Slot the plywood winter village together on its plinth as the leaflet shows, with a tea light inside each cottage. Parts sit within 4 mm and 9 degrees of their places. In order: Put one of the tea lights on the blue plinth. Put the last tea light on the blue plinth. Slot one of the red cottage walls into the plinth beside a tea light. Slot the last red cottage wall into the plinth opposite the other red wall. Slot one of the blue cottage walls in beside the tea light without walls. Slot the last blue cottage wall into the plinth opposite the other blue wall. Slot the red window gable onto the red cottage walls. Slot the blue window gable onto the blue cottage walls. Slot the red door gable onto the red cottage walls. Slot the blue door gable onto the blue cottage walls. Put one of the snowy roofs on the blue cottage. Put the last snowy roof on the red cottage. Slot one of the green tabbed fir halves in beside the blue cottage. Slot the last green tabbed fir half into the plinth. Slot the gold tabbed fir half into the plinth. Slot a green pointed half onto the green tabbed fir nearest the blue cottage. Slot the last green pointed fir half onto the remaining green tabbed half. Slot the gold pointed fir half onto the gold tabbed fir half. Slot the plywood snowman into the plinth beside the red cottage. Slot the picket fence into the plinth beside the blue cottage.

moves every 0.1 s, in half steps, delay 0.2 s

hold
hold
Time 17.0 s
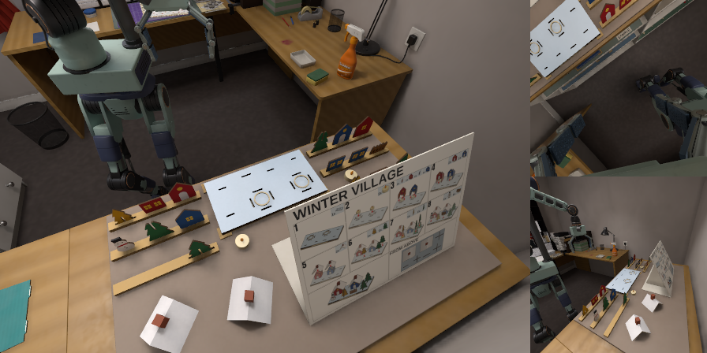C555 R444579411501600500400501492138e366480439

hold
Re496500489
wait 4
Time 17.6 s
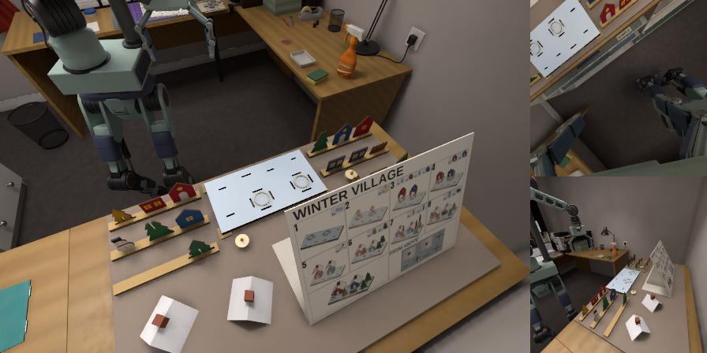C555 R444579411501600500400501492138e365480438

B501502501
B502505502
B503508504
B505511506
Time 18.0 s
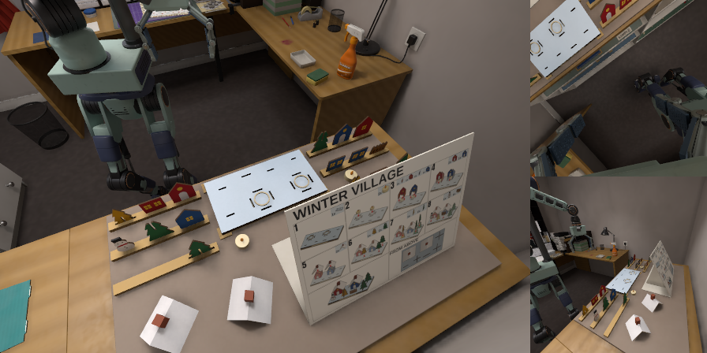C555 R445579411501600500400501492138e366480438

B507514507
B508517508
B509520510
B510523512
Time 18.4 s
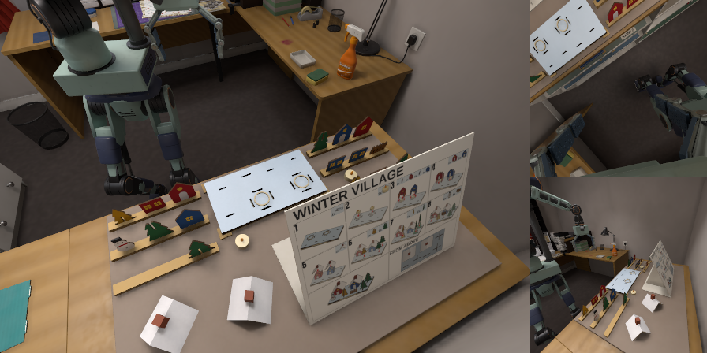C555 R452579411501600500401501490138e373480436

B511526513
B512528514
B513530515
B514532516
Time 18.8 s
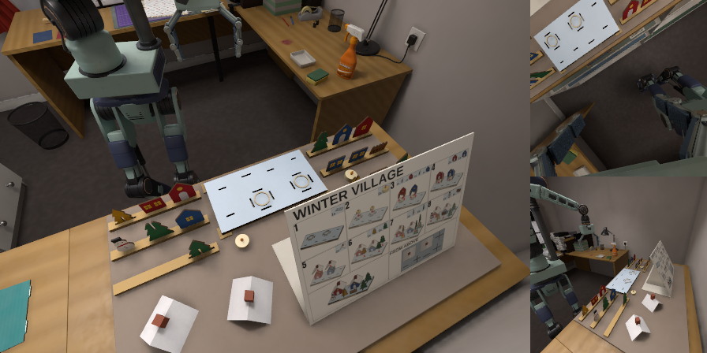C555 R465579412501600500401501486138e385480433

B515534517
B515535518
B516537518
B517538519
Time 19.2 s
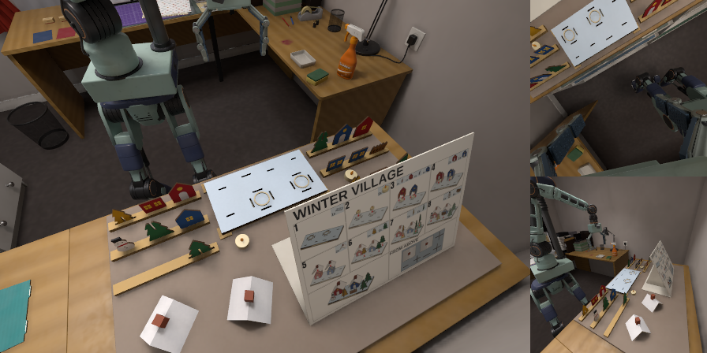C555 R485579413501600500402501480138e401480430

B517539519
B517539519
B517539519
B516539520
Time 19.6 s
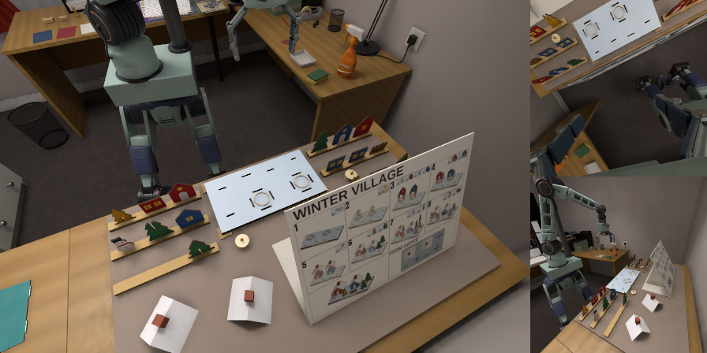C555 R503579415501600500403501475138e421480427

B516539520
B516538519
B516536518
B516535517
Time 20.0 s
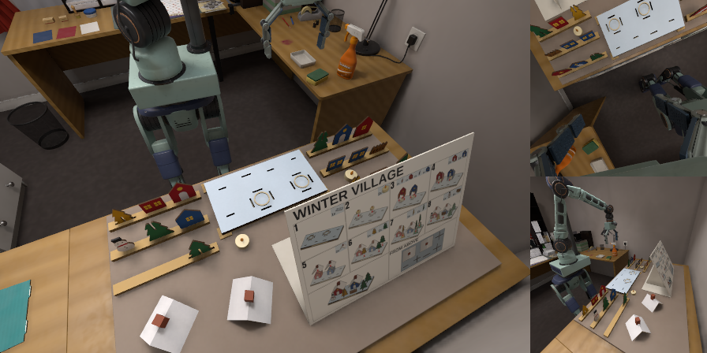C555 R523579419501600500405501469138e440480426

B515534517
B514533517
B514532516
B513530514
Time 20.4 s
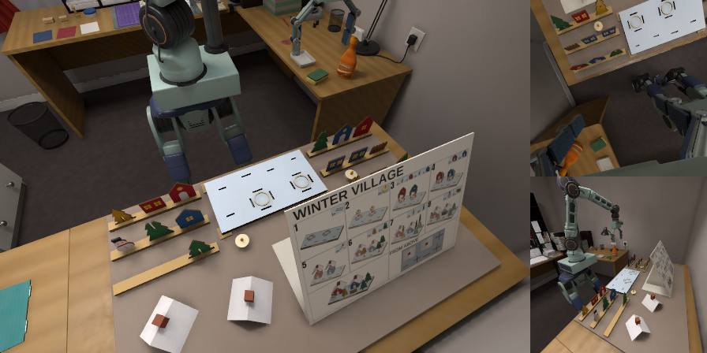C555 R540579423501600500407501464138e457480426

B512527513
B510523512
B509521511
B508519509
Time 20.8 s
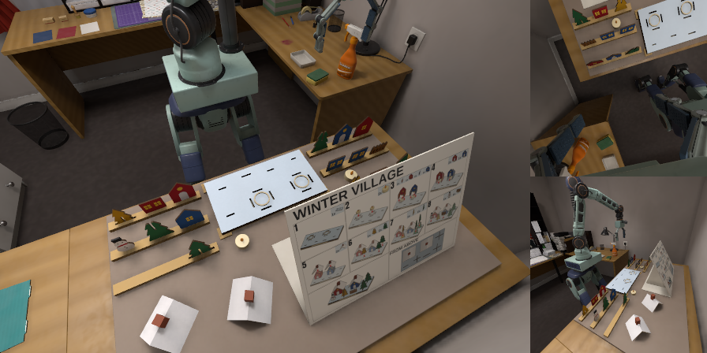C555 R554579427500600500408500460138e471480426

B507516508
B506512506
B504509505
B503506503
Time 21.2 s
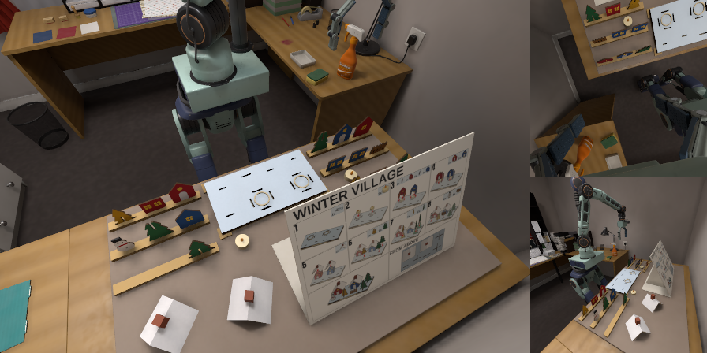C555 R563579430500600500409500458138e479480427

hold
hold
hold
hold
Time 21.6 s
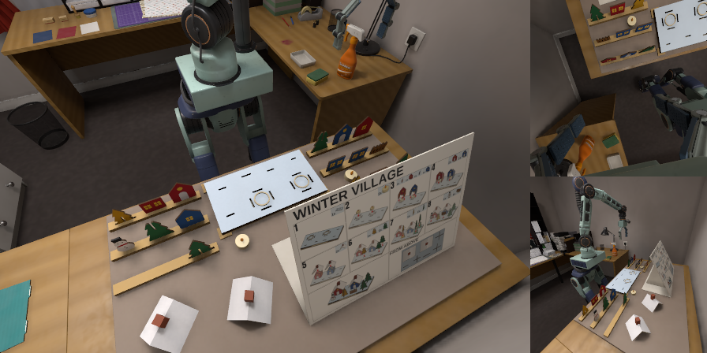C555 R564579430500600500409501458138e481480427

hold
R498484485500506500460
R495466468502514499460
R494460446503526498460
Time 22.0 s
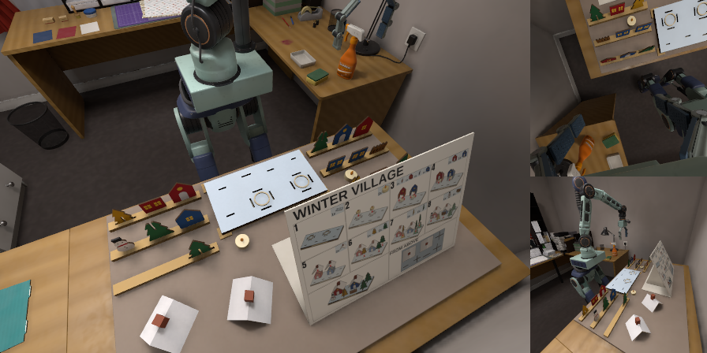C555 R564578429501600500409501459137e480480427

R492462431503532498460
R491466422503536498460
R490470420502536499460
R492476419502536499469
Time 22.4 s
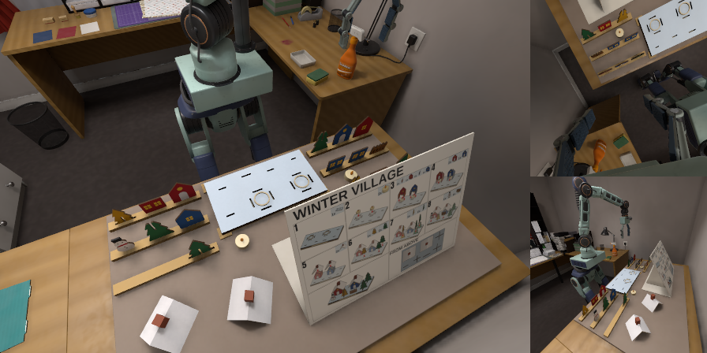C555 R562569412503600503401503484082e476479426

R490482420502536499500
R490488420501536497500
R491490417501538497500
R491494417501538497500
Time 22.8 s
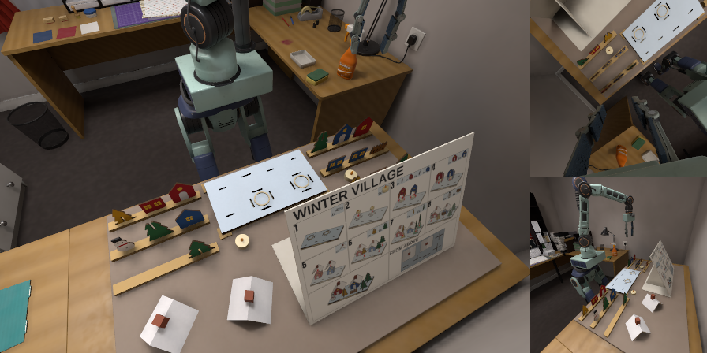C555 R560565395505600503401505512058e476479424

R491498417501536497500
R491500417501536497500
R491502417499536498500
R490502416498536497500
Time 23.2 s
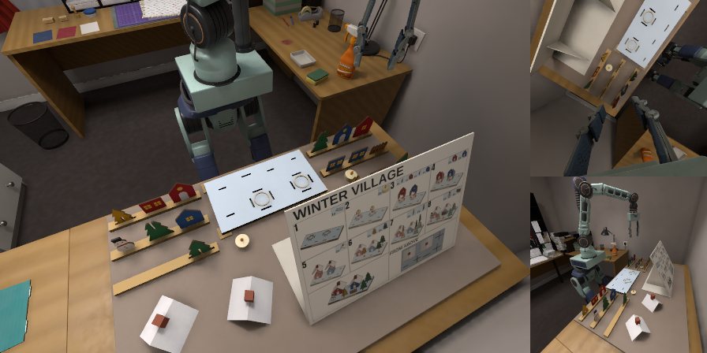C555 R558564379508600503407506536058e478480419

R488502417498536497500
R490500416499536498500
R493498416499536498500
R492498414498536497500
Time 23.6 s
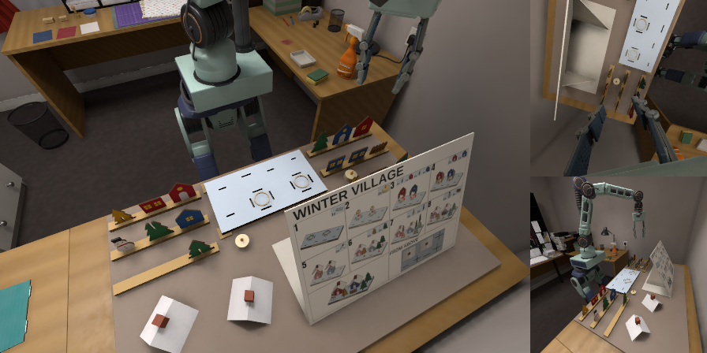C555 R556565360510600500421508560058e481482413

R489496414498538497500
R490496416498538497500
R491496417498536497500
R491498417498536497500
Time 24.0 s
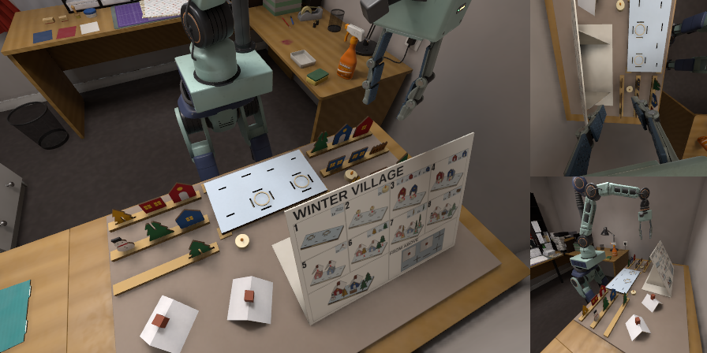C555 R554564341512599497441509580058e485485406

R489500418496536498500
R489506418496536498500
R489508418496536498500
R488514419496536498500
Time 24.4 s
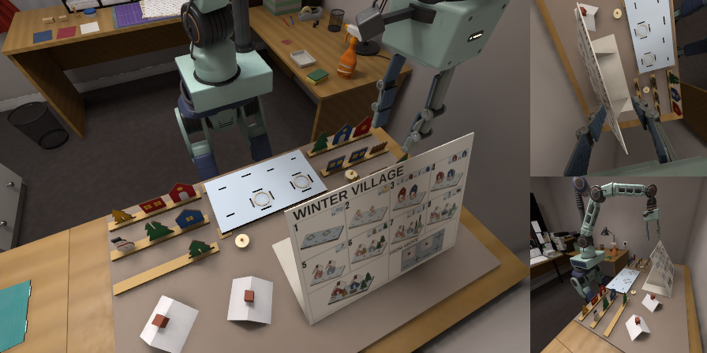C555 R552564323512599493465511593058e490490397

R488520424496536498500
R488524424496536498500
R488528424496536498500
R487536426495536496500
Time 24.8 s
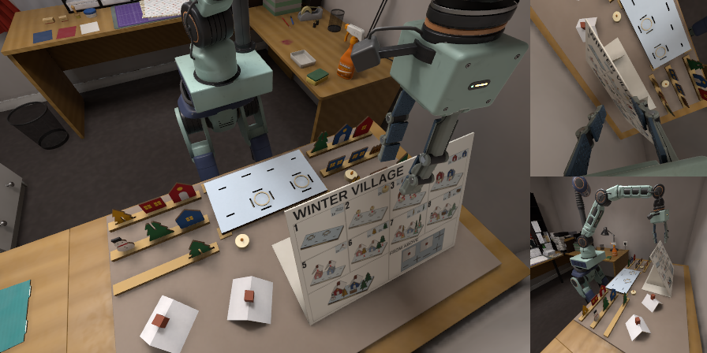C555 R549569303511599488496513599058e494497388

R487542431494534497500
R490542448495526499500
R494538466497516499500
R497522488
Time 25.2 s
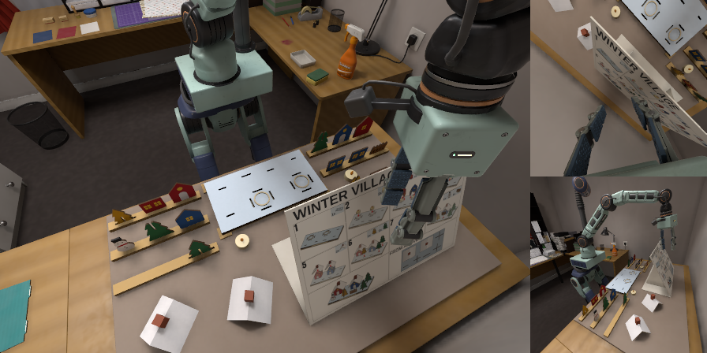C555 R547577291509598483517515597058e498505380

R500508496498502501500
R500500500
hold
R498496501
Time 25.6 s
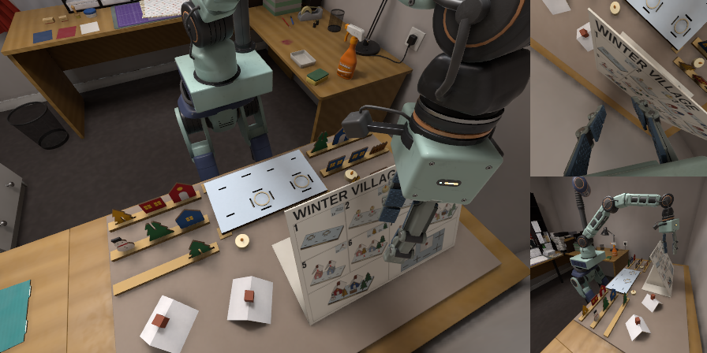C555 R546580289508598482520516597058e499507378

R495480503500494500500
R488464507502486499500
R476460510503476501500
R467464515504468502500
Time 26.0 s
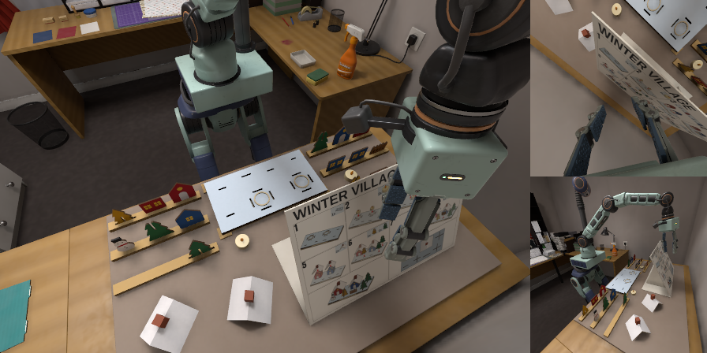C555 R545576290509598483515516598058e497505379

R462468518504464502500
R460472519504462502500
R457478518504462502500
R457484518504464502500
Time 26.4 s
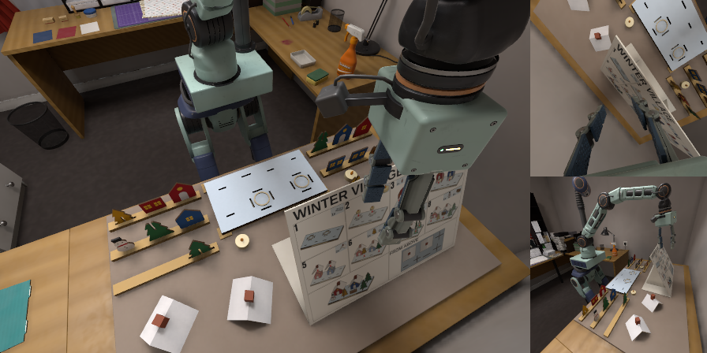C555 R537568293511599487489514598058e490500381

R455486522503464505500
R451490524503462505500
R450494525502462503500
R446500527502464503500
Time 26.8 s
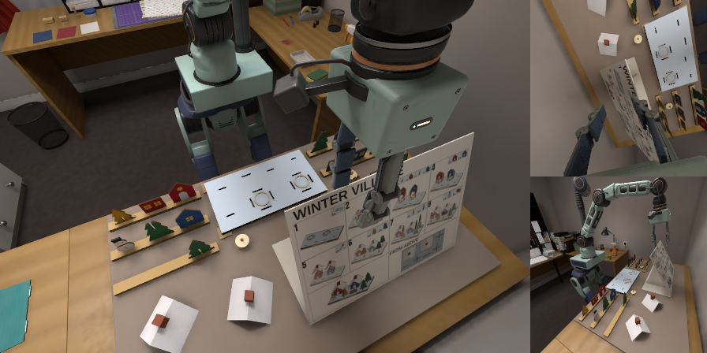C555 R526565298511599493458511590058e484496384

R443506529502464503500
R441512530503464505500
R440518528503462505500
R440524528502462503500
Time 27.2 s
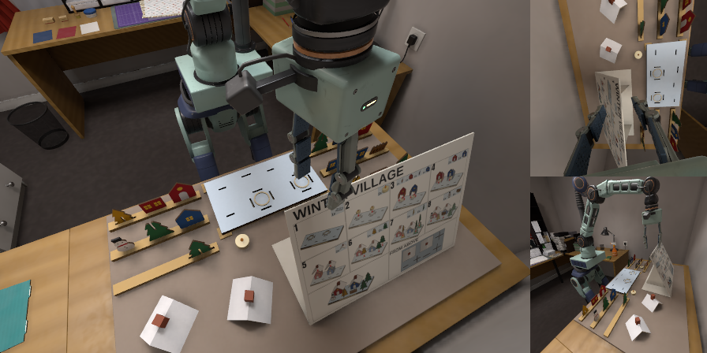C555 R515566304510599496437509577058e477490389

R442532527502464503500
R446538522502464503500
R455544517500462504500
R459552513500462504500
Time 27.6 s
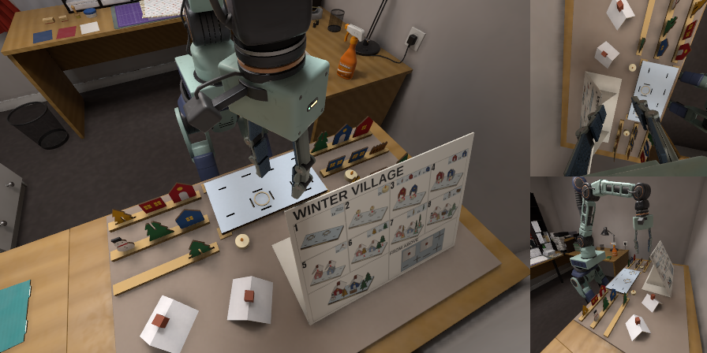C555 R502573309508600500418507557058e471487392

R464558510500464504500
R467562503499464503500
R470564501499462503500
R472566500499462503500
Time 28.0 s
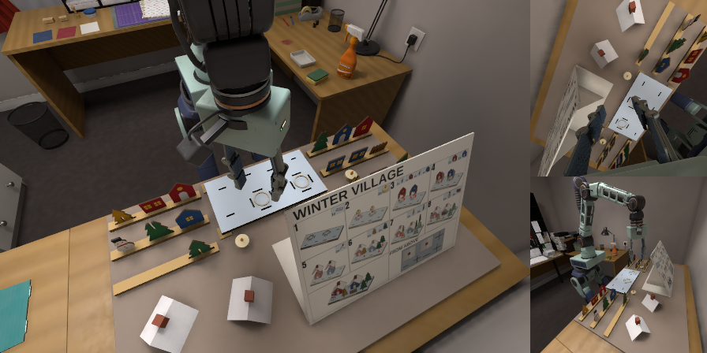C555 R494586311506600501405505531058e469488391

R476570498498464504500
R479574496498464504500
R480578493498464504500
R480582493498464504500
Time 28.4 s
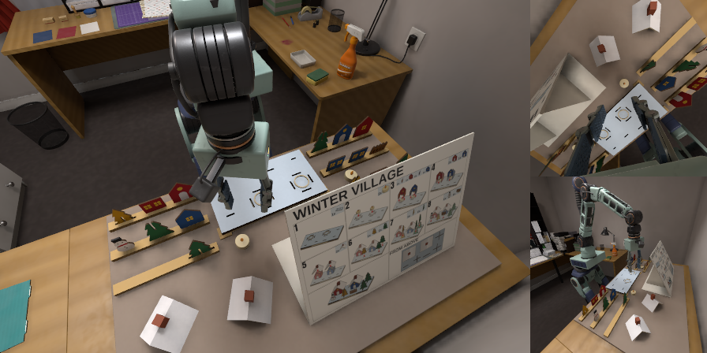C555 R488601311503600501400503503058e468491386

R483590494497464502500
R486592492497468502500
R491580496498480501500
R496558498498490501500
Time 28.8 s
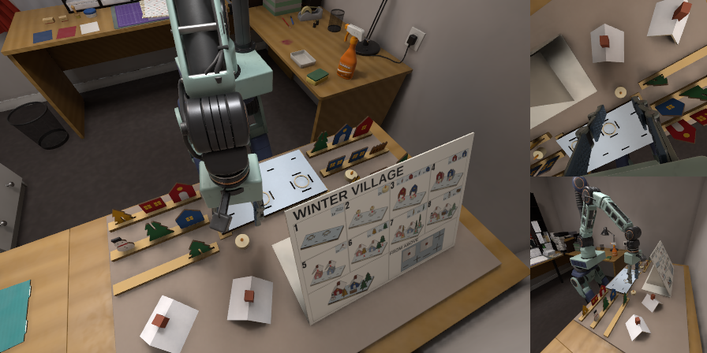C555 R484621309500600500403500477058e467497376

R497528499
hold
hold
hold
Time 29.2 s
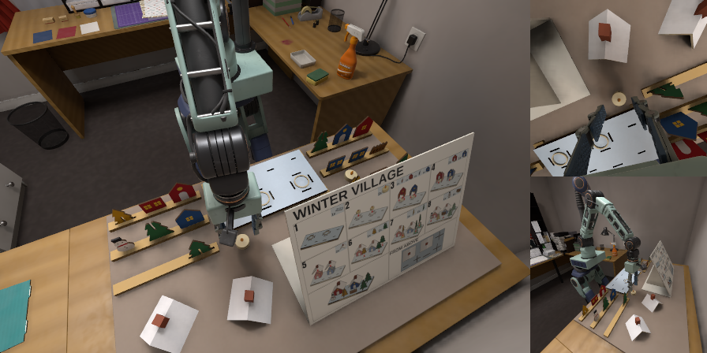C555 R484629309500600499404500472058e468500373

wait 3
R501518497
R499538494
R500550496502500499500
R499550498
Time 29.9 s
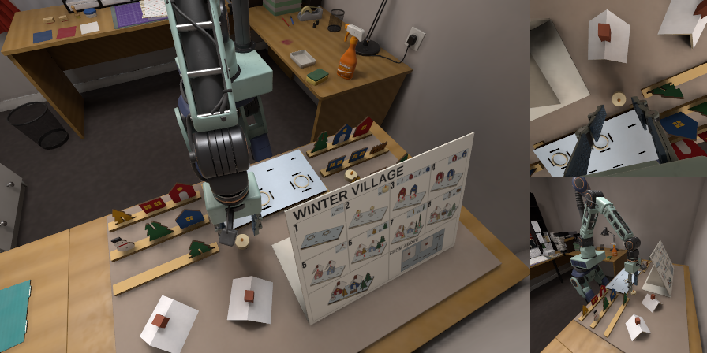C555 R484631308500600499404500473058e468502370

R500532500499500498500
R500512500
hold
hold
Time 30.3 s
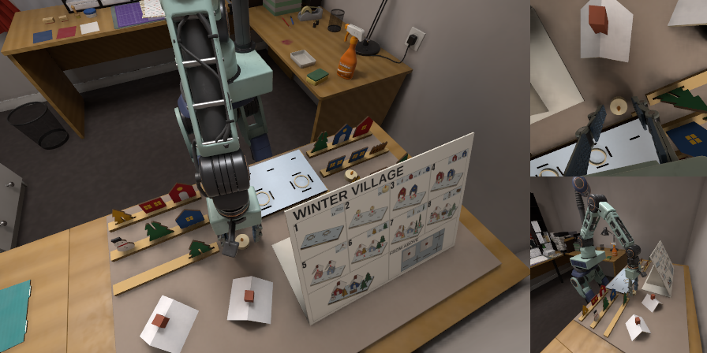C555 R484640308501600500404501473058e468506367

R500500500500500500473
hold
hold
hold
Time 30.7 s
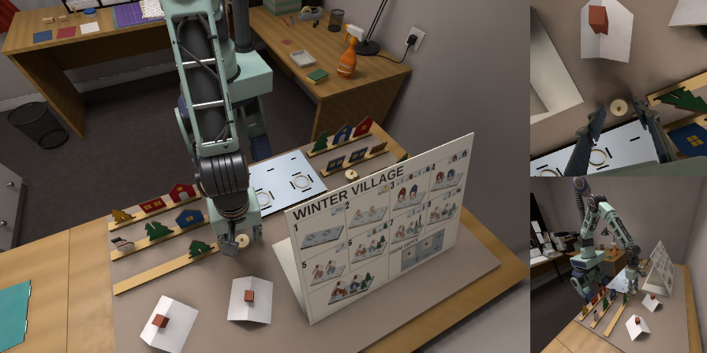C555 R484640308501600500404501473054e468506367

hold
hold
R501490502
R504472507500500500496
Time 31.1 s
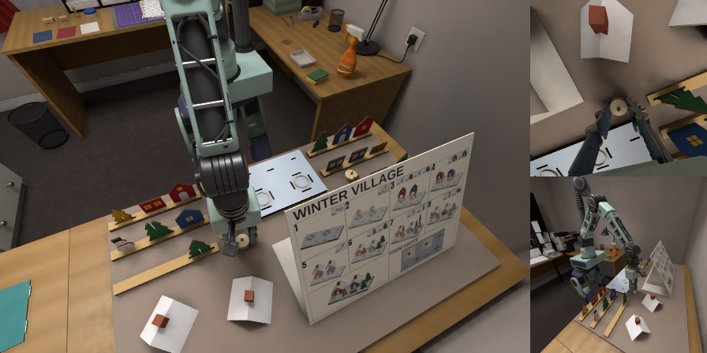C555 R484640308501600500404501473034e468506367

R511456523
R522448550
R531454572
R536470585
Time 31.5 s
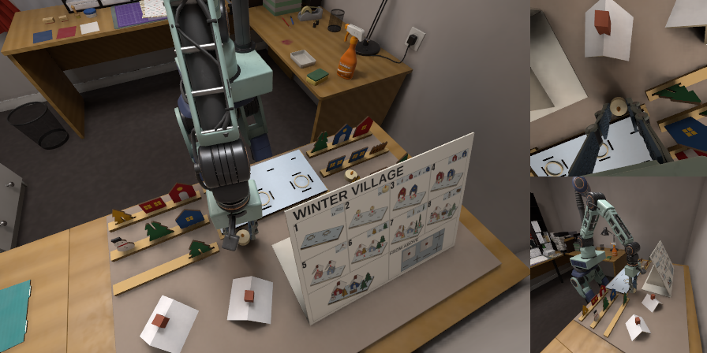C555 R485633312501600499404501473034e469499374

R534488586
R531502584
R526516568
R517528541
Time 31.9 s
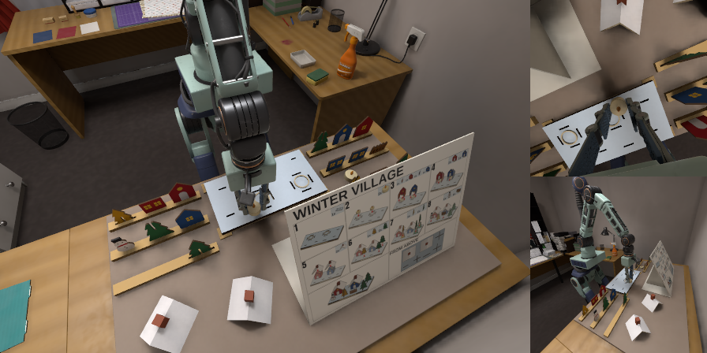C555 R493627330501600499404500473034e472491386

R507526519
R500512504
R500502500
hold
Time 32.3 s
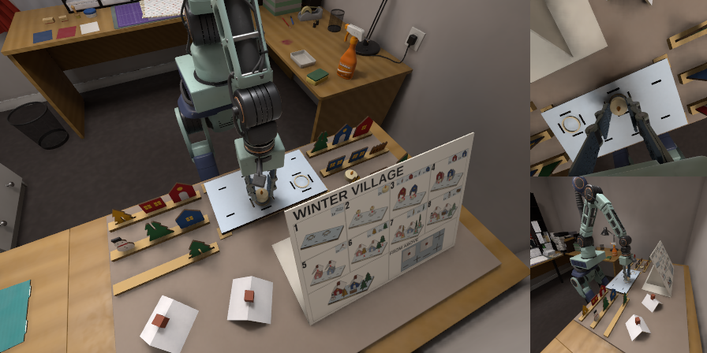C555 R496632338501600500404501473034e474491386

hold
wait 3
R500502500
R500508500
R502512499
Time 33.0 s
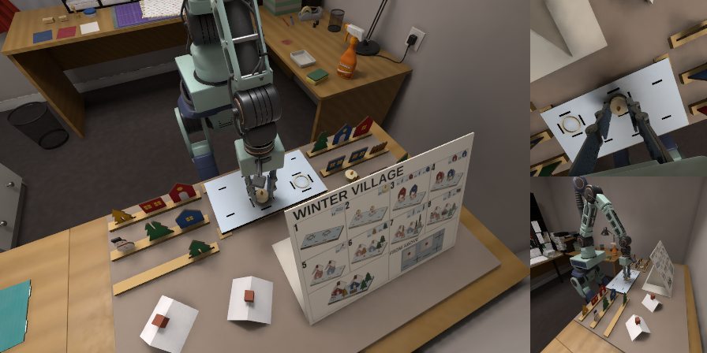C555 R496632338501600500404501473034e474492385

R501512497
R499510498
R500510500
R500500500
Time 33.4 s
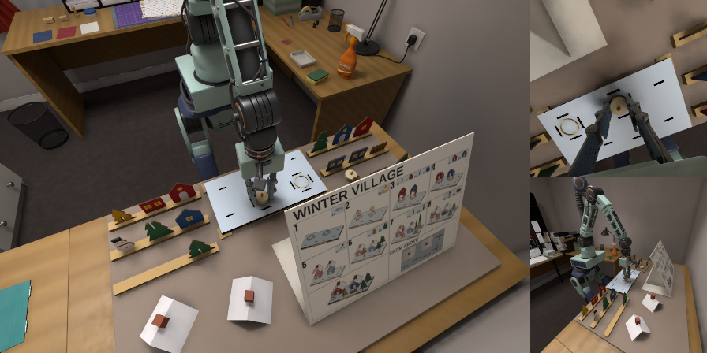C555 R496635338501600500404501473034e474493384

hold
hold
hold
hold
hold
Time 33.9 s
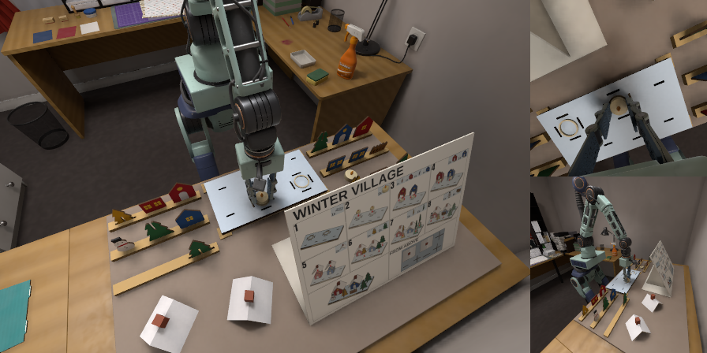C555 R496635338501600500404501473034e474493384

R500500500500500500518
hold
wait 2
R500498500
R501482502
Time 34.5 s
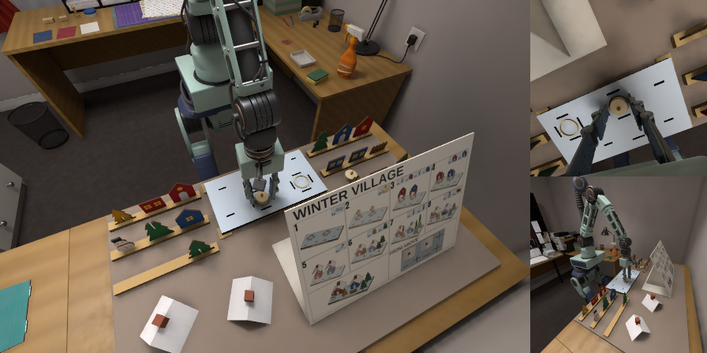C555 R496635338501600500404501473052e474493384

R504460502500500500506
R524446509500498500500
R551444516500496500500
R577456525500494500500
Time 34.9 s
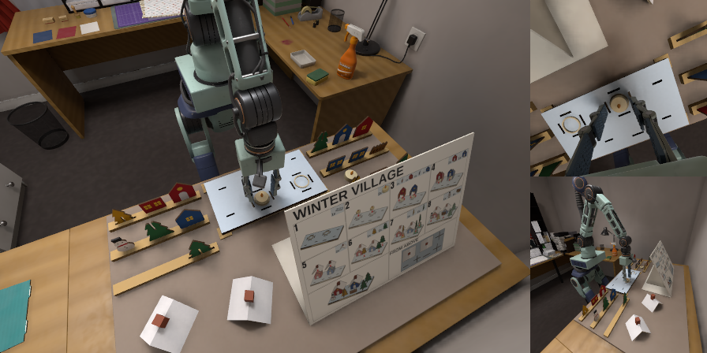C555 R497629338501600500404501472052e473489389

R594472531501494502500
R601486534501494502500
R605492533500492500500
R604494534499492498500
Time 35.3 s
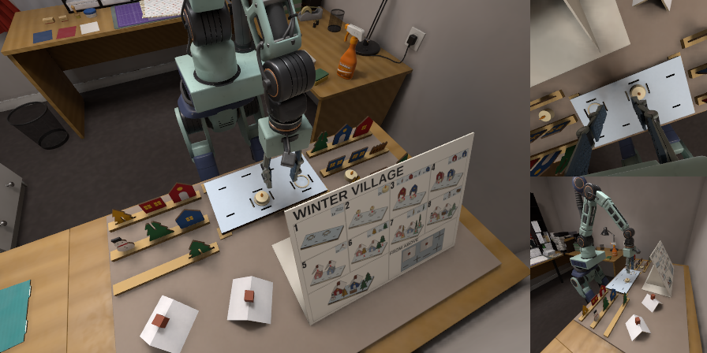C555 R517620345500600500405500468058e480488395

R603496533499494498500
R605502533502494499500
R605508533502492499500
R600518532500492500500
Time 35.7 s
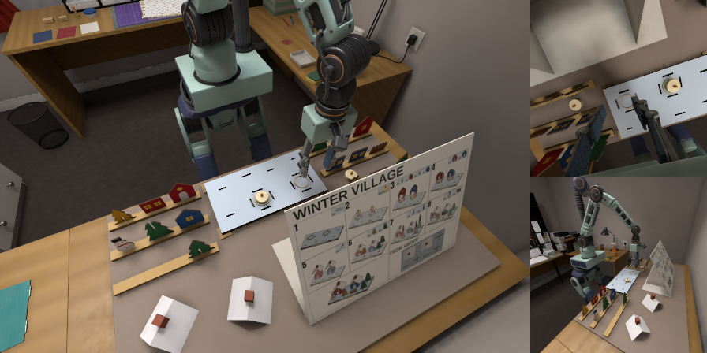C555 R537619352500600499407500464058e490491395

R594528531499494498500
R574536524499496498500
R543540514
R519526505
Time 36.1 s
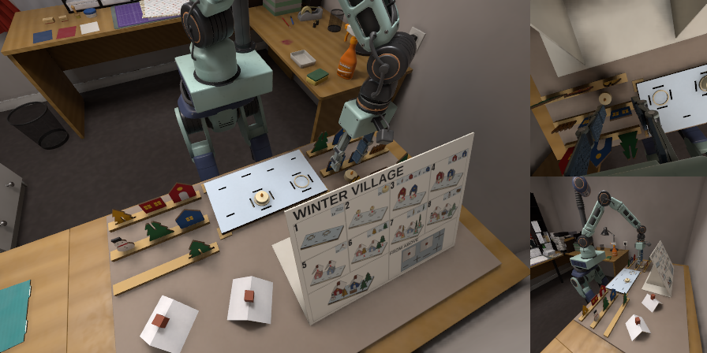C555 R559624359500600500409500459058e503498394

R505510501
hold
hold
hold
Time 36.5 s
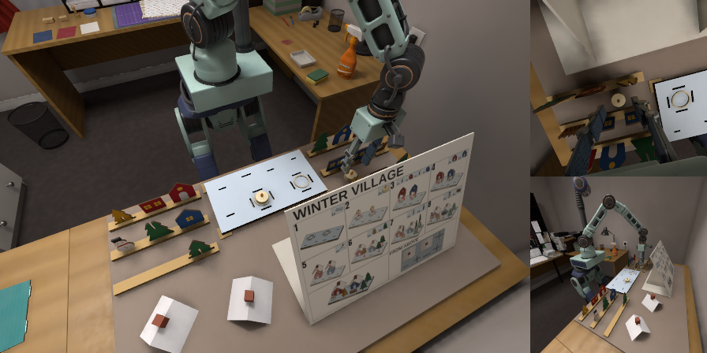C555 R563629360500600499409500458058e505500393

hold
hold
R501518497
R502538496
R502552499
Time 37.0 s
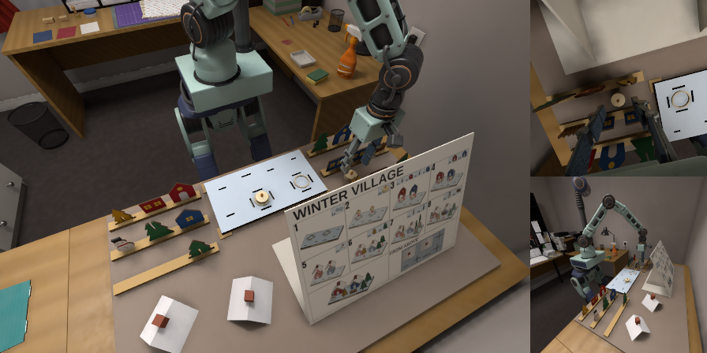C555 R563630360501600499409500458058e506501393

R500550500
R500532500
R500514500
hold
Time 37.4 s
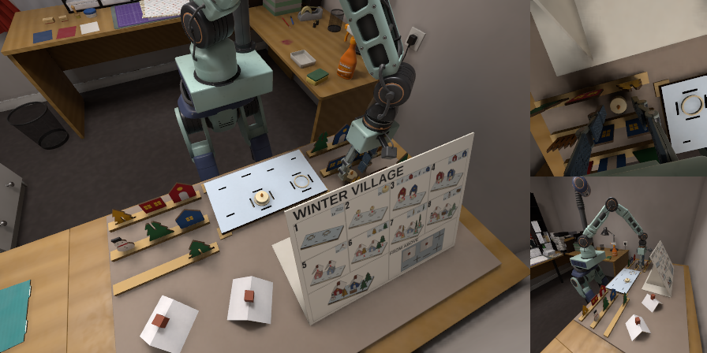C555 R563640360500600500409500458058e510506390

hold
R500498500502500499474
hold
hold
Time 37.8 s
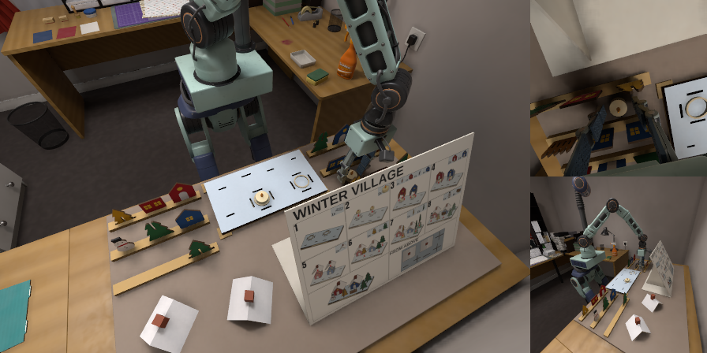C555 R563640360501600500409500458058e510506390

hold
hold
hold
R500498500500500500496
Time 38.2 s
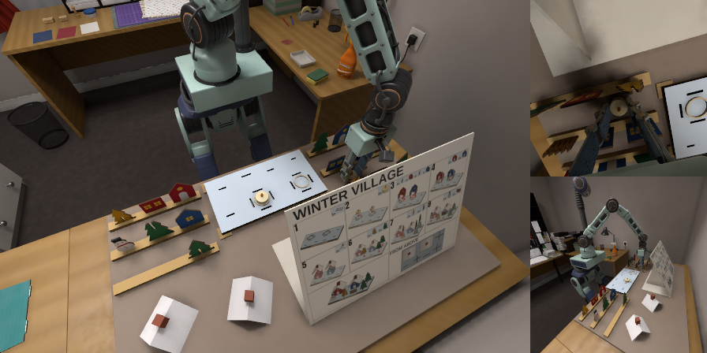C555 R563640360501600500409501458034e509506389

R497480499
R492460498
R472444488
R451442480
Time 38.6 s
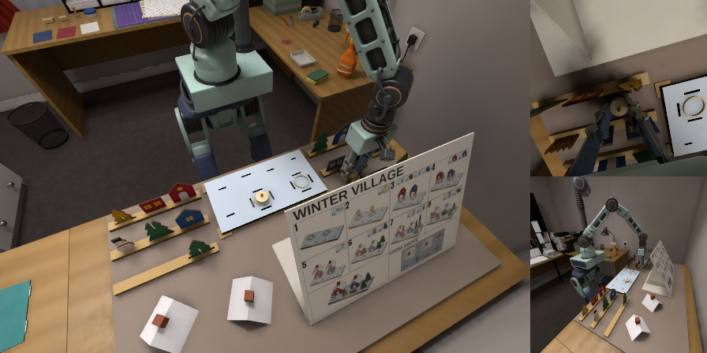C555 R561634360501600500409501458034e507503391

R428452472
R416466471
R411482478
R409496486
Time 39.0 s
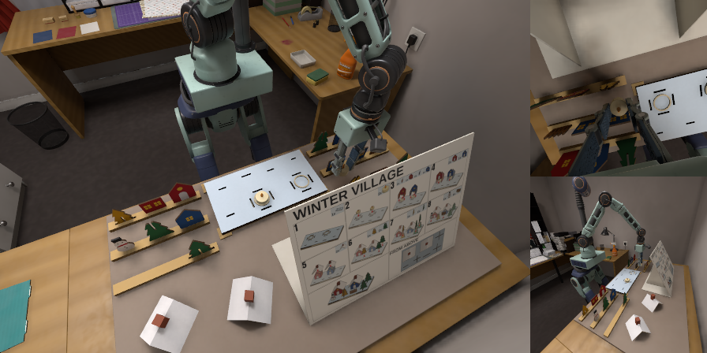C555 R548625354502600500409501458034e495495392

R412514496
R419530501
R446538503
R473534502
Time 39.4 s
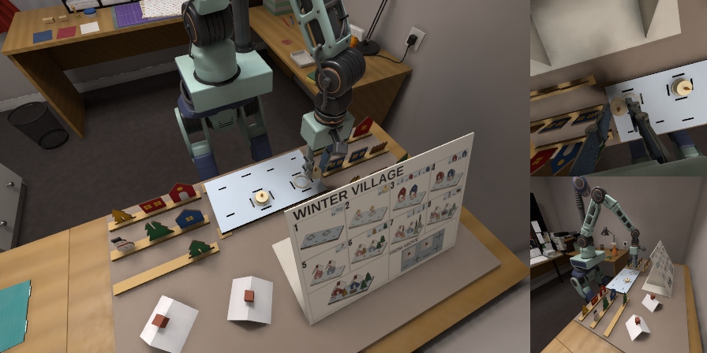C555 R529628353501600500409501458034e487491393

R490520499
R497508499498500501500
hold
hold
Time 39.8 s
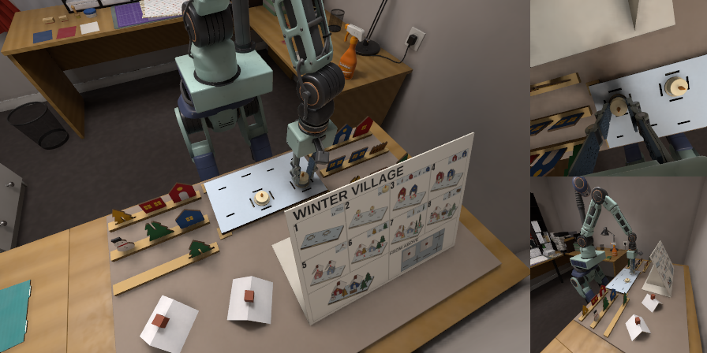C555 R525633353501600499409500458034e487492390

hold
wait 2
R500502500
R500506500
R501508502
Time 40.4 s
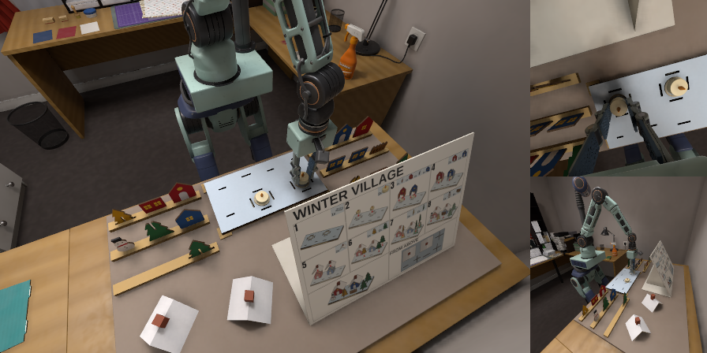C555 R525633353501600499409500458034e487492391

R501510502
R500512500
R500512500
R500508500
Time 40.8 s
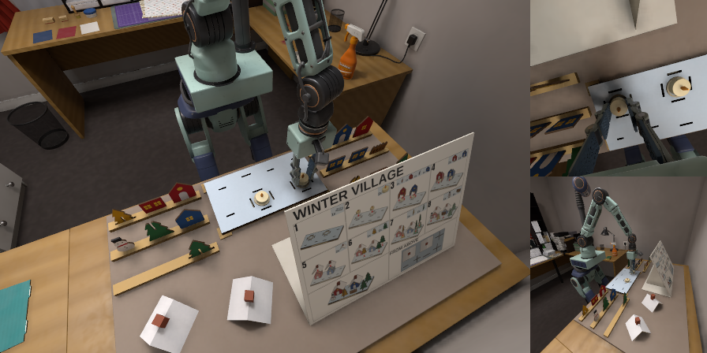C555 R525635353501600499409500458034e488493390

R500500500
hold
hold
hold
hold
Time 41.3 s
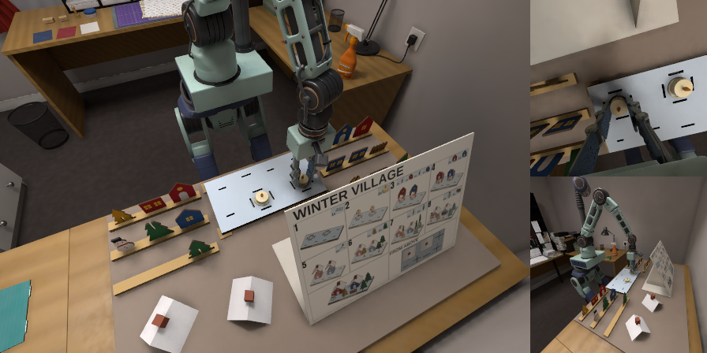C555 R525635353501600499409500458034e489494389

hold
R500500500500500500518
hold
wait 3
R500486500500498500500
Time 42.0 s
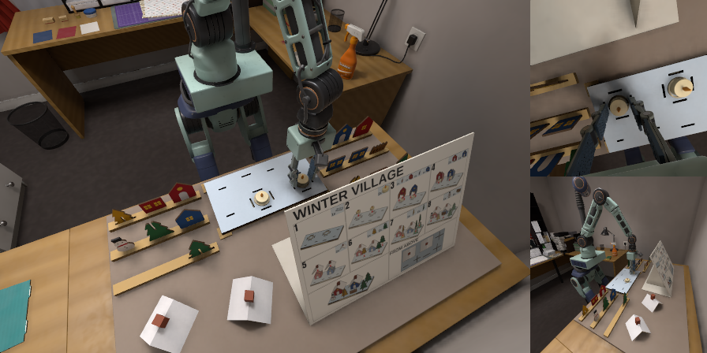C555 R525635353501600499409500458052e489494389

R502466499500496500500
R509456499500488500500
R515458498500476500472
R521462500500470500500
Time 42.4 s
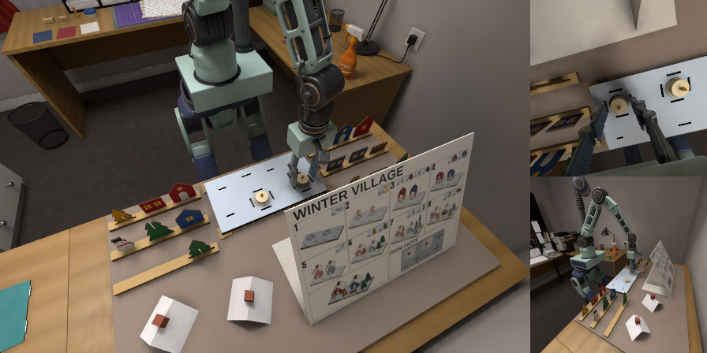C555 R526629353501600499411500454052e486491392

R525464499500466500500
R528468500500464500500
R531470498500464500500
R535472500501464502500
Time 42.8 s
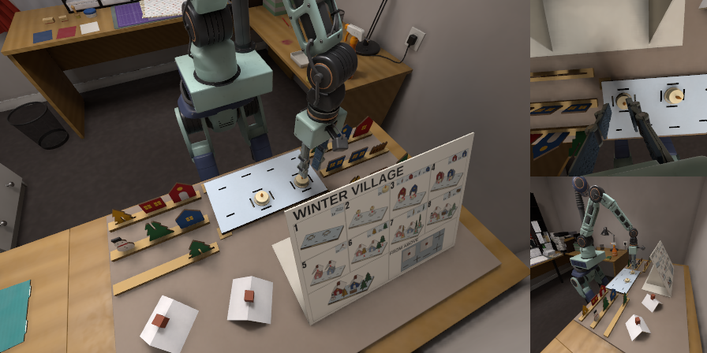C555 R530622353501600499423500436024e484489394

R540474502500464500500
R546476503500464500500
R550478503500464500500
R559482502500464500500
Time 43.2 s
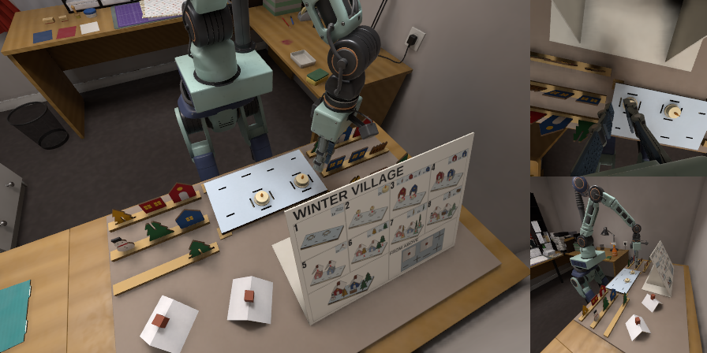C555 R538616353501600499443500418024e485490394

R561486501500464500500
R563488505500464500500
R564494507500464500500
R562500503500464500500
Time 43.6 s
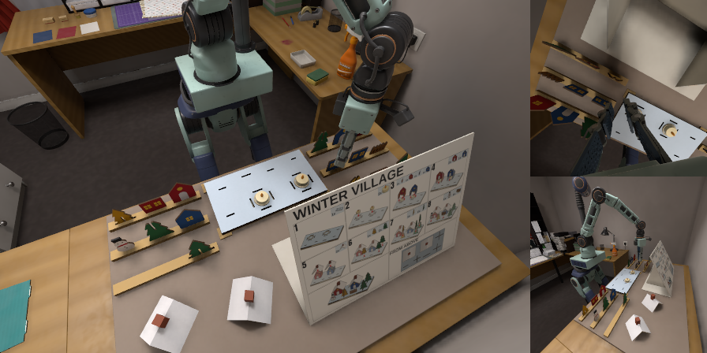C555 R553612354500600500471500404024e490493391

R559504502500464500500
R553510504499464498500
R549514504501464497500
R543518503500464500500
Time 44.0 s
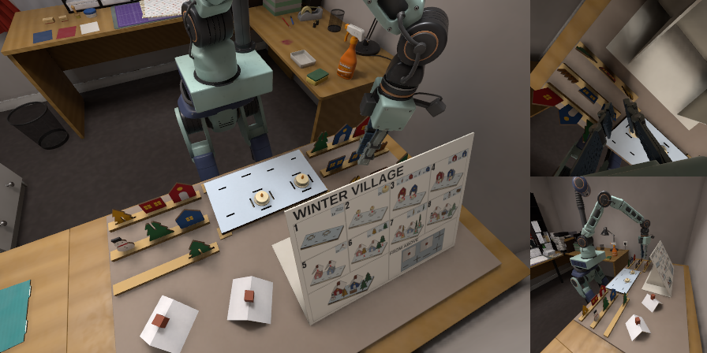C555 R564612355500600500495500400024e496499387

R539524500500464500500
R536528502499464498500
R532530502499466498500
R524532502500472500500
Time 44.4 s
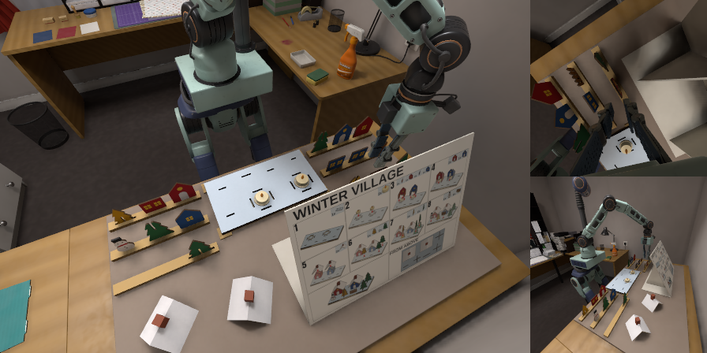C555 R574617355500600500523500403024e502505383

R515534503500480500500
R508524502499490498500
R503510501499496498500
hold
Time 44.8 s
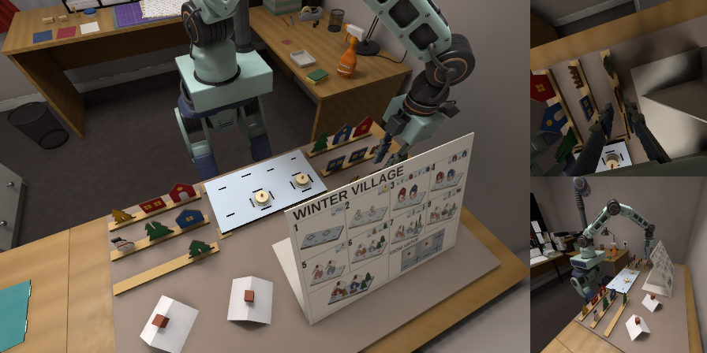C555 R578624356500600500541500409024e506510381

hold
hold
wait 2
R500512500
R500528500
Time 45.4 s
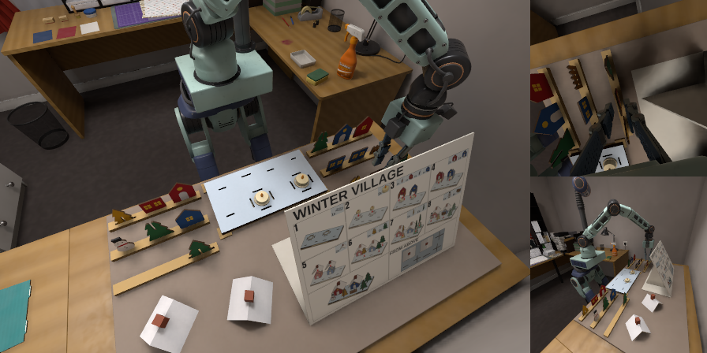C555 R578624356501600500542499409024e506510380

R500538500
R500536500
R498524501
R500510500
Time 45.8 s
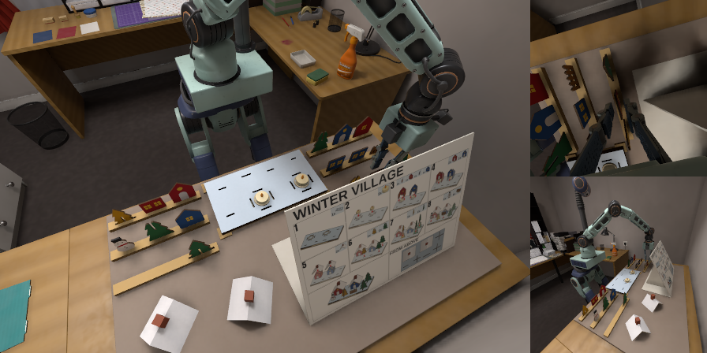C555 R578631356501600500542500409024e508513379

hold
hold
R500500500500500500476
hold
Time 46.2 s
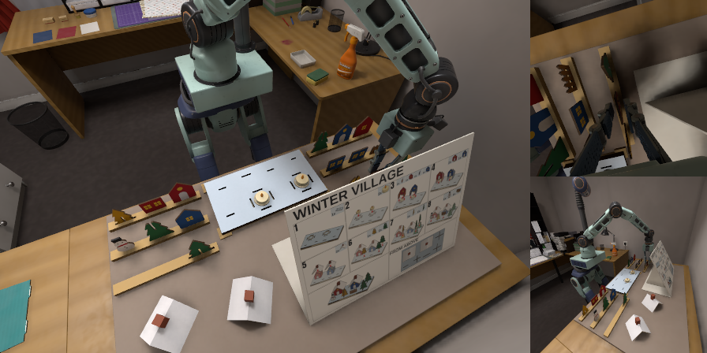C555 R578633356501600500542499409024e508514379

hold
hold
hold
hold
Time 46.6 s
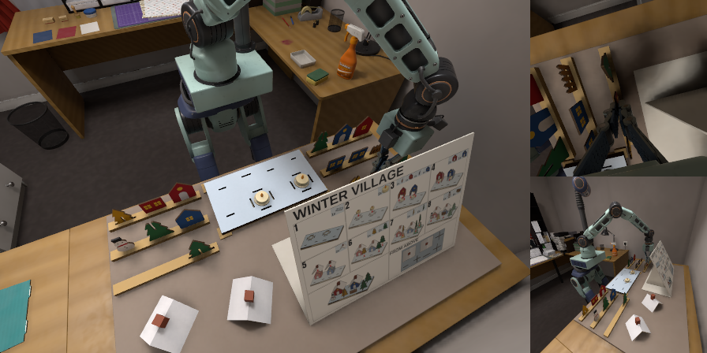C555 R578633356501600500542499409003e508514379

R500496500
R500482500500502500500
R497468499500504500500
R493462500500512500500
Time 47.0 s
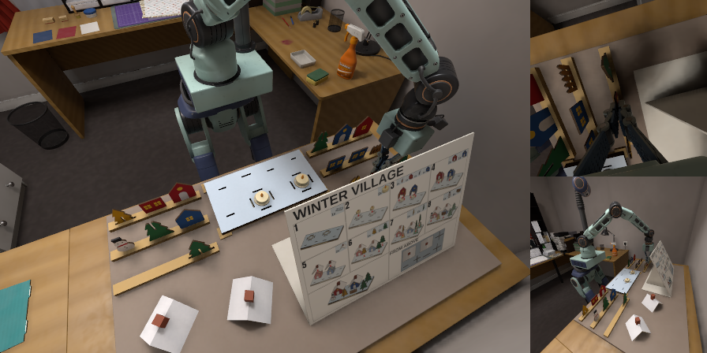C555 R578631356501600500541499409002e508513379

R488464500502522499500
R484466500500530500500
R478466501501534502500
R475466501500536500500
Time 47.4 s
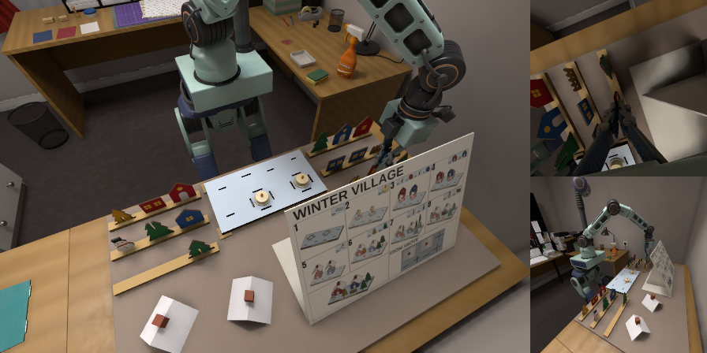C555 R576623356501600500527499404002e505508382

R470468501500538500500
R465472500501538502500
R462476502501538502500
R454480501500538500500
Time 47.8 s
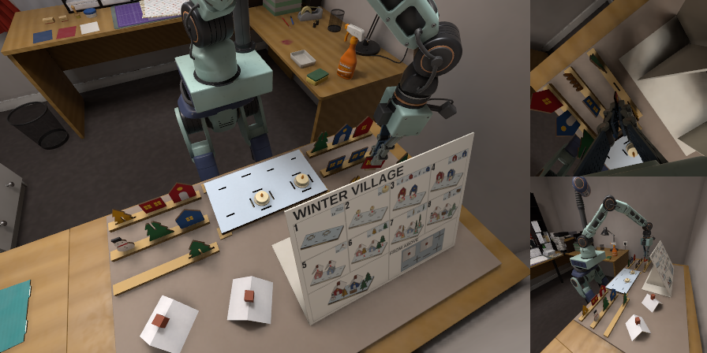C555 R570616356501600500499500400002e500501387

R452482500500536500500
R450486501503536501500
R447490501501536502500
R447494501500536500500
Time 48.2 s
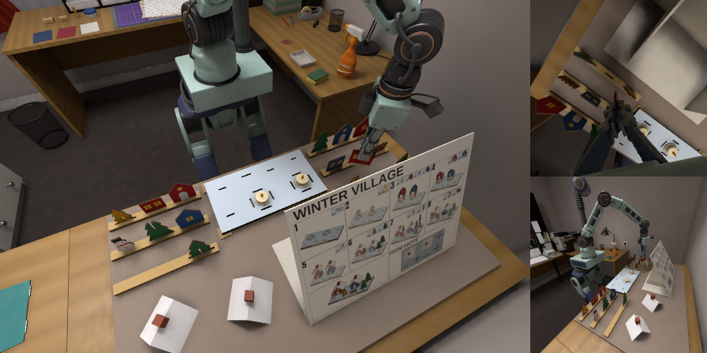C555 R559612356501600500471500404002e494495391

R445498502500538500500
R447504501501538502500
R450510501501536502500
R453516499501536502500
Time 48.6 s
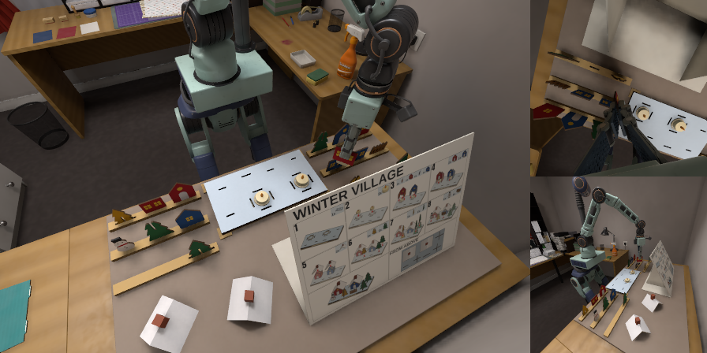C555 R548612356501600500445500416002e488490396

R456520500500538500500
R461524500500538500500
R465528500500536500500
R469534499501536502500
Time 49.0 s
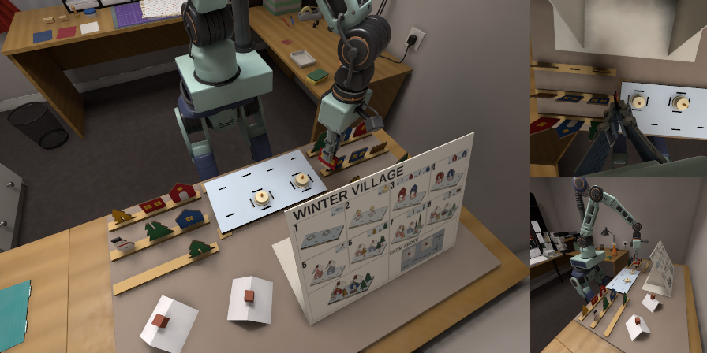C555 R538616356501600500424501435002e486488398

R474536499500534500500
R481536499500526500500
R488530500500516500500
R496518500498508501500
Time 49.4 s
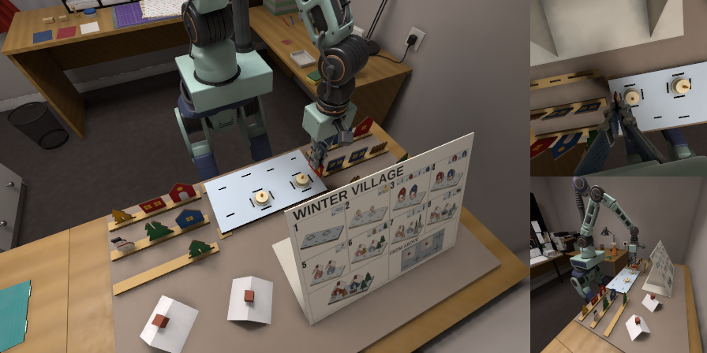C555 R532624356501600500411501455002e487490396

R498506501
hold
hold
hold
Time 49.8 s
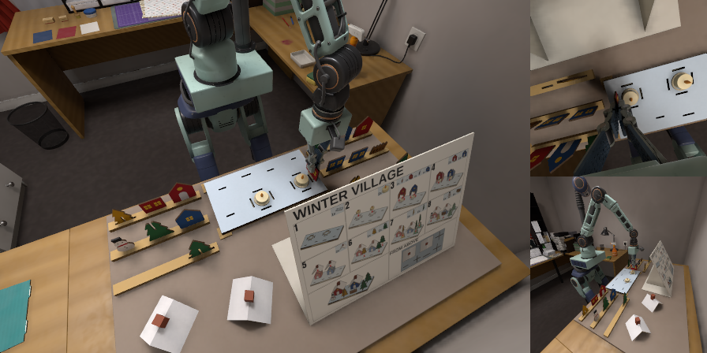C555 R532626356501600499409500459002e488490395

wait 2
R500502500
R502506499
R502510499
R499512498
R500512500
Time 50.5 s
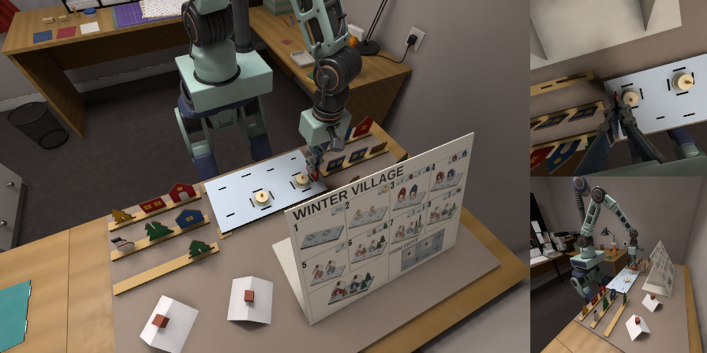C555 R532628356500600499409500459002e489491395

R500512500
R500512500
R500512500
R500510500
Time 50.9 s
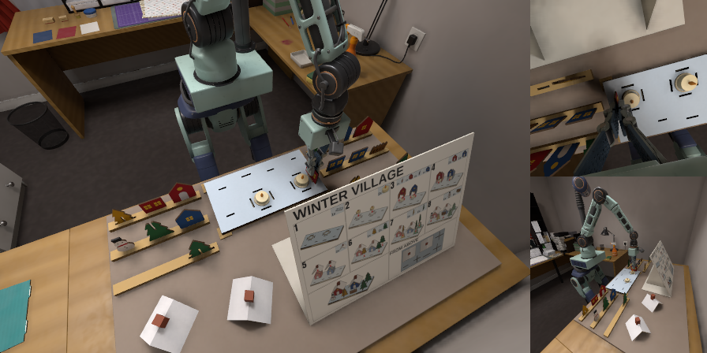C555 R532630356500600499409500458002e490492393

R500508500
R500506500
R500500500
hold
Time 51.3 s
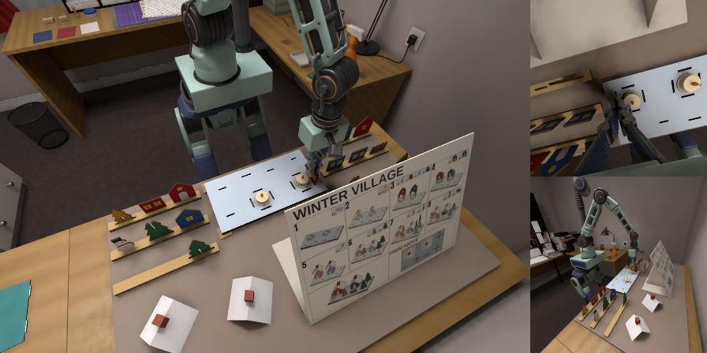C555 R532631356500600500409500458002e491493392

hold
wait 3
R500500500500500500511
hold
hold
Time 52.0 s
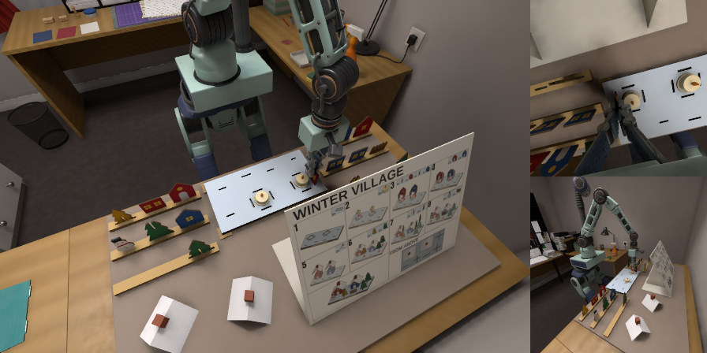C555 R532631356501600499409500459002e491493393

hold
R500494500
R500476500
R495458499500502500500
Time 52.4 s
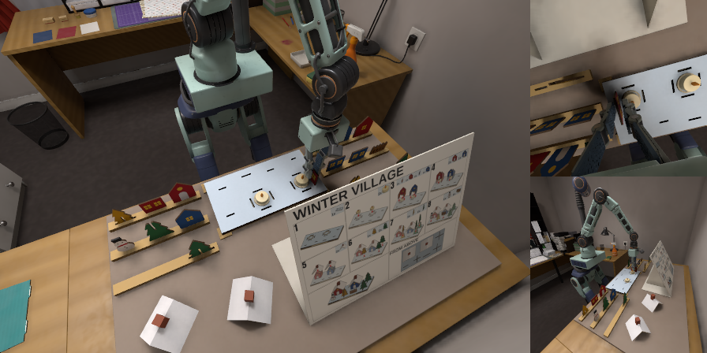C555 R532631356500600499409500459017e490492393

R476450495500510500500
R454452490500520500507
R433460484500528500500
R419466480500534500500
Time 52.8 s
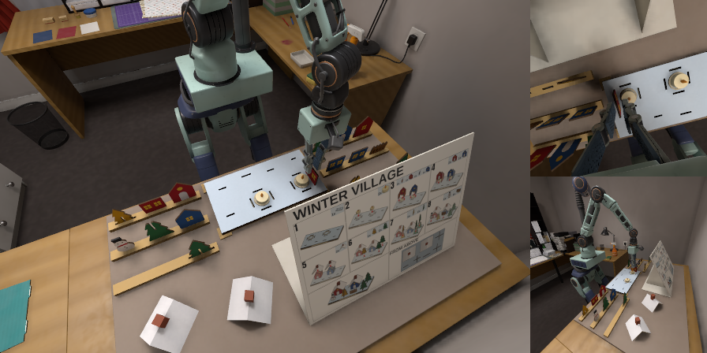C555 R528622355501600499407500463017e484487399

R413474481503538501500
R410480481501538502500
R409486479500538500500
R407492480500538500500
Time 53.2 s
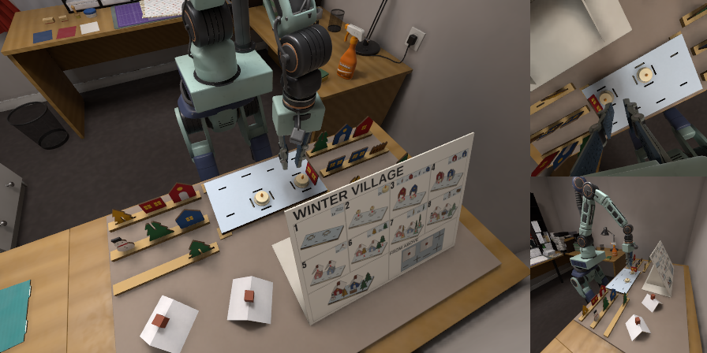C555 R510615351501600500401501489024e475483404

R406496478501538502500
R406500478501538502500
R405500479501538502500
R402500479501538502500
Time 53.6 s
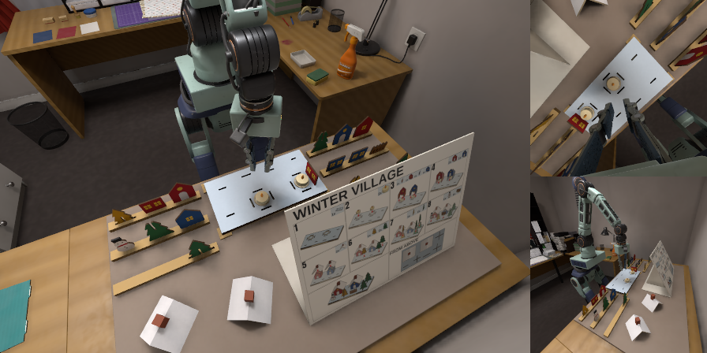C555 R490614346501600500402501518024e469482405

R405498479500538500500
R406496478500538500500
R405496477499538503500
R406498478499536503500
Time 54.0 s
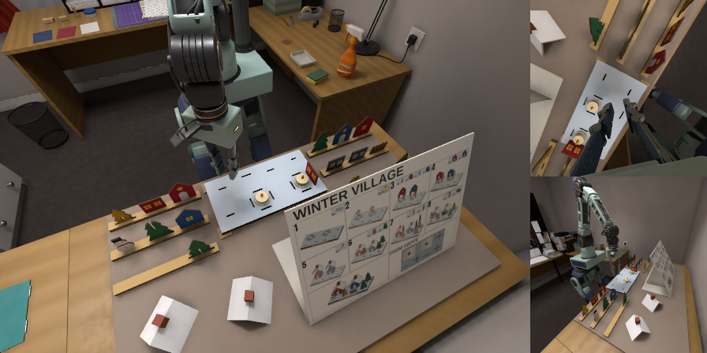C555 R469613341502600500411502546024e464482404

R407502480501538502500
R407506480501538502500
R409514479501538502500
R412520480498536501500
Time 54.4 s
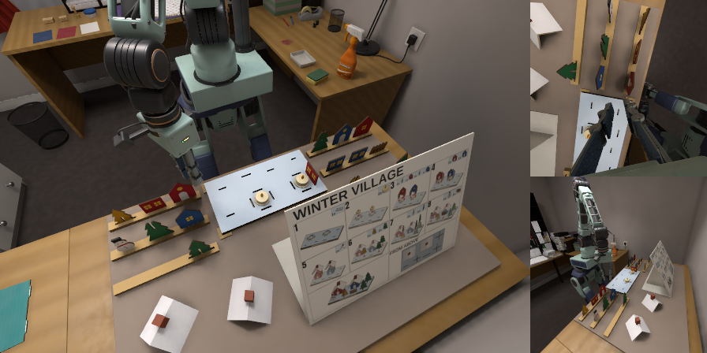C555 R448613337501600500428501569024e460484398

R414528480498536501500
R421534484499534503500
R445538488501524502500
R468534493500514500500
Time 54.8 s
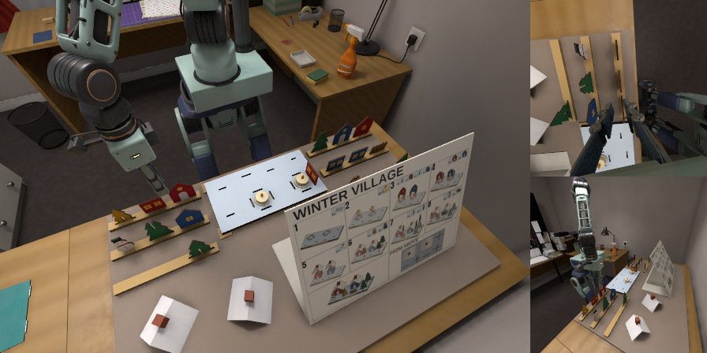C555 R429618332501600500450501586024e455489388

R486520496498506501500
hold
hold
hold
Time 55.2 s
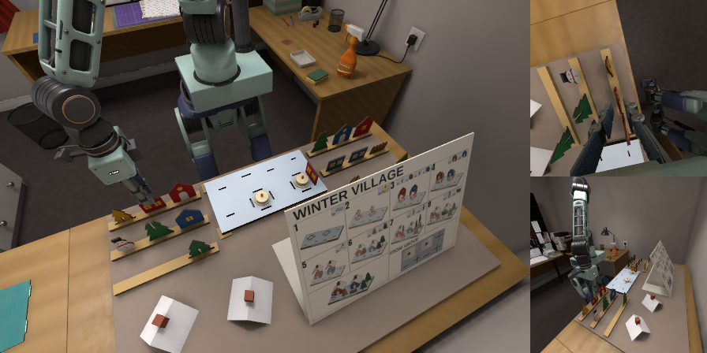C555 R422624331501600500458500591024e453492384

hold
hold
hold
R499514498
R498528497498500501500
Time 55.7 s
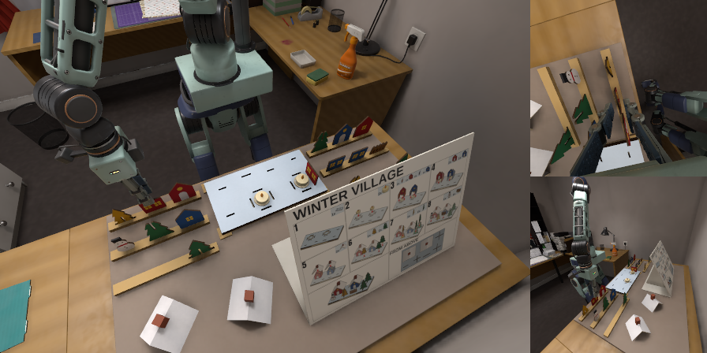C555 R422624331501600500458500591024e453491384

R498538497
R500536500
R500524500
R502510499
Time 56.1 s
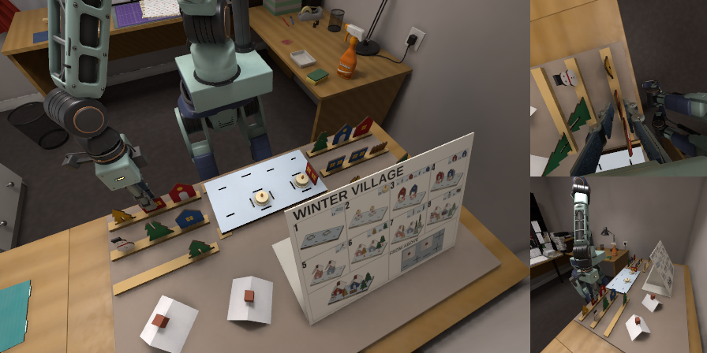C555 R422631330500600499458501591024e452495379

R500502500
R500500500
R500500500500500500476
hold
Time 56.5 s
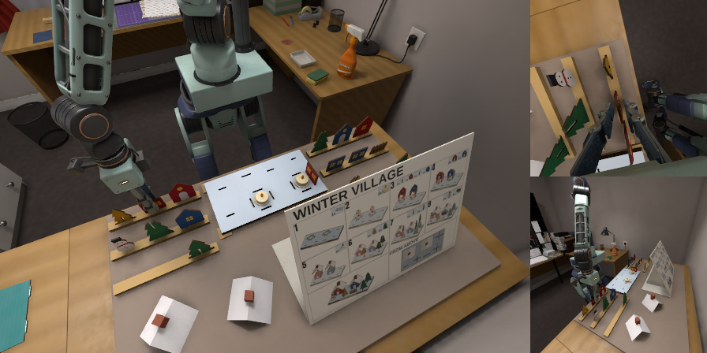C555 R422633330500600499458501591024e452495378

hold
hold
hold
hold
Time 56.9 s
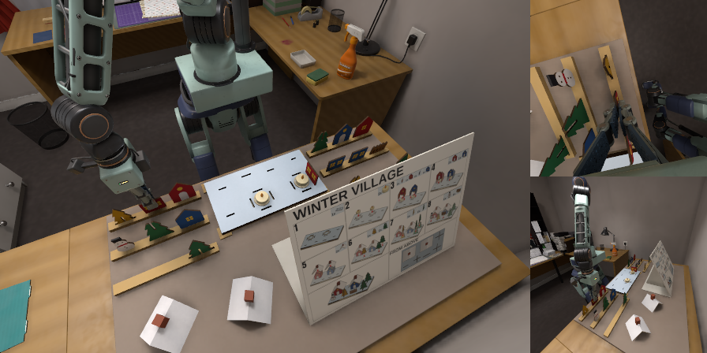C555 R422633330500600499458501591003e452495378

R500496500
R500482500
R500464500
R503442498500496500500
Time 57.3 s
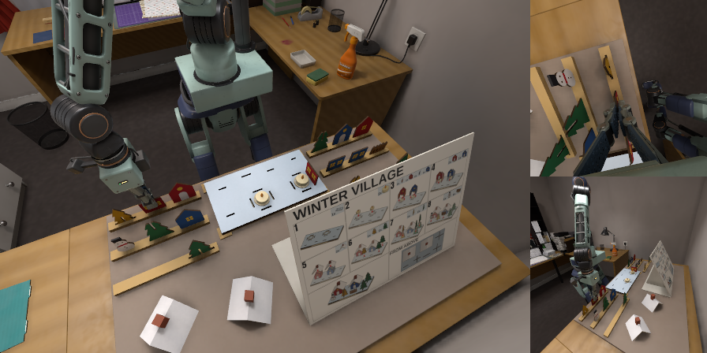C555 R422631330500600499458501591002e452494380

R510426497500492500500
R526424497501482502500
R539436496501472502500
R551454496501468502500
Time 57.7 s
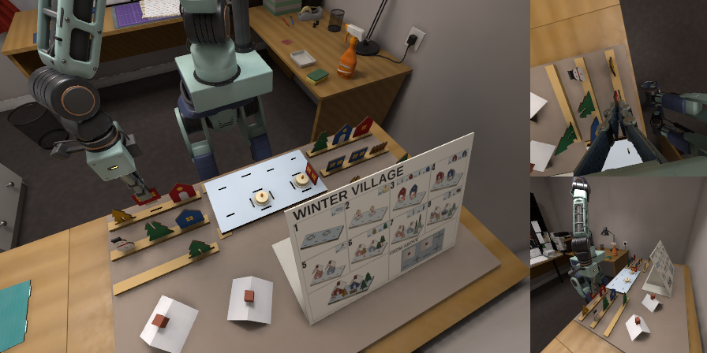C555 R426615330499600499449501586002e455488389

R560472500500466500500
R567486503500464500500
R571492507502464499500
R579496512502464499500
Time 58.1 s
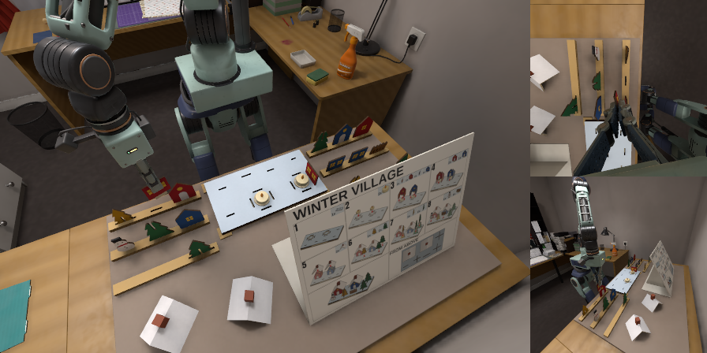C555 R437609330499600498431500572002e459484396

R584498516501464497500
R589502522501464497500
R592504523502464499500
R595504523502462499500
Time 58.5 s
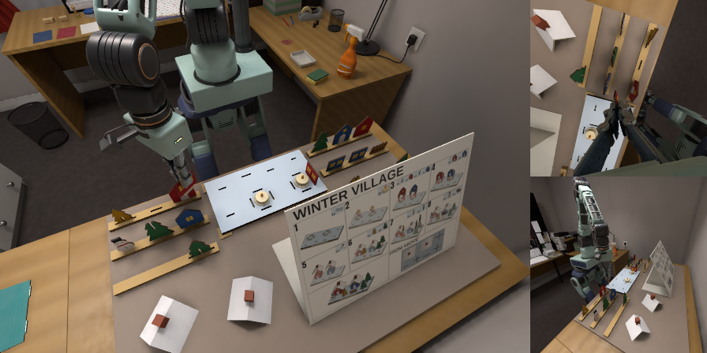C555 R456609333500600499414501551002e462482401

R592504523501464497500
R588504523501464497500
R587506521500464500500
R584508521500464500500
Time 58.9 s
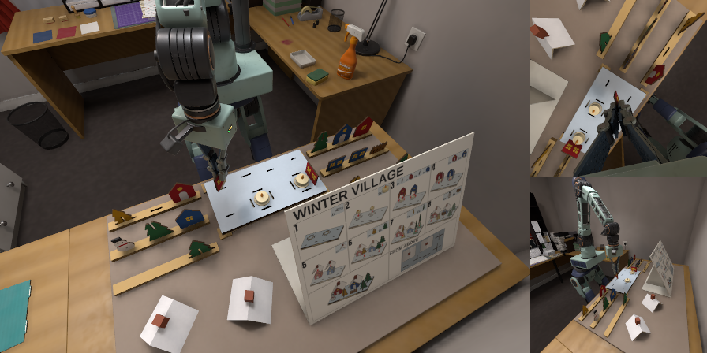C555 R476610339500600499403500524002e466482404

R582512522502464499500
R578516519501464497500
R577520517499464498500
R578524519499464498500
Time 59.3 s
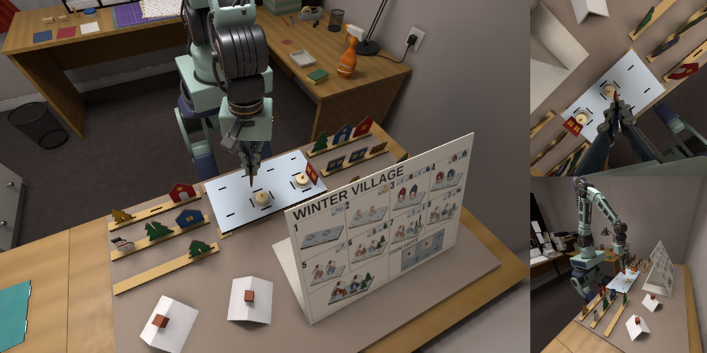C555 R494612343500600500400500497002e471482404

R576530518499464498500
R571536519500466500500
R566540517500468500500
R550542515499476498500
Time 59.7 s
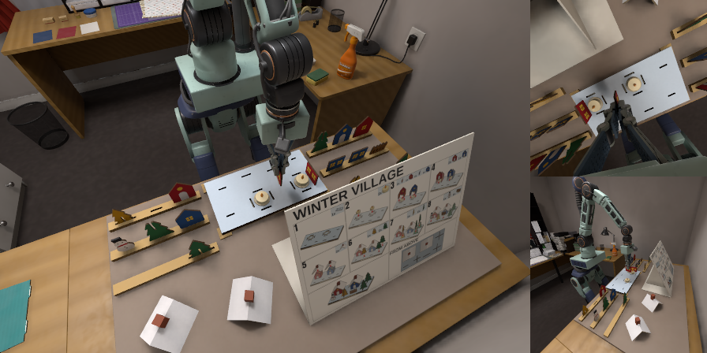C555 R511619347500600499404500470002e478485399

R527538507499486498500
R512522505502494499500
R503506501502498499500
hold
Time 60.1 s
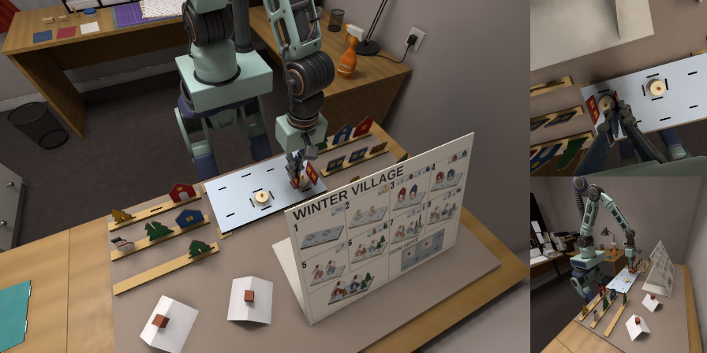C555 R518626350500600500409500459002e483489394

hold
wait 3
R500502500
R500506500
R500510500
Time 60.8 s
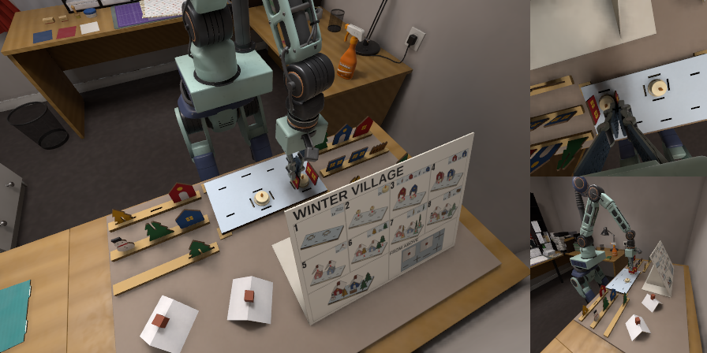C555 R518626350501600500409501458002e483489394

R498512501
R500512500
R500512500
R500512500
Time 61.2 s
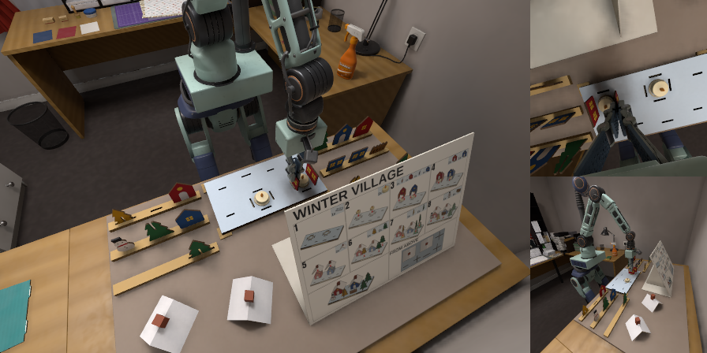C555 R518629350501600500409501458002e484490393

R500510500
R500510500
R500508500
R500500500
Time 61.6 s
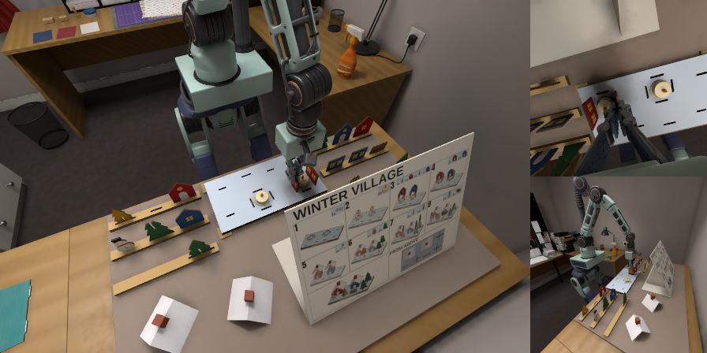C555 R518631350501600500409500458002e485491391

hold
hold
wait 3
R500500500500500500511
hold
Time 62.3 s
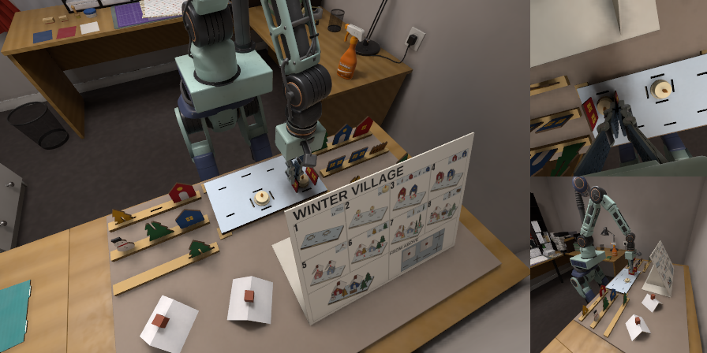C555 R518631350501600500409500458002e485491391

hold
hold
hold
R500488500
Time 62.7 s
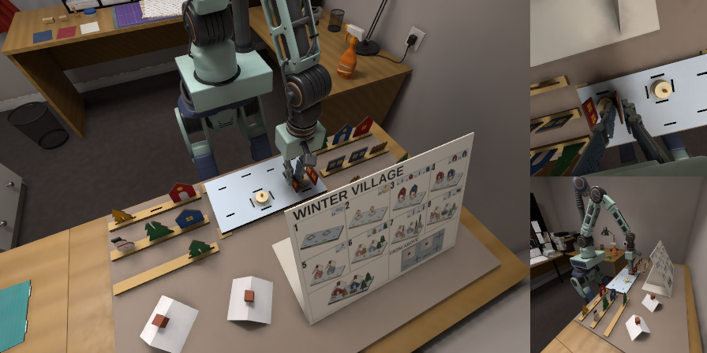C555 R518631350501600500409500458017e485491391

R500468500
R503460501500496500500
R504468502500488500500
R506472503500478500500
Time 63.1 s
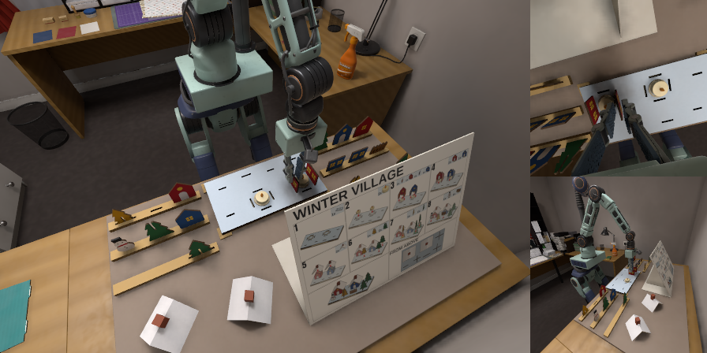C555 R518626350501600500410501457017e482489395

R512468505500468500507
R517466509500464500500
R519470509500462500500
R522472510500462500500
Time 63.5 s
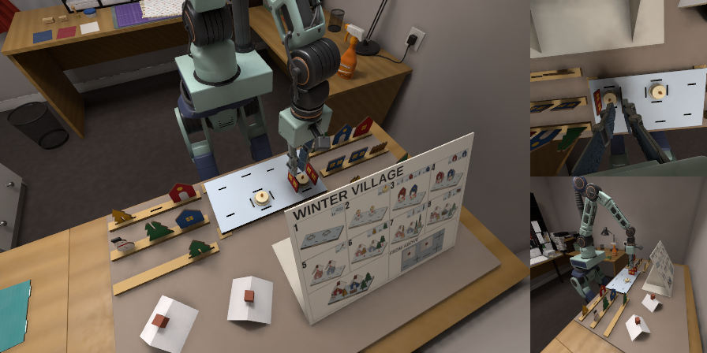C555 R521618351501600500423500436024e480486398

R526474513501462502500
R531476514500462500500
R536480518500462500500
R537484520500464500500
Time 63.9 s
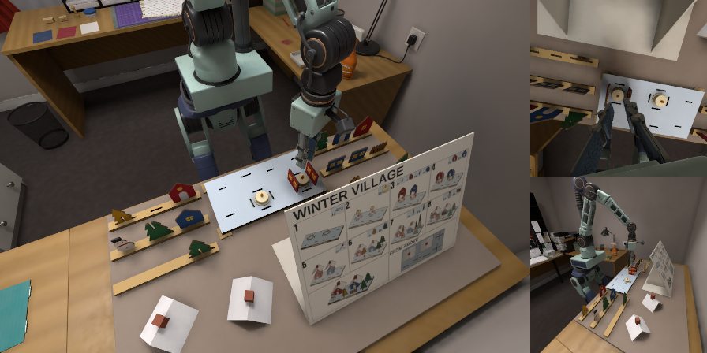C555 R526613354501600500442500419024e479485401

R539490519500464500500
R542496520500462500500
R543500521500462500500
R542506520500462500500
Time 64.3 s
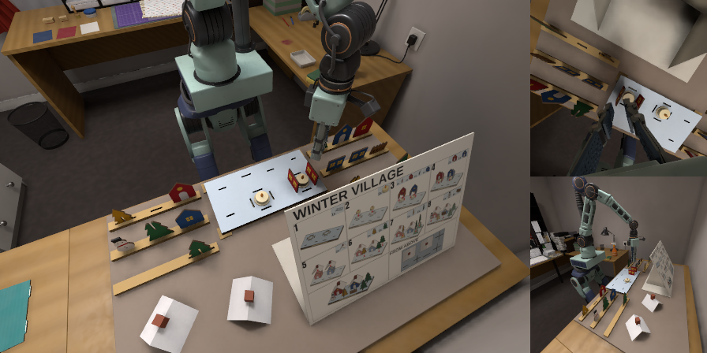C555 R535610358500600499467500406024e481485401

R539512519502462499500
R536516518502462499500
R532518516500464500500
R530524515499462498500
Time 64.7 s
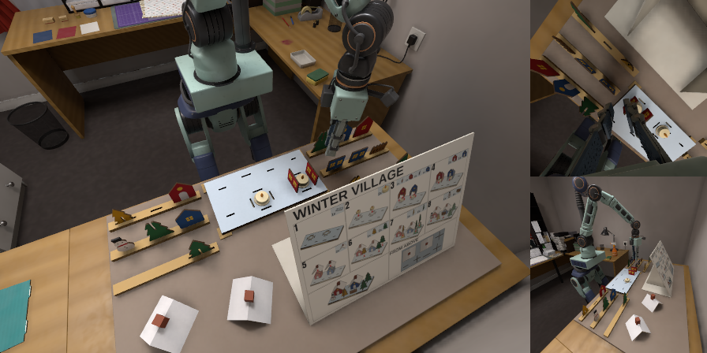C555 R543613363500600500496500400024e484488398

R526528513499462498500
R519528509500464500500
R517530509500464500500
R513530506500468500500
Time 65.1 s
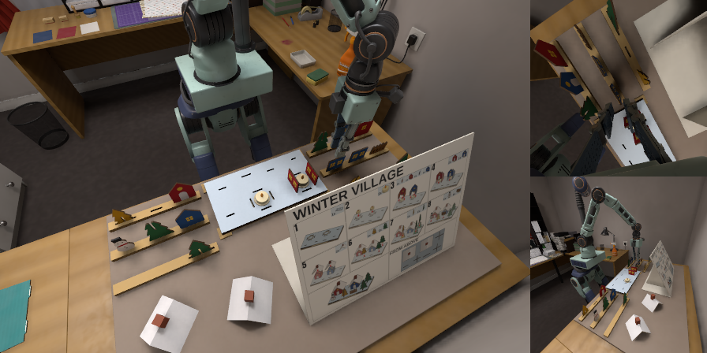C555 R549618365500600500524500403024e488491394

R507526505500478500500
R504518502500488500500
hold
hold
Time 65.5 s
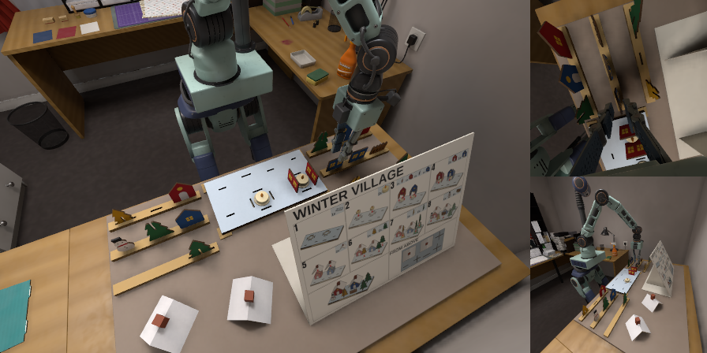C555 R551624366500600500541500409024e491494391

hold
hold
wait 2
R499514498
R499530498502500499500
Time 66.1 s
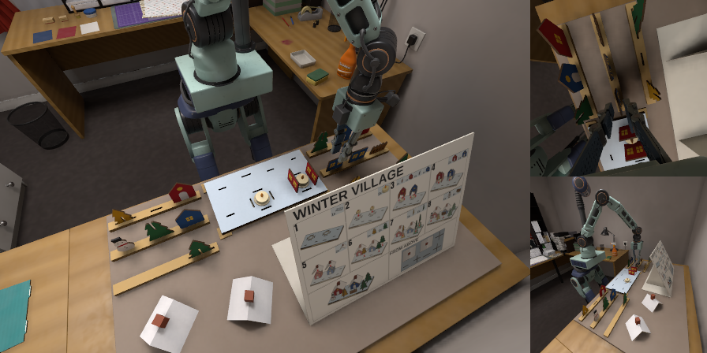C555 R551624366500600500541500409024e491494391

R500538500
R500538500
R501524502
R500510500
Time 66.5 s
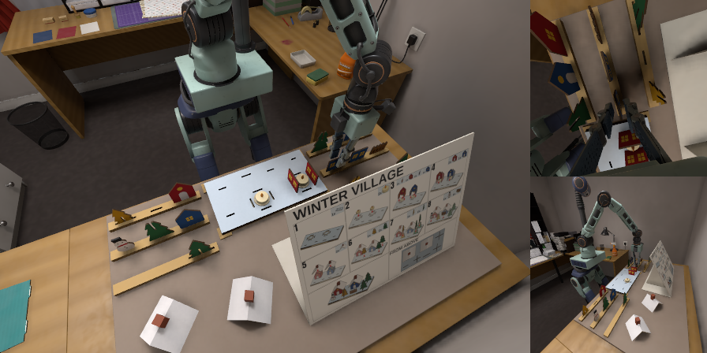C555 R551631366500600501541500409024e494497387

hold
hold
R500500500499500498476
hold
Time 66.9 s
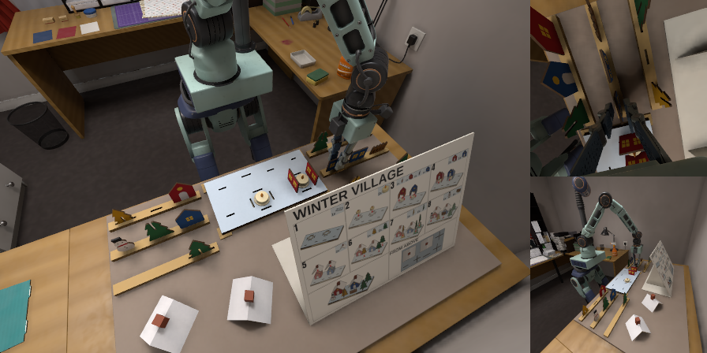C555 R551633366501600500541500409024e495498387

R499498498500500500500
hold
R502500499
hold
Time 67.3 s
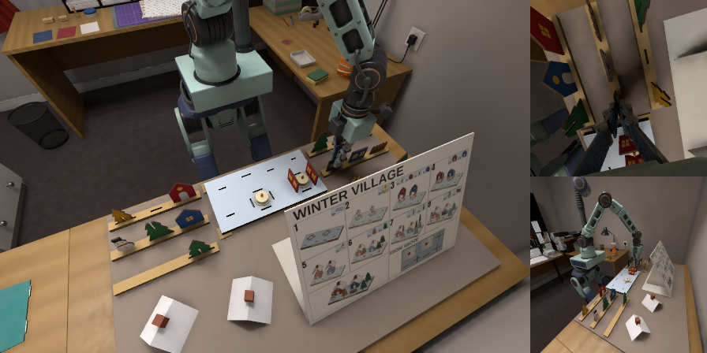C555 R551633366501600500541500409003e495498387

hold
hold
R500498500
R500482500
R497466499500502500500
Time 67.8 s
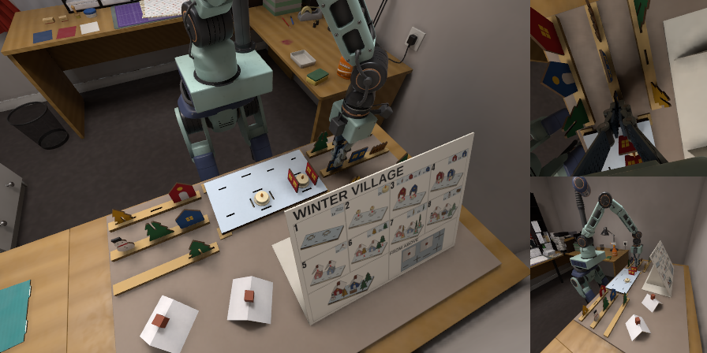C555 R551633366501600500541500409002e495498387

R491454496500512500500
R484452493500524500500
R477456488500532500500
R472460484501536502500
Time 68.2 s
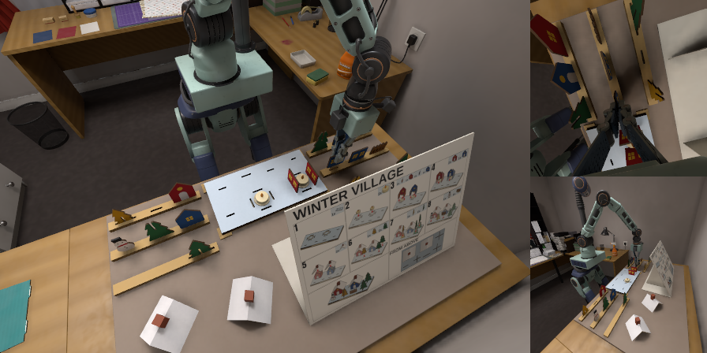C555 R550625366501600500535500406002e490493391

R469466483501536502500
R468468484500536500500
R462472483500536500500
R460474479501538502500
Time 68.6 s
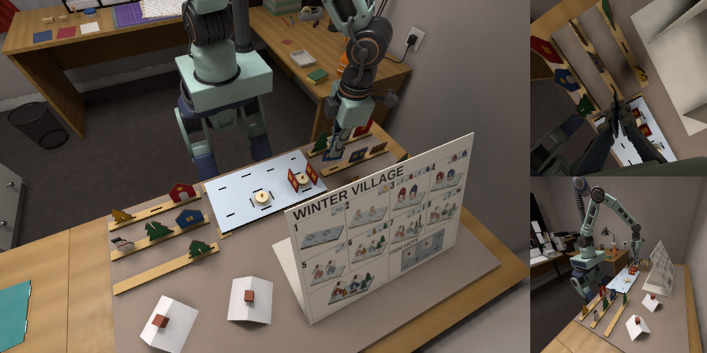C555 R543616362501600500509500400002e484488396

R458480476501538502500
R454484476500538500500
R448486475500536500500
R447490473499536503500
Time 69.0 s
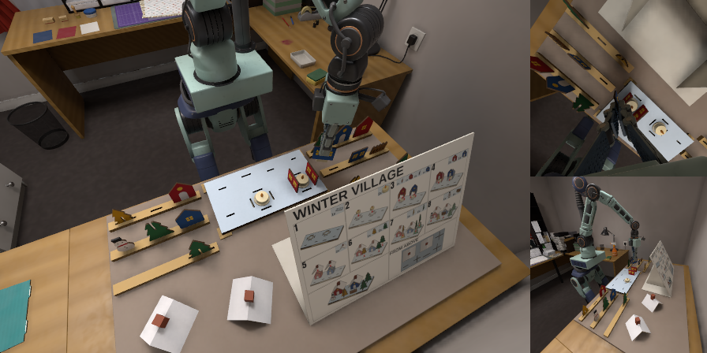C555 R533611357501600500477500403002e479485400

R446498471499536503500
R447504473500536500500
R450508474500538500500
R454512476500538500500
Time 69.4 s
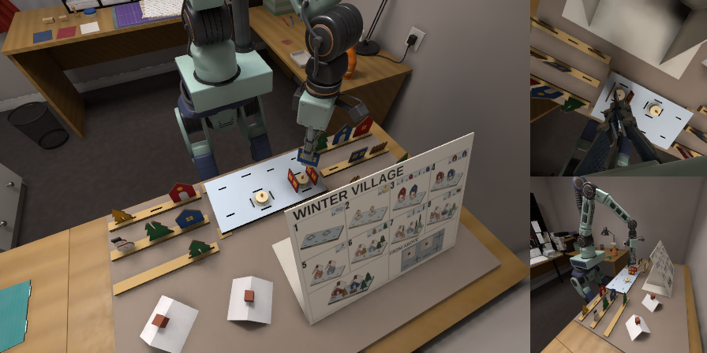C555 R521610351501600500451500413002e475484401

R457518479500536500500
R457522479498536501500
R463526480498538501500
R467530482500536500500
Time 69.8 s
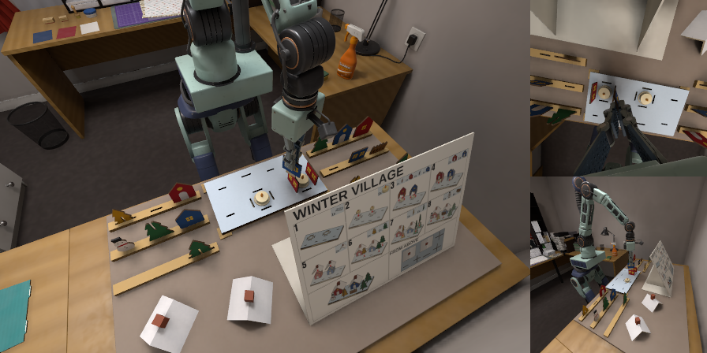C555 R513613346501600500431501427002e474484400

R468534484500536500500
R470538485500534500500
R478540490500524500500
R487536494500514500500
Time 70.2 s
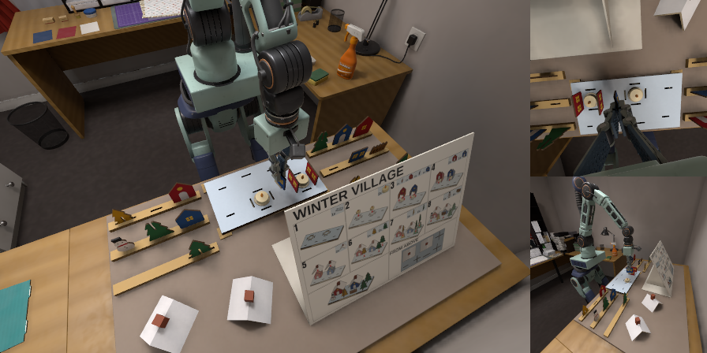C555 R505620342501600500414501449002e475487395

R495522499498508501500
R499508498
R500500500
hold
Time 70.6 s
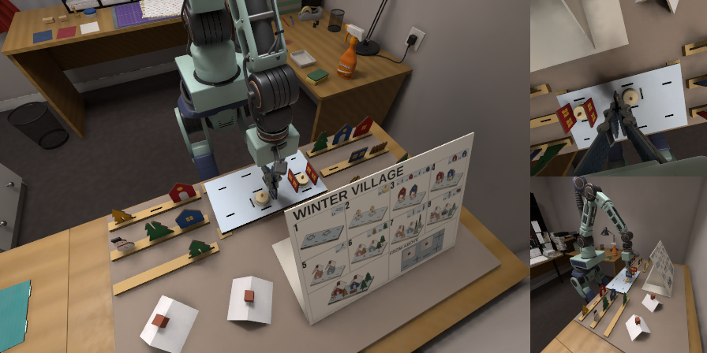C555 R503626341501600499409500459002e476489391

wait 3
R500502500
R500508500
R498512501
R498512501
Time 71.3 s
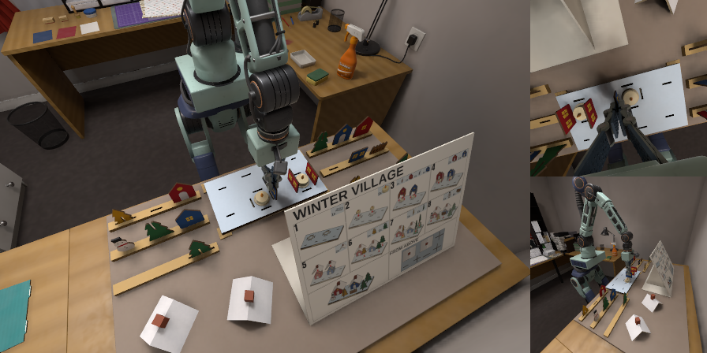C555 R503627341501600499409500459002e477489391

R500510500
R500510500
R500512500
R500512500
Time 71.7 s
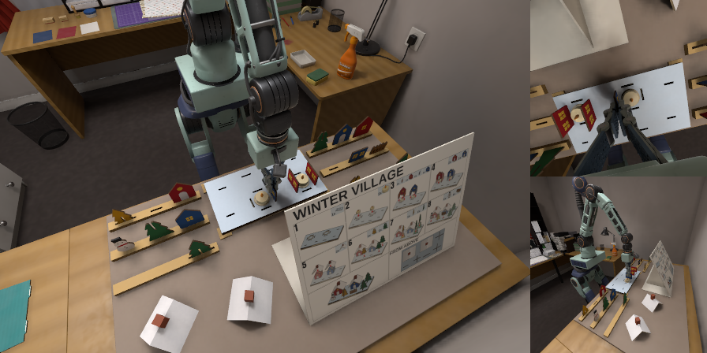C555 R502629341501600499409500459002e477490389

R500510500
R500510500
hold
R500500500
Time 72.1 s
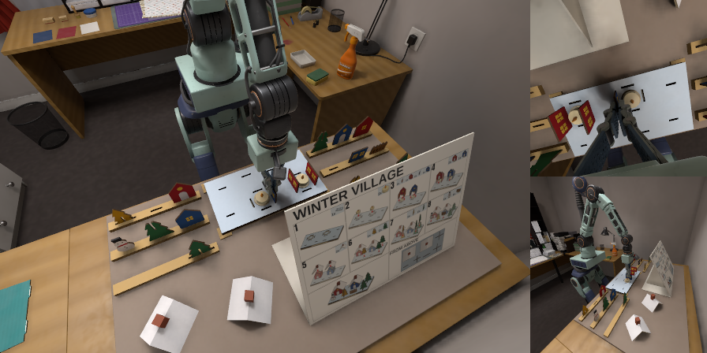C555 R502631341501600499409500459002e478491388

hold
hold
hold
hold
hold
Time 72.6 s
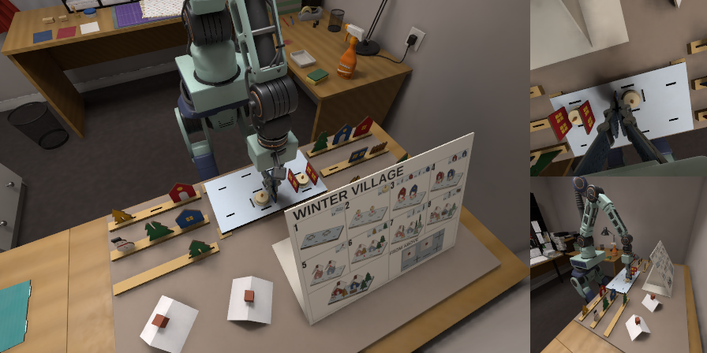C555 R502631341501600499409500459002e478491388

R500500500500498500511
hold
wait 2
R500494500
R500476500
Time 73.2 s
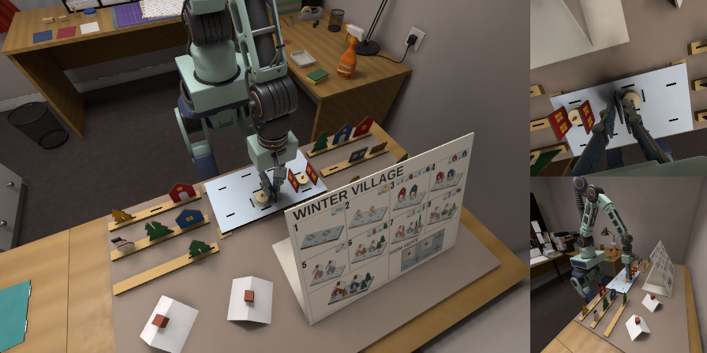C555 R502631341501600499409500458017e478491388

R505460501500498500500
R515452505500490500500
R526452513500480500507
R539454519500470500500
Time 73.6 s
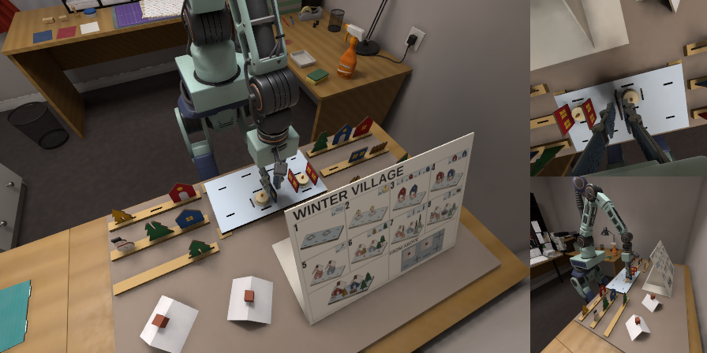C555 R503625342501600499410500456017e476488393

R548460523503464501500
R552466525503462501500
R552472525500462500500
R553478527500464500500
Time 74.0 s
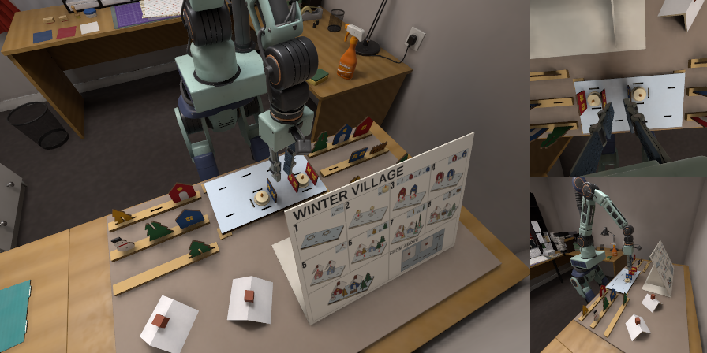C555 R512615346500600500423500437024e476485399

R557484527500462500500
R558490528502462499500
R562494531502462499500
R562496531500464500500
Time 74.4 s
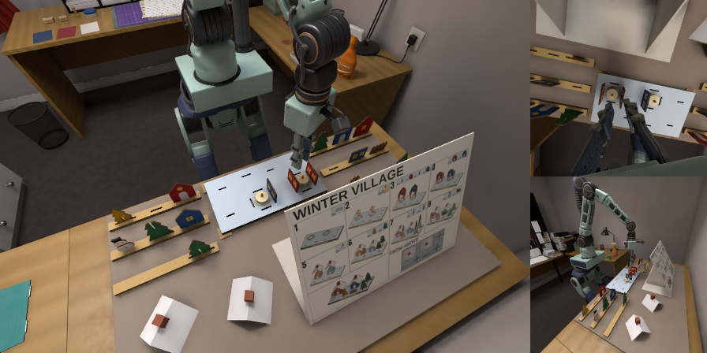C555 R524611352500600500444500417024e478485401

R562498531500464500500
R565498532501464497500
R565498532501464497500
R562500531500462500500
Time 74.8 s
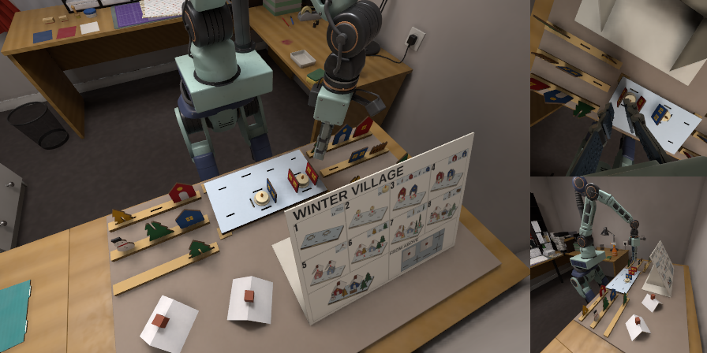C555 R538610359500600500469500405024e482486400

R562504531500462500500
R559510530500462500500
R556516528500462500500
R555522526499464498500
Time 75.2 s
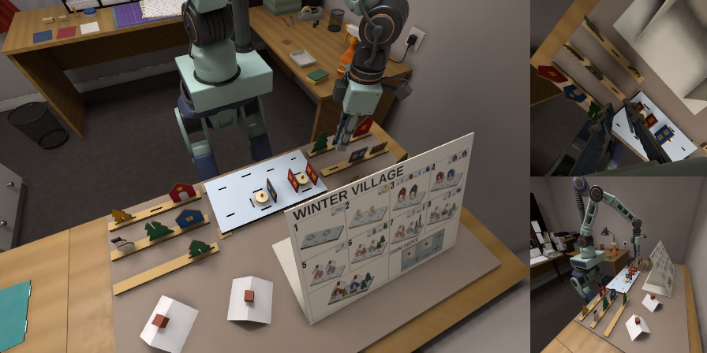C555 R552610366500600500497500400024e489489398

R552528525501464497500
R549536525502464499500
R543540521500466500500
R531542517499474498500
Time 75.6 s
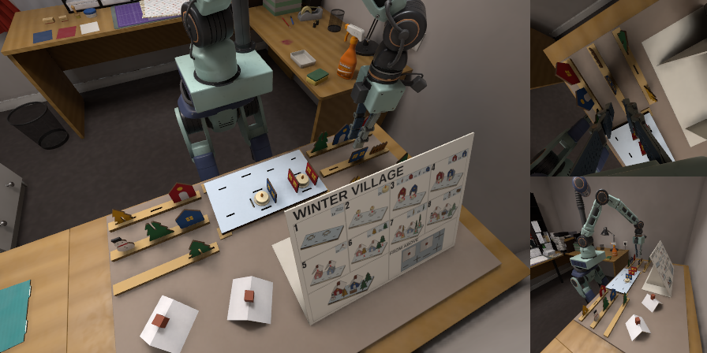C555 R565617373500600501529501404024e497495394

R520534511499484498500
R509518504
hold
hold
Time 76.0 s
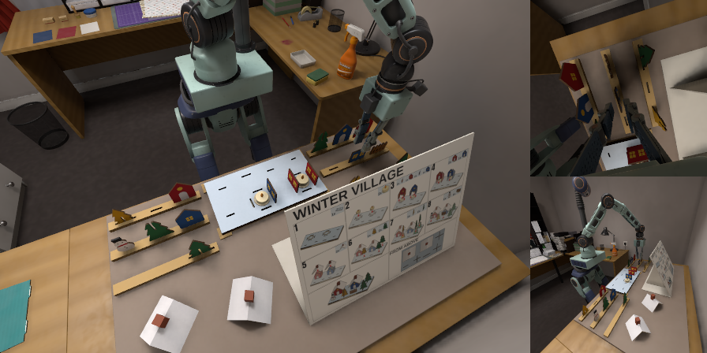C555 R570624375500600500541500409024e502499391

hold
hold
hold
hold
R500514500
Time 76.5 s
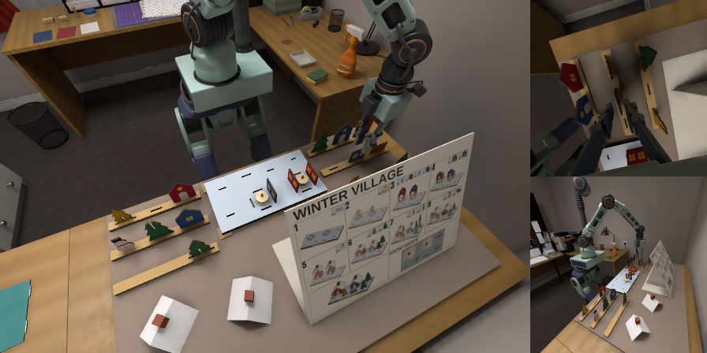C555 R569624375501600500541500409024e502499392

R500530500
R500540500
R500540500
R501524502
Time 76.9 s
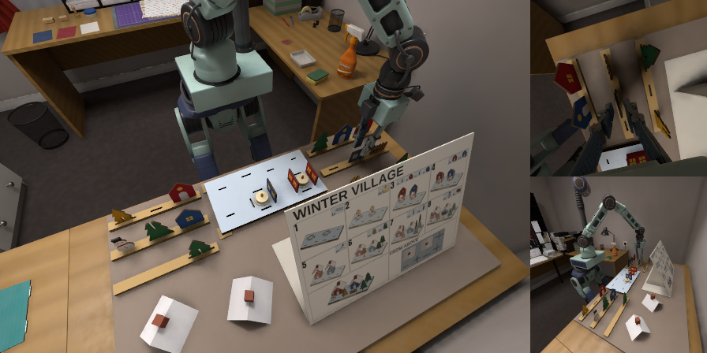C555 R569629375500600500541500409024e504502390

R500510500
hold
hold
R500500500500500500476
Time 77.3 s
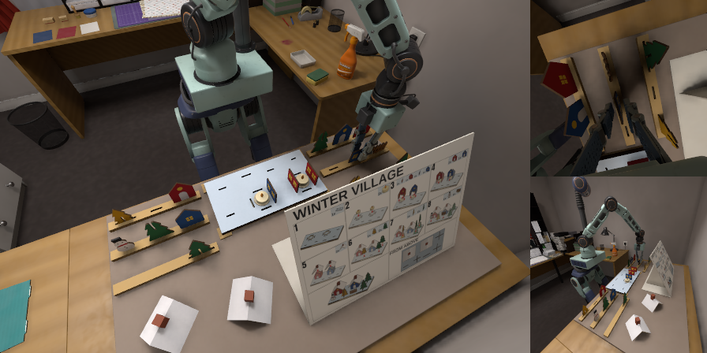C555 R570633375501600500541500409024e506503389

hold
hold
hold
hold
hold
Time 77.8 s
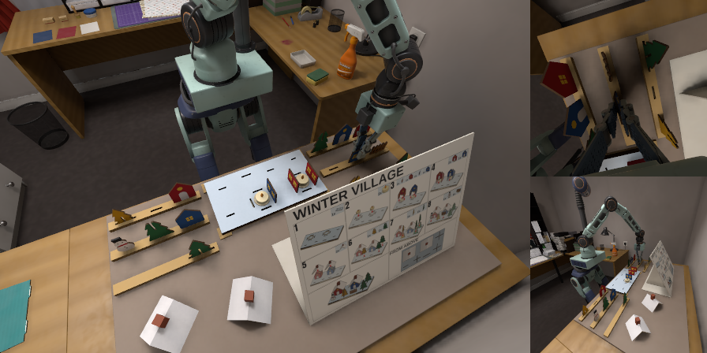C555 R570633375501600500541500409003e506503389

R500496500
R500482500
R496464498500502500500
R478450490500512500500
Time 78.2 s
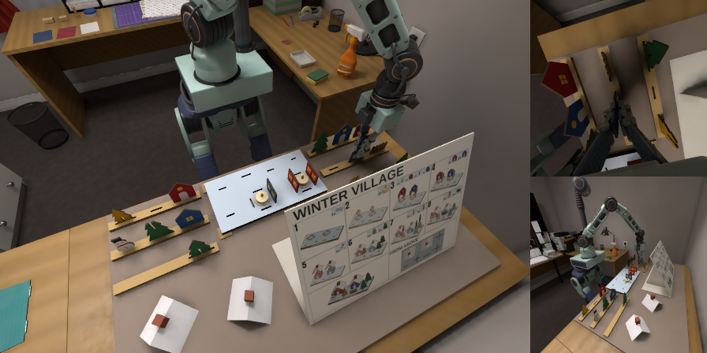C555 R570632375501600500541500409002e505503390

R459446482500524500500
R447452473500532500500
R439460471501538502500
R435468468503538501500
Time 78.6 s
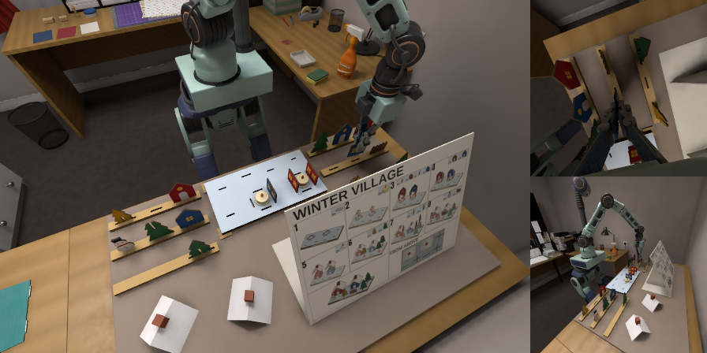C555 R562620371501600499526499403002e496495394

R434472467501538502500
R431476466501538502500
R430478467501538502500
R428482463500538500500
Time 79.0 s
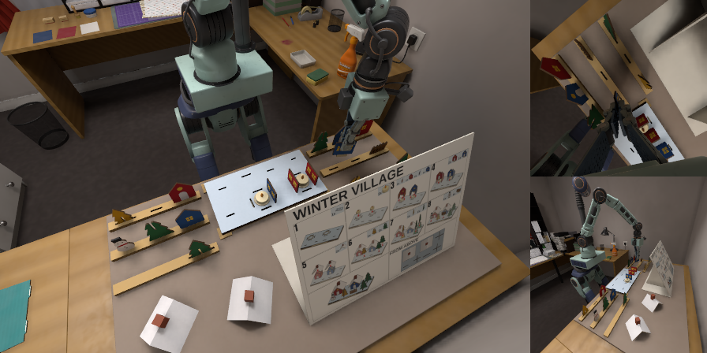C555 R549614365501600500501500400002e487489397

R425486463500538500500
R422490462501538502500
R421492460499538503500
R421494460498538501500
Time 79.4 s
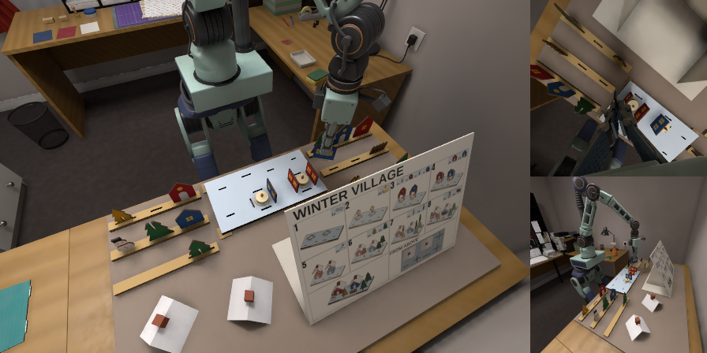C555 R533611357502600500472501404002e479485400

R419496461498538501500
R422498462501538502500
R426502464501538502500
R431506466498538501500
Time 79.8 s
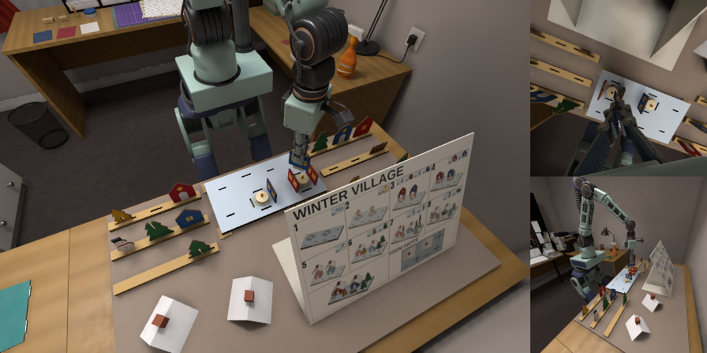C555 R516609348501600500445500416002e473483402

R434510467498538501500
R437516467501538502500
R441524470501538502500
R445540474498536501500
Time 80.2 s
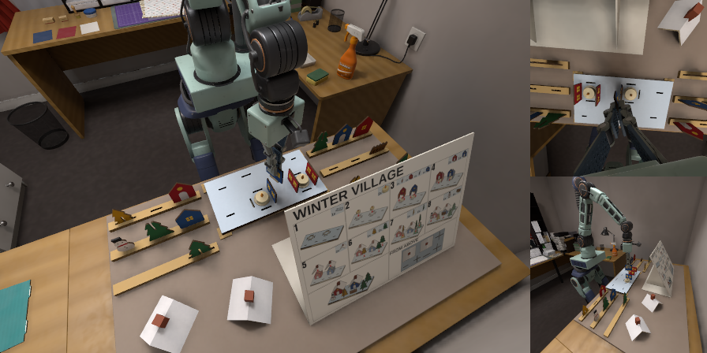C555 R501611341501600500424500435002e470484399

R456554480498530501500
R473558486500520500500
R489552493
R496530500
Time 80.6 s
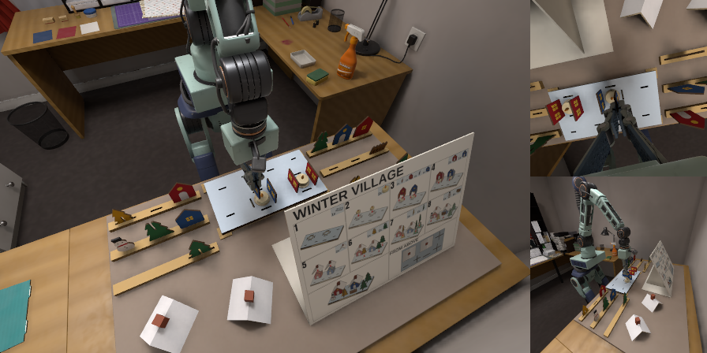C555 R490621335500600500410500456002e470488391

hold
hold
R500498500500502500500
hold
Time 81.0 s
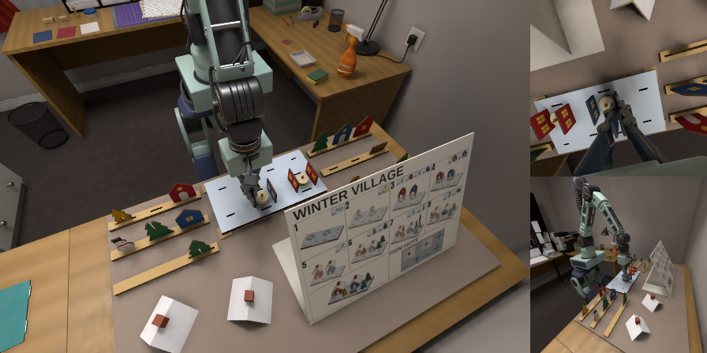C555 R489626335501600500409500458002e471489389

R502500499500500500500
hold
R500500500
hold
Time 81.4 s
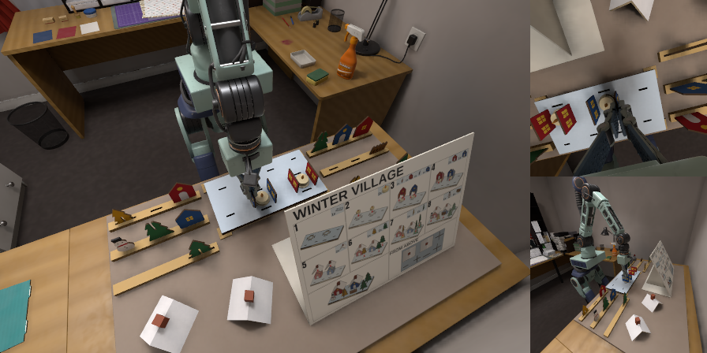C555 R489626335500600500409500458002e471489389

hold
R500502500
R501506502
R501510502
R500512500
R500512500
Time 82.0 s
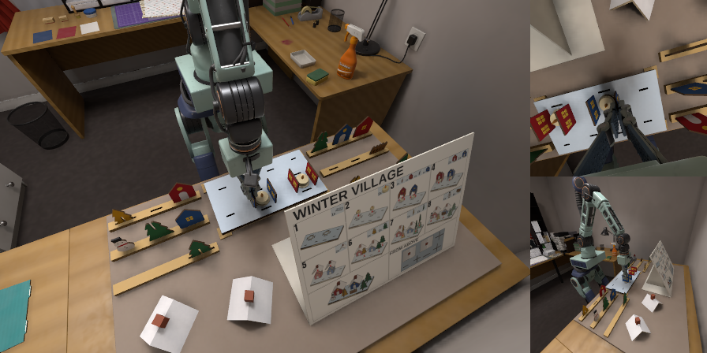C555 R489628335500600500409500458002e471490388

R500512500
R500512500
R500510500
R500510500
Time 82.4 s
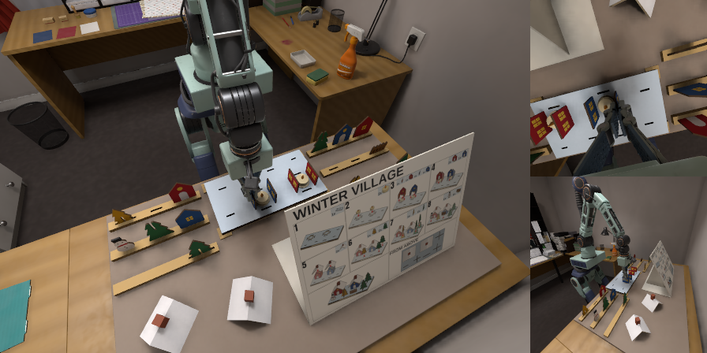C555 R489630335500600500409500458002e472491386

R500508500
hold
R500500500
hold
hold
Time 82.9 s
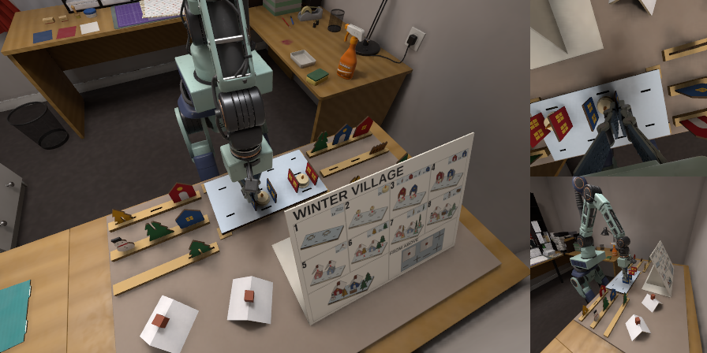C555 R489631335500600500409500458002e472491385

hold
hold
hold
R500500500500500500511
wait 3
R500490500
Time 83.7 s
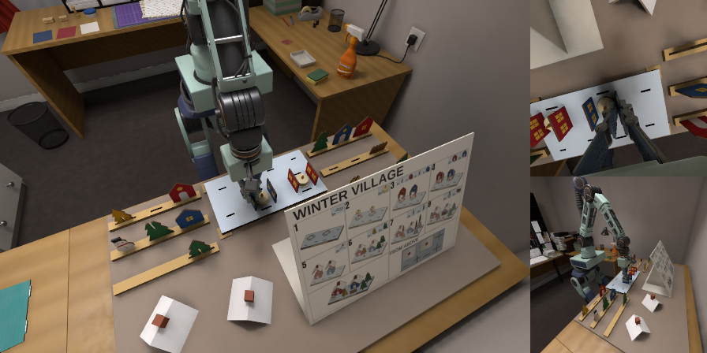C555 R489631335500600500409500458017e472491385

R500472500
R507456505500496500500
R522448515500488500500
R539450528500478500507
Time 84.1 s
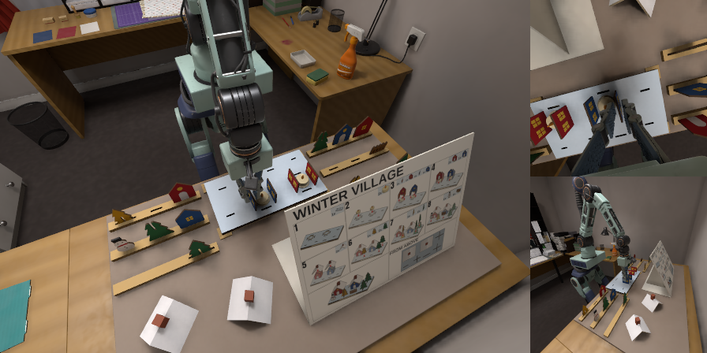C555 R489627335500600500409500458017e471489389

R554458540500468500500
R565464548500464500500
R570470552500462500500
R570474552500462500500
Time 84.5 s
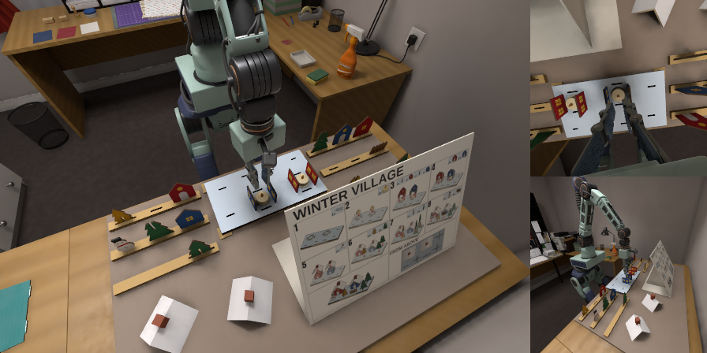C555 R499617342501600499419500442024e472484399

R571478554502464499500
R577482557502462499500
R579486560502462499500
R582488561502462499500
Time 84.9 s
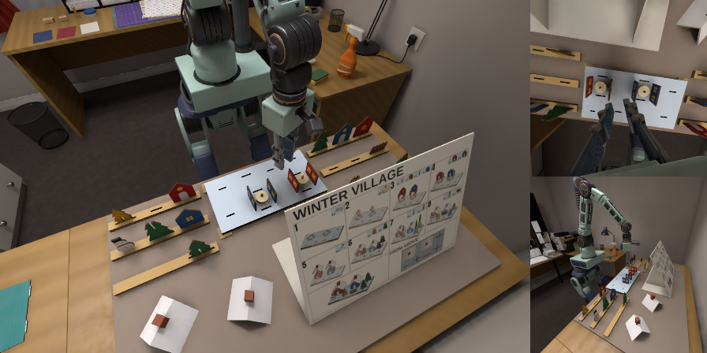C555 R514611354501600499439500421024e474482406

R585488562500462500500
R588488564500464500500
R589488566502464499500
R586488563502462499500
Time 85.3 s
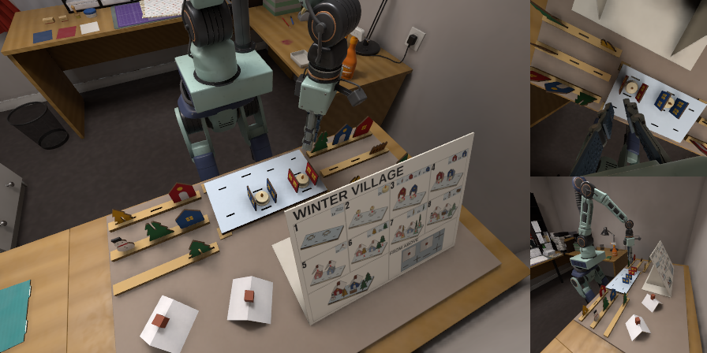C555 R535608370500600499467499406024e479482408

R583490563502462499500
R579492560502462499500
R578498559502462499500
R577504557500462500500
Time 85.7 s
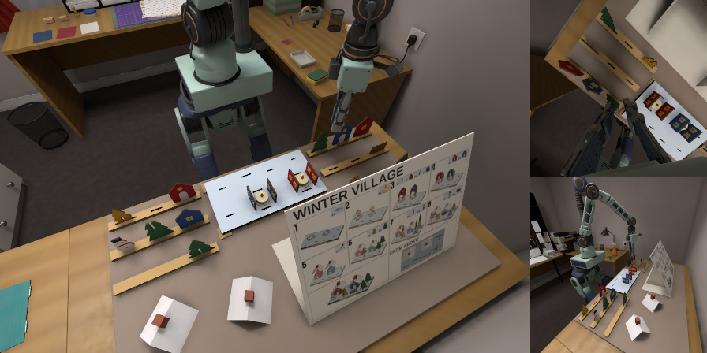C555 R551606382500600500492500400024e486485408

R573510554499464498500
R571516554501462497500
R568524548502462499500
R559532542500468500500
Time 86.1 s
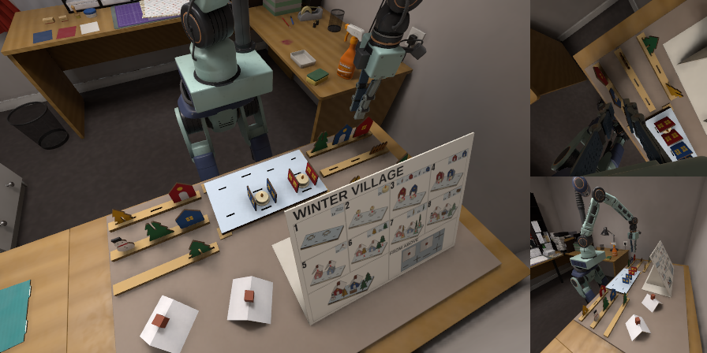C555 R568607395500600500520500402024e496490405

R541538531499478498500
R522532517501488497500
R507516505
hold
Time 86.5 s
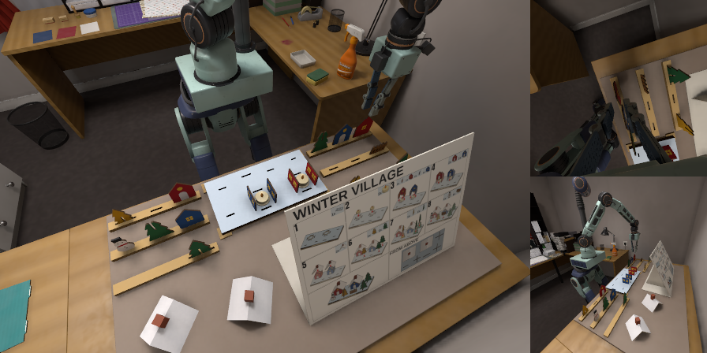C555 R579614403500600500541500409024e506496403

hold
R499500498500500500500
R500500500
hold
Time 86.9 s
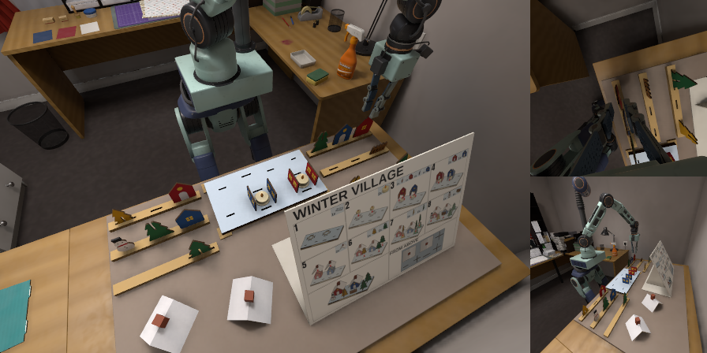C555 R579616403500600500541500409024e506496403

hold
hold
R499520498
R500540500
R500552500
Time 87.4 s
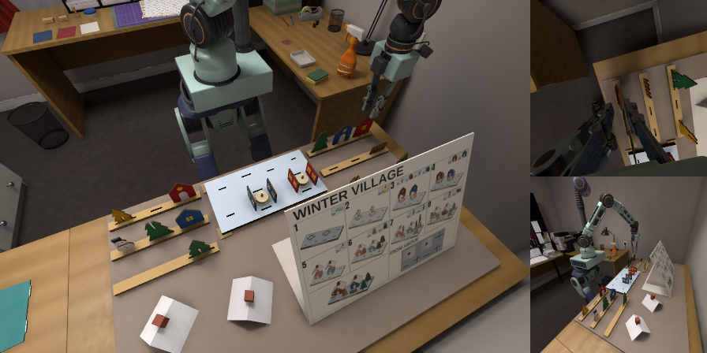C555 R579618403500600500541500409024e507497403

R500550500
R500534500
R500516500
hold
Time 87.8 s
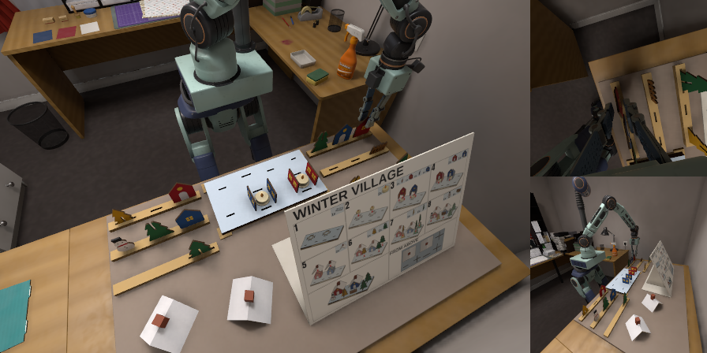C555 R579627403500600501541500409024e512501401

hold
R500498500500500500476
hold
hold
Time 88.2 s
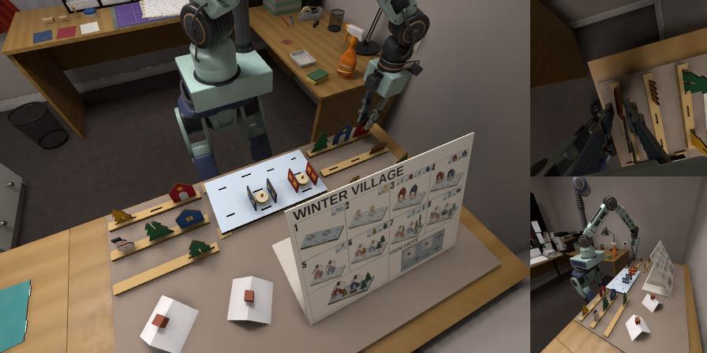C555 R579627403500600500541500409016e512501401

hold
hold
hold
R500498500
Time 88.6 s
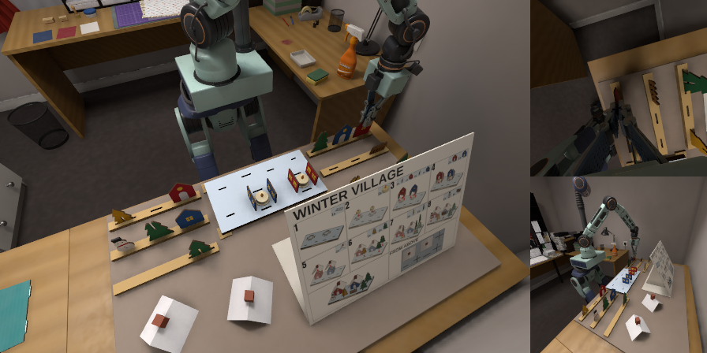C555 R579627403500600500541500409003e512501401

R500484500
R501466497499500498500
R504454484500500496500
R504452467501500495500
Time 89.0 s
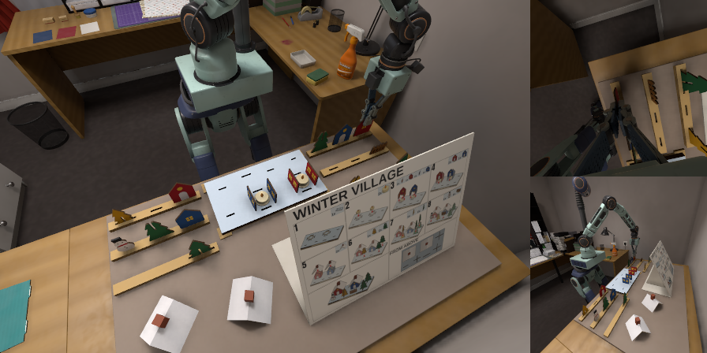C555 R579622403501600500541499409002e510499402

R487458443504500495500
R465470423504500500500
R446480416502500503500
R438486414500500504500
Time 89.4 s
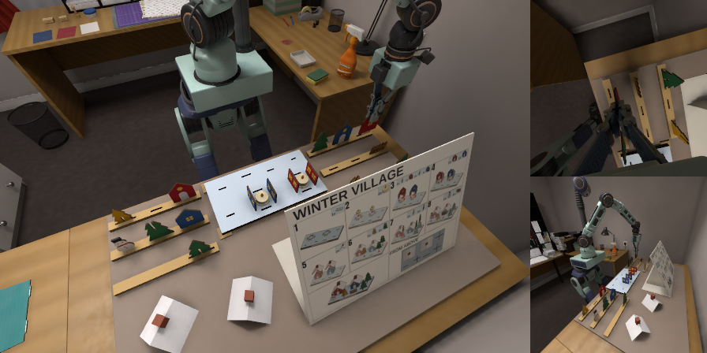C555 R575614389503600502541501409002e501495398

R434490416499500505500
R433494414499502505500
R434496416496502505500
R434496416495500503500
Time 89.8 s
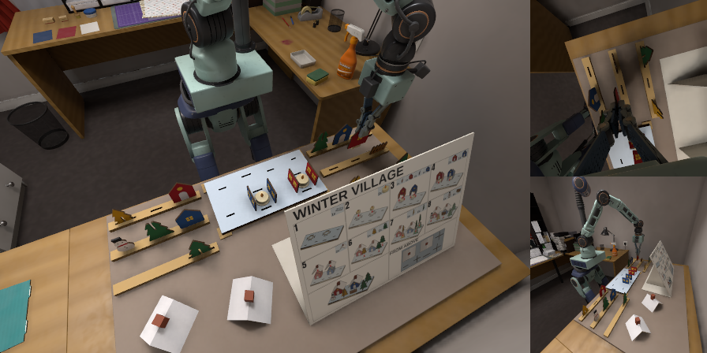C555 R562612372501600502541501409002e493493394

R433498414494500501500
R433500417493502500500
R430504420492502498500
R426510430
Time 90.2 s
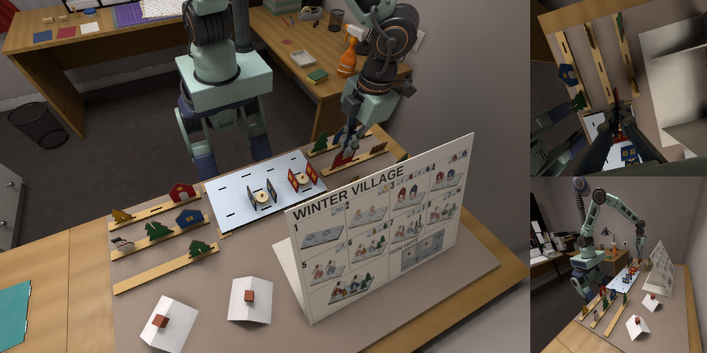C555 R548612354500600498540498408002e485492391

R427520459500498500500
R432530487504498500500
R452536505505498501500
R474534511505498501500
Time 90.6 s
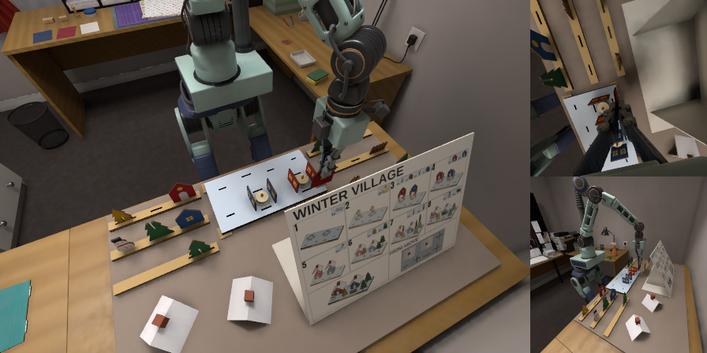C555 R532616344501600497541497409002e478491388

R492522510
R498508504
hold
hold
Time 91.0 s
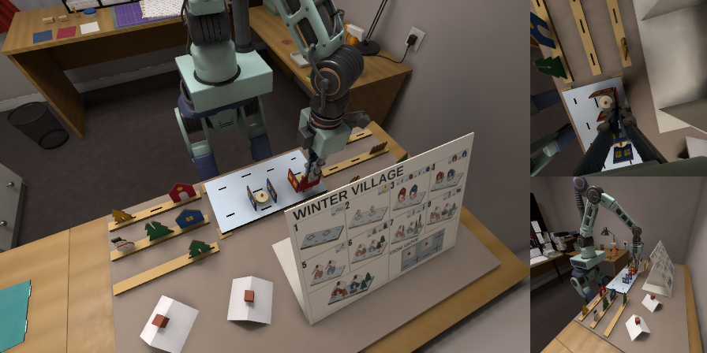C555 R528621345501600500542500409002e477492386

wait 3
R498502501
R498506504
R498508504
R499510503
R500512500
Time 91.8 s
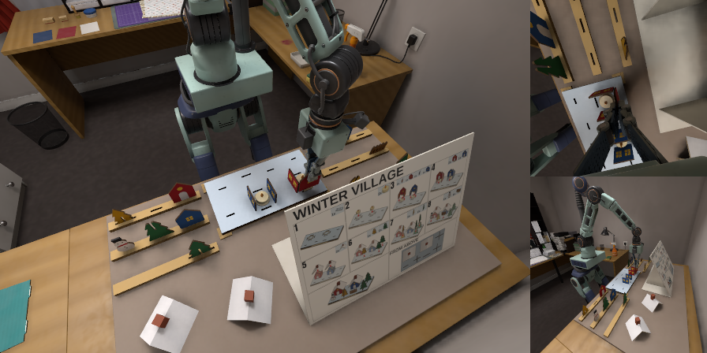C555 R528622345501600500541499409002e477492386

R500512500
R500512500
R500512500
R500512500
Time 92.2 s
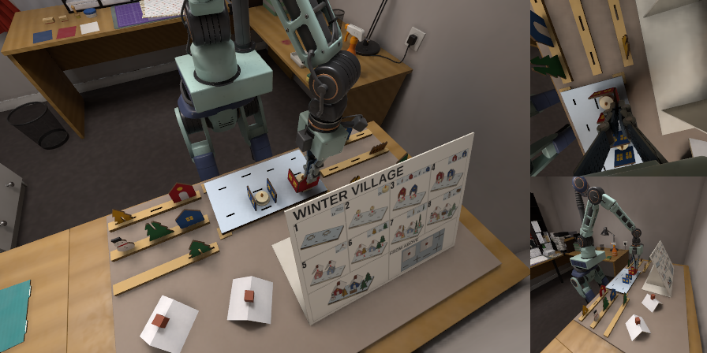C555 R528624346501600500541500409002e478493385

R500510500
R500500500
hold
hold
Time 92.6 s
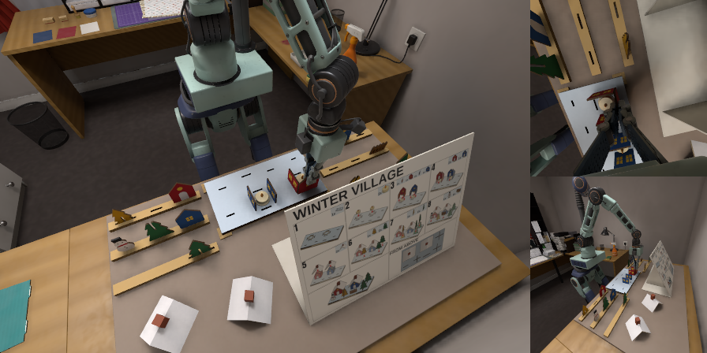C555 R528626346501600500542499409002e479494384

hold
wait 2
R500500500500500500514
hold
hold
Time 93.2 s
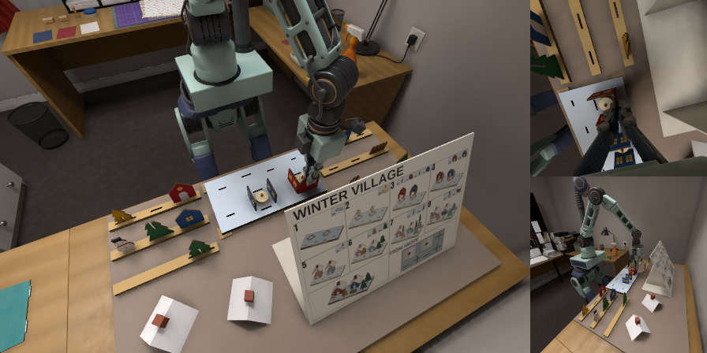C555 R528626346501600500542499409005e479494384

hold
hold
R500486500
R500468500
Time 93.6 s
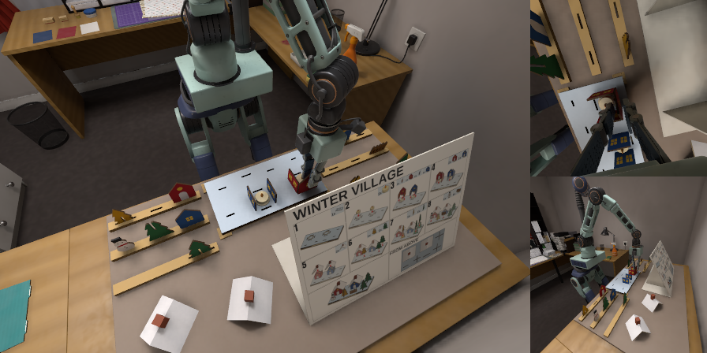C555 R528626346501600500542499409020e479494384

R491454496
R482448492501500502504
R458450483
R430460476502500499500
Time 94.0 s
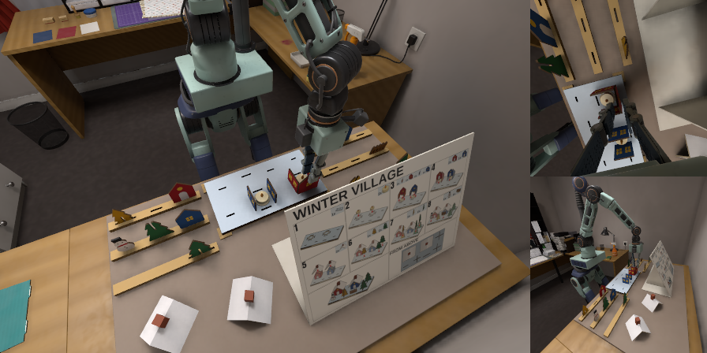C555 R526617345500600500541500409023e475490389

R410470469
R406480467
R406488467
R403492469
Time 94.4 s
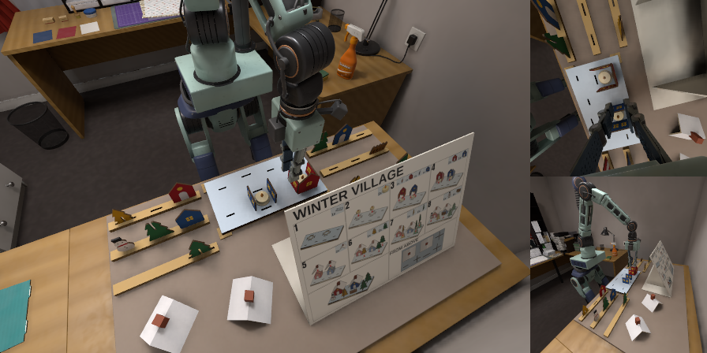C555 R508610338501600500542500409024e466486394

R401494470
R403494469
R405494468
R402496467499500503500
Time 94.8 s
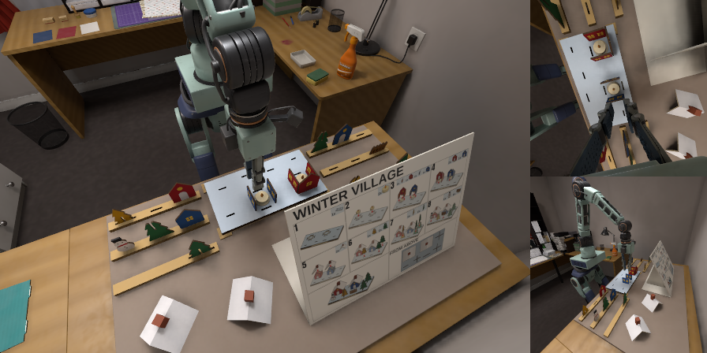C555 R487608331501600500542500409024e458485395

R403500469
R404506470
R407516471
R410526474
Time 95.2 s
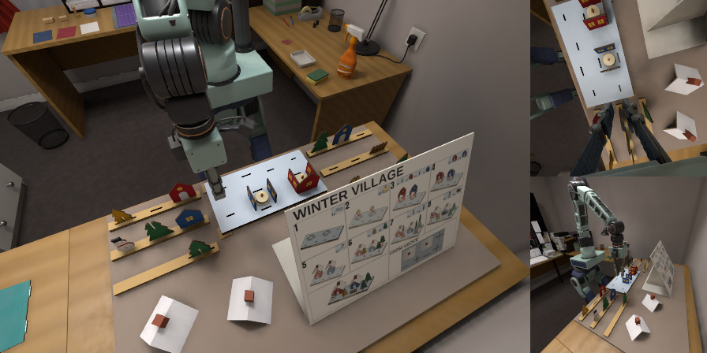C555 R463608324500600500542500409024e451486394

R432532479
R461536488
R483526494
hold
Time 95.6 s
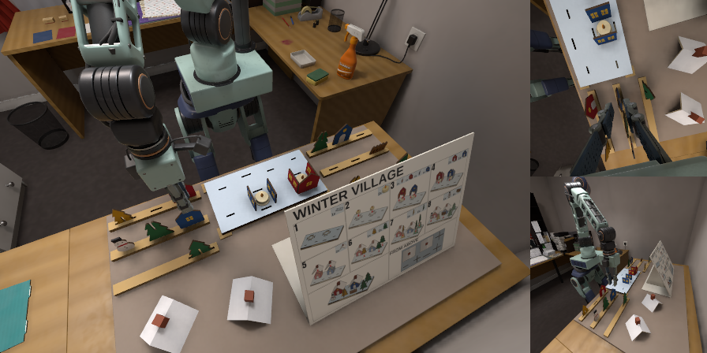C555 R450615320500600500541500409024e445490388

hold
hold
hold
hold
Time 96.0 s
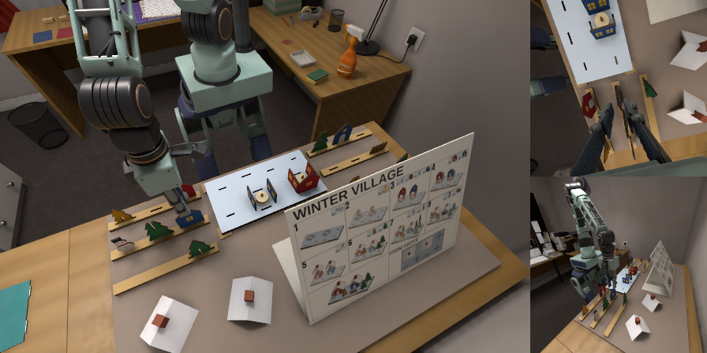C555 R450616320500600500542500409024e445490387

hold
R500518500
R498538501499500498500
R498552501
R500552500
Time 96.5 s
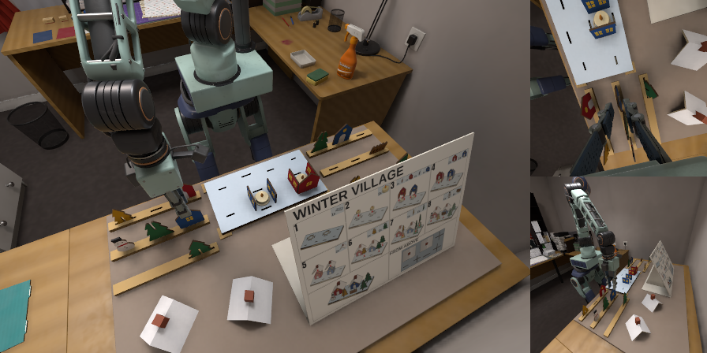C555 R450620320500600500542500409024e444492385

R501534502
R500512500
hold
R500500500
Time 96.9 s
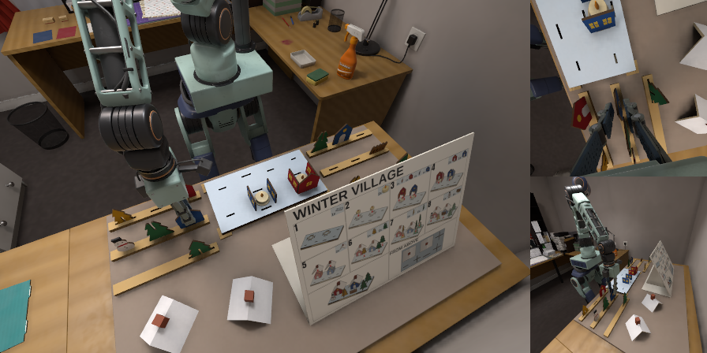C555 R450627320501600500542499409024e444495381

R500500500500500500476
hold
hold
hold
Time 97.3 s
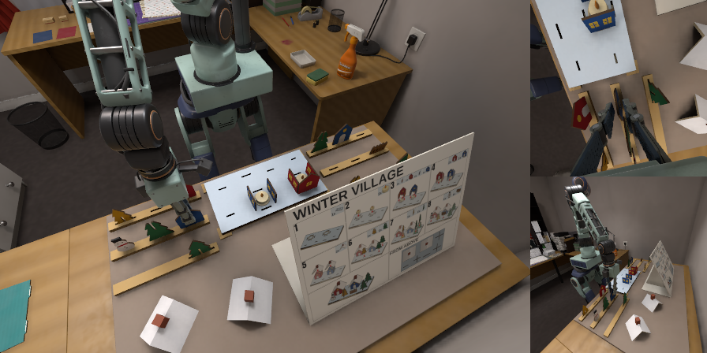C555 R450627320501600500541499409005e444495381

hold
hold
R500498500
R500484500
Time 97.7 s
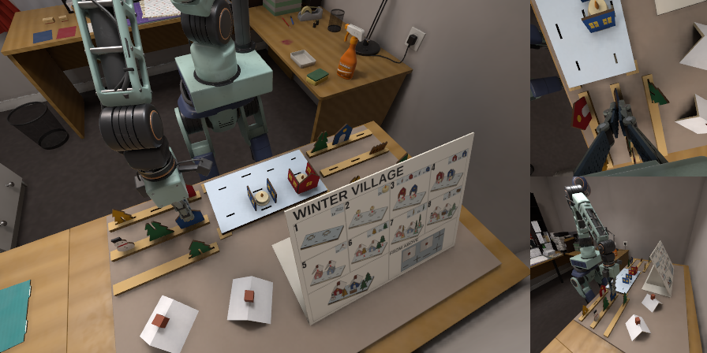C555 R450627320501600500541499409002e444495381

R503468501
R516458500
R536456498
R562460496
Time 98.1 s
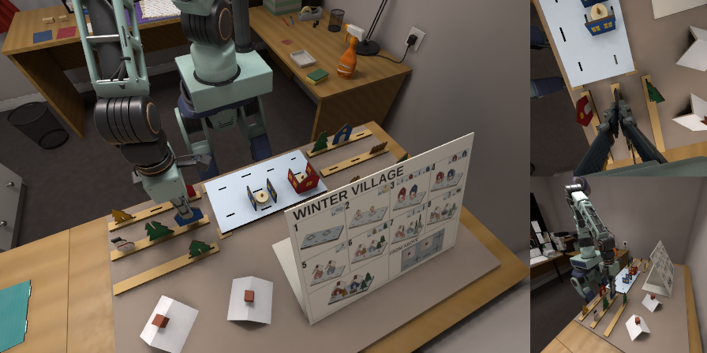C555 R451622320501600499542499409002e445492384

R585468494
R596478497
R599488503
R598494505498498497500
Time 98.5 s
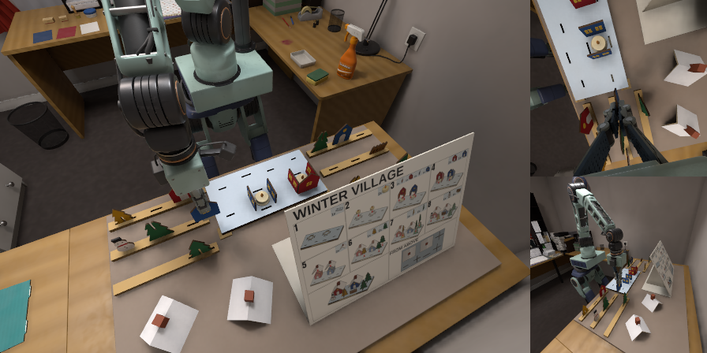C555 R468614319500600500541500409002e452490386

R599496507496498493500
R594500514496500493500
R585506522497500495500
R564516534500500500500
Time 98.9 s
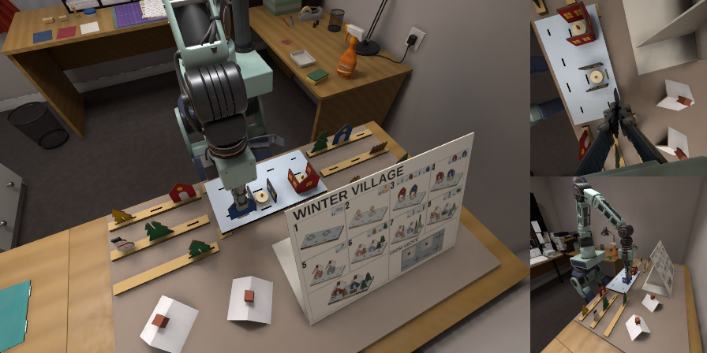C555 R492614322504600497542496409002e459490386

R541524543505500504500
R519532537505500504500
R503532521502502503500
R499520510
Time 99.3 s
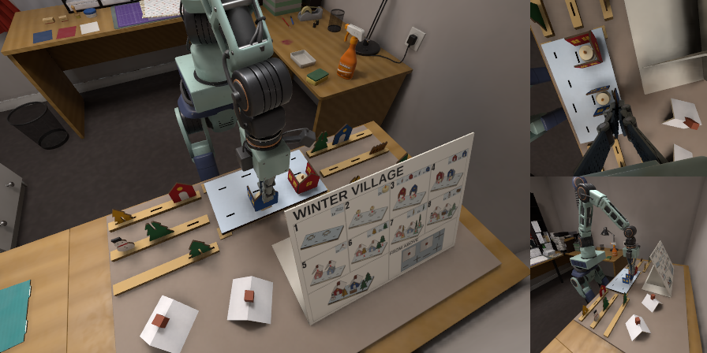C555 R500619330501600499542499409002e464490386

R499506503
hold
hold
hold
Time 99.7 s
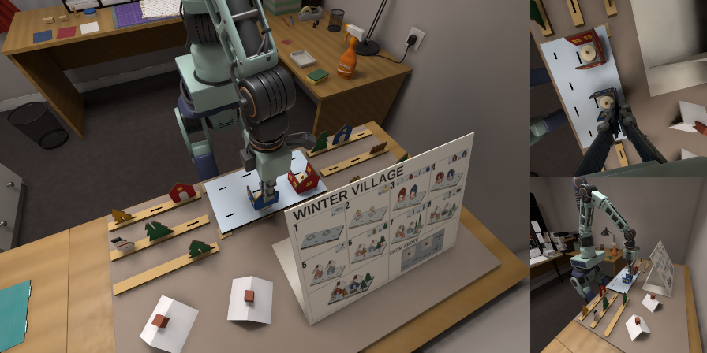C555 R499621330501600499541499409002e465491385

R500500500
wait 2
R500502500
R499506503
R500510504501500502500
R500510504
R501512502
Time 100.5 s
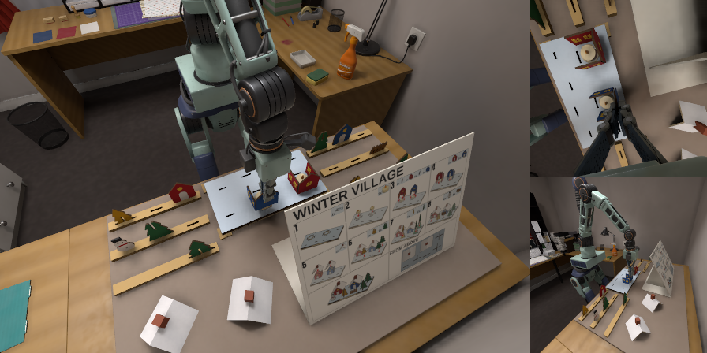C555 R499622331500600500541500409002e465491384

R500512500
R500512500
R500510500
R500510500
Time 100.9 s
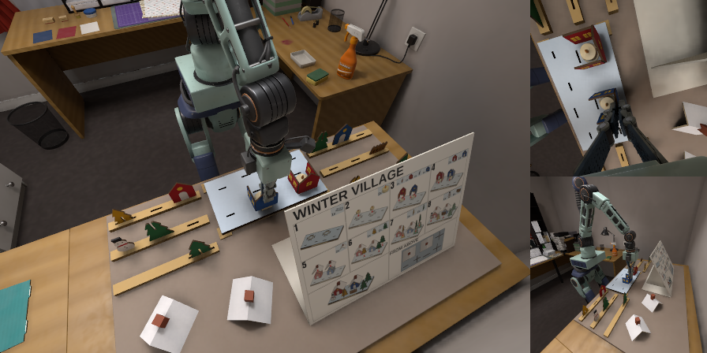C555 R499625331500600500541500409002e466492383

R500512500
hold
R500500500
hold
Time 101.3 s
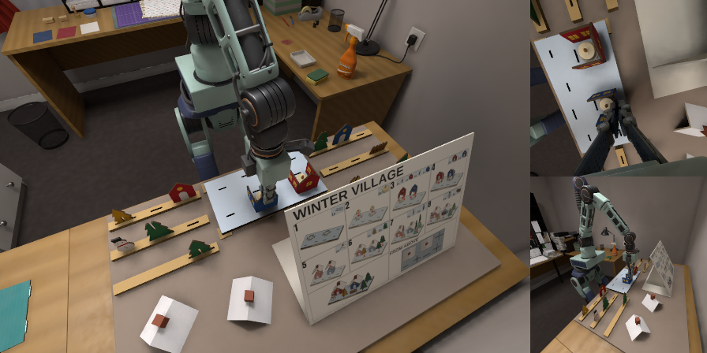C555 R499626331500600500541500409002e466493382

hold
hold
hold
hold
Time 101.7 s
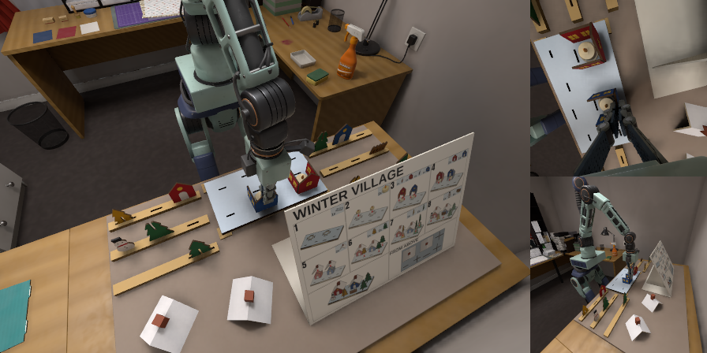C555 R499626331500600500541500409002e466493382

R500500500500500500514
hold
hold
hold
R500492500
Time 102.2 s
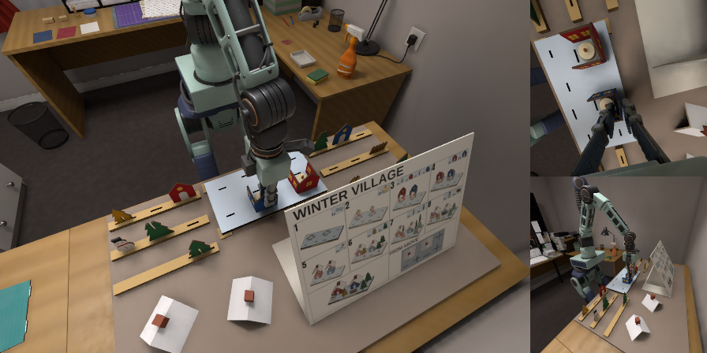C555 R499626331500600500541500409020e466493382

R500474500
R496456500
R487446501
R467444503500500500504
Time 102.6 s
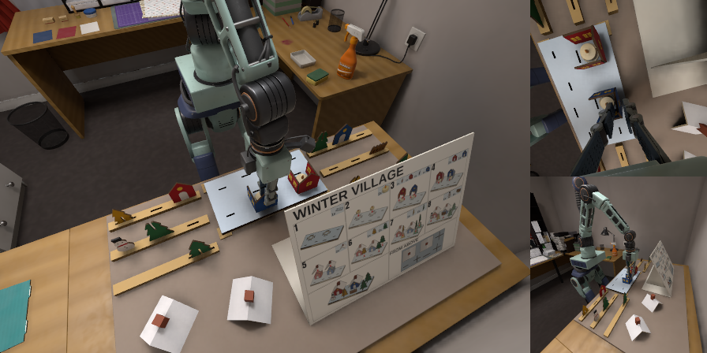C555 R499621331500600500541500409020e465490386

R439450506
R414462508
R405474512502500499500
R400484515
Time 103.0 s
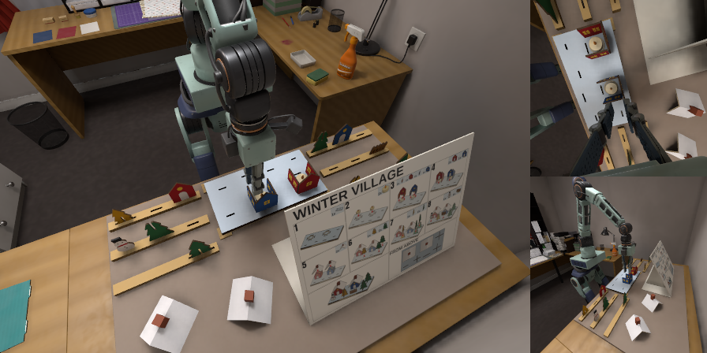C555 R487610332500600499541499409024e460485395

R399488517
R397494518
R399502517
R402510515
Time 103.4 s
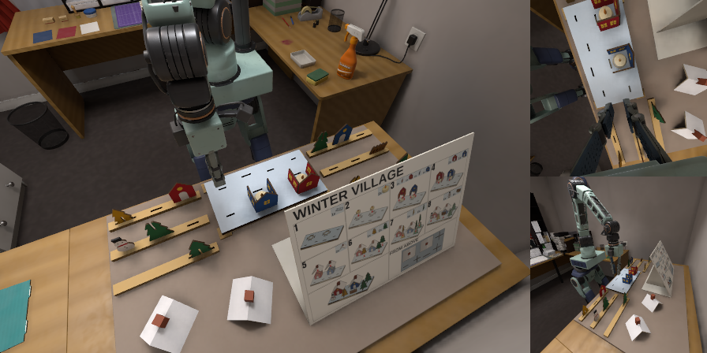C555 R464607336501600500541499409024e454482403

R405524516
R421534511
R448538507
R474530503
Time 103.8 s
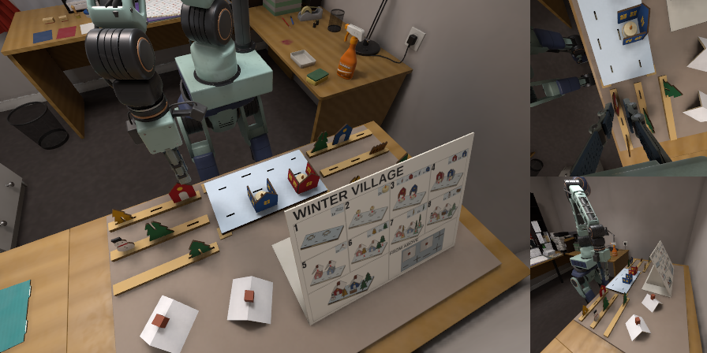C555 R444612339501600500541499409024e448482403

R492514502
hold
hold
R500500500
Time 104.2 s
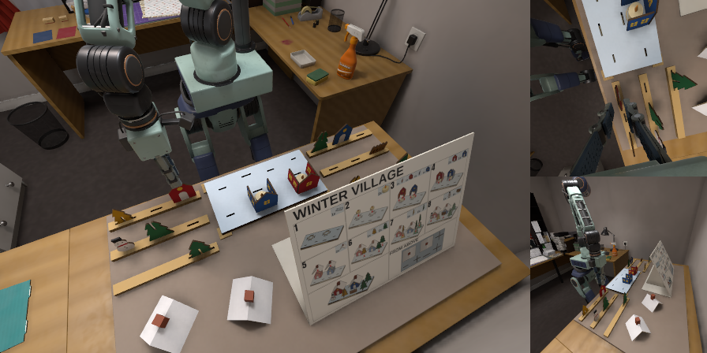C555 R441616339500600500541500409024e447483401

hold
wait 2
R499520498
R497540499
R499552498
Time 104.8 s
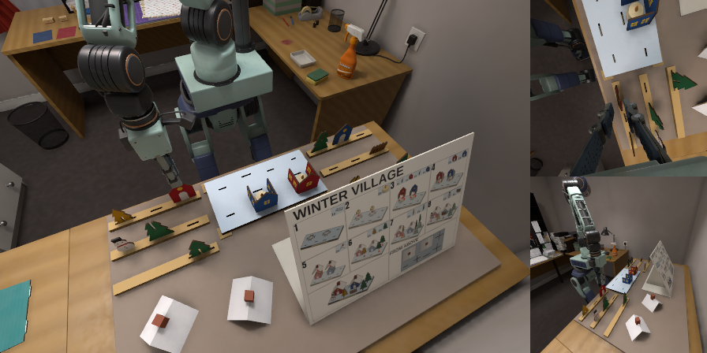C555 R441617339500600500541500409024e446484400

R500552500
R501534502
R500514500
hold
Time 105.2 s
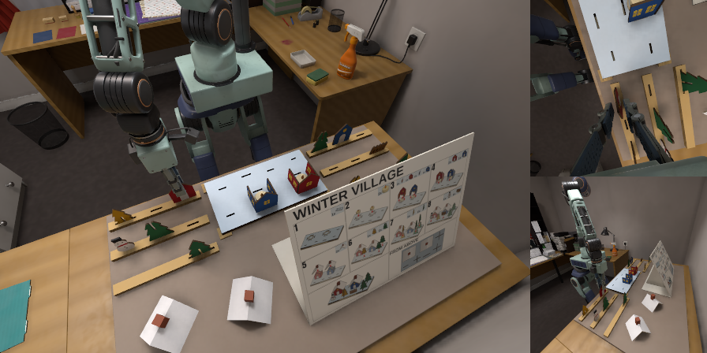C555 R441627339500600500541500409024e444488392

hold
R500500500500500500476
hold
hold
hold
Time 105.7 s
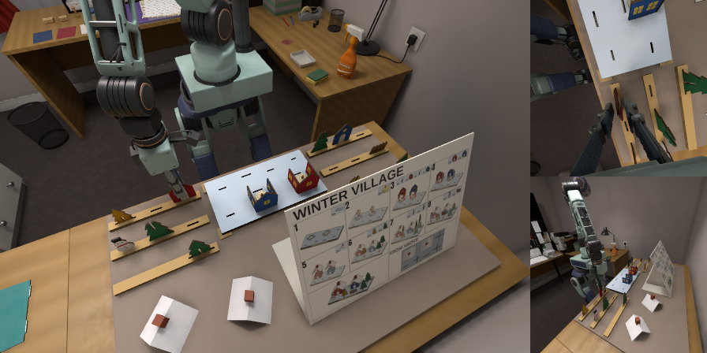C555 R441628339500600500541500409022e444488392

hold
hold
hold
hold
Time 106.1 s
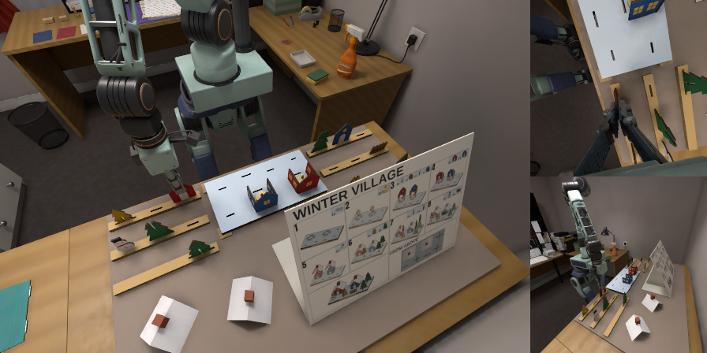C555 R441628339500600500541500409003e444488392

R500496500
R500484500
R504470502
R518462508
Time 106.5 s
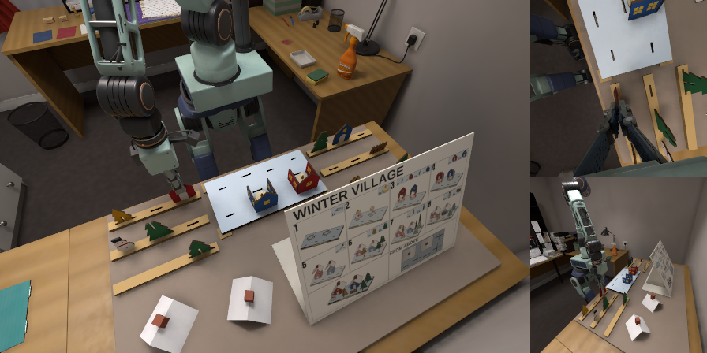C555 R441627339500600500541500409002e444487393

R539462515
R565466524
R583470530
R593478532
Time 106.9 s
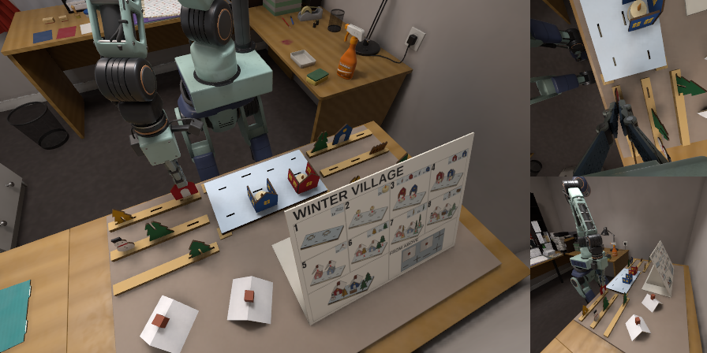C555 R447619341500600500541500409005e449483401

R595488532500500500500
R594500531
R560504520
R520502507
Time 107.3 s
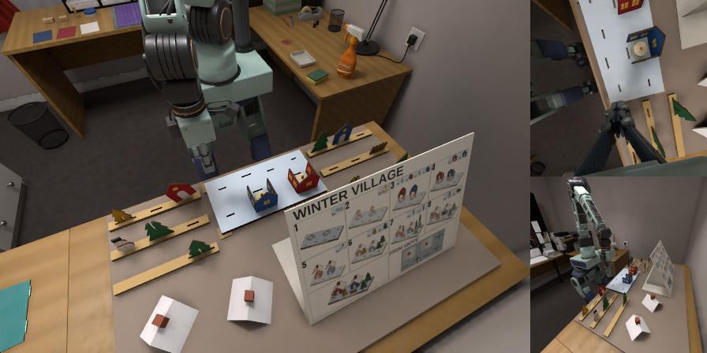C555 R467615349499600499541500409000e457480408

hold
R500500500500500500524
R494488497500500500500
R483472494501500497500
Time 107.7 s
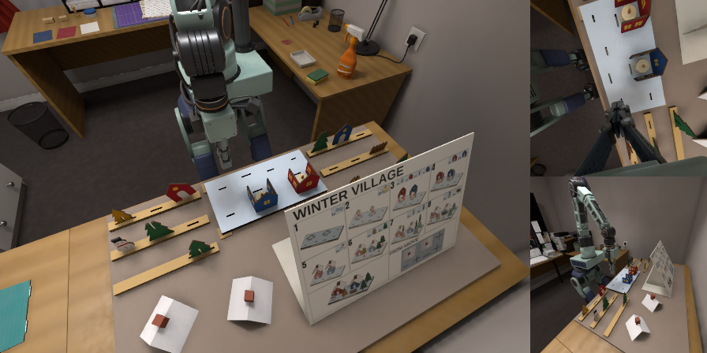C555 R472615350499600499541500409000e458480408

R459462485502500492500
R433460477506500487500
R415470469507500484500
R406486467509500483500
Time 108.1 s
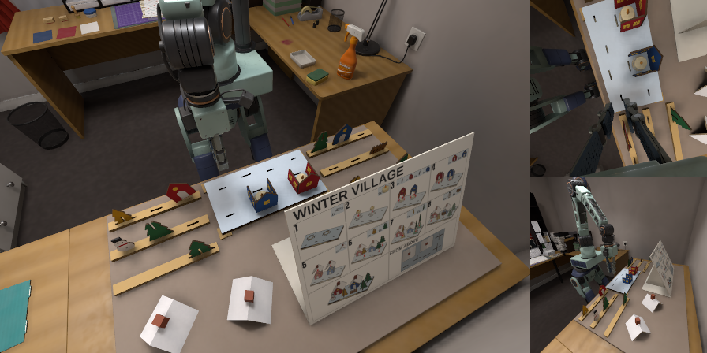C555 R464608347505600501541499409024e455479411

R406506467509500483500
R411524466507500484500
R432536475505500488500
R459540485503500494500
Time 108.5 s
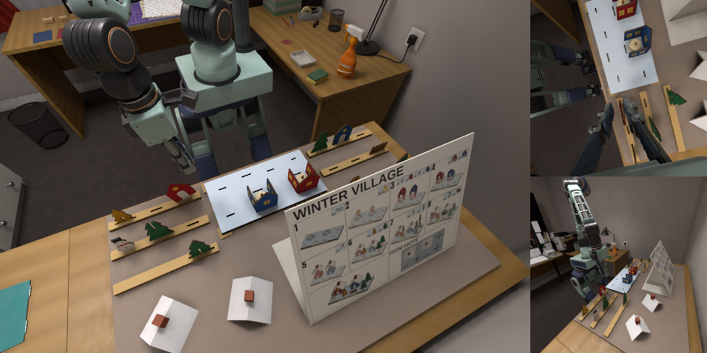C555 R446607341516598507541500409024e444484401

R481530495501500497500
R495512499
hold
hold
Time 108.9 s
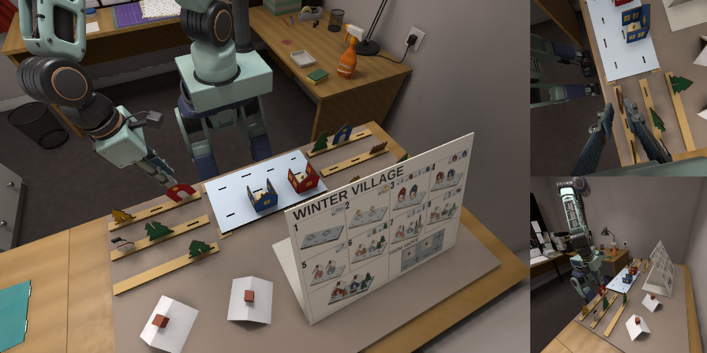C555 R437614338522597509541499409024e438488395

hold
hold
hold
R502520499
R504540500502500499500
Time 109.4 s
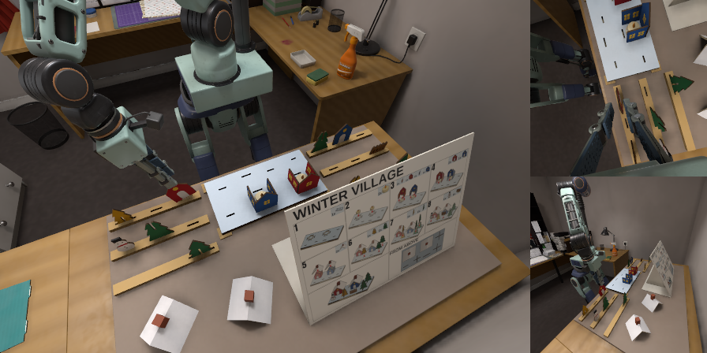C555 R438614338521597509541499409024e438488395

R503552501
R502552499
R500534500
R500512500
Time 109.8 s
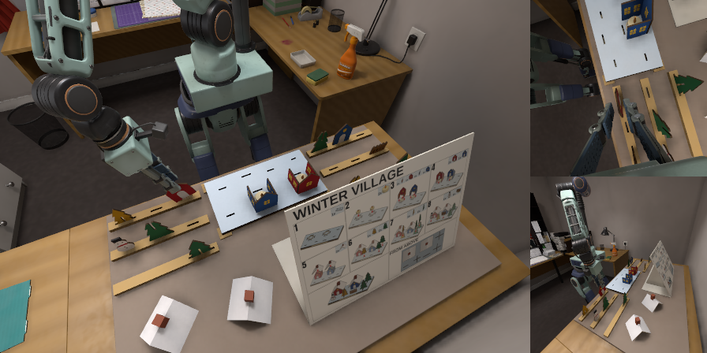C555 R438625338522597510541500409024e435492389

hold
hold
R500500500500500500476
hold
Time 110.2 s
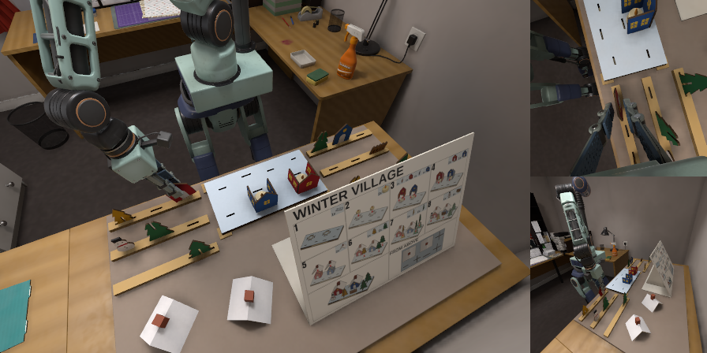C555 R438626338522597510541500409024e435492388

hold
hold
hold
hold
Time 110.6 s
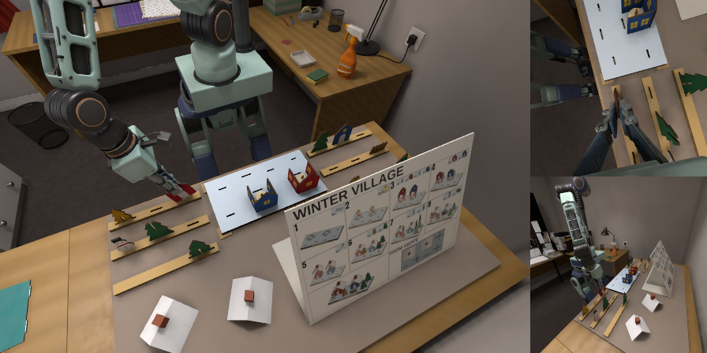C555 R438626338522597510541500409003e435492388

R500498500
R500484500
R504468500
R523462507499500503500
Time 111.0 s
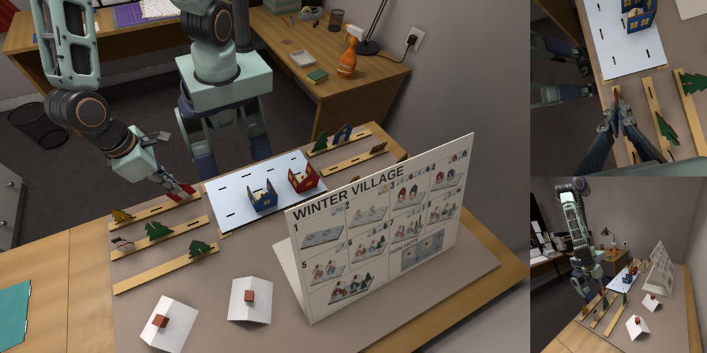C555 R438625338522597510541500409002e435492389

R544462516499498505500
R566464526499498505500
R584468532499500505500
R594478533497500506500
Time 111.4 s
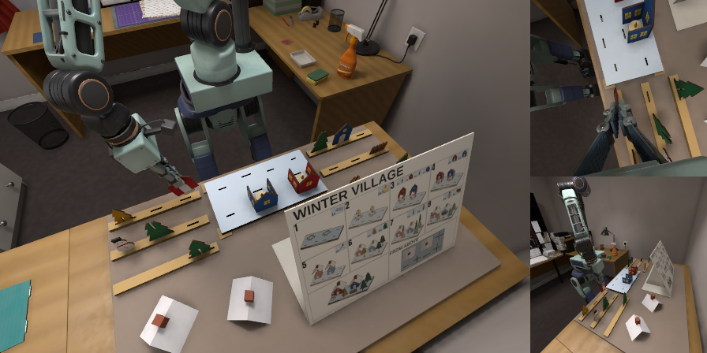C555 R447616341519598508542500409002e443486397

R598486533497500506500
R596496534497500506500
R596504534496500505500
R596510534498500504500
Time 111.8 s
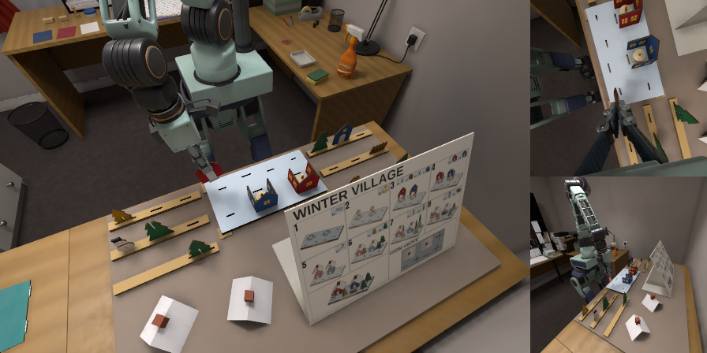C555 R468613349513599506542500409002e453481406

R595510535499500503500
R596510537500500504500
R595510540500500504500
R597510536500500504500
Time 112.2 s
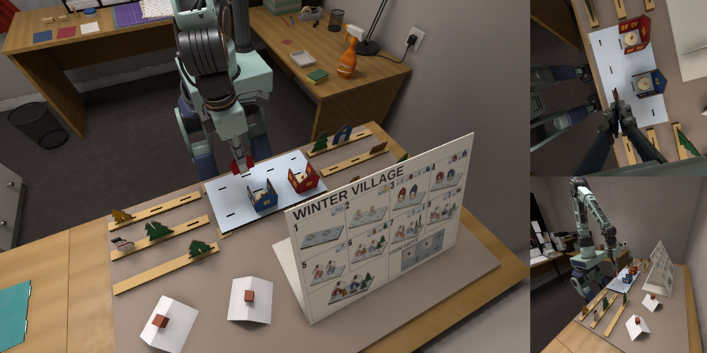C555 R489615357509600504542500409002e460480408

R598510529500500504500
R597514515499500505500
R588518500495500507500
R567518488494500506500
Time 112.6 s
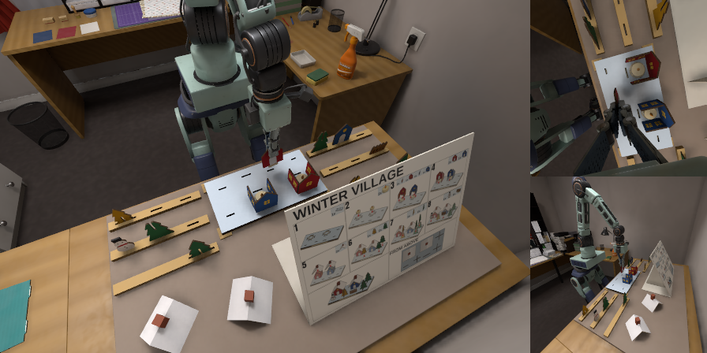C555 R508617363504600504542502409002e468482403

R544516484495500503500
R519508489
hold
hold
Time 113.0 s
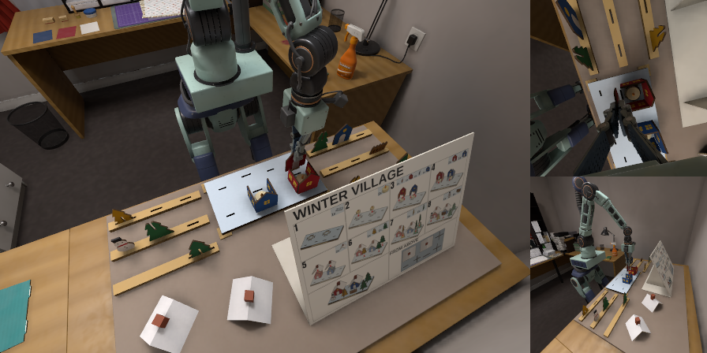C555 R521621361500600501542501409002e476486397

hold
hold
hold
hold
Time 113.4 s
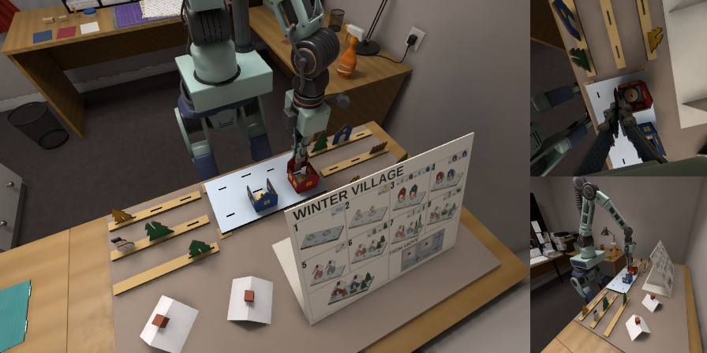C555 R521621361501600500542500409002e475486397

R500502500
R502508499498500501500
R502510496
R502510496
R501510497
R502510499
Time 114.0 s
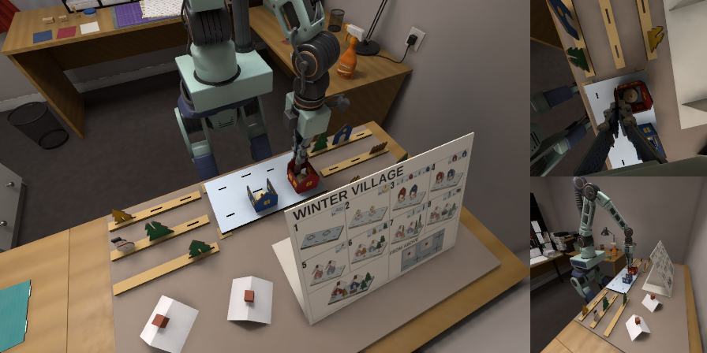C555 R522623360500600500542500409002e477486396

R501512502
R500512500
R500512500
R500510500
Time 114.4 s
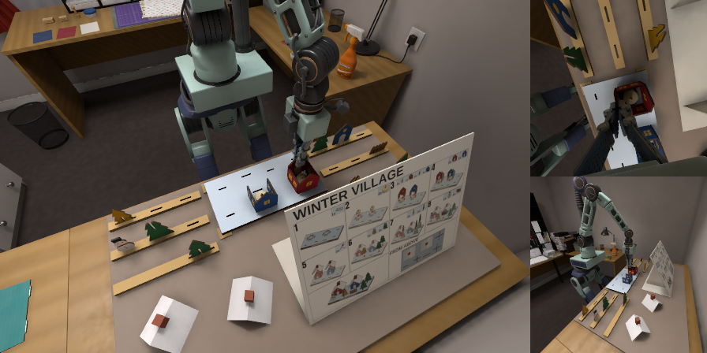C555 R522625360500600500542500409002e478488394

R500508500
R500500500
hold
hold
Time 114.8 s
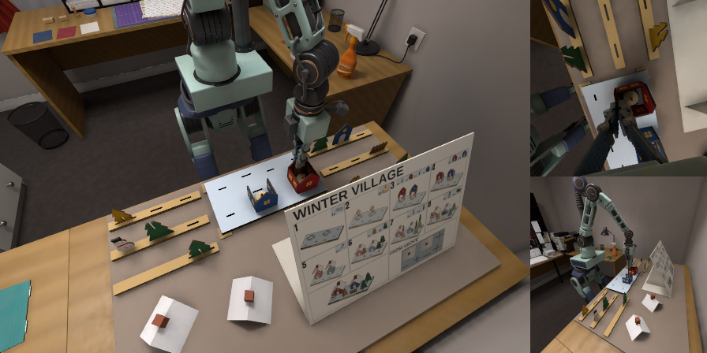C555 R522626360500600500542500409002e478488394

hold
hold
hold
R500500500500500500514
hold
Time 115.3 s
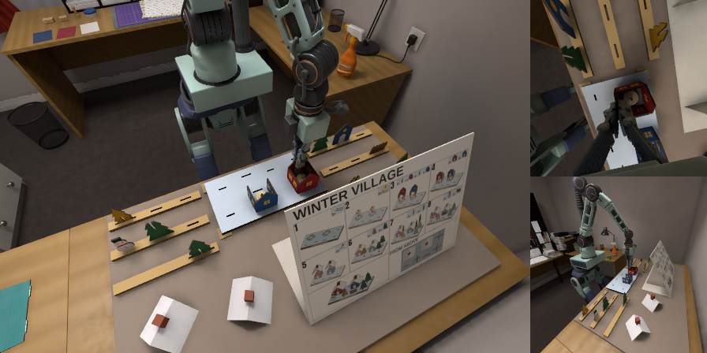C555 R522626360500600500542500409002e478488394

hold
hold
R499490498
R499472498
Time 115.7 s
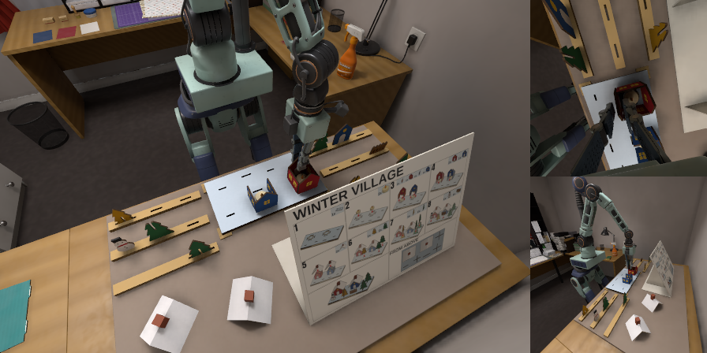C555 R522626360500600500542500409020e478488394

R504454502500502500504
R513442511
R532440523
R556450541
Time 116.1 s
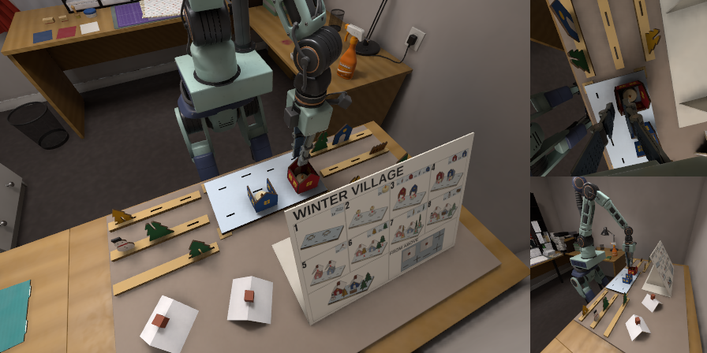C555 R523617361500600499541499409020e475484400

R575464558500498500500
R581476566
R579486572502500499500
R578496575
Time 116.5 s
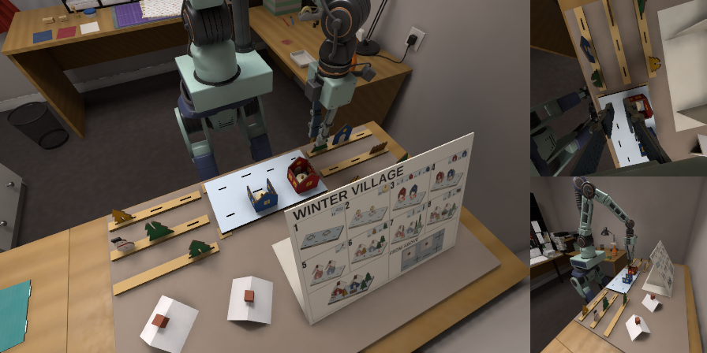C555 R540608375500600499542499409024e478483406

R580506574
R576520571
R562530559
R541538539
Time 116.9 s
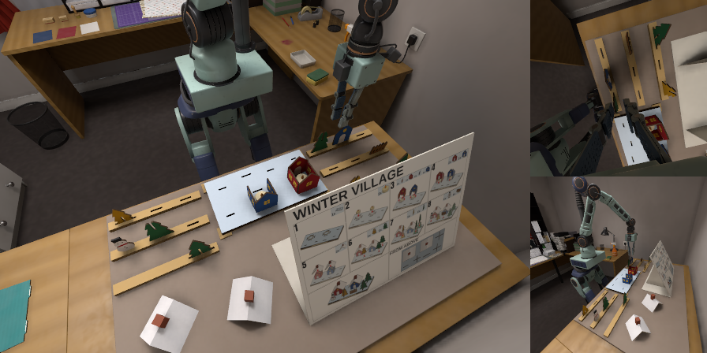C555 R556610391500600500542500409024e487486406

R521532520
R508516507
hold
hold
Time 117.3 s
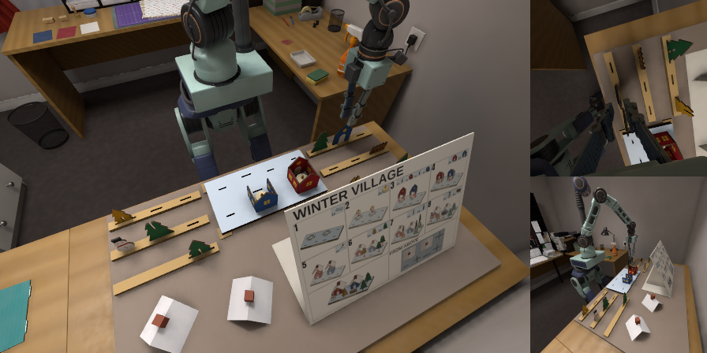C555 R561616395500600500541500409024e494489404

hold
hold
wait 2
R499518498
R499538498
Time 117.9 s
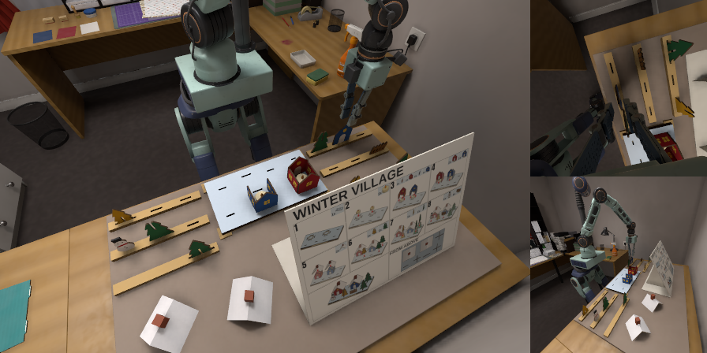C555 R561616395501600500542500409024e494489404

R500552500
R500552500
R500534500
R500514500
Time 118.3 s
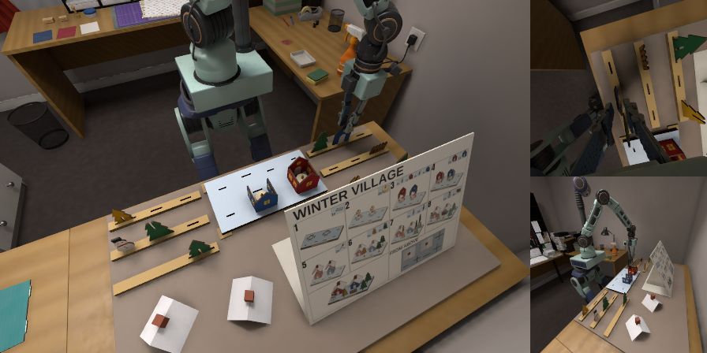C555 R561626394500600500541500409024e499493401

hold
hold
R500500500500500500476
hold
hold
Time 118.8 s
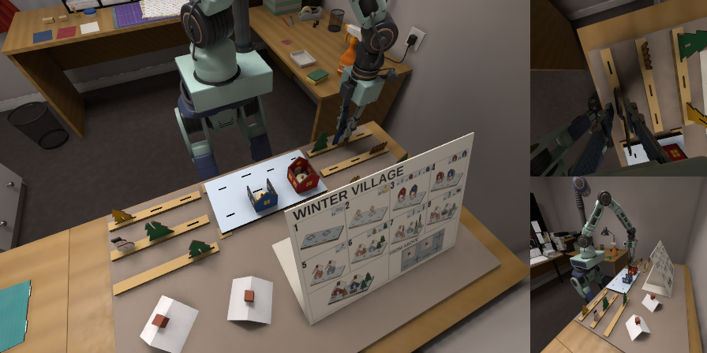C555 R561627394500600500541500409024e500493401

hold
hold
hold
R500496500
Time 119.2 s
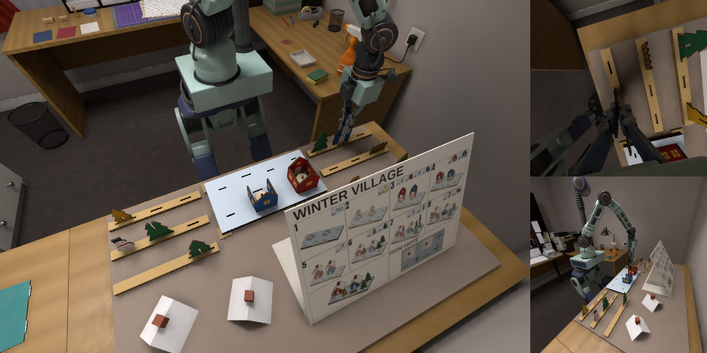C555 R561627394500600500541500409003e500494401

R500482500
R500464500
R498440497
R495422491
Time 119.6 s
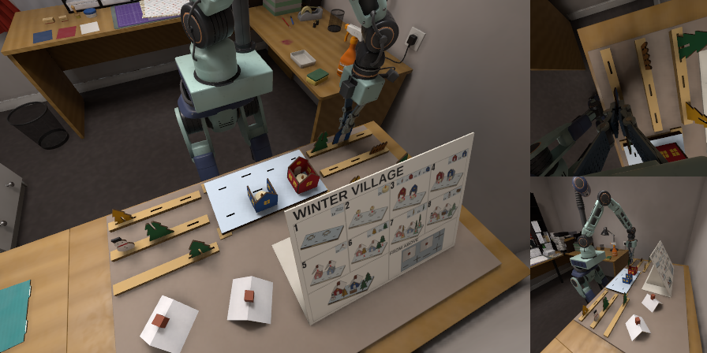C555 R561623394501600500542500409004e498492402

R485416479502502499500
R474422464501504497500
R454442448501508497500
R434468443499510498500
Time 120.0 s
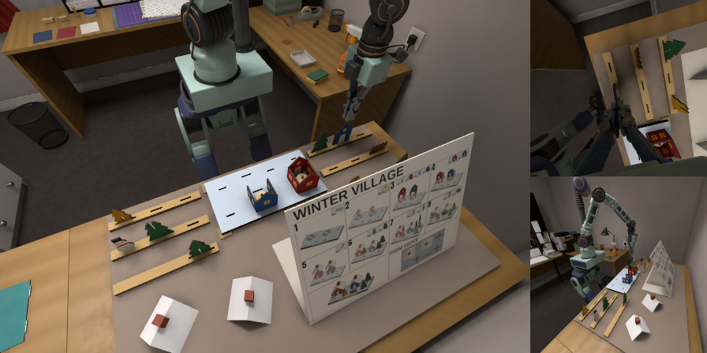C555 R558608391502600500541500409000e486485407

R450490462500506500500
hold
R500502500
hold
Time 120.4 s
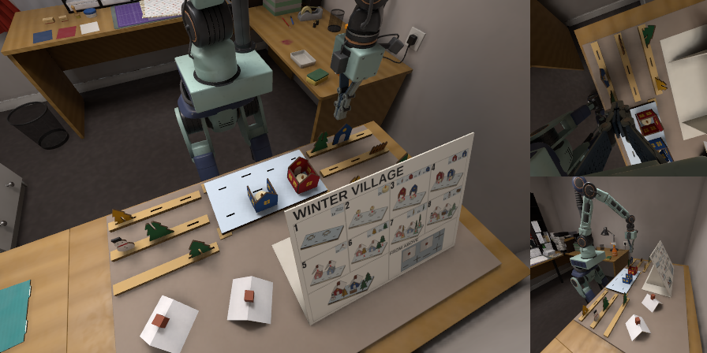C555 R548602382504600500536499407000e479482410

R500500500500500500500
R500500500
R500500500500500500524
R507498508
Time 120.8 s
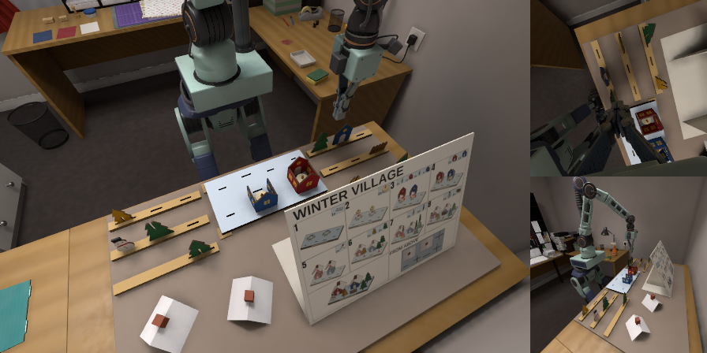C555 R548602382503600500536499407000e479482410

R517496518499498503500
R529508529499496503500
R539528540499494503500
R544544544499494503500
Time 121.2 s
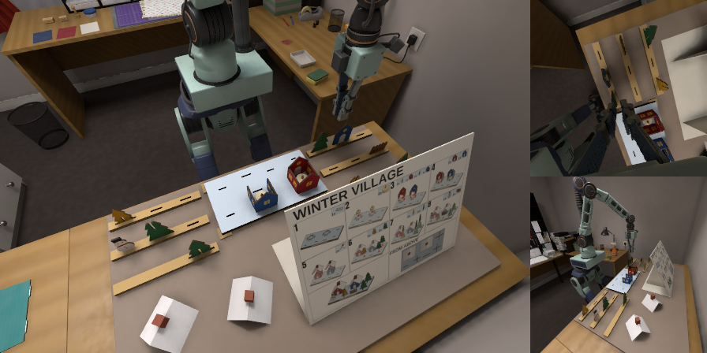C555 R550601384502600500537499407024e481483409

R542554540500494500500
R529550529
R515540514
R505524504
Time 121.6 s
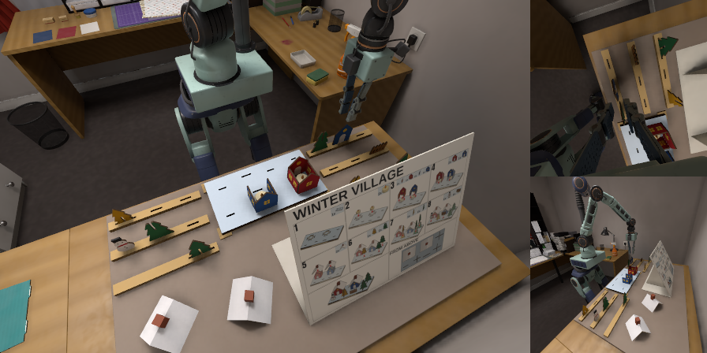C555 R559612393500600500541500409024e492488405

R500508500500500500500
hold
hold
R500500500
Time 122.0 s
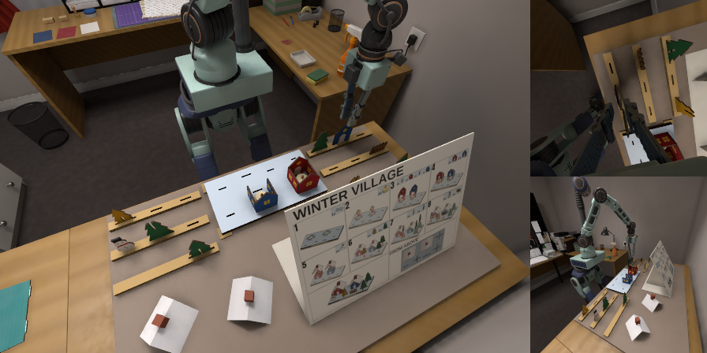C555 R560616394501600500541500409024e494489404

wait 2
R500518500502500499500
R500538500
R500550500
R500552500
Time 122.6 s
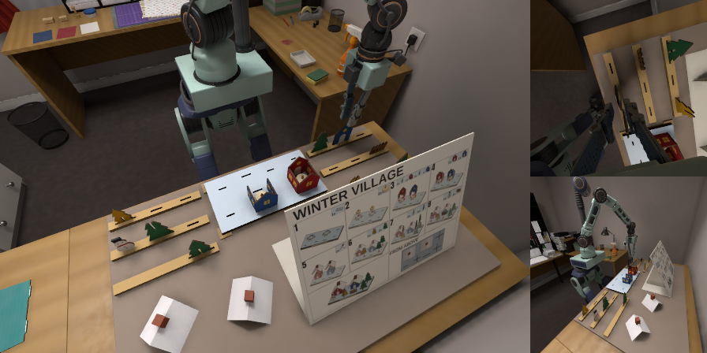C555 R560620394501600500541500409024e496490403

R500534500
R500512500
hold
hold
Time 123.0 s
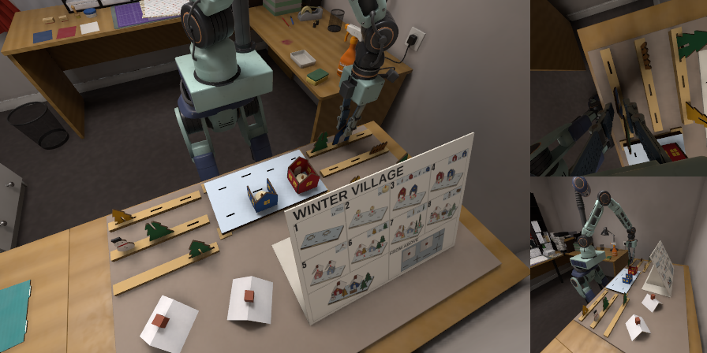C555 R561627394501600501541500409024e500493400

R500500500500500500476
hold
hold
hold
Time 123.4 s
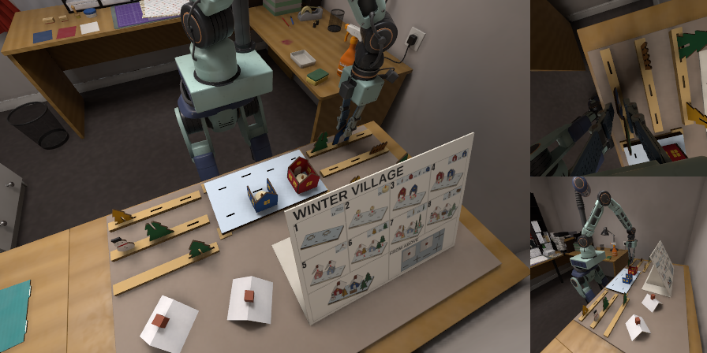C555 R560627394501600501541500409013e500493400

hold
hold
R500496500
R500482500
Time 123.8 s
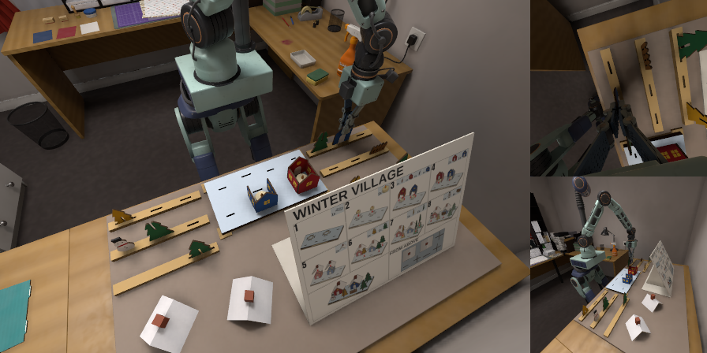C555 R560627394501600501541500409002e500493400

R500464500
R499440498
R494422494
R482414485501498502500
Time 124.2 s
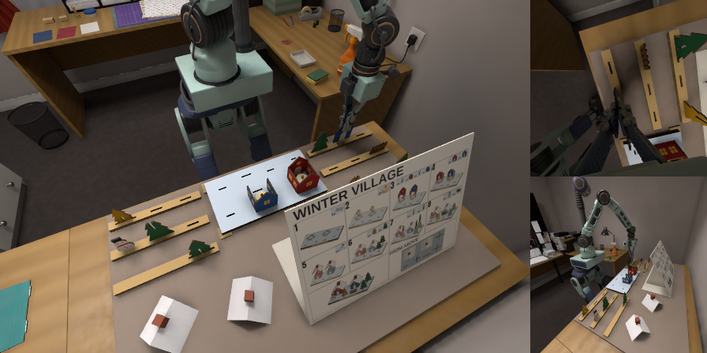C555 R560622394501600500541500409002e495490403

R469416474500498500500
R451438459
R431464450500498500500
R419490445
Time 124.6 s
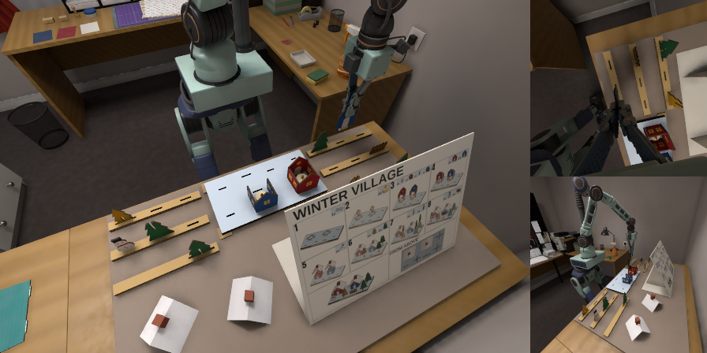C555 R554602389502600500542499409002e482483409

R410506446498500501500
R406514446
R404518450499500503500
R405520452500500504500
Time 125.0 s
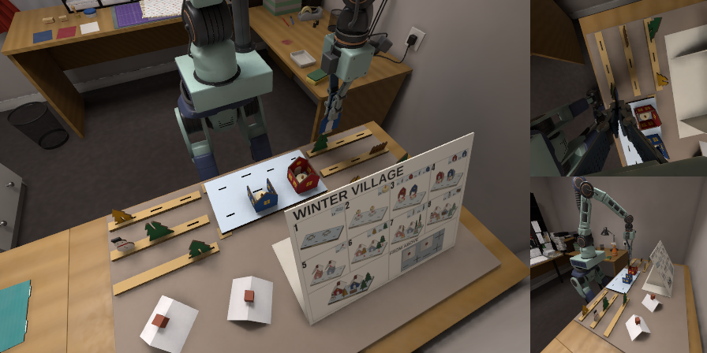C555 R537602378502600500543499410002e473480414

R405520452501500506500
R403518453502500508500
R406518453501500506500
R410522449500500504500
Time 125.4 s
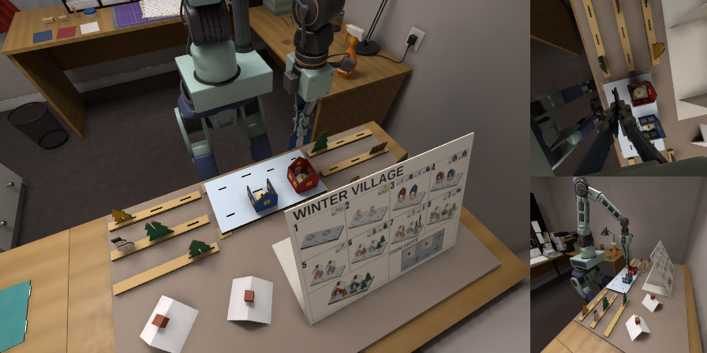C555 R513606366499600501543501410002e468479413

R414528444500500504500
R430540436498502501500
R451548436496502498500
R475546450498502497500
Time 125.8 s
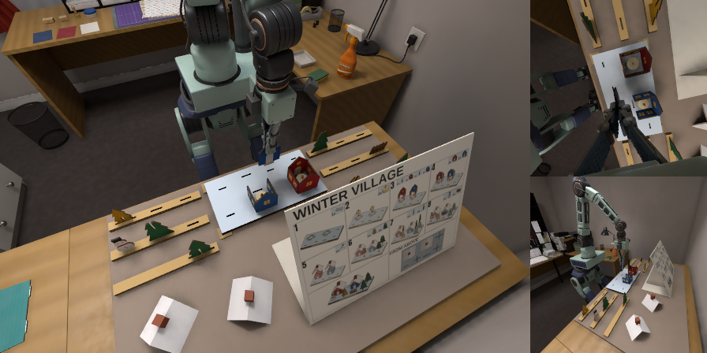C555 R495613353498600502542503410002e466481406

R493538469498502497500
R502522487
R502506496497500499500
R501500502
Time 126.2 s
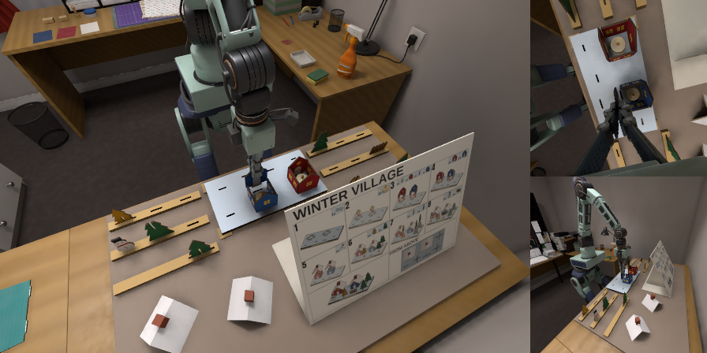C555 R492621345500600501541501409002e465485396

hold
hold
hold
hold
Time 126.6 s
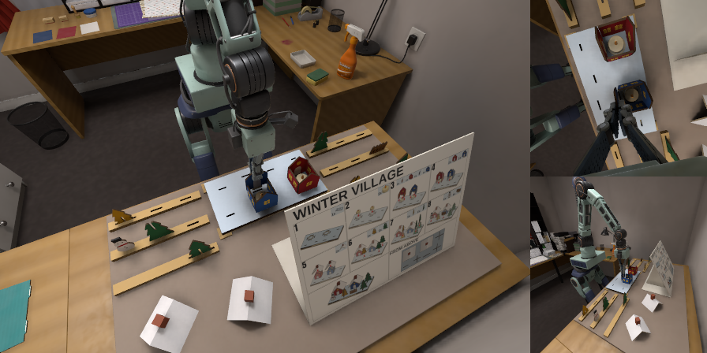C555 R492621346500600500542500409002e465485396

R501502497
R502504496
R502508496
R501510497
R500510500
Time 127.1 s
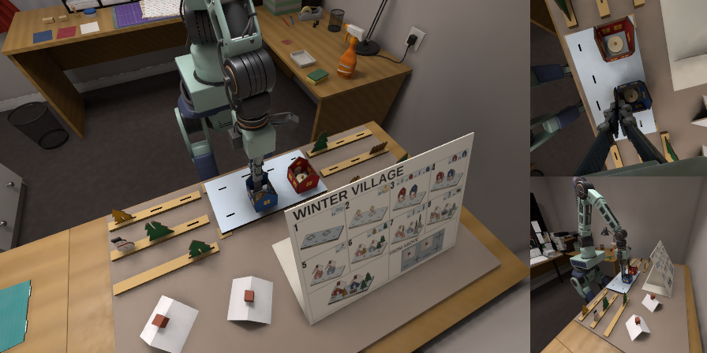C555 R492622345500600500542500409002e466485395

R500510500
R500512500
R500512500
R500510500
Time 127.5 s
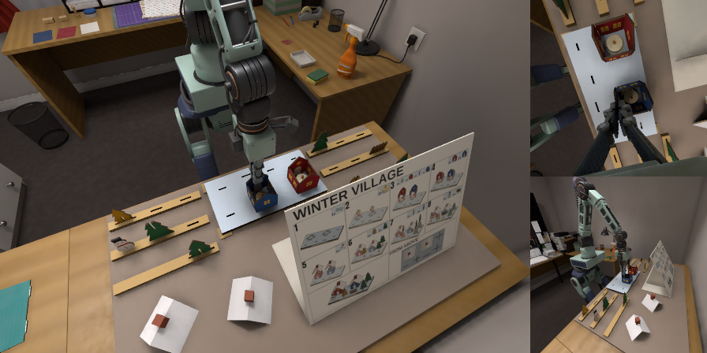C555 R492625345500600500541500409002e466486393

R500506500
R500500500
hold
hold
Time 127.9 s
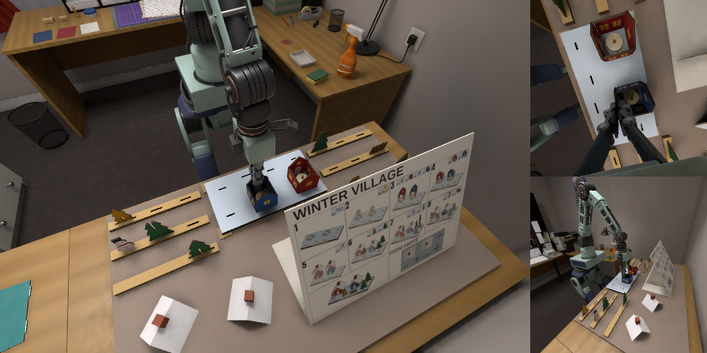C555 R492626345500600500541500409002e466487392

hold
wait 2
R500500500500500500514
hold
hold
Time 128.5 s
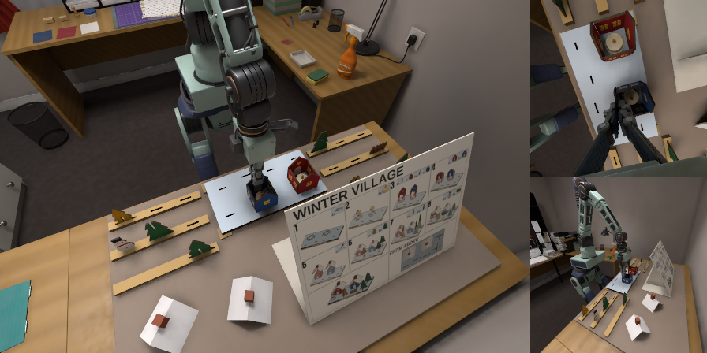C555 R492626345500600500541500409006e466487392

hold
hold
R500486500
R500468500
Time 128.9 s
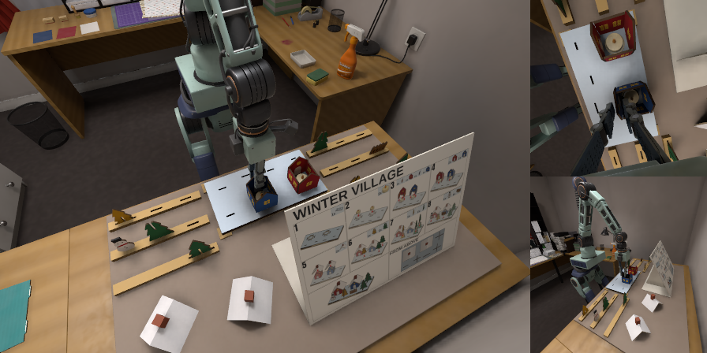C555 R492626345500600500541500409020e466487392

R497454495
R490446487500504500520
R475450466500510500500
R458462441500516500500
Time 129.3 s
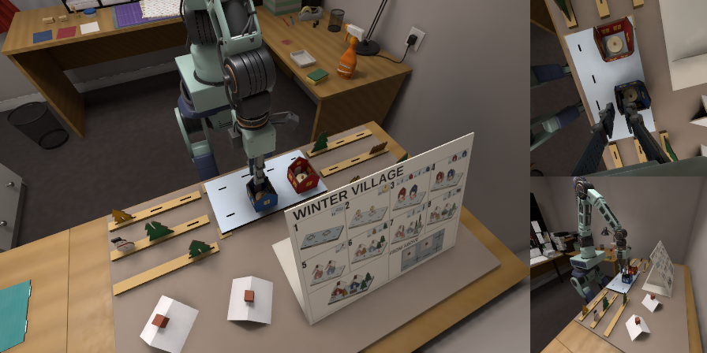C555 R491616344500600500541500409021e464484399

R448480424501522502500
R443492415501524502500
R443500411500524500500
R448502410499524498500
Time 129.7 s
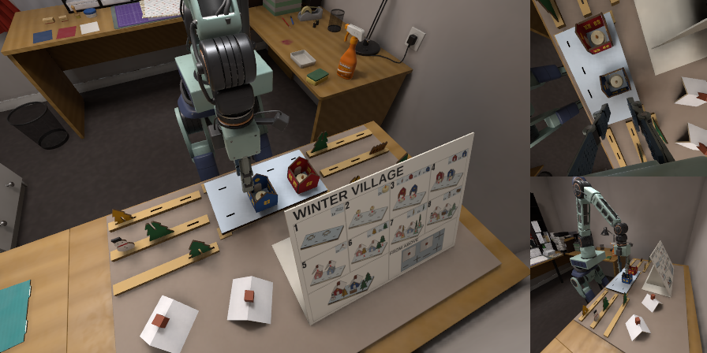C555 R483611331500600500528500404040e461486394

R448504407498524501500
R454502409498524501500
R454498409498524501500
R453494407497524499500
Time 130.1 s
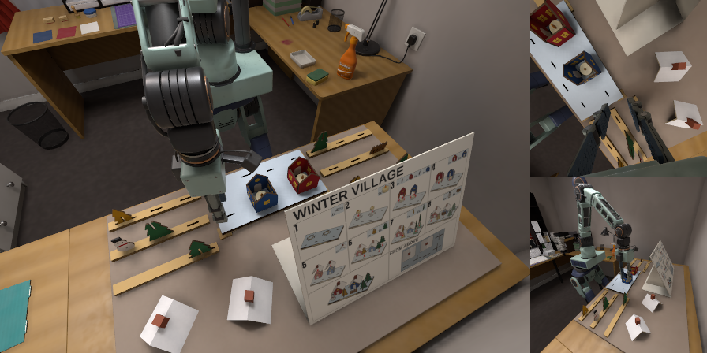C555 R471611311500600501511501401040e458493381

R453494407497524499500
R454494409498524501500
R453498407498524501500
R454504409498524501500
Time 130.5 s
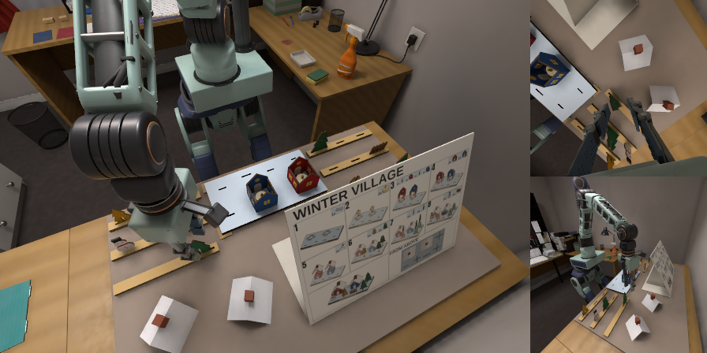C555 R459610288501600501490501401040e455504368

R455514411498524501500
R457524411497524499500
R467530431497518499500
R479534459498510501500
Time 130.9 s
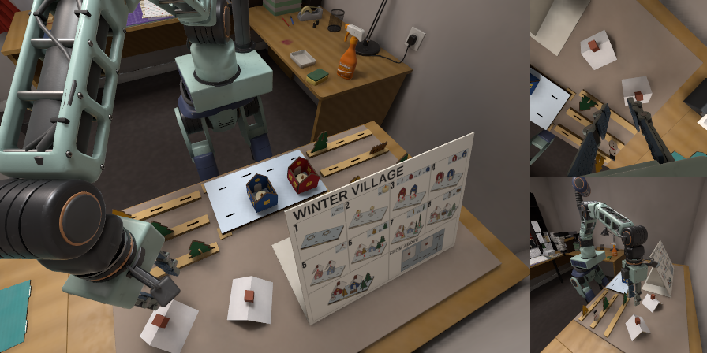C555 R450612269501600501472501404040e452524354

R492524479497504502500
hold
hold
hold
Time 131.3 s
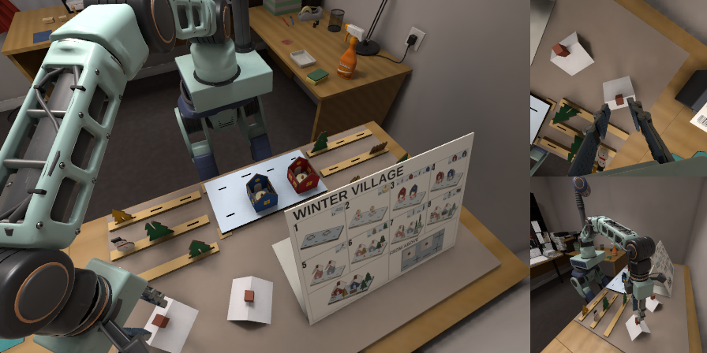C555 R447618263501600500467501406040e452533349

R500500500
hold
hold
R498518501
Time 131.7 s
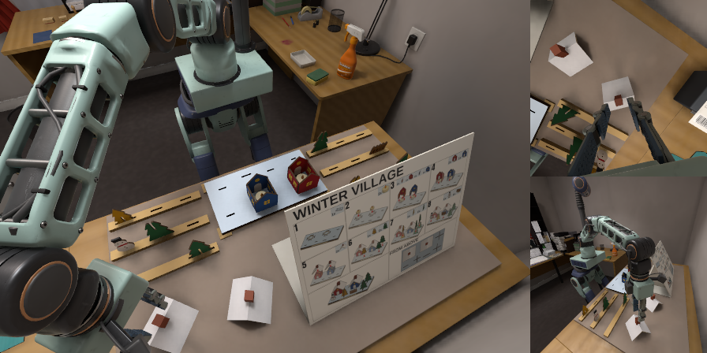C555 R447618263500600500467500405040e452532350

R497536502
R498550501
R500550500
R500532500
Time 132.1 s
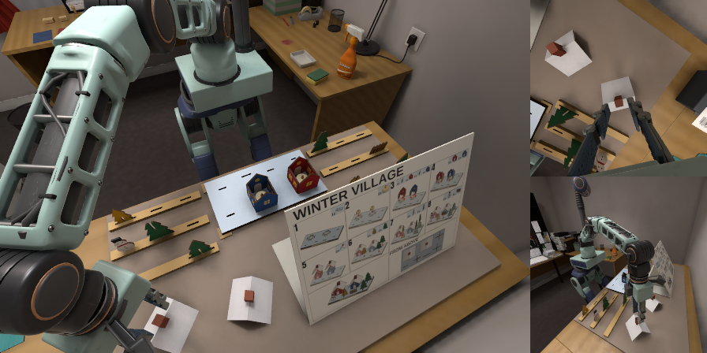C555 R447623263500600500467500405040e451534349

R500512500
R500502500
R500500500500500500460
hold
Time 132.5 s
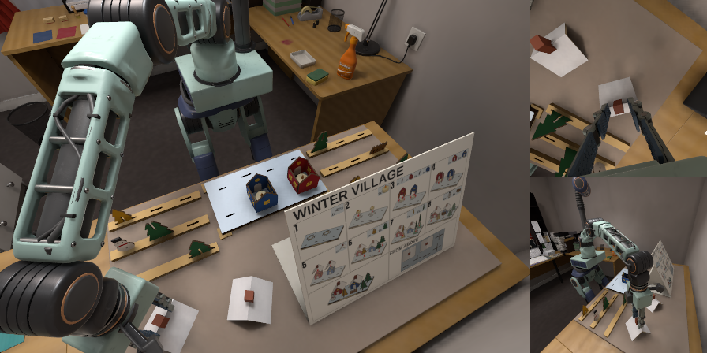C555 R447629263500600500467500405040e451536348

hold
R500500500
hold
hold
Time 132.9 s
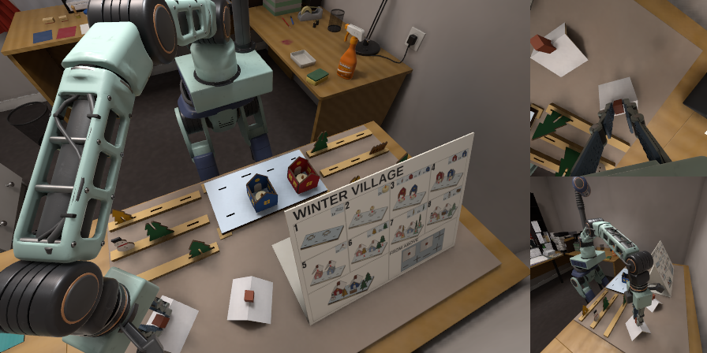C555 R447629263500600500467500405017e451536348

R500496500
R501480502
R505458509500498500500
R515440526500492500500
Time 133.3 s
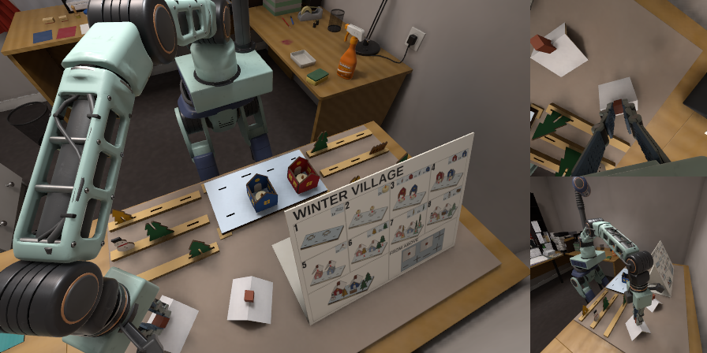C555 R447628263500600500467500405017e451535349

R525428543500486500500
R532428558501482502500
R537434567503480501500
R543444574503478501500
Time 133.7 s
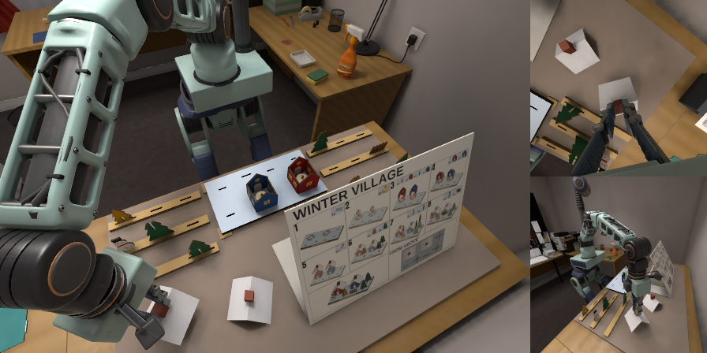C555 R451614270500600499474499403017e453518357

R547450577503478501500
R550458577503476501500
R553466578502476499500
R556474581502478499500
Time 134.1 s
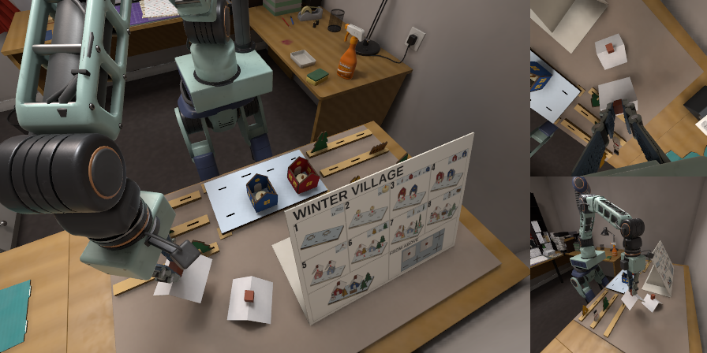C555 R461601288499600499493499400017e457501371

R559480581502478499500
R561486580502478499500
R559490581503478498500
R560498583502478496500
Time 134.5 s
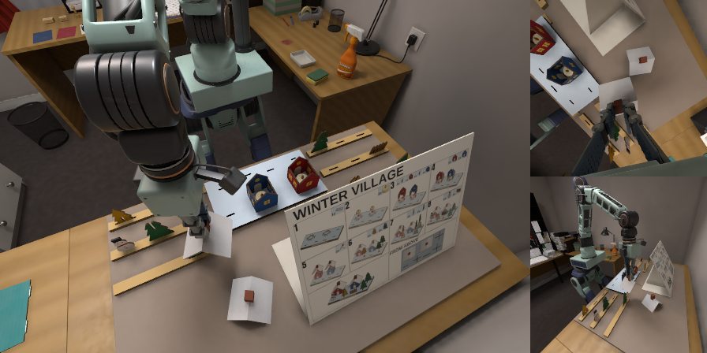C555 R474597306500600499510499401017e460490385

R559506581501478497500
R556514581502476499500
R554524580503476501500
R547540572501478502500
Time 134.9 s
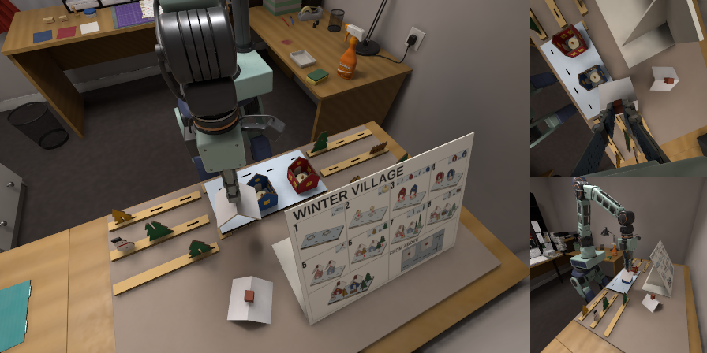C555 R487598324501600499528499404017e462484397

R541550562500480500500
R525548539500488500500
R510540517502494499500
R503524505502498499500
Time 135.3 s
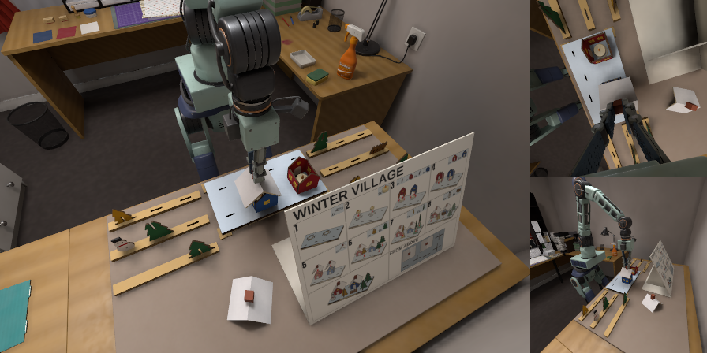C555 R495607337500600499540499409017e465483400

hold
hold
hold
hold
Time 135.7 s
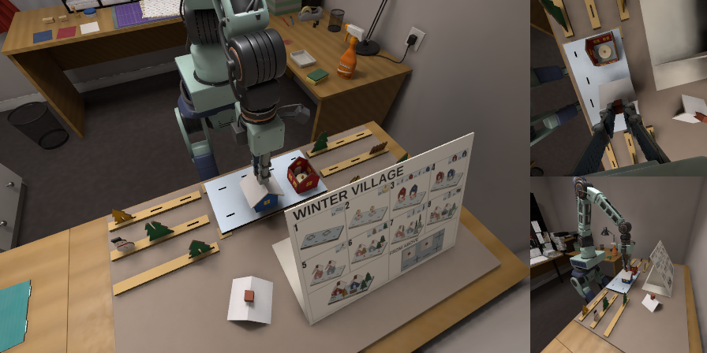C555 R496611338500600500542500409017e465484398

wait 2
R499502498
R499504498499500498500
R499508498
R500510500
R500510500
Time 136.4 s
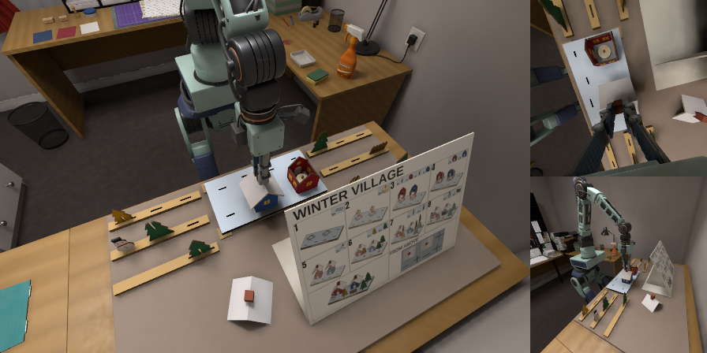C555 R496612338501600499542499409017e465484397

R500510500
R500512500
R500510500
R500500500
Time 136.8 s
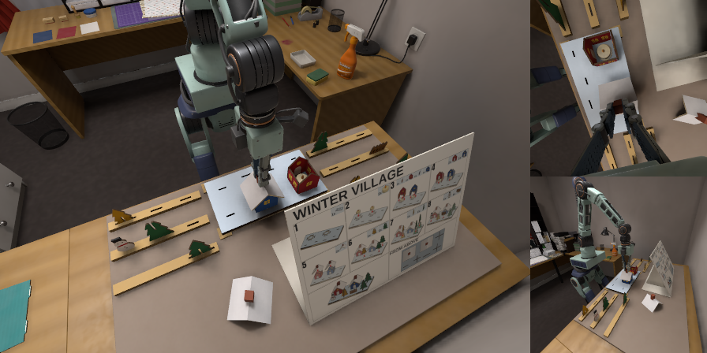C555 R496614338501600499542499409017e465485396

hold
hold
hold
hold
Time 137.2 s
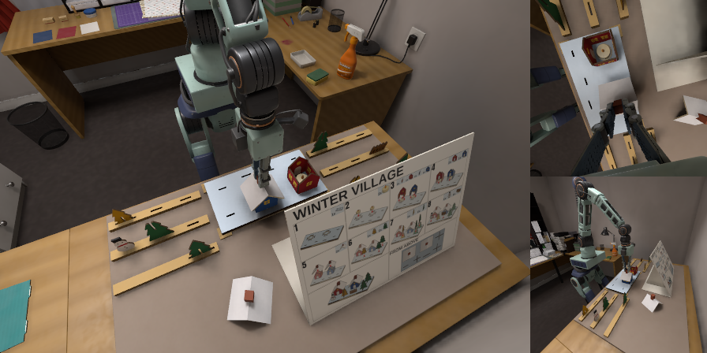C555 R496614338501600499542499409017e465485396

hold
R500500500500500500517
hold
hold
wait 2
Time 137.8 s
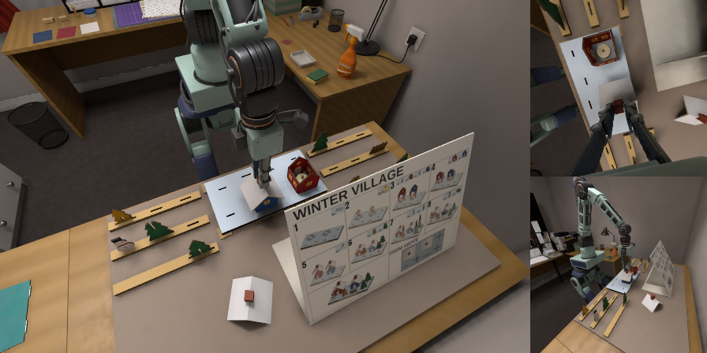C555 R496614338501600500542499409034e465485396

R498488501
R498468501
R500456488500504500500
R499454470500508500506
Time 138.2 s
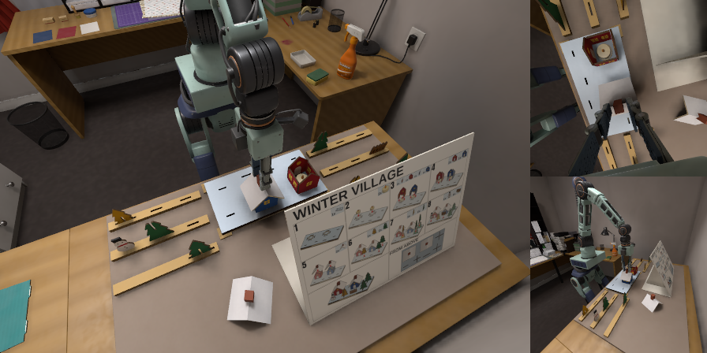C555 R495612338501600500542499409034e465484398

R494462443502512499500
R491472417502520499500
R490488399501524502500
R490502392501524502500
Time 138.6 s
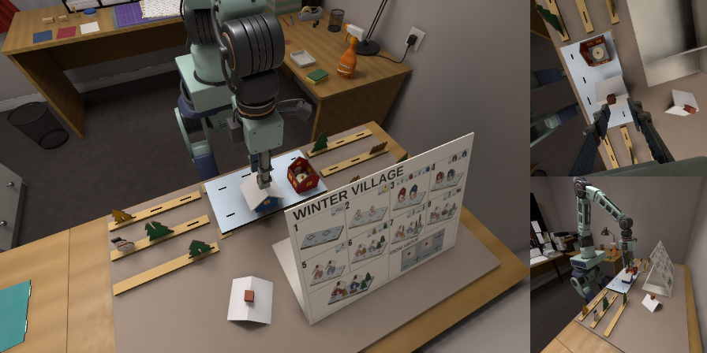C555 R495602326501600500532499405040e464485395

R493512393498522501500
R491516394497522499500
R492520396498522501500
R491526397498524501500
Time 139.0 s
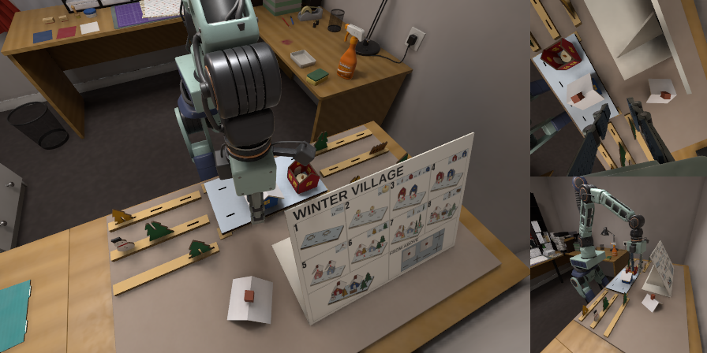C555 R493604303501600501515500401040e466496378

R492534398497522499500
R493542405497522499500
R494546427497518499500
R498546453498510501500
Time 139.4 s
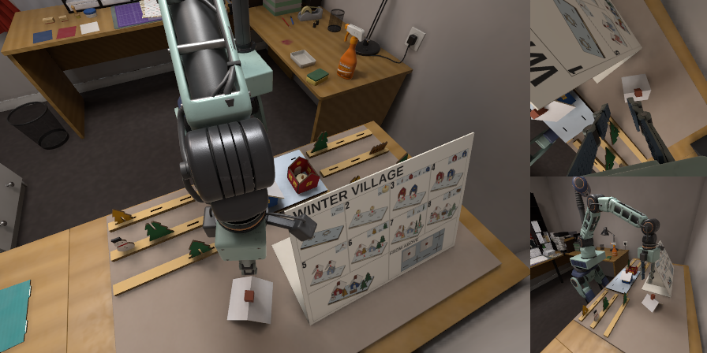C555 R491611281501600501498501400040e469513361

R500530477497504499500
R500512493497502499500
R499500498
hold
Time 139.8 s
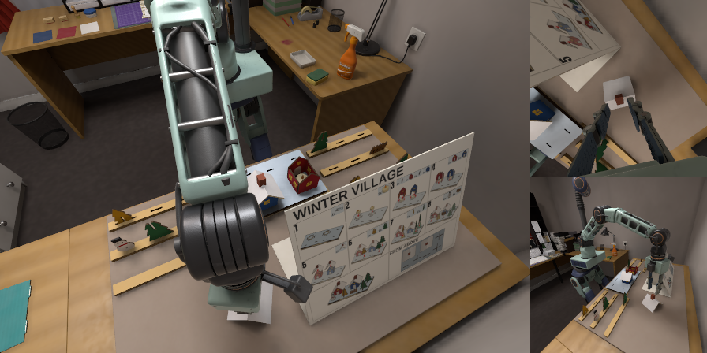C555 R490618275501600501493501400040e470521356

hold
hold
hold
R500518500
R500538500
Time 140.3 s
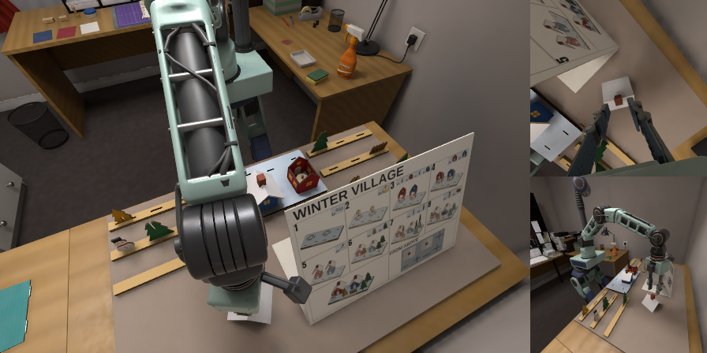C555 R490617274501600500493500400040e470521356

R500550500
R500550500
R500534500
R500514500
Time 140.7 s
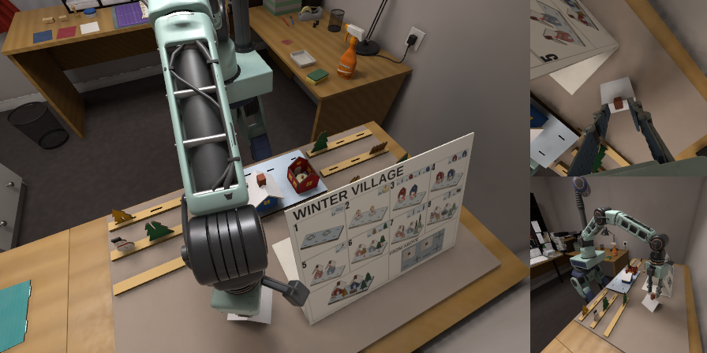C555 R490627274501600500493500400040e470525354

hold
hold
R500500500500498500460
hold
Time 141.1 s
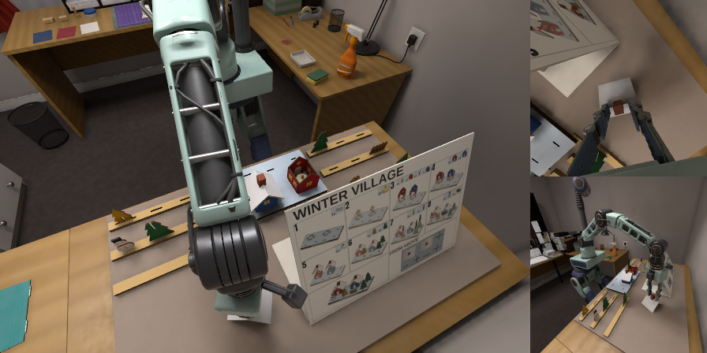C555 R490629274501600500493500400040e470525353

hold
hold
hold
hold
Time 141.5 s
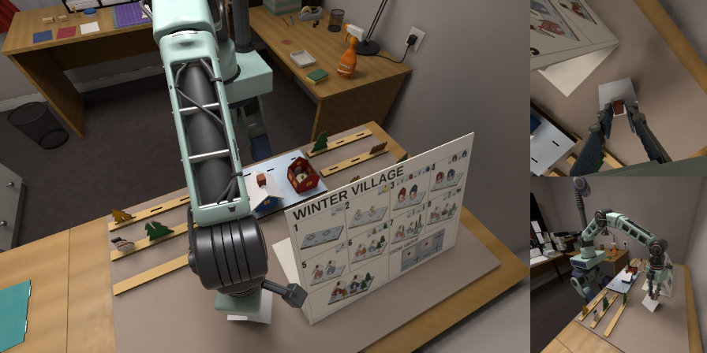C555 R490629274501600500494500400018e470525353

hold
hold
R500496500
R501478502
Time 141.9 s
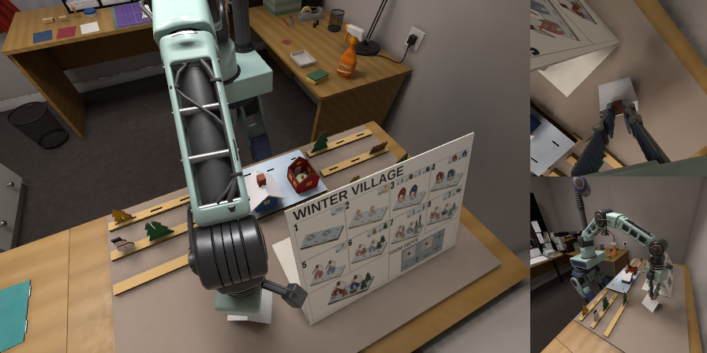C555 R490629274501600500494500400017e470525353

R501456506
R502434524497496499500
R506420543497490499500
R511418558499486498500
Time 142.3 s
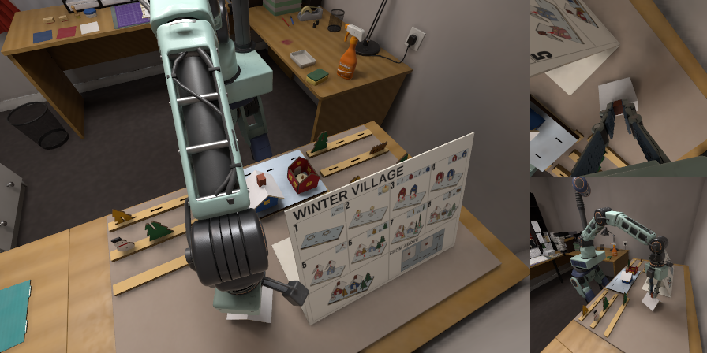C555 R491622276501600500494500400017e469519357

R514424568499486498500
R517432576499486498500
R521438580502486499500
R527442582502488499500
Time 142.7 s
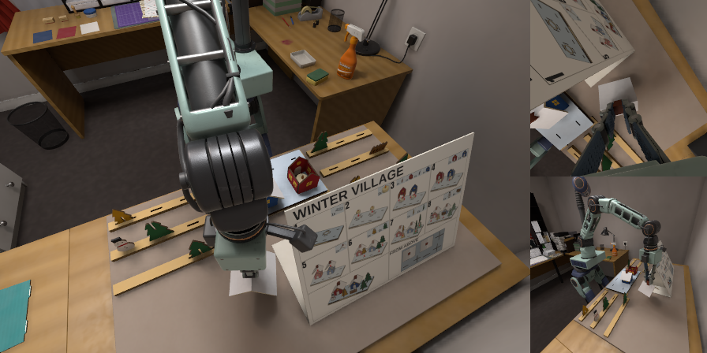C555 R493605289502600497504497400017e467501372

R534446582503492501500
R544458583505496501500
R553474583506496503500
R555490586505492504500
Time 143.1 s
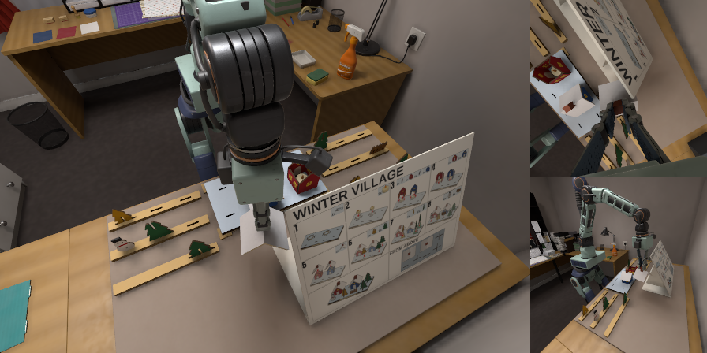C555 R499593307503600497512497401017e468490386

R554502589505488504500
R551516591504484502500
R547526588502480503500
R544536588501478502500
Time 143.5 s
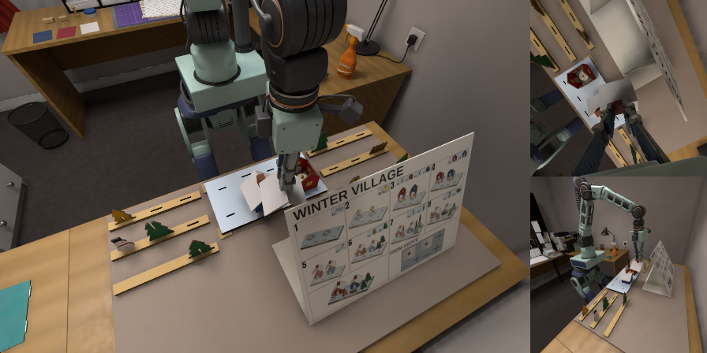C555 R512592329500600500520500402017e471485396

R544544583500478500500
R539552575501480497500
R533558564501482497500
R520554542501488497500
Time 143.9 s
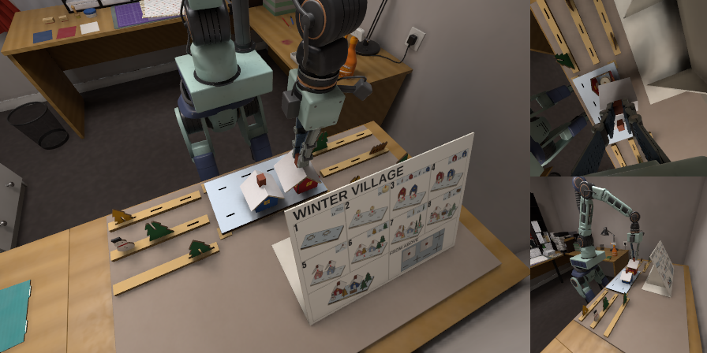C555 R521600345499600500534500406017e473484401

R510542522501494497500
R505522509
hold
hold
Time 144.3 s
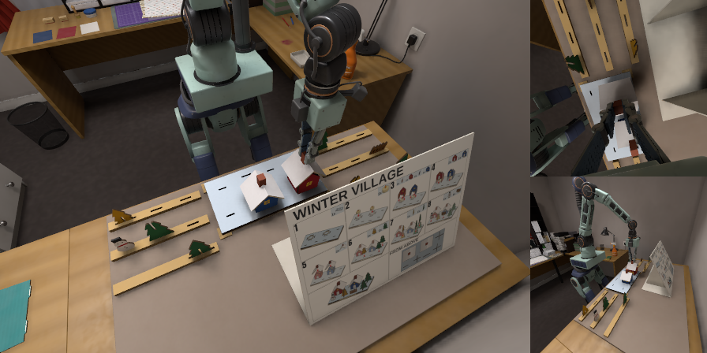C555 R525611353500600500541500409017e475485399

hold
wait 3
R500502500
R502504499
R502508499
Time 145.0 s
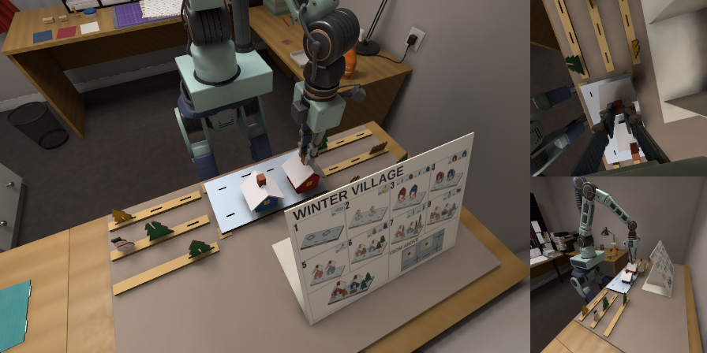C555 R525611353500600500541500409017e475485399

R499510498
R499510498
R500510500
R500512500
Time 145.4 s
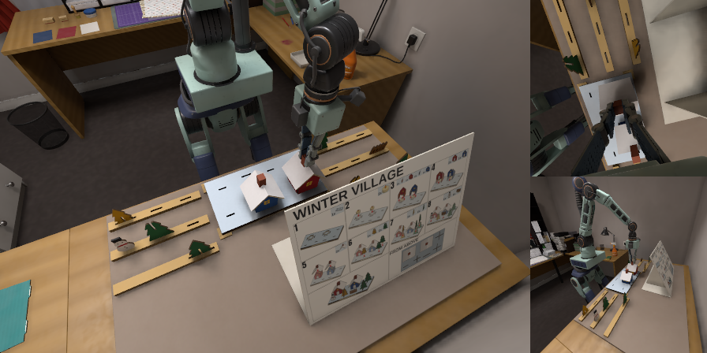C555 R525613353500600500541500409017e476486398

R498510501
hold
R500500500
hold
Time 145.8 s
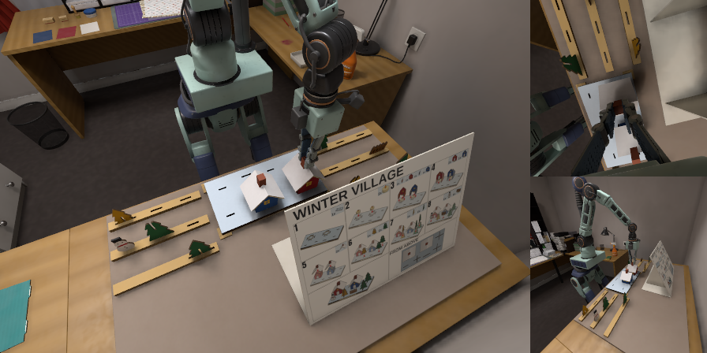C555 R525614353500600500541500409017e476486397

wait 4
R500500500500500500517
hold
hold
hold
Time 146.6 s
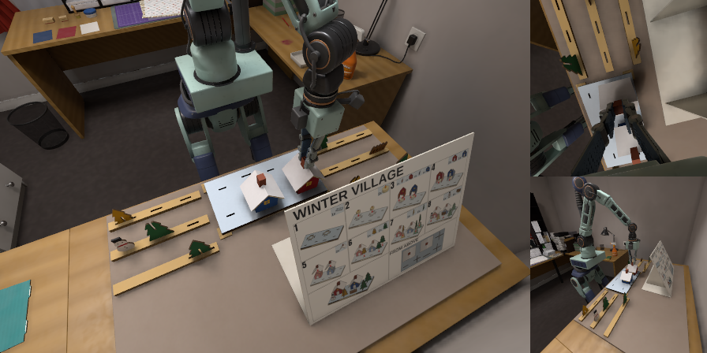C555 R525614353500600500541500409023e476486397

hold
hold
R500490500
R500470500
R491456496
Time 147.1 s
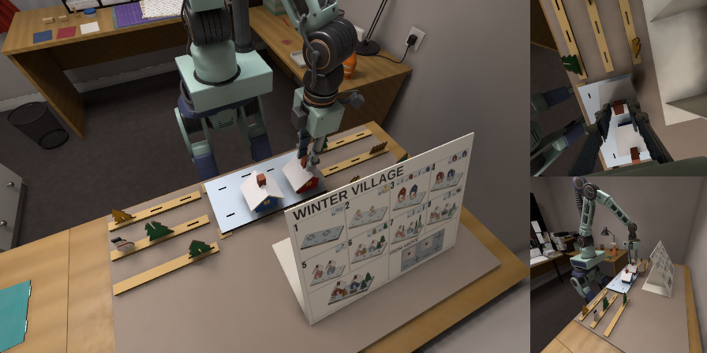C555 R525614353500600500541500409034e476486398

R475454489
R450462478500500500490
R423470467
R407478459
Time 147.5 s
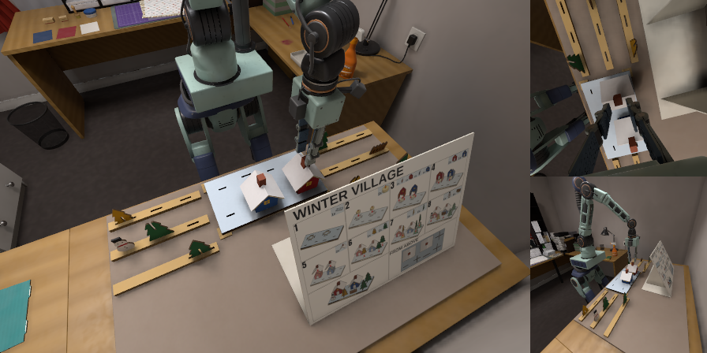C555 R519604350501600499541499409034e471483403

R400486456501500502500
R399496455
R400502456
R400508456
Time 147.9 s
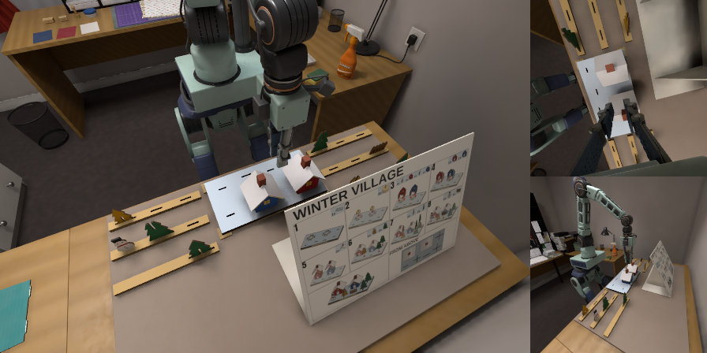C555 R501601342500600500541500409024e465481405

R400510456
R399510455
R398508456
R401506458
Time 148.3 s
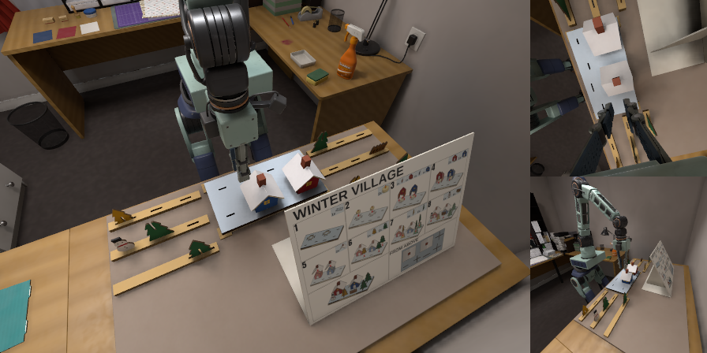C555 R479603332500600500541500409024e460483401

R401508458
R400514456
R403520457
R404526459
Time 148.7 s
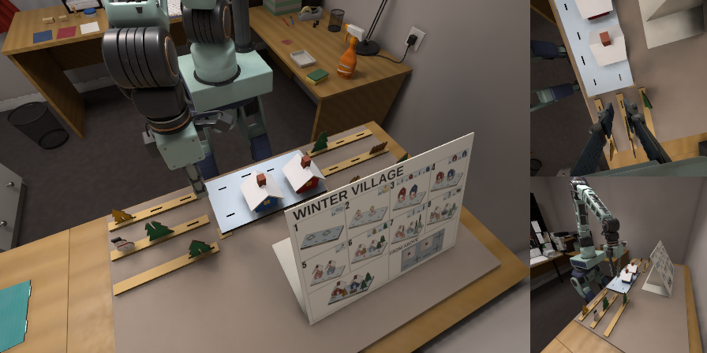C555 R457604322500600500541500409024e453486394

R407534459497500499500
R424538466
R450540478
R475530489
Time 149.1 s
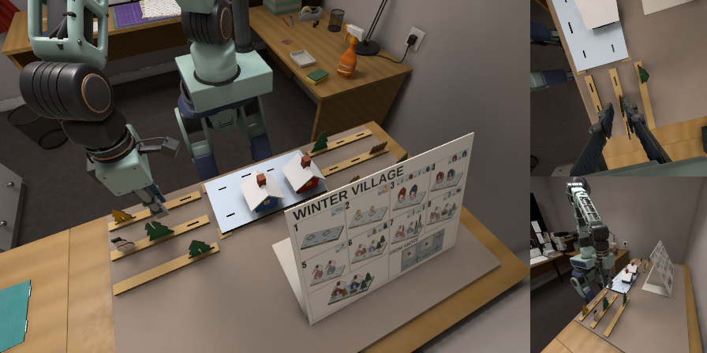C555 R436611313501600500541499409024e444492384

R491514496
hold
hold
hold
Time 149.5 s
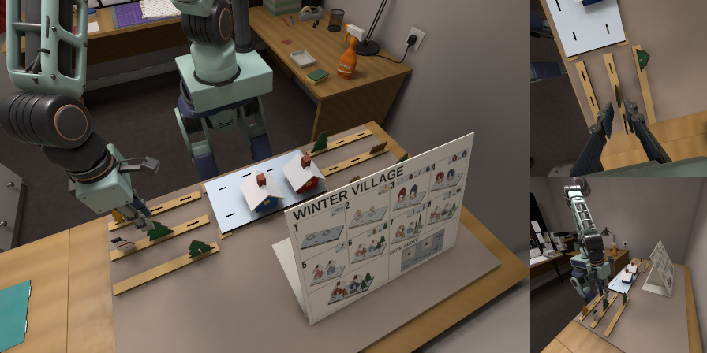C555 R431616311501600499542499409024e443494382

hold
hold
hold
R502518499501500502500
R503536501
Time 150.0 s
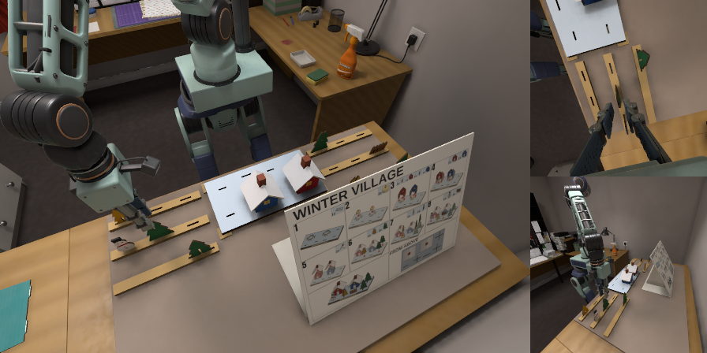C555 R431616311501600499541499409024e443494382

R503550501
R500550500498500501500
R500532500
R500512500
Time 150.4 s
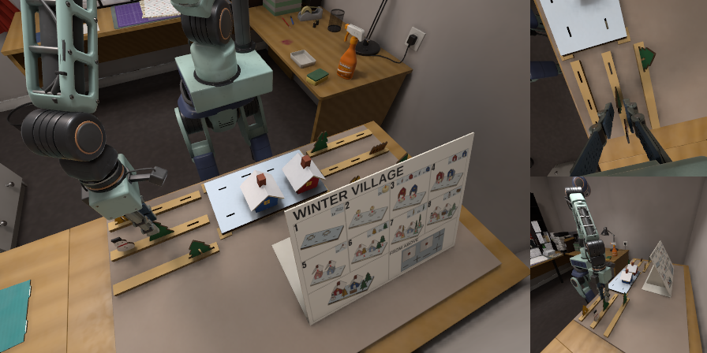C555 R431626311499600499542500409024e442498377

hold
hold
R500500500500500500476
hold
hold
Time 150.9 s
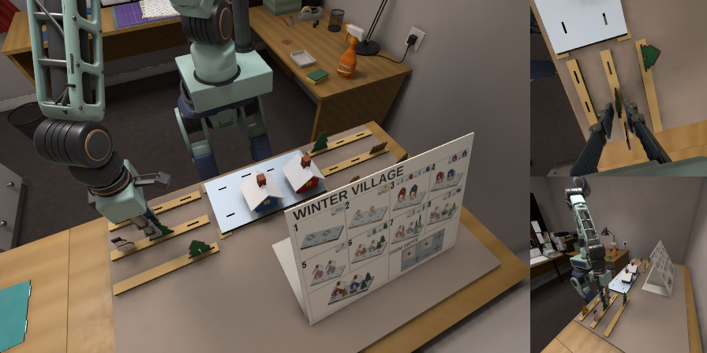C555 R431627311499600499541499409024e442498377

hold
hold
hold
hold
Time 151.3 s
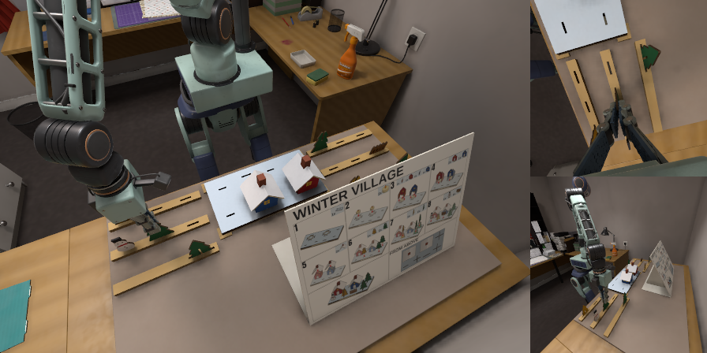C555 R431627311499600499542499409003e442498377

hold
R500498500
R500482500
R505466501
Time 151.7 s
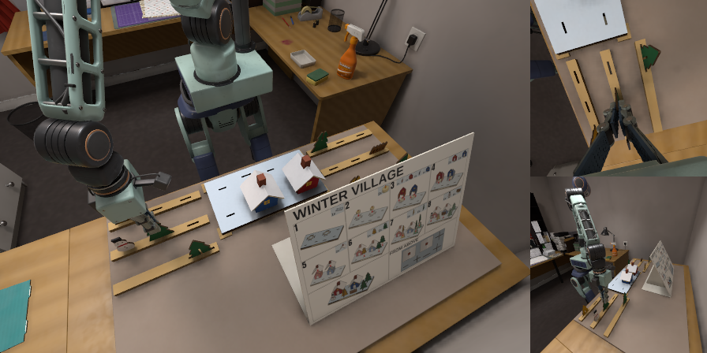C555 R431627311499600499542499409003e442498377

R528456509
R555454519
R580460525
R595470532502500499500
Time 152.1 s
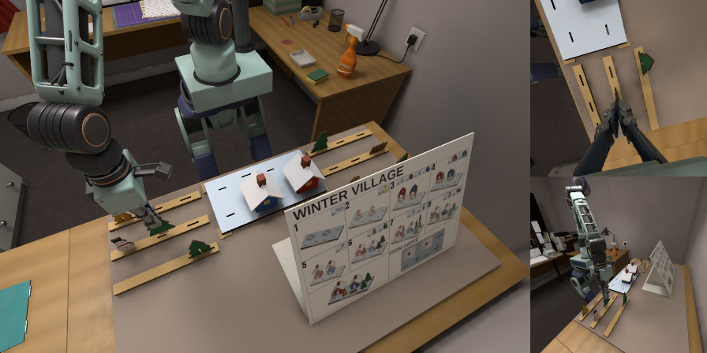C555 R437618313499600498541499409003e446493382

R603482533
R605492533
R603506533
R593522532502500499500
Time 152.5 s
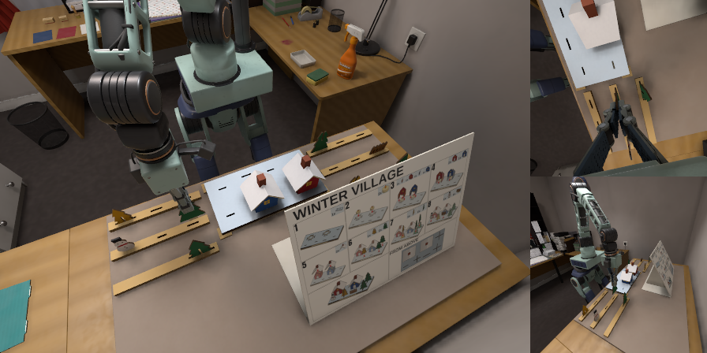C555 R459614320499600499541499409003e455488389

R566532522
R538536513
R516522504501500497500
hold
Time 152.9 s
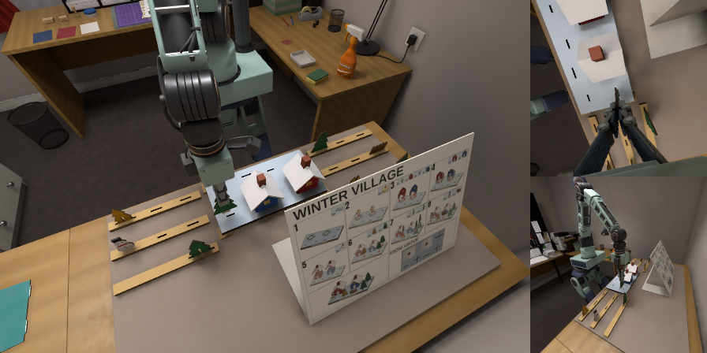C555 R474620325499600500541500409003e460489387

R500500500
hold
hold
hold
hold
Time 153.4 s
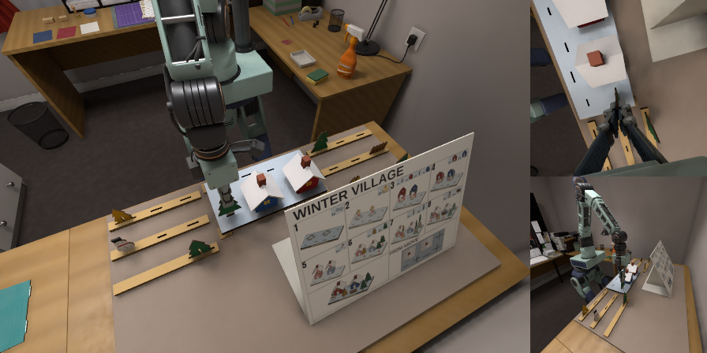C555 R475621326500600500541500409003e460489387

R500502500
R498506501
R498510501
R500512500497500499500
R500512500
R500510500500500500500
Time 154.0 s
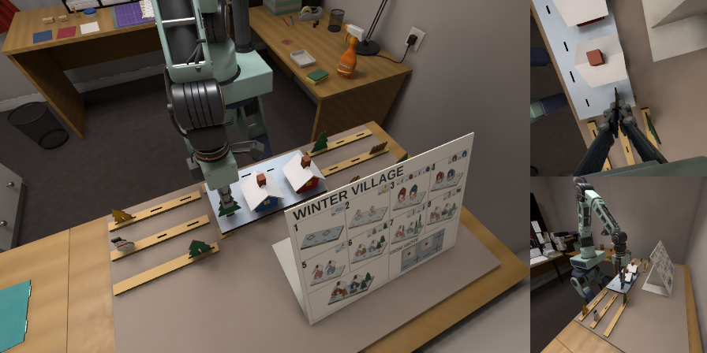C555 R475623326500600499542499409003e460490386

R500510500
R500512500
R500512500
R500508500
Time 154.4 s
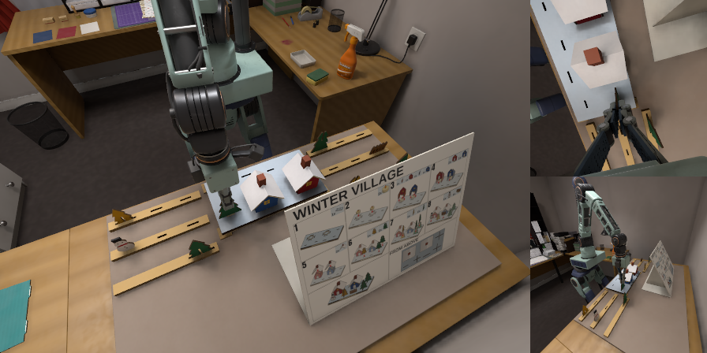C555 R475625326500600499542499409003e460491384

R500500500
hold
hold
hold
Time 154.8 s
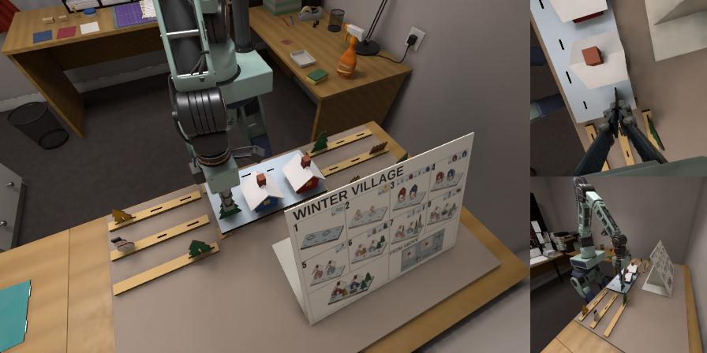C555 R475626326500600499542499409003e460491384

hold
hold
R500500500500500500514
hold
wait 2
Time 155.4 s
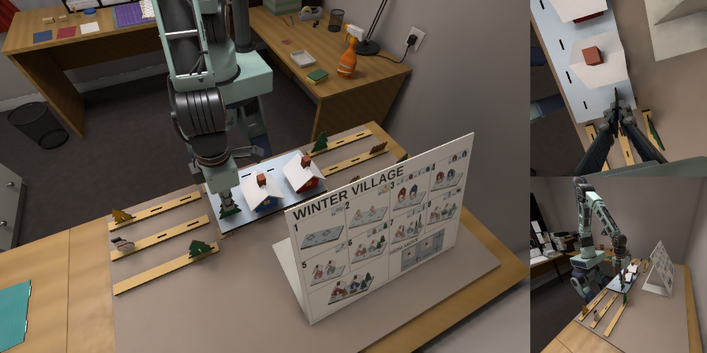C555 R475626326500600499541499409011e460491384

R500498500
R500482500
R503462501500500500504
R512444509
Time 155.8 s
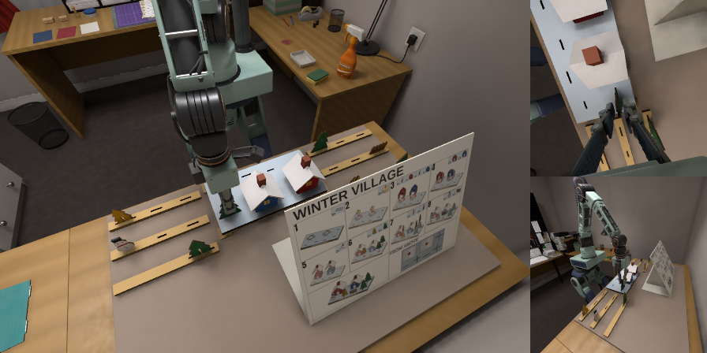C555 R475625326500600499541499409020e460490385

R525434520
R546436538
R565446555
R579460567
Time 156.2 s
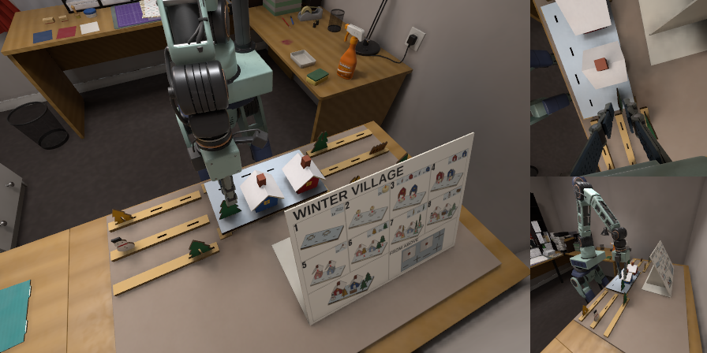C555 R479612329500600499541499409024e461485396

R581472571
R581484571
R582492573
R583496574503500501500
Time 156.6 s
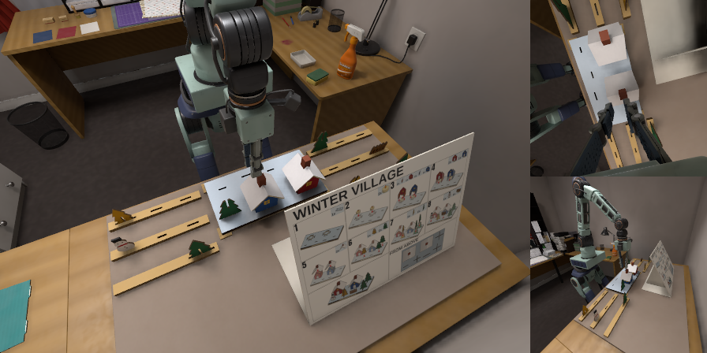C555 R498604346500600499542499409024e465480408

R582500573
R582504573
R584504572
R582510573
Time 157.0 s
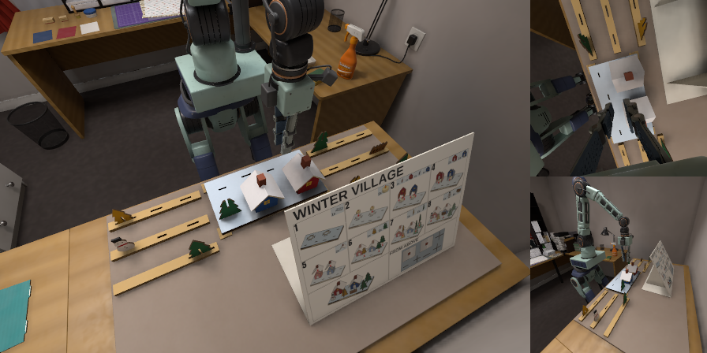C555 R514604360499600499541500409024e469480413

R582520573
R578532570501500497500
R573538566
R553542548
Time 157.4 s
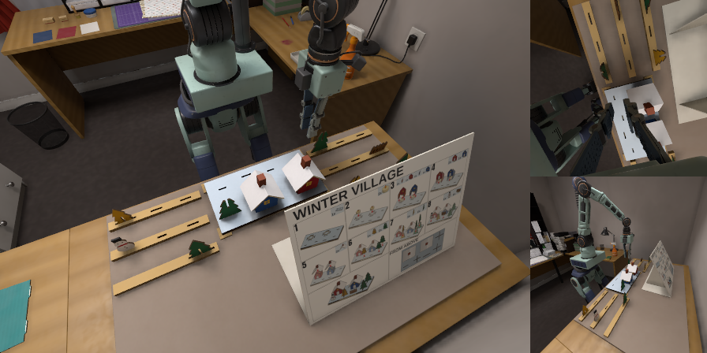C555 R534608378500600499541500409024e476481411

R533540529
R514526513
hold
hold
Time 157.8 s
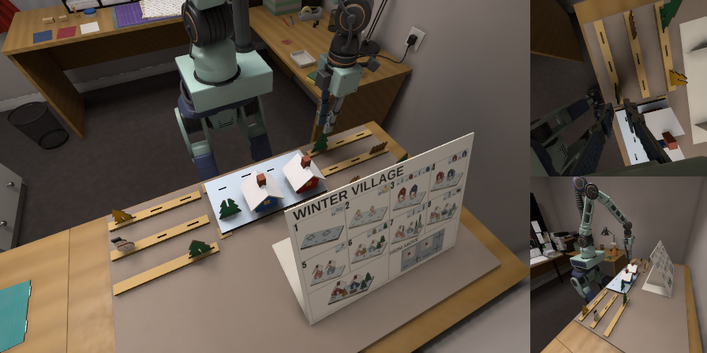C555 R542616386500600500541500409024e483484407

R499500498502500499500
hold
R500500500
hold
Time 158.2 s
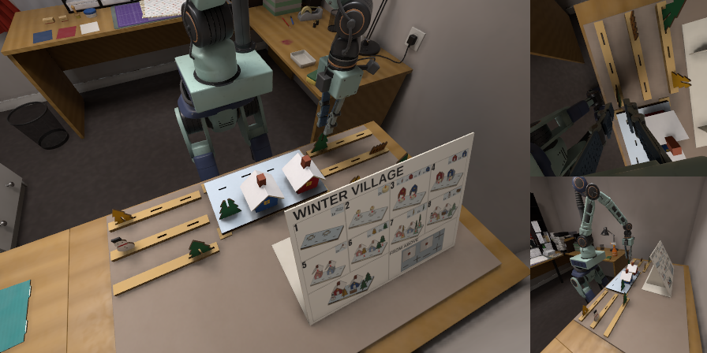C555 R542616386500600500541500409024e483484407

hold
hold
R500518500
R500536500
R500548500
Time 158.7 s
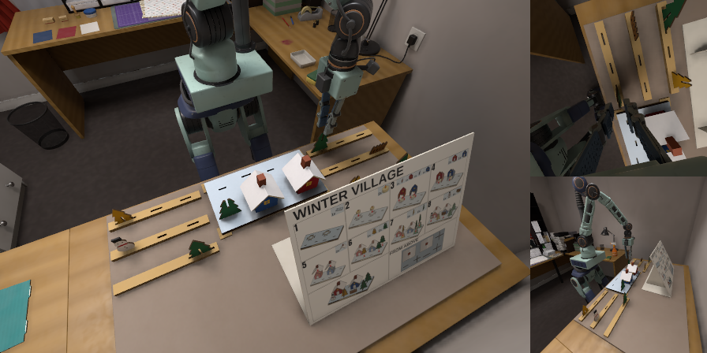C555 R542619386500600500541500409024e484485406

R500548500
R500532500
R500514500
hold
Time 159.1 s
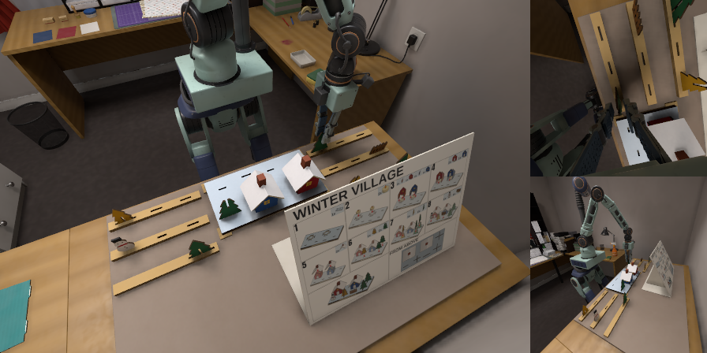C555 R542627386500600501541500409024e489488401

hold
R500500500500500500476
hold
hold
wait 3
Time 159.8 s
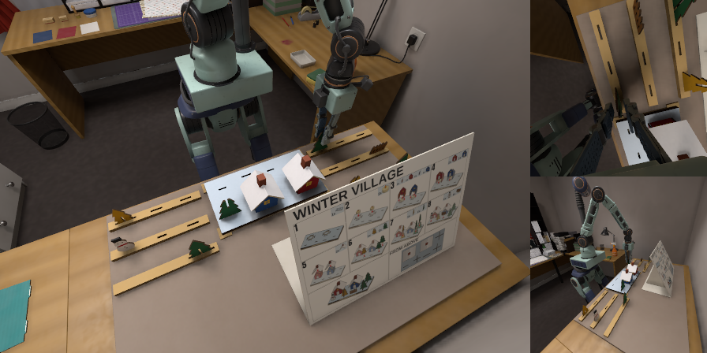C555 R542627386500600500541500409023e490488401

hold
hold
hold
hold
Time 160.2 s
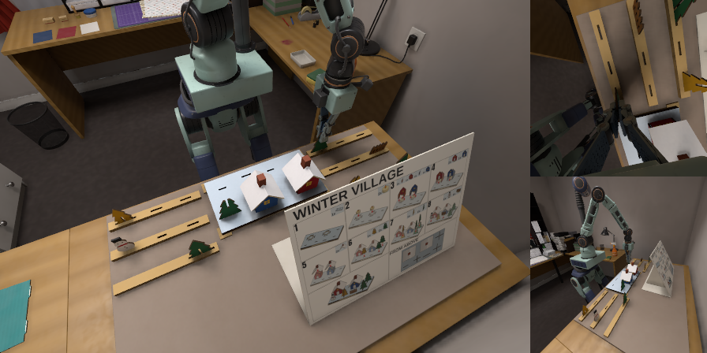C555 R542627386500600500541500409003e490488401

R500496500
R500482500
R496468498
R481460491
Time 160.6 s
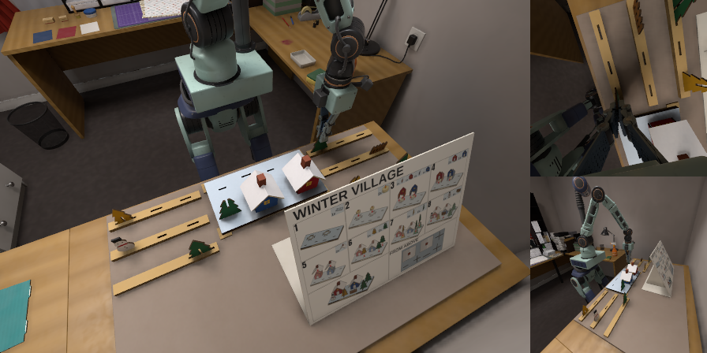C555 R542626386500600500541500409003e489488402

R460458479
R438460469
R421464460
R412472456
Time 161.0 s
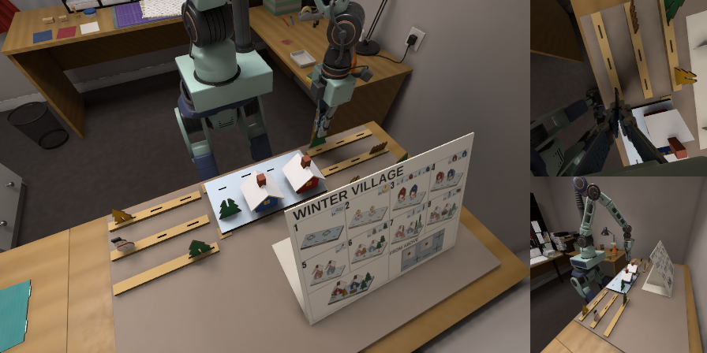C555 R536618383501600500541500409003e479483407

R411480455
R410488453
R410494453
R410494453
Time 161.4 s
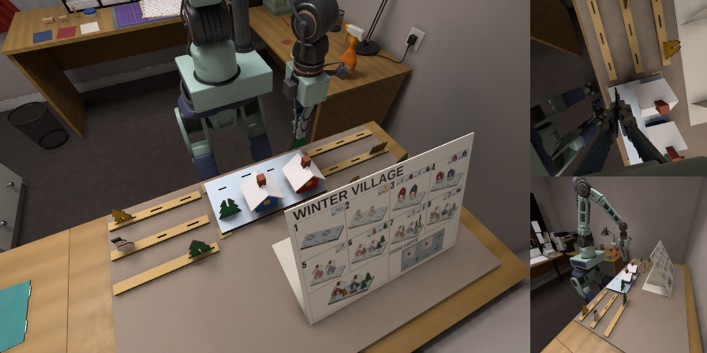C555 R517612373501600501541500409003e469479414

R408494454
R408496454
R408500454
R410508453
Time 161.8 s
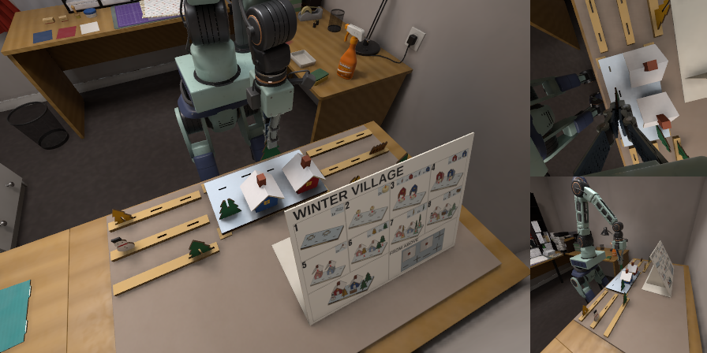C555 R497611362501600501541500409003e464479415

R411516455
R416526456
R424534461
R447536473
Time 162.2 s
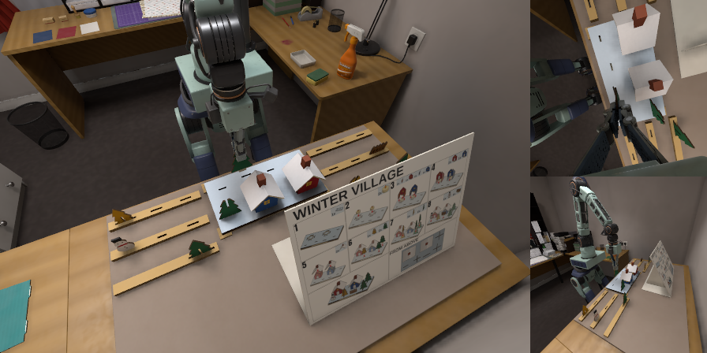C555 R477613352501600501541500409003e460480409

R470532485
R490520494
R499508498
hold
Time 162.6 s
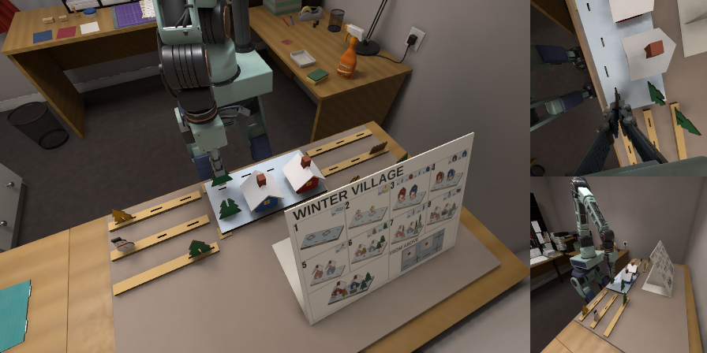C555 R467621347501600500541500409003e458482401

hold
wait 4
R500504500
R500508500
R500512500
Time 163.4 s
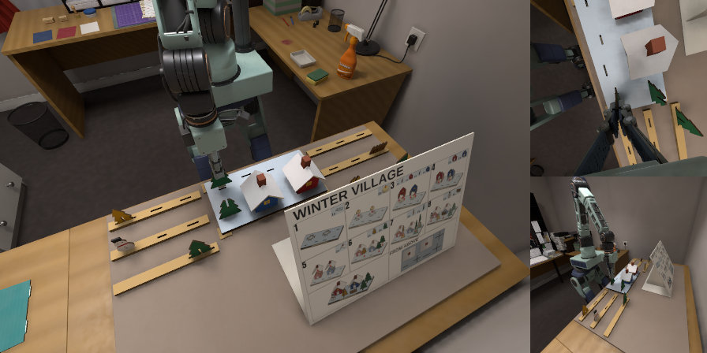C555 R467621347500600500541500409003e458483401

R500512500
R500512500
R500510500
R500510500
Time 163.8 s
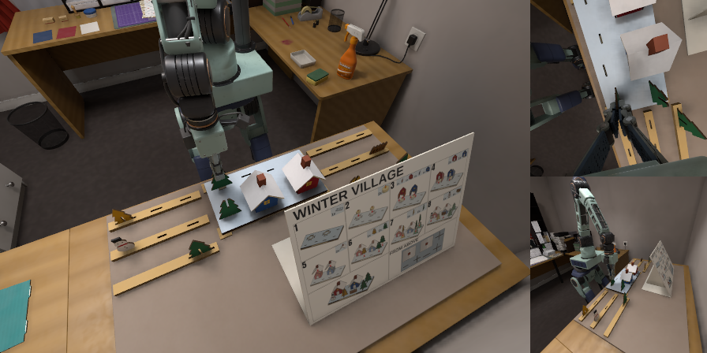C555 R467624347500600500541500409003e458483399

R500512500
hold
hold
R500500500
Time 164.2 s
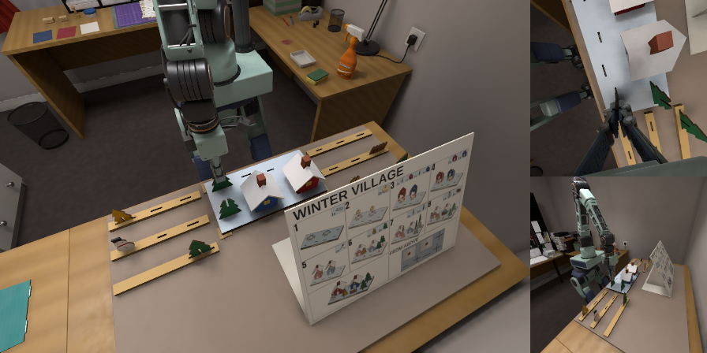C555 R467626347500600500541500409003e458484397

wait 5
R500500500500500500514
hold
hold
hold
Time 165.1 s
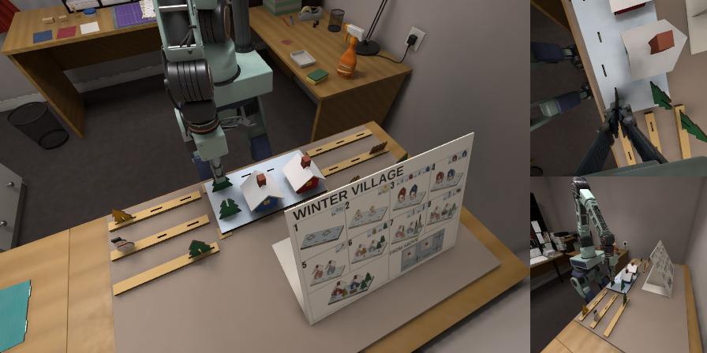C555 R467626347500600500541500409008e458484397

hold
hold
R500490500
R500472500
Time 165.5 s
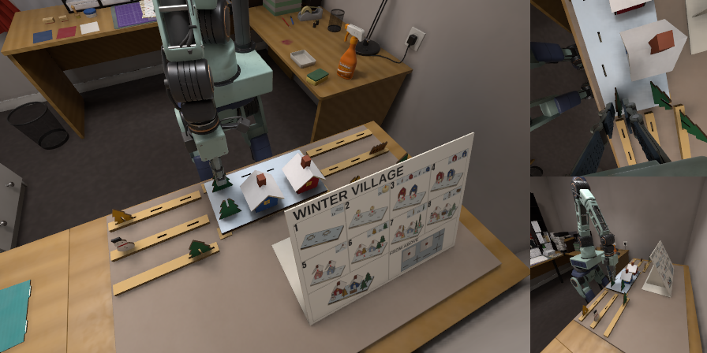C555 R467626347500600500541500409020e458484397

R505454501
R516442500
R541442499500500500504
R570448501
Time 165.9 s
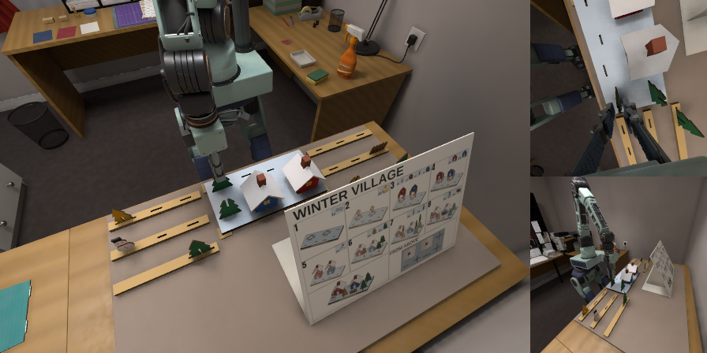C555 R468618347500600500541500409020e459481405

R591458500
R599470500
R603480498500500500500
R606486498
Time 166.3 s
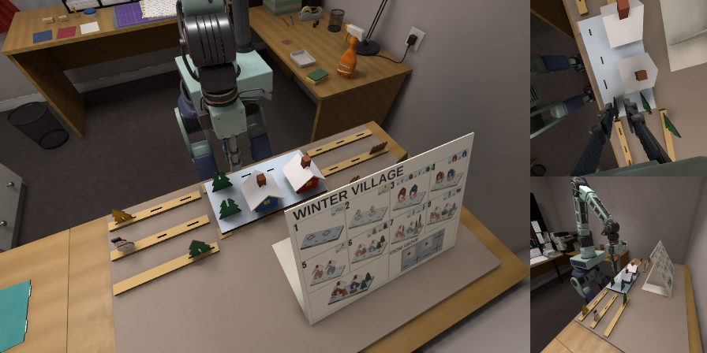C555 R484607347500600500541500409024e463480410

R606490498
R606494498
R604498499
R606502498
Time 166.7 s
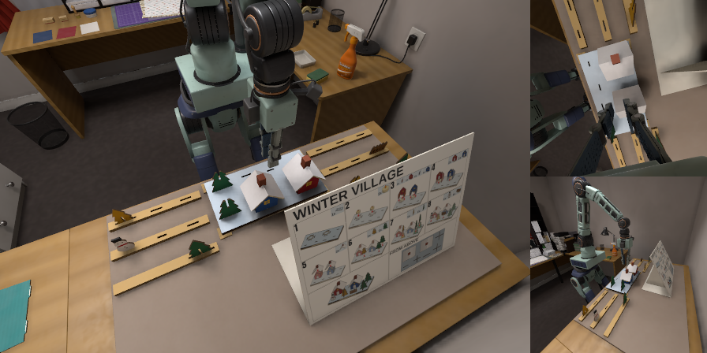C555 R507604347499600500541500409024e469482404

R606508498
R603512498
R604516499
R602520500
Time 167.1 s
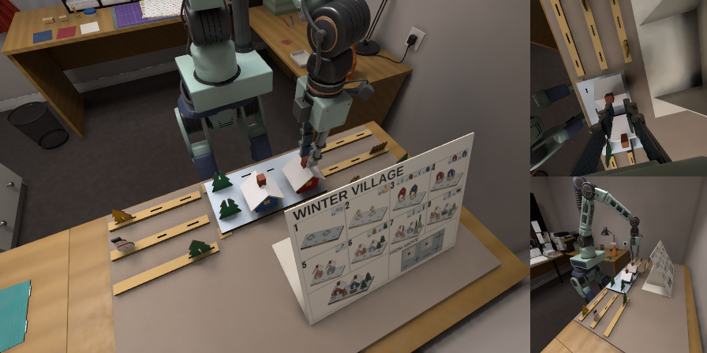C555 R533606347499600500541500409024e479487396

R598530501
R591542498
R571550498
R539550500
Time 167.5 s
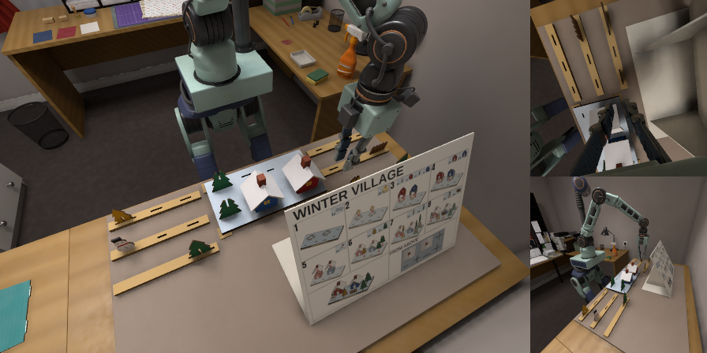C555 R554612347499600500541501409024e492496388

R513534499
R503514501
hold
R500500500
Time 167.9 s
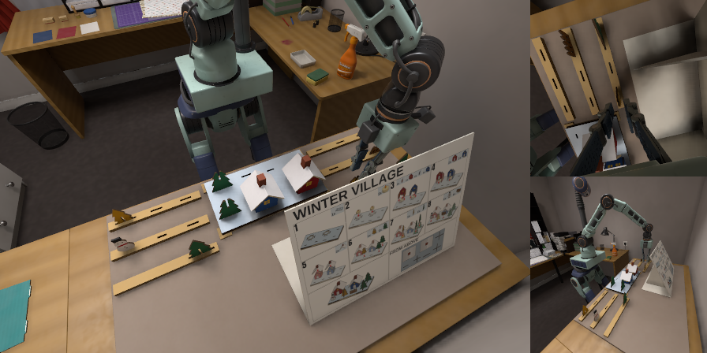C555 R560620347500600500541500409024e497501385

hold
hold
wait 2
R500516500
R500536500
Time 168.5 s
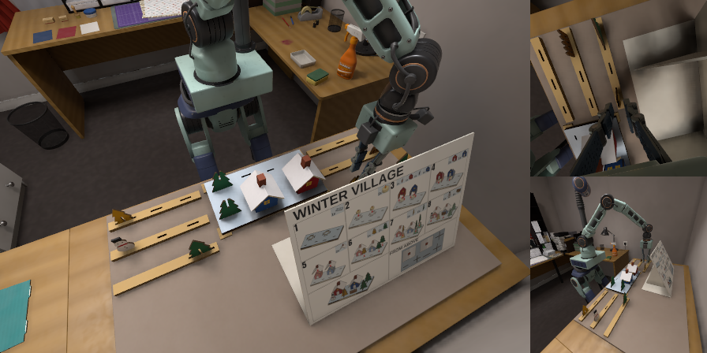C555 R560620347500600500541500409024e497501385

R500548500502500499500
R499548498
R497532499
R500512500
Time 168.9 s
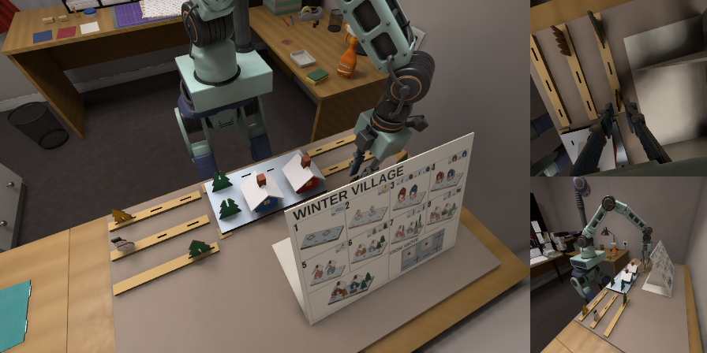C555 R560629347501600501541501409024e500505381

R500502500
hold
R500500500
R500498500500500500476
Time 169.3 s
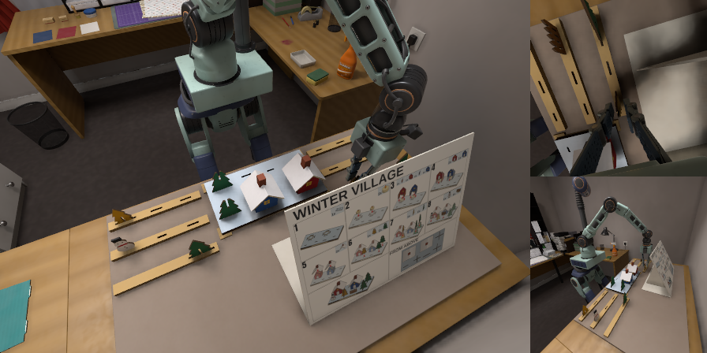C555 R560631347501600501541500409024e500506381

hold
R500500500
hold
hold
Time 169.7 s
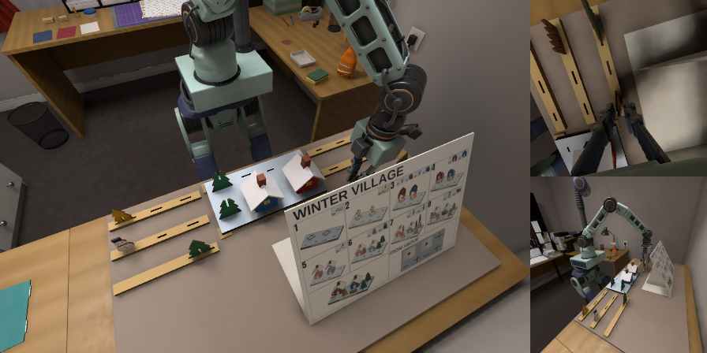C555 R560630347501600501541500409003e500505381

hold
R500498500
R500482500
R497462502
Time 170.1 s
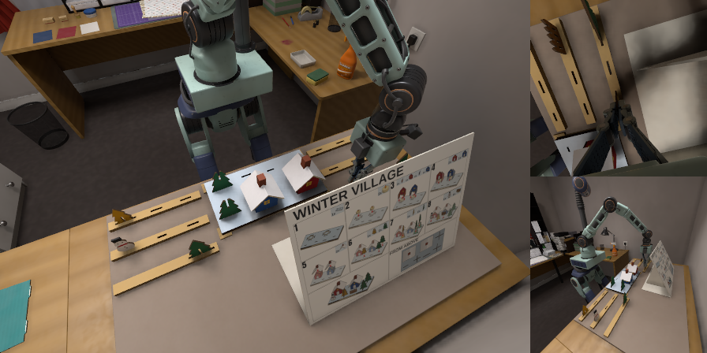C555 R560630347501600501541500409003e500505381

R483444510500504500500
R465432523500512500500
R447428536500518500500
R432432547501520502500
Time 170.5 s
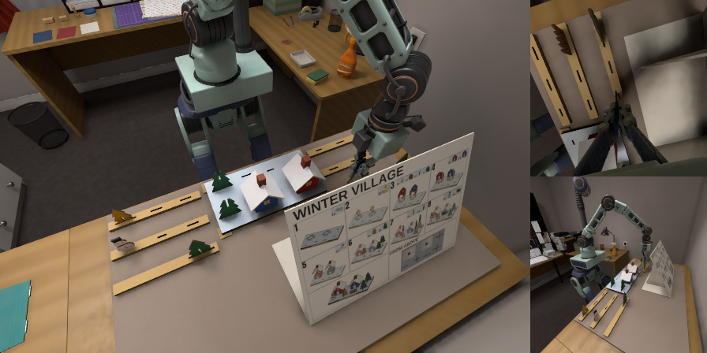C555 R557621348501600500539500408003e494498387

R423436550504520502500
R417440548502518503500
R410448536502514503500
R405458523500508504500
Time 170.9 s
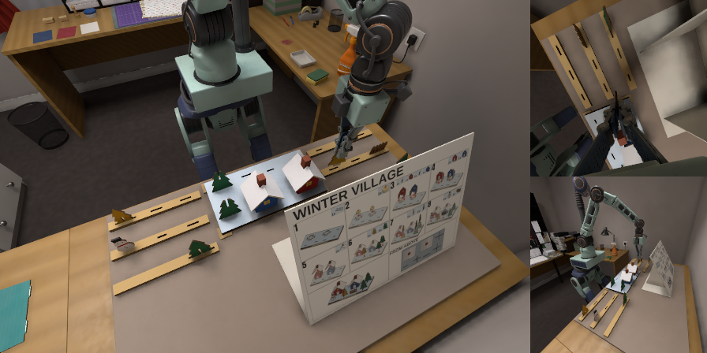C555 R540605359501600500524500403003e480485402

R396478505500498504500
R393500495499490503500
R405534495498482501500
R418562502500478500500
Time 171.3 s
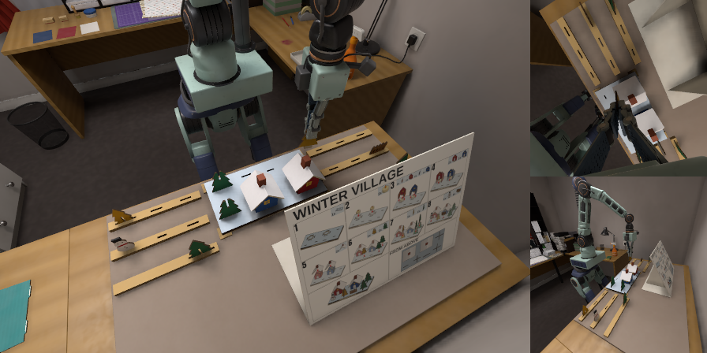C555 R521599362500600499523499403003e469479415

R440582508500478500500
R456590512500482500500
R475576512500488500500
R488554507500494500500
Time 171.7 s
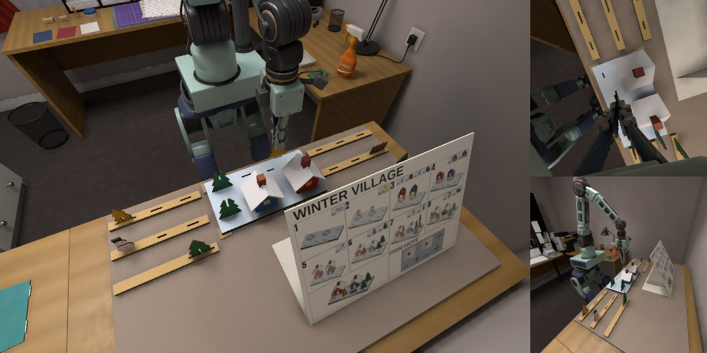C555 R504614362501600499537499407003e469480410

R495528503
R499508503500498500500
hold
hold
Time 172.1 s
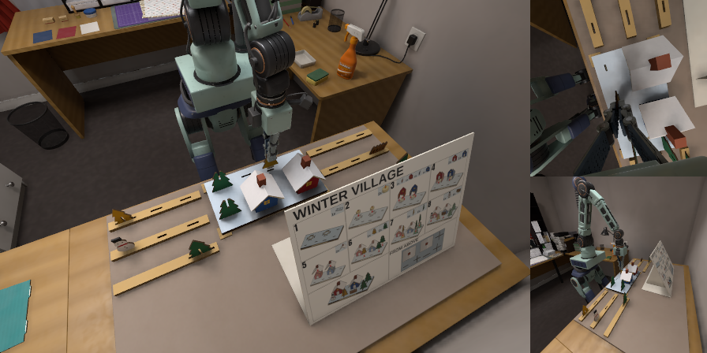C555 R502624364501600499541499409003e470482404

hold
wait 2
R499502498
R501508497501502502500
R501512497
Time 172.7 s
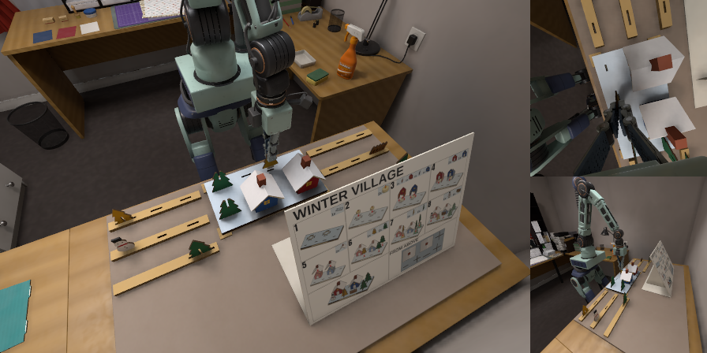C555 R502624364501600499542499409003e470482404

R501512497503500501500
R499510498
R500510500500500500500
R500512500
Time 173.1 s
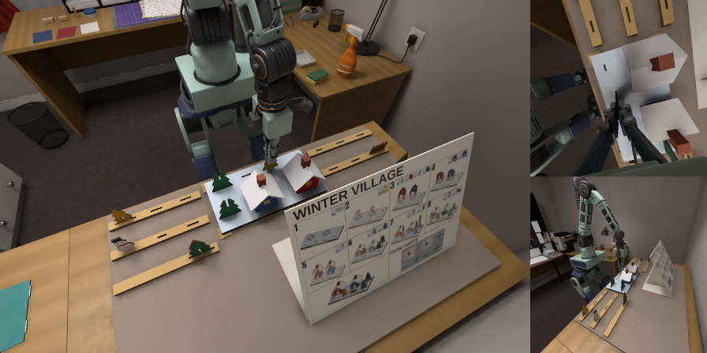C555 R502627363500600501541501409003e472484401

R500512500
R500510500
R500508500
hold
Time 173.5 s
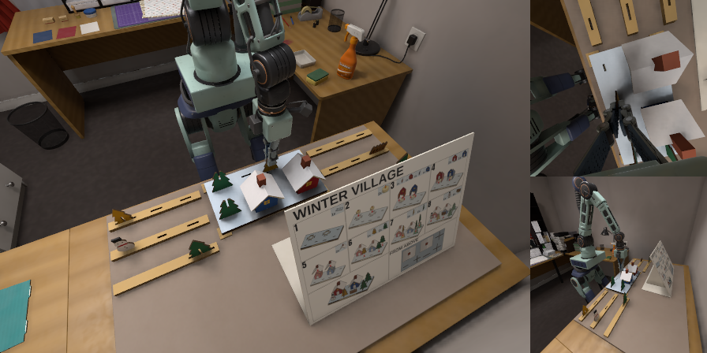C555 R502629363500600501541501409003e473484399

R500500500
hold
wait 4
R500500500500500500514
hold
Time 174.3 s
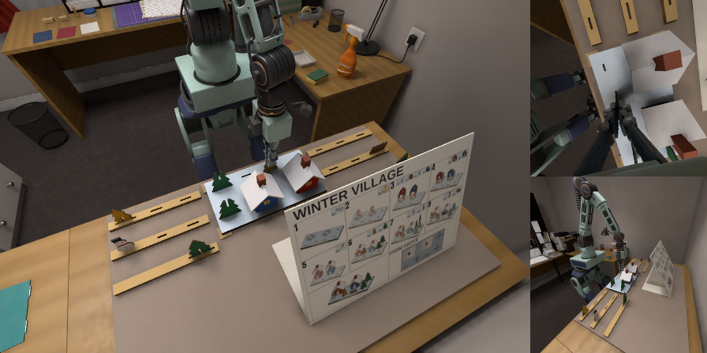C555 R502629363500600501541501409003e473484399

hold
hold
R500496500
R500480500
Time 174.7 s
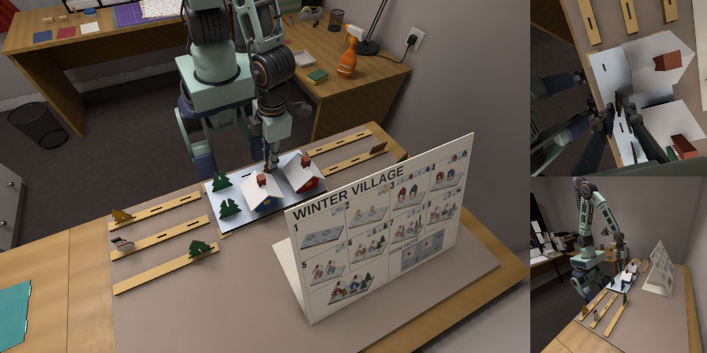C555 R502629363500600501541501409020e473484399

R499462498500500500504
R492444491
R483434480
R467434459
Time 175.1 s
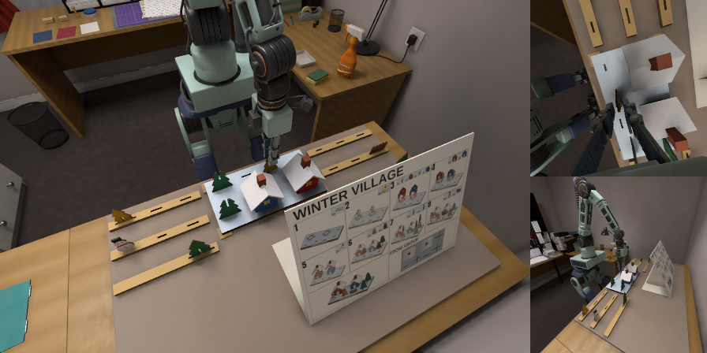C555 R501621363500600500541500409024e469482405

R453442439500498500500
R442454425
R438468418
R438482414498500501500
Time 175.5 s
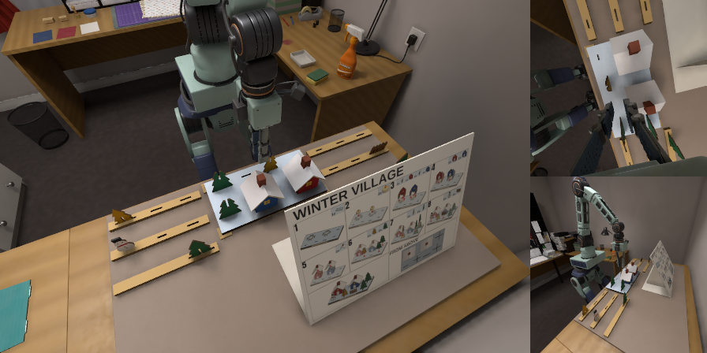C555 R490607348500600500542500409024e464480410

R440490410
R444498408
R446502407
R448508407
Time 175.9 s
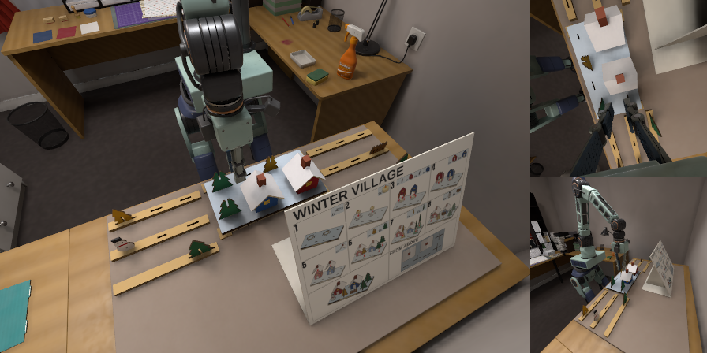C555 R479605331500600500542500409024e462483399

R449514409
R449524412
R453532419497500499500
R466538441
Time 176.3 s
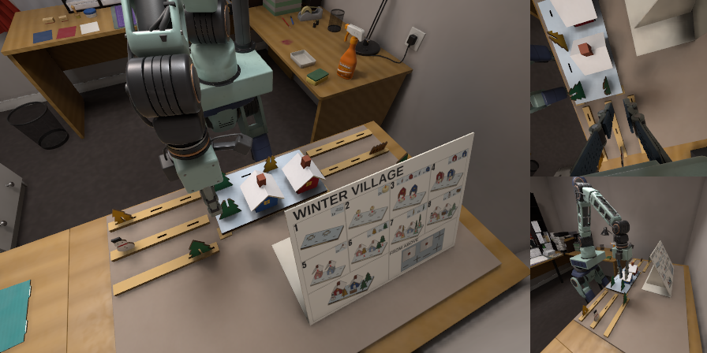C555 R467609311500600500542500409024e458491384

R481536467
R495522487
hold
R501500502
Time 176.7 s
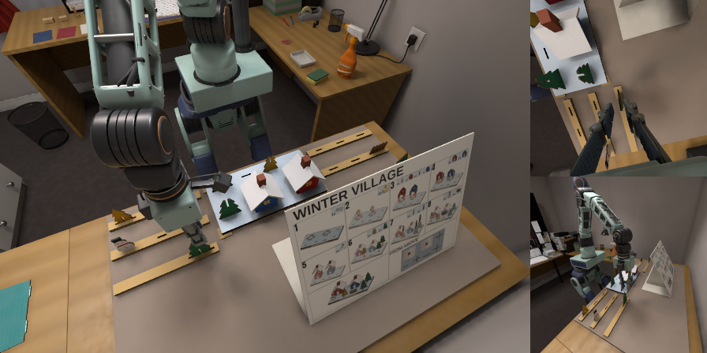C555 R462616302501600500542500409024e456497375

hold
hold
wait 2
R502520499
R503540501
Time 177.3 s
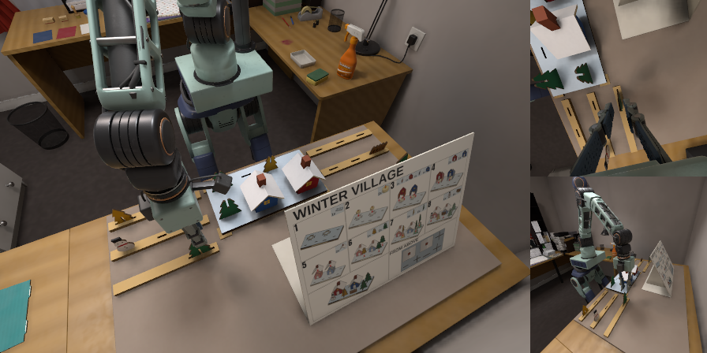C555 R462616302500600499542499409024e456497376

R501554502
R500554500
R500536500
R500514500
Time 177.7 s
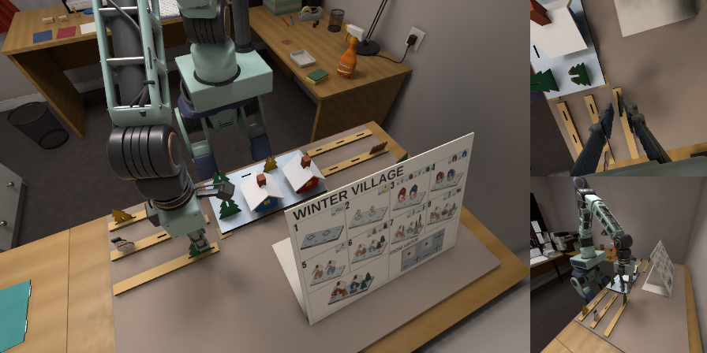C555 R462624302500600499542499409024e456501371

hold
R500500500500500500476
hold
hold
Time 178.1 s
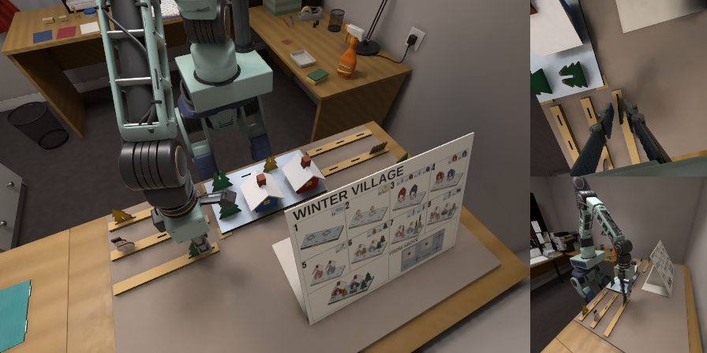C555 R463628302500600499542499409024e456502370

hold
hold
hold
R500496500
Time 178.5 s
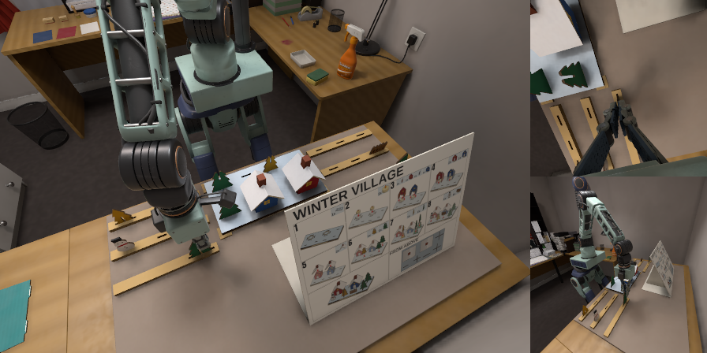C555 R463628302500600499542499409003e456502370

R500482500500502500500
R500468500500504500500
R500460500500512500500
R500458500500524500500
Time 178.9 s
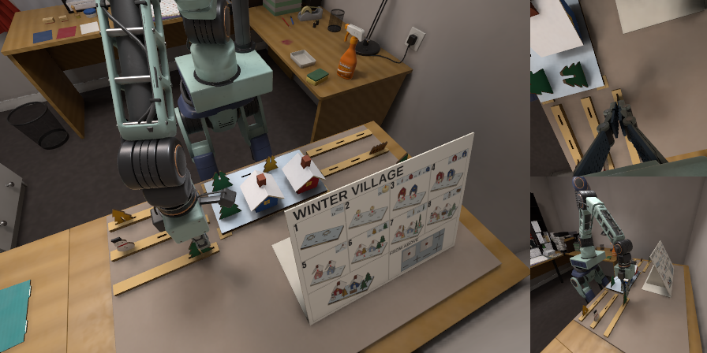C555 R463624302500600499541499409003e456500372

R500458500500532500500
R500456500501534502500
R501456502500536500500
R505458504500536500500
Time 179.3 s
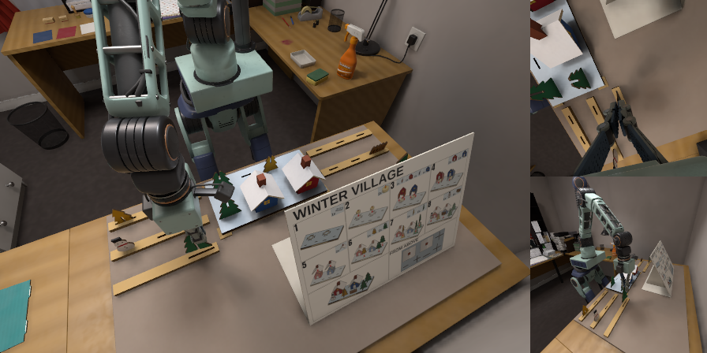C555 R462616302500600499523499403003e458497376

R503458505500538500500
R507456508502538499500
R507458512502536499500
R511460515500536500500
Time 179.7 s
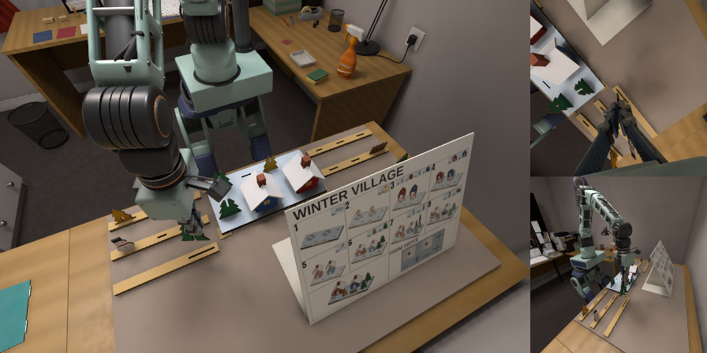C555 R464605304500600499492499400003e460493381

R515462517500538500500
R515466521502538499500
R517470525502536499500
R518476527501536502500
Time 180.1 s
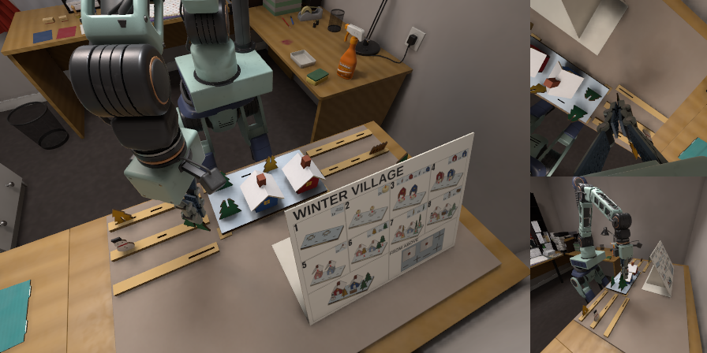C555 R466598307501600499467499406002e462489387

R523484531501536502500
R523490531500538500500
R520498530500538500500
R519504528502536499500
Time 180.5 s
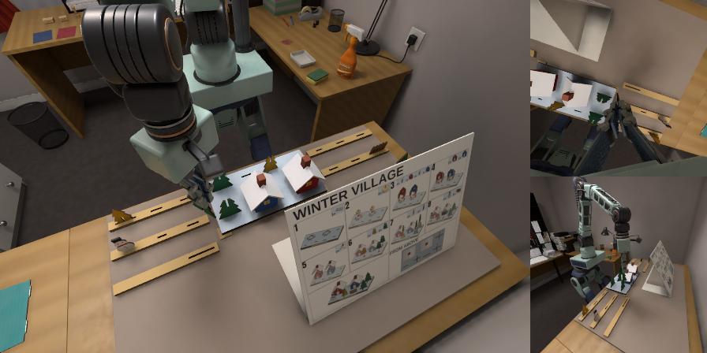C555 R470593313500600499442499418002e465486394

R519510524502536499500
R514516520502536499500
R512522516500536500500
R511524515500534500500
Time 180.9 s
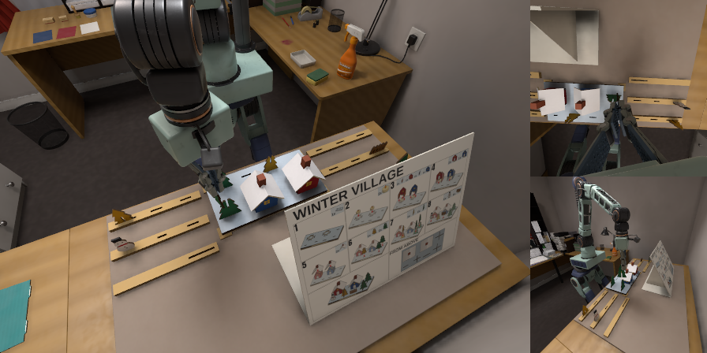C555 R474594319500600500422500438002e466484397

R508524509500526500500
R503524505500516500500
R501516502
hold
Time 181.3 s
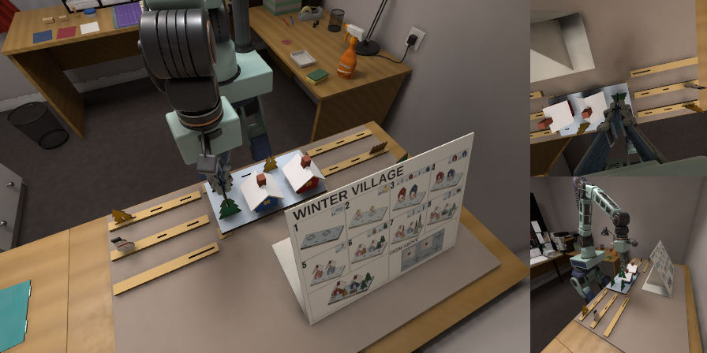C555 R476600321500600500409500458002e468485396

hold
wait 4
R500502500
R502506499500502500500
R502510499
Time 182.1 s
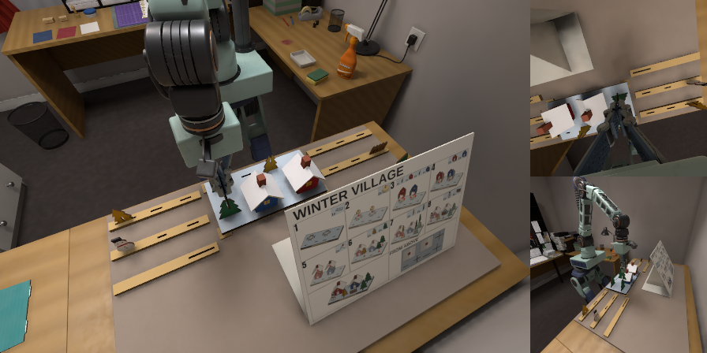C555 R476601322500600500409500458002e468485396

R502512499
R501512502
R501512502
R500510500
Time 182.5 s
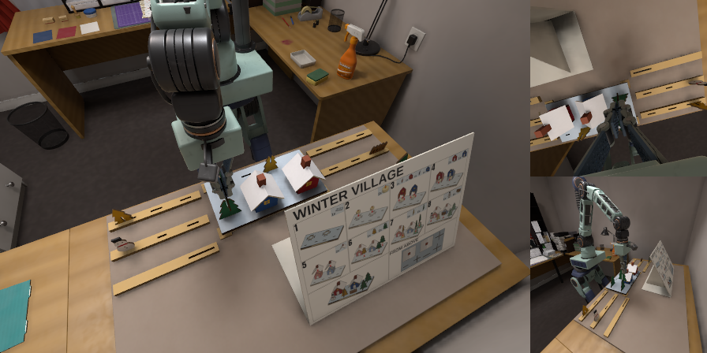C555 R477604322500600500409500459002e468486395

R499510498
R500512500
R500512500
R500510500
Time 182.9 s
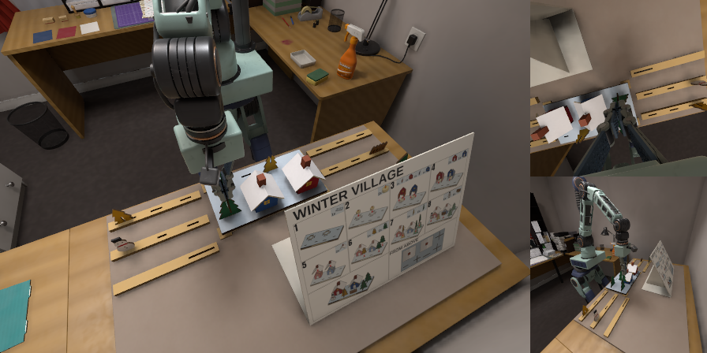C555 R477606321501600500409500459002e468486394

R500510500
R500512500498500501500
R500512500
R500512500
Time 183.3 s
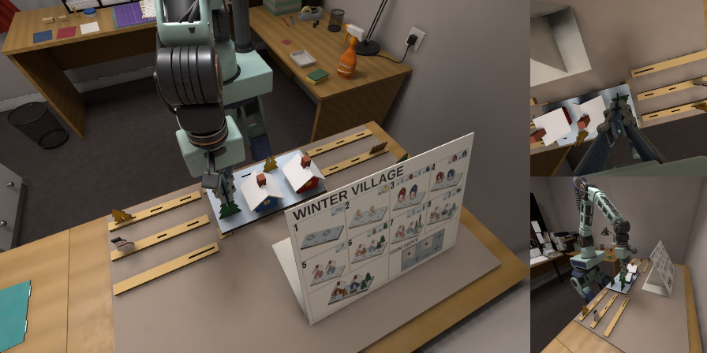C555 R477608321500600499409500459002e469487393

R500510500
R500510500
R500512500
R500512500
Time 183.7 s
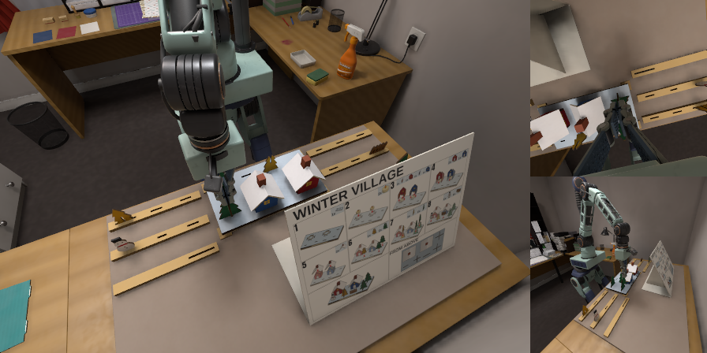C555 R477611321500600499409500459002e469487391

R500510500
R500510500
R500512500
R500512500
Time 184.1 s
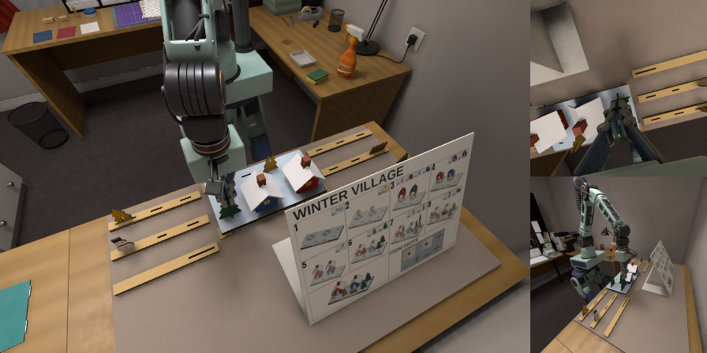C555 R477613321500600499409500459002e469488390

R500512500
R500510500
R498510501
R498512501
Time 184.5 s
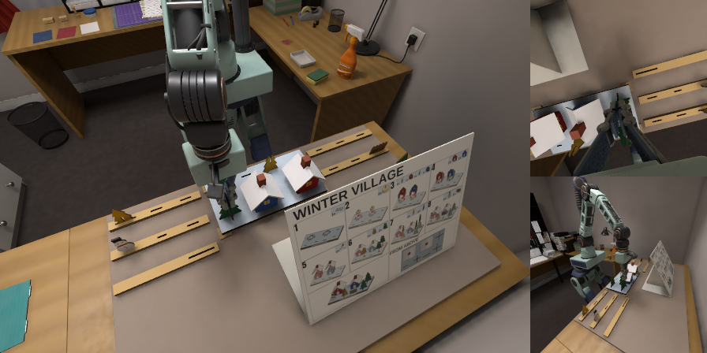C555 R477616321500600499409500459002e470489389

R500512500
R500512500
R500510500
R500510500
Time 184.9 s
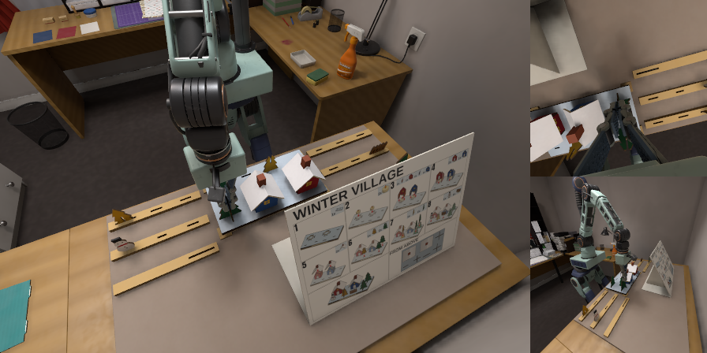C555 R477618321500600499409500459002e470490387

R500512500
R500512500
R500510500
R500510500
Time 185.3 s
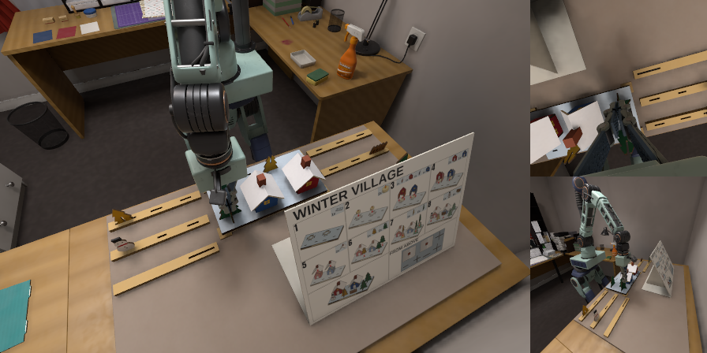C555 R477621321500600499409500459002e470491386

R500512500
R500512500
R500510500
R500500500
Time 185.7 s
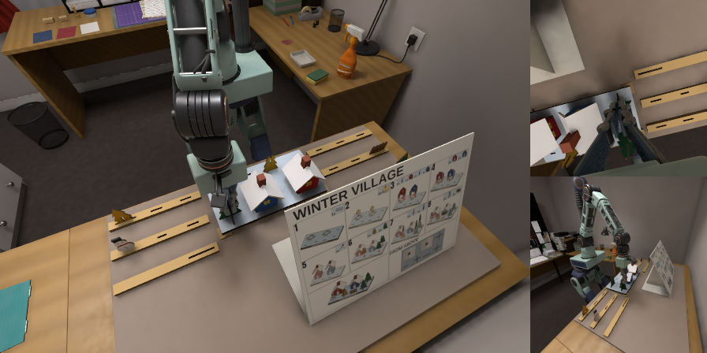C555 R477623321500600499409500459003e471492384

hold
hold
hold
hold
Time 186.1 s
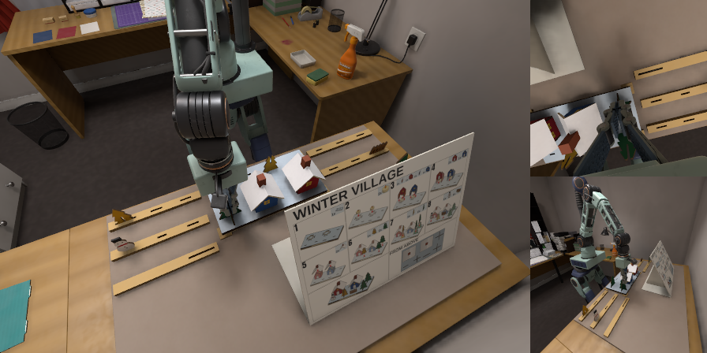C555 R477623321500600499409500459003e471492384

hold
R500500500500500500514
hold
hold
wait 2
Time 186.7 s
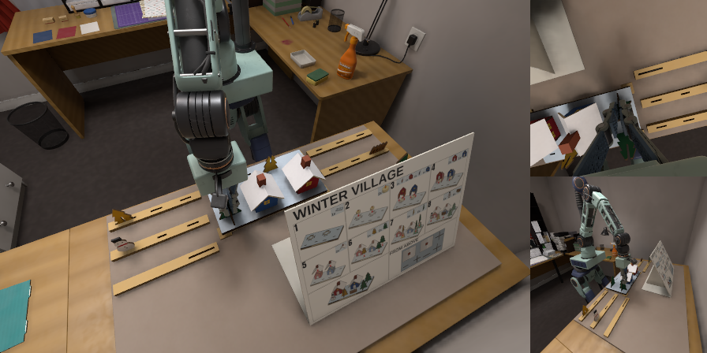C555 R477623321500600499409500459018e471492384

R500486500
R500466500500500500504
R503440501500498500500
R511422503500496500500
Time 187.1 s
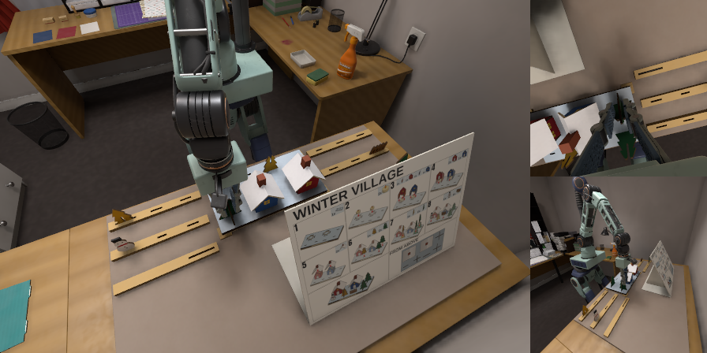C555 R477621321500600499409500459020e470490386

R531420510501490502500
R556430516501480502500
R579450524500472500500
R594476531502466499500
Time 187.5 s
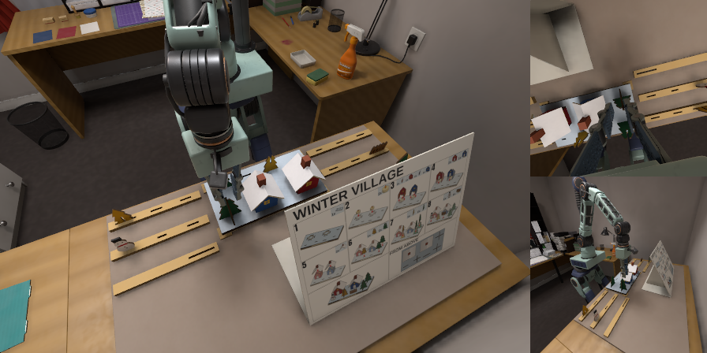C555 R481605323500600499412499453024e470485396

R603494533503464501500
R604502532500462500500
R604506534500462500500
R603506537500462500500
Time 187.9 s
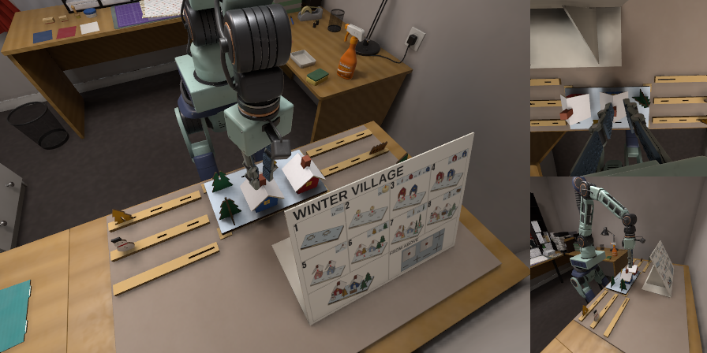C555 R502600330499600499426499432024e474485400

R606504538502462499500
R606502538501462497500
R603500537501462497500
R604500539500464500500
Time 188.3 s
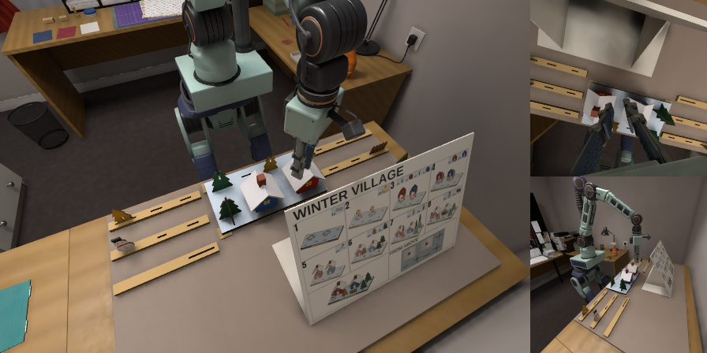C555 R525601338499600499449499414024e481486399

R604502539500464500500
R604504539501462497500
R603506537501462497500
R603508537499462498500
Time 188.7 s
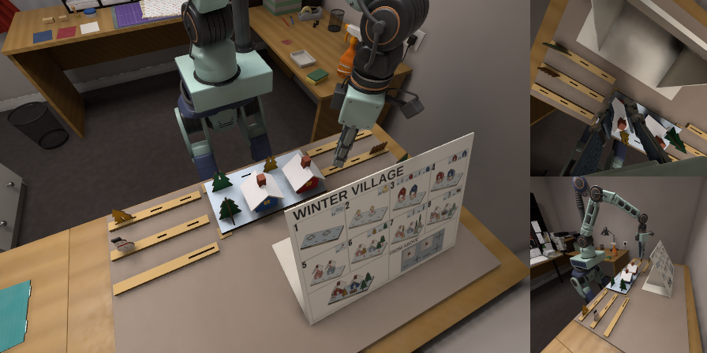C555 R548601347499600499475499403024e490490397

R603510537500462500500
R603512537500462500500
R602518535501464497500
R601522534501464497500
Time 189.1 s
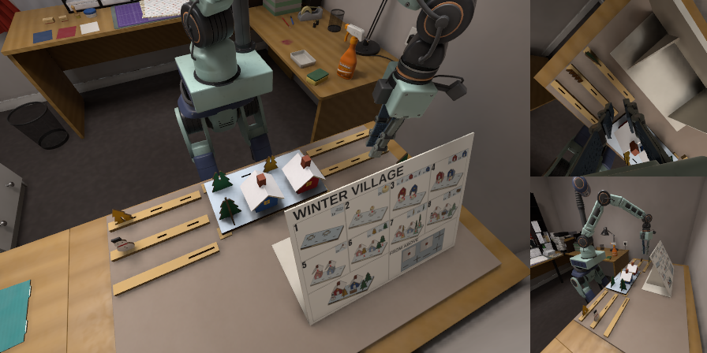C555 R570603355499600500504500400024e502498394

R599528535499464498500
R596534534499466498500
R574540528501474497500
R543540514499484498500
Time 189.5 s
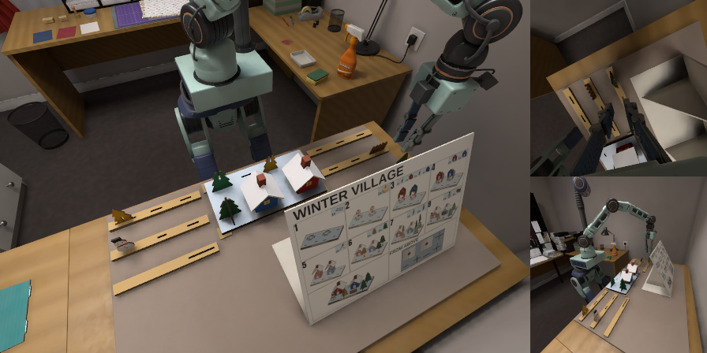C555 R592608363500600500531500405024e517511392

R520528507499492498500
R505512501
hold
hold
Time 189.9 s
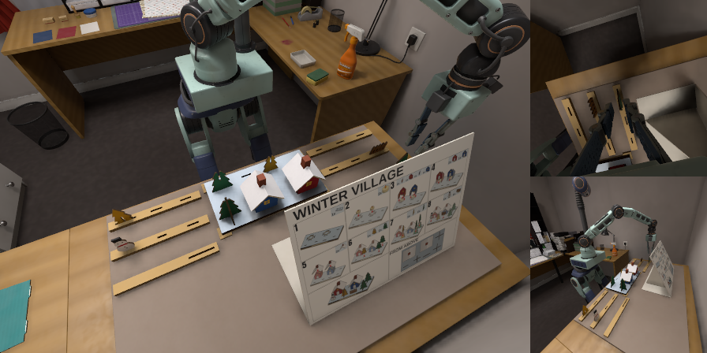C555 R601616366500600500541500409024e522517392

hold
hold
hold
R500518500
R500538500
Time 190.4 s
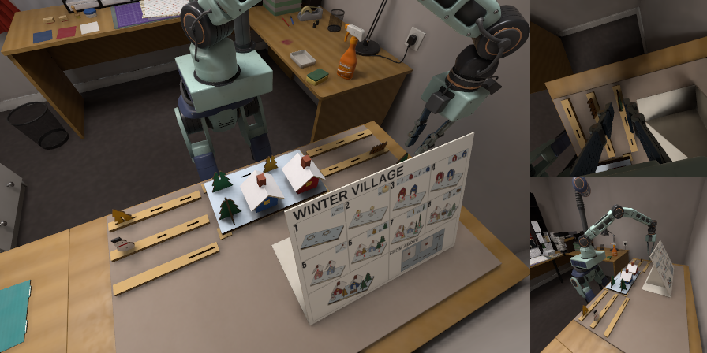C555 R601616366501600500541499409024e521516392

R500552500
R500552500
R500534500
R498514501
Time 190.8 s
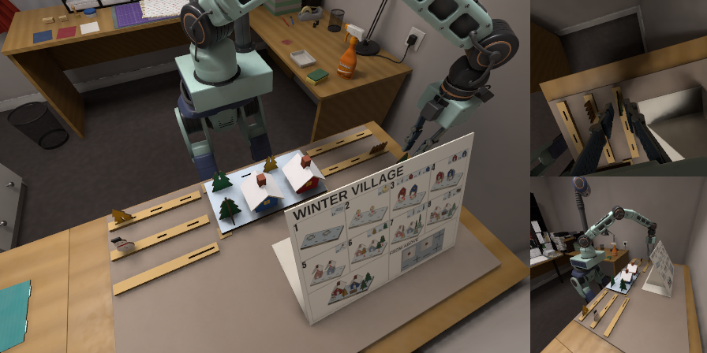C555 R601625366501600500541500409024e524520391

hold
hold
hold
R500500500500500500476
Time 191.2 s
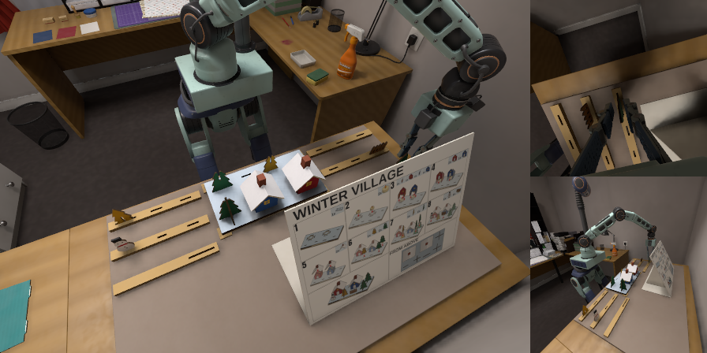C555 R601627366501600500541499409024e524521390

hold
hold
hold
hold
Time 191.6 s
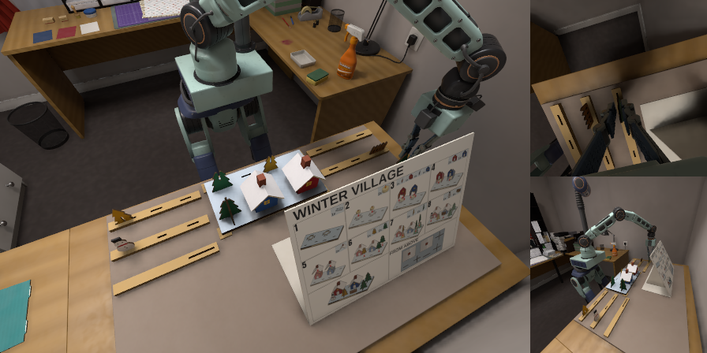C555 R601627366501600500541499409003e524521390

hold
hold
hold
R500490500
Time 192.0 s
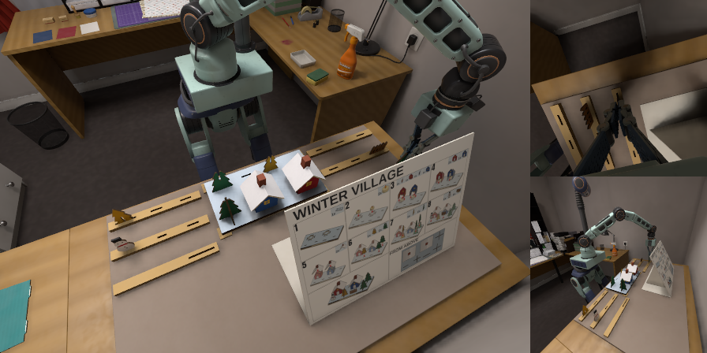C555 R601627366501600500541499409002e524521390

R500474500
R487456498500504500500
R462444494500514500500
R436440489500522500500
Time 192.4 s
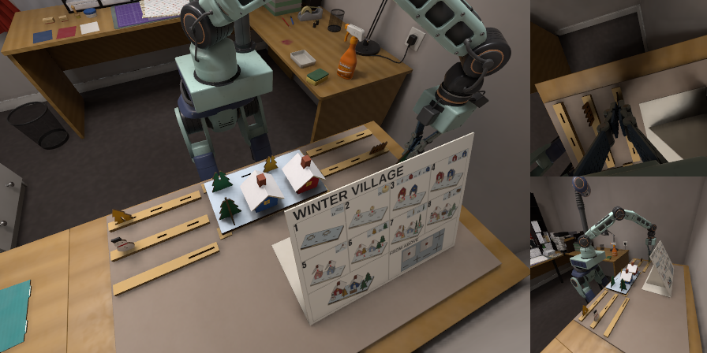C555 R600622366501600499540499408002e522517391

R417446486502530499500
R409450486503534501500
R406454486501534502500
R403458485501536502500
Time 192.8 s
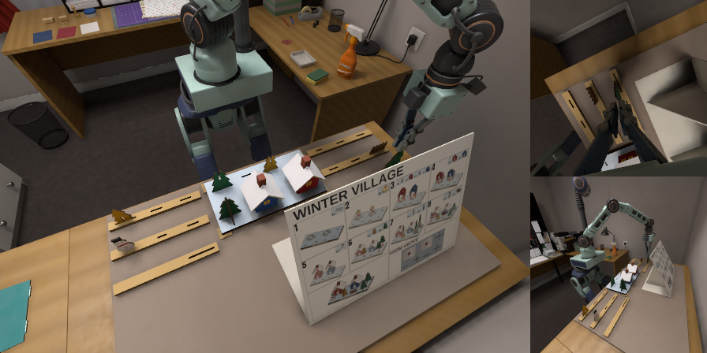C555 R583610363502600500520499402001e508502394

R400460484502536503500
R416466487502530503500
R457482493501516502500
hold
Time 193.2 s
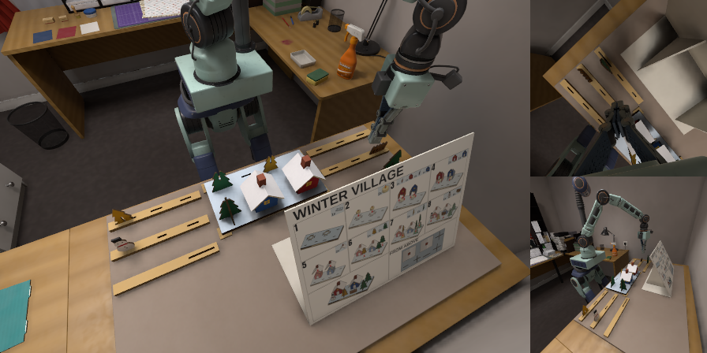C555 R561600360501600500493500400000e494491399

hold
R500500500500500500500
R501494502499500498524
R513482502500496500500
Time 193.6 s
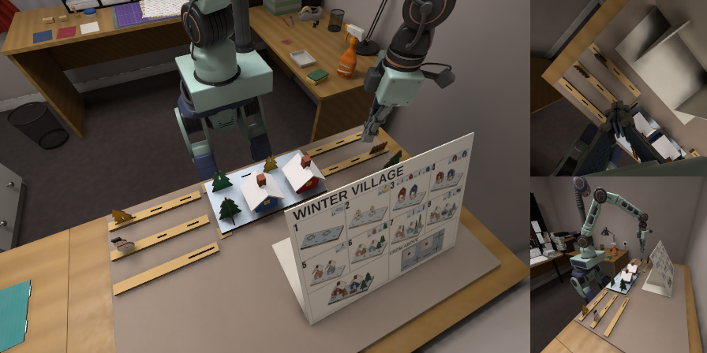C555 R561600360501600500492500400000e493490400

R531472505500490500500
R557480511501482502500
R581496515501474502500
R593520517498470501500
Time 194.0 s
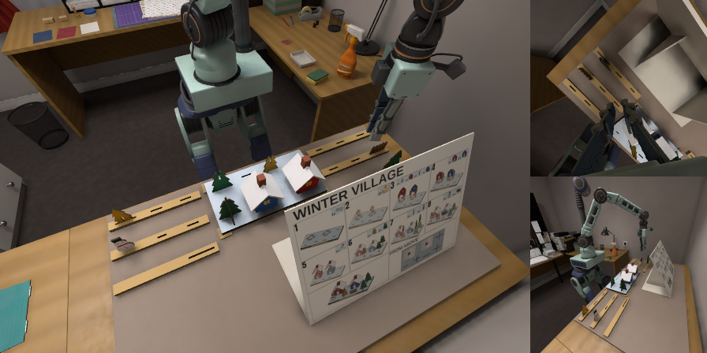C555 R568596361501600500500500400024e496492399

R593540517498470501500
R585552515500470500500
R574560512499472498500
R549556508499482498500
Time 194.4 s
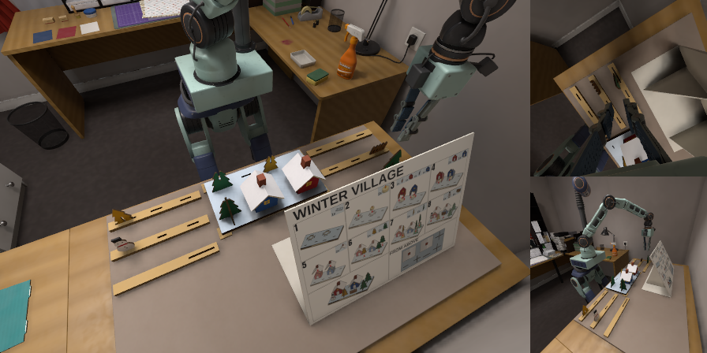C555 R589605365500600500525500403024e510504394

R526544505499490498500
R509522499
R502506499
hold
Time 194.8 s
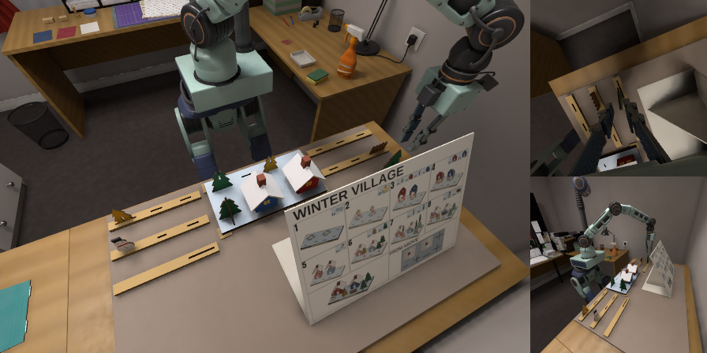C555 R595612366500600500532500405024e517511393

hold
hold
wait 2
R500518500
R500538500501498497500
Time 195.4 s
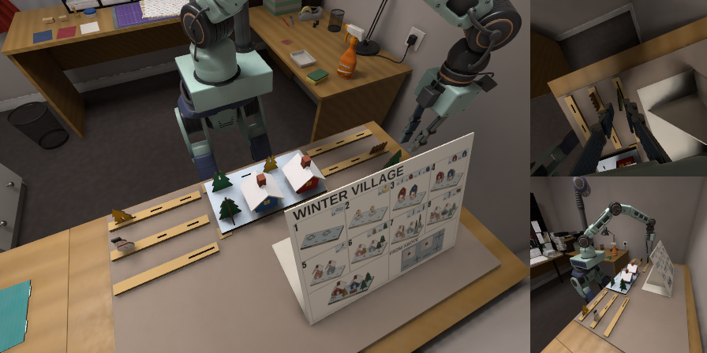C555 R595612366500600499531499405024e517510393

R500552500
R500552500
R500536500
R500514500
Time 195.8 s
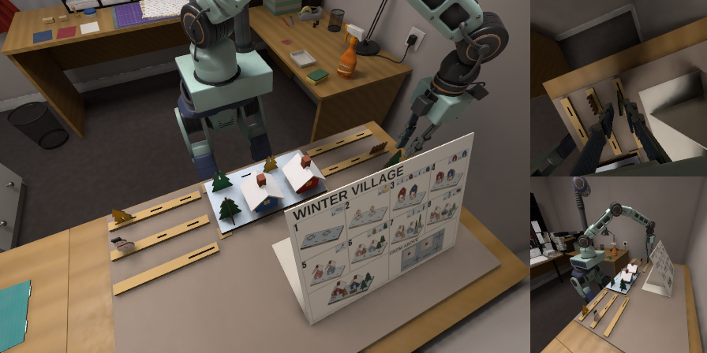C555 R595622366502600500532499405024e519514391

R500500500500500500500
R500500500500500500476
hold
hold
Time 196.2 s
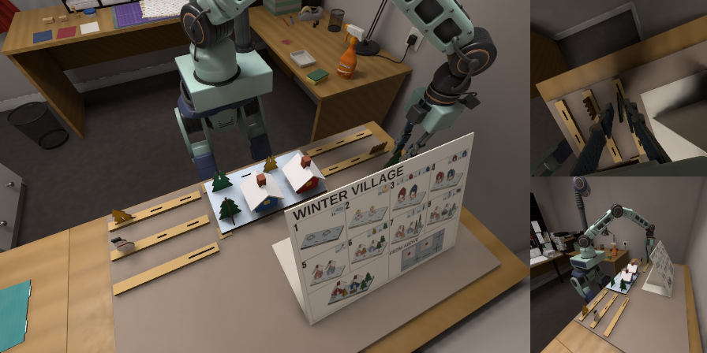C555 R595624366502600500532499405024e519515391

hold
hold
hold
hold
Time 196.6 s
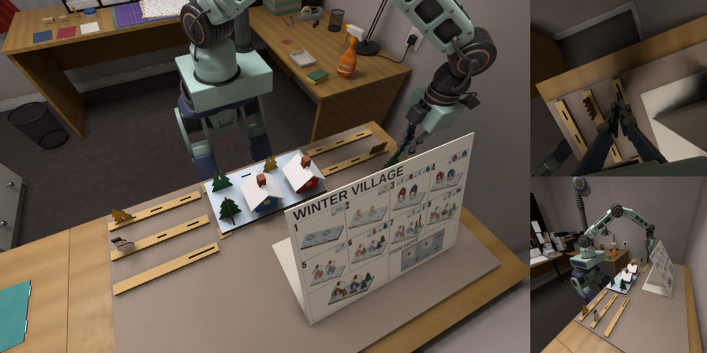C555 R595624366502600500532499405003e519514391

hold
R500498500
R500482500
R497464499500502500500
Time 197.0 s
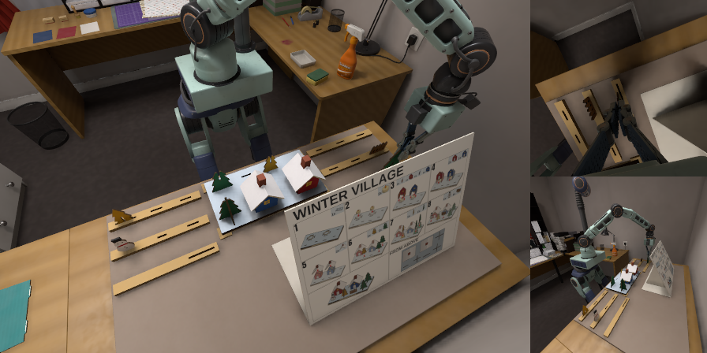C555 R595624366501600500532499405002e519514391

R482446497500506500500
R461436493500514500500
R436434489501522502500
R417440486501528502500
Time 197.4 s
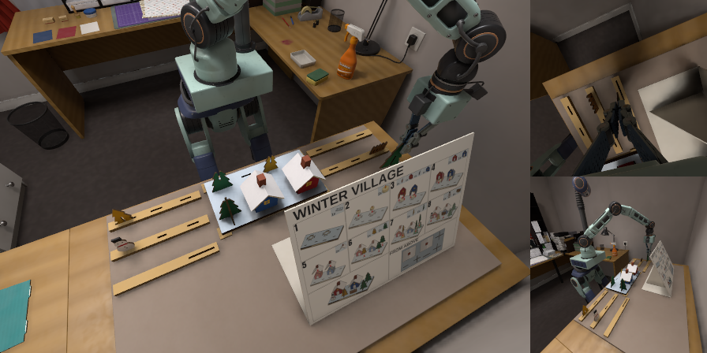C555 R591613365502600499527499404002e514507393

R409448484501532502500
R405454484501534502500
R405460484502534503500
R402464483502534503500
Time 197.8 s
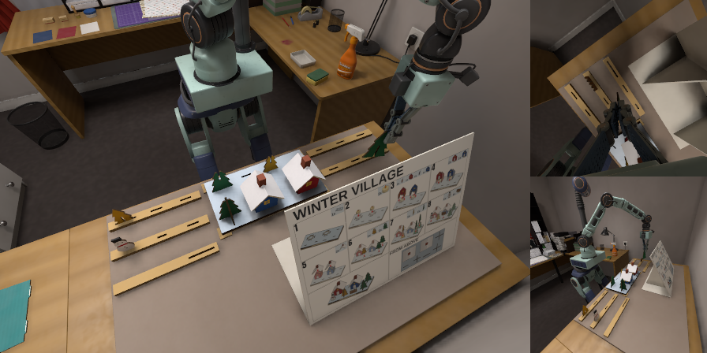C555 R569600361502600499501499400002e499494398

R401468481501534502500
R401472481501534502500
R398474481502534503500
R397478482502532503500
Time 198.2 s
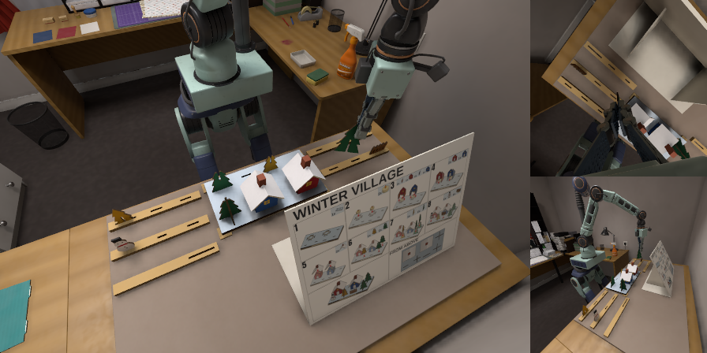C555 R547594357501600500475500403002e485485404

R398482483501532502500
R399484482499532503500
R399488482499532503500
R398490481501532502500
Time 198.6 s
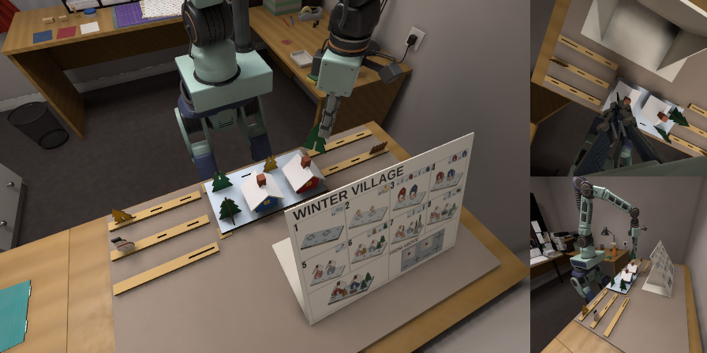C555 R527590354501600500455500411002e474481412

R397494482501532502500
R398498481501532502500
R398504481499534503500
R397508482499534503500
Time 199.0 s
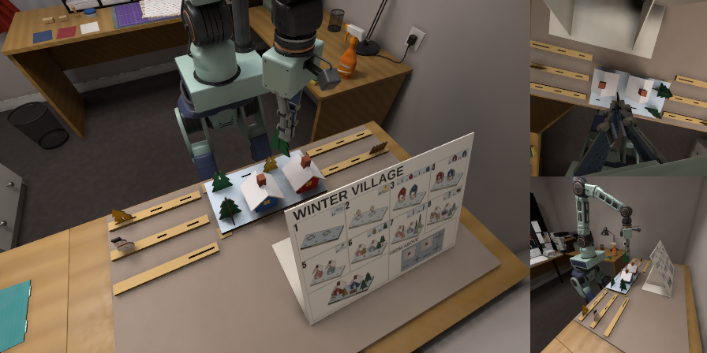C555 R505589349501600500435500424002e467478418

R398512483500534500500
R399518482500534500500
R405528484501532502500
R416538484499528503500
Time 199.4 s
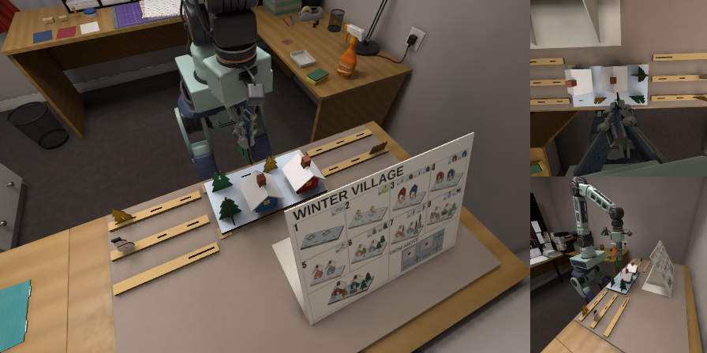C555 R482591345501600500417501444002e463478419

R441542490498520501500
R469538495498510501500
R490522499
R499508498
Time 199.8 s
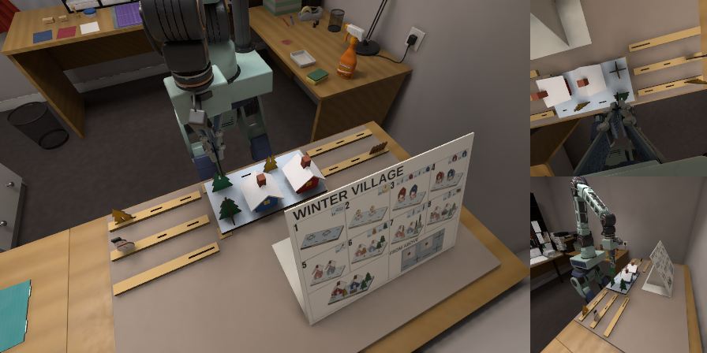C555 R469600343501600500410501457002e462479414

R500500500500500500500
hold
hold
hold
hold
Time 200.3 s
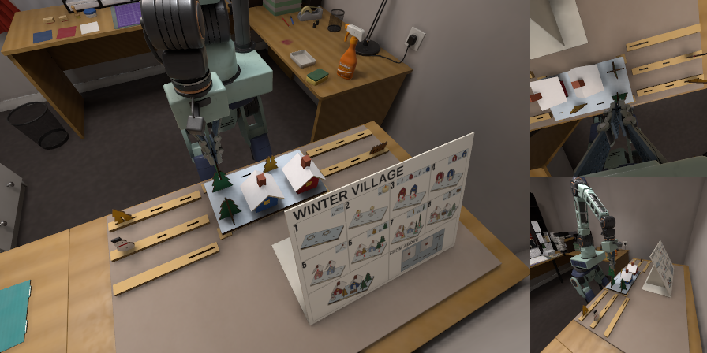C555 R469601343500600500409500458002e462479414

R500502500500502500500
R501504502
R501506502
R501508502
R500512500
R500512500
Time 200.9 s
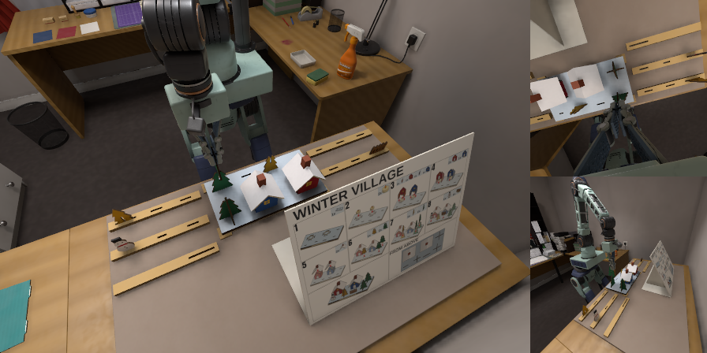C555 R469602343500600500409500458002e463479413

R500512500
R501512502
R500512500
R500510500
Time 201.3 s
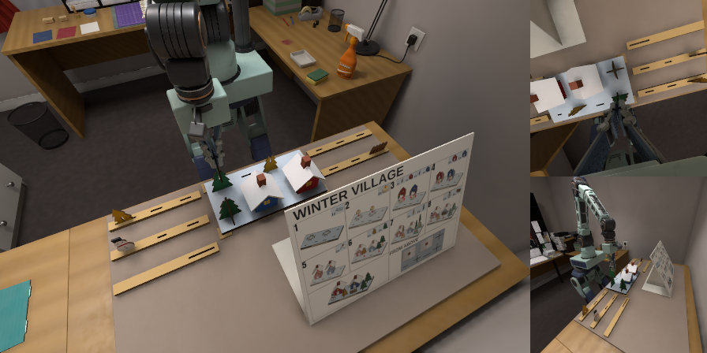C555 R469605343500600500409500458002e463480411

R498510501
R498510501
R500512500
R502512499
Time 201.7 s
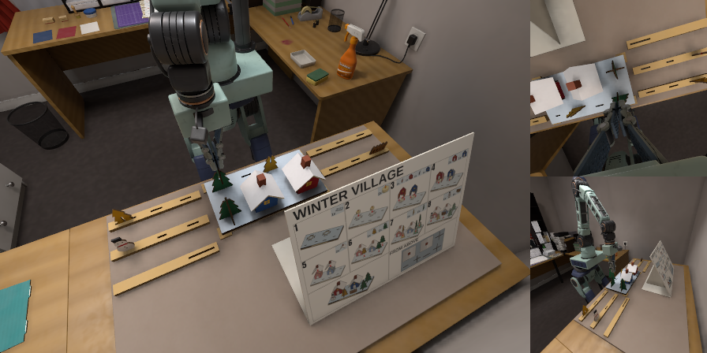C555 R469607343500600500409500458002e463480410

R500512500
R500510500
R500510500
R500510500
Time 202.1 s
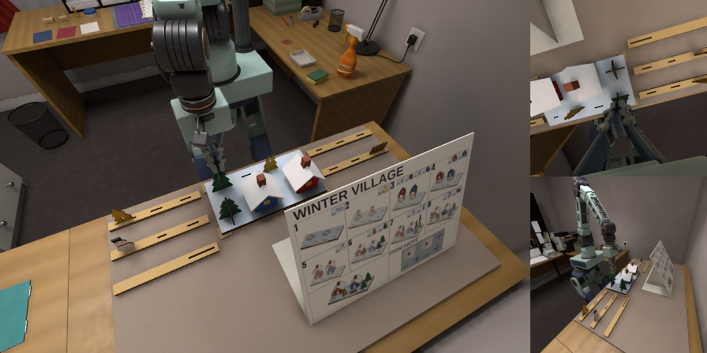C555 R469610343500600500409500458002e464480408

R500512500
R500512500
R500512500
R500510500
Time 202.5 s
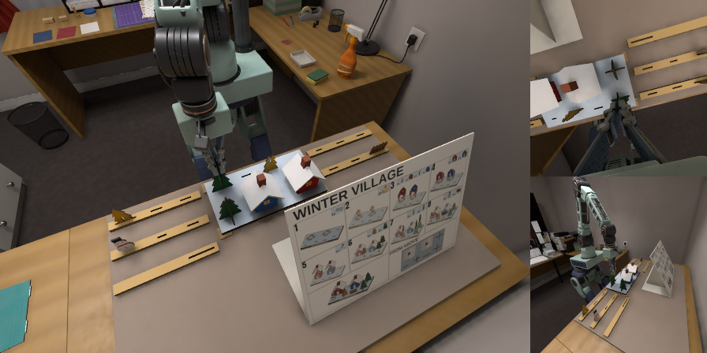C555 R469612343500600500409500458002e464481406

R500510500
R500512500
R500512500
R500512500
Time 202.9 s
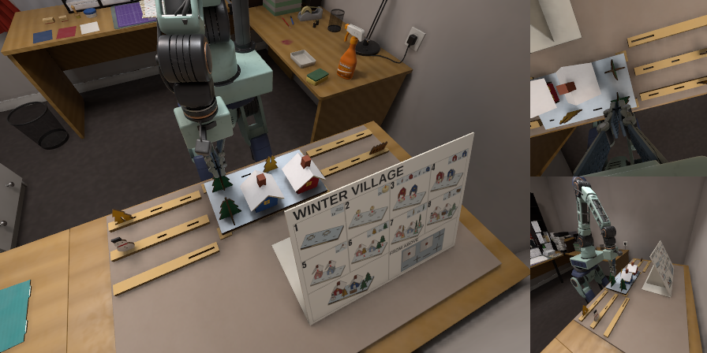C555 R469615343500600500409500458002e465482404

R500510500
R500510500
R500510500
R500512500
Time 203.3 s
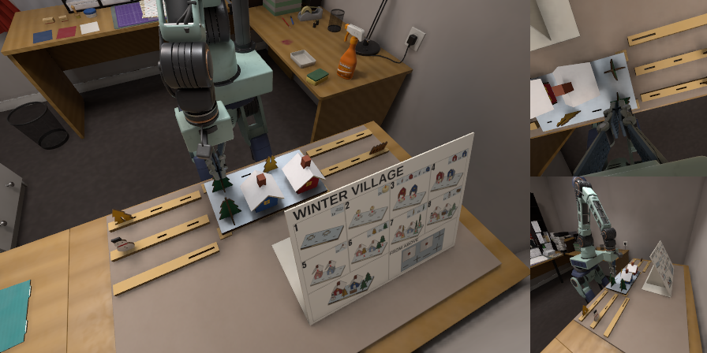C555 R469617343500600500409500458002e465482402

R500512500
R500512500
R500510500
R500510500
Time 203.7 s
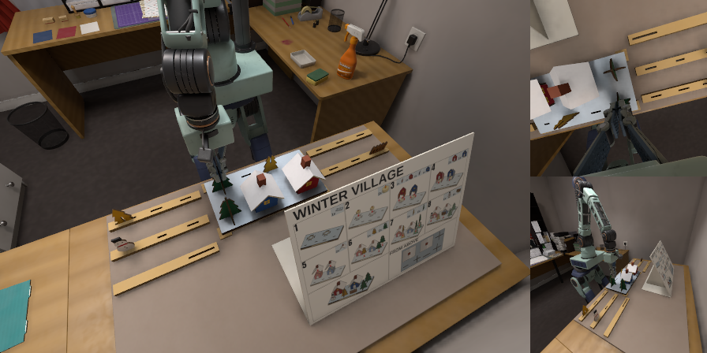C555 R469620343500600500409500459002e465483400

R500510500
R501512502
R501512502
R500508500
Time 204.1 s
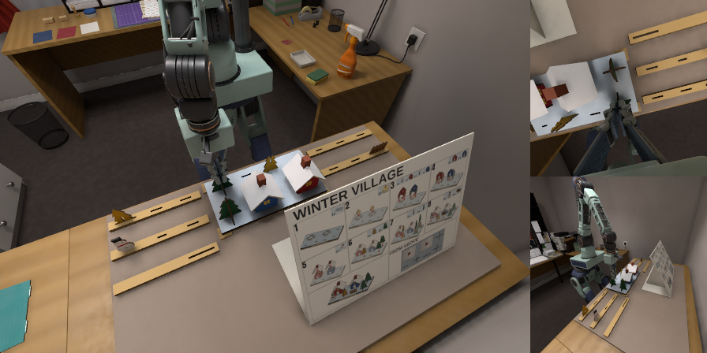C555 R469622343500600500409500459002e466484398

hold
R500500500
hold
hold
hold
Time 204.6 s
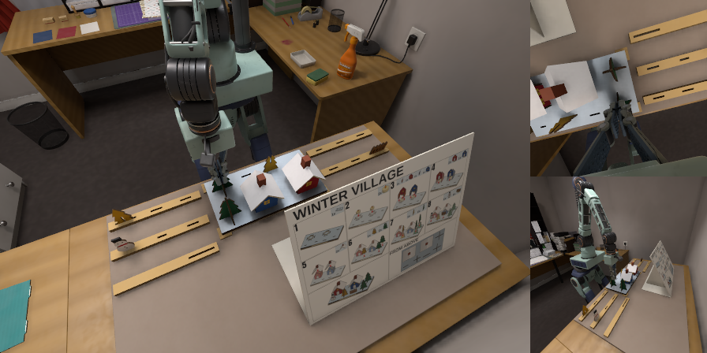C555 R469623343500600500409500458002e466484398

hold
hold
R500500500500500500514
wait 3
R499490498
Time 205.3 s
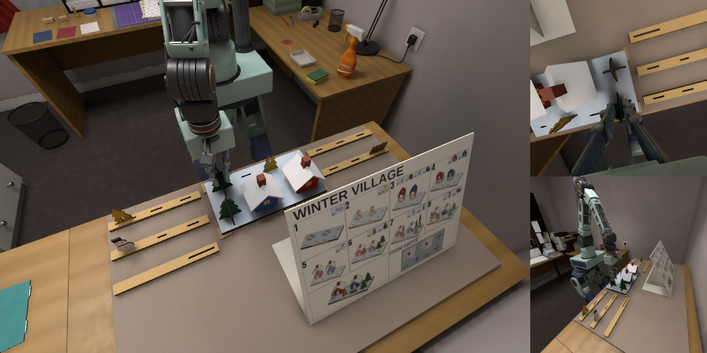C555 R469623343500600500409500458020e466484398

R499472498
R497450499500502500504
R495432499500506500500
R485426495500512500500
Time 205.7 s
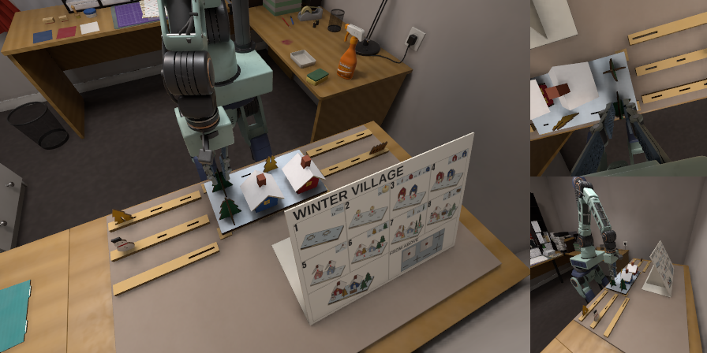C555 R468615343500600500409500460024e465482403

R471434489500522500500
R459448485501530502500
R453468483501534502500
R450482483500536500500
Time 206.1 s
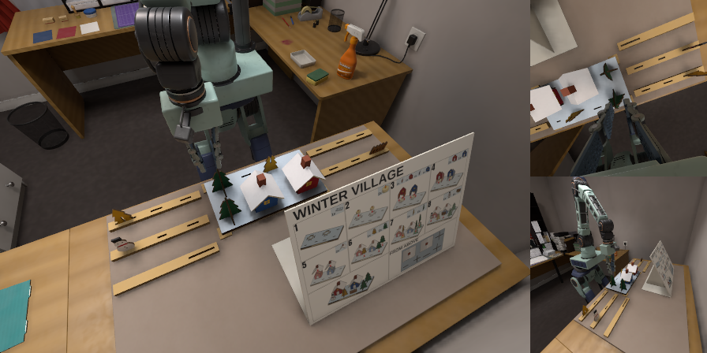C555 R463602341500600499404500473024e462479411

R448492482500536500500
R446496483500536500500
R442498480501536502500
R441498479501536502500
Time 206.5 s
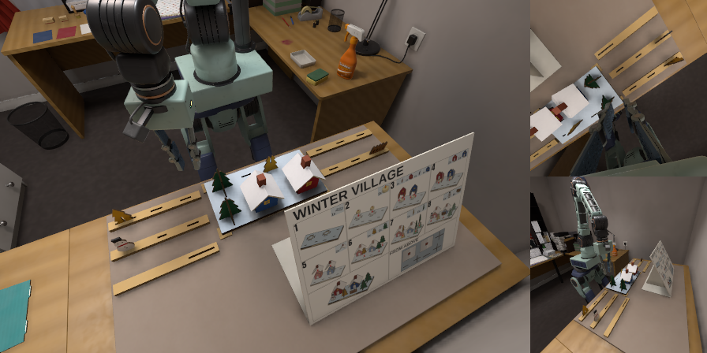C555 R451600337500600500400500500024e461480409

R440500480498536501500
R437504479498536501500
R434504478498536501500
R433508477500536500500
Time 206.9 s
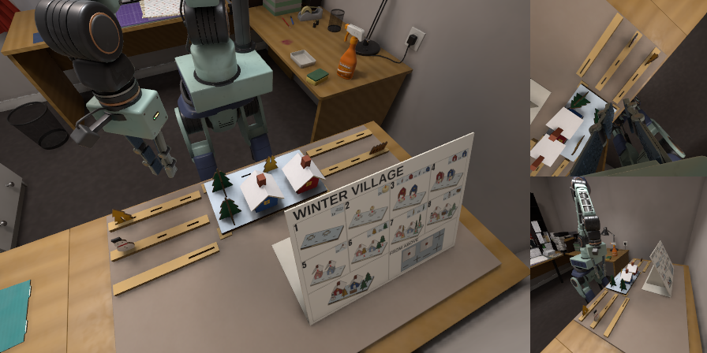C555 R436600332500600500405500531024e459482403

R432510479500536500500
R435512480499536503500
R440516480499534503500
R441520481498536501500
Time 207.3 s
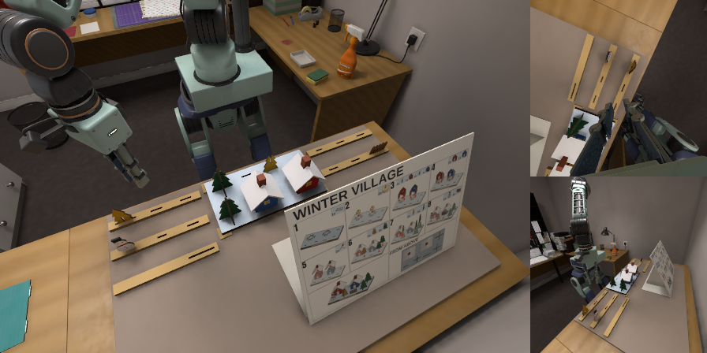C555 R423602328500600500415500553024e456485395

R443524482498536501500
R447528485498534501500
R452532486500534500500
R454536485500536500500
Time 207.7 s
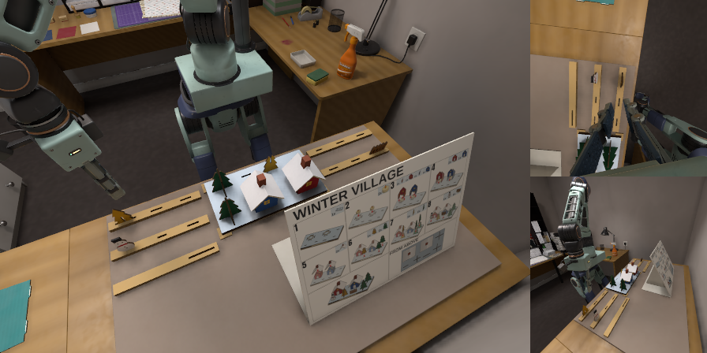C555 R411607324500600500432500574024e453490386

R457540486498536501500
R463542489498530501500
R475542494498520501500
R485532495498512501500
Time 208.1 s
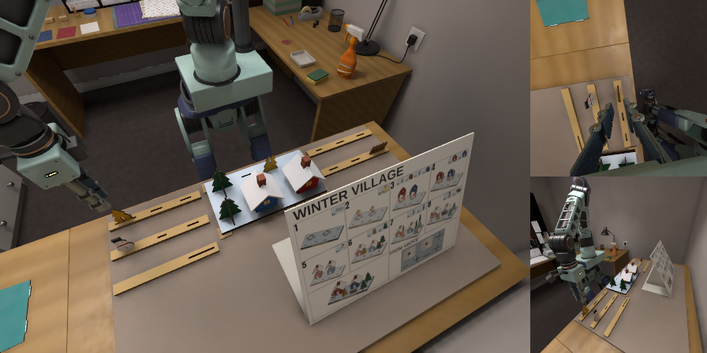C555 R401616321500600500453500588024e449497377

hold
hold
hold
hold
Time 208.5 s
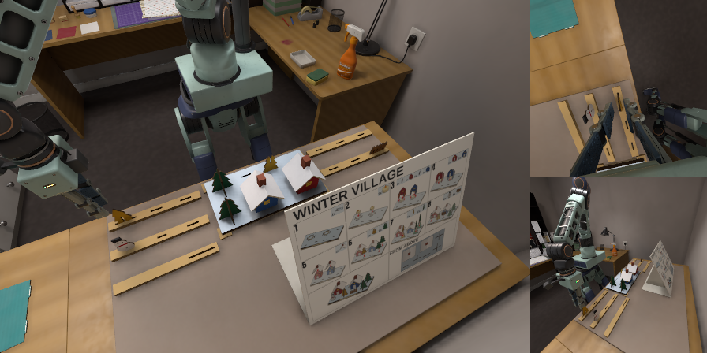C555 R400620320500600499458501591024e448499374

hold
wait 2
R500520500
R500540500
R500554500
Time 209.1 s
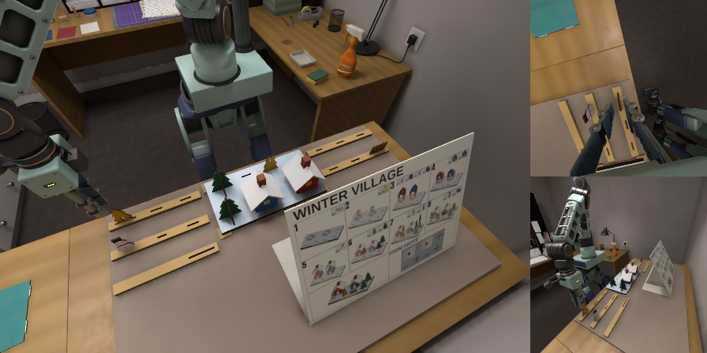C555 R400621320500600499458501591024e447500374

R500554500
R500536500
R500512500
R500502500
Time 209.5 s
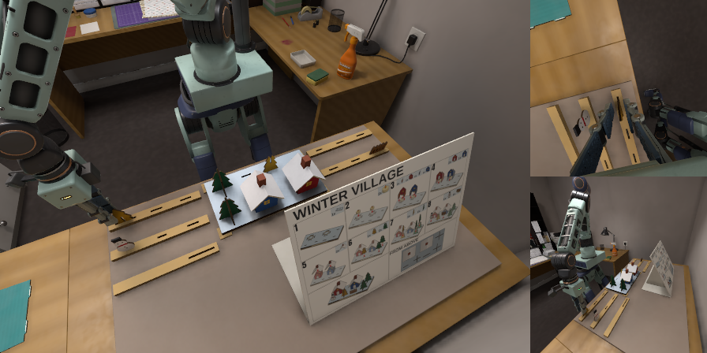C555 R400632320500600499458500591024e445504369

hold
hold
R500500500500500500476
hold
hold
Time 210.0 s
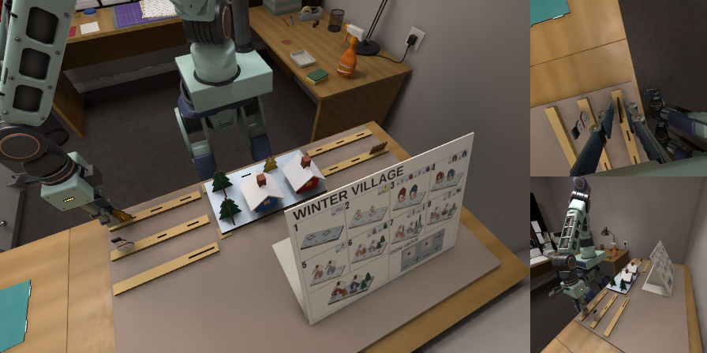C555 R400632320500600499458501591024e445504369

hold
hold
hold
R500496500
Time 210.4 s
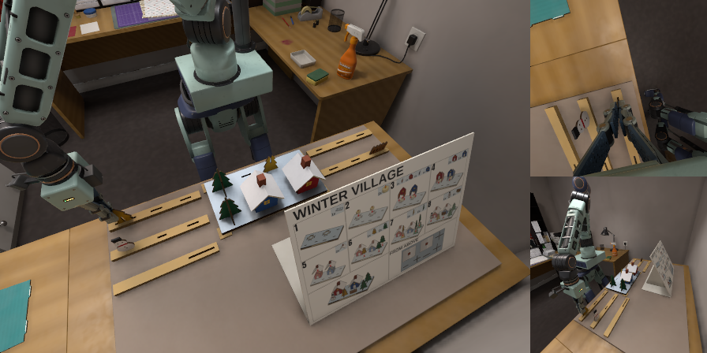C555 R400632320500600499458501591003e445504369

R500480500
R504462502
R521446508500490500500
R541434515500480500500
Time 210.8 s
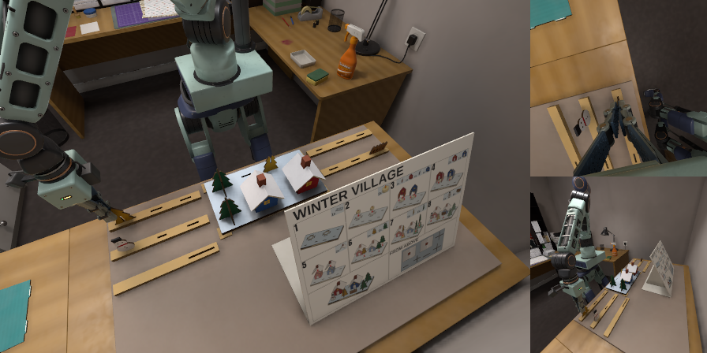C555 R400628320500600499458501591003e446502371

R560436523502470499500
R573446527502464499500
R579456528502462499500
R580462530503462501500
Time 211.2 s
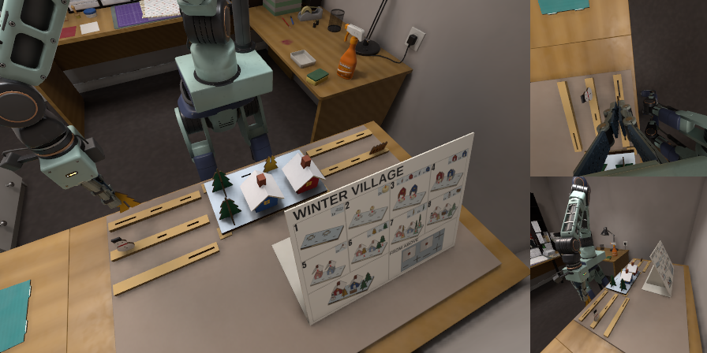C555 R414613325499600498437501578003e453492383

R583466530503462501500
R585468531502462499500
R589468534502462499500
R592468534503462498500
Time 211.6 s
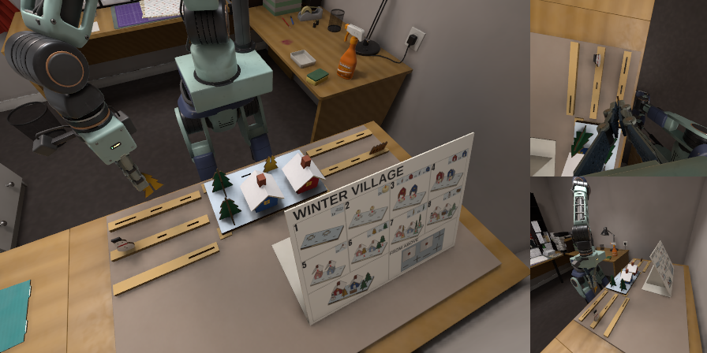C555 R430606331499600499420500560003e459484397

R595472535503462498500
R598476537502462499500
R598480537502464499500
R597482536502464499500
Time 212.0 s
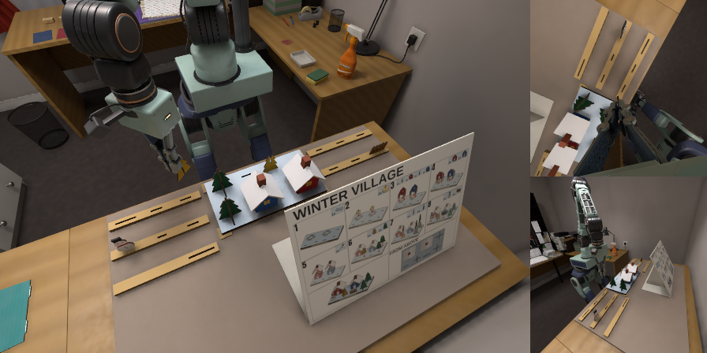C555 R454599341499600500405499531003e461479411

R596488534501462497500
R593494536501462497500
R590500535502462499500
R589506534502462499500
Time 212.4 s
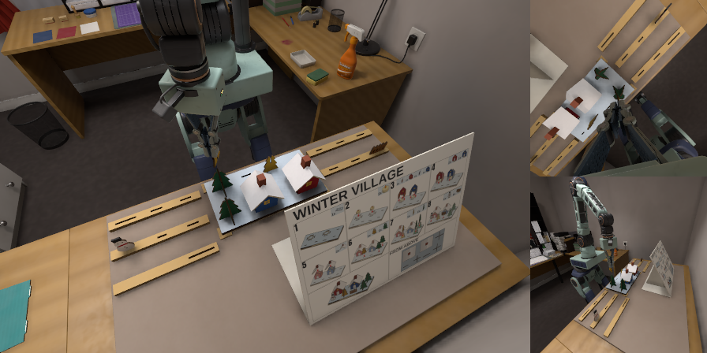C555 R475597349499600500400499502003e462478420

R586512533501462497500
R585516531501462497500
R583524530501464497500
R574532528501466497500
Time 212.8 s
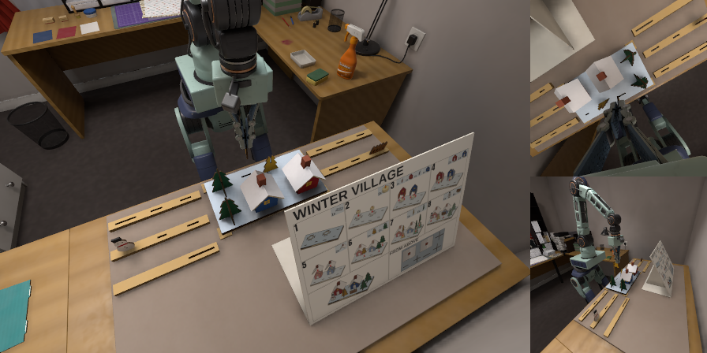C555 R494600356499600500404499474003e464478421

R552538521499474498500
R528540512500486500500
R512524505
R503508501
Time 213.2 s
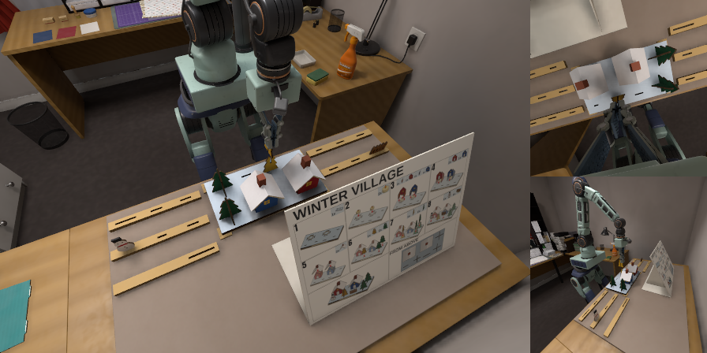C555 R504608360499600500409499458003e469479416

hold
hold
hold
hold
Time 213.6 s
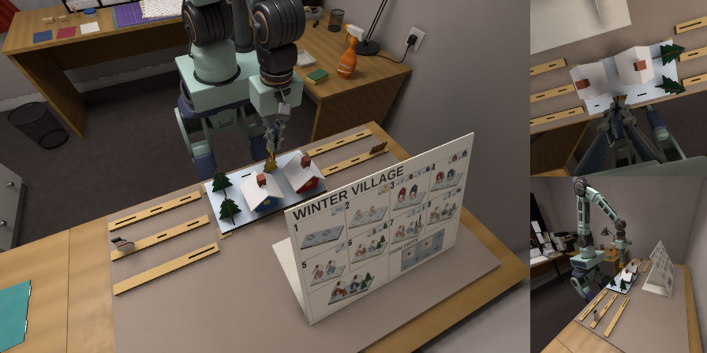C555 R504609360500600500409500459003e470479415

hold
R500502500
R499506498501500497500
R499510498
R499512498
R500512500
R500510500
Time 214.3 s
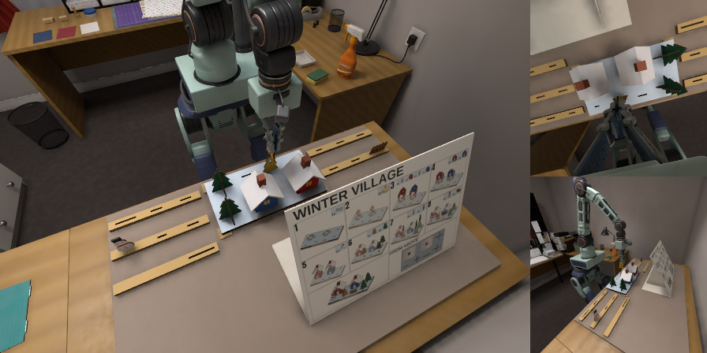C555 R504610360501600500409501459003e470480414

R500510500
R500512500
R500512500
R498512501
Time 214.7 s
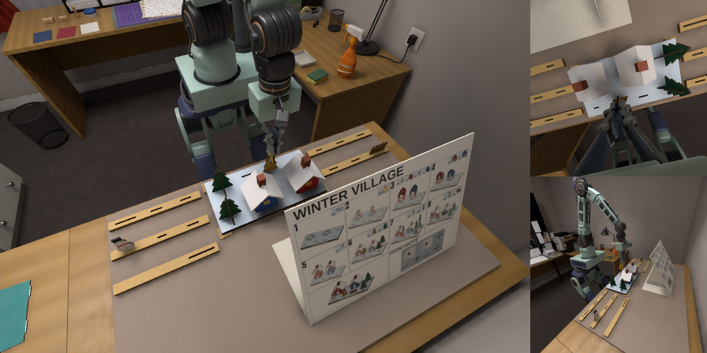C555 R504613360501600500409501459003e472480412

R498512501
R500510500
R502510499
R501512502
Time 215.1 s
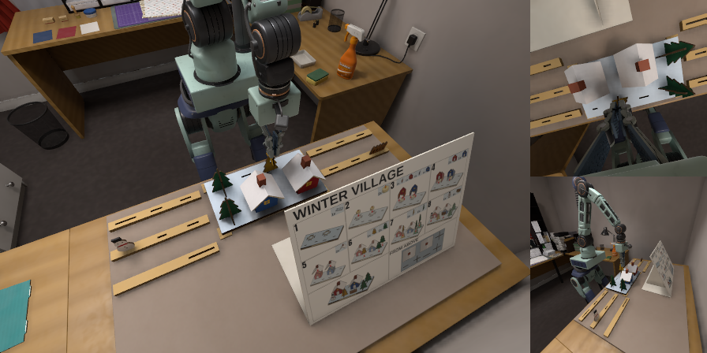C555 R503615360501600500409501459003e472481411

R501512502
R500510500
R500510500
R500510500
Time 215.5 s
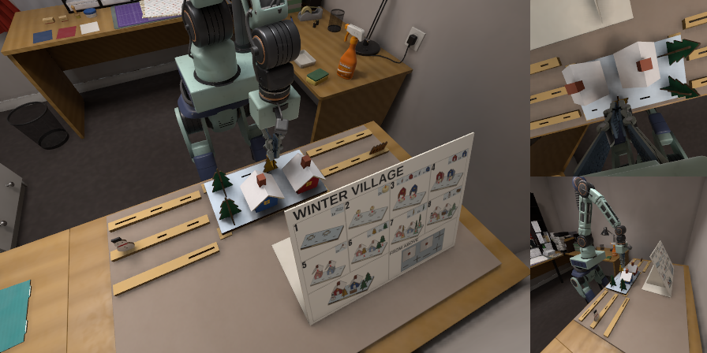C555 R504618360501600500409501459003e474481409

R500512500
R500512500
R500512500
R500510500
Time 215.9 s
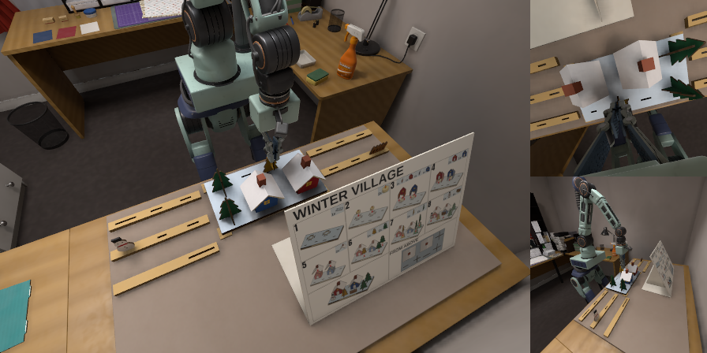C555 R504621360501600500409501459003e475482407

R500510500
R500510500
R500512500
R500512500
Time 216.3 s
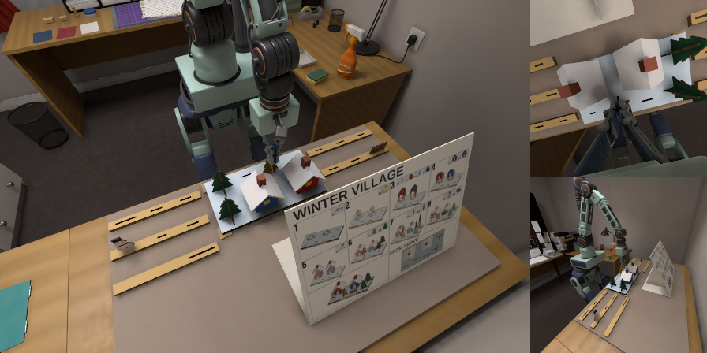C555 R504623360501600500409501459003e476483405

R500512500
R500510500
R500510500
R501512502
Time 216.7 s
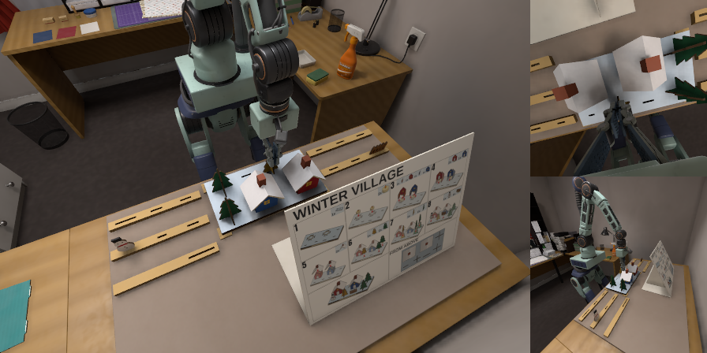C555 R504625360501600500409501459003e477484403

R501512502
R500510500
R500508500
R500500500
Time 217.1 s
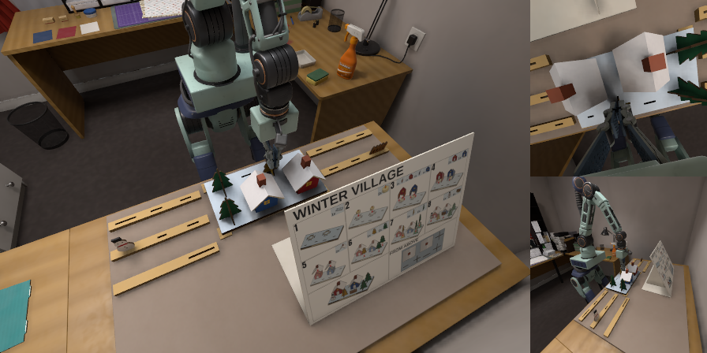C555 R504627360501600500409501459003e478484402

hold
hold
hold
hold
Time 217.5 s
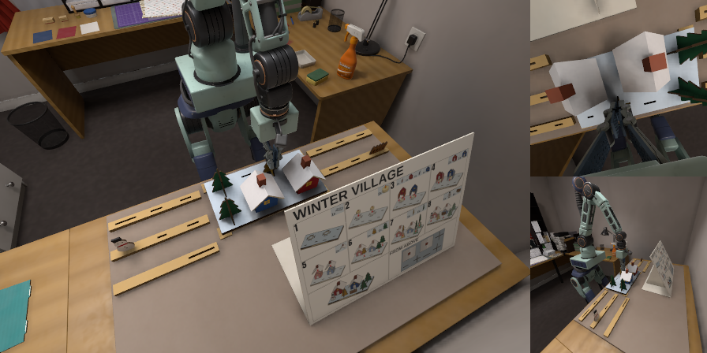C555 R504627360501600500409501459003e478484402

hold
R499500498500500500514
hold
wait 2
R500490500
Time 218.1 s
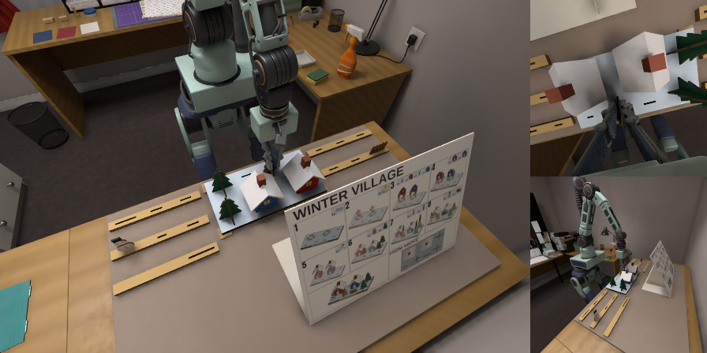C555 R504627360501600500409501459020e478484402

R500472500
R499452498500500500504
R495434496500502500500
R484424488500508500500
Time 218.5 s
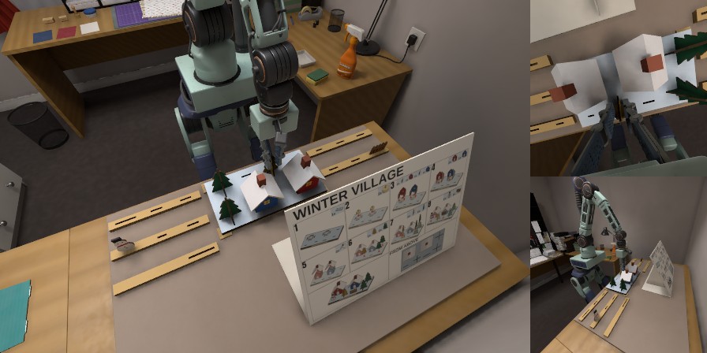C555 R504623360501600500409501459020e475482406

R465426476500518500500
R448440463500528500500
R439464455503534501500
R433484453503536501500
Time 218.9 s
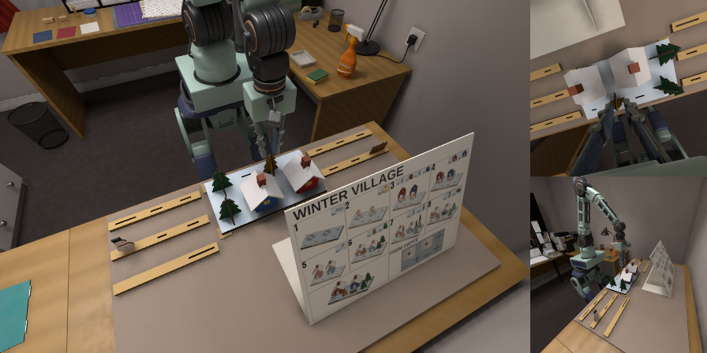C555 R497606355501600499404501471024e468479416

R431496453501536502500
R428500452498536501500
R425502451499538503500
R423500452499538503500
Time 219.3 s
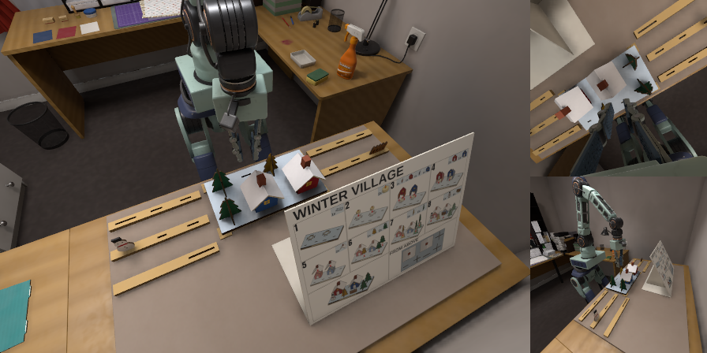C555 R483604346501600500400501494024e466480412

R422500453499536503500
R420500454498536501500
R420500454498536501500
R420500454498536501500
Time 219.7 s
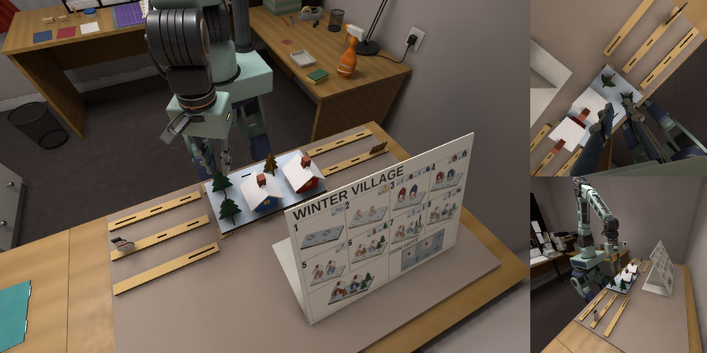C555 R467604335501600500402501522024e465482404

R422502453499538503500
R423506452499536503500
R423508452498536501500
R423510455498538501500
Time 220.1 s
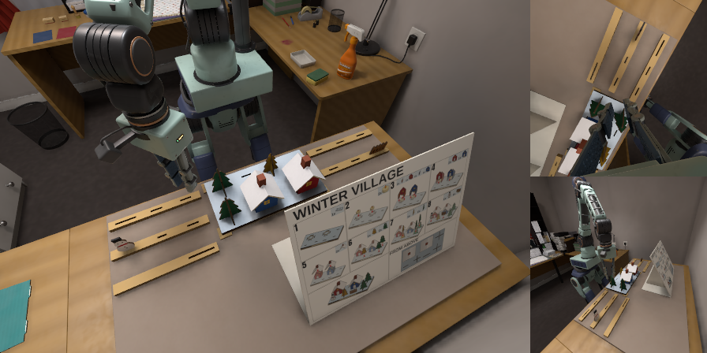C555 R449604325500600500413500549024e463485394

R425514456498536501500
R427518455498536501500
R427522455498538501500
R426528457498536501500
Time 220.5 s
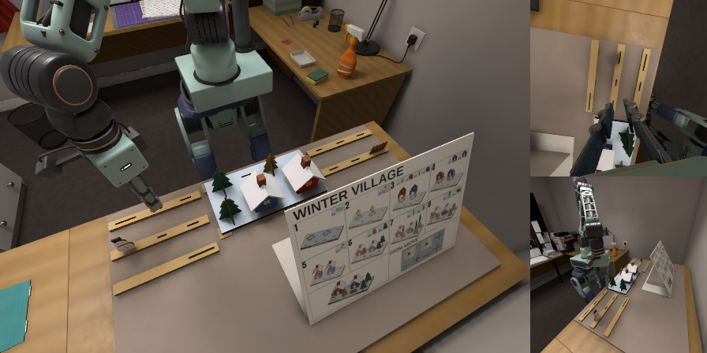C555 R432607315500600500429500571024e459492383

R429536458498536501500
R439540464498532501500
R458542476498522501500
R479534487498510501500
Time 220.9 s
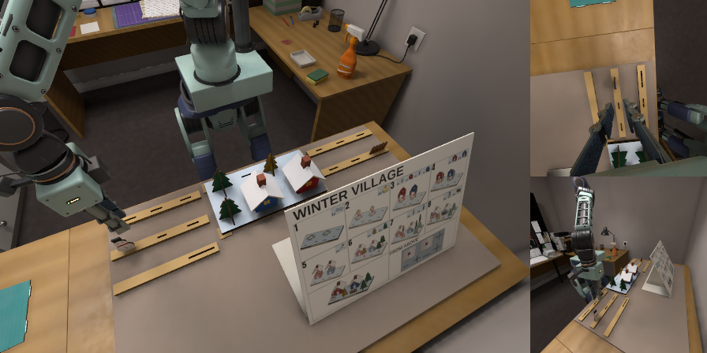C555 R417614305500600500452500588024e454502370

R493518495
R499504498
hold
hold
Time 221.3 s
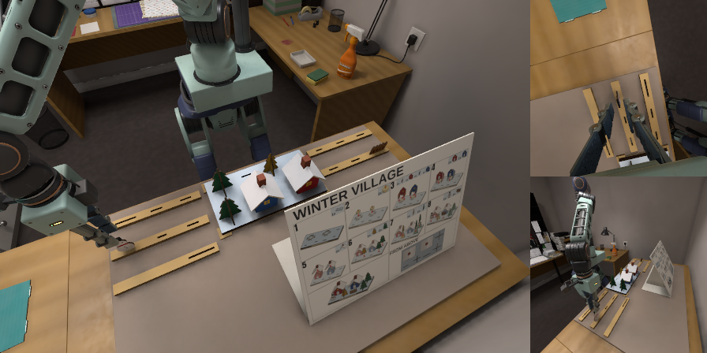C555 R412620302500600500458500591024e452505367

hold
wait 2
R500518500
R500536500
R500548500
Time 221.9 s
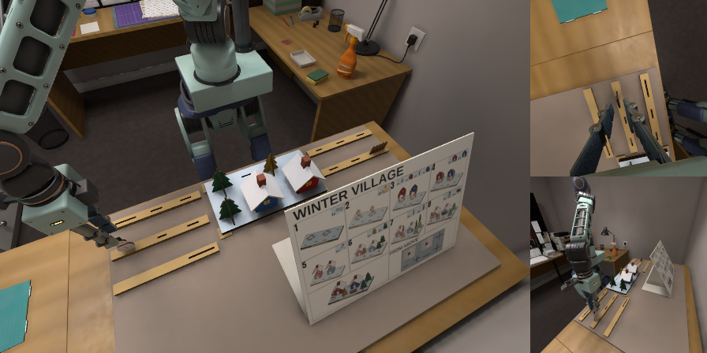C555 R412620302500600499458501591024e452506367

R500548500
R500532500
R500514500
hold
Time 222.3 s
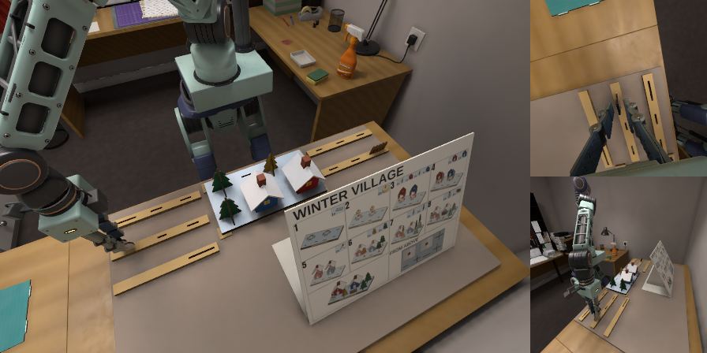C555 R412630302500600500458500591024e451510363

hold
R500500500500500500476
hold
hold
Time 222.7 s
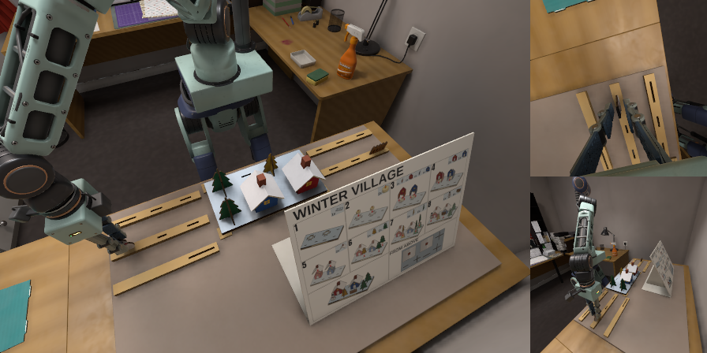C555 R412630302500600499458501591020e451510363

hold
hold
hold
R500496500
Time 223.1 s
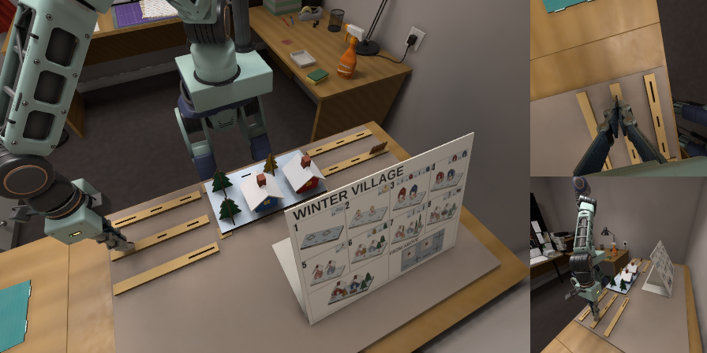C555 R412630302500600499458501591003e451510363

R500482500
R504468502
R523460516500498500500
R546460531502496499500
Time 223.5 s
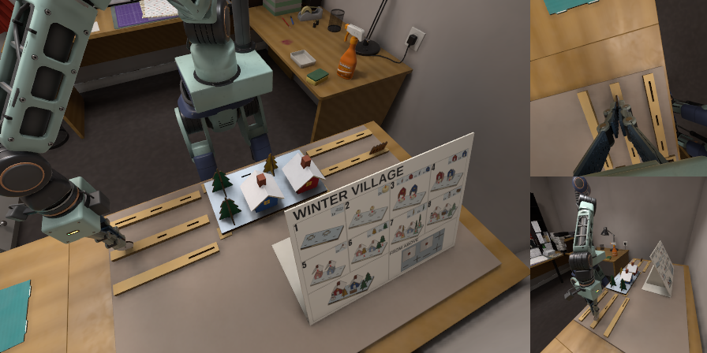C555 R412627302500600499458501591002e452508365

R569456543502494499500
R581458552502492499500
R587462553502492499500
R587466553502492499500
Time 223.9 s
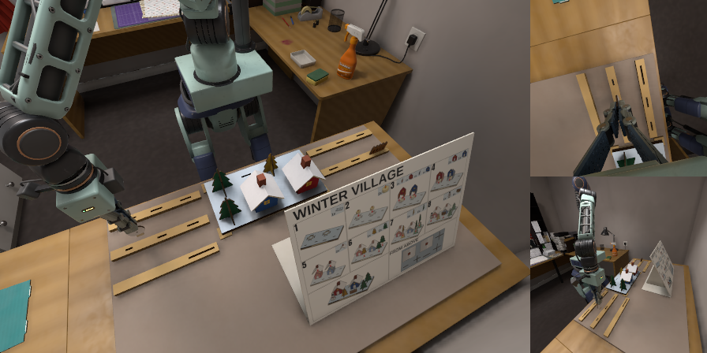C555 R426617311500600499454501589002e459497376

R591472553502492499500
R596476553502492499500
R598482549502492499500
R598484549502494499500
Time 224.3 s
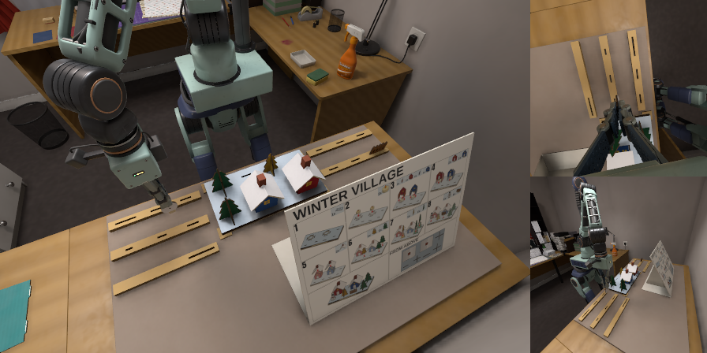C555 R449610325500600499448501586002e466488391

R596484550
R594480554
R589474557
R586470561502502499500
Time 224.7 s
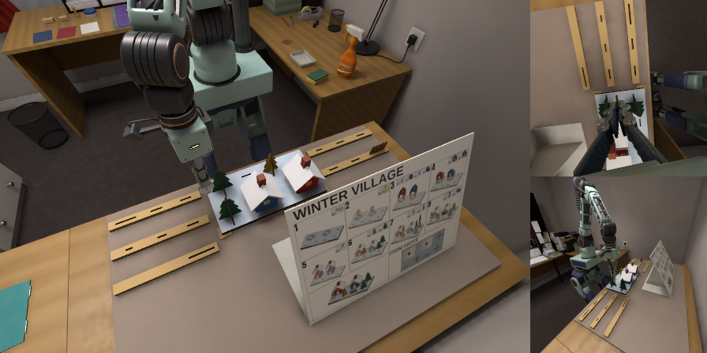C555 R467607335500600499447501585002e470482404

R584470564502504499500
R583474567502506499500
R584482569503506498500
R583492567503506498500
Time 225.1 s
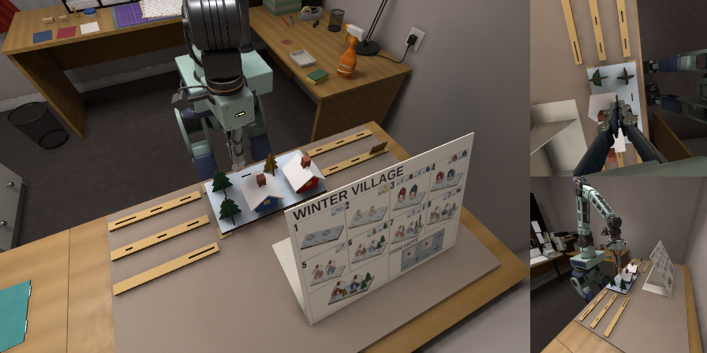C555 R486601349500600499449501586002e467478417

R585506566502508499500
R585520566501508497500
R581538559501508497500
R575554553500508500500
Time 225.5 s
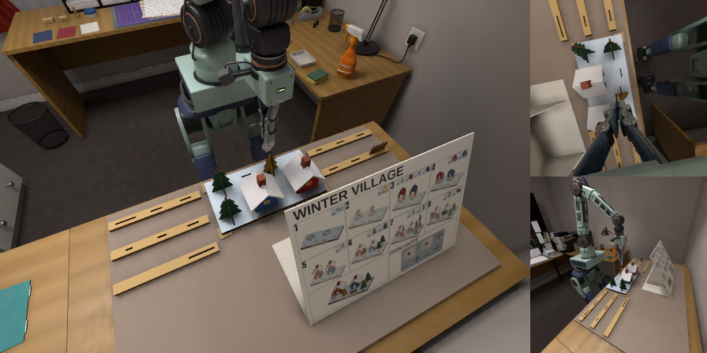C555 R505602364500600500454500589002e467478422

R563570544500506500500
R550580534
R529572518501502497500
R511554507
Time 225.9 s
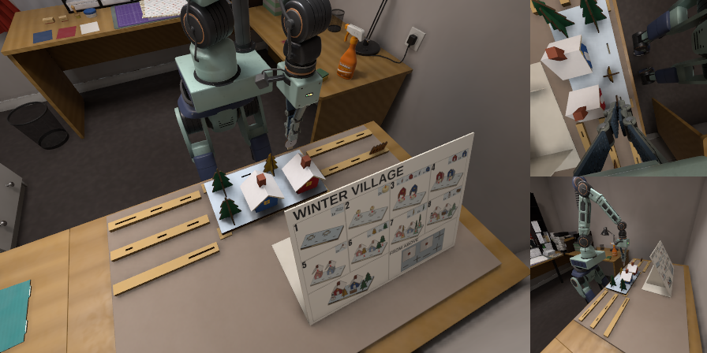C555 R520618374500600500457500590002e479481417

R502528503
R500508500
R499500498
hold
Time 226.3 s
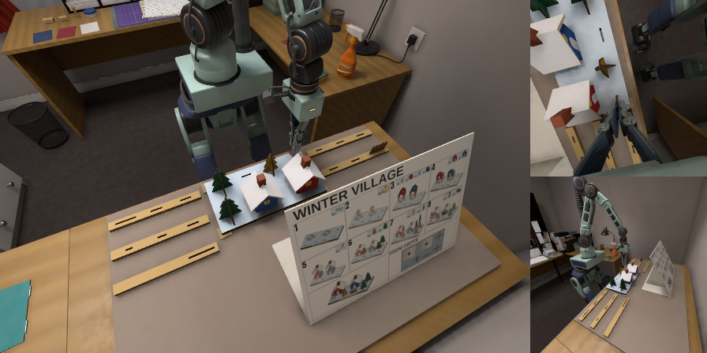C555 R520624375501600500458500591002e484483413

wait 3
R500502500
R499508498500502500500
R501512497
R501512497
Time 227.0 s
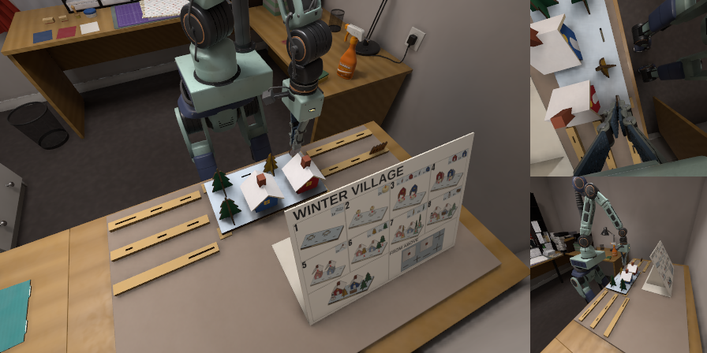C555 R520625375500600500459500591002e485483412

R500510500
R500510500
R500512500
R500512500
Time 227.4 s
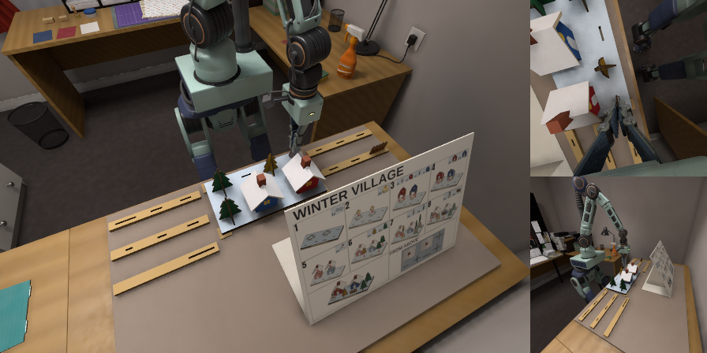C555 R520627375500600500459500591002e487484411

R500510500
R500508500
R500506500
hold
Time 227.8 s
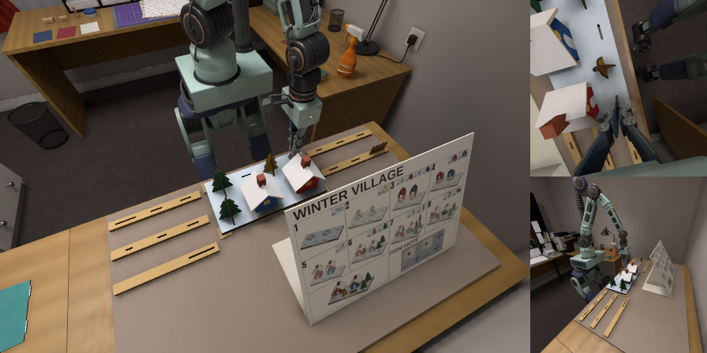C555 R520629375501600500459500591002e488485410

R500500500
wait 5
R500500500500500500514
hold
hold
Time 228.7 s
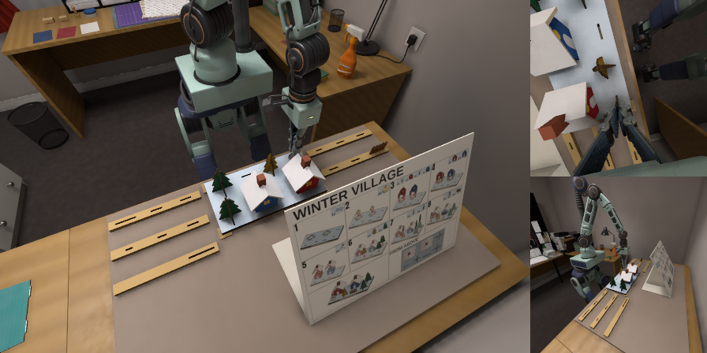C555 R520629375501600500459500591006e488485410

hold
R500490500
R500474500
R504458500
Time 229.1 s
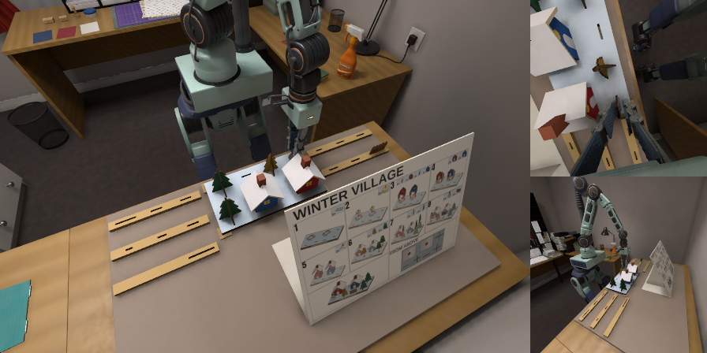C555 R520627375500600500459500591020e488485410

R514446501
R538448506500500500504
R564458511
R586474512
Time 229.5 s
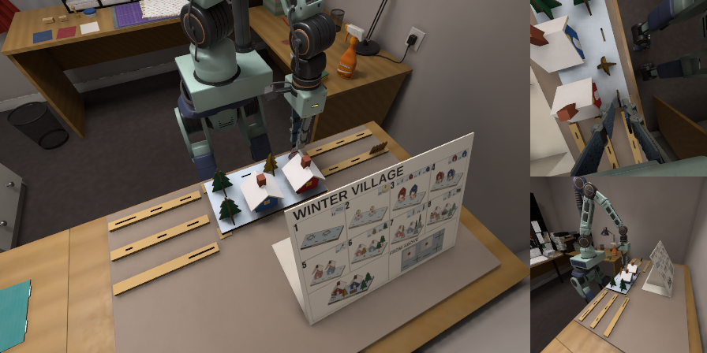C555 R524618375501600500459500591020e482482416

R599486514
R601496515
R600502513
R601504510
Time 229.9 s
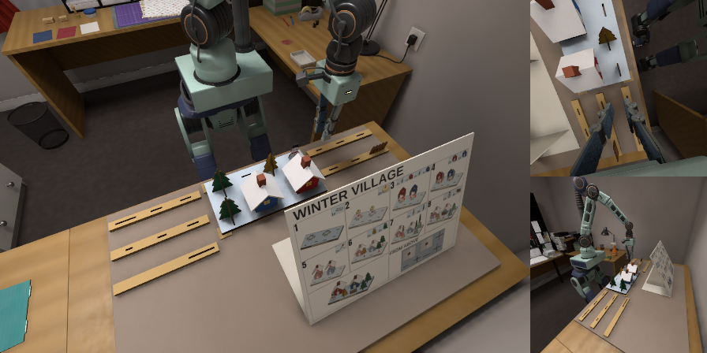C555 R544614379500600500459500591024e491485416

R601506510
R598512510
R598520510
R596530509
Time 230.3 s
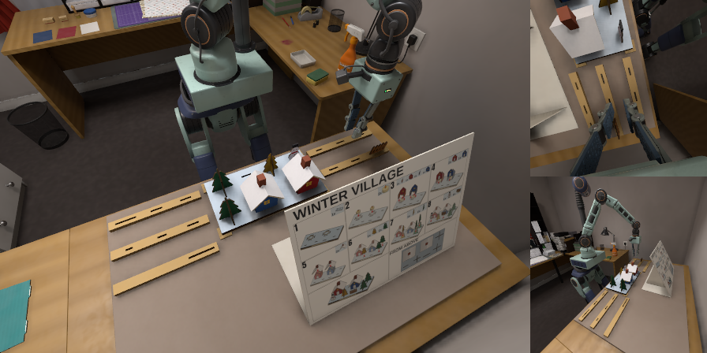C555 R567615381500600501459499591024e505492414

R591538509
R571542507
R544542504
R522530501
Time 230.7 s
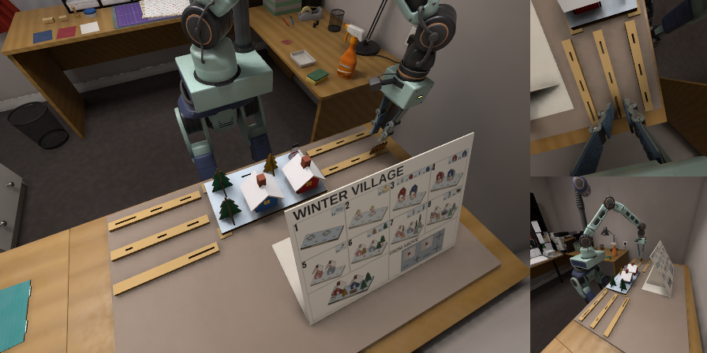C555 R587624383500600501459499591024e519503412

hold
hold
hold
hold
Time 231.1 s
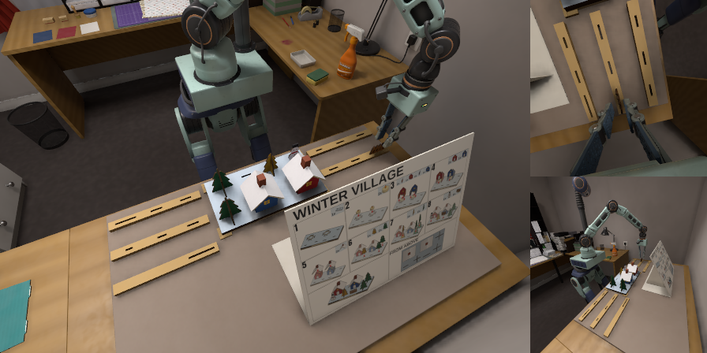C555 R588627384500600501459500591024e522506412

hold
R500500500
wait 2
R498516501
R499530503
R499540503
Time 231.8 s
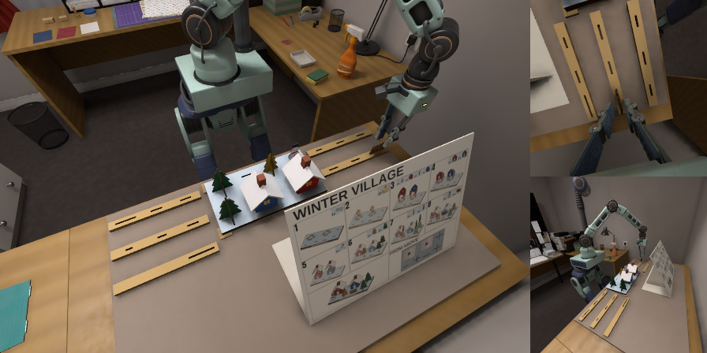C555 R588627384501600501459500591024e522506412

R501538502
R500526500
R500510500
R500502500
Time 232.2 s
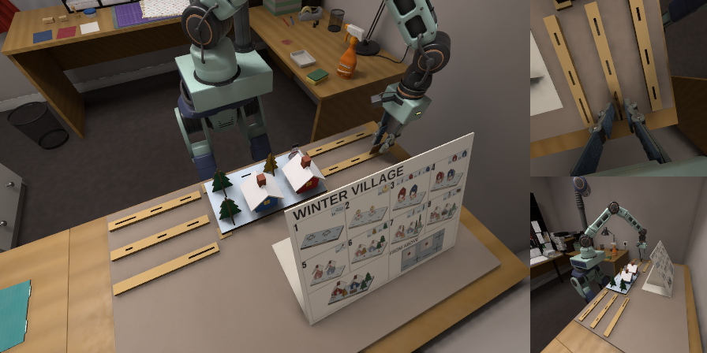C555 R588635384500600501459500591024e525510411

hold
R500500500500500500476
hold
hold
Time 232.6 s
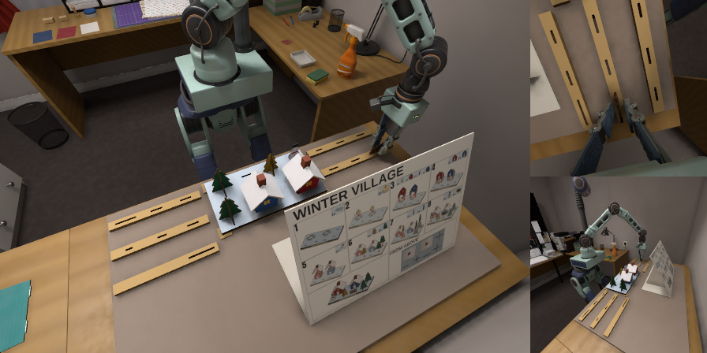C555 R588636384501600501459500591023e525510411

hold
hold
hold
R500498500
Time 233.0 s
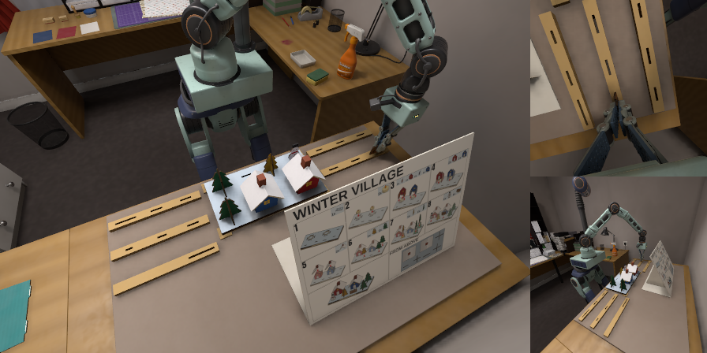C555 R588636384501600501459500591003e525510411

R500484500
R495466499
R476456495
R454454490
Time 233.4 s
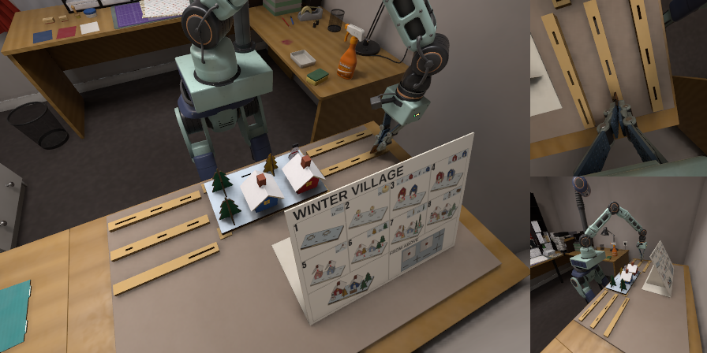C555 R588632384501600500458500591002e524508411

R433454484500502500500
R414456480
R406460478501504502500
R405466479501504502500
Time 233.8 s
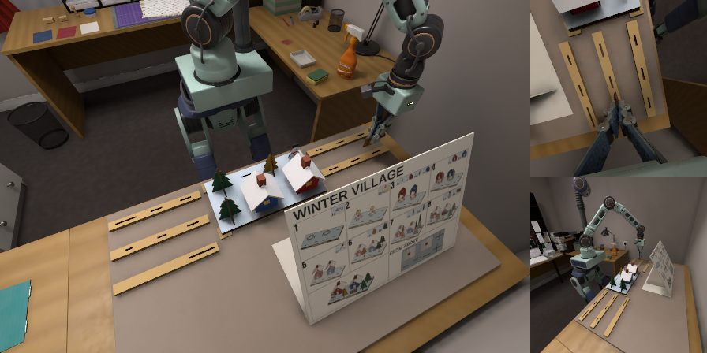C555 R574622381502600500459501591002e512497412

R405470479501504502500
R402472479501504502500
R402476479502504503500
R402476479500504504500
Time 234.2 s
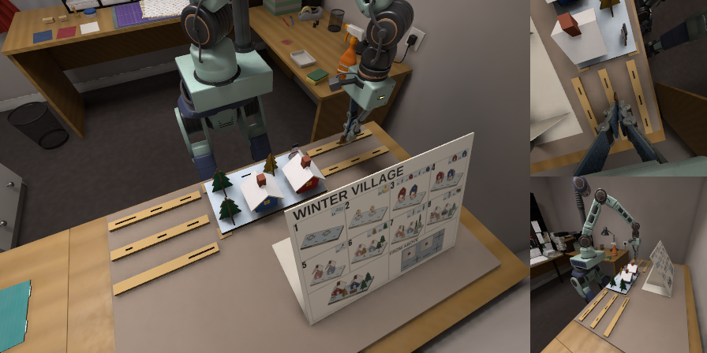C555 R553615376502600500462500593002e497487413

R403474476
R403472476501502502500
R403472476
R404474475
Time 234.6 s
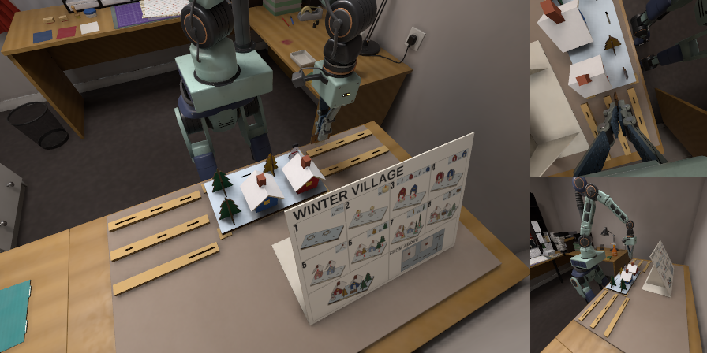C555 R531609371501600501464500593002e483482416

R403480473498498501500
R402490474498496501500
R402504474501496502500
R404518475501496502500
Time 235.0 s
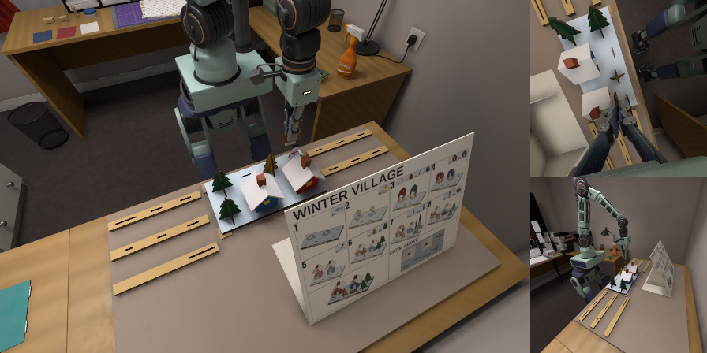C555 R510605365502600500463500593002e471478420

R411538478499494503500
R420556482
R438572485499496503500
R457580490
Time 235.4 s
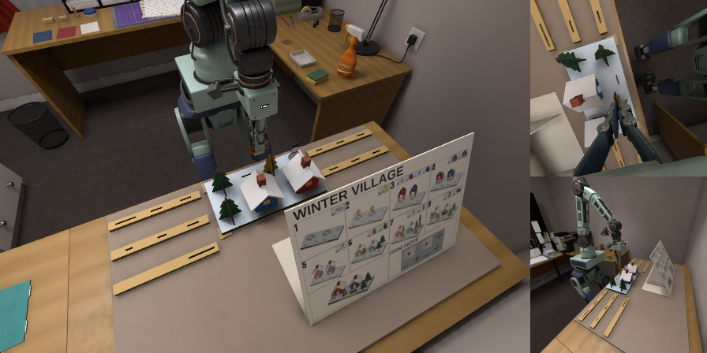C555 R490613360501600501460500592002e470479416

R476572495
R490552499
R497526499
hold
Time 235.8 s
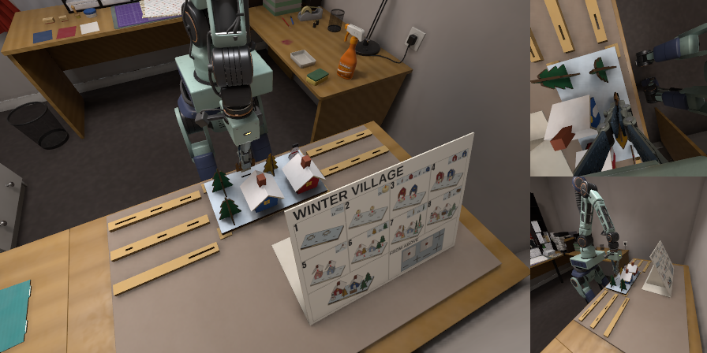C555 R483629358500600501459499591002e476483404

hold
hold
R500500500
hold
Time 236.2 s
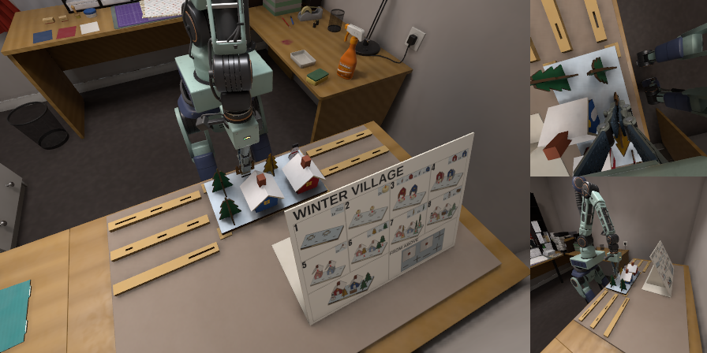C555 R483629358500600500459500591002e477484403

hold
R500502500
R500508500
R503512501
R503512501
R500510500500498500500
R500510500
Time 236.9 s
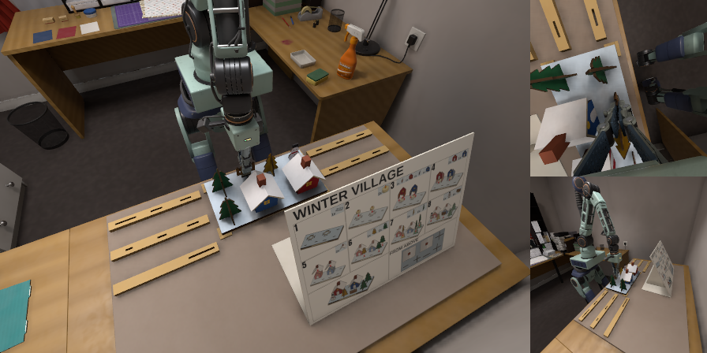C555 R484631358500600500459500591002e478485401

R500512500
R500512500
R500510500
R500510500
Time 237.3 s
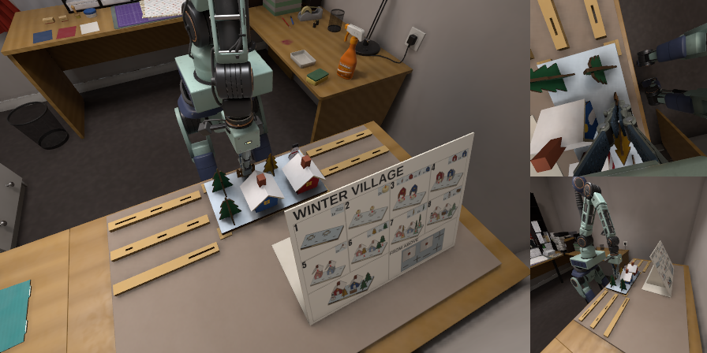C555 R484634358500600500458500591002e479486399

R500508500
R500500500
hold
hold
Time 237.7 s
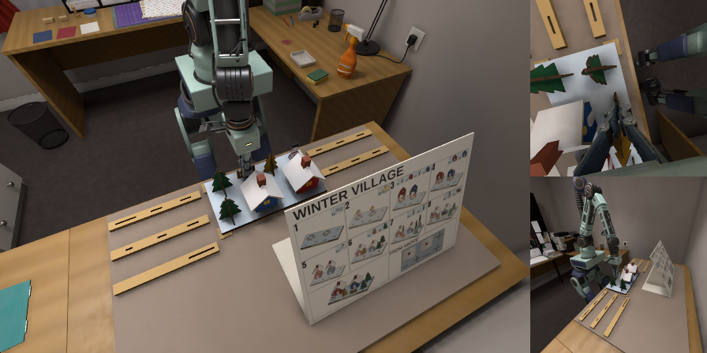C555 R484634358500600500458500591002e479486398

hold
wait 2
R500500500500500500514
hold
hold
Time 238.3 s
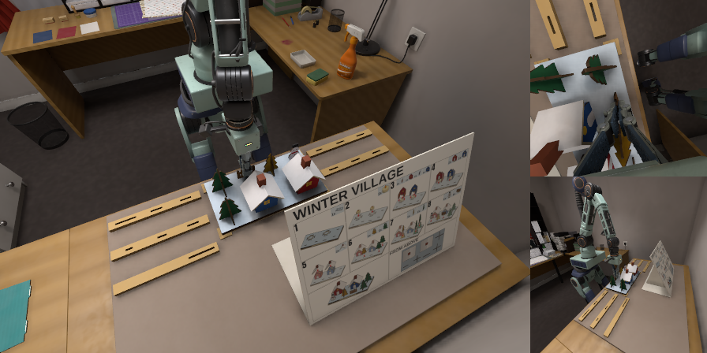C555 R484634358500600500458500591007e479486398

hold
hold
R500484500
R500464500
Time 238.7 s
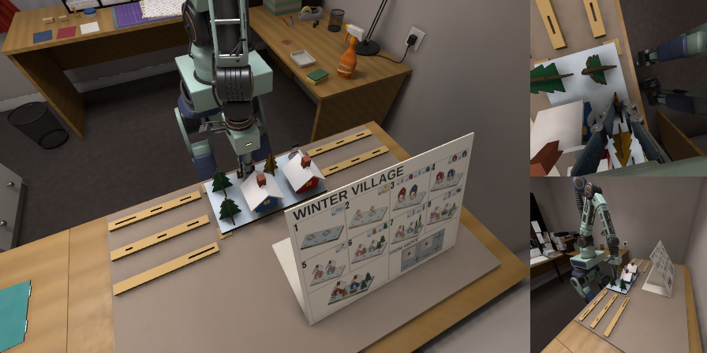C555 R484634358500600500458500591020e479486398

R498442501
R498426504500500500530
R496410509
R495400515
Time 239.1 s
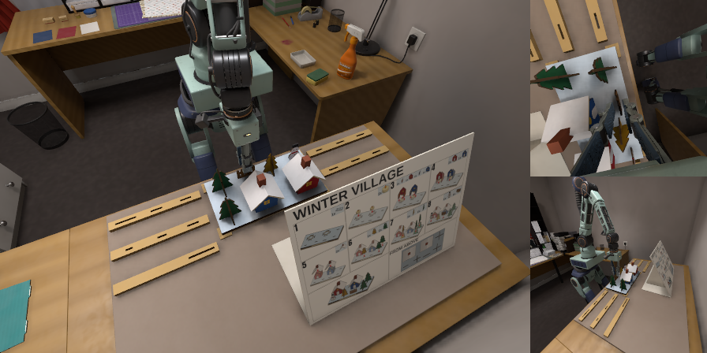C555 R483623359500600500458500591022e473481409

R491396519
R488402523
R491420519
R493442516
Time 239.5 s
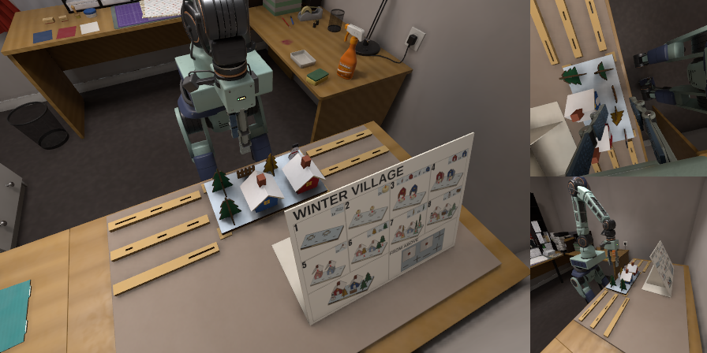C555 R482600363501600500458501591050e458477429

R498468508
R499488503
hold
hold
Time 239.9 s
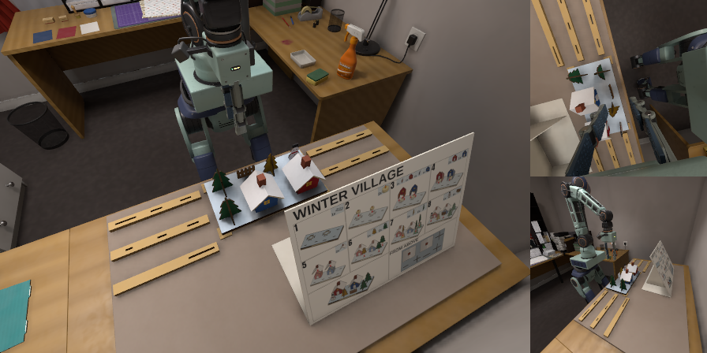C555 R481592365500600500458500591050e452477435

hold
hold
hold
hold
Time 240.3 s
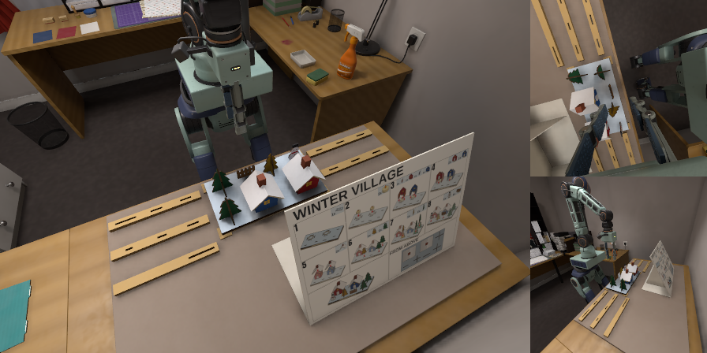C555 R481592365500600500458500591050e453477435

hold
hold
hold
hold
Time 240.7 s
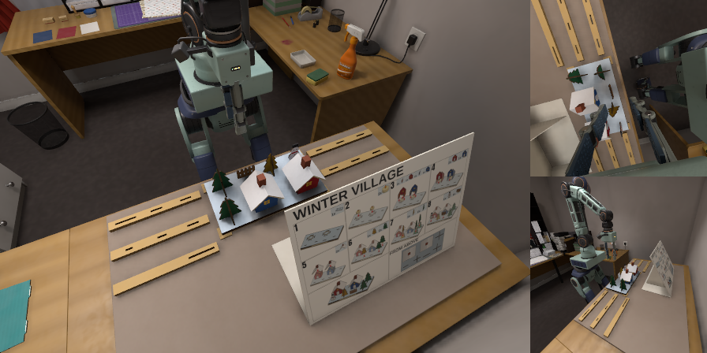C555 R481592365500600500458500591050e453477435

done
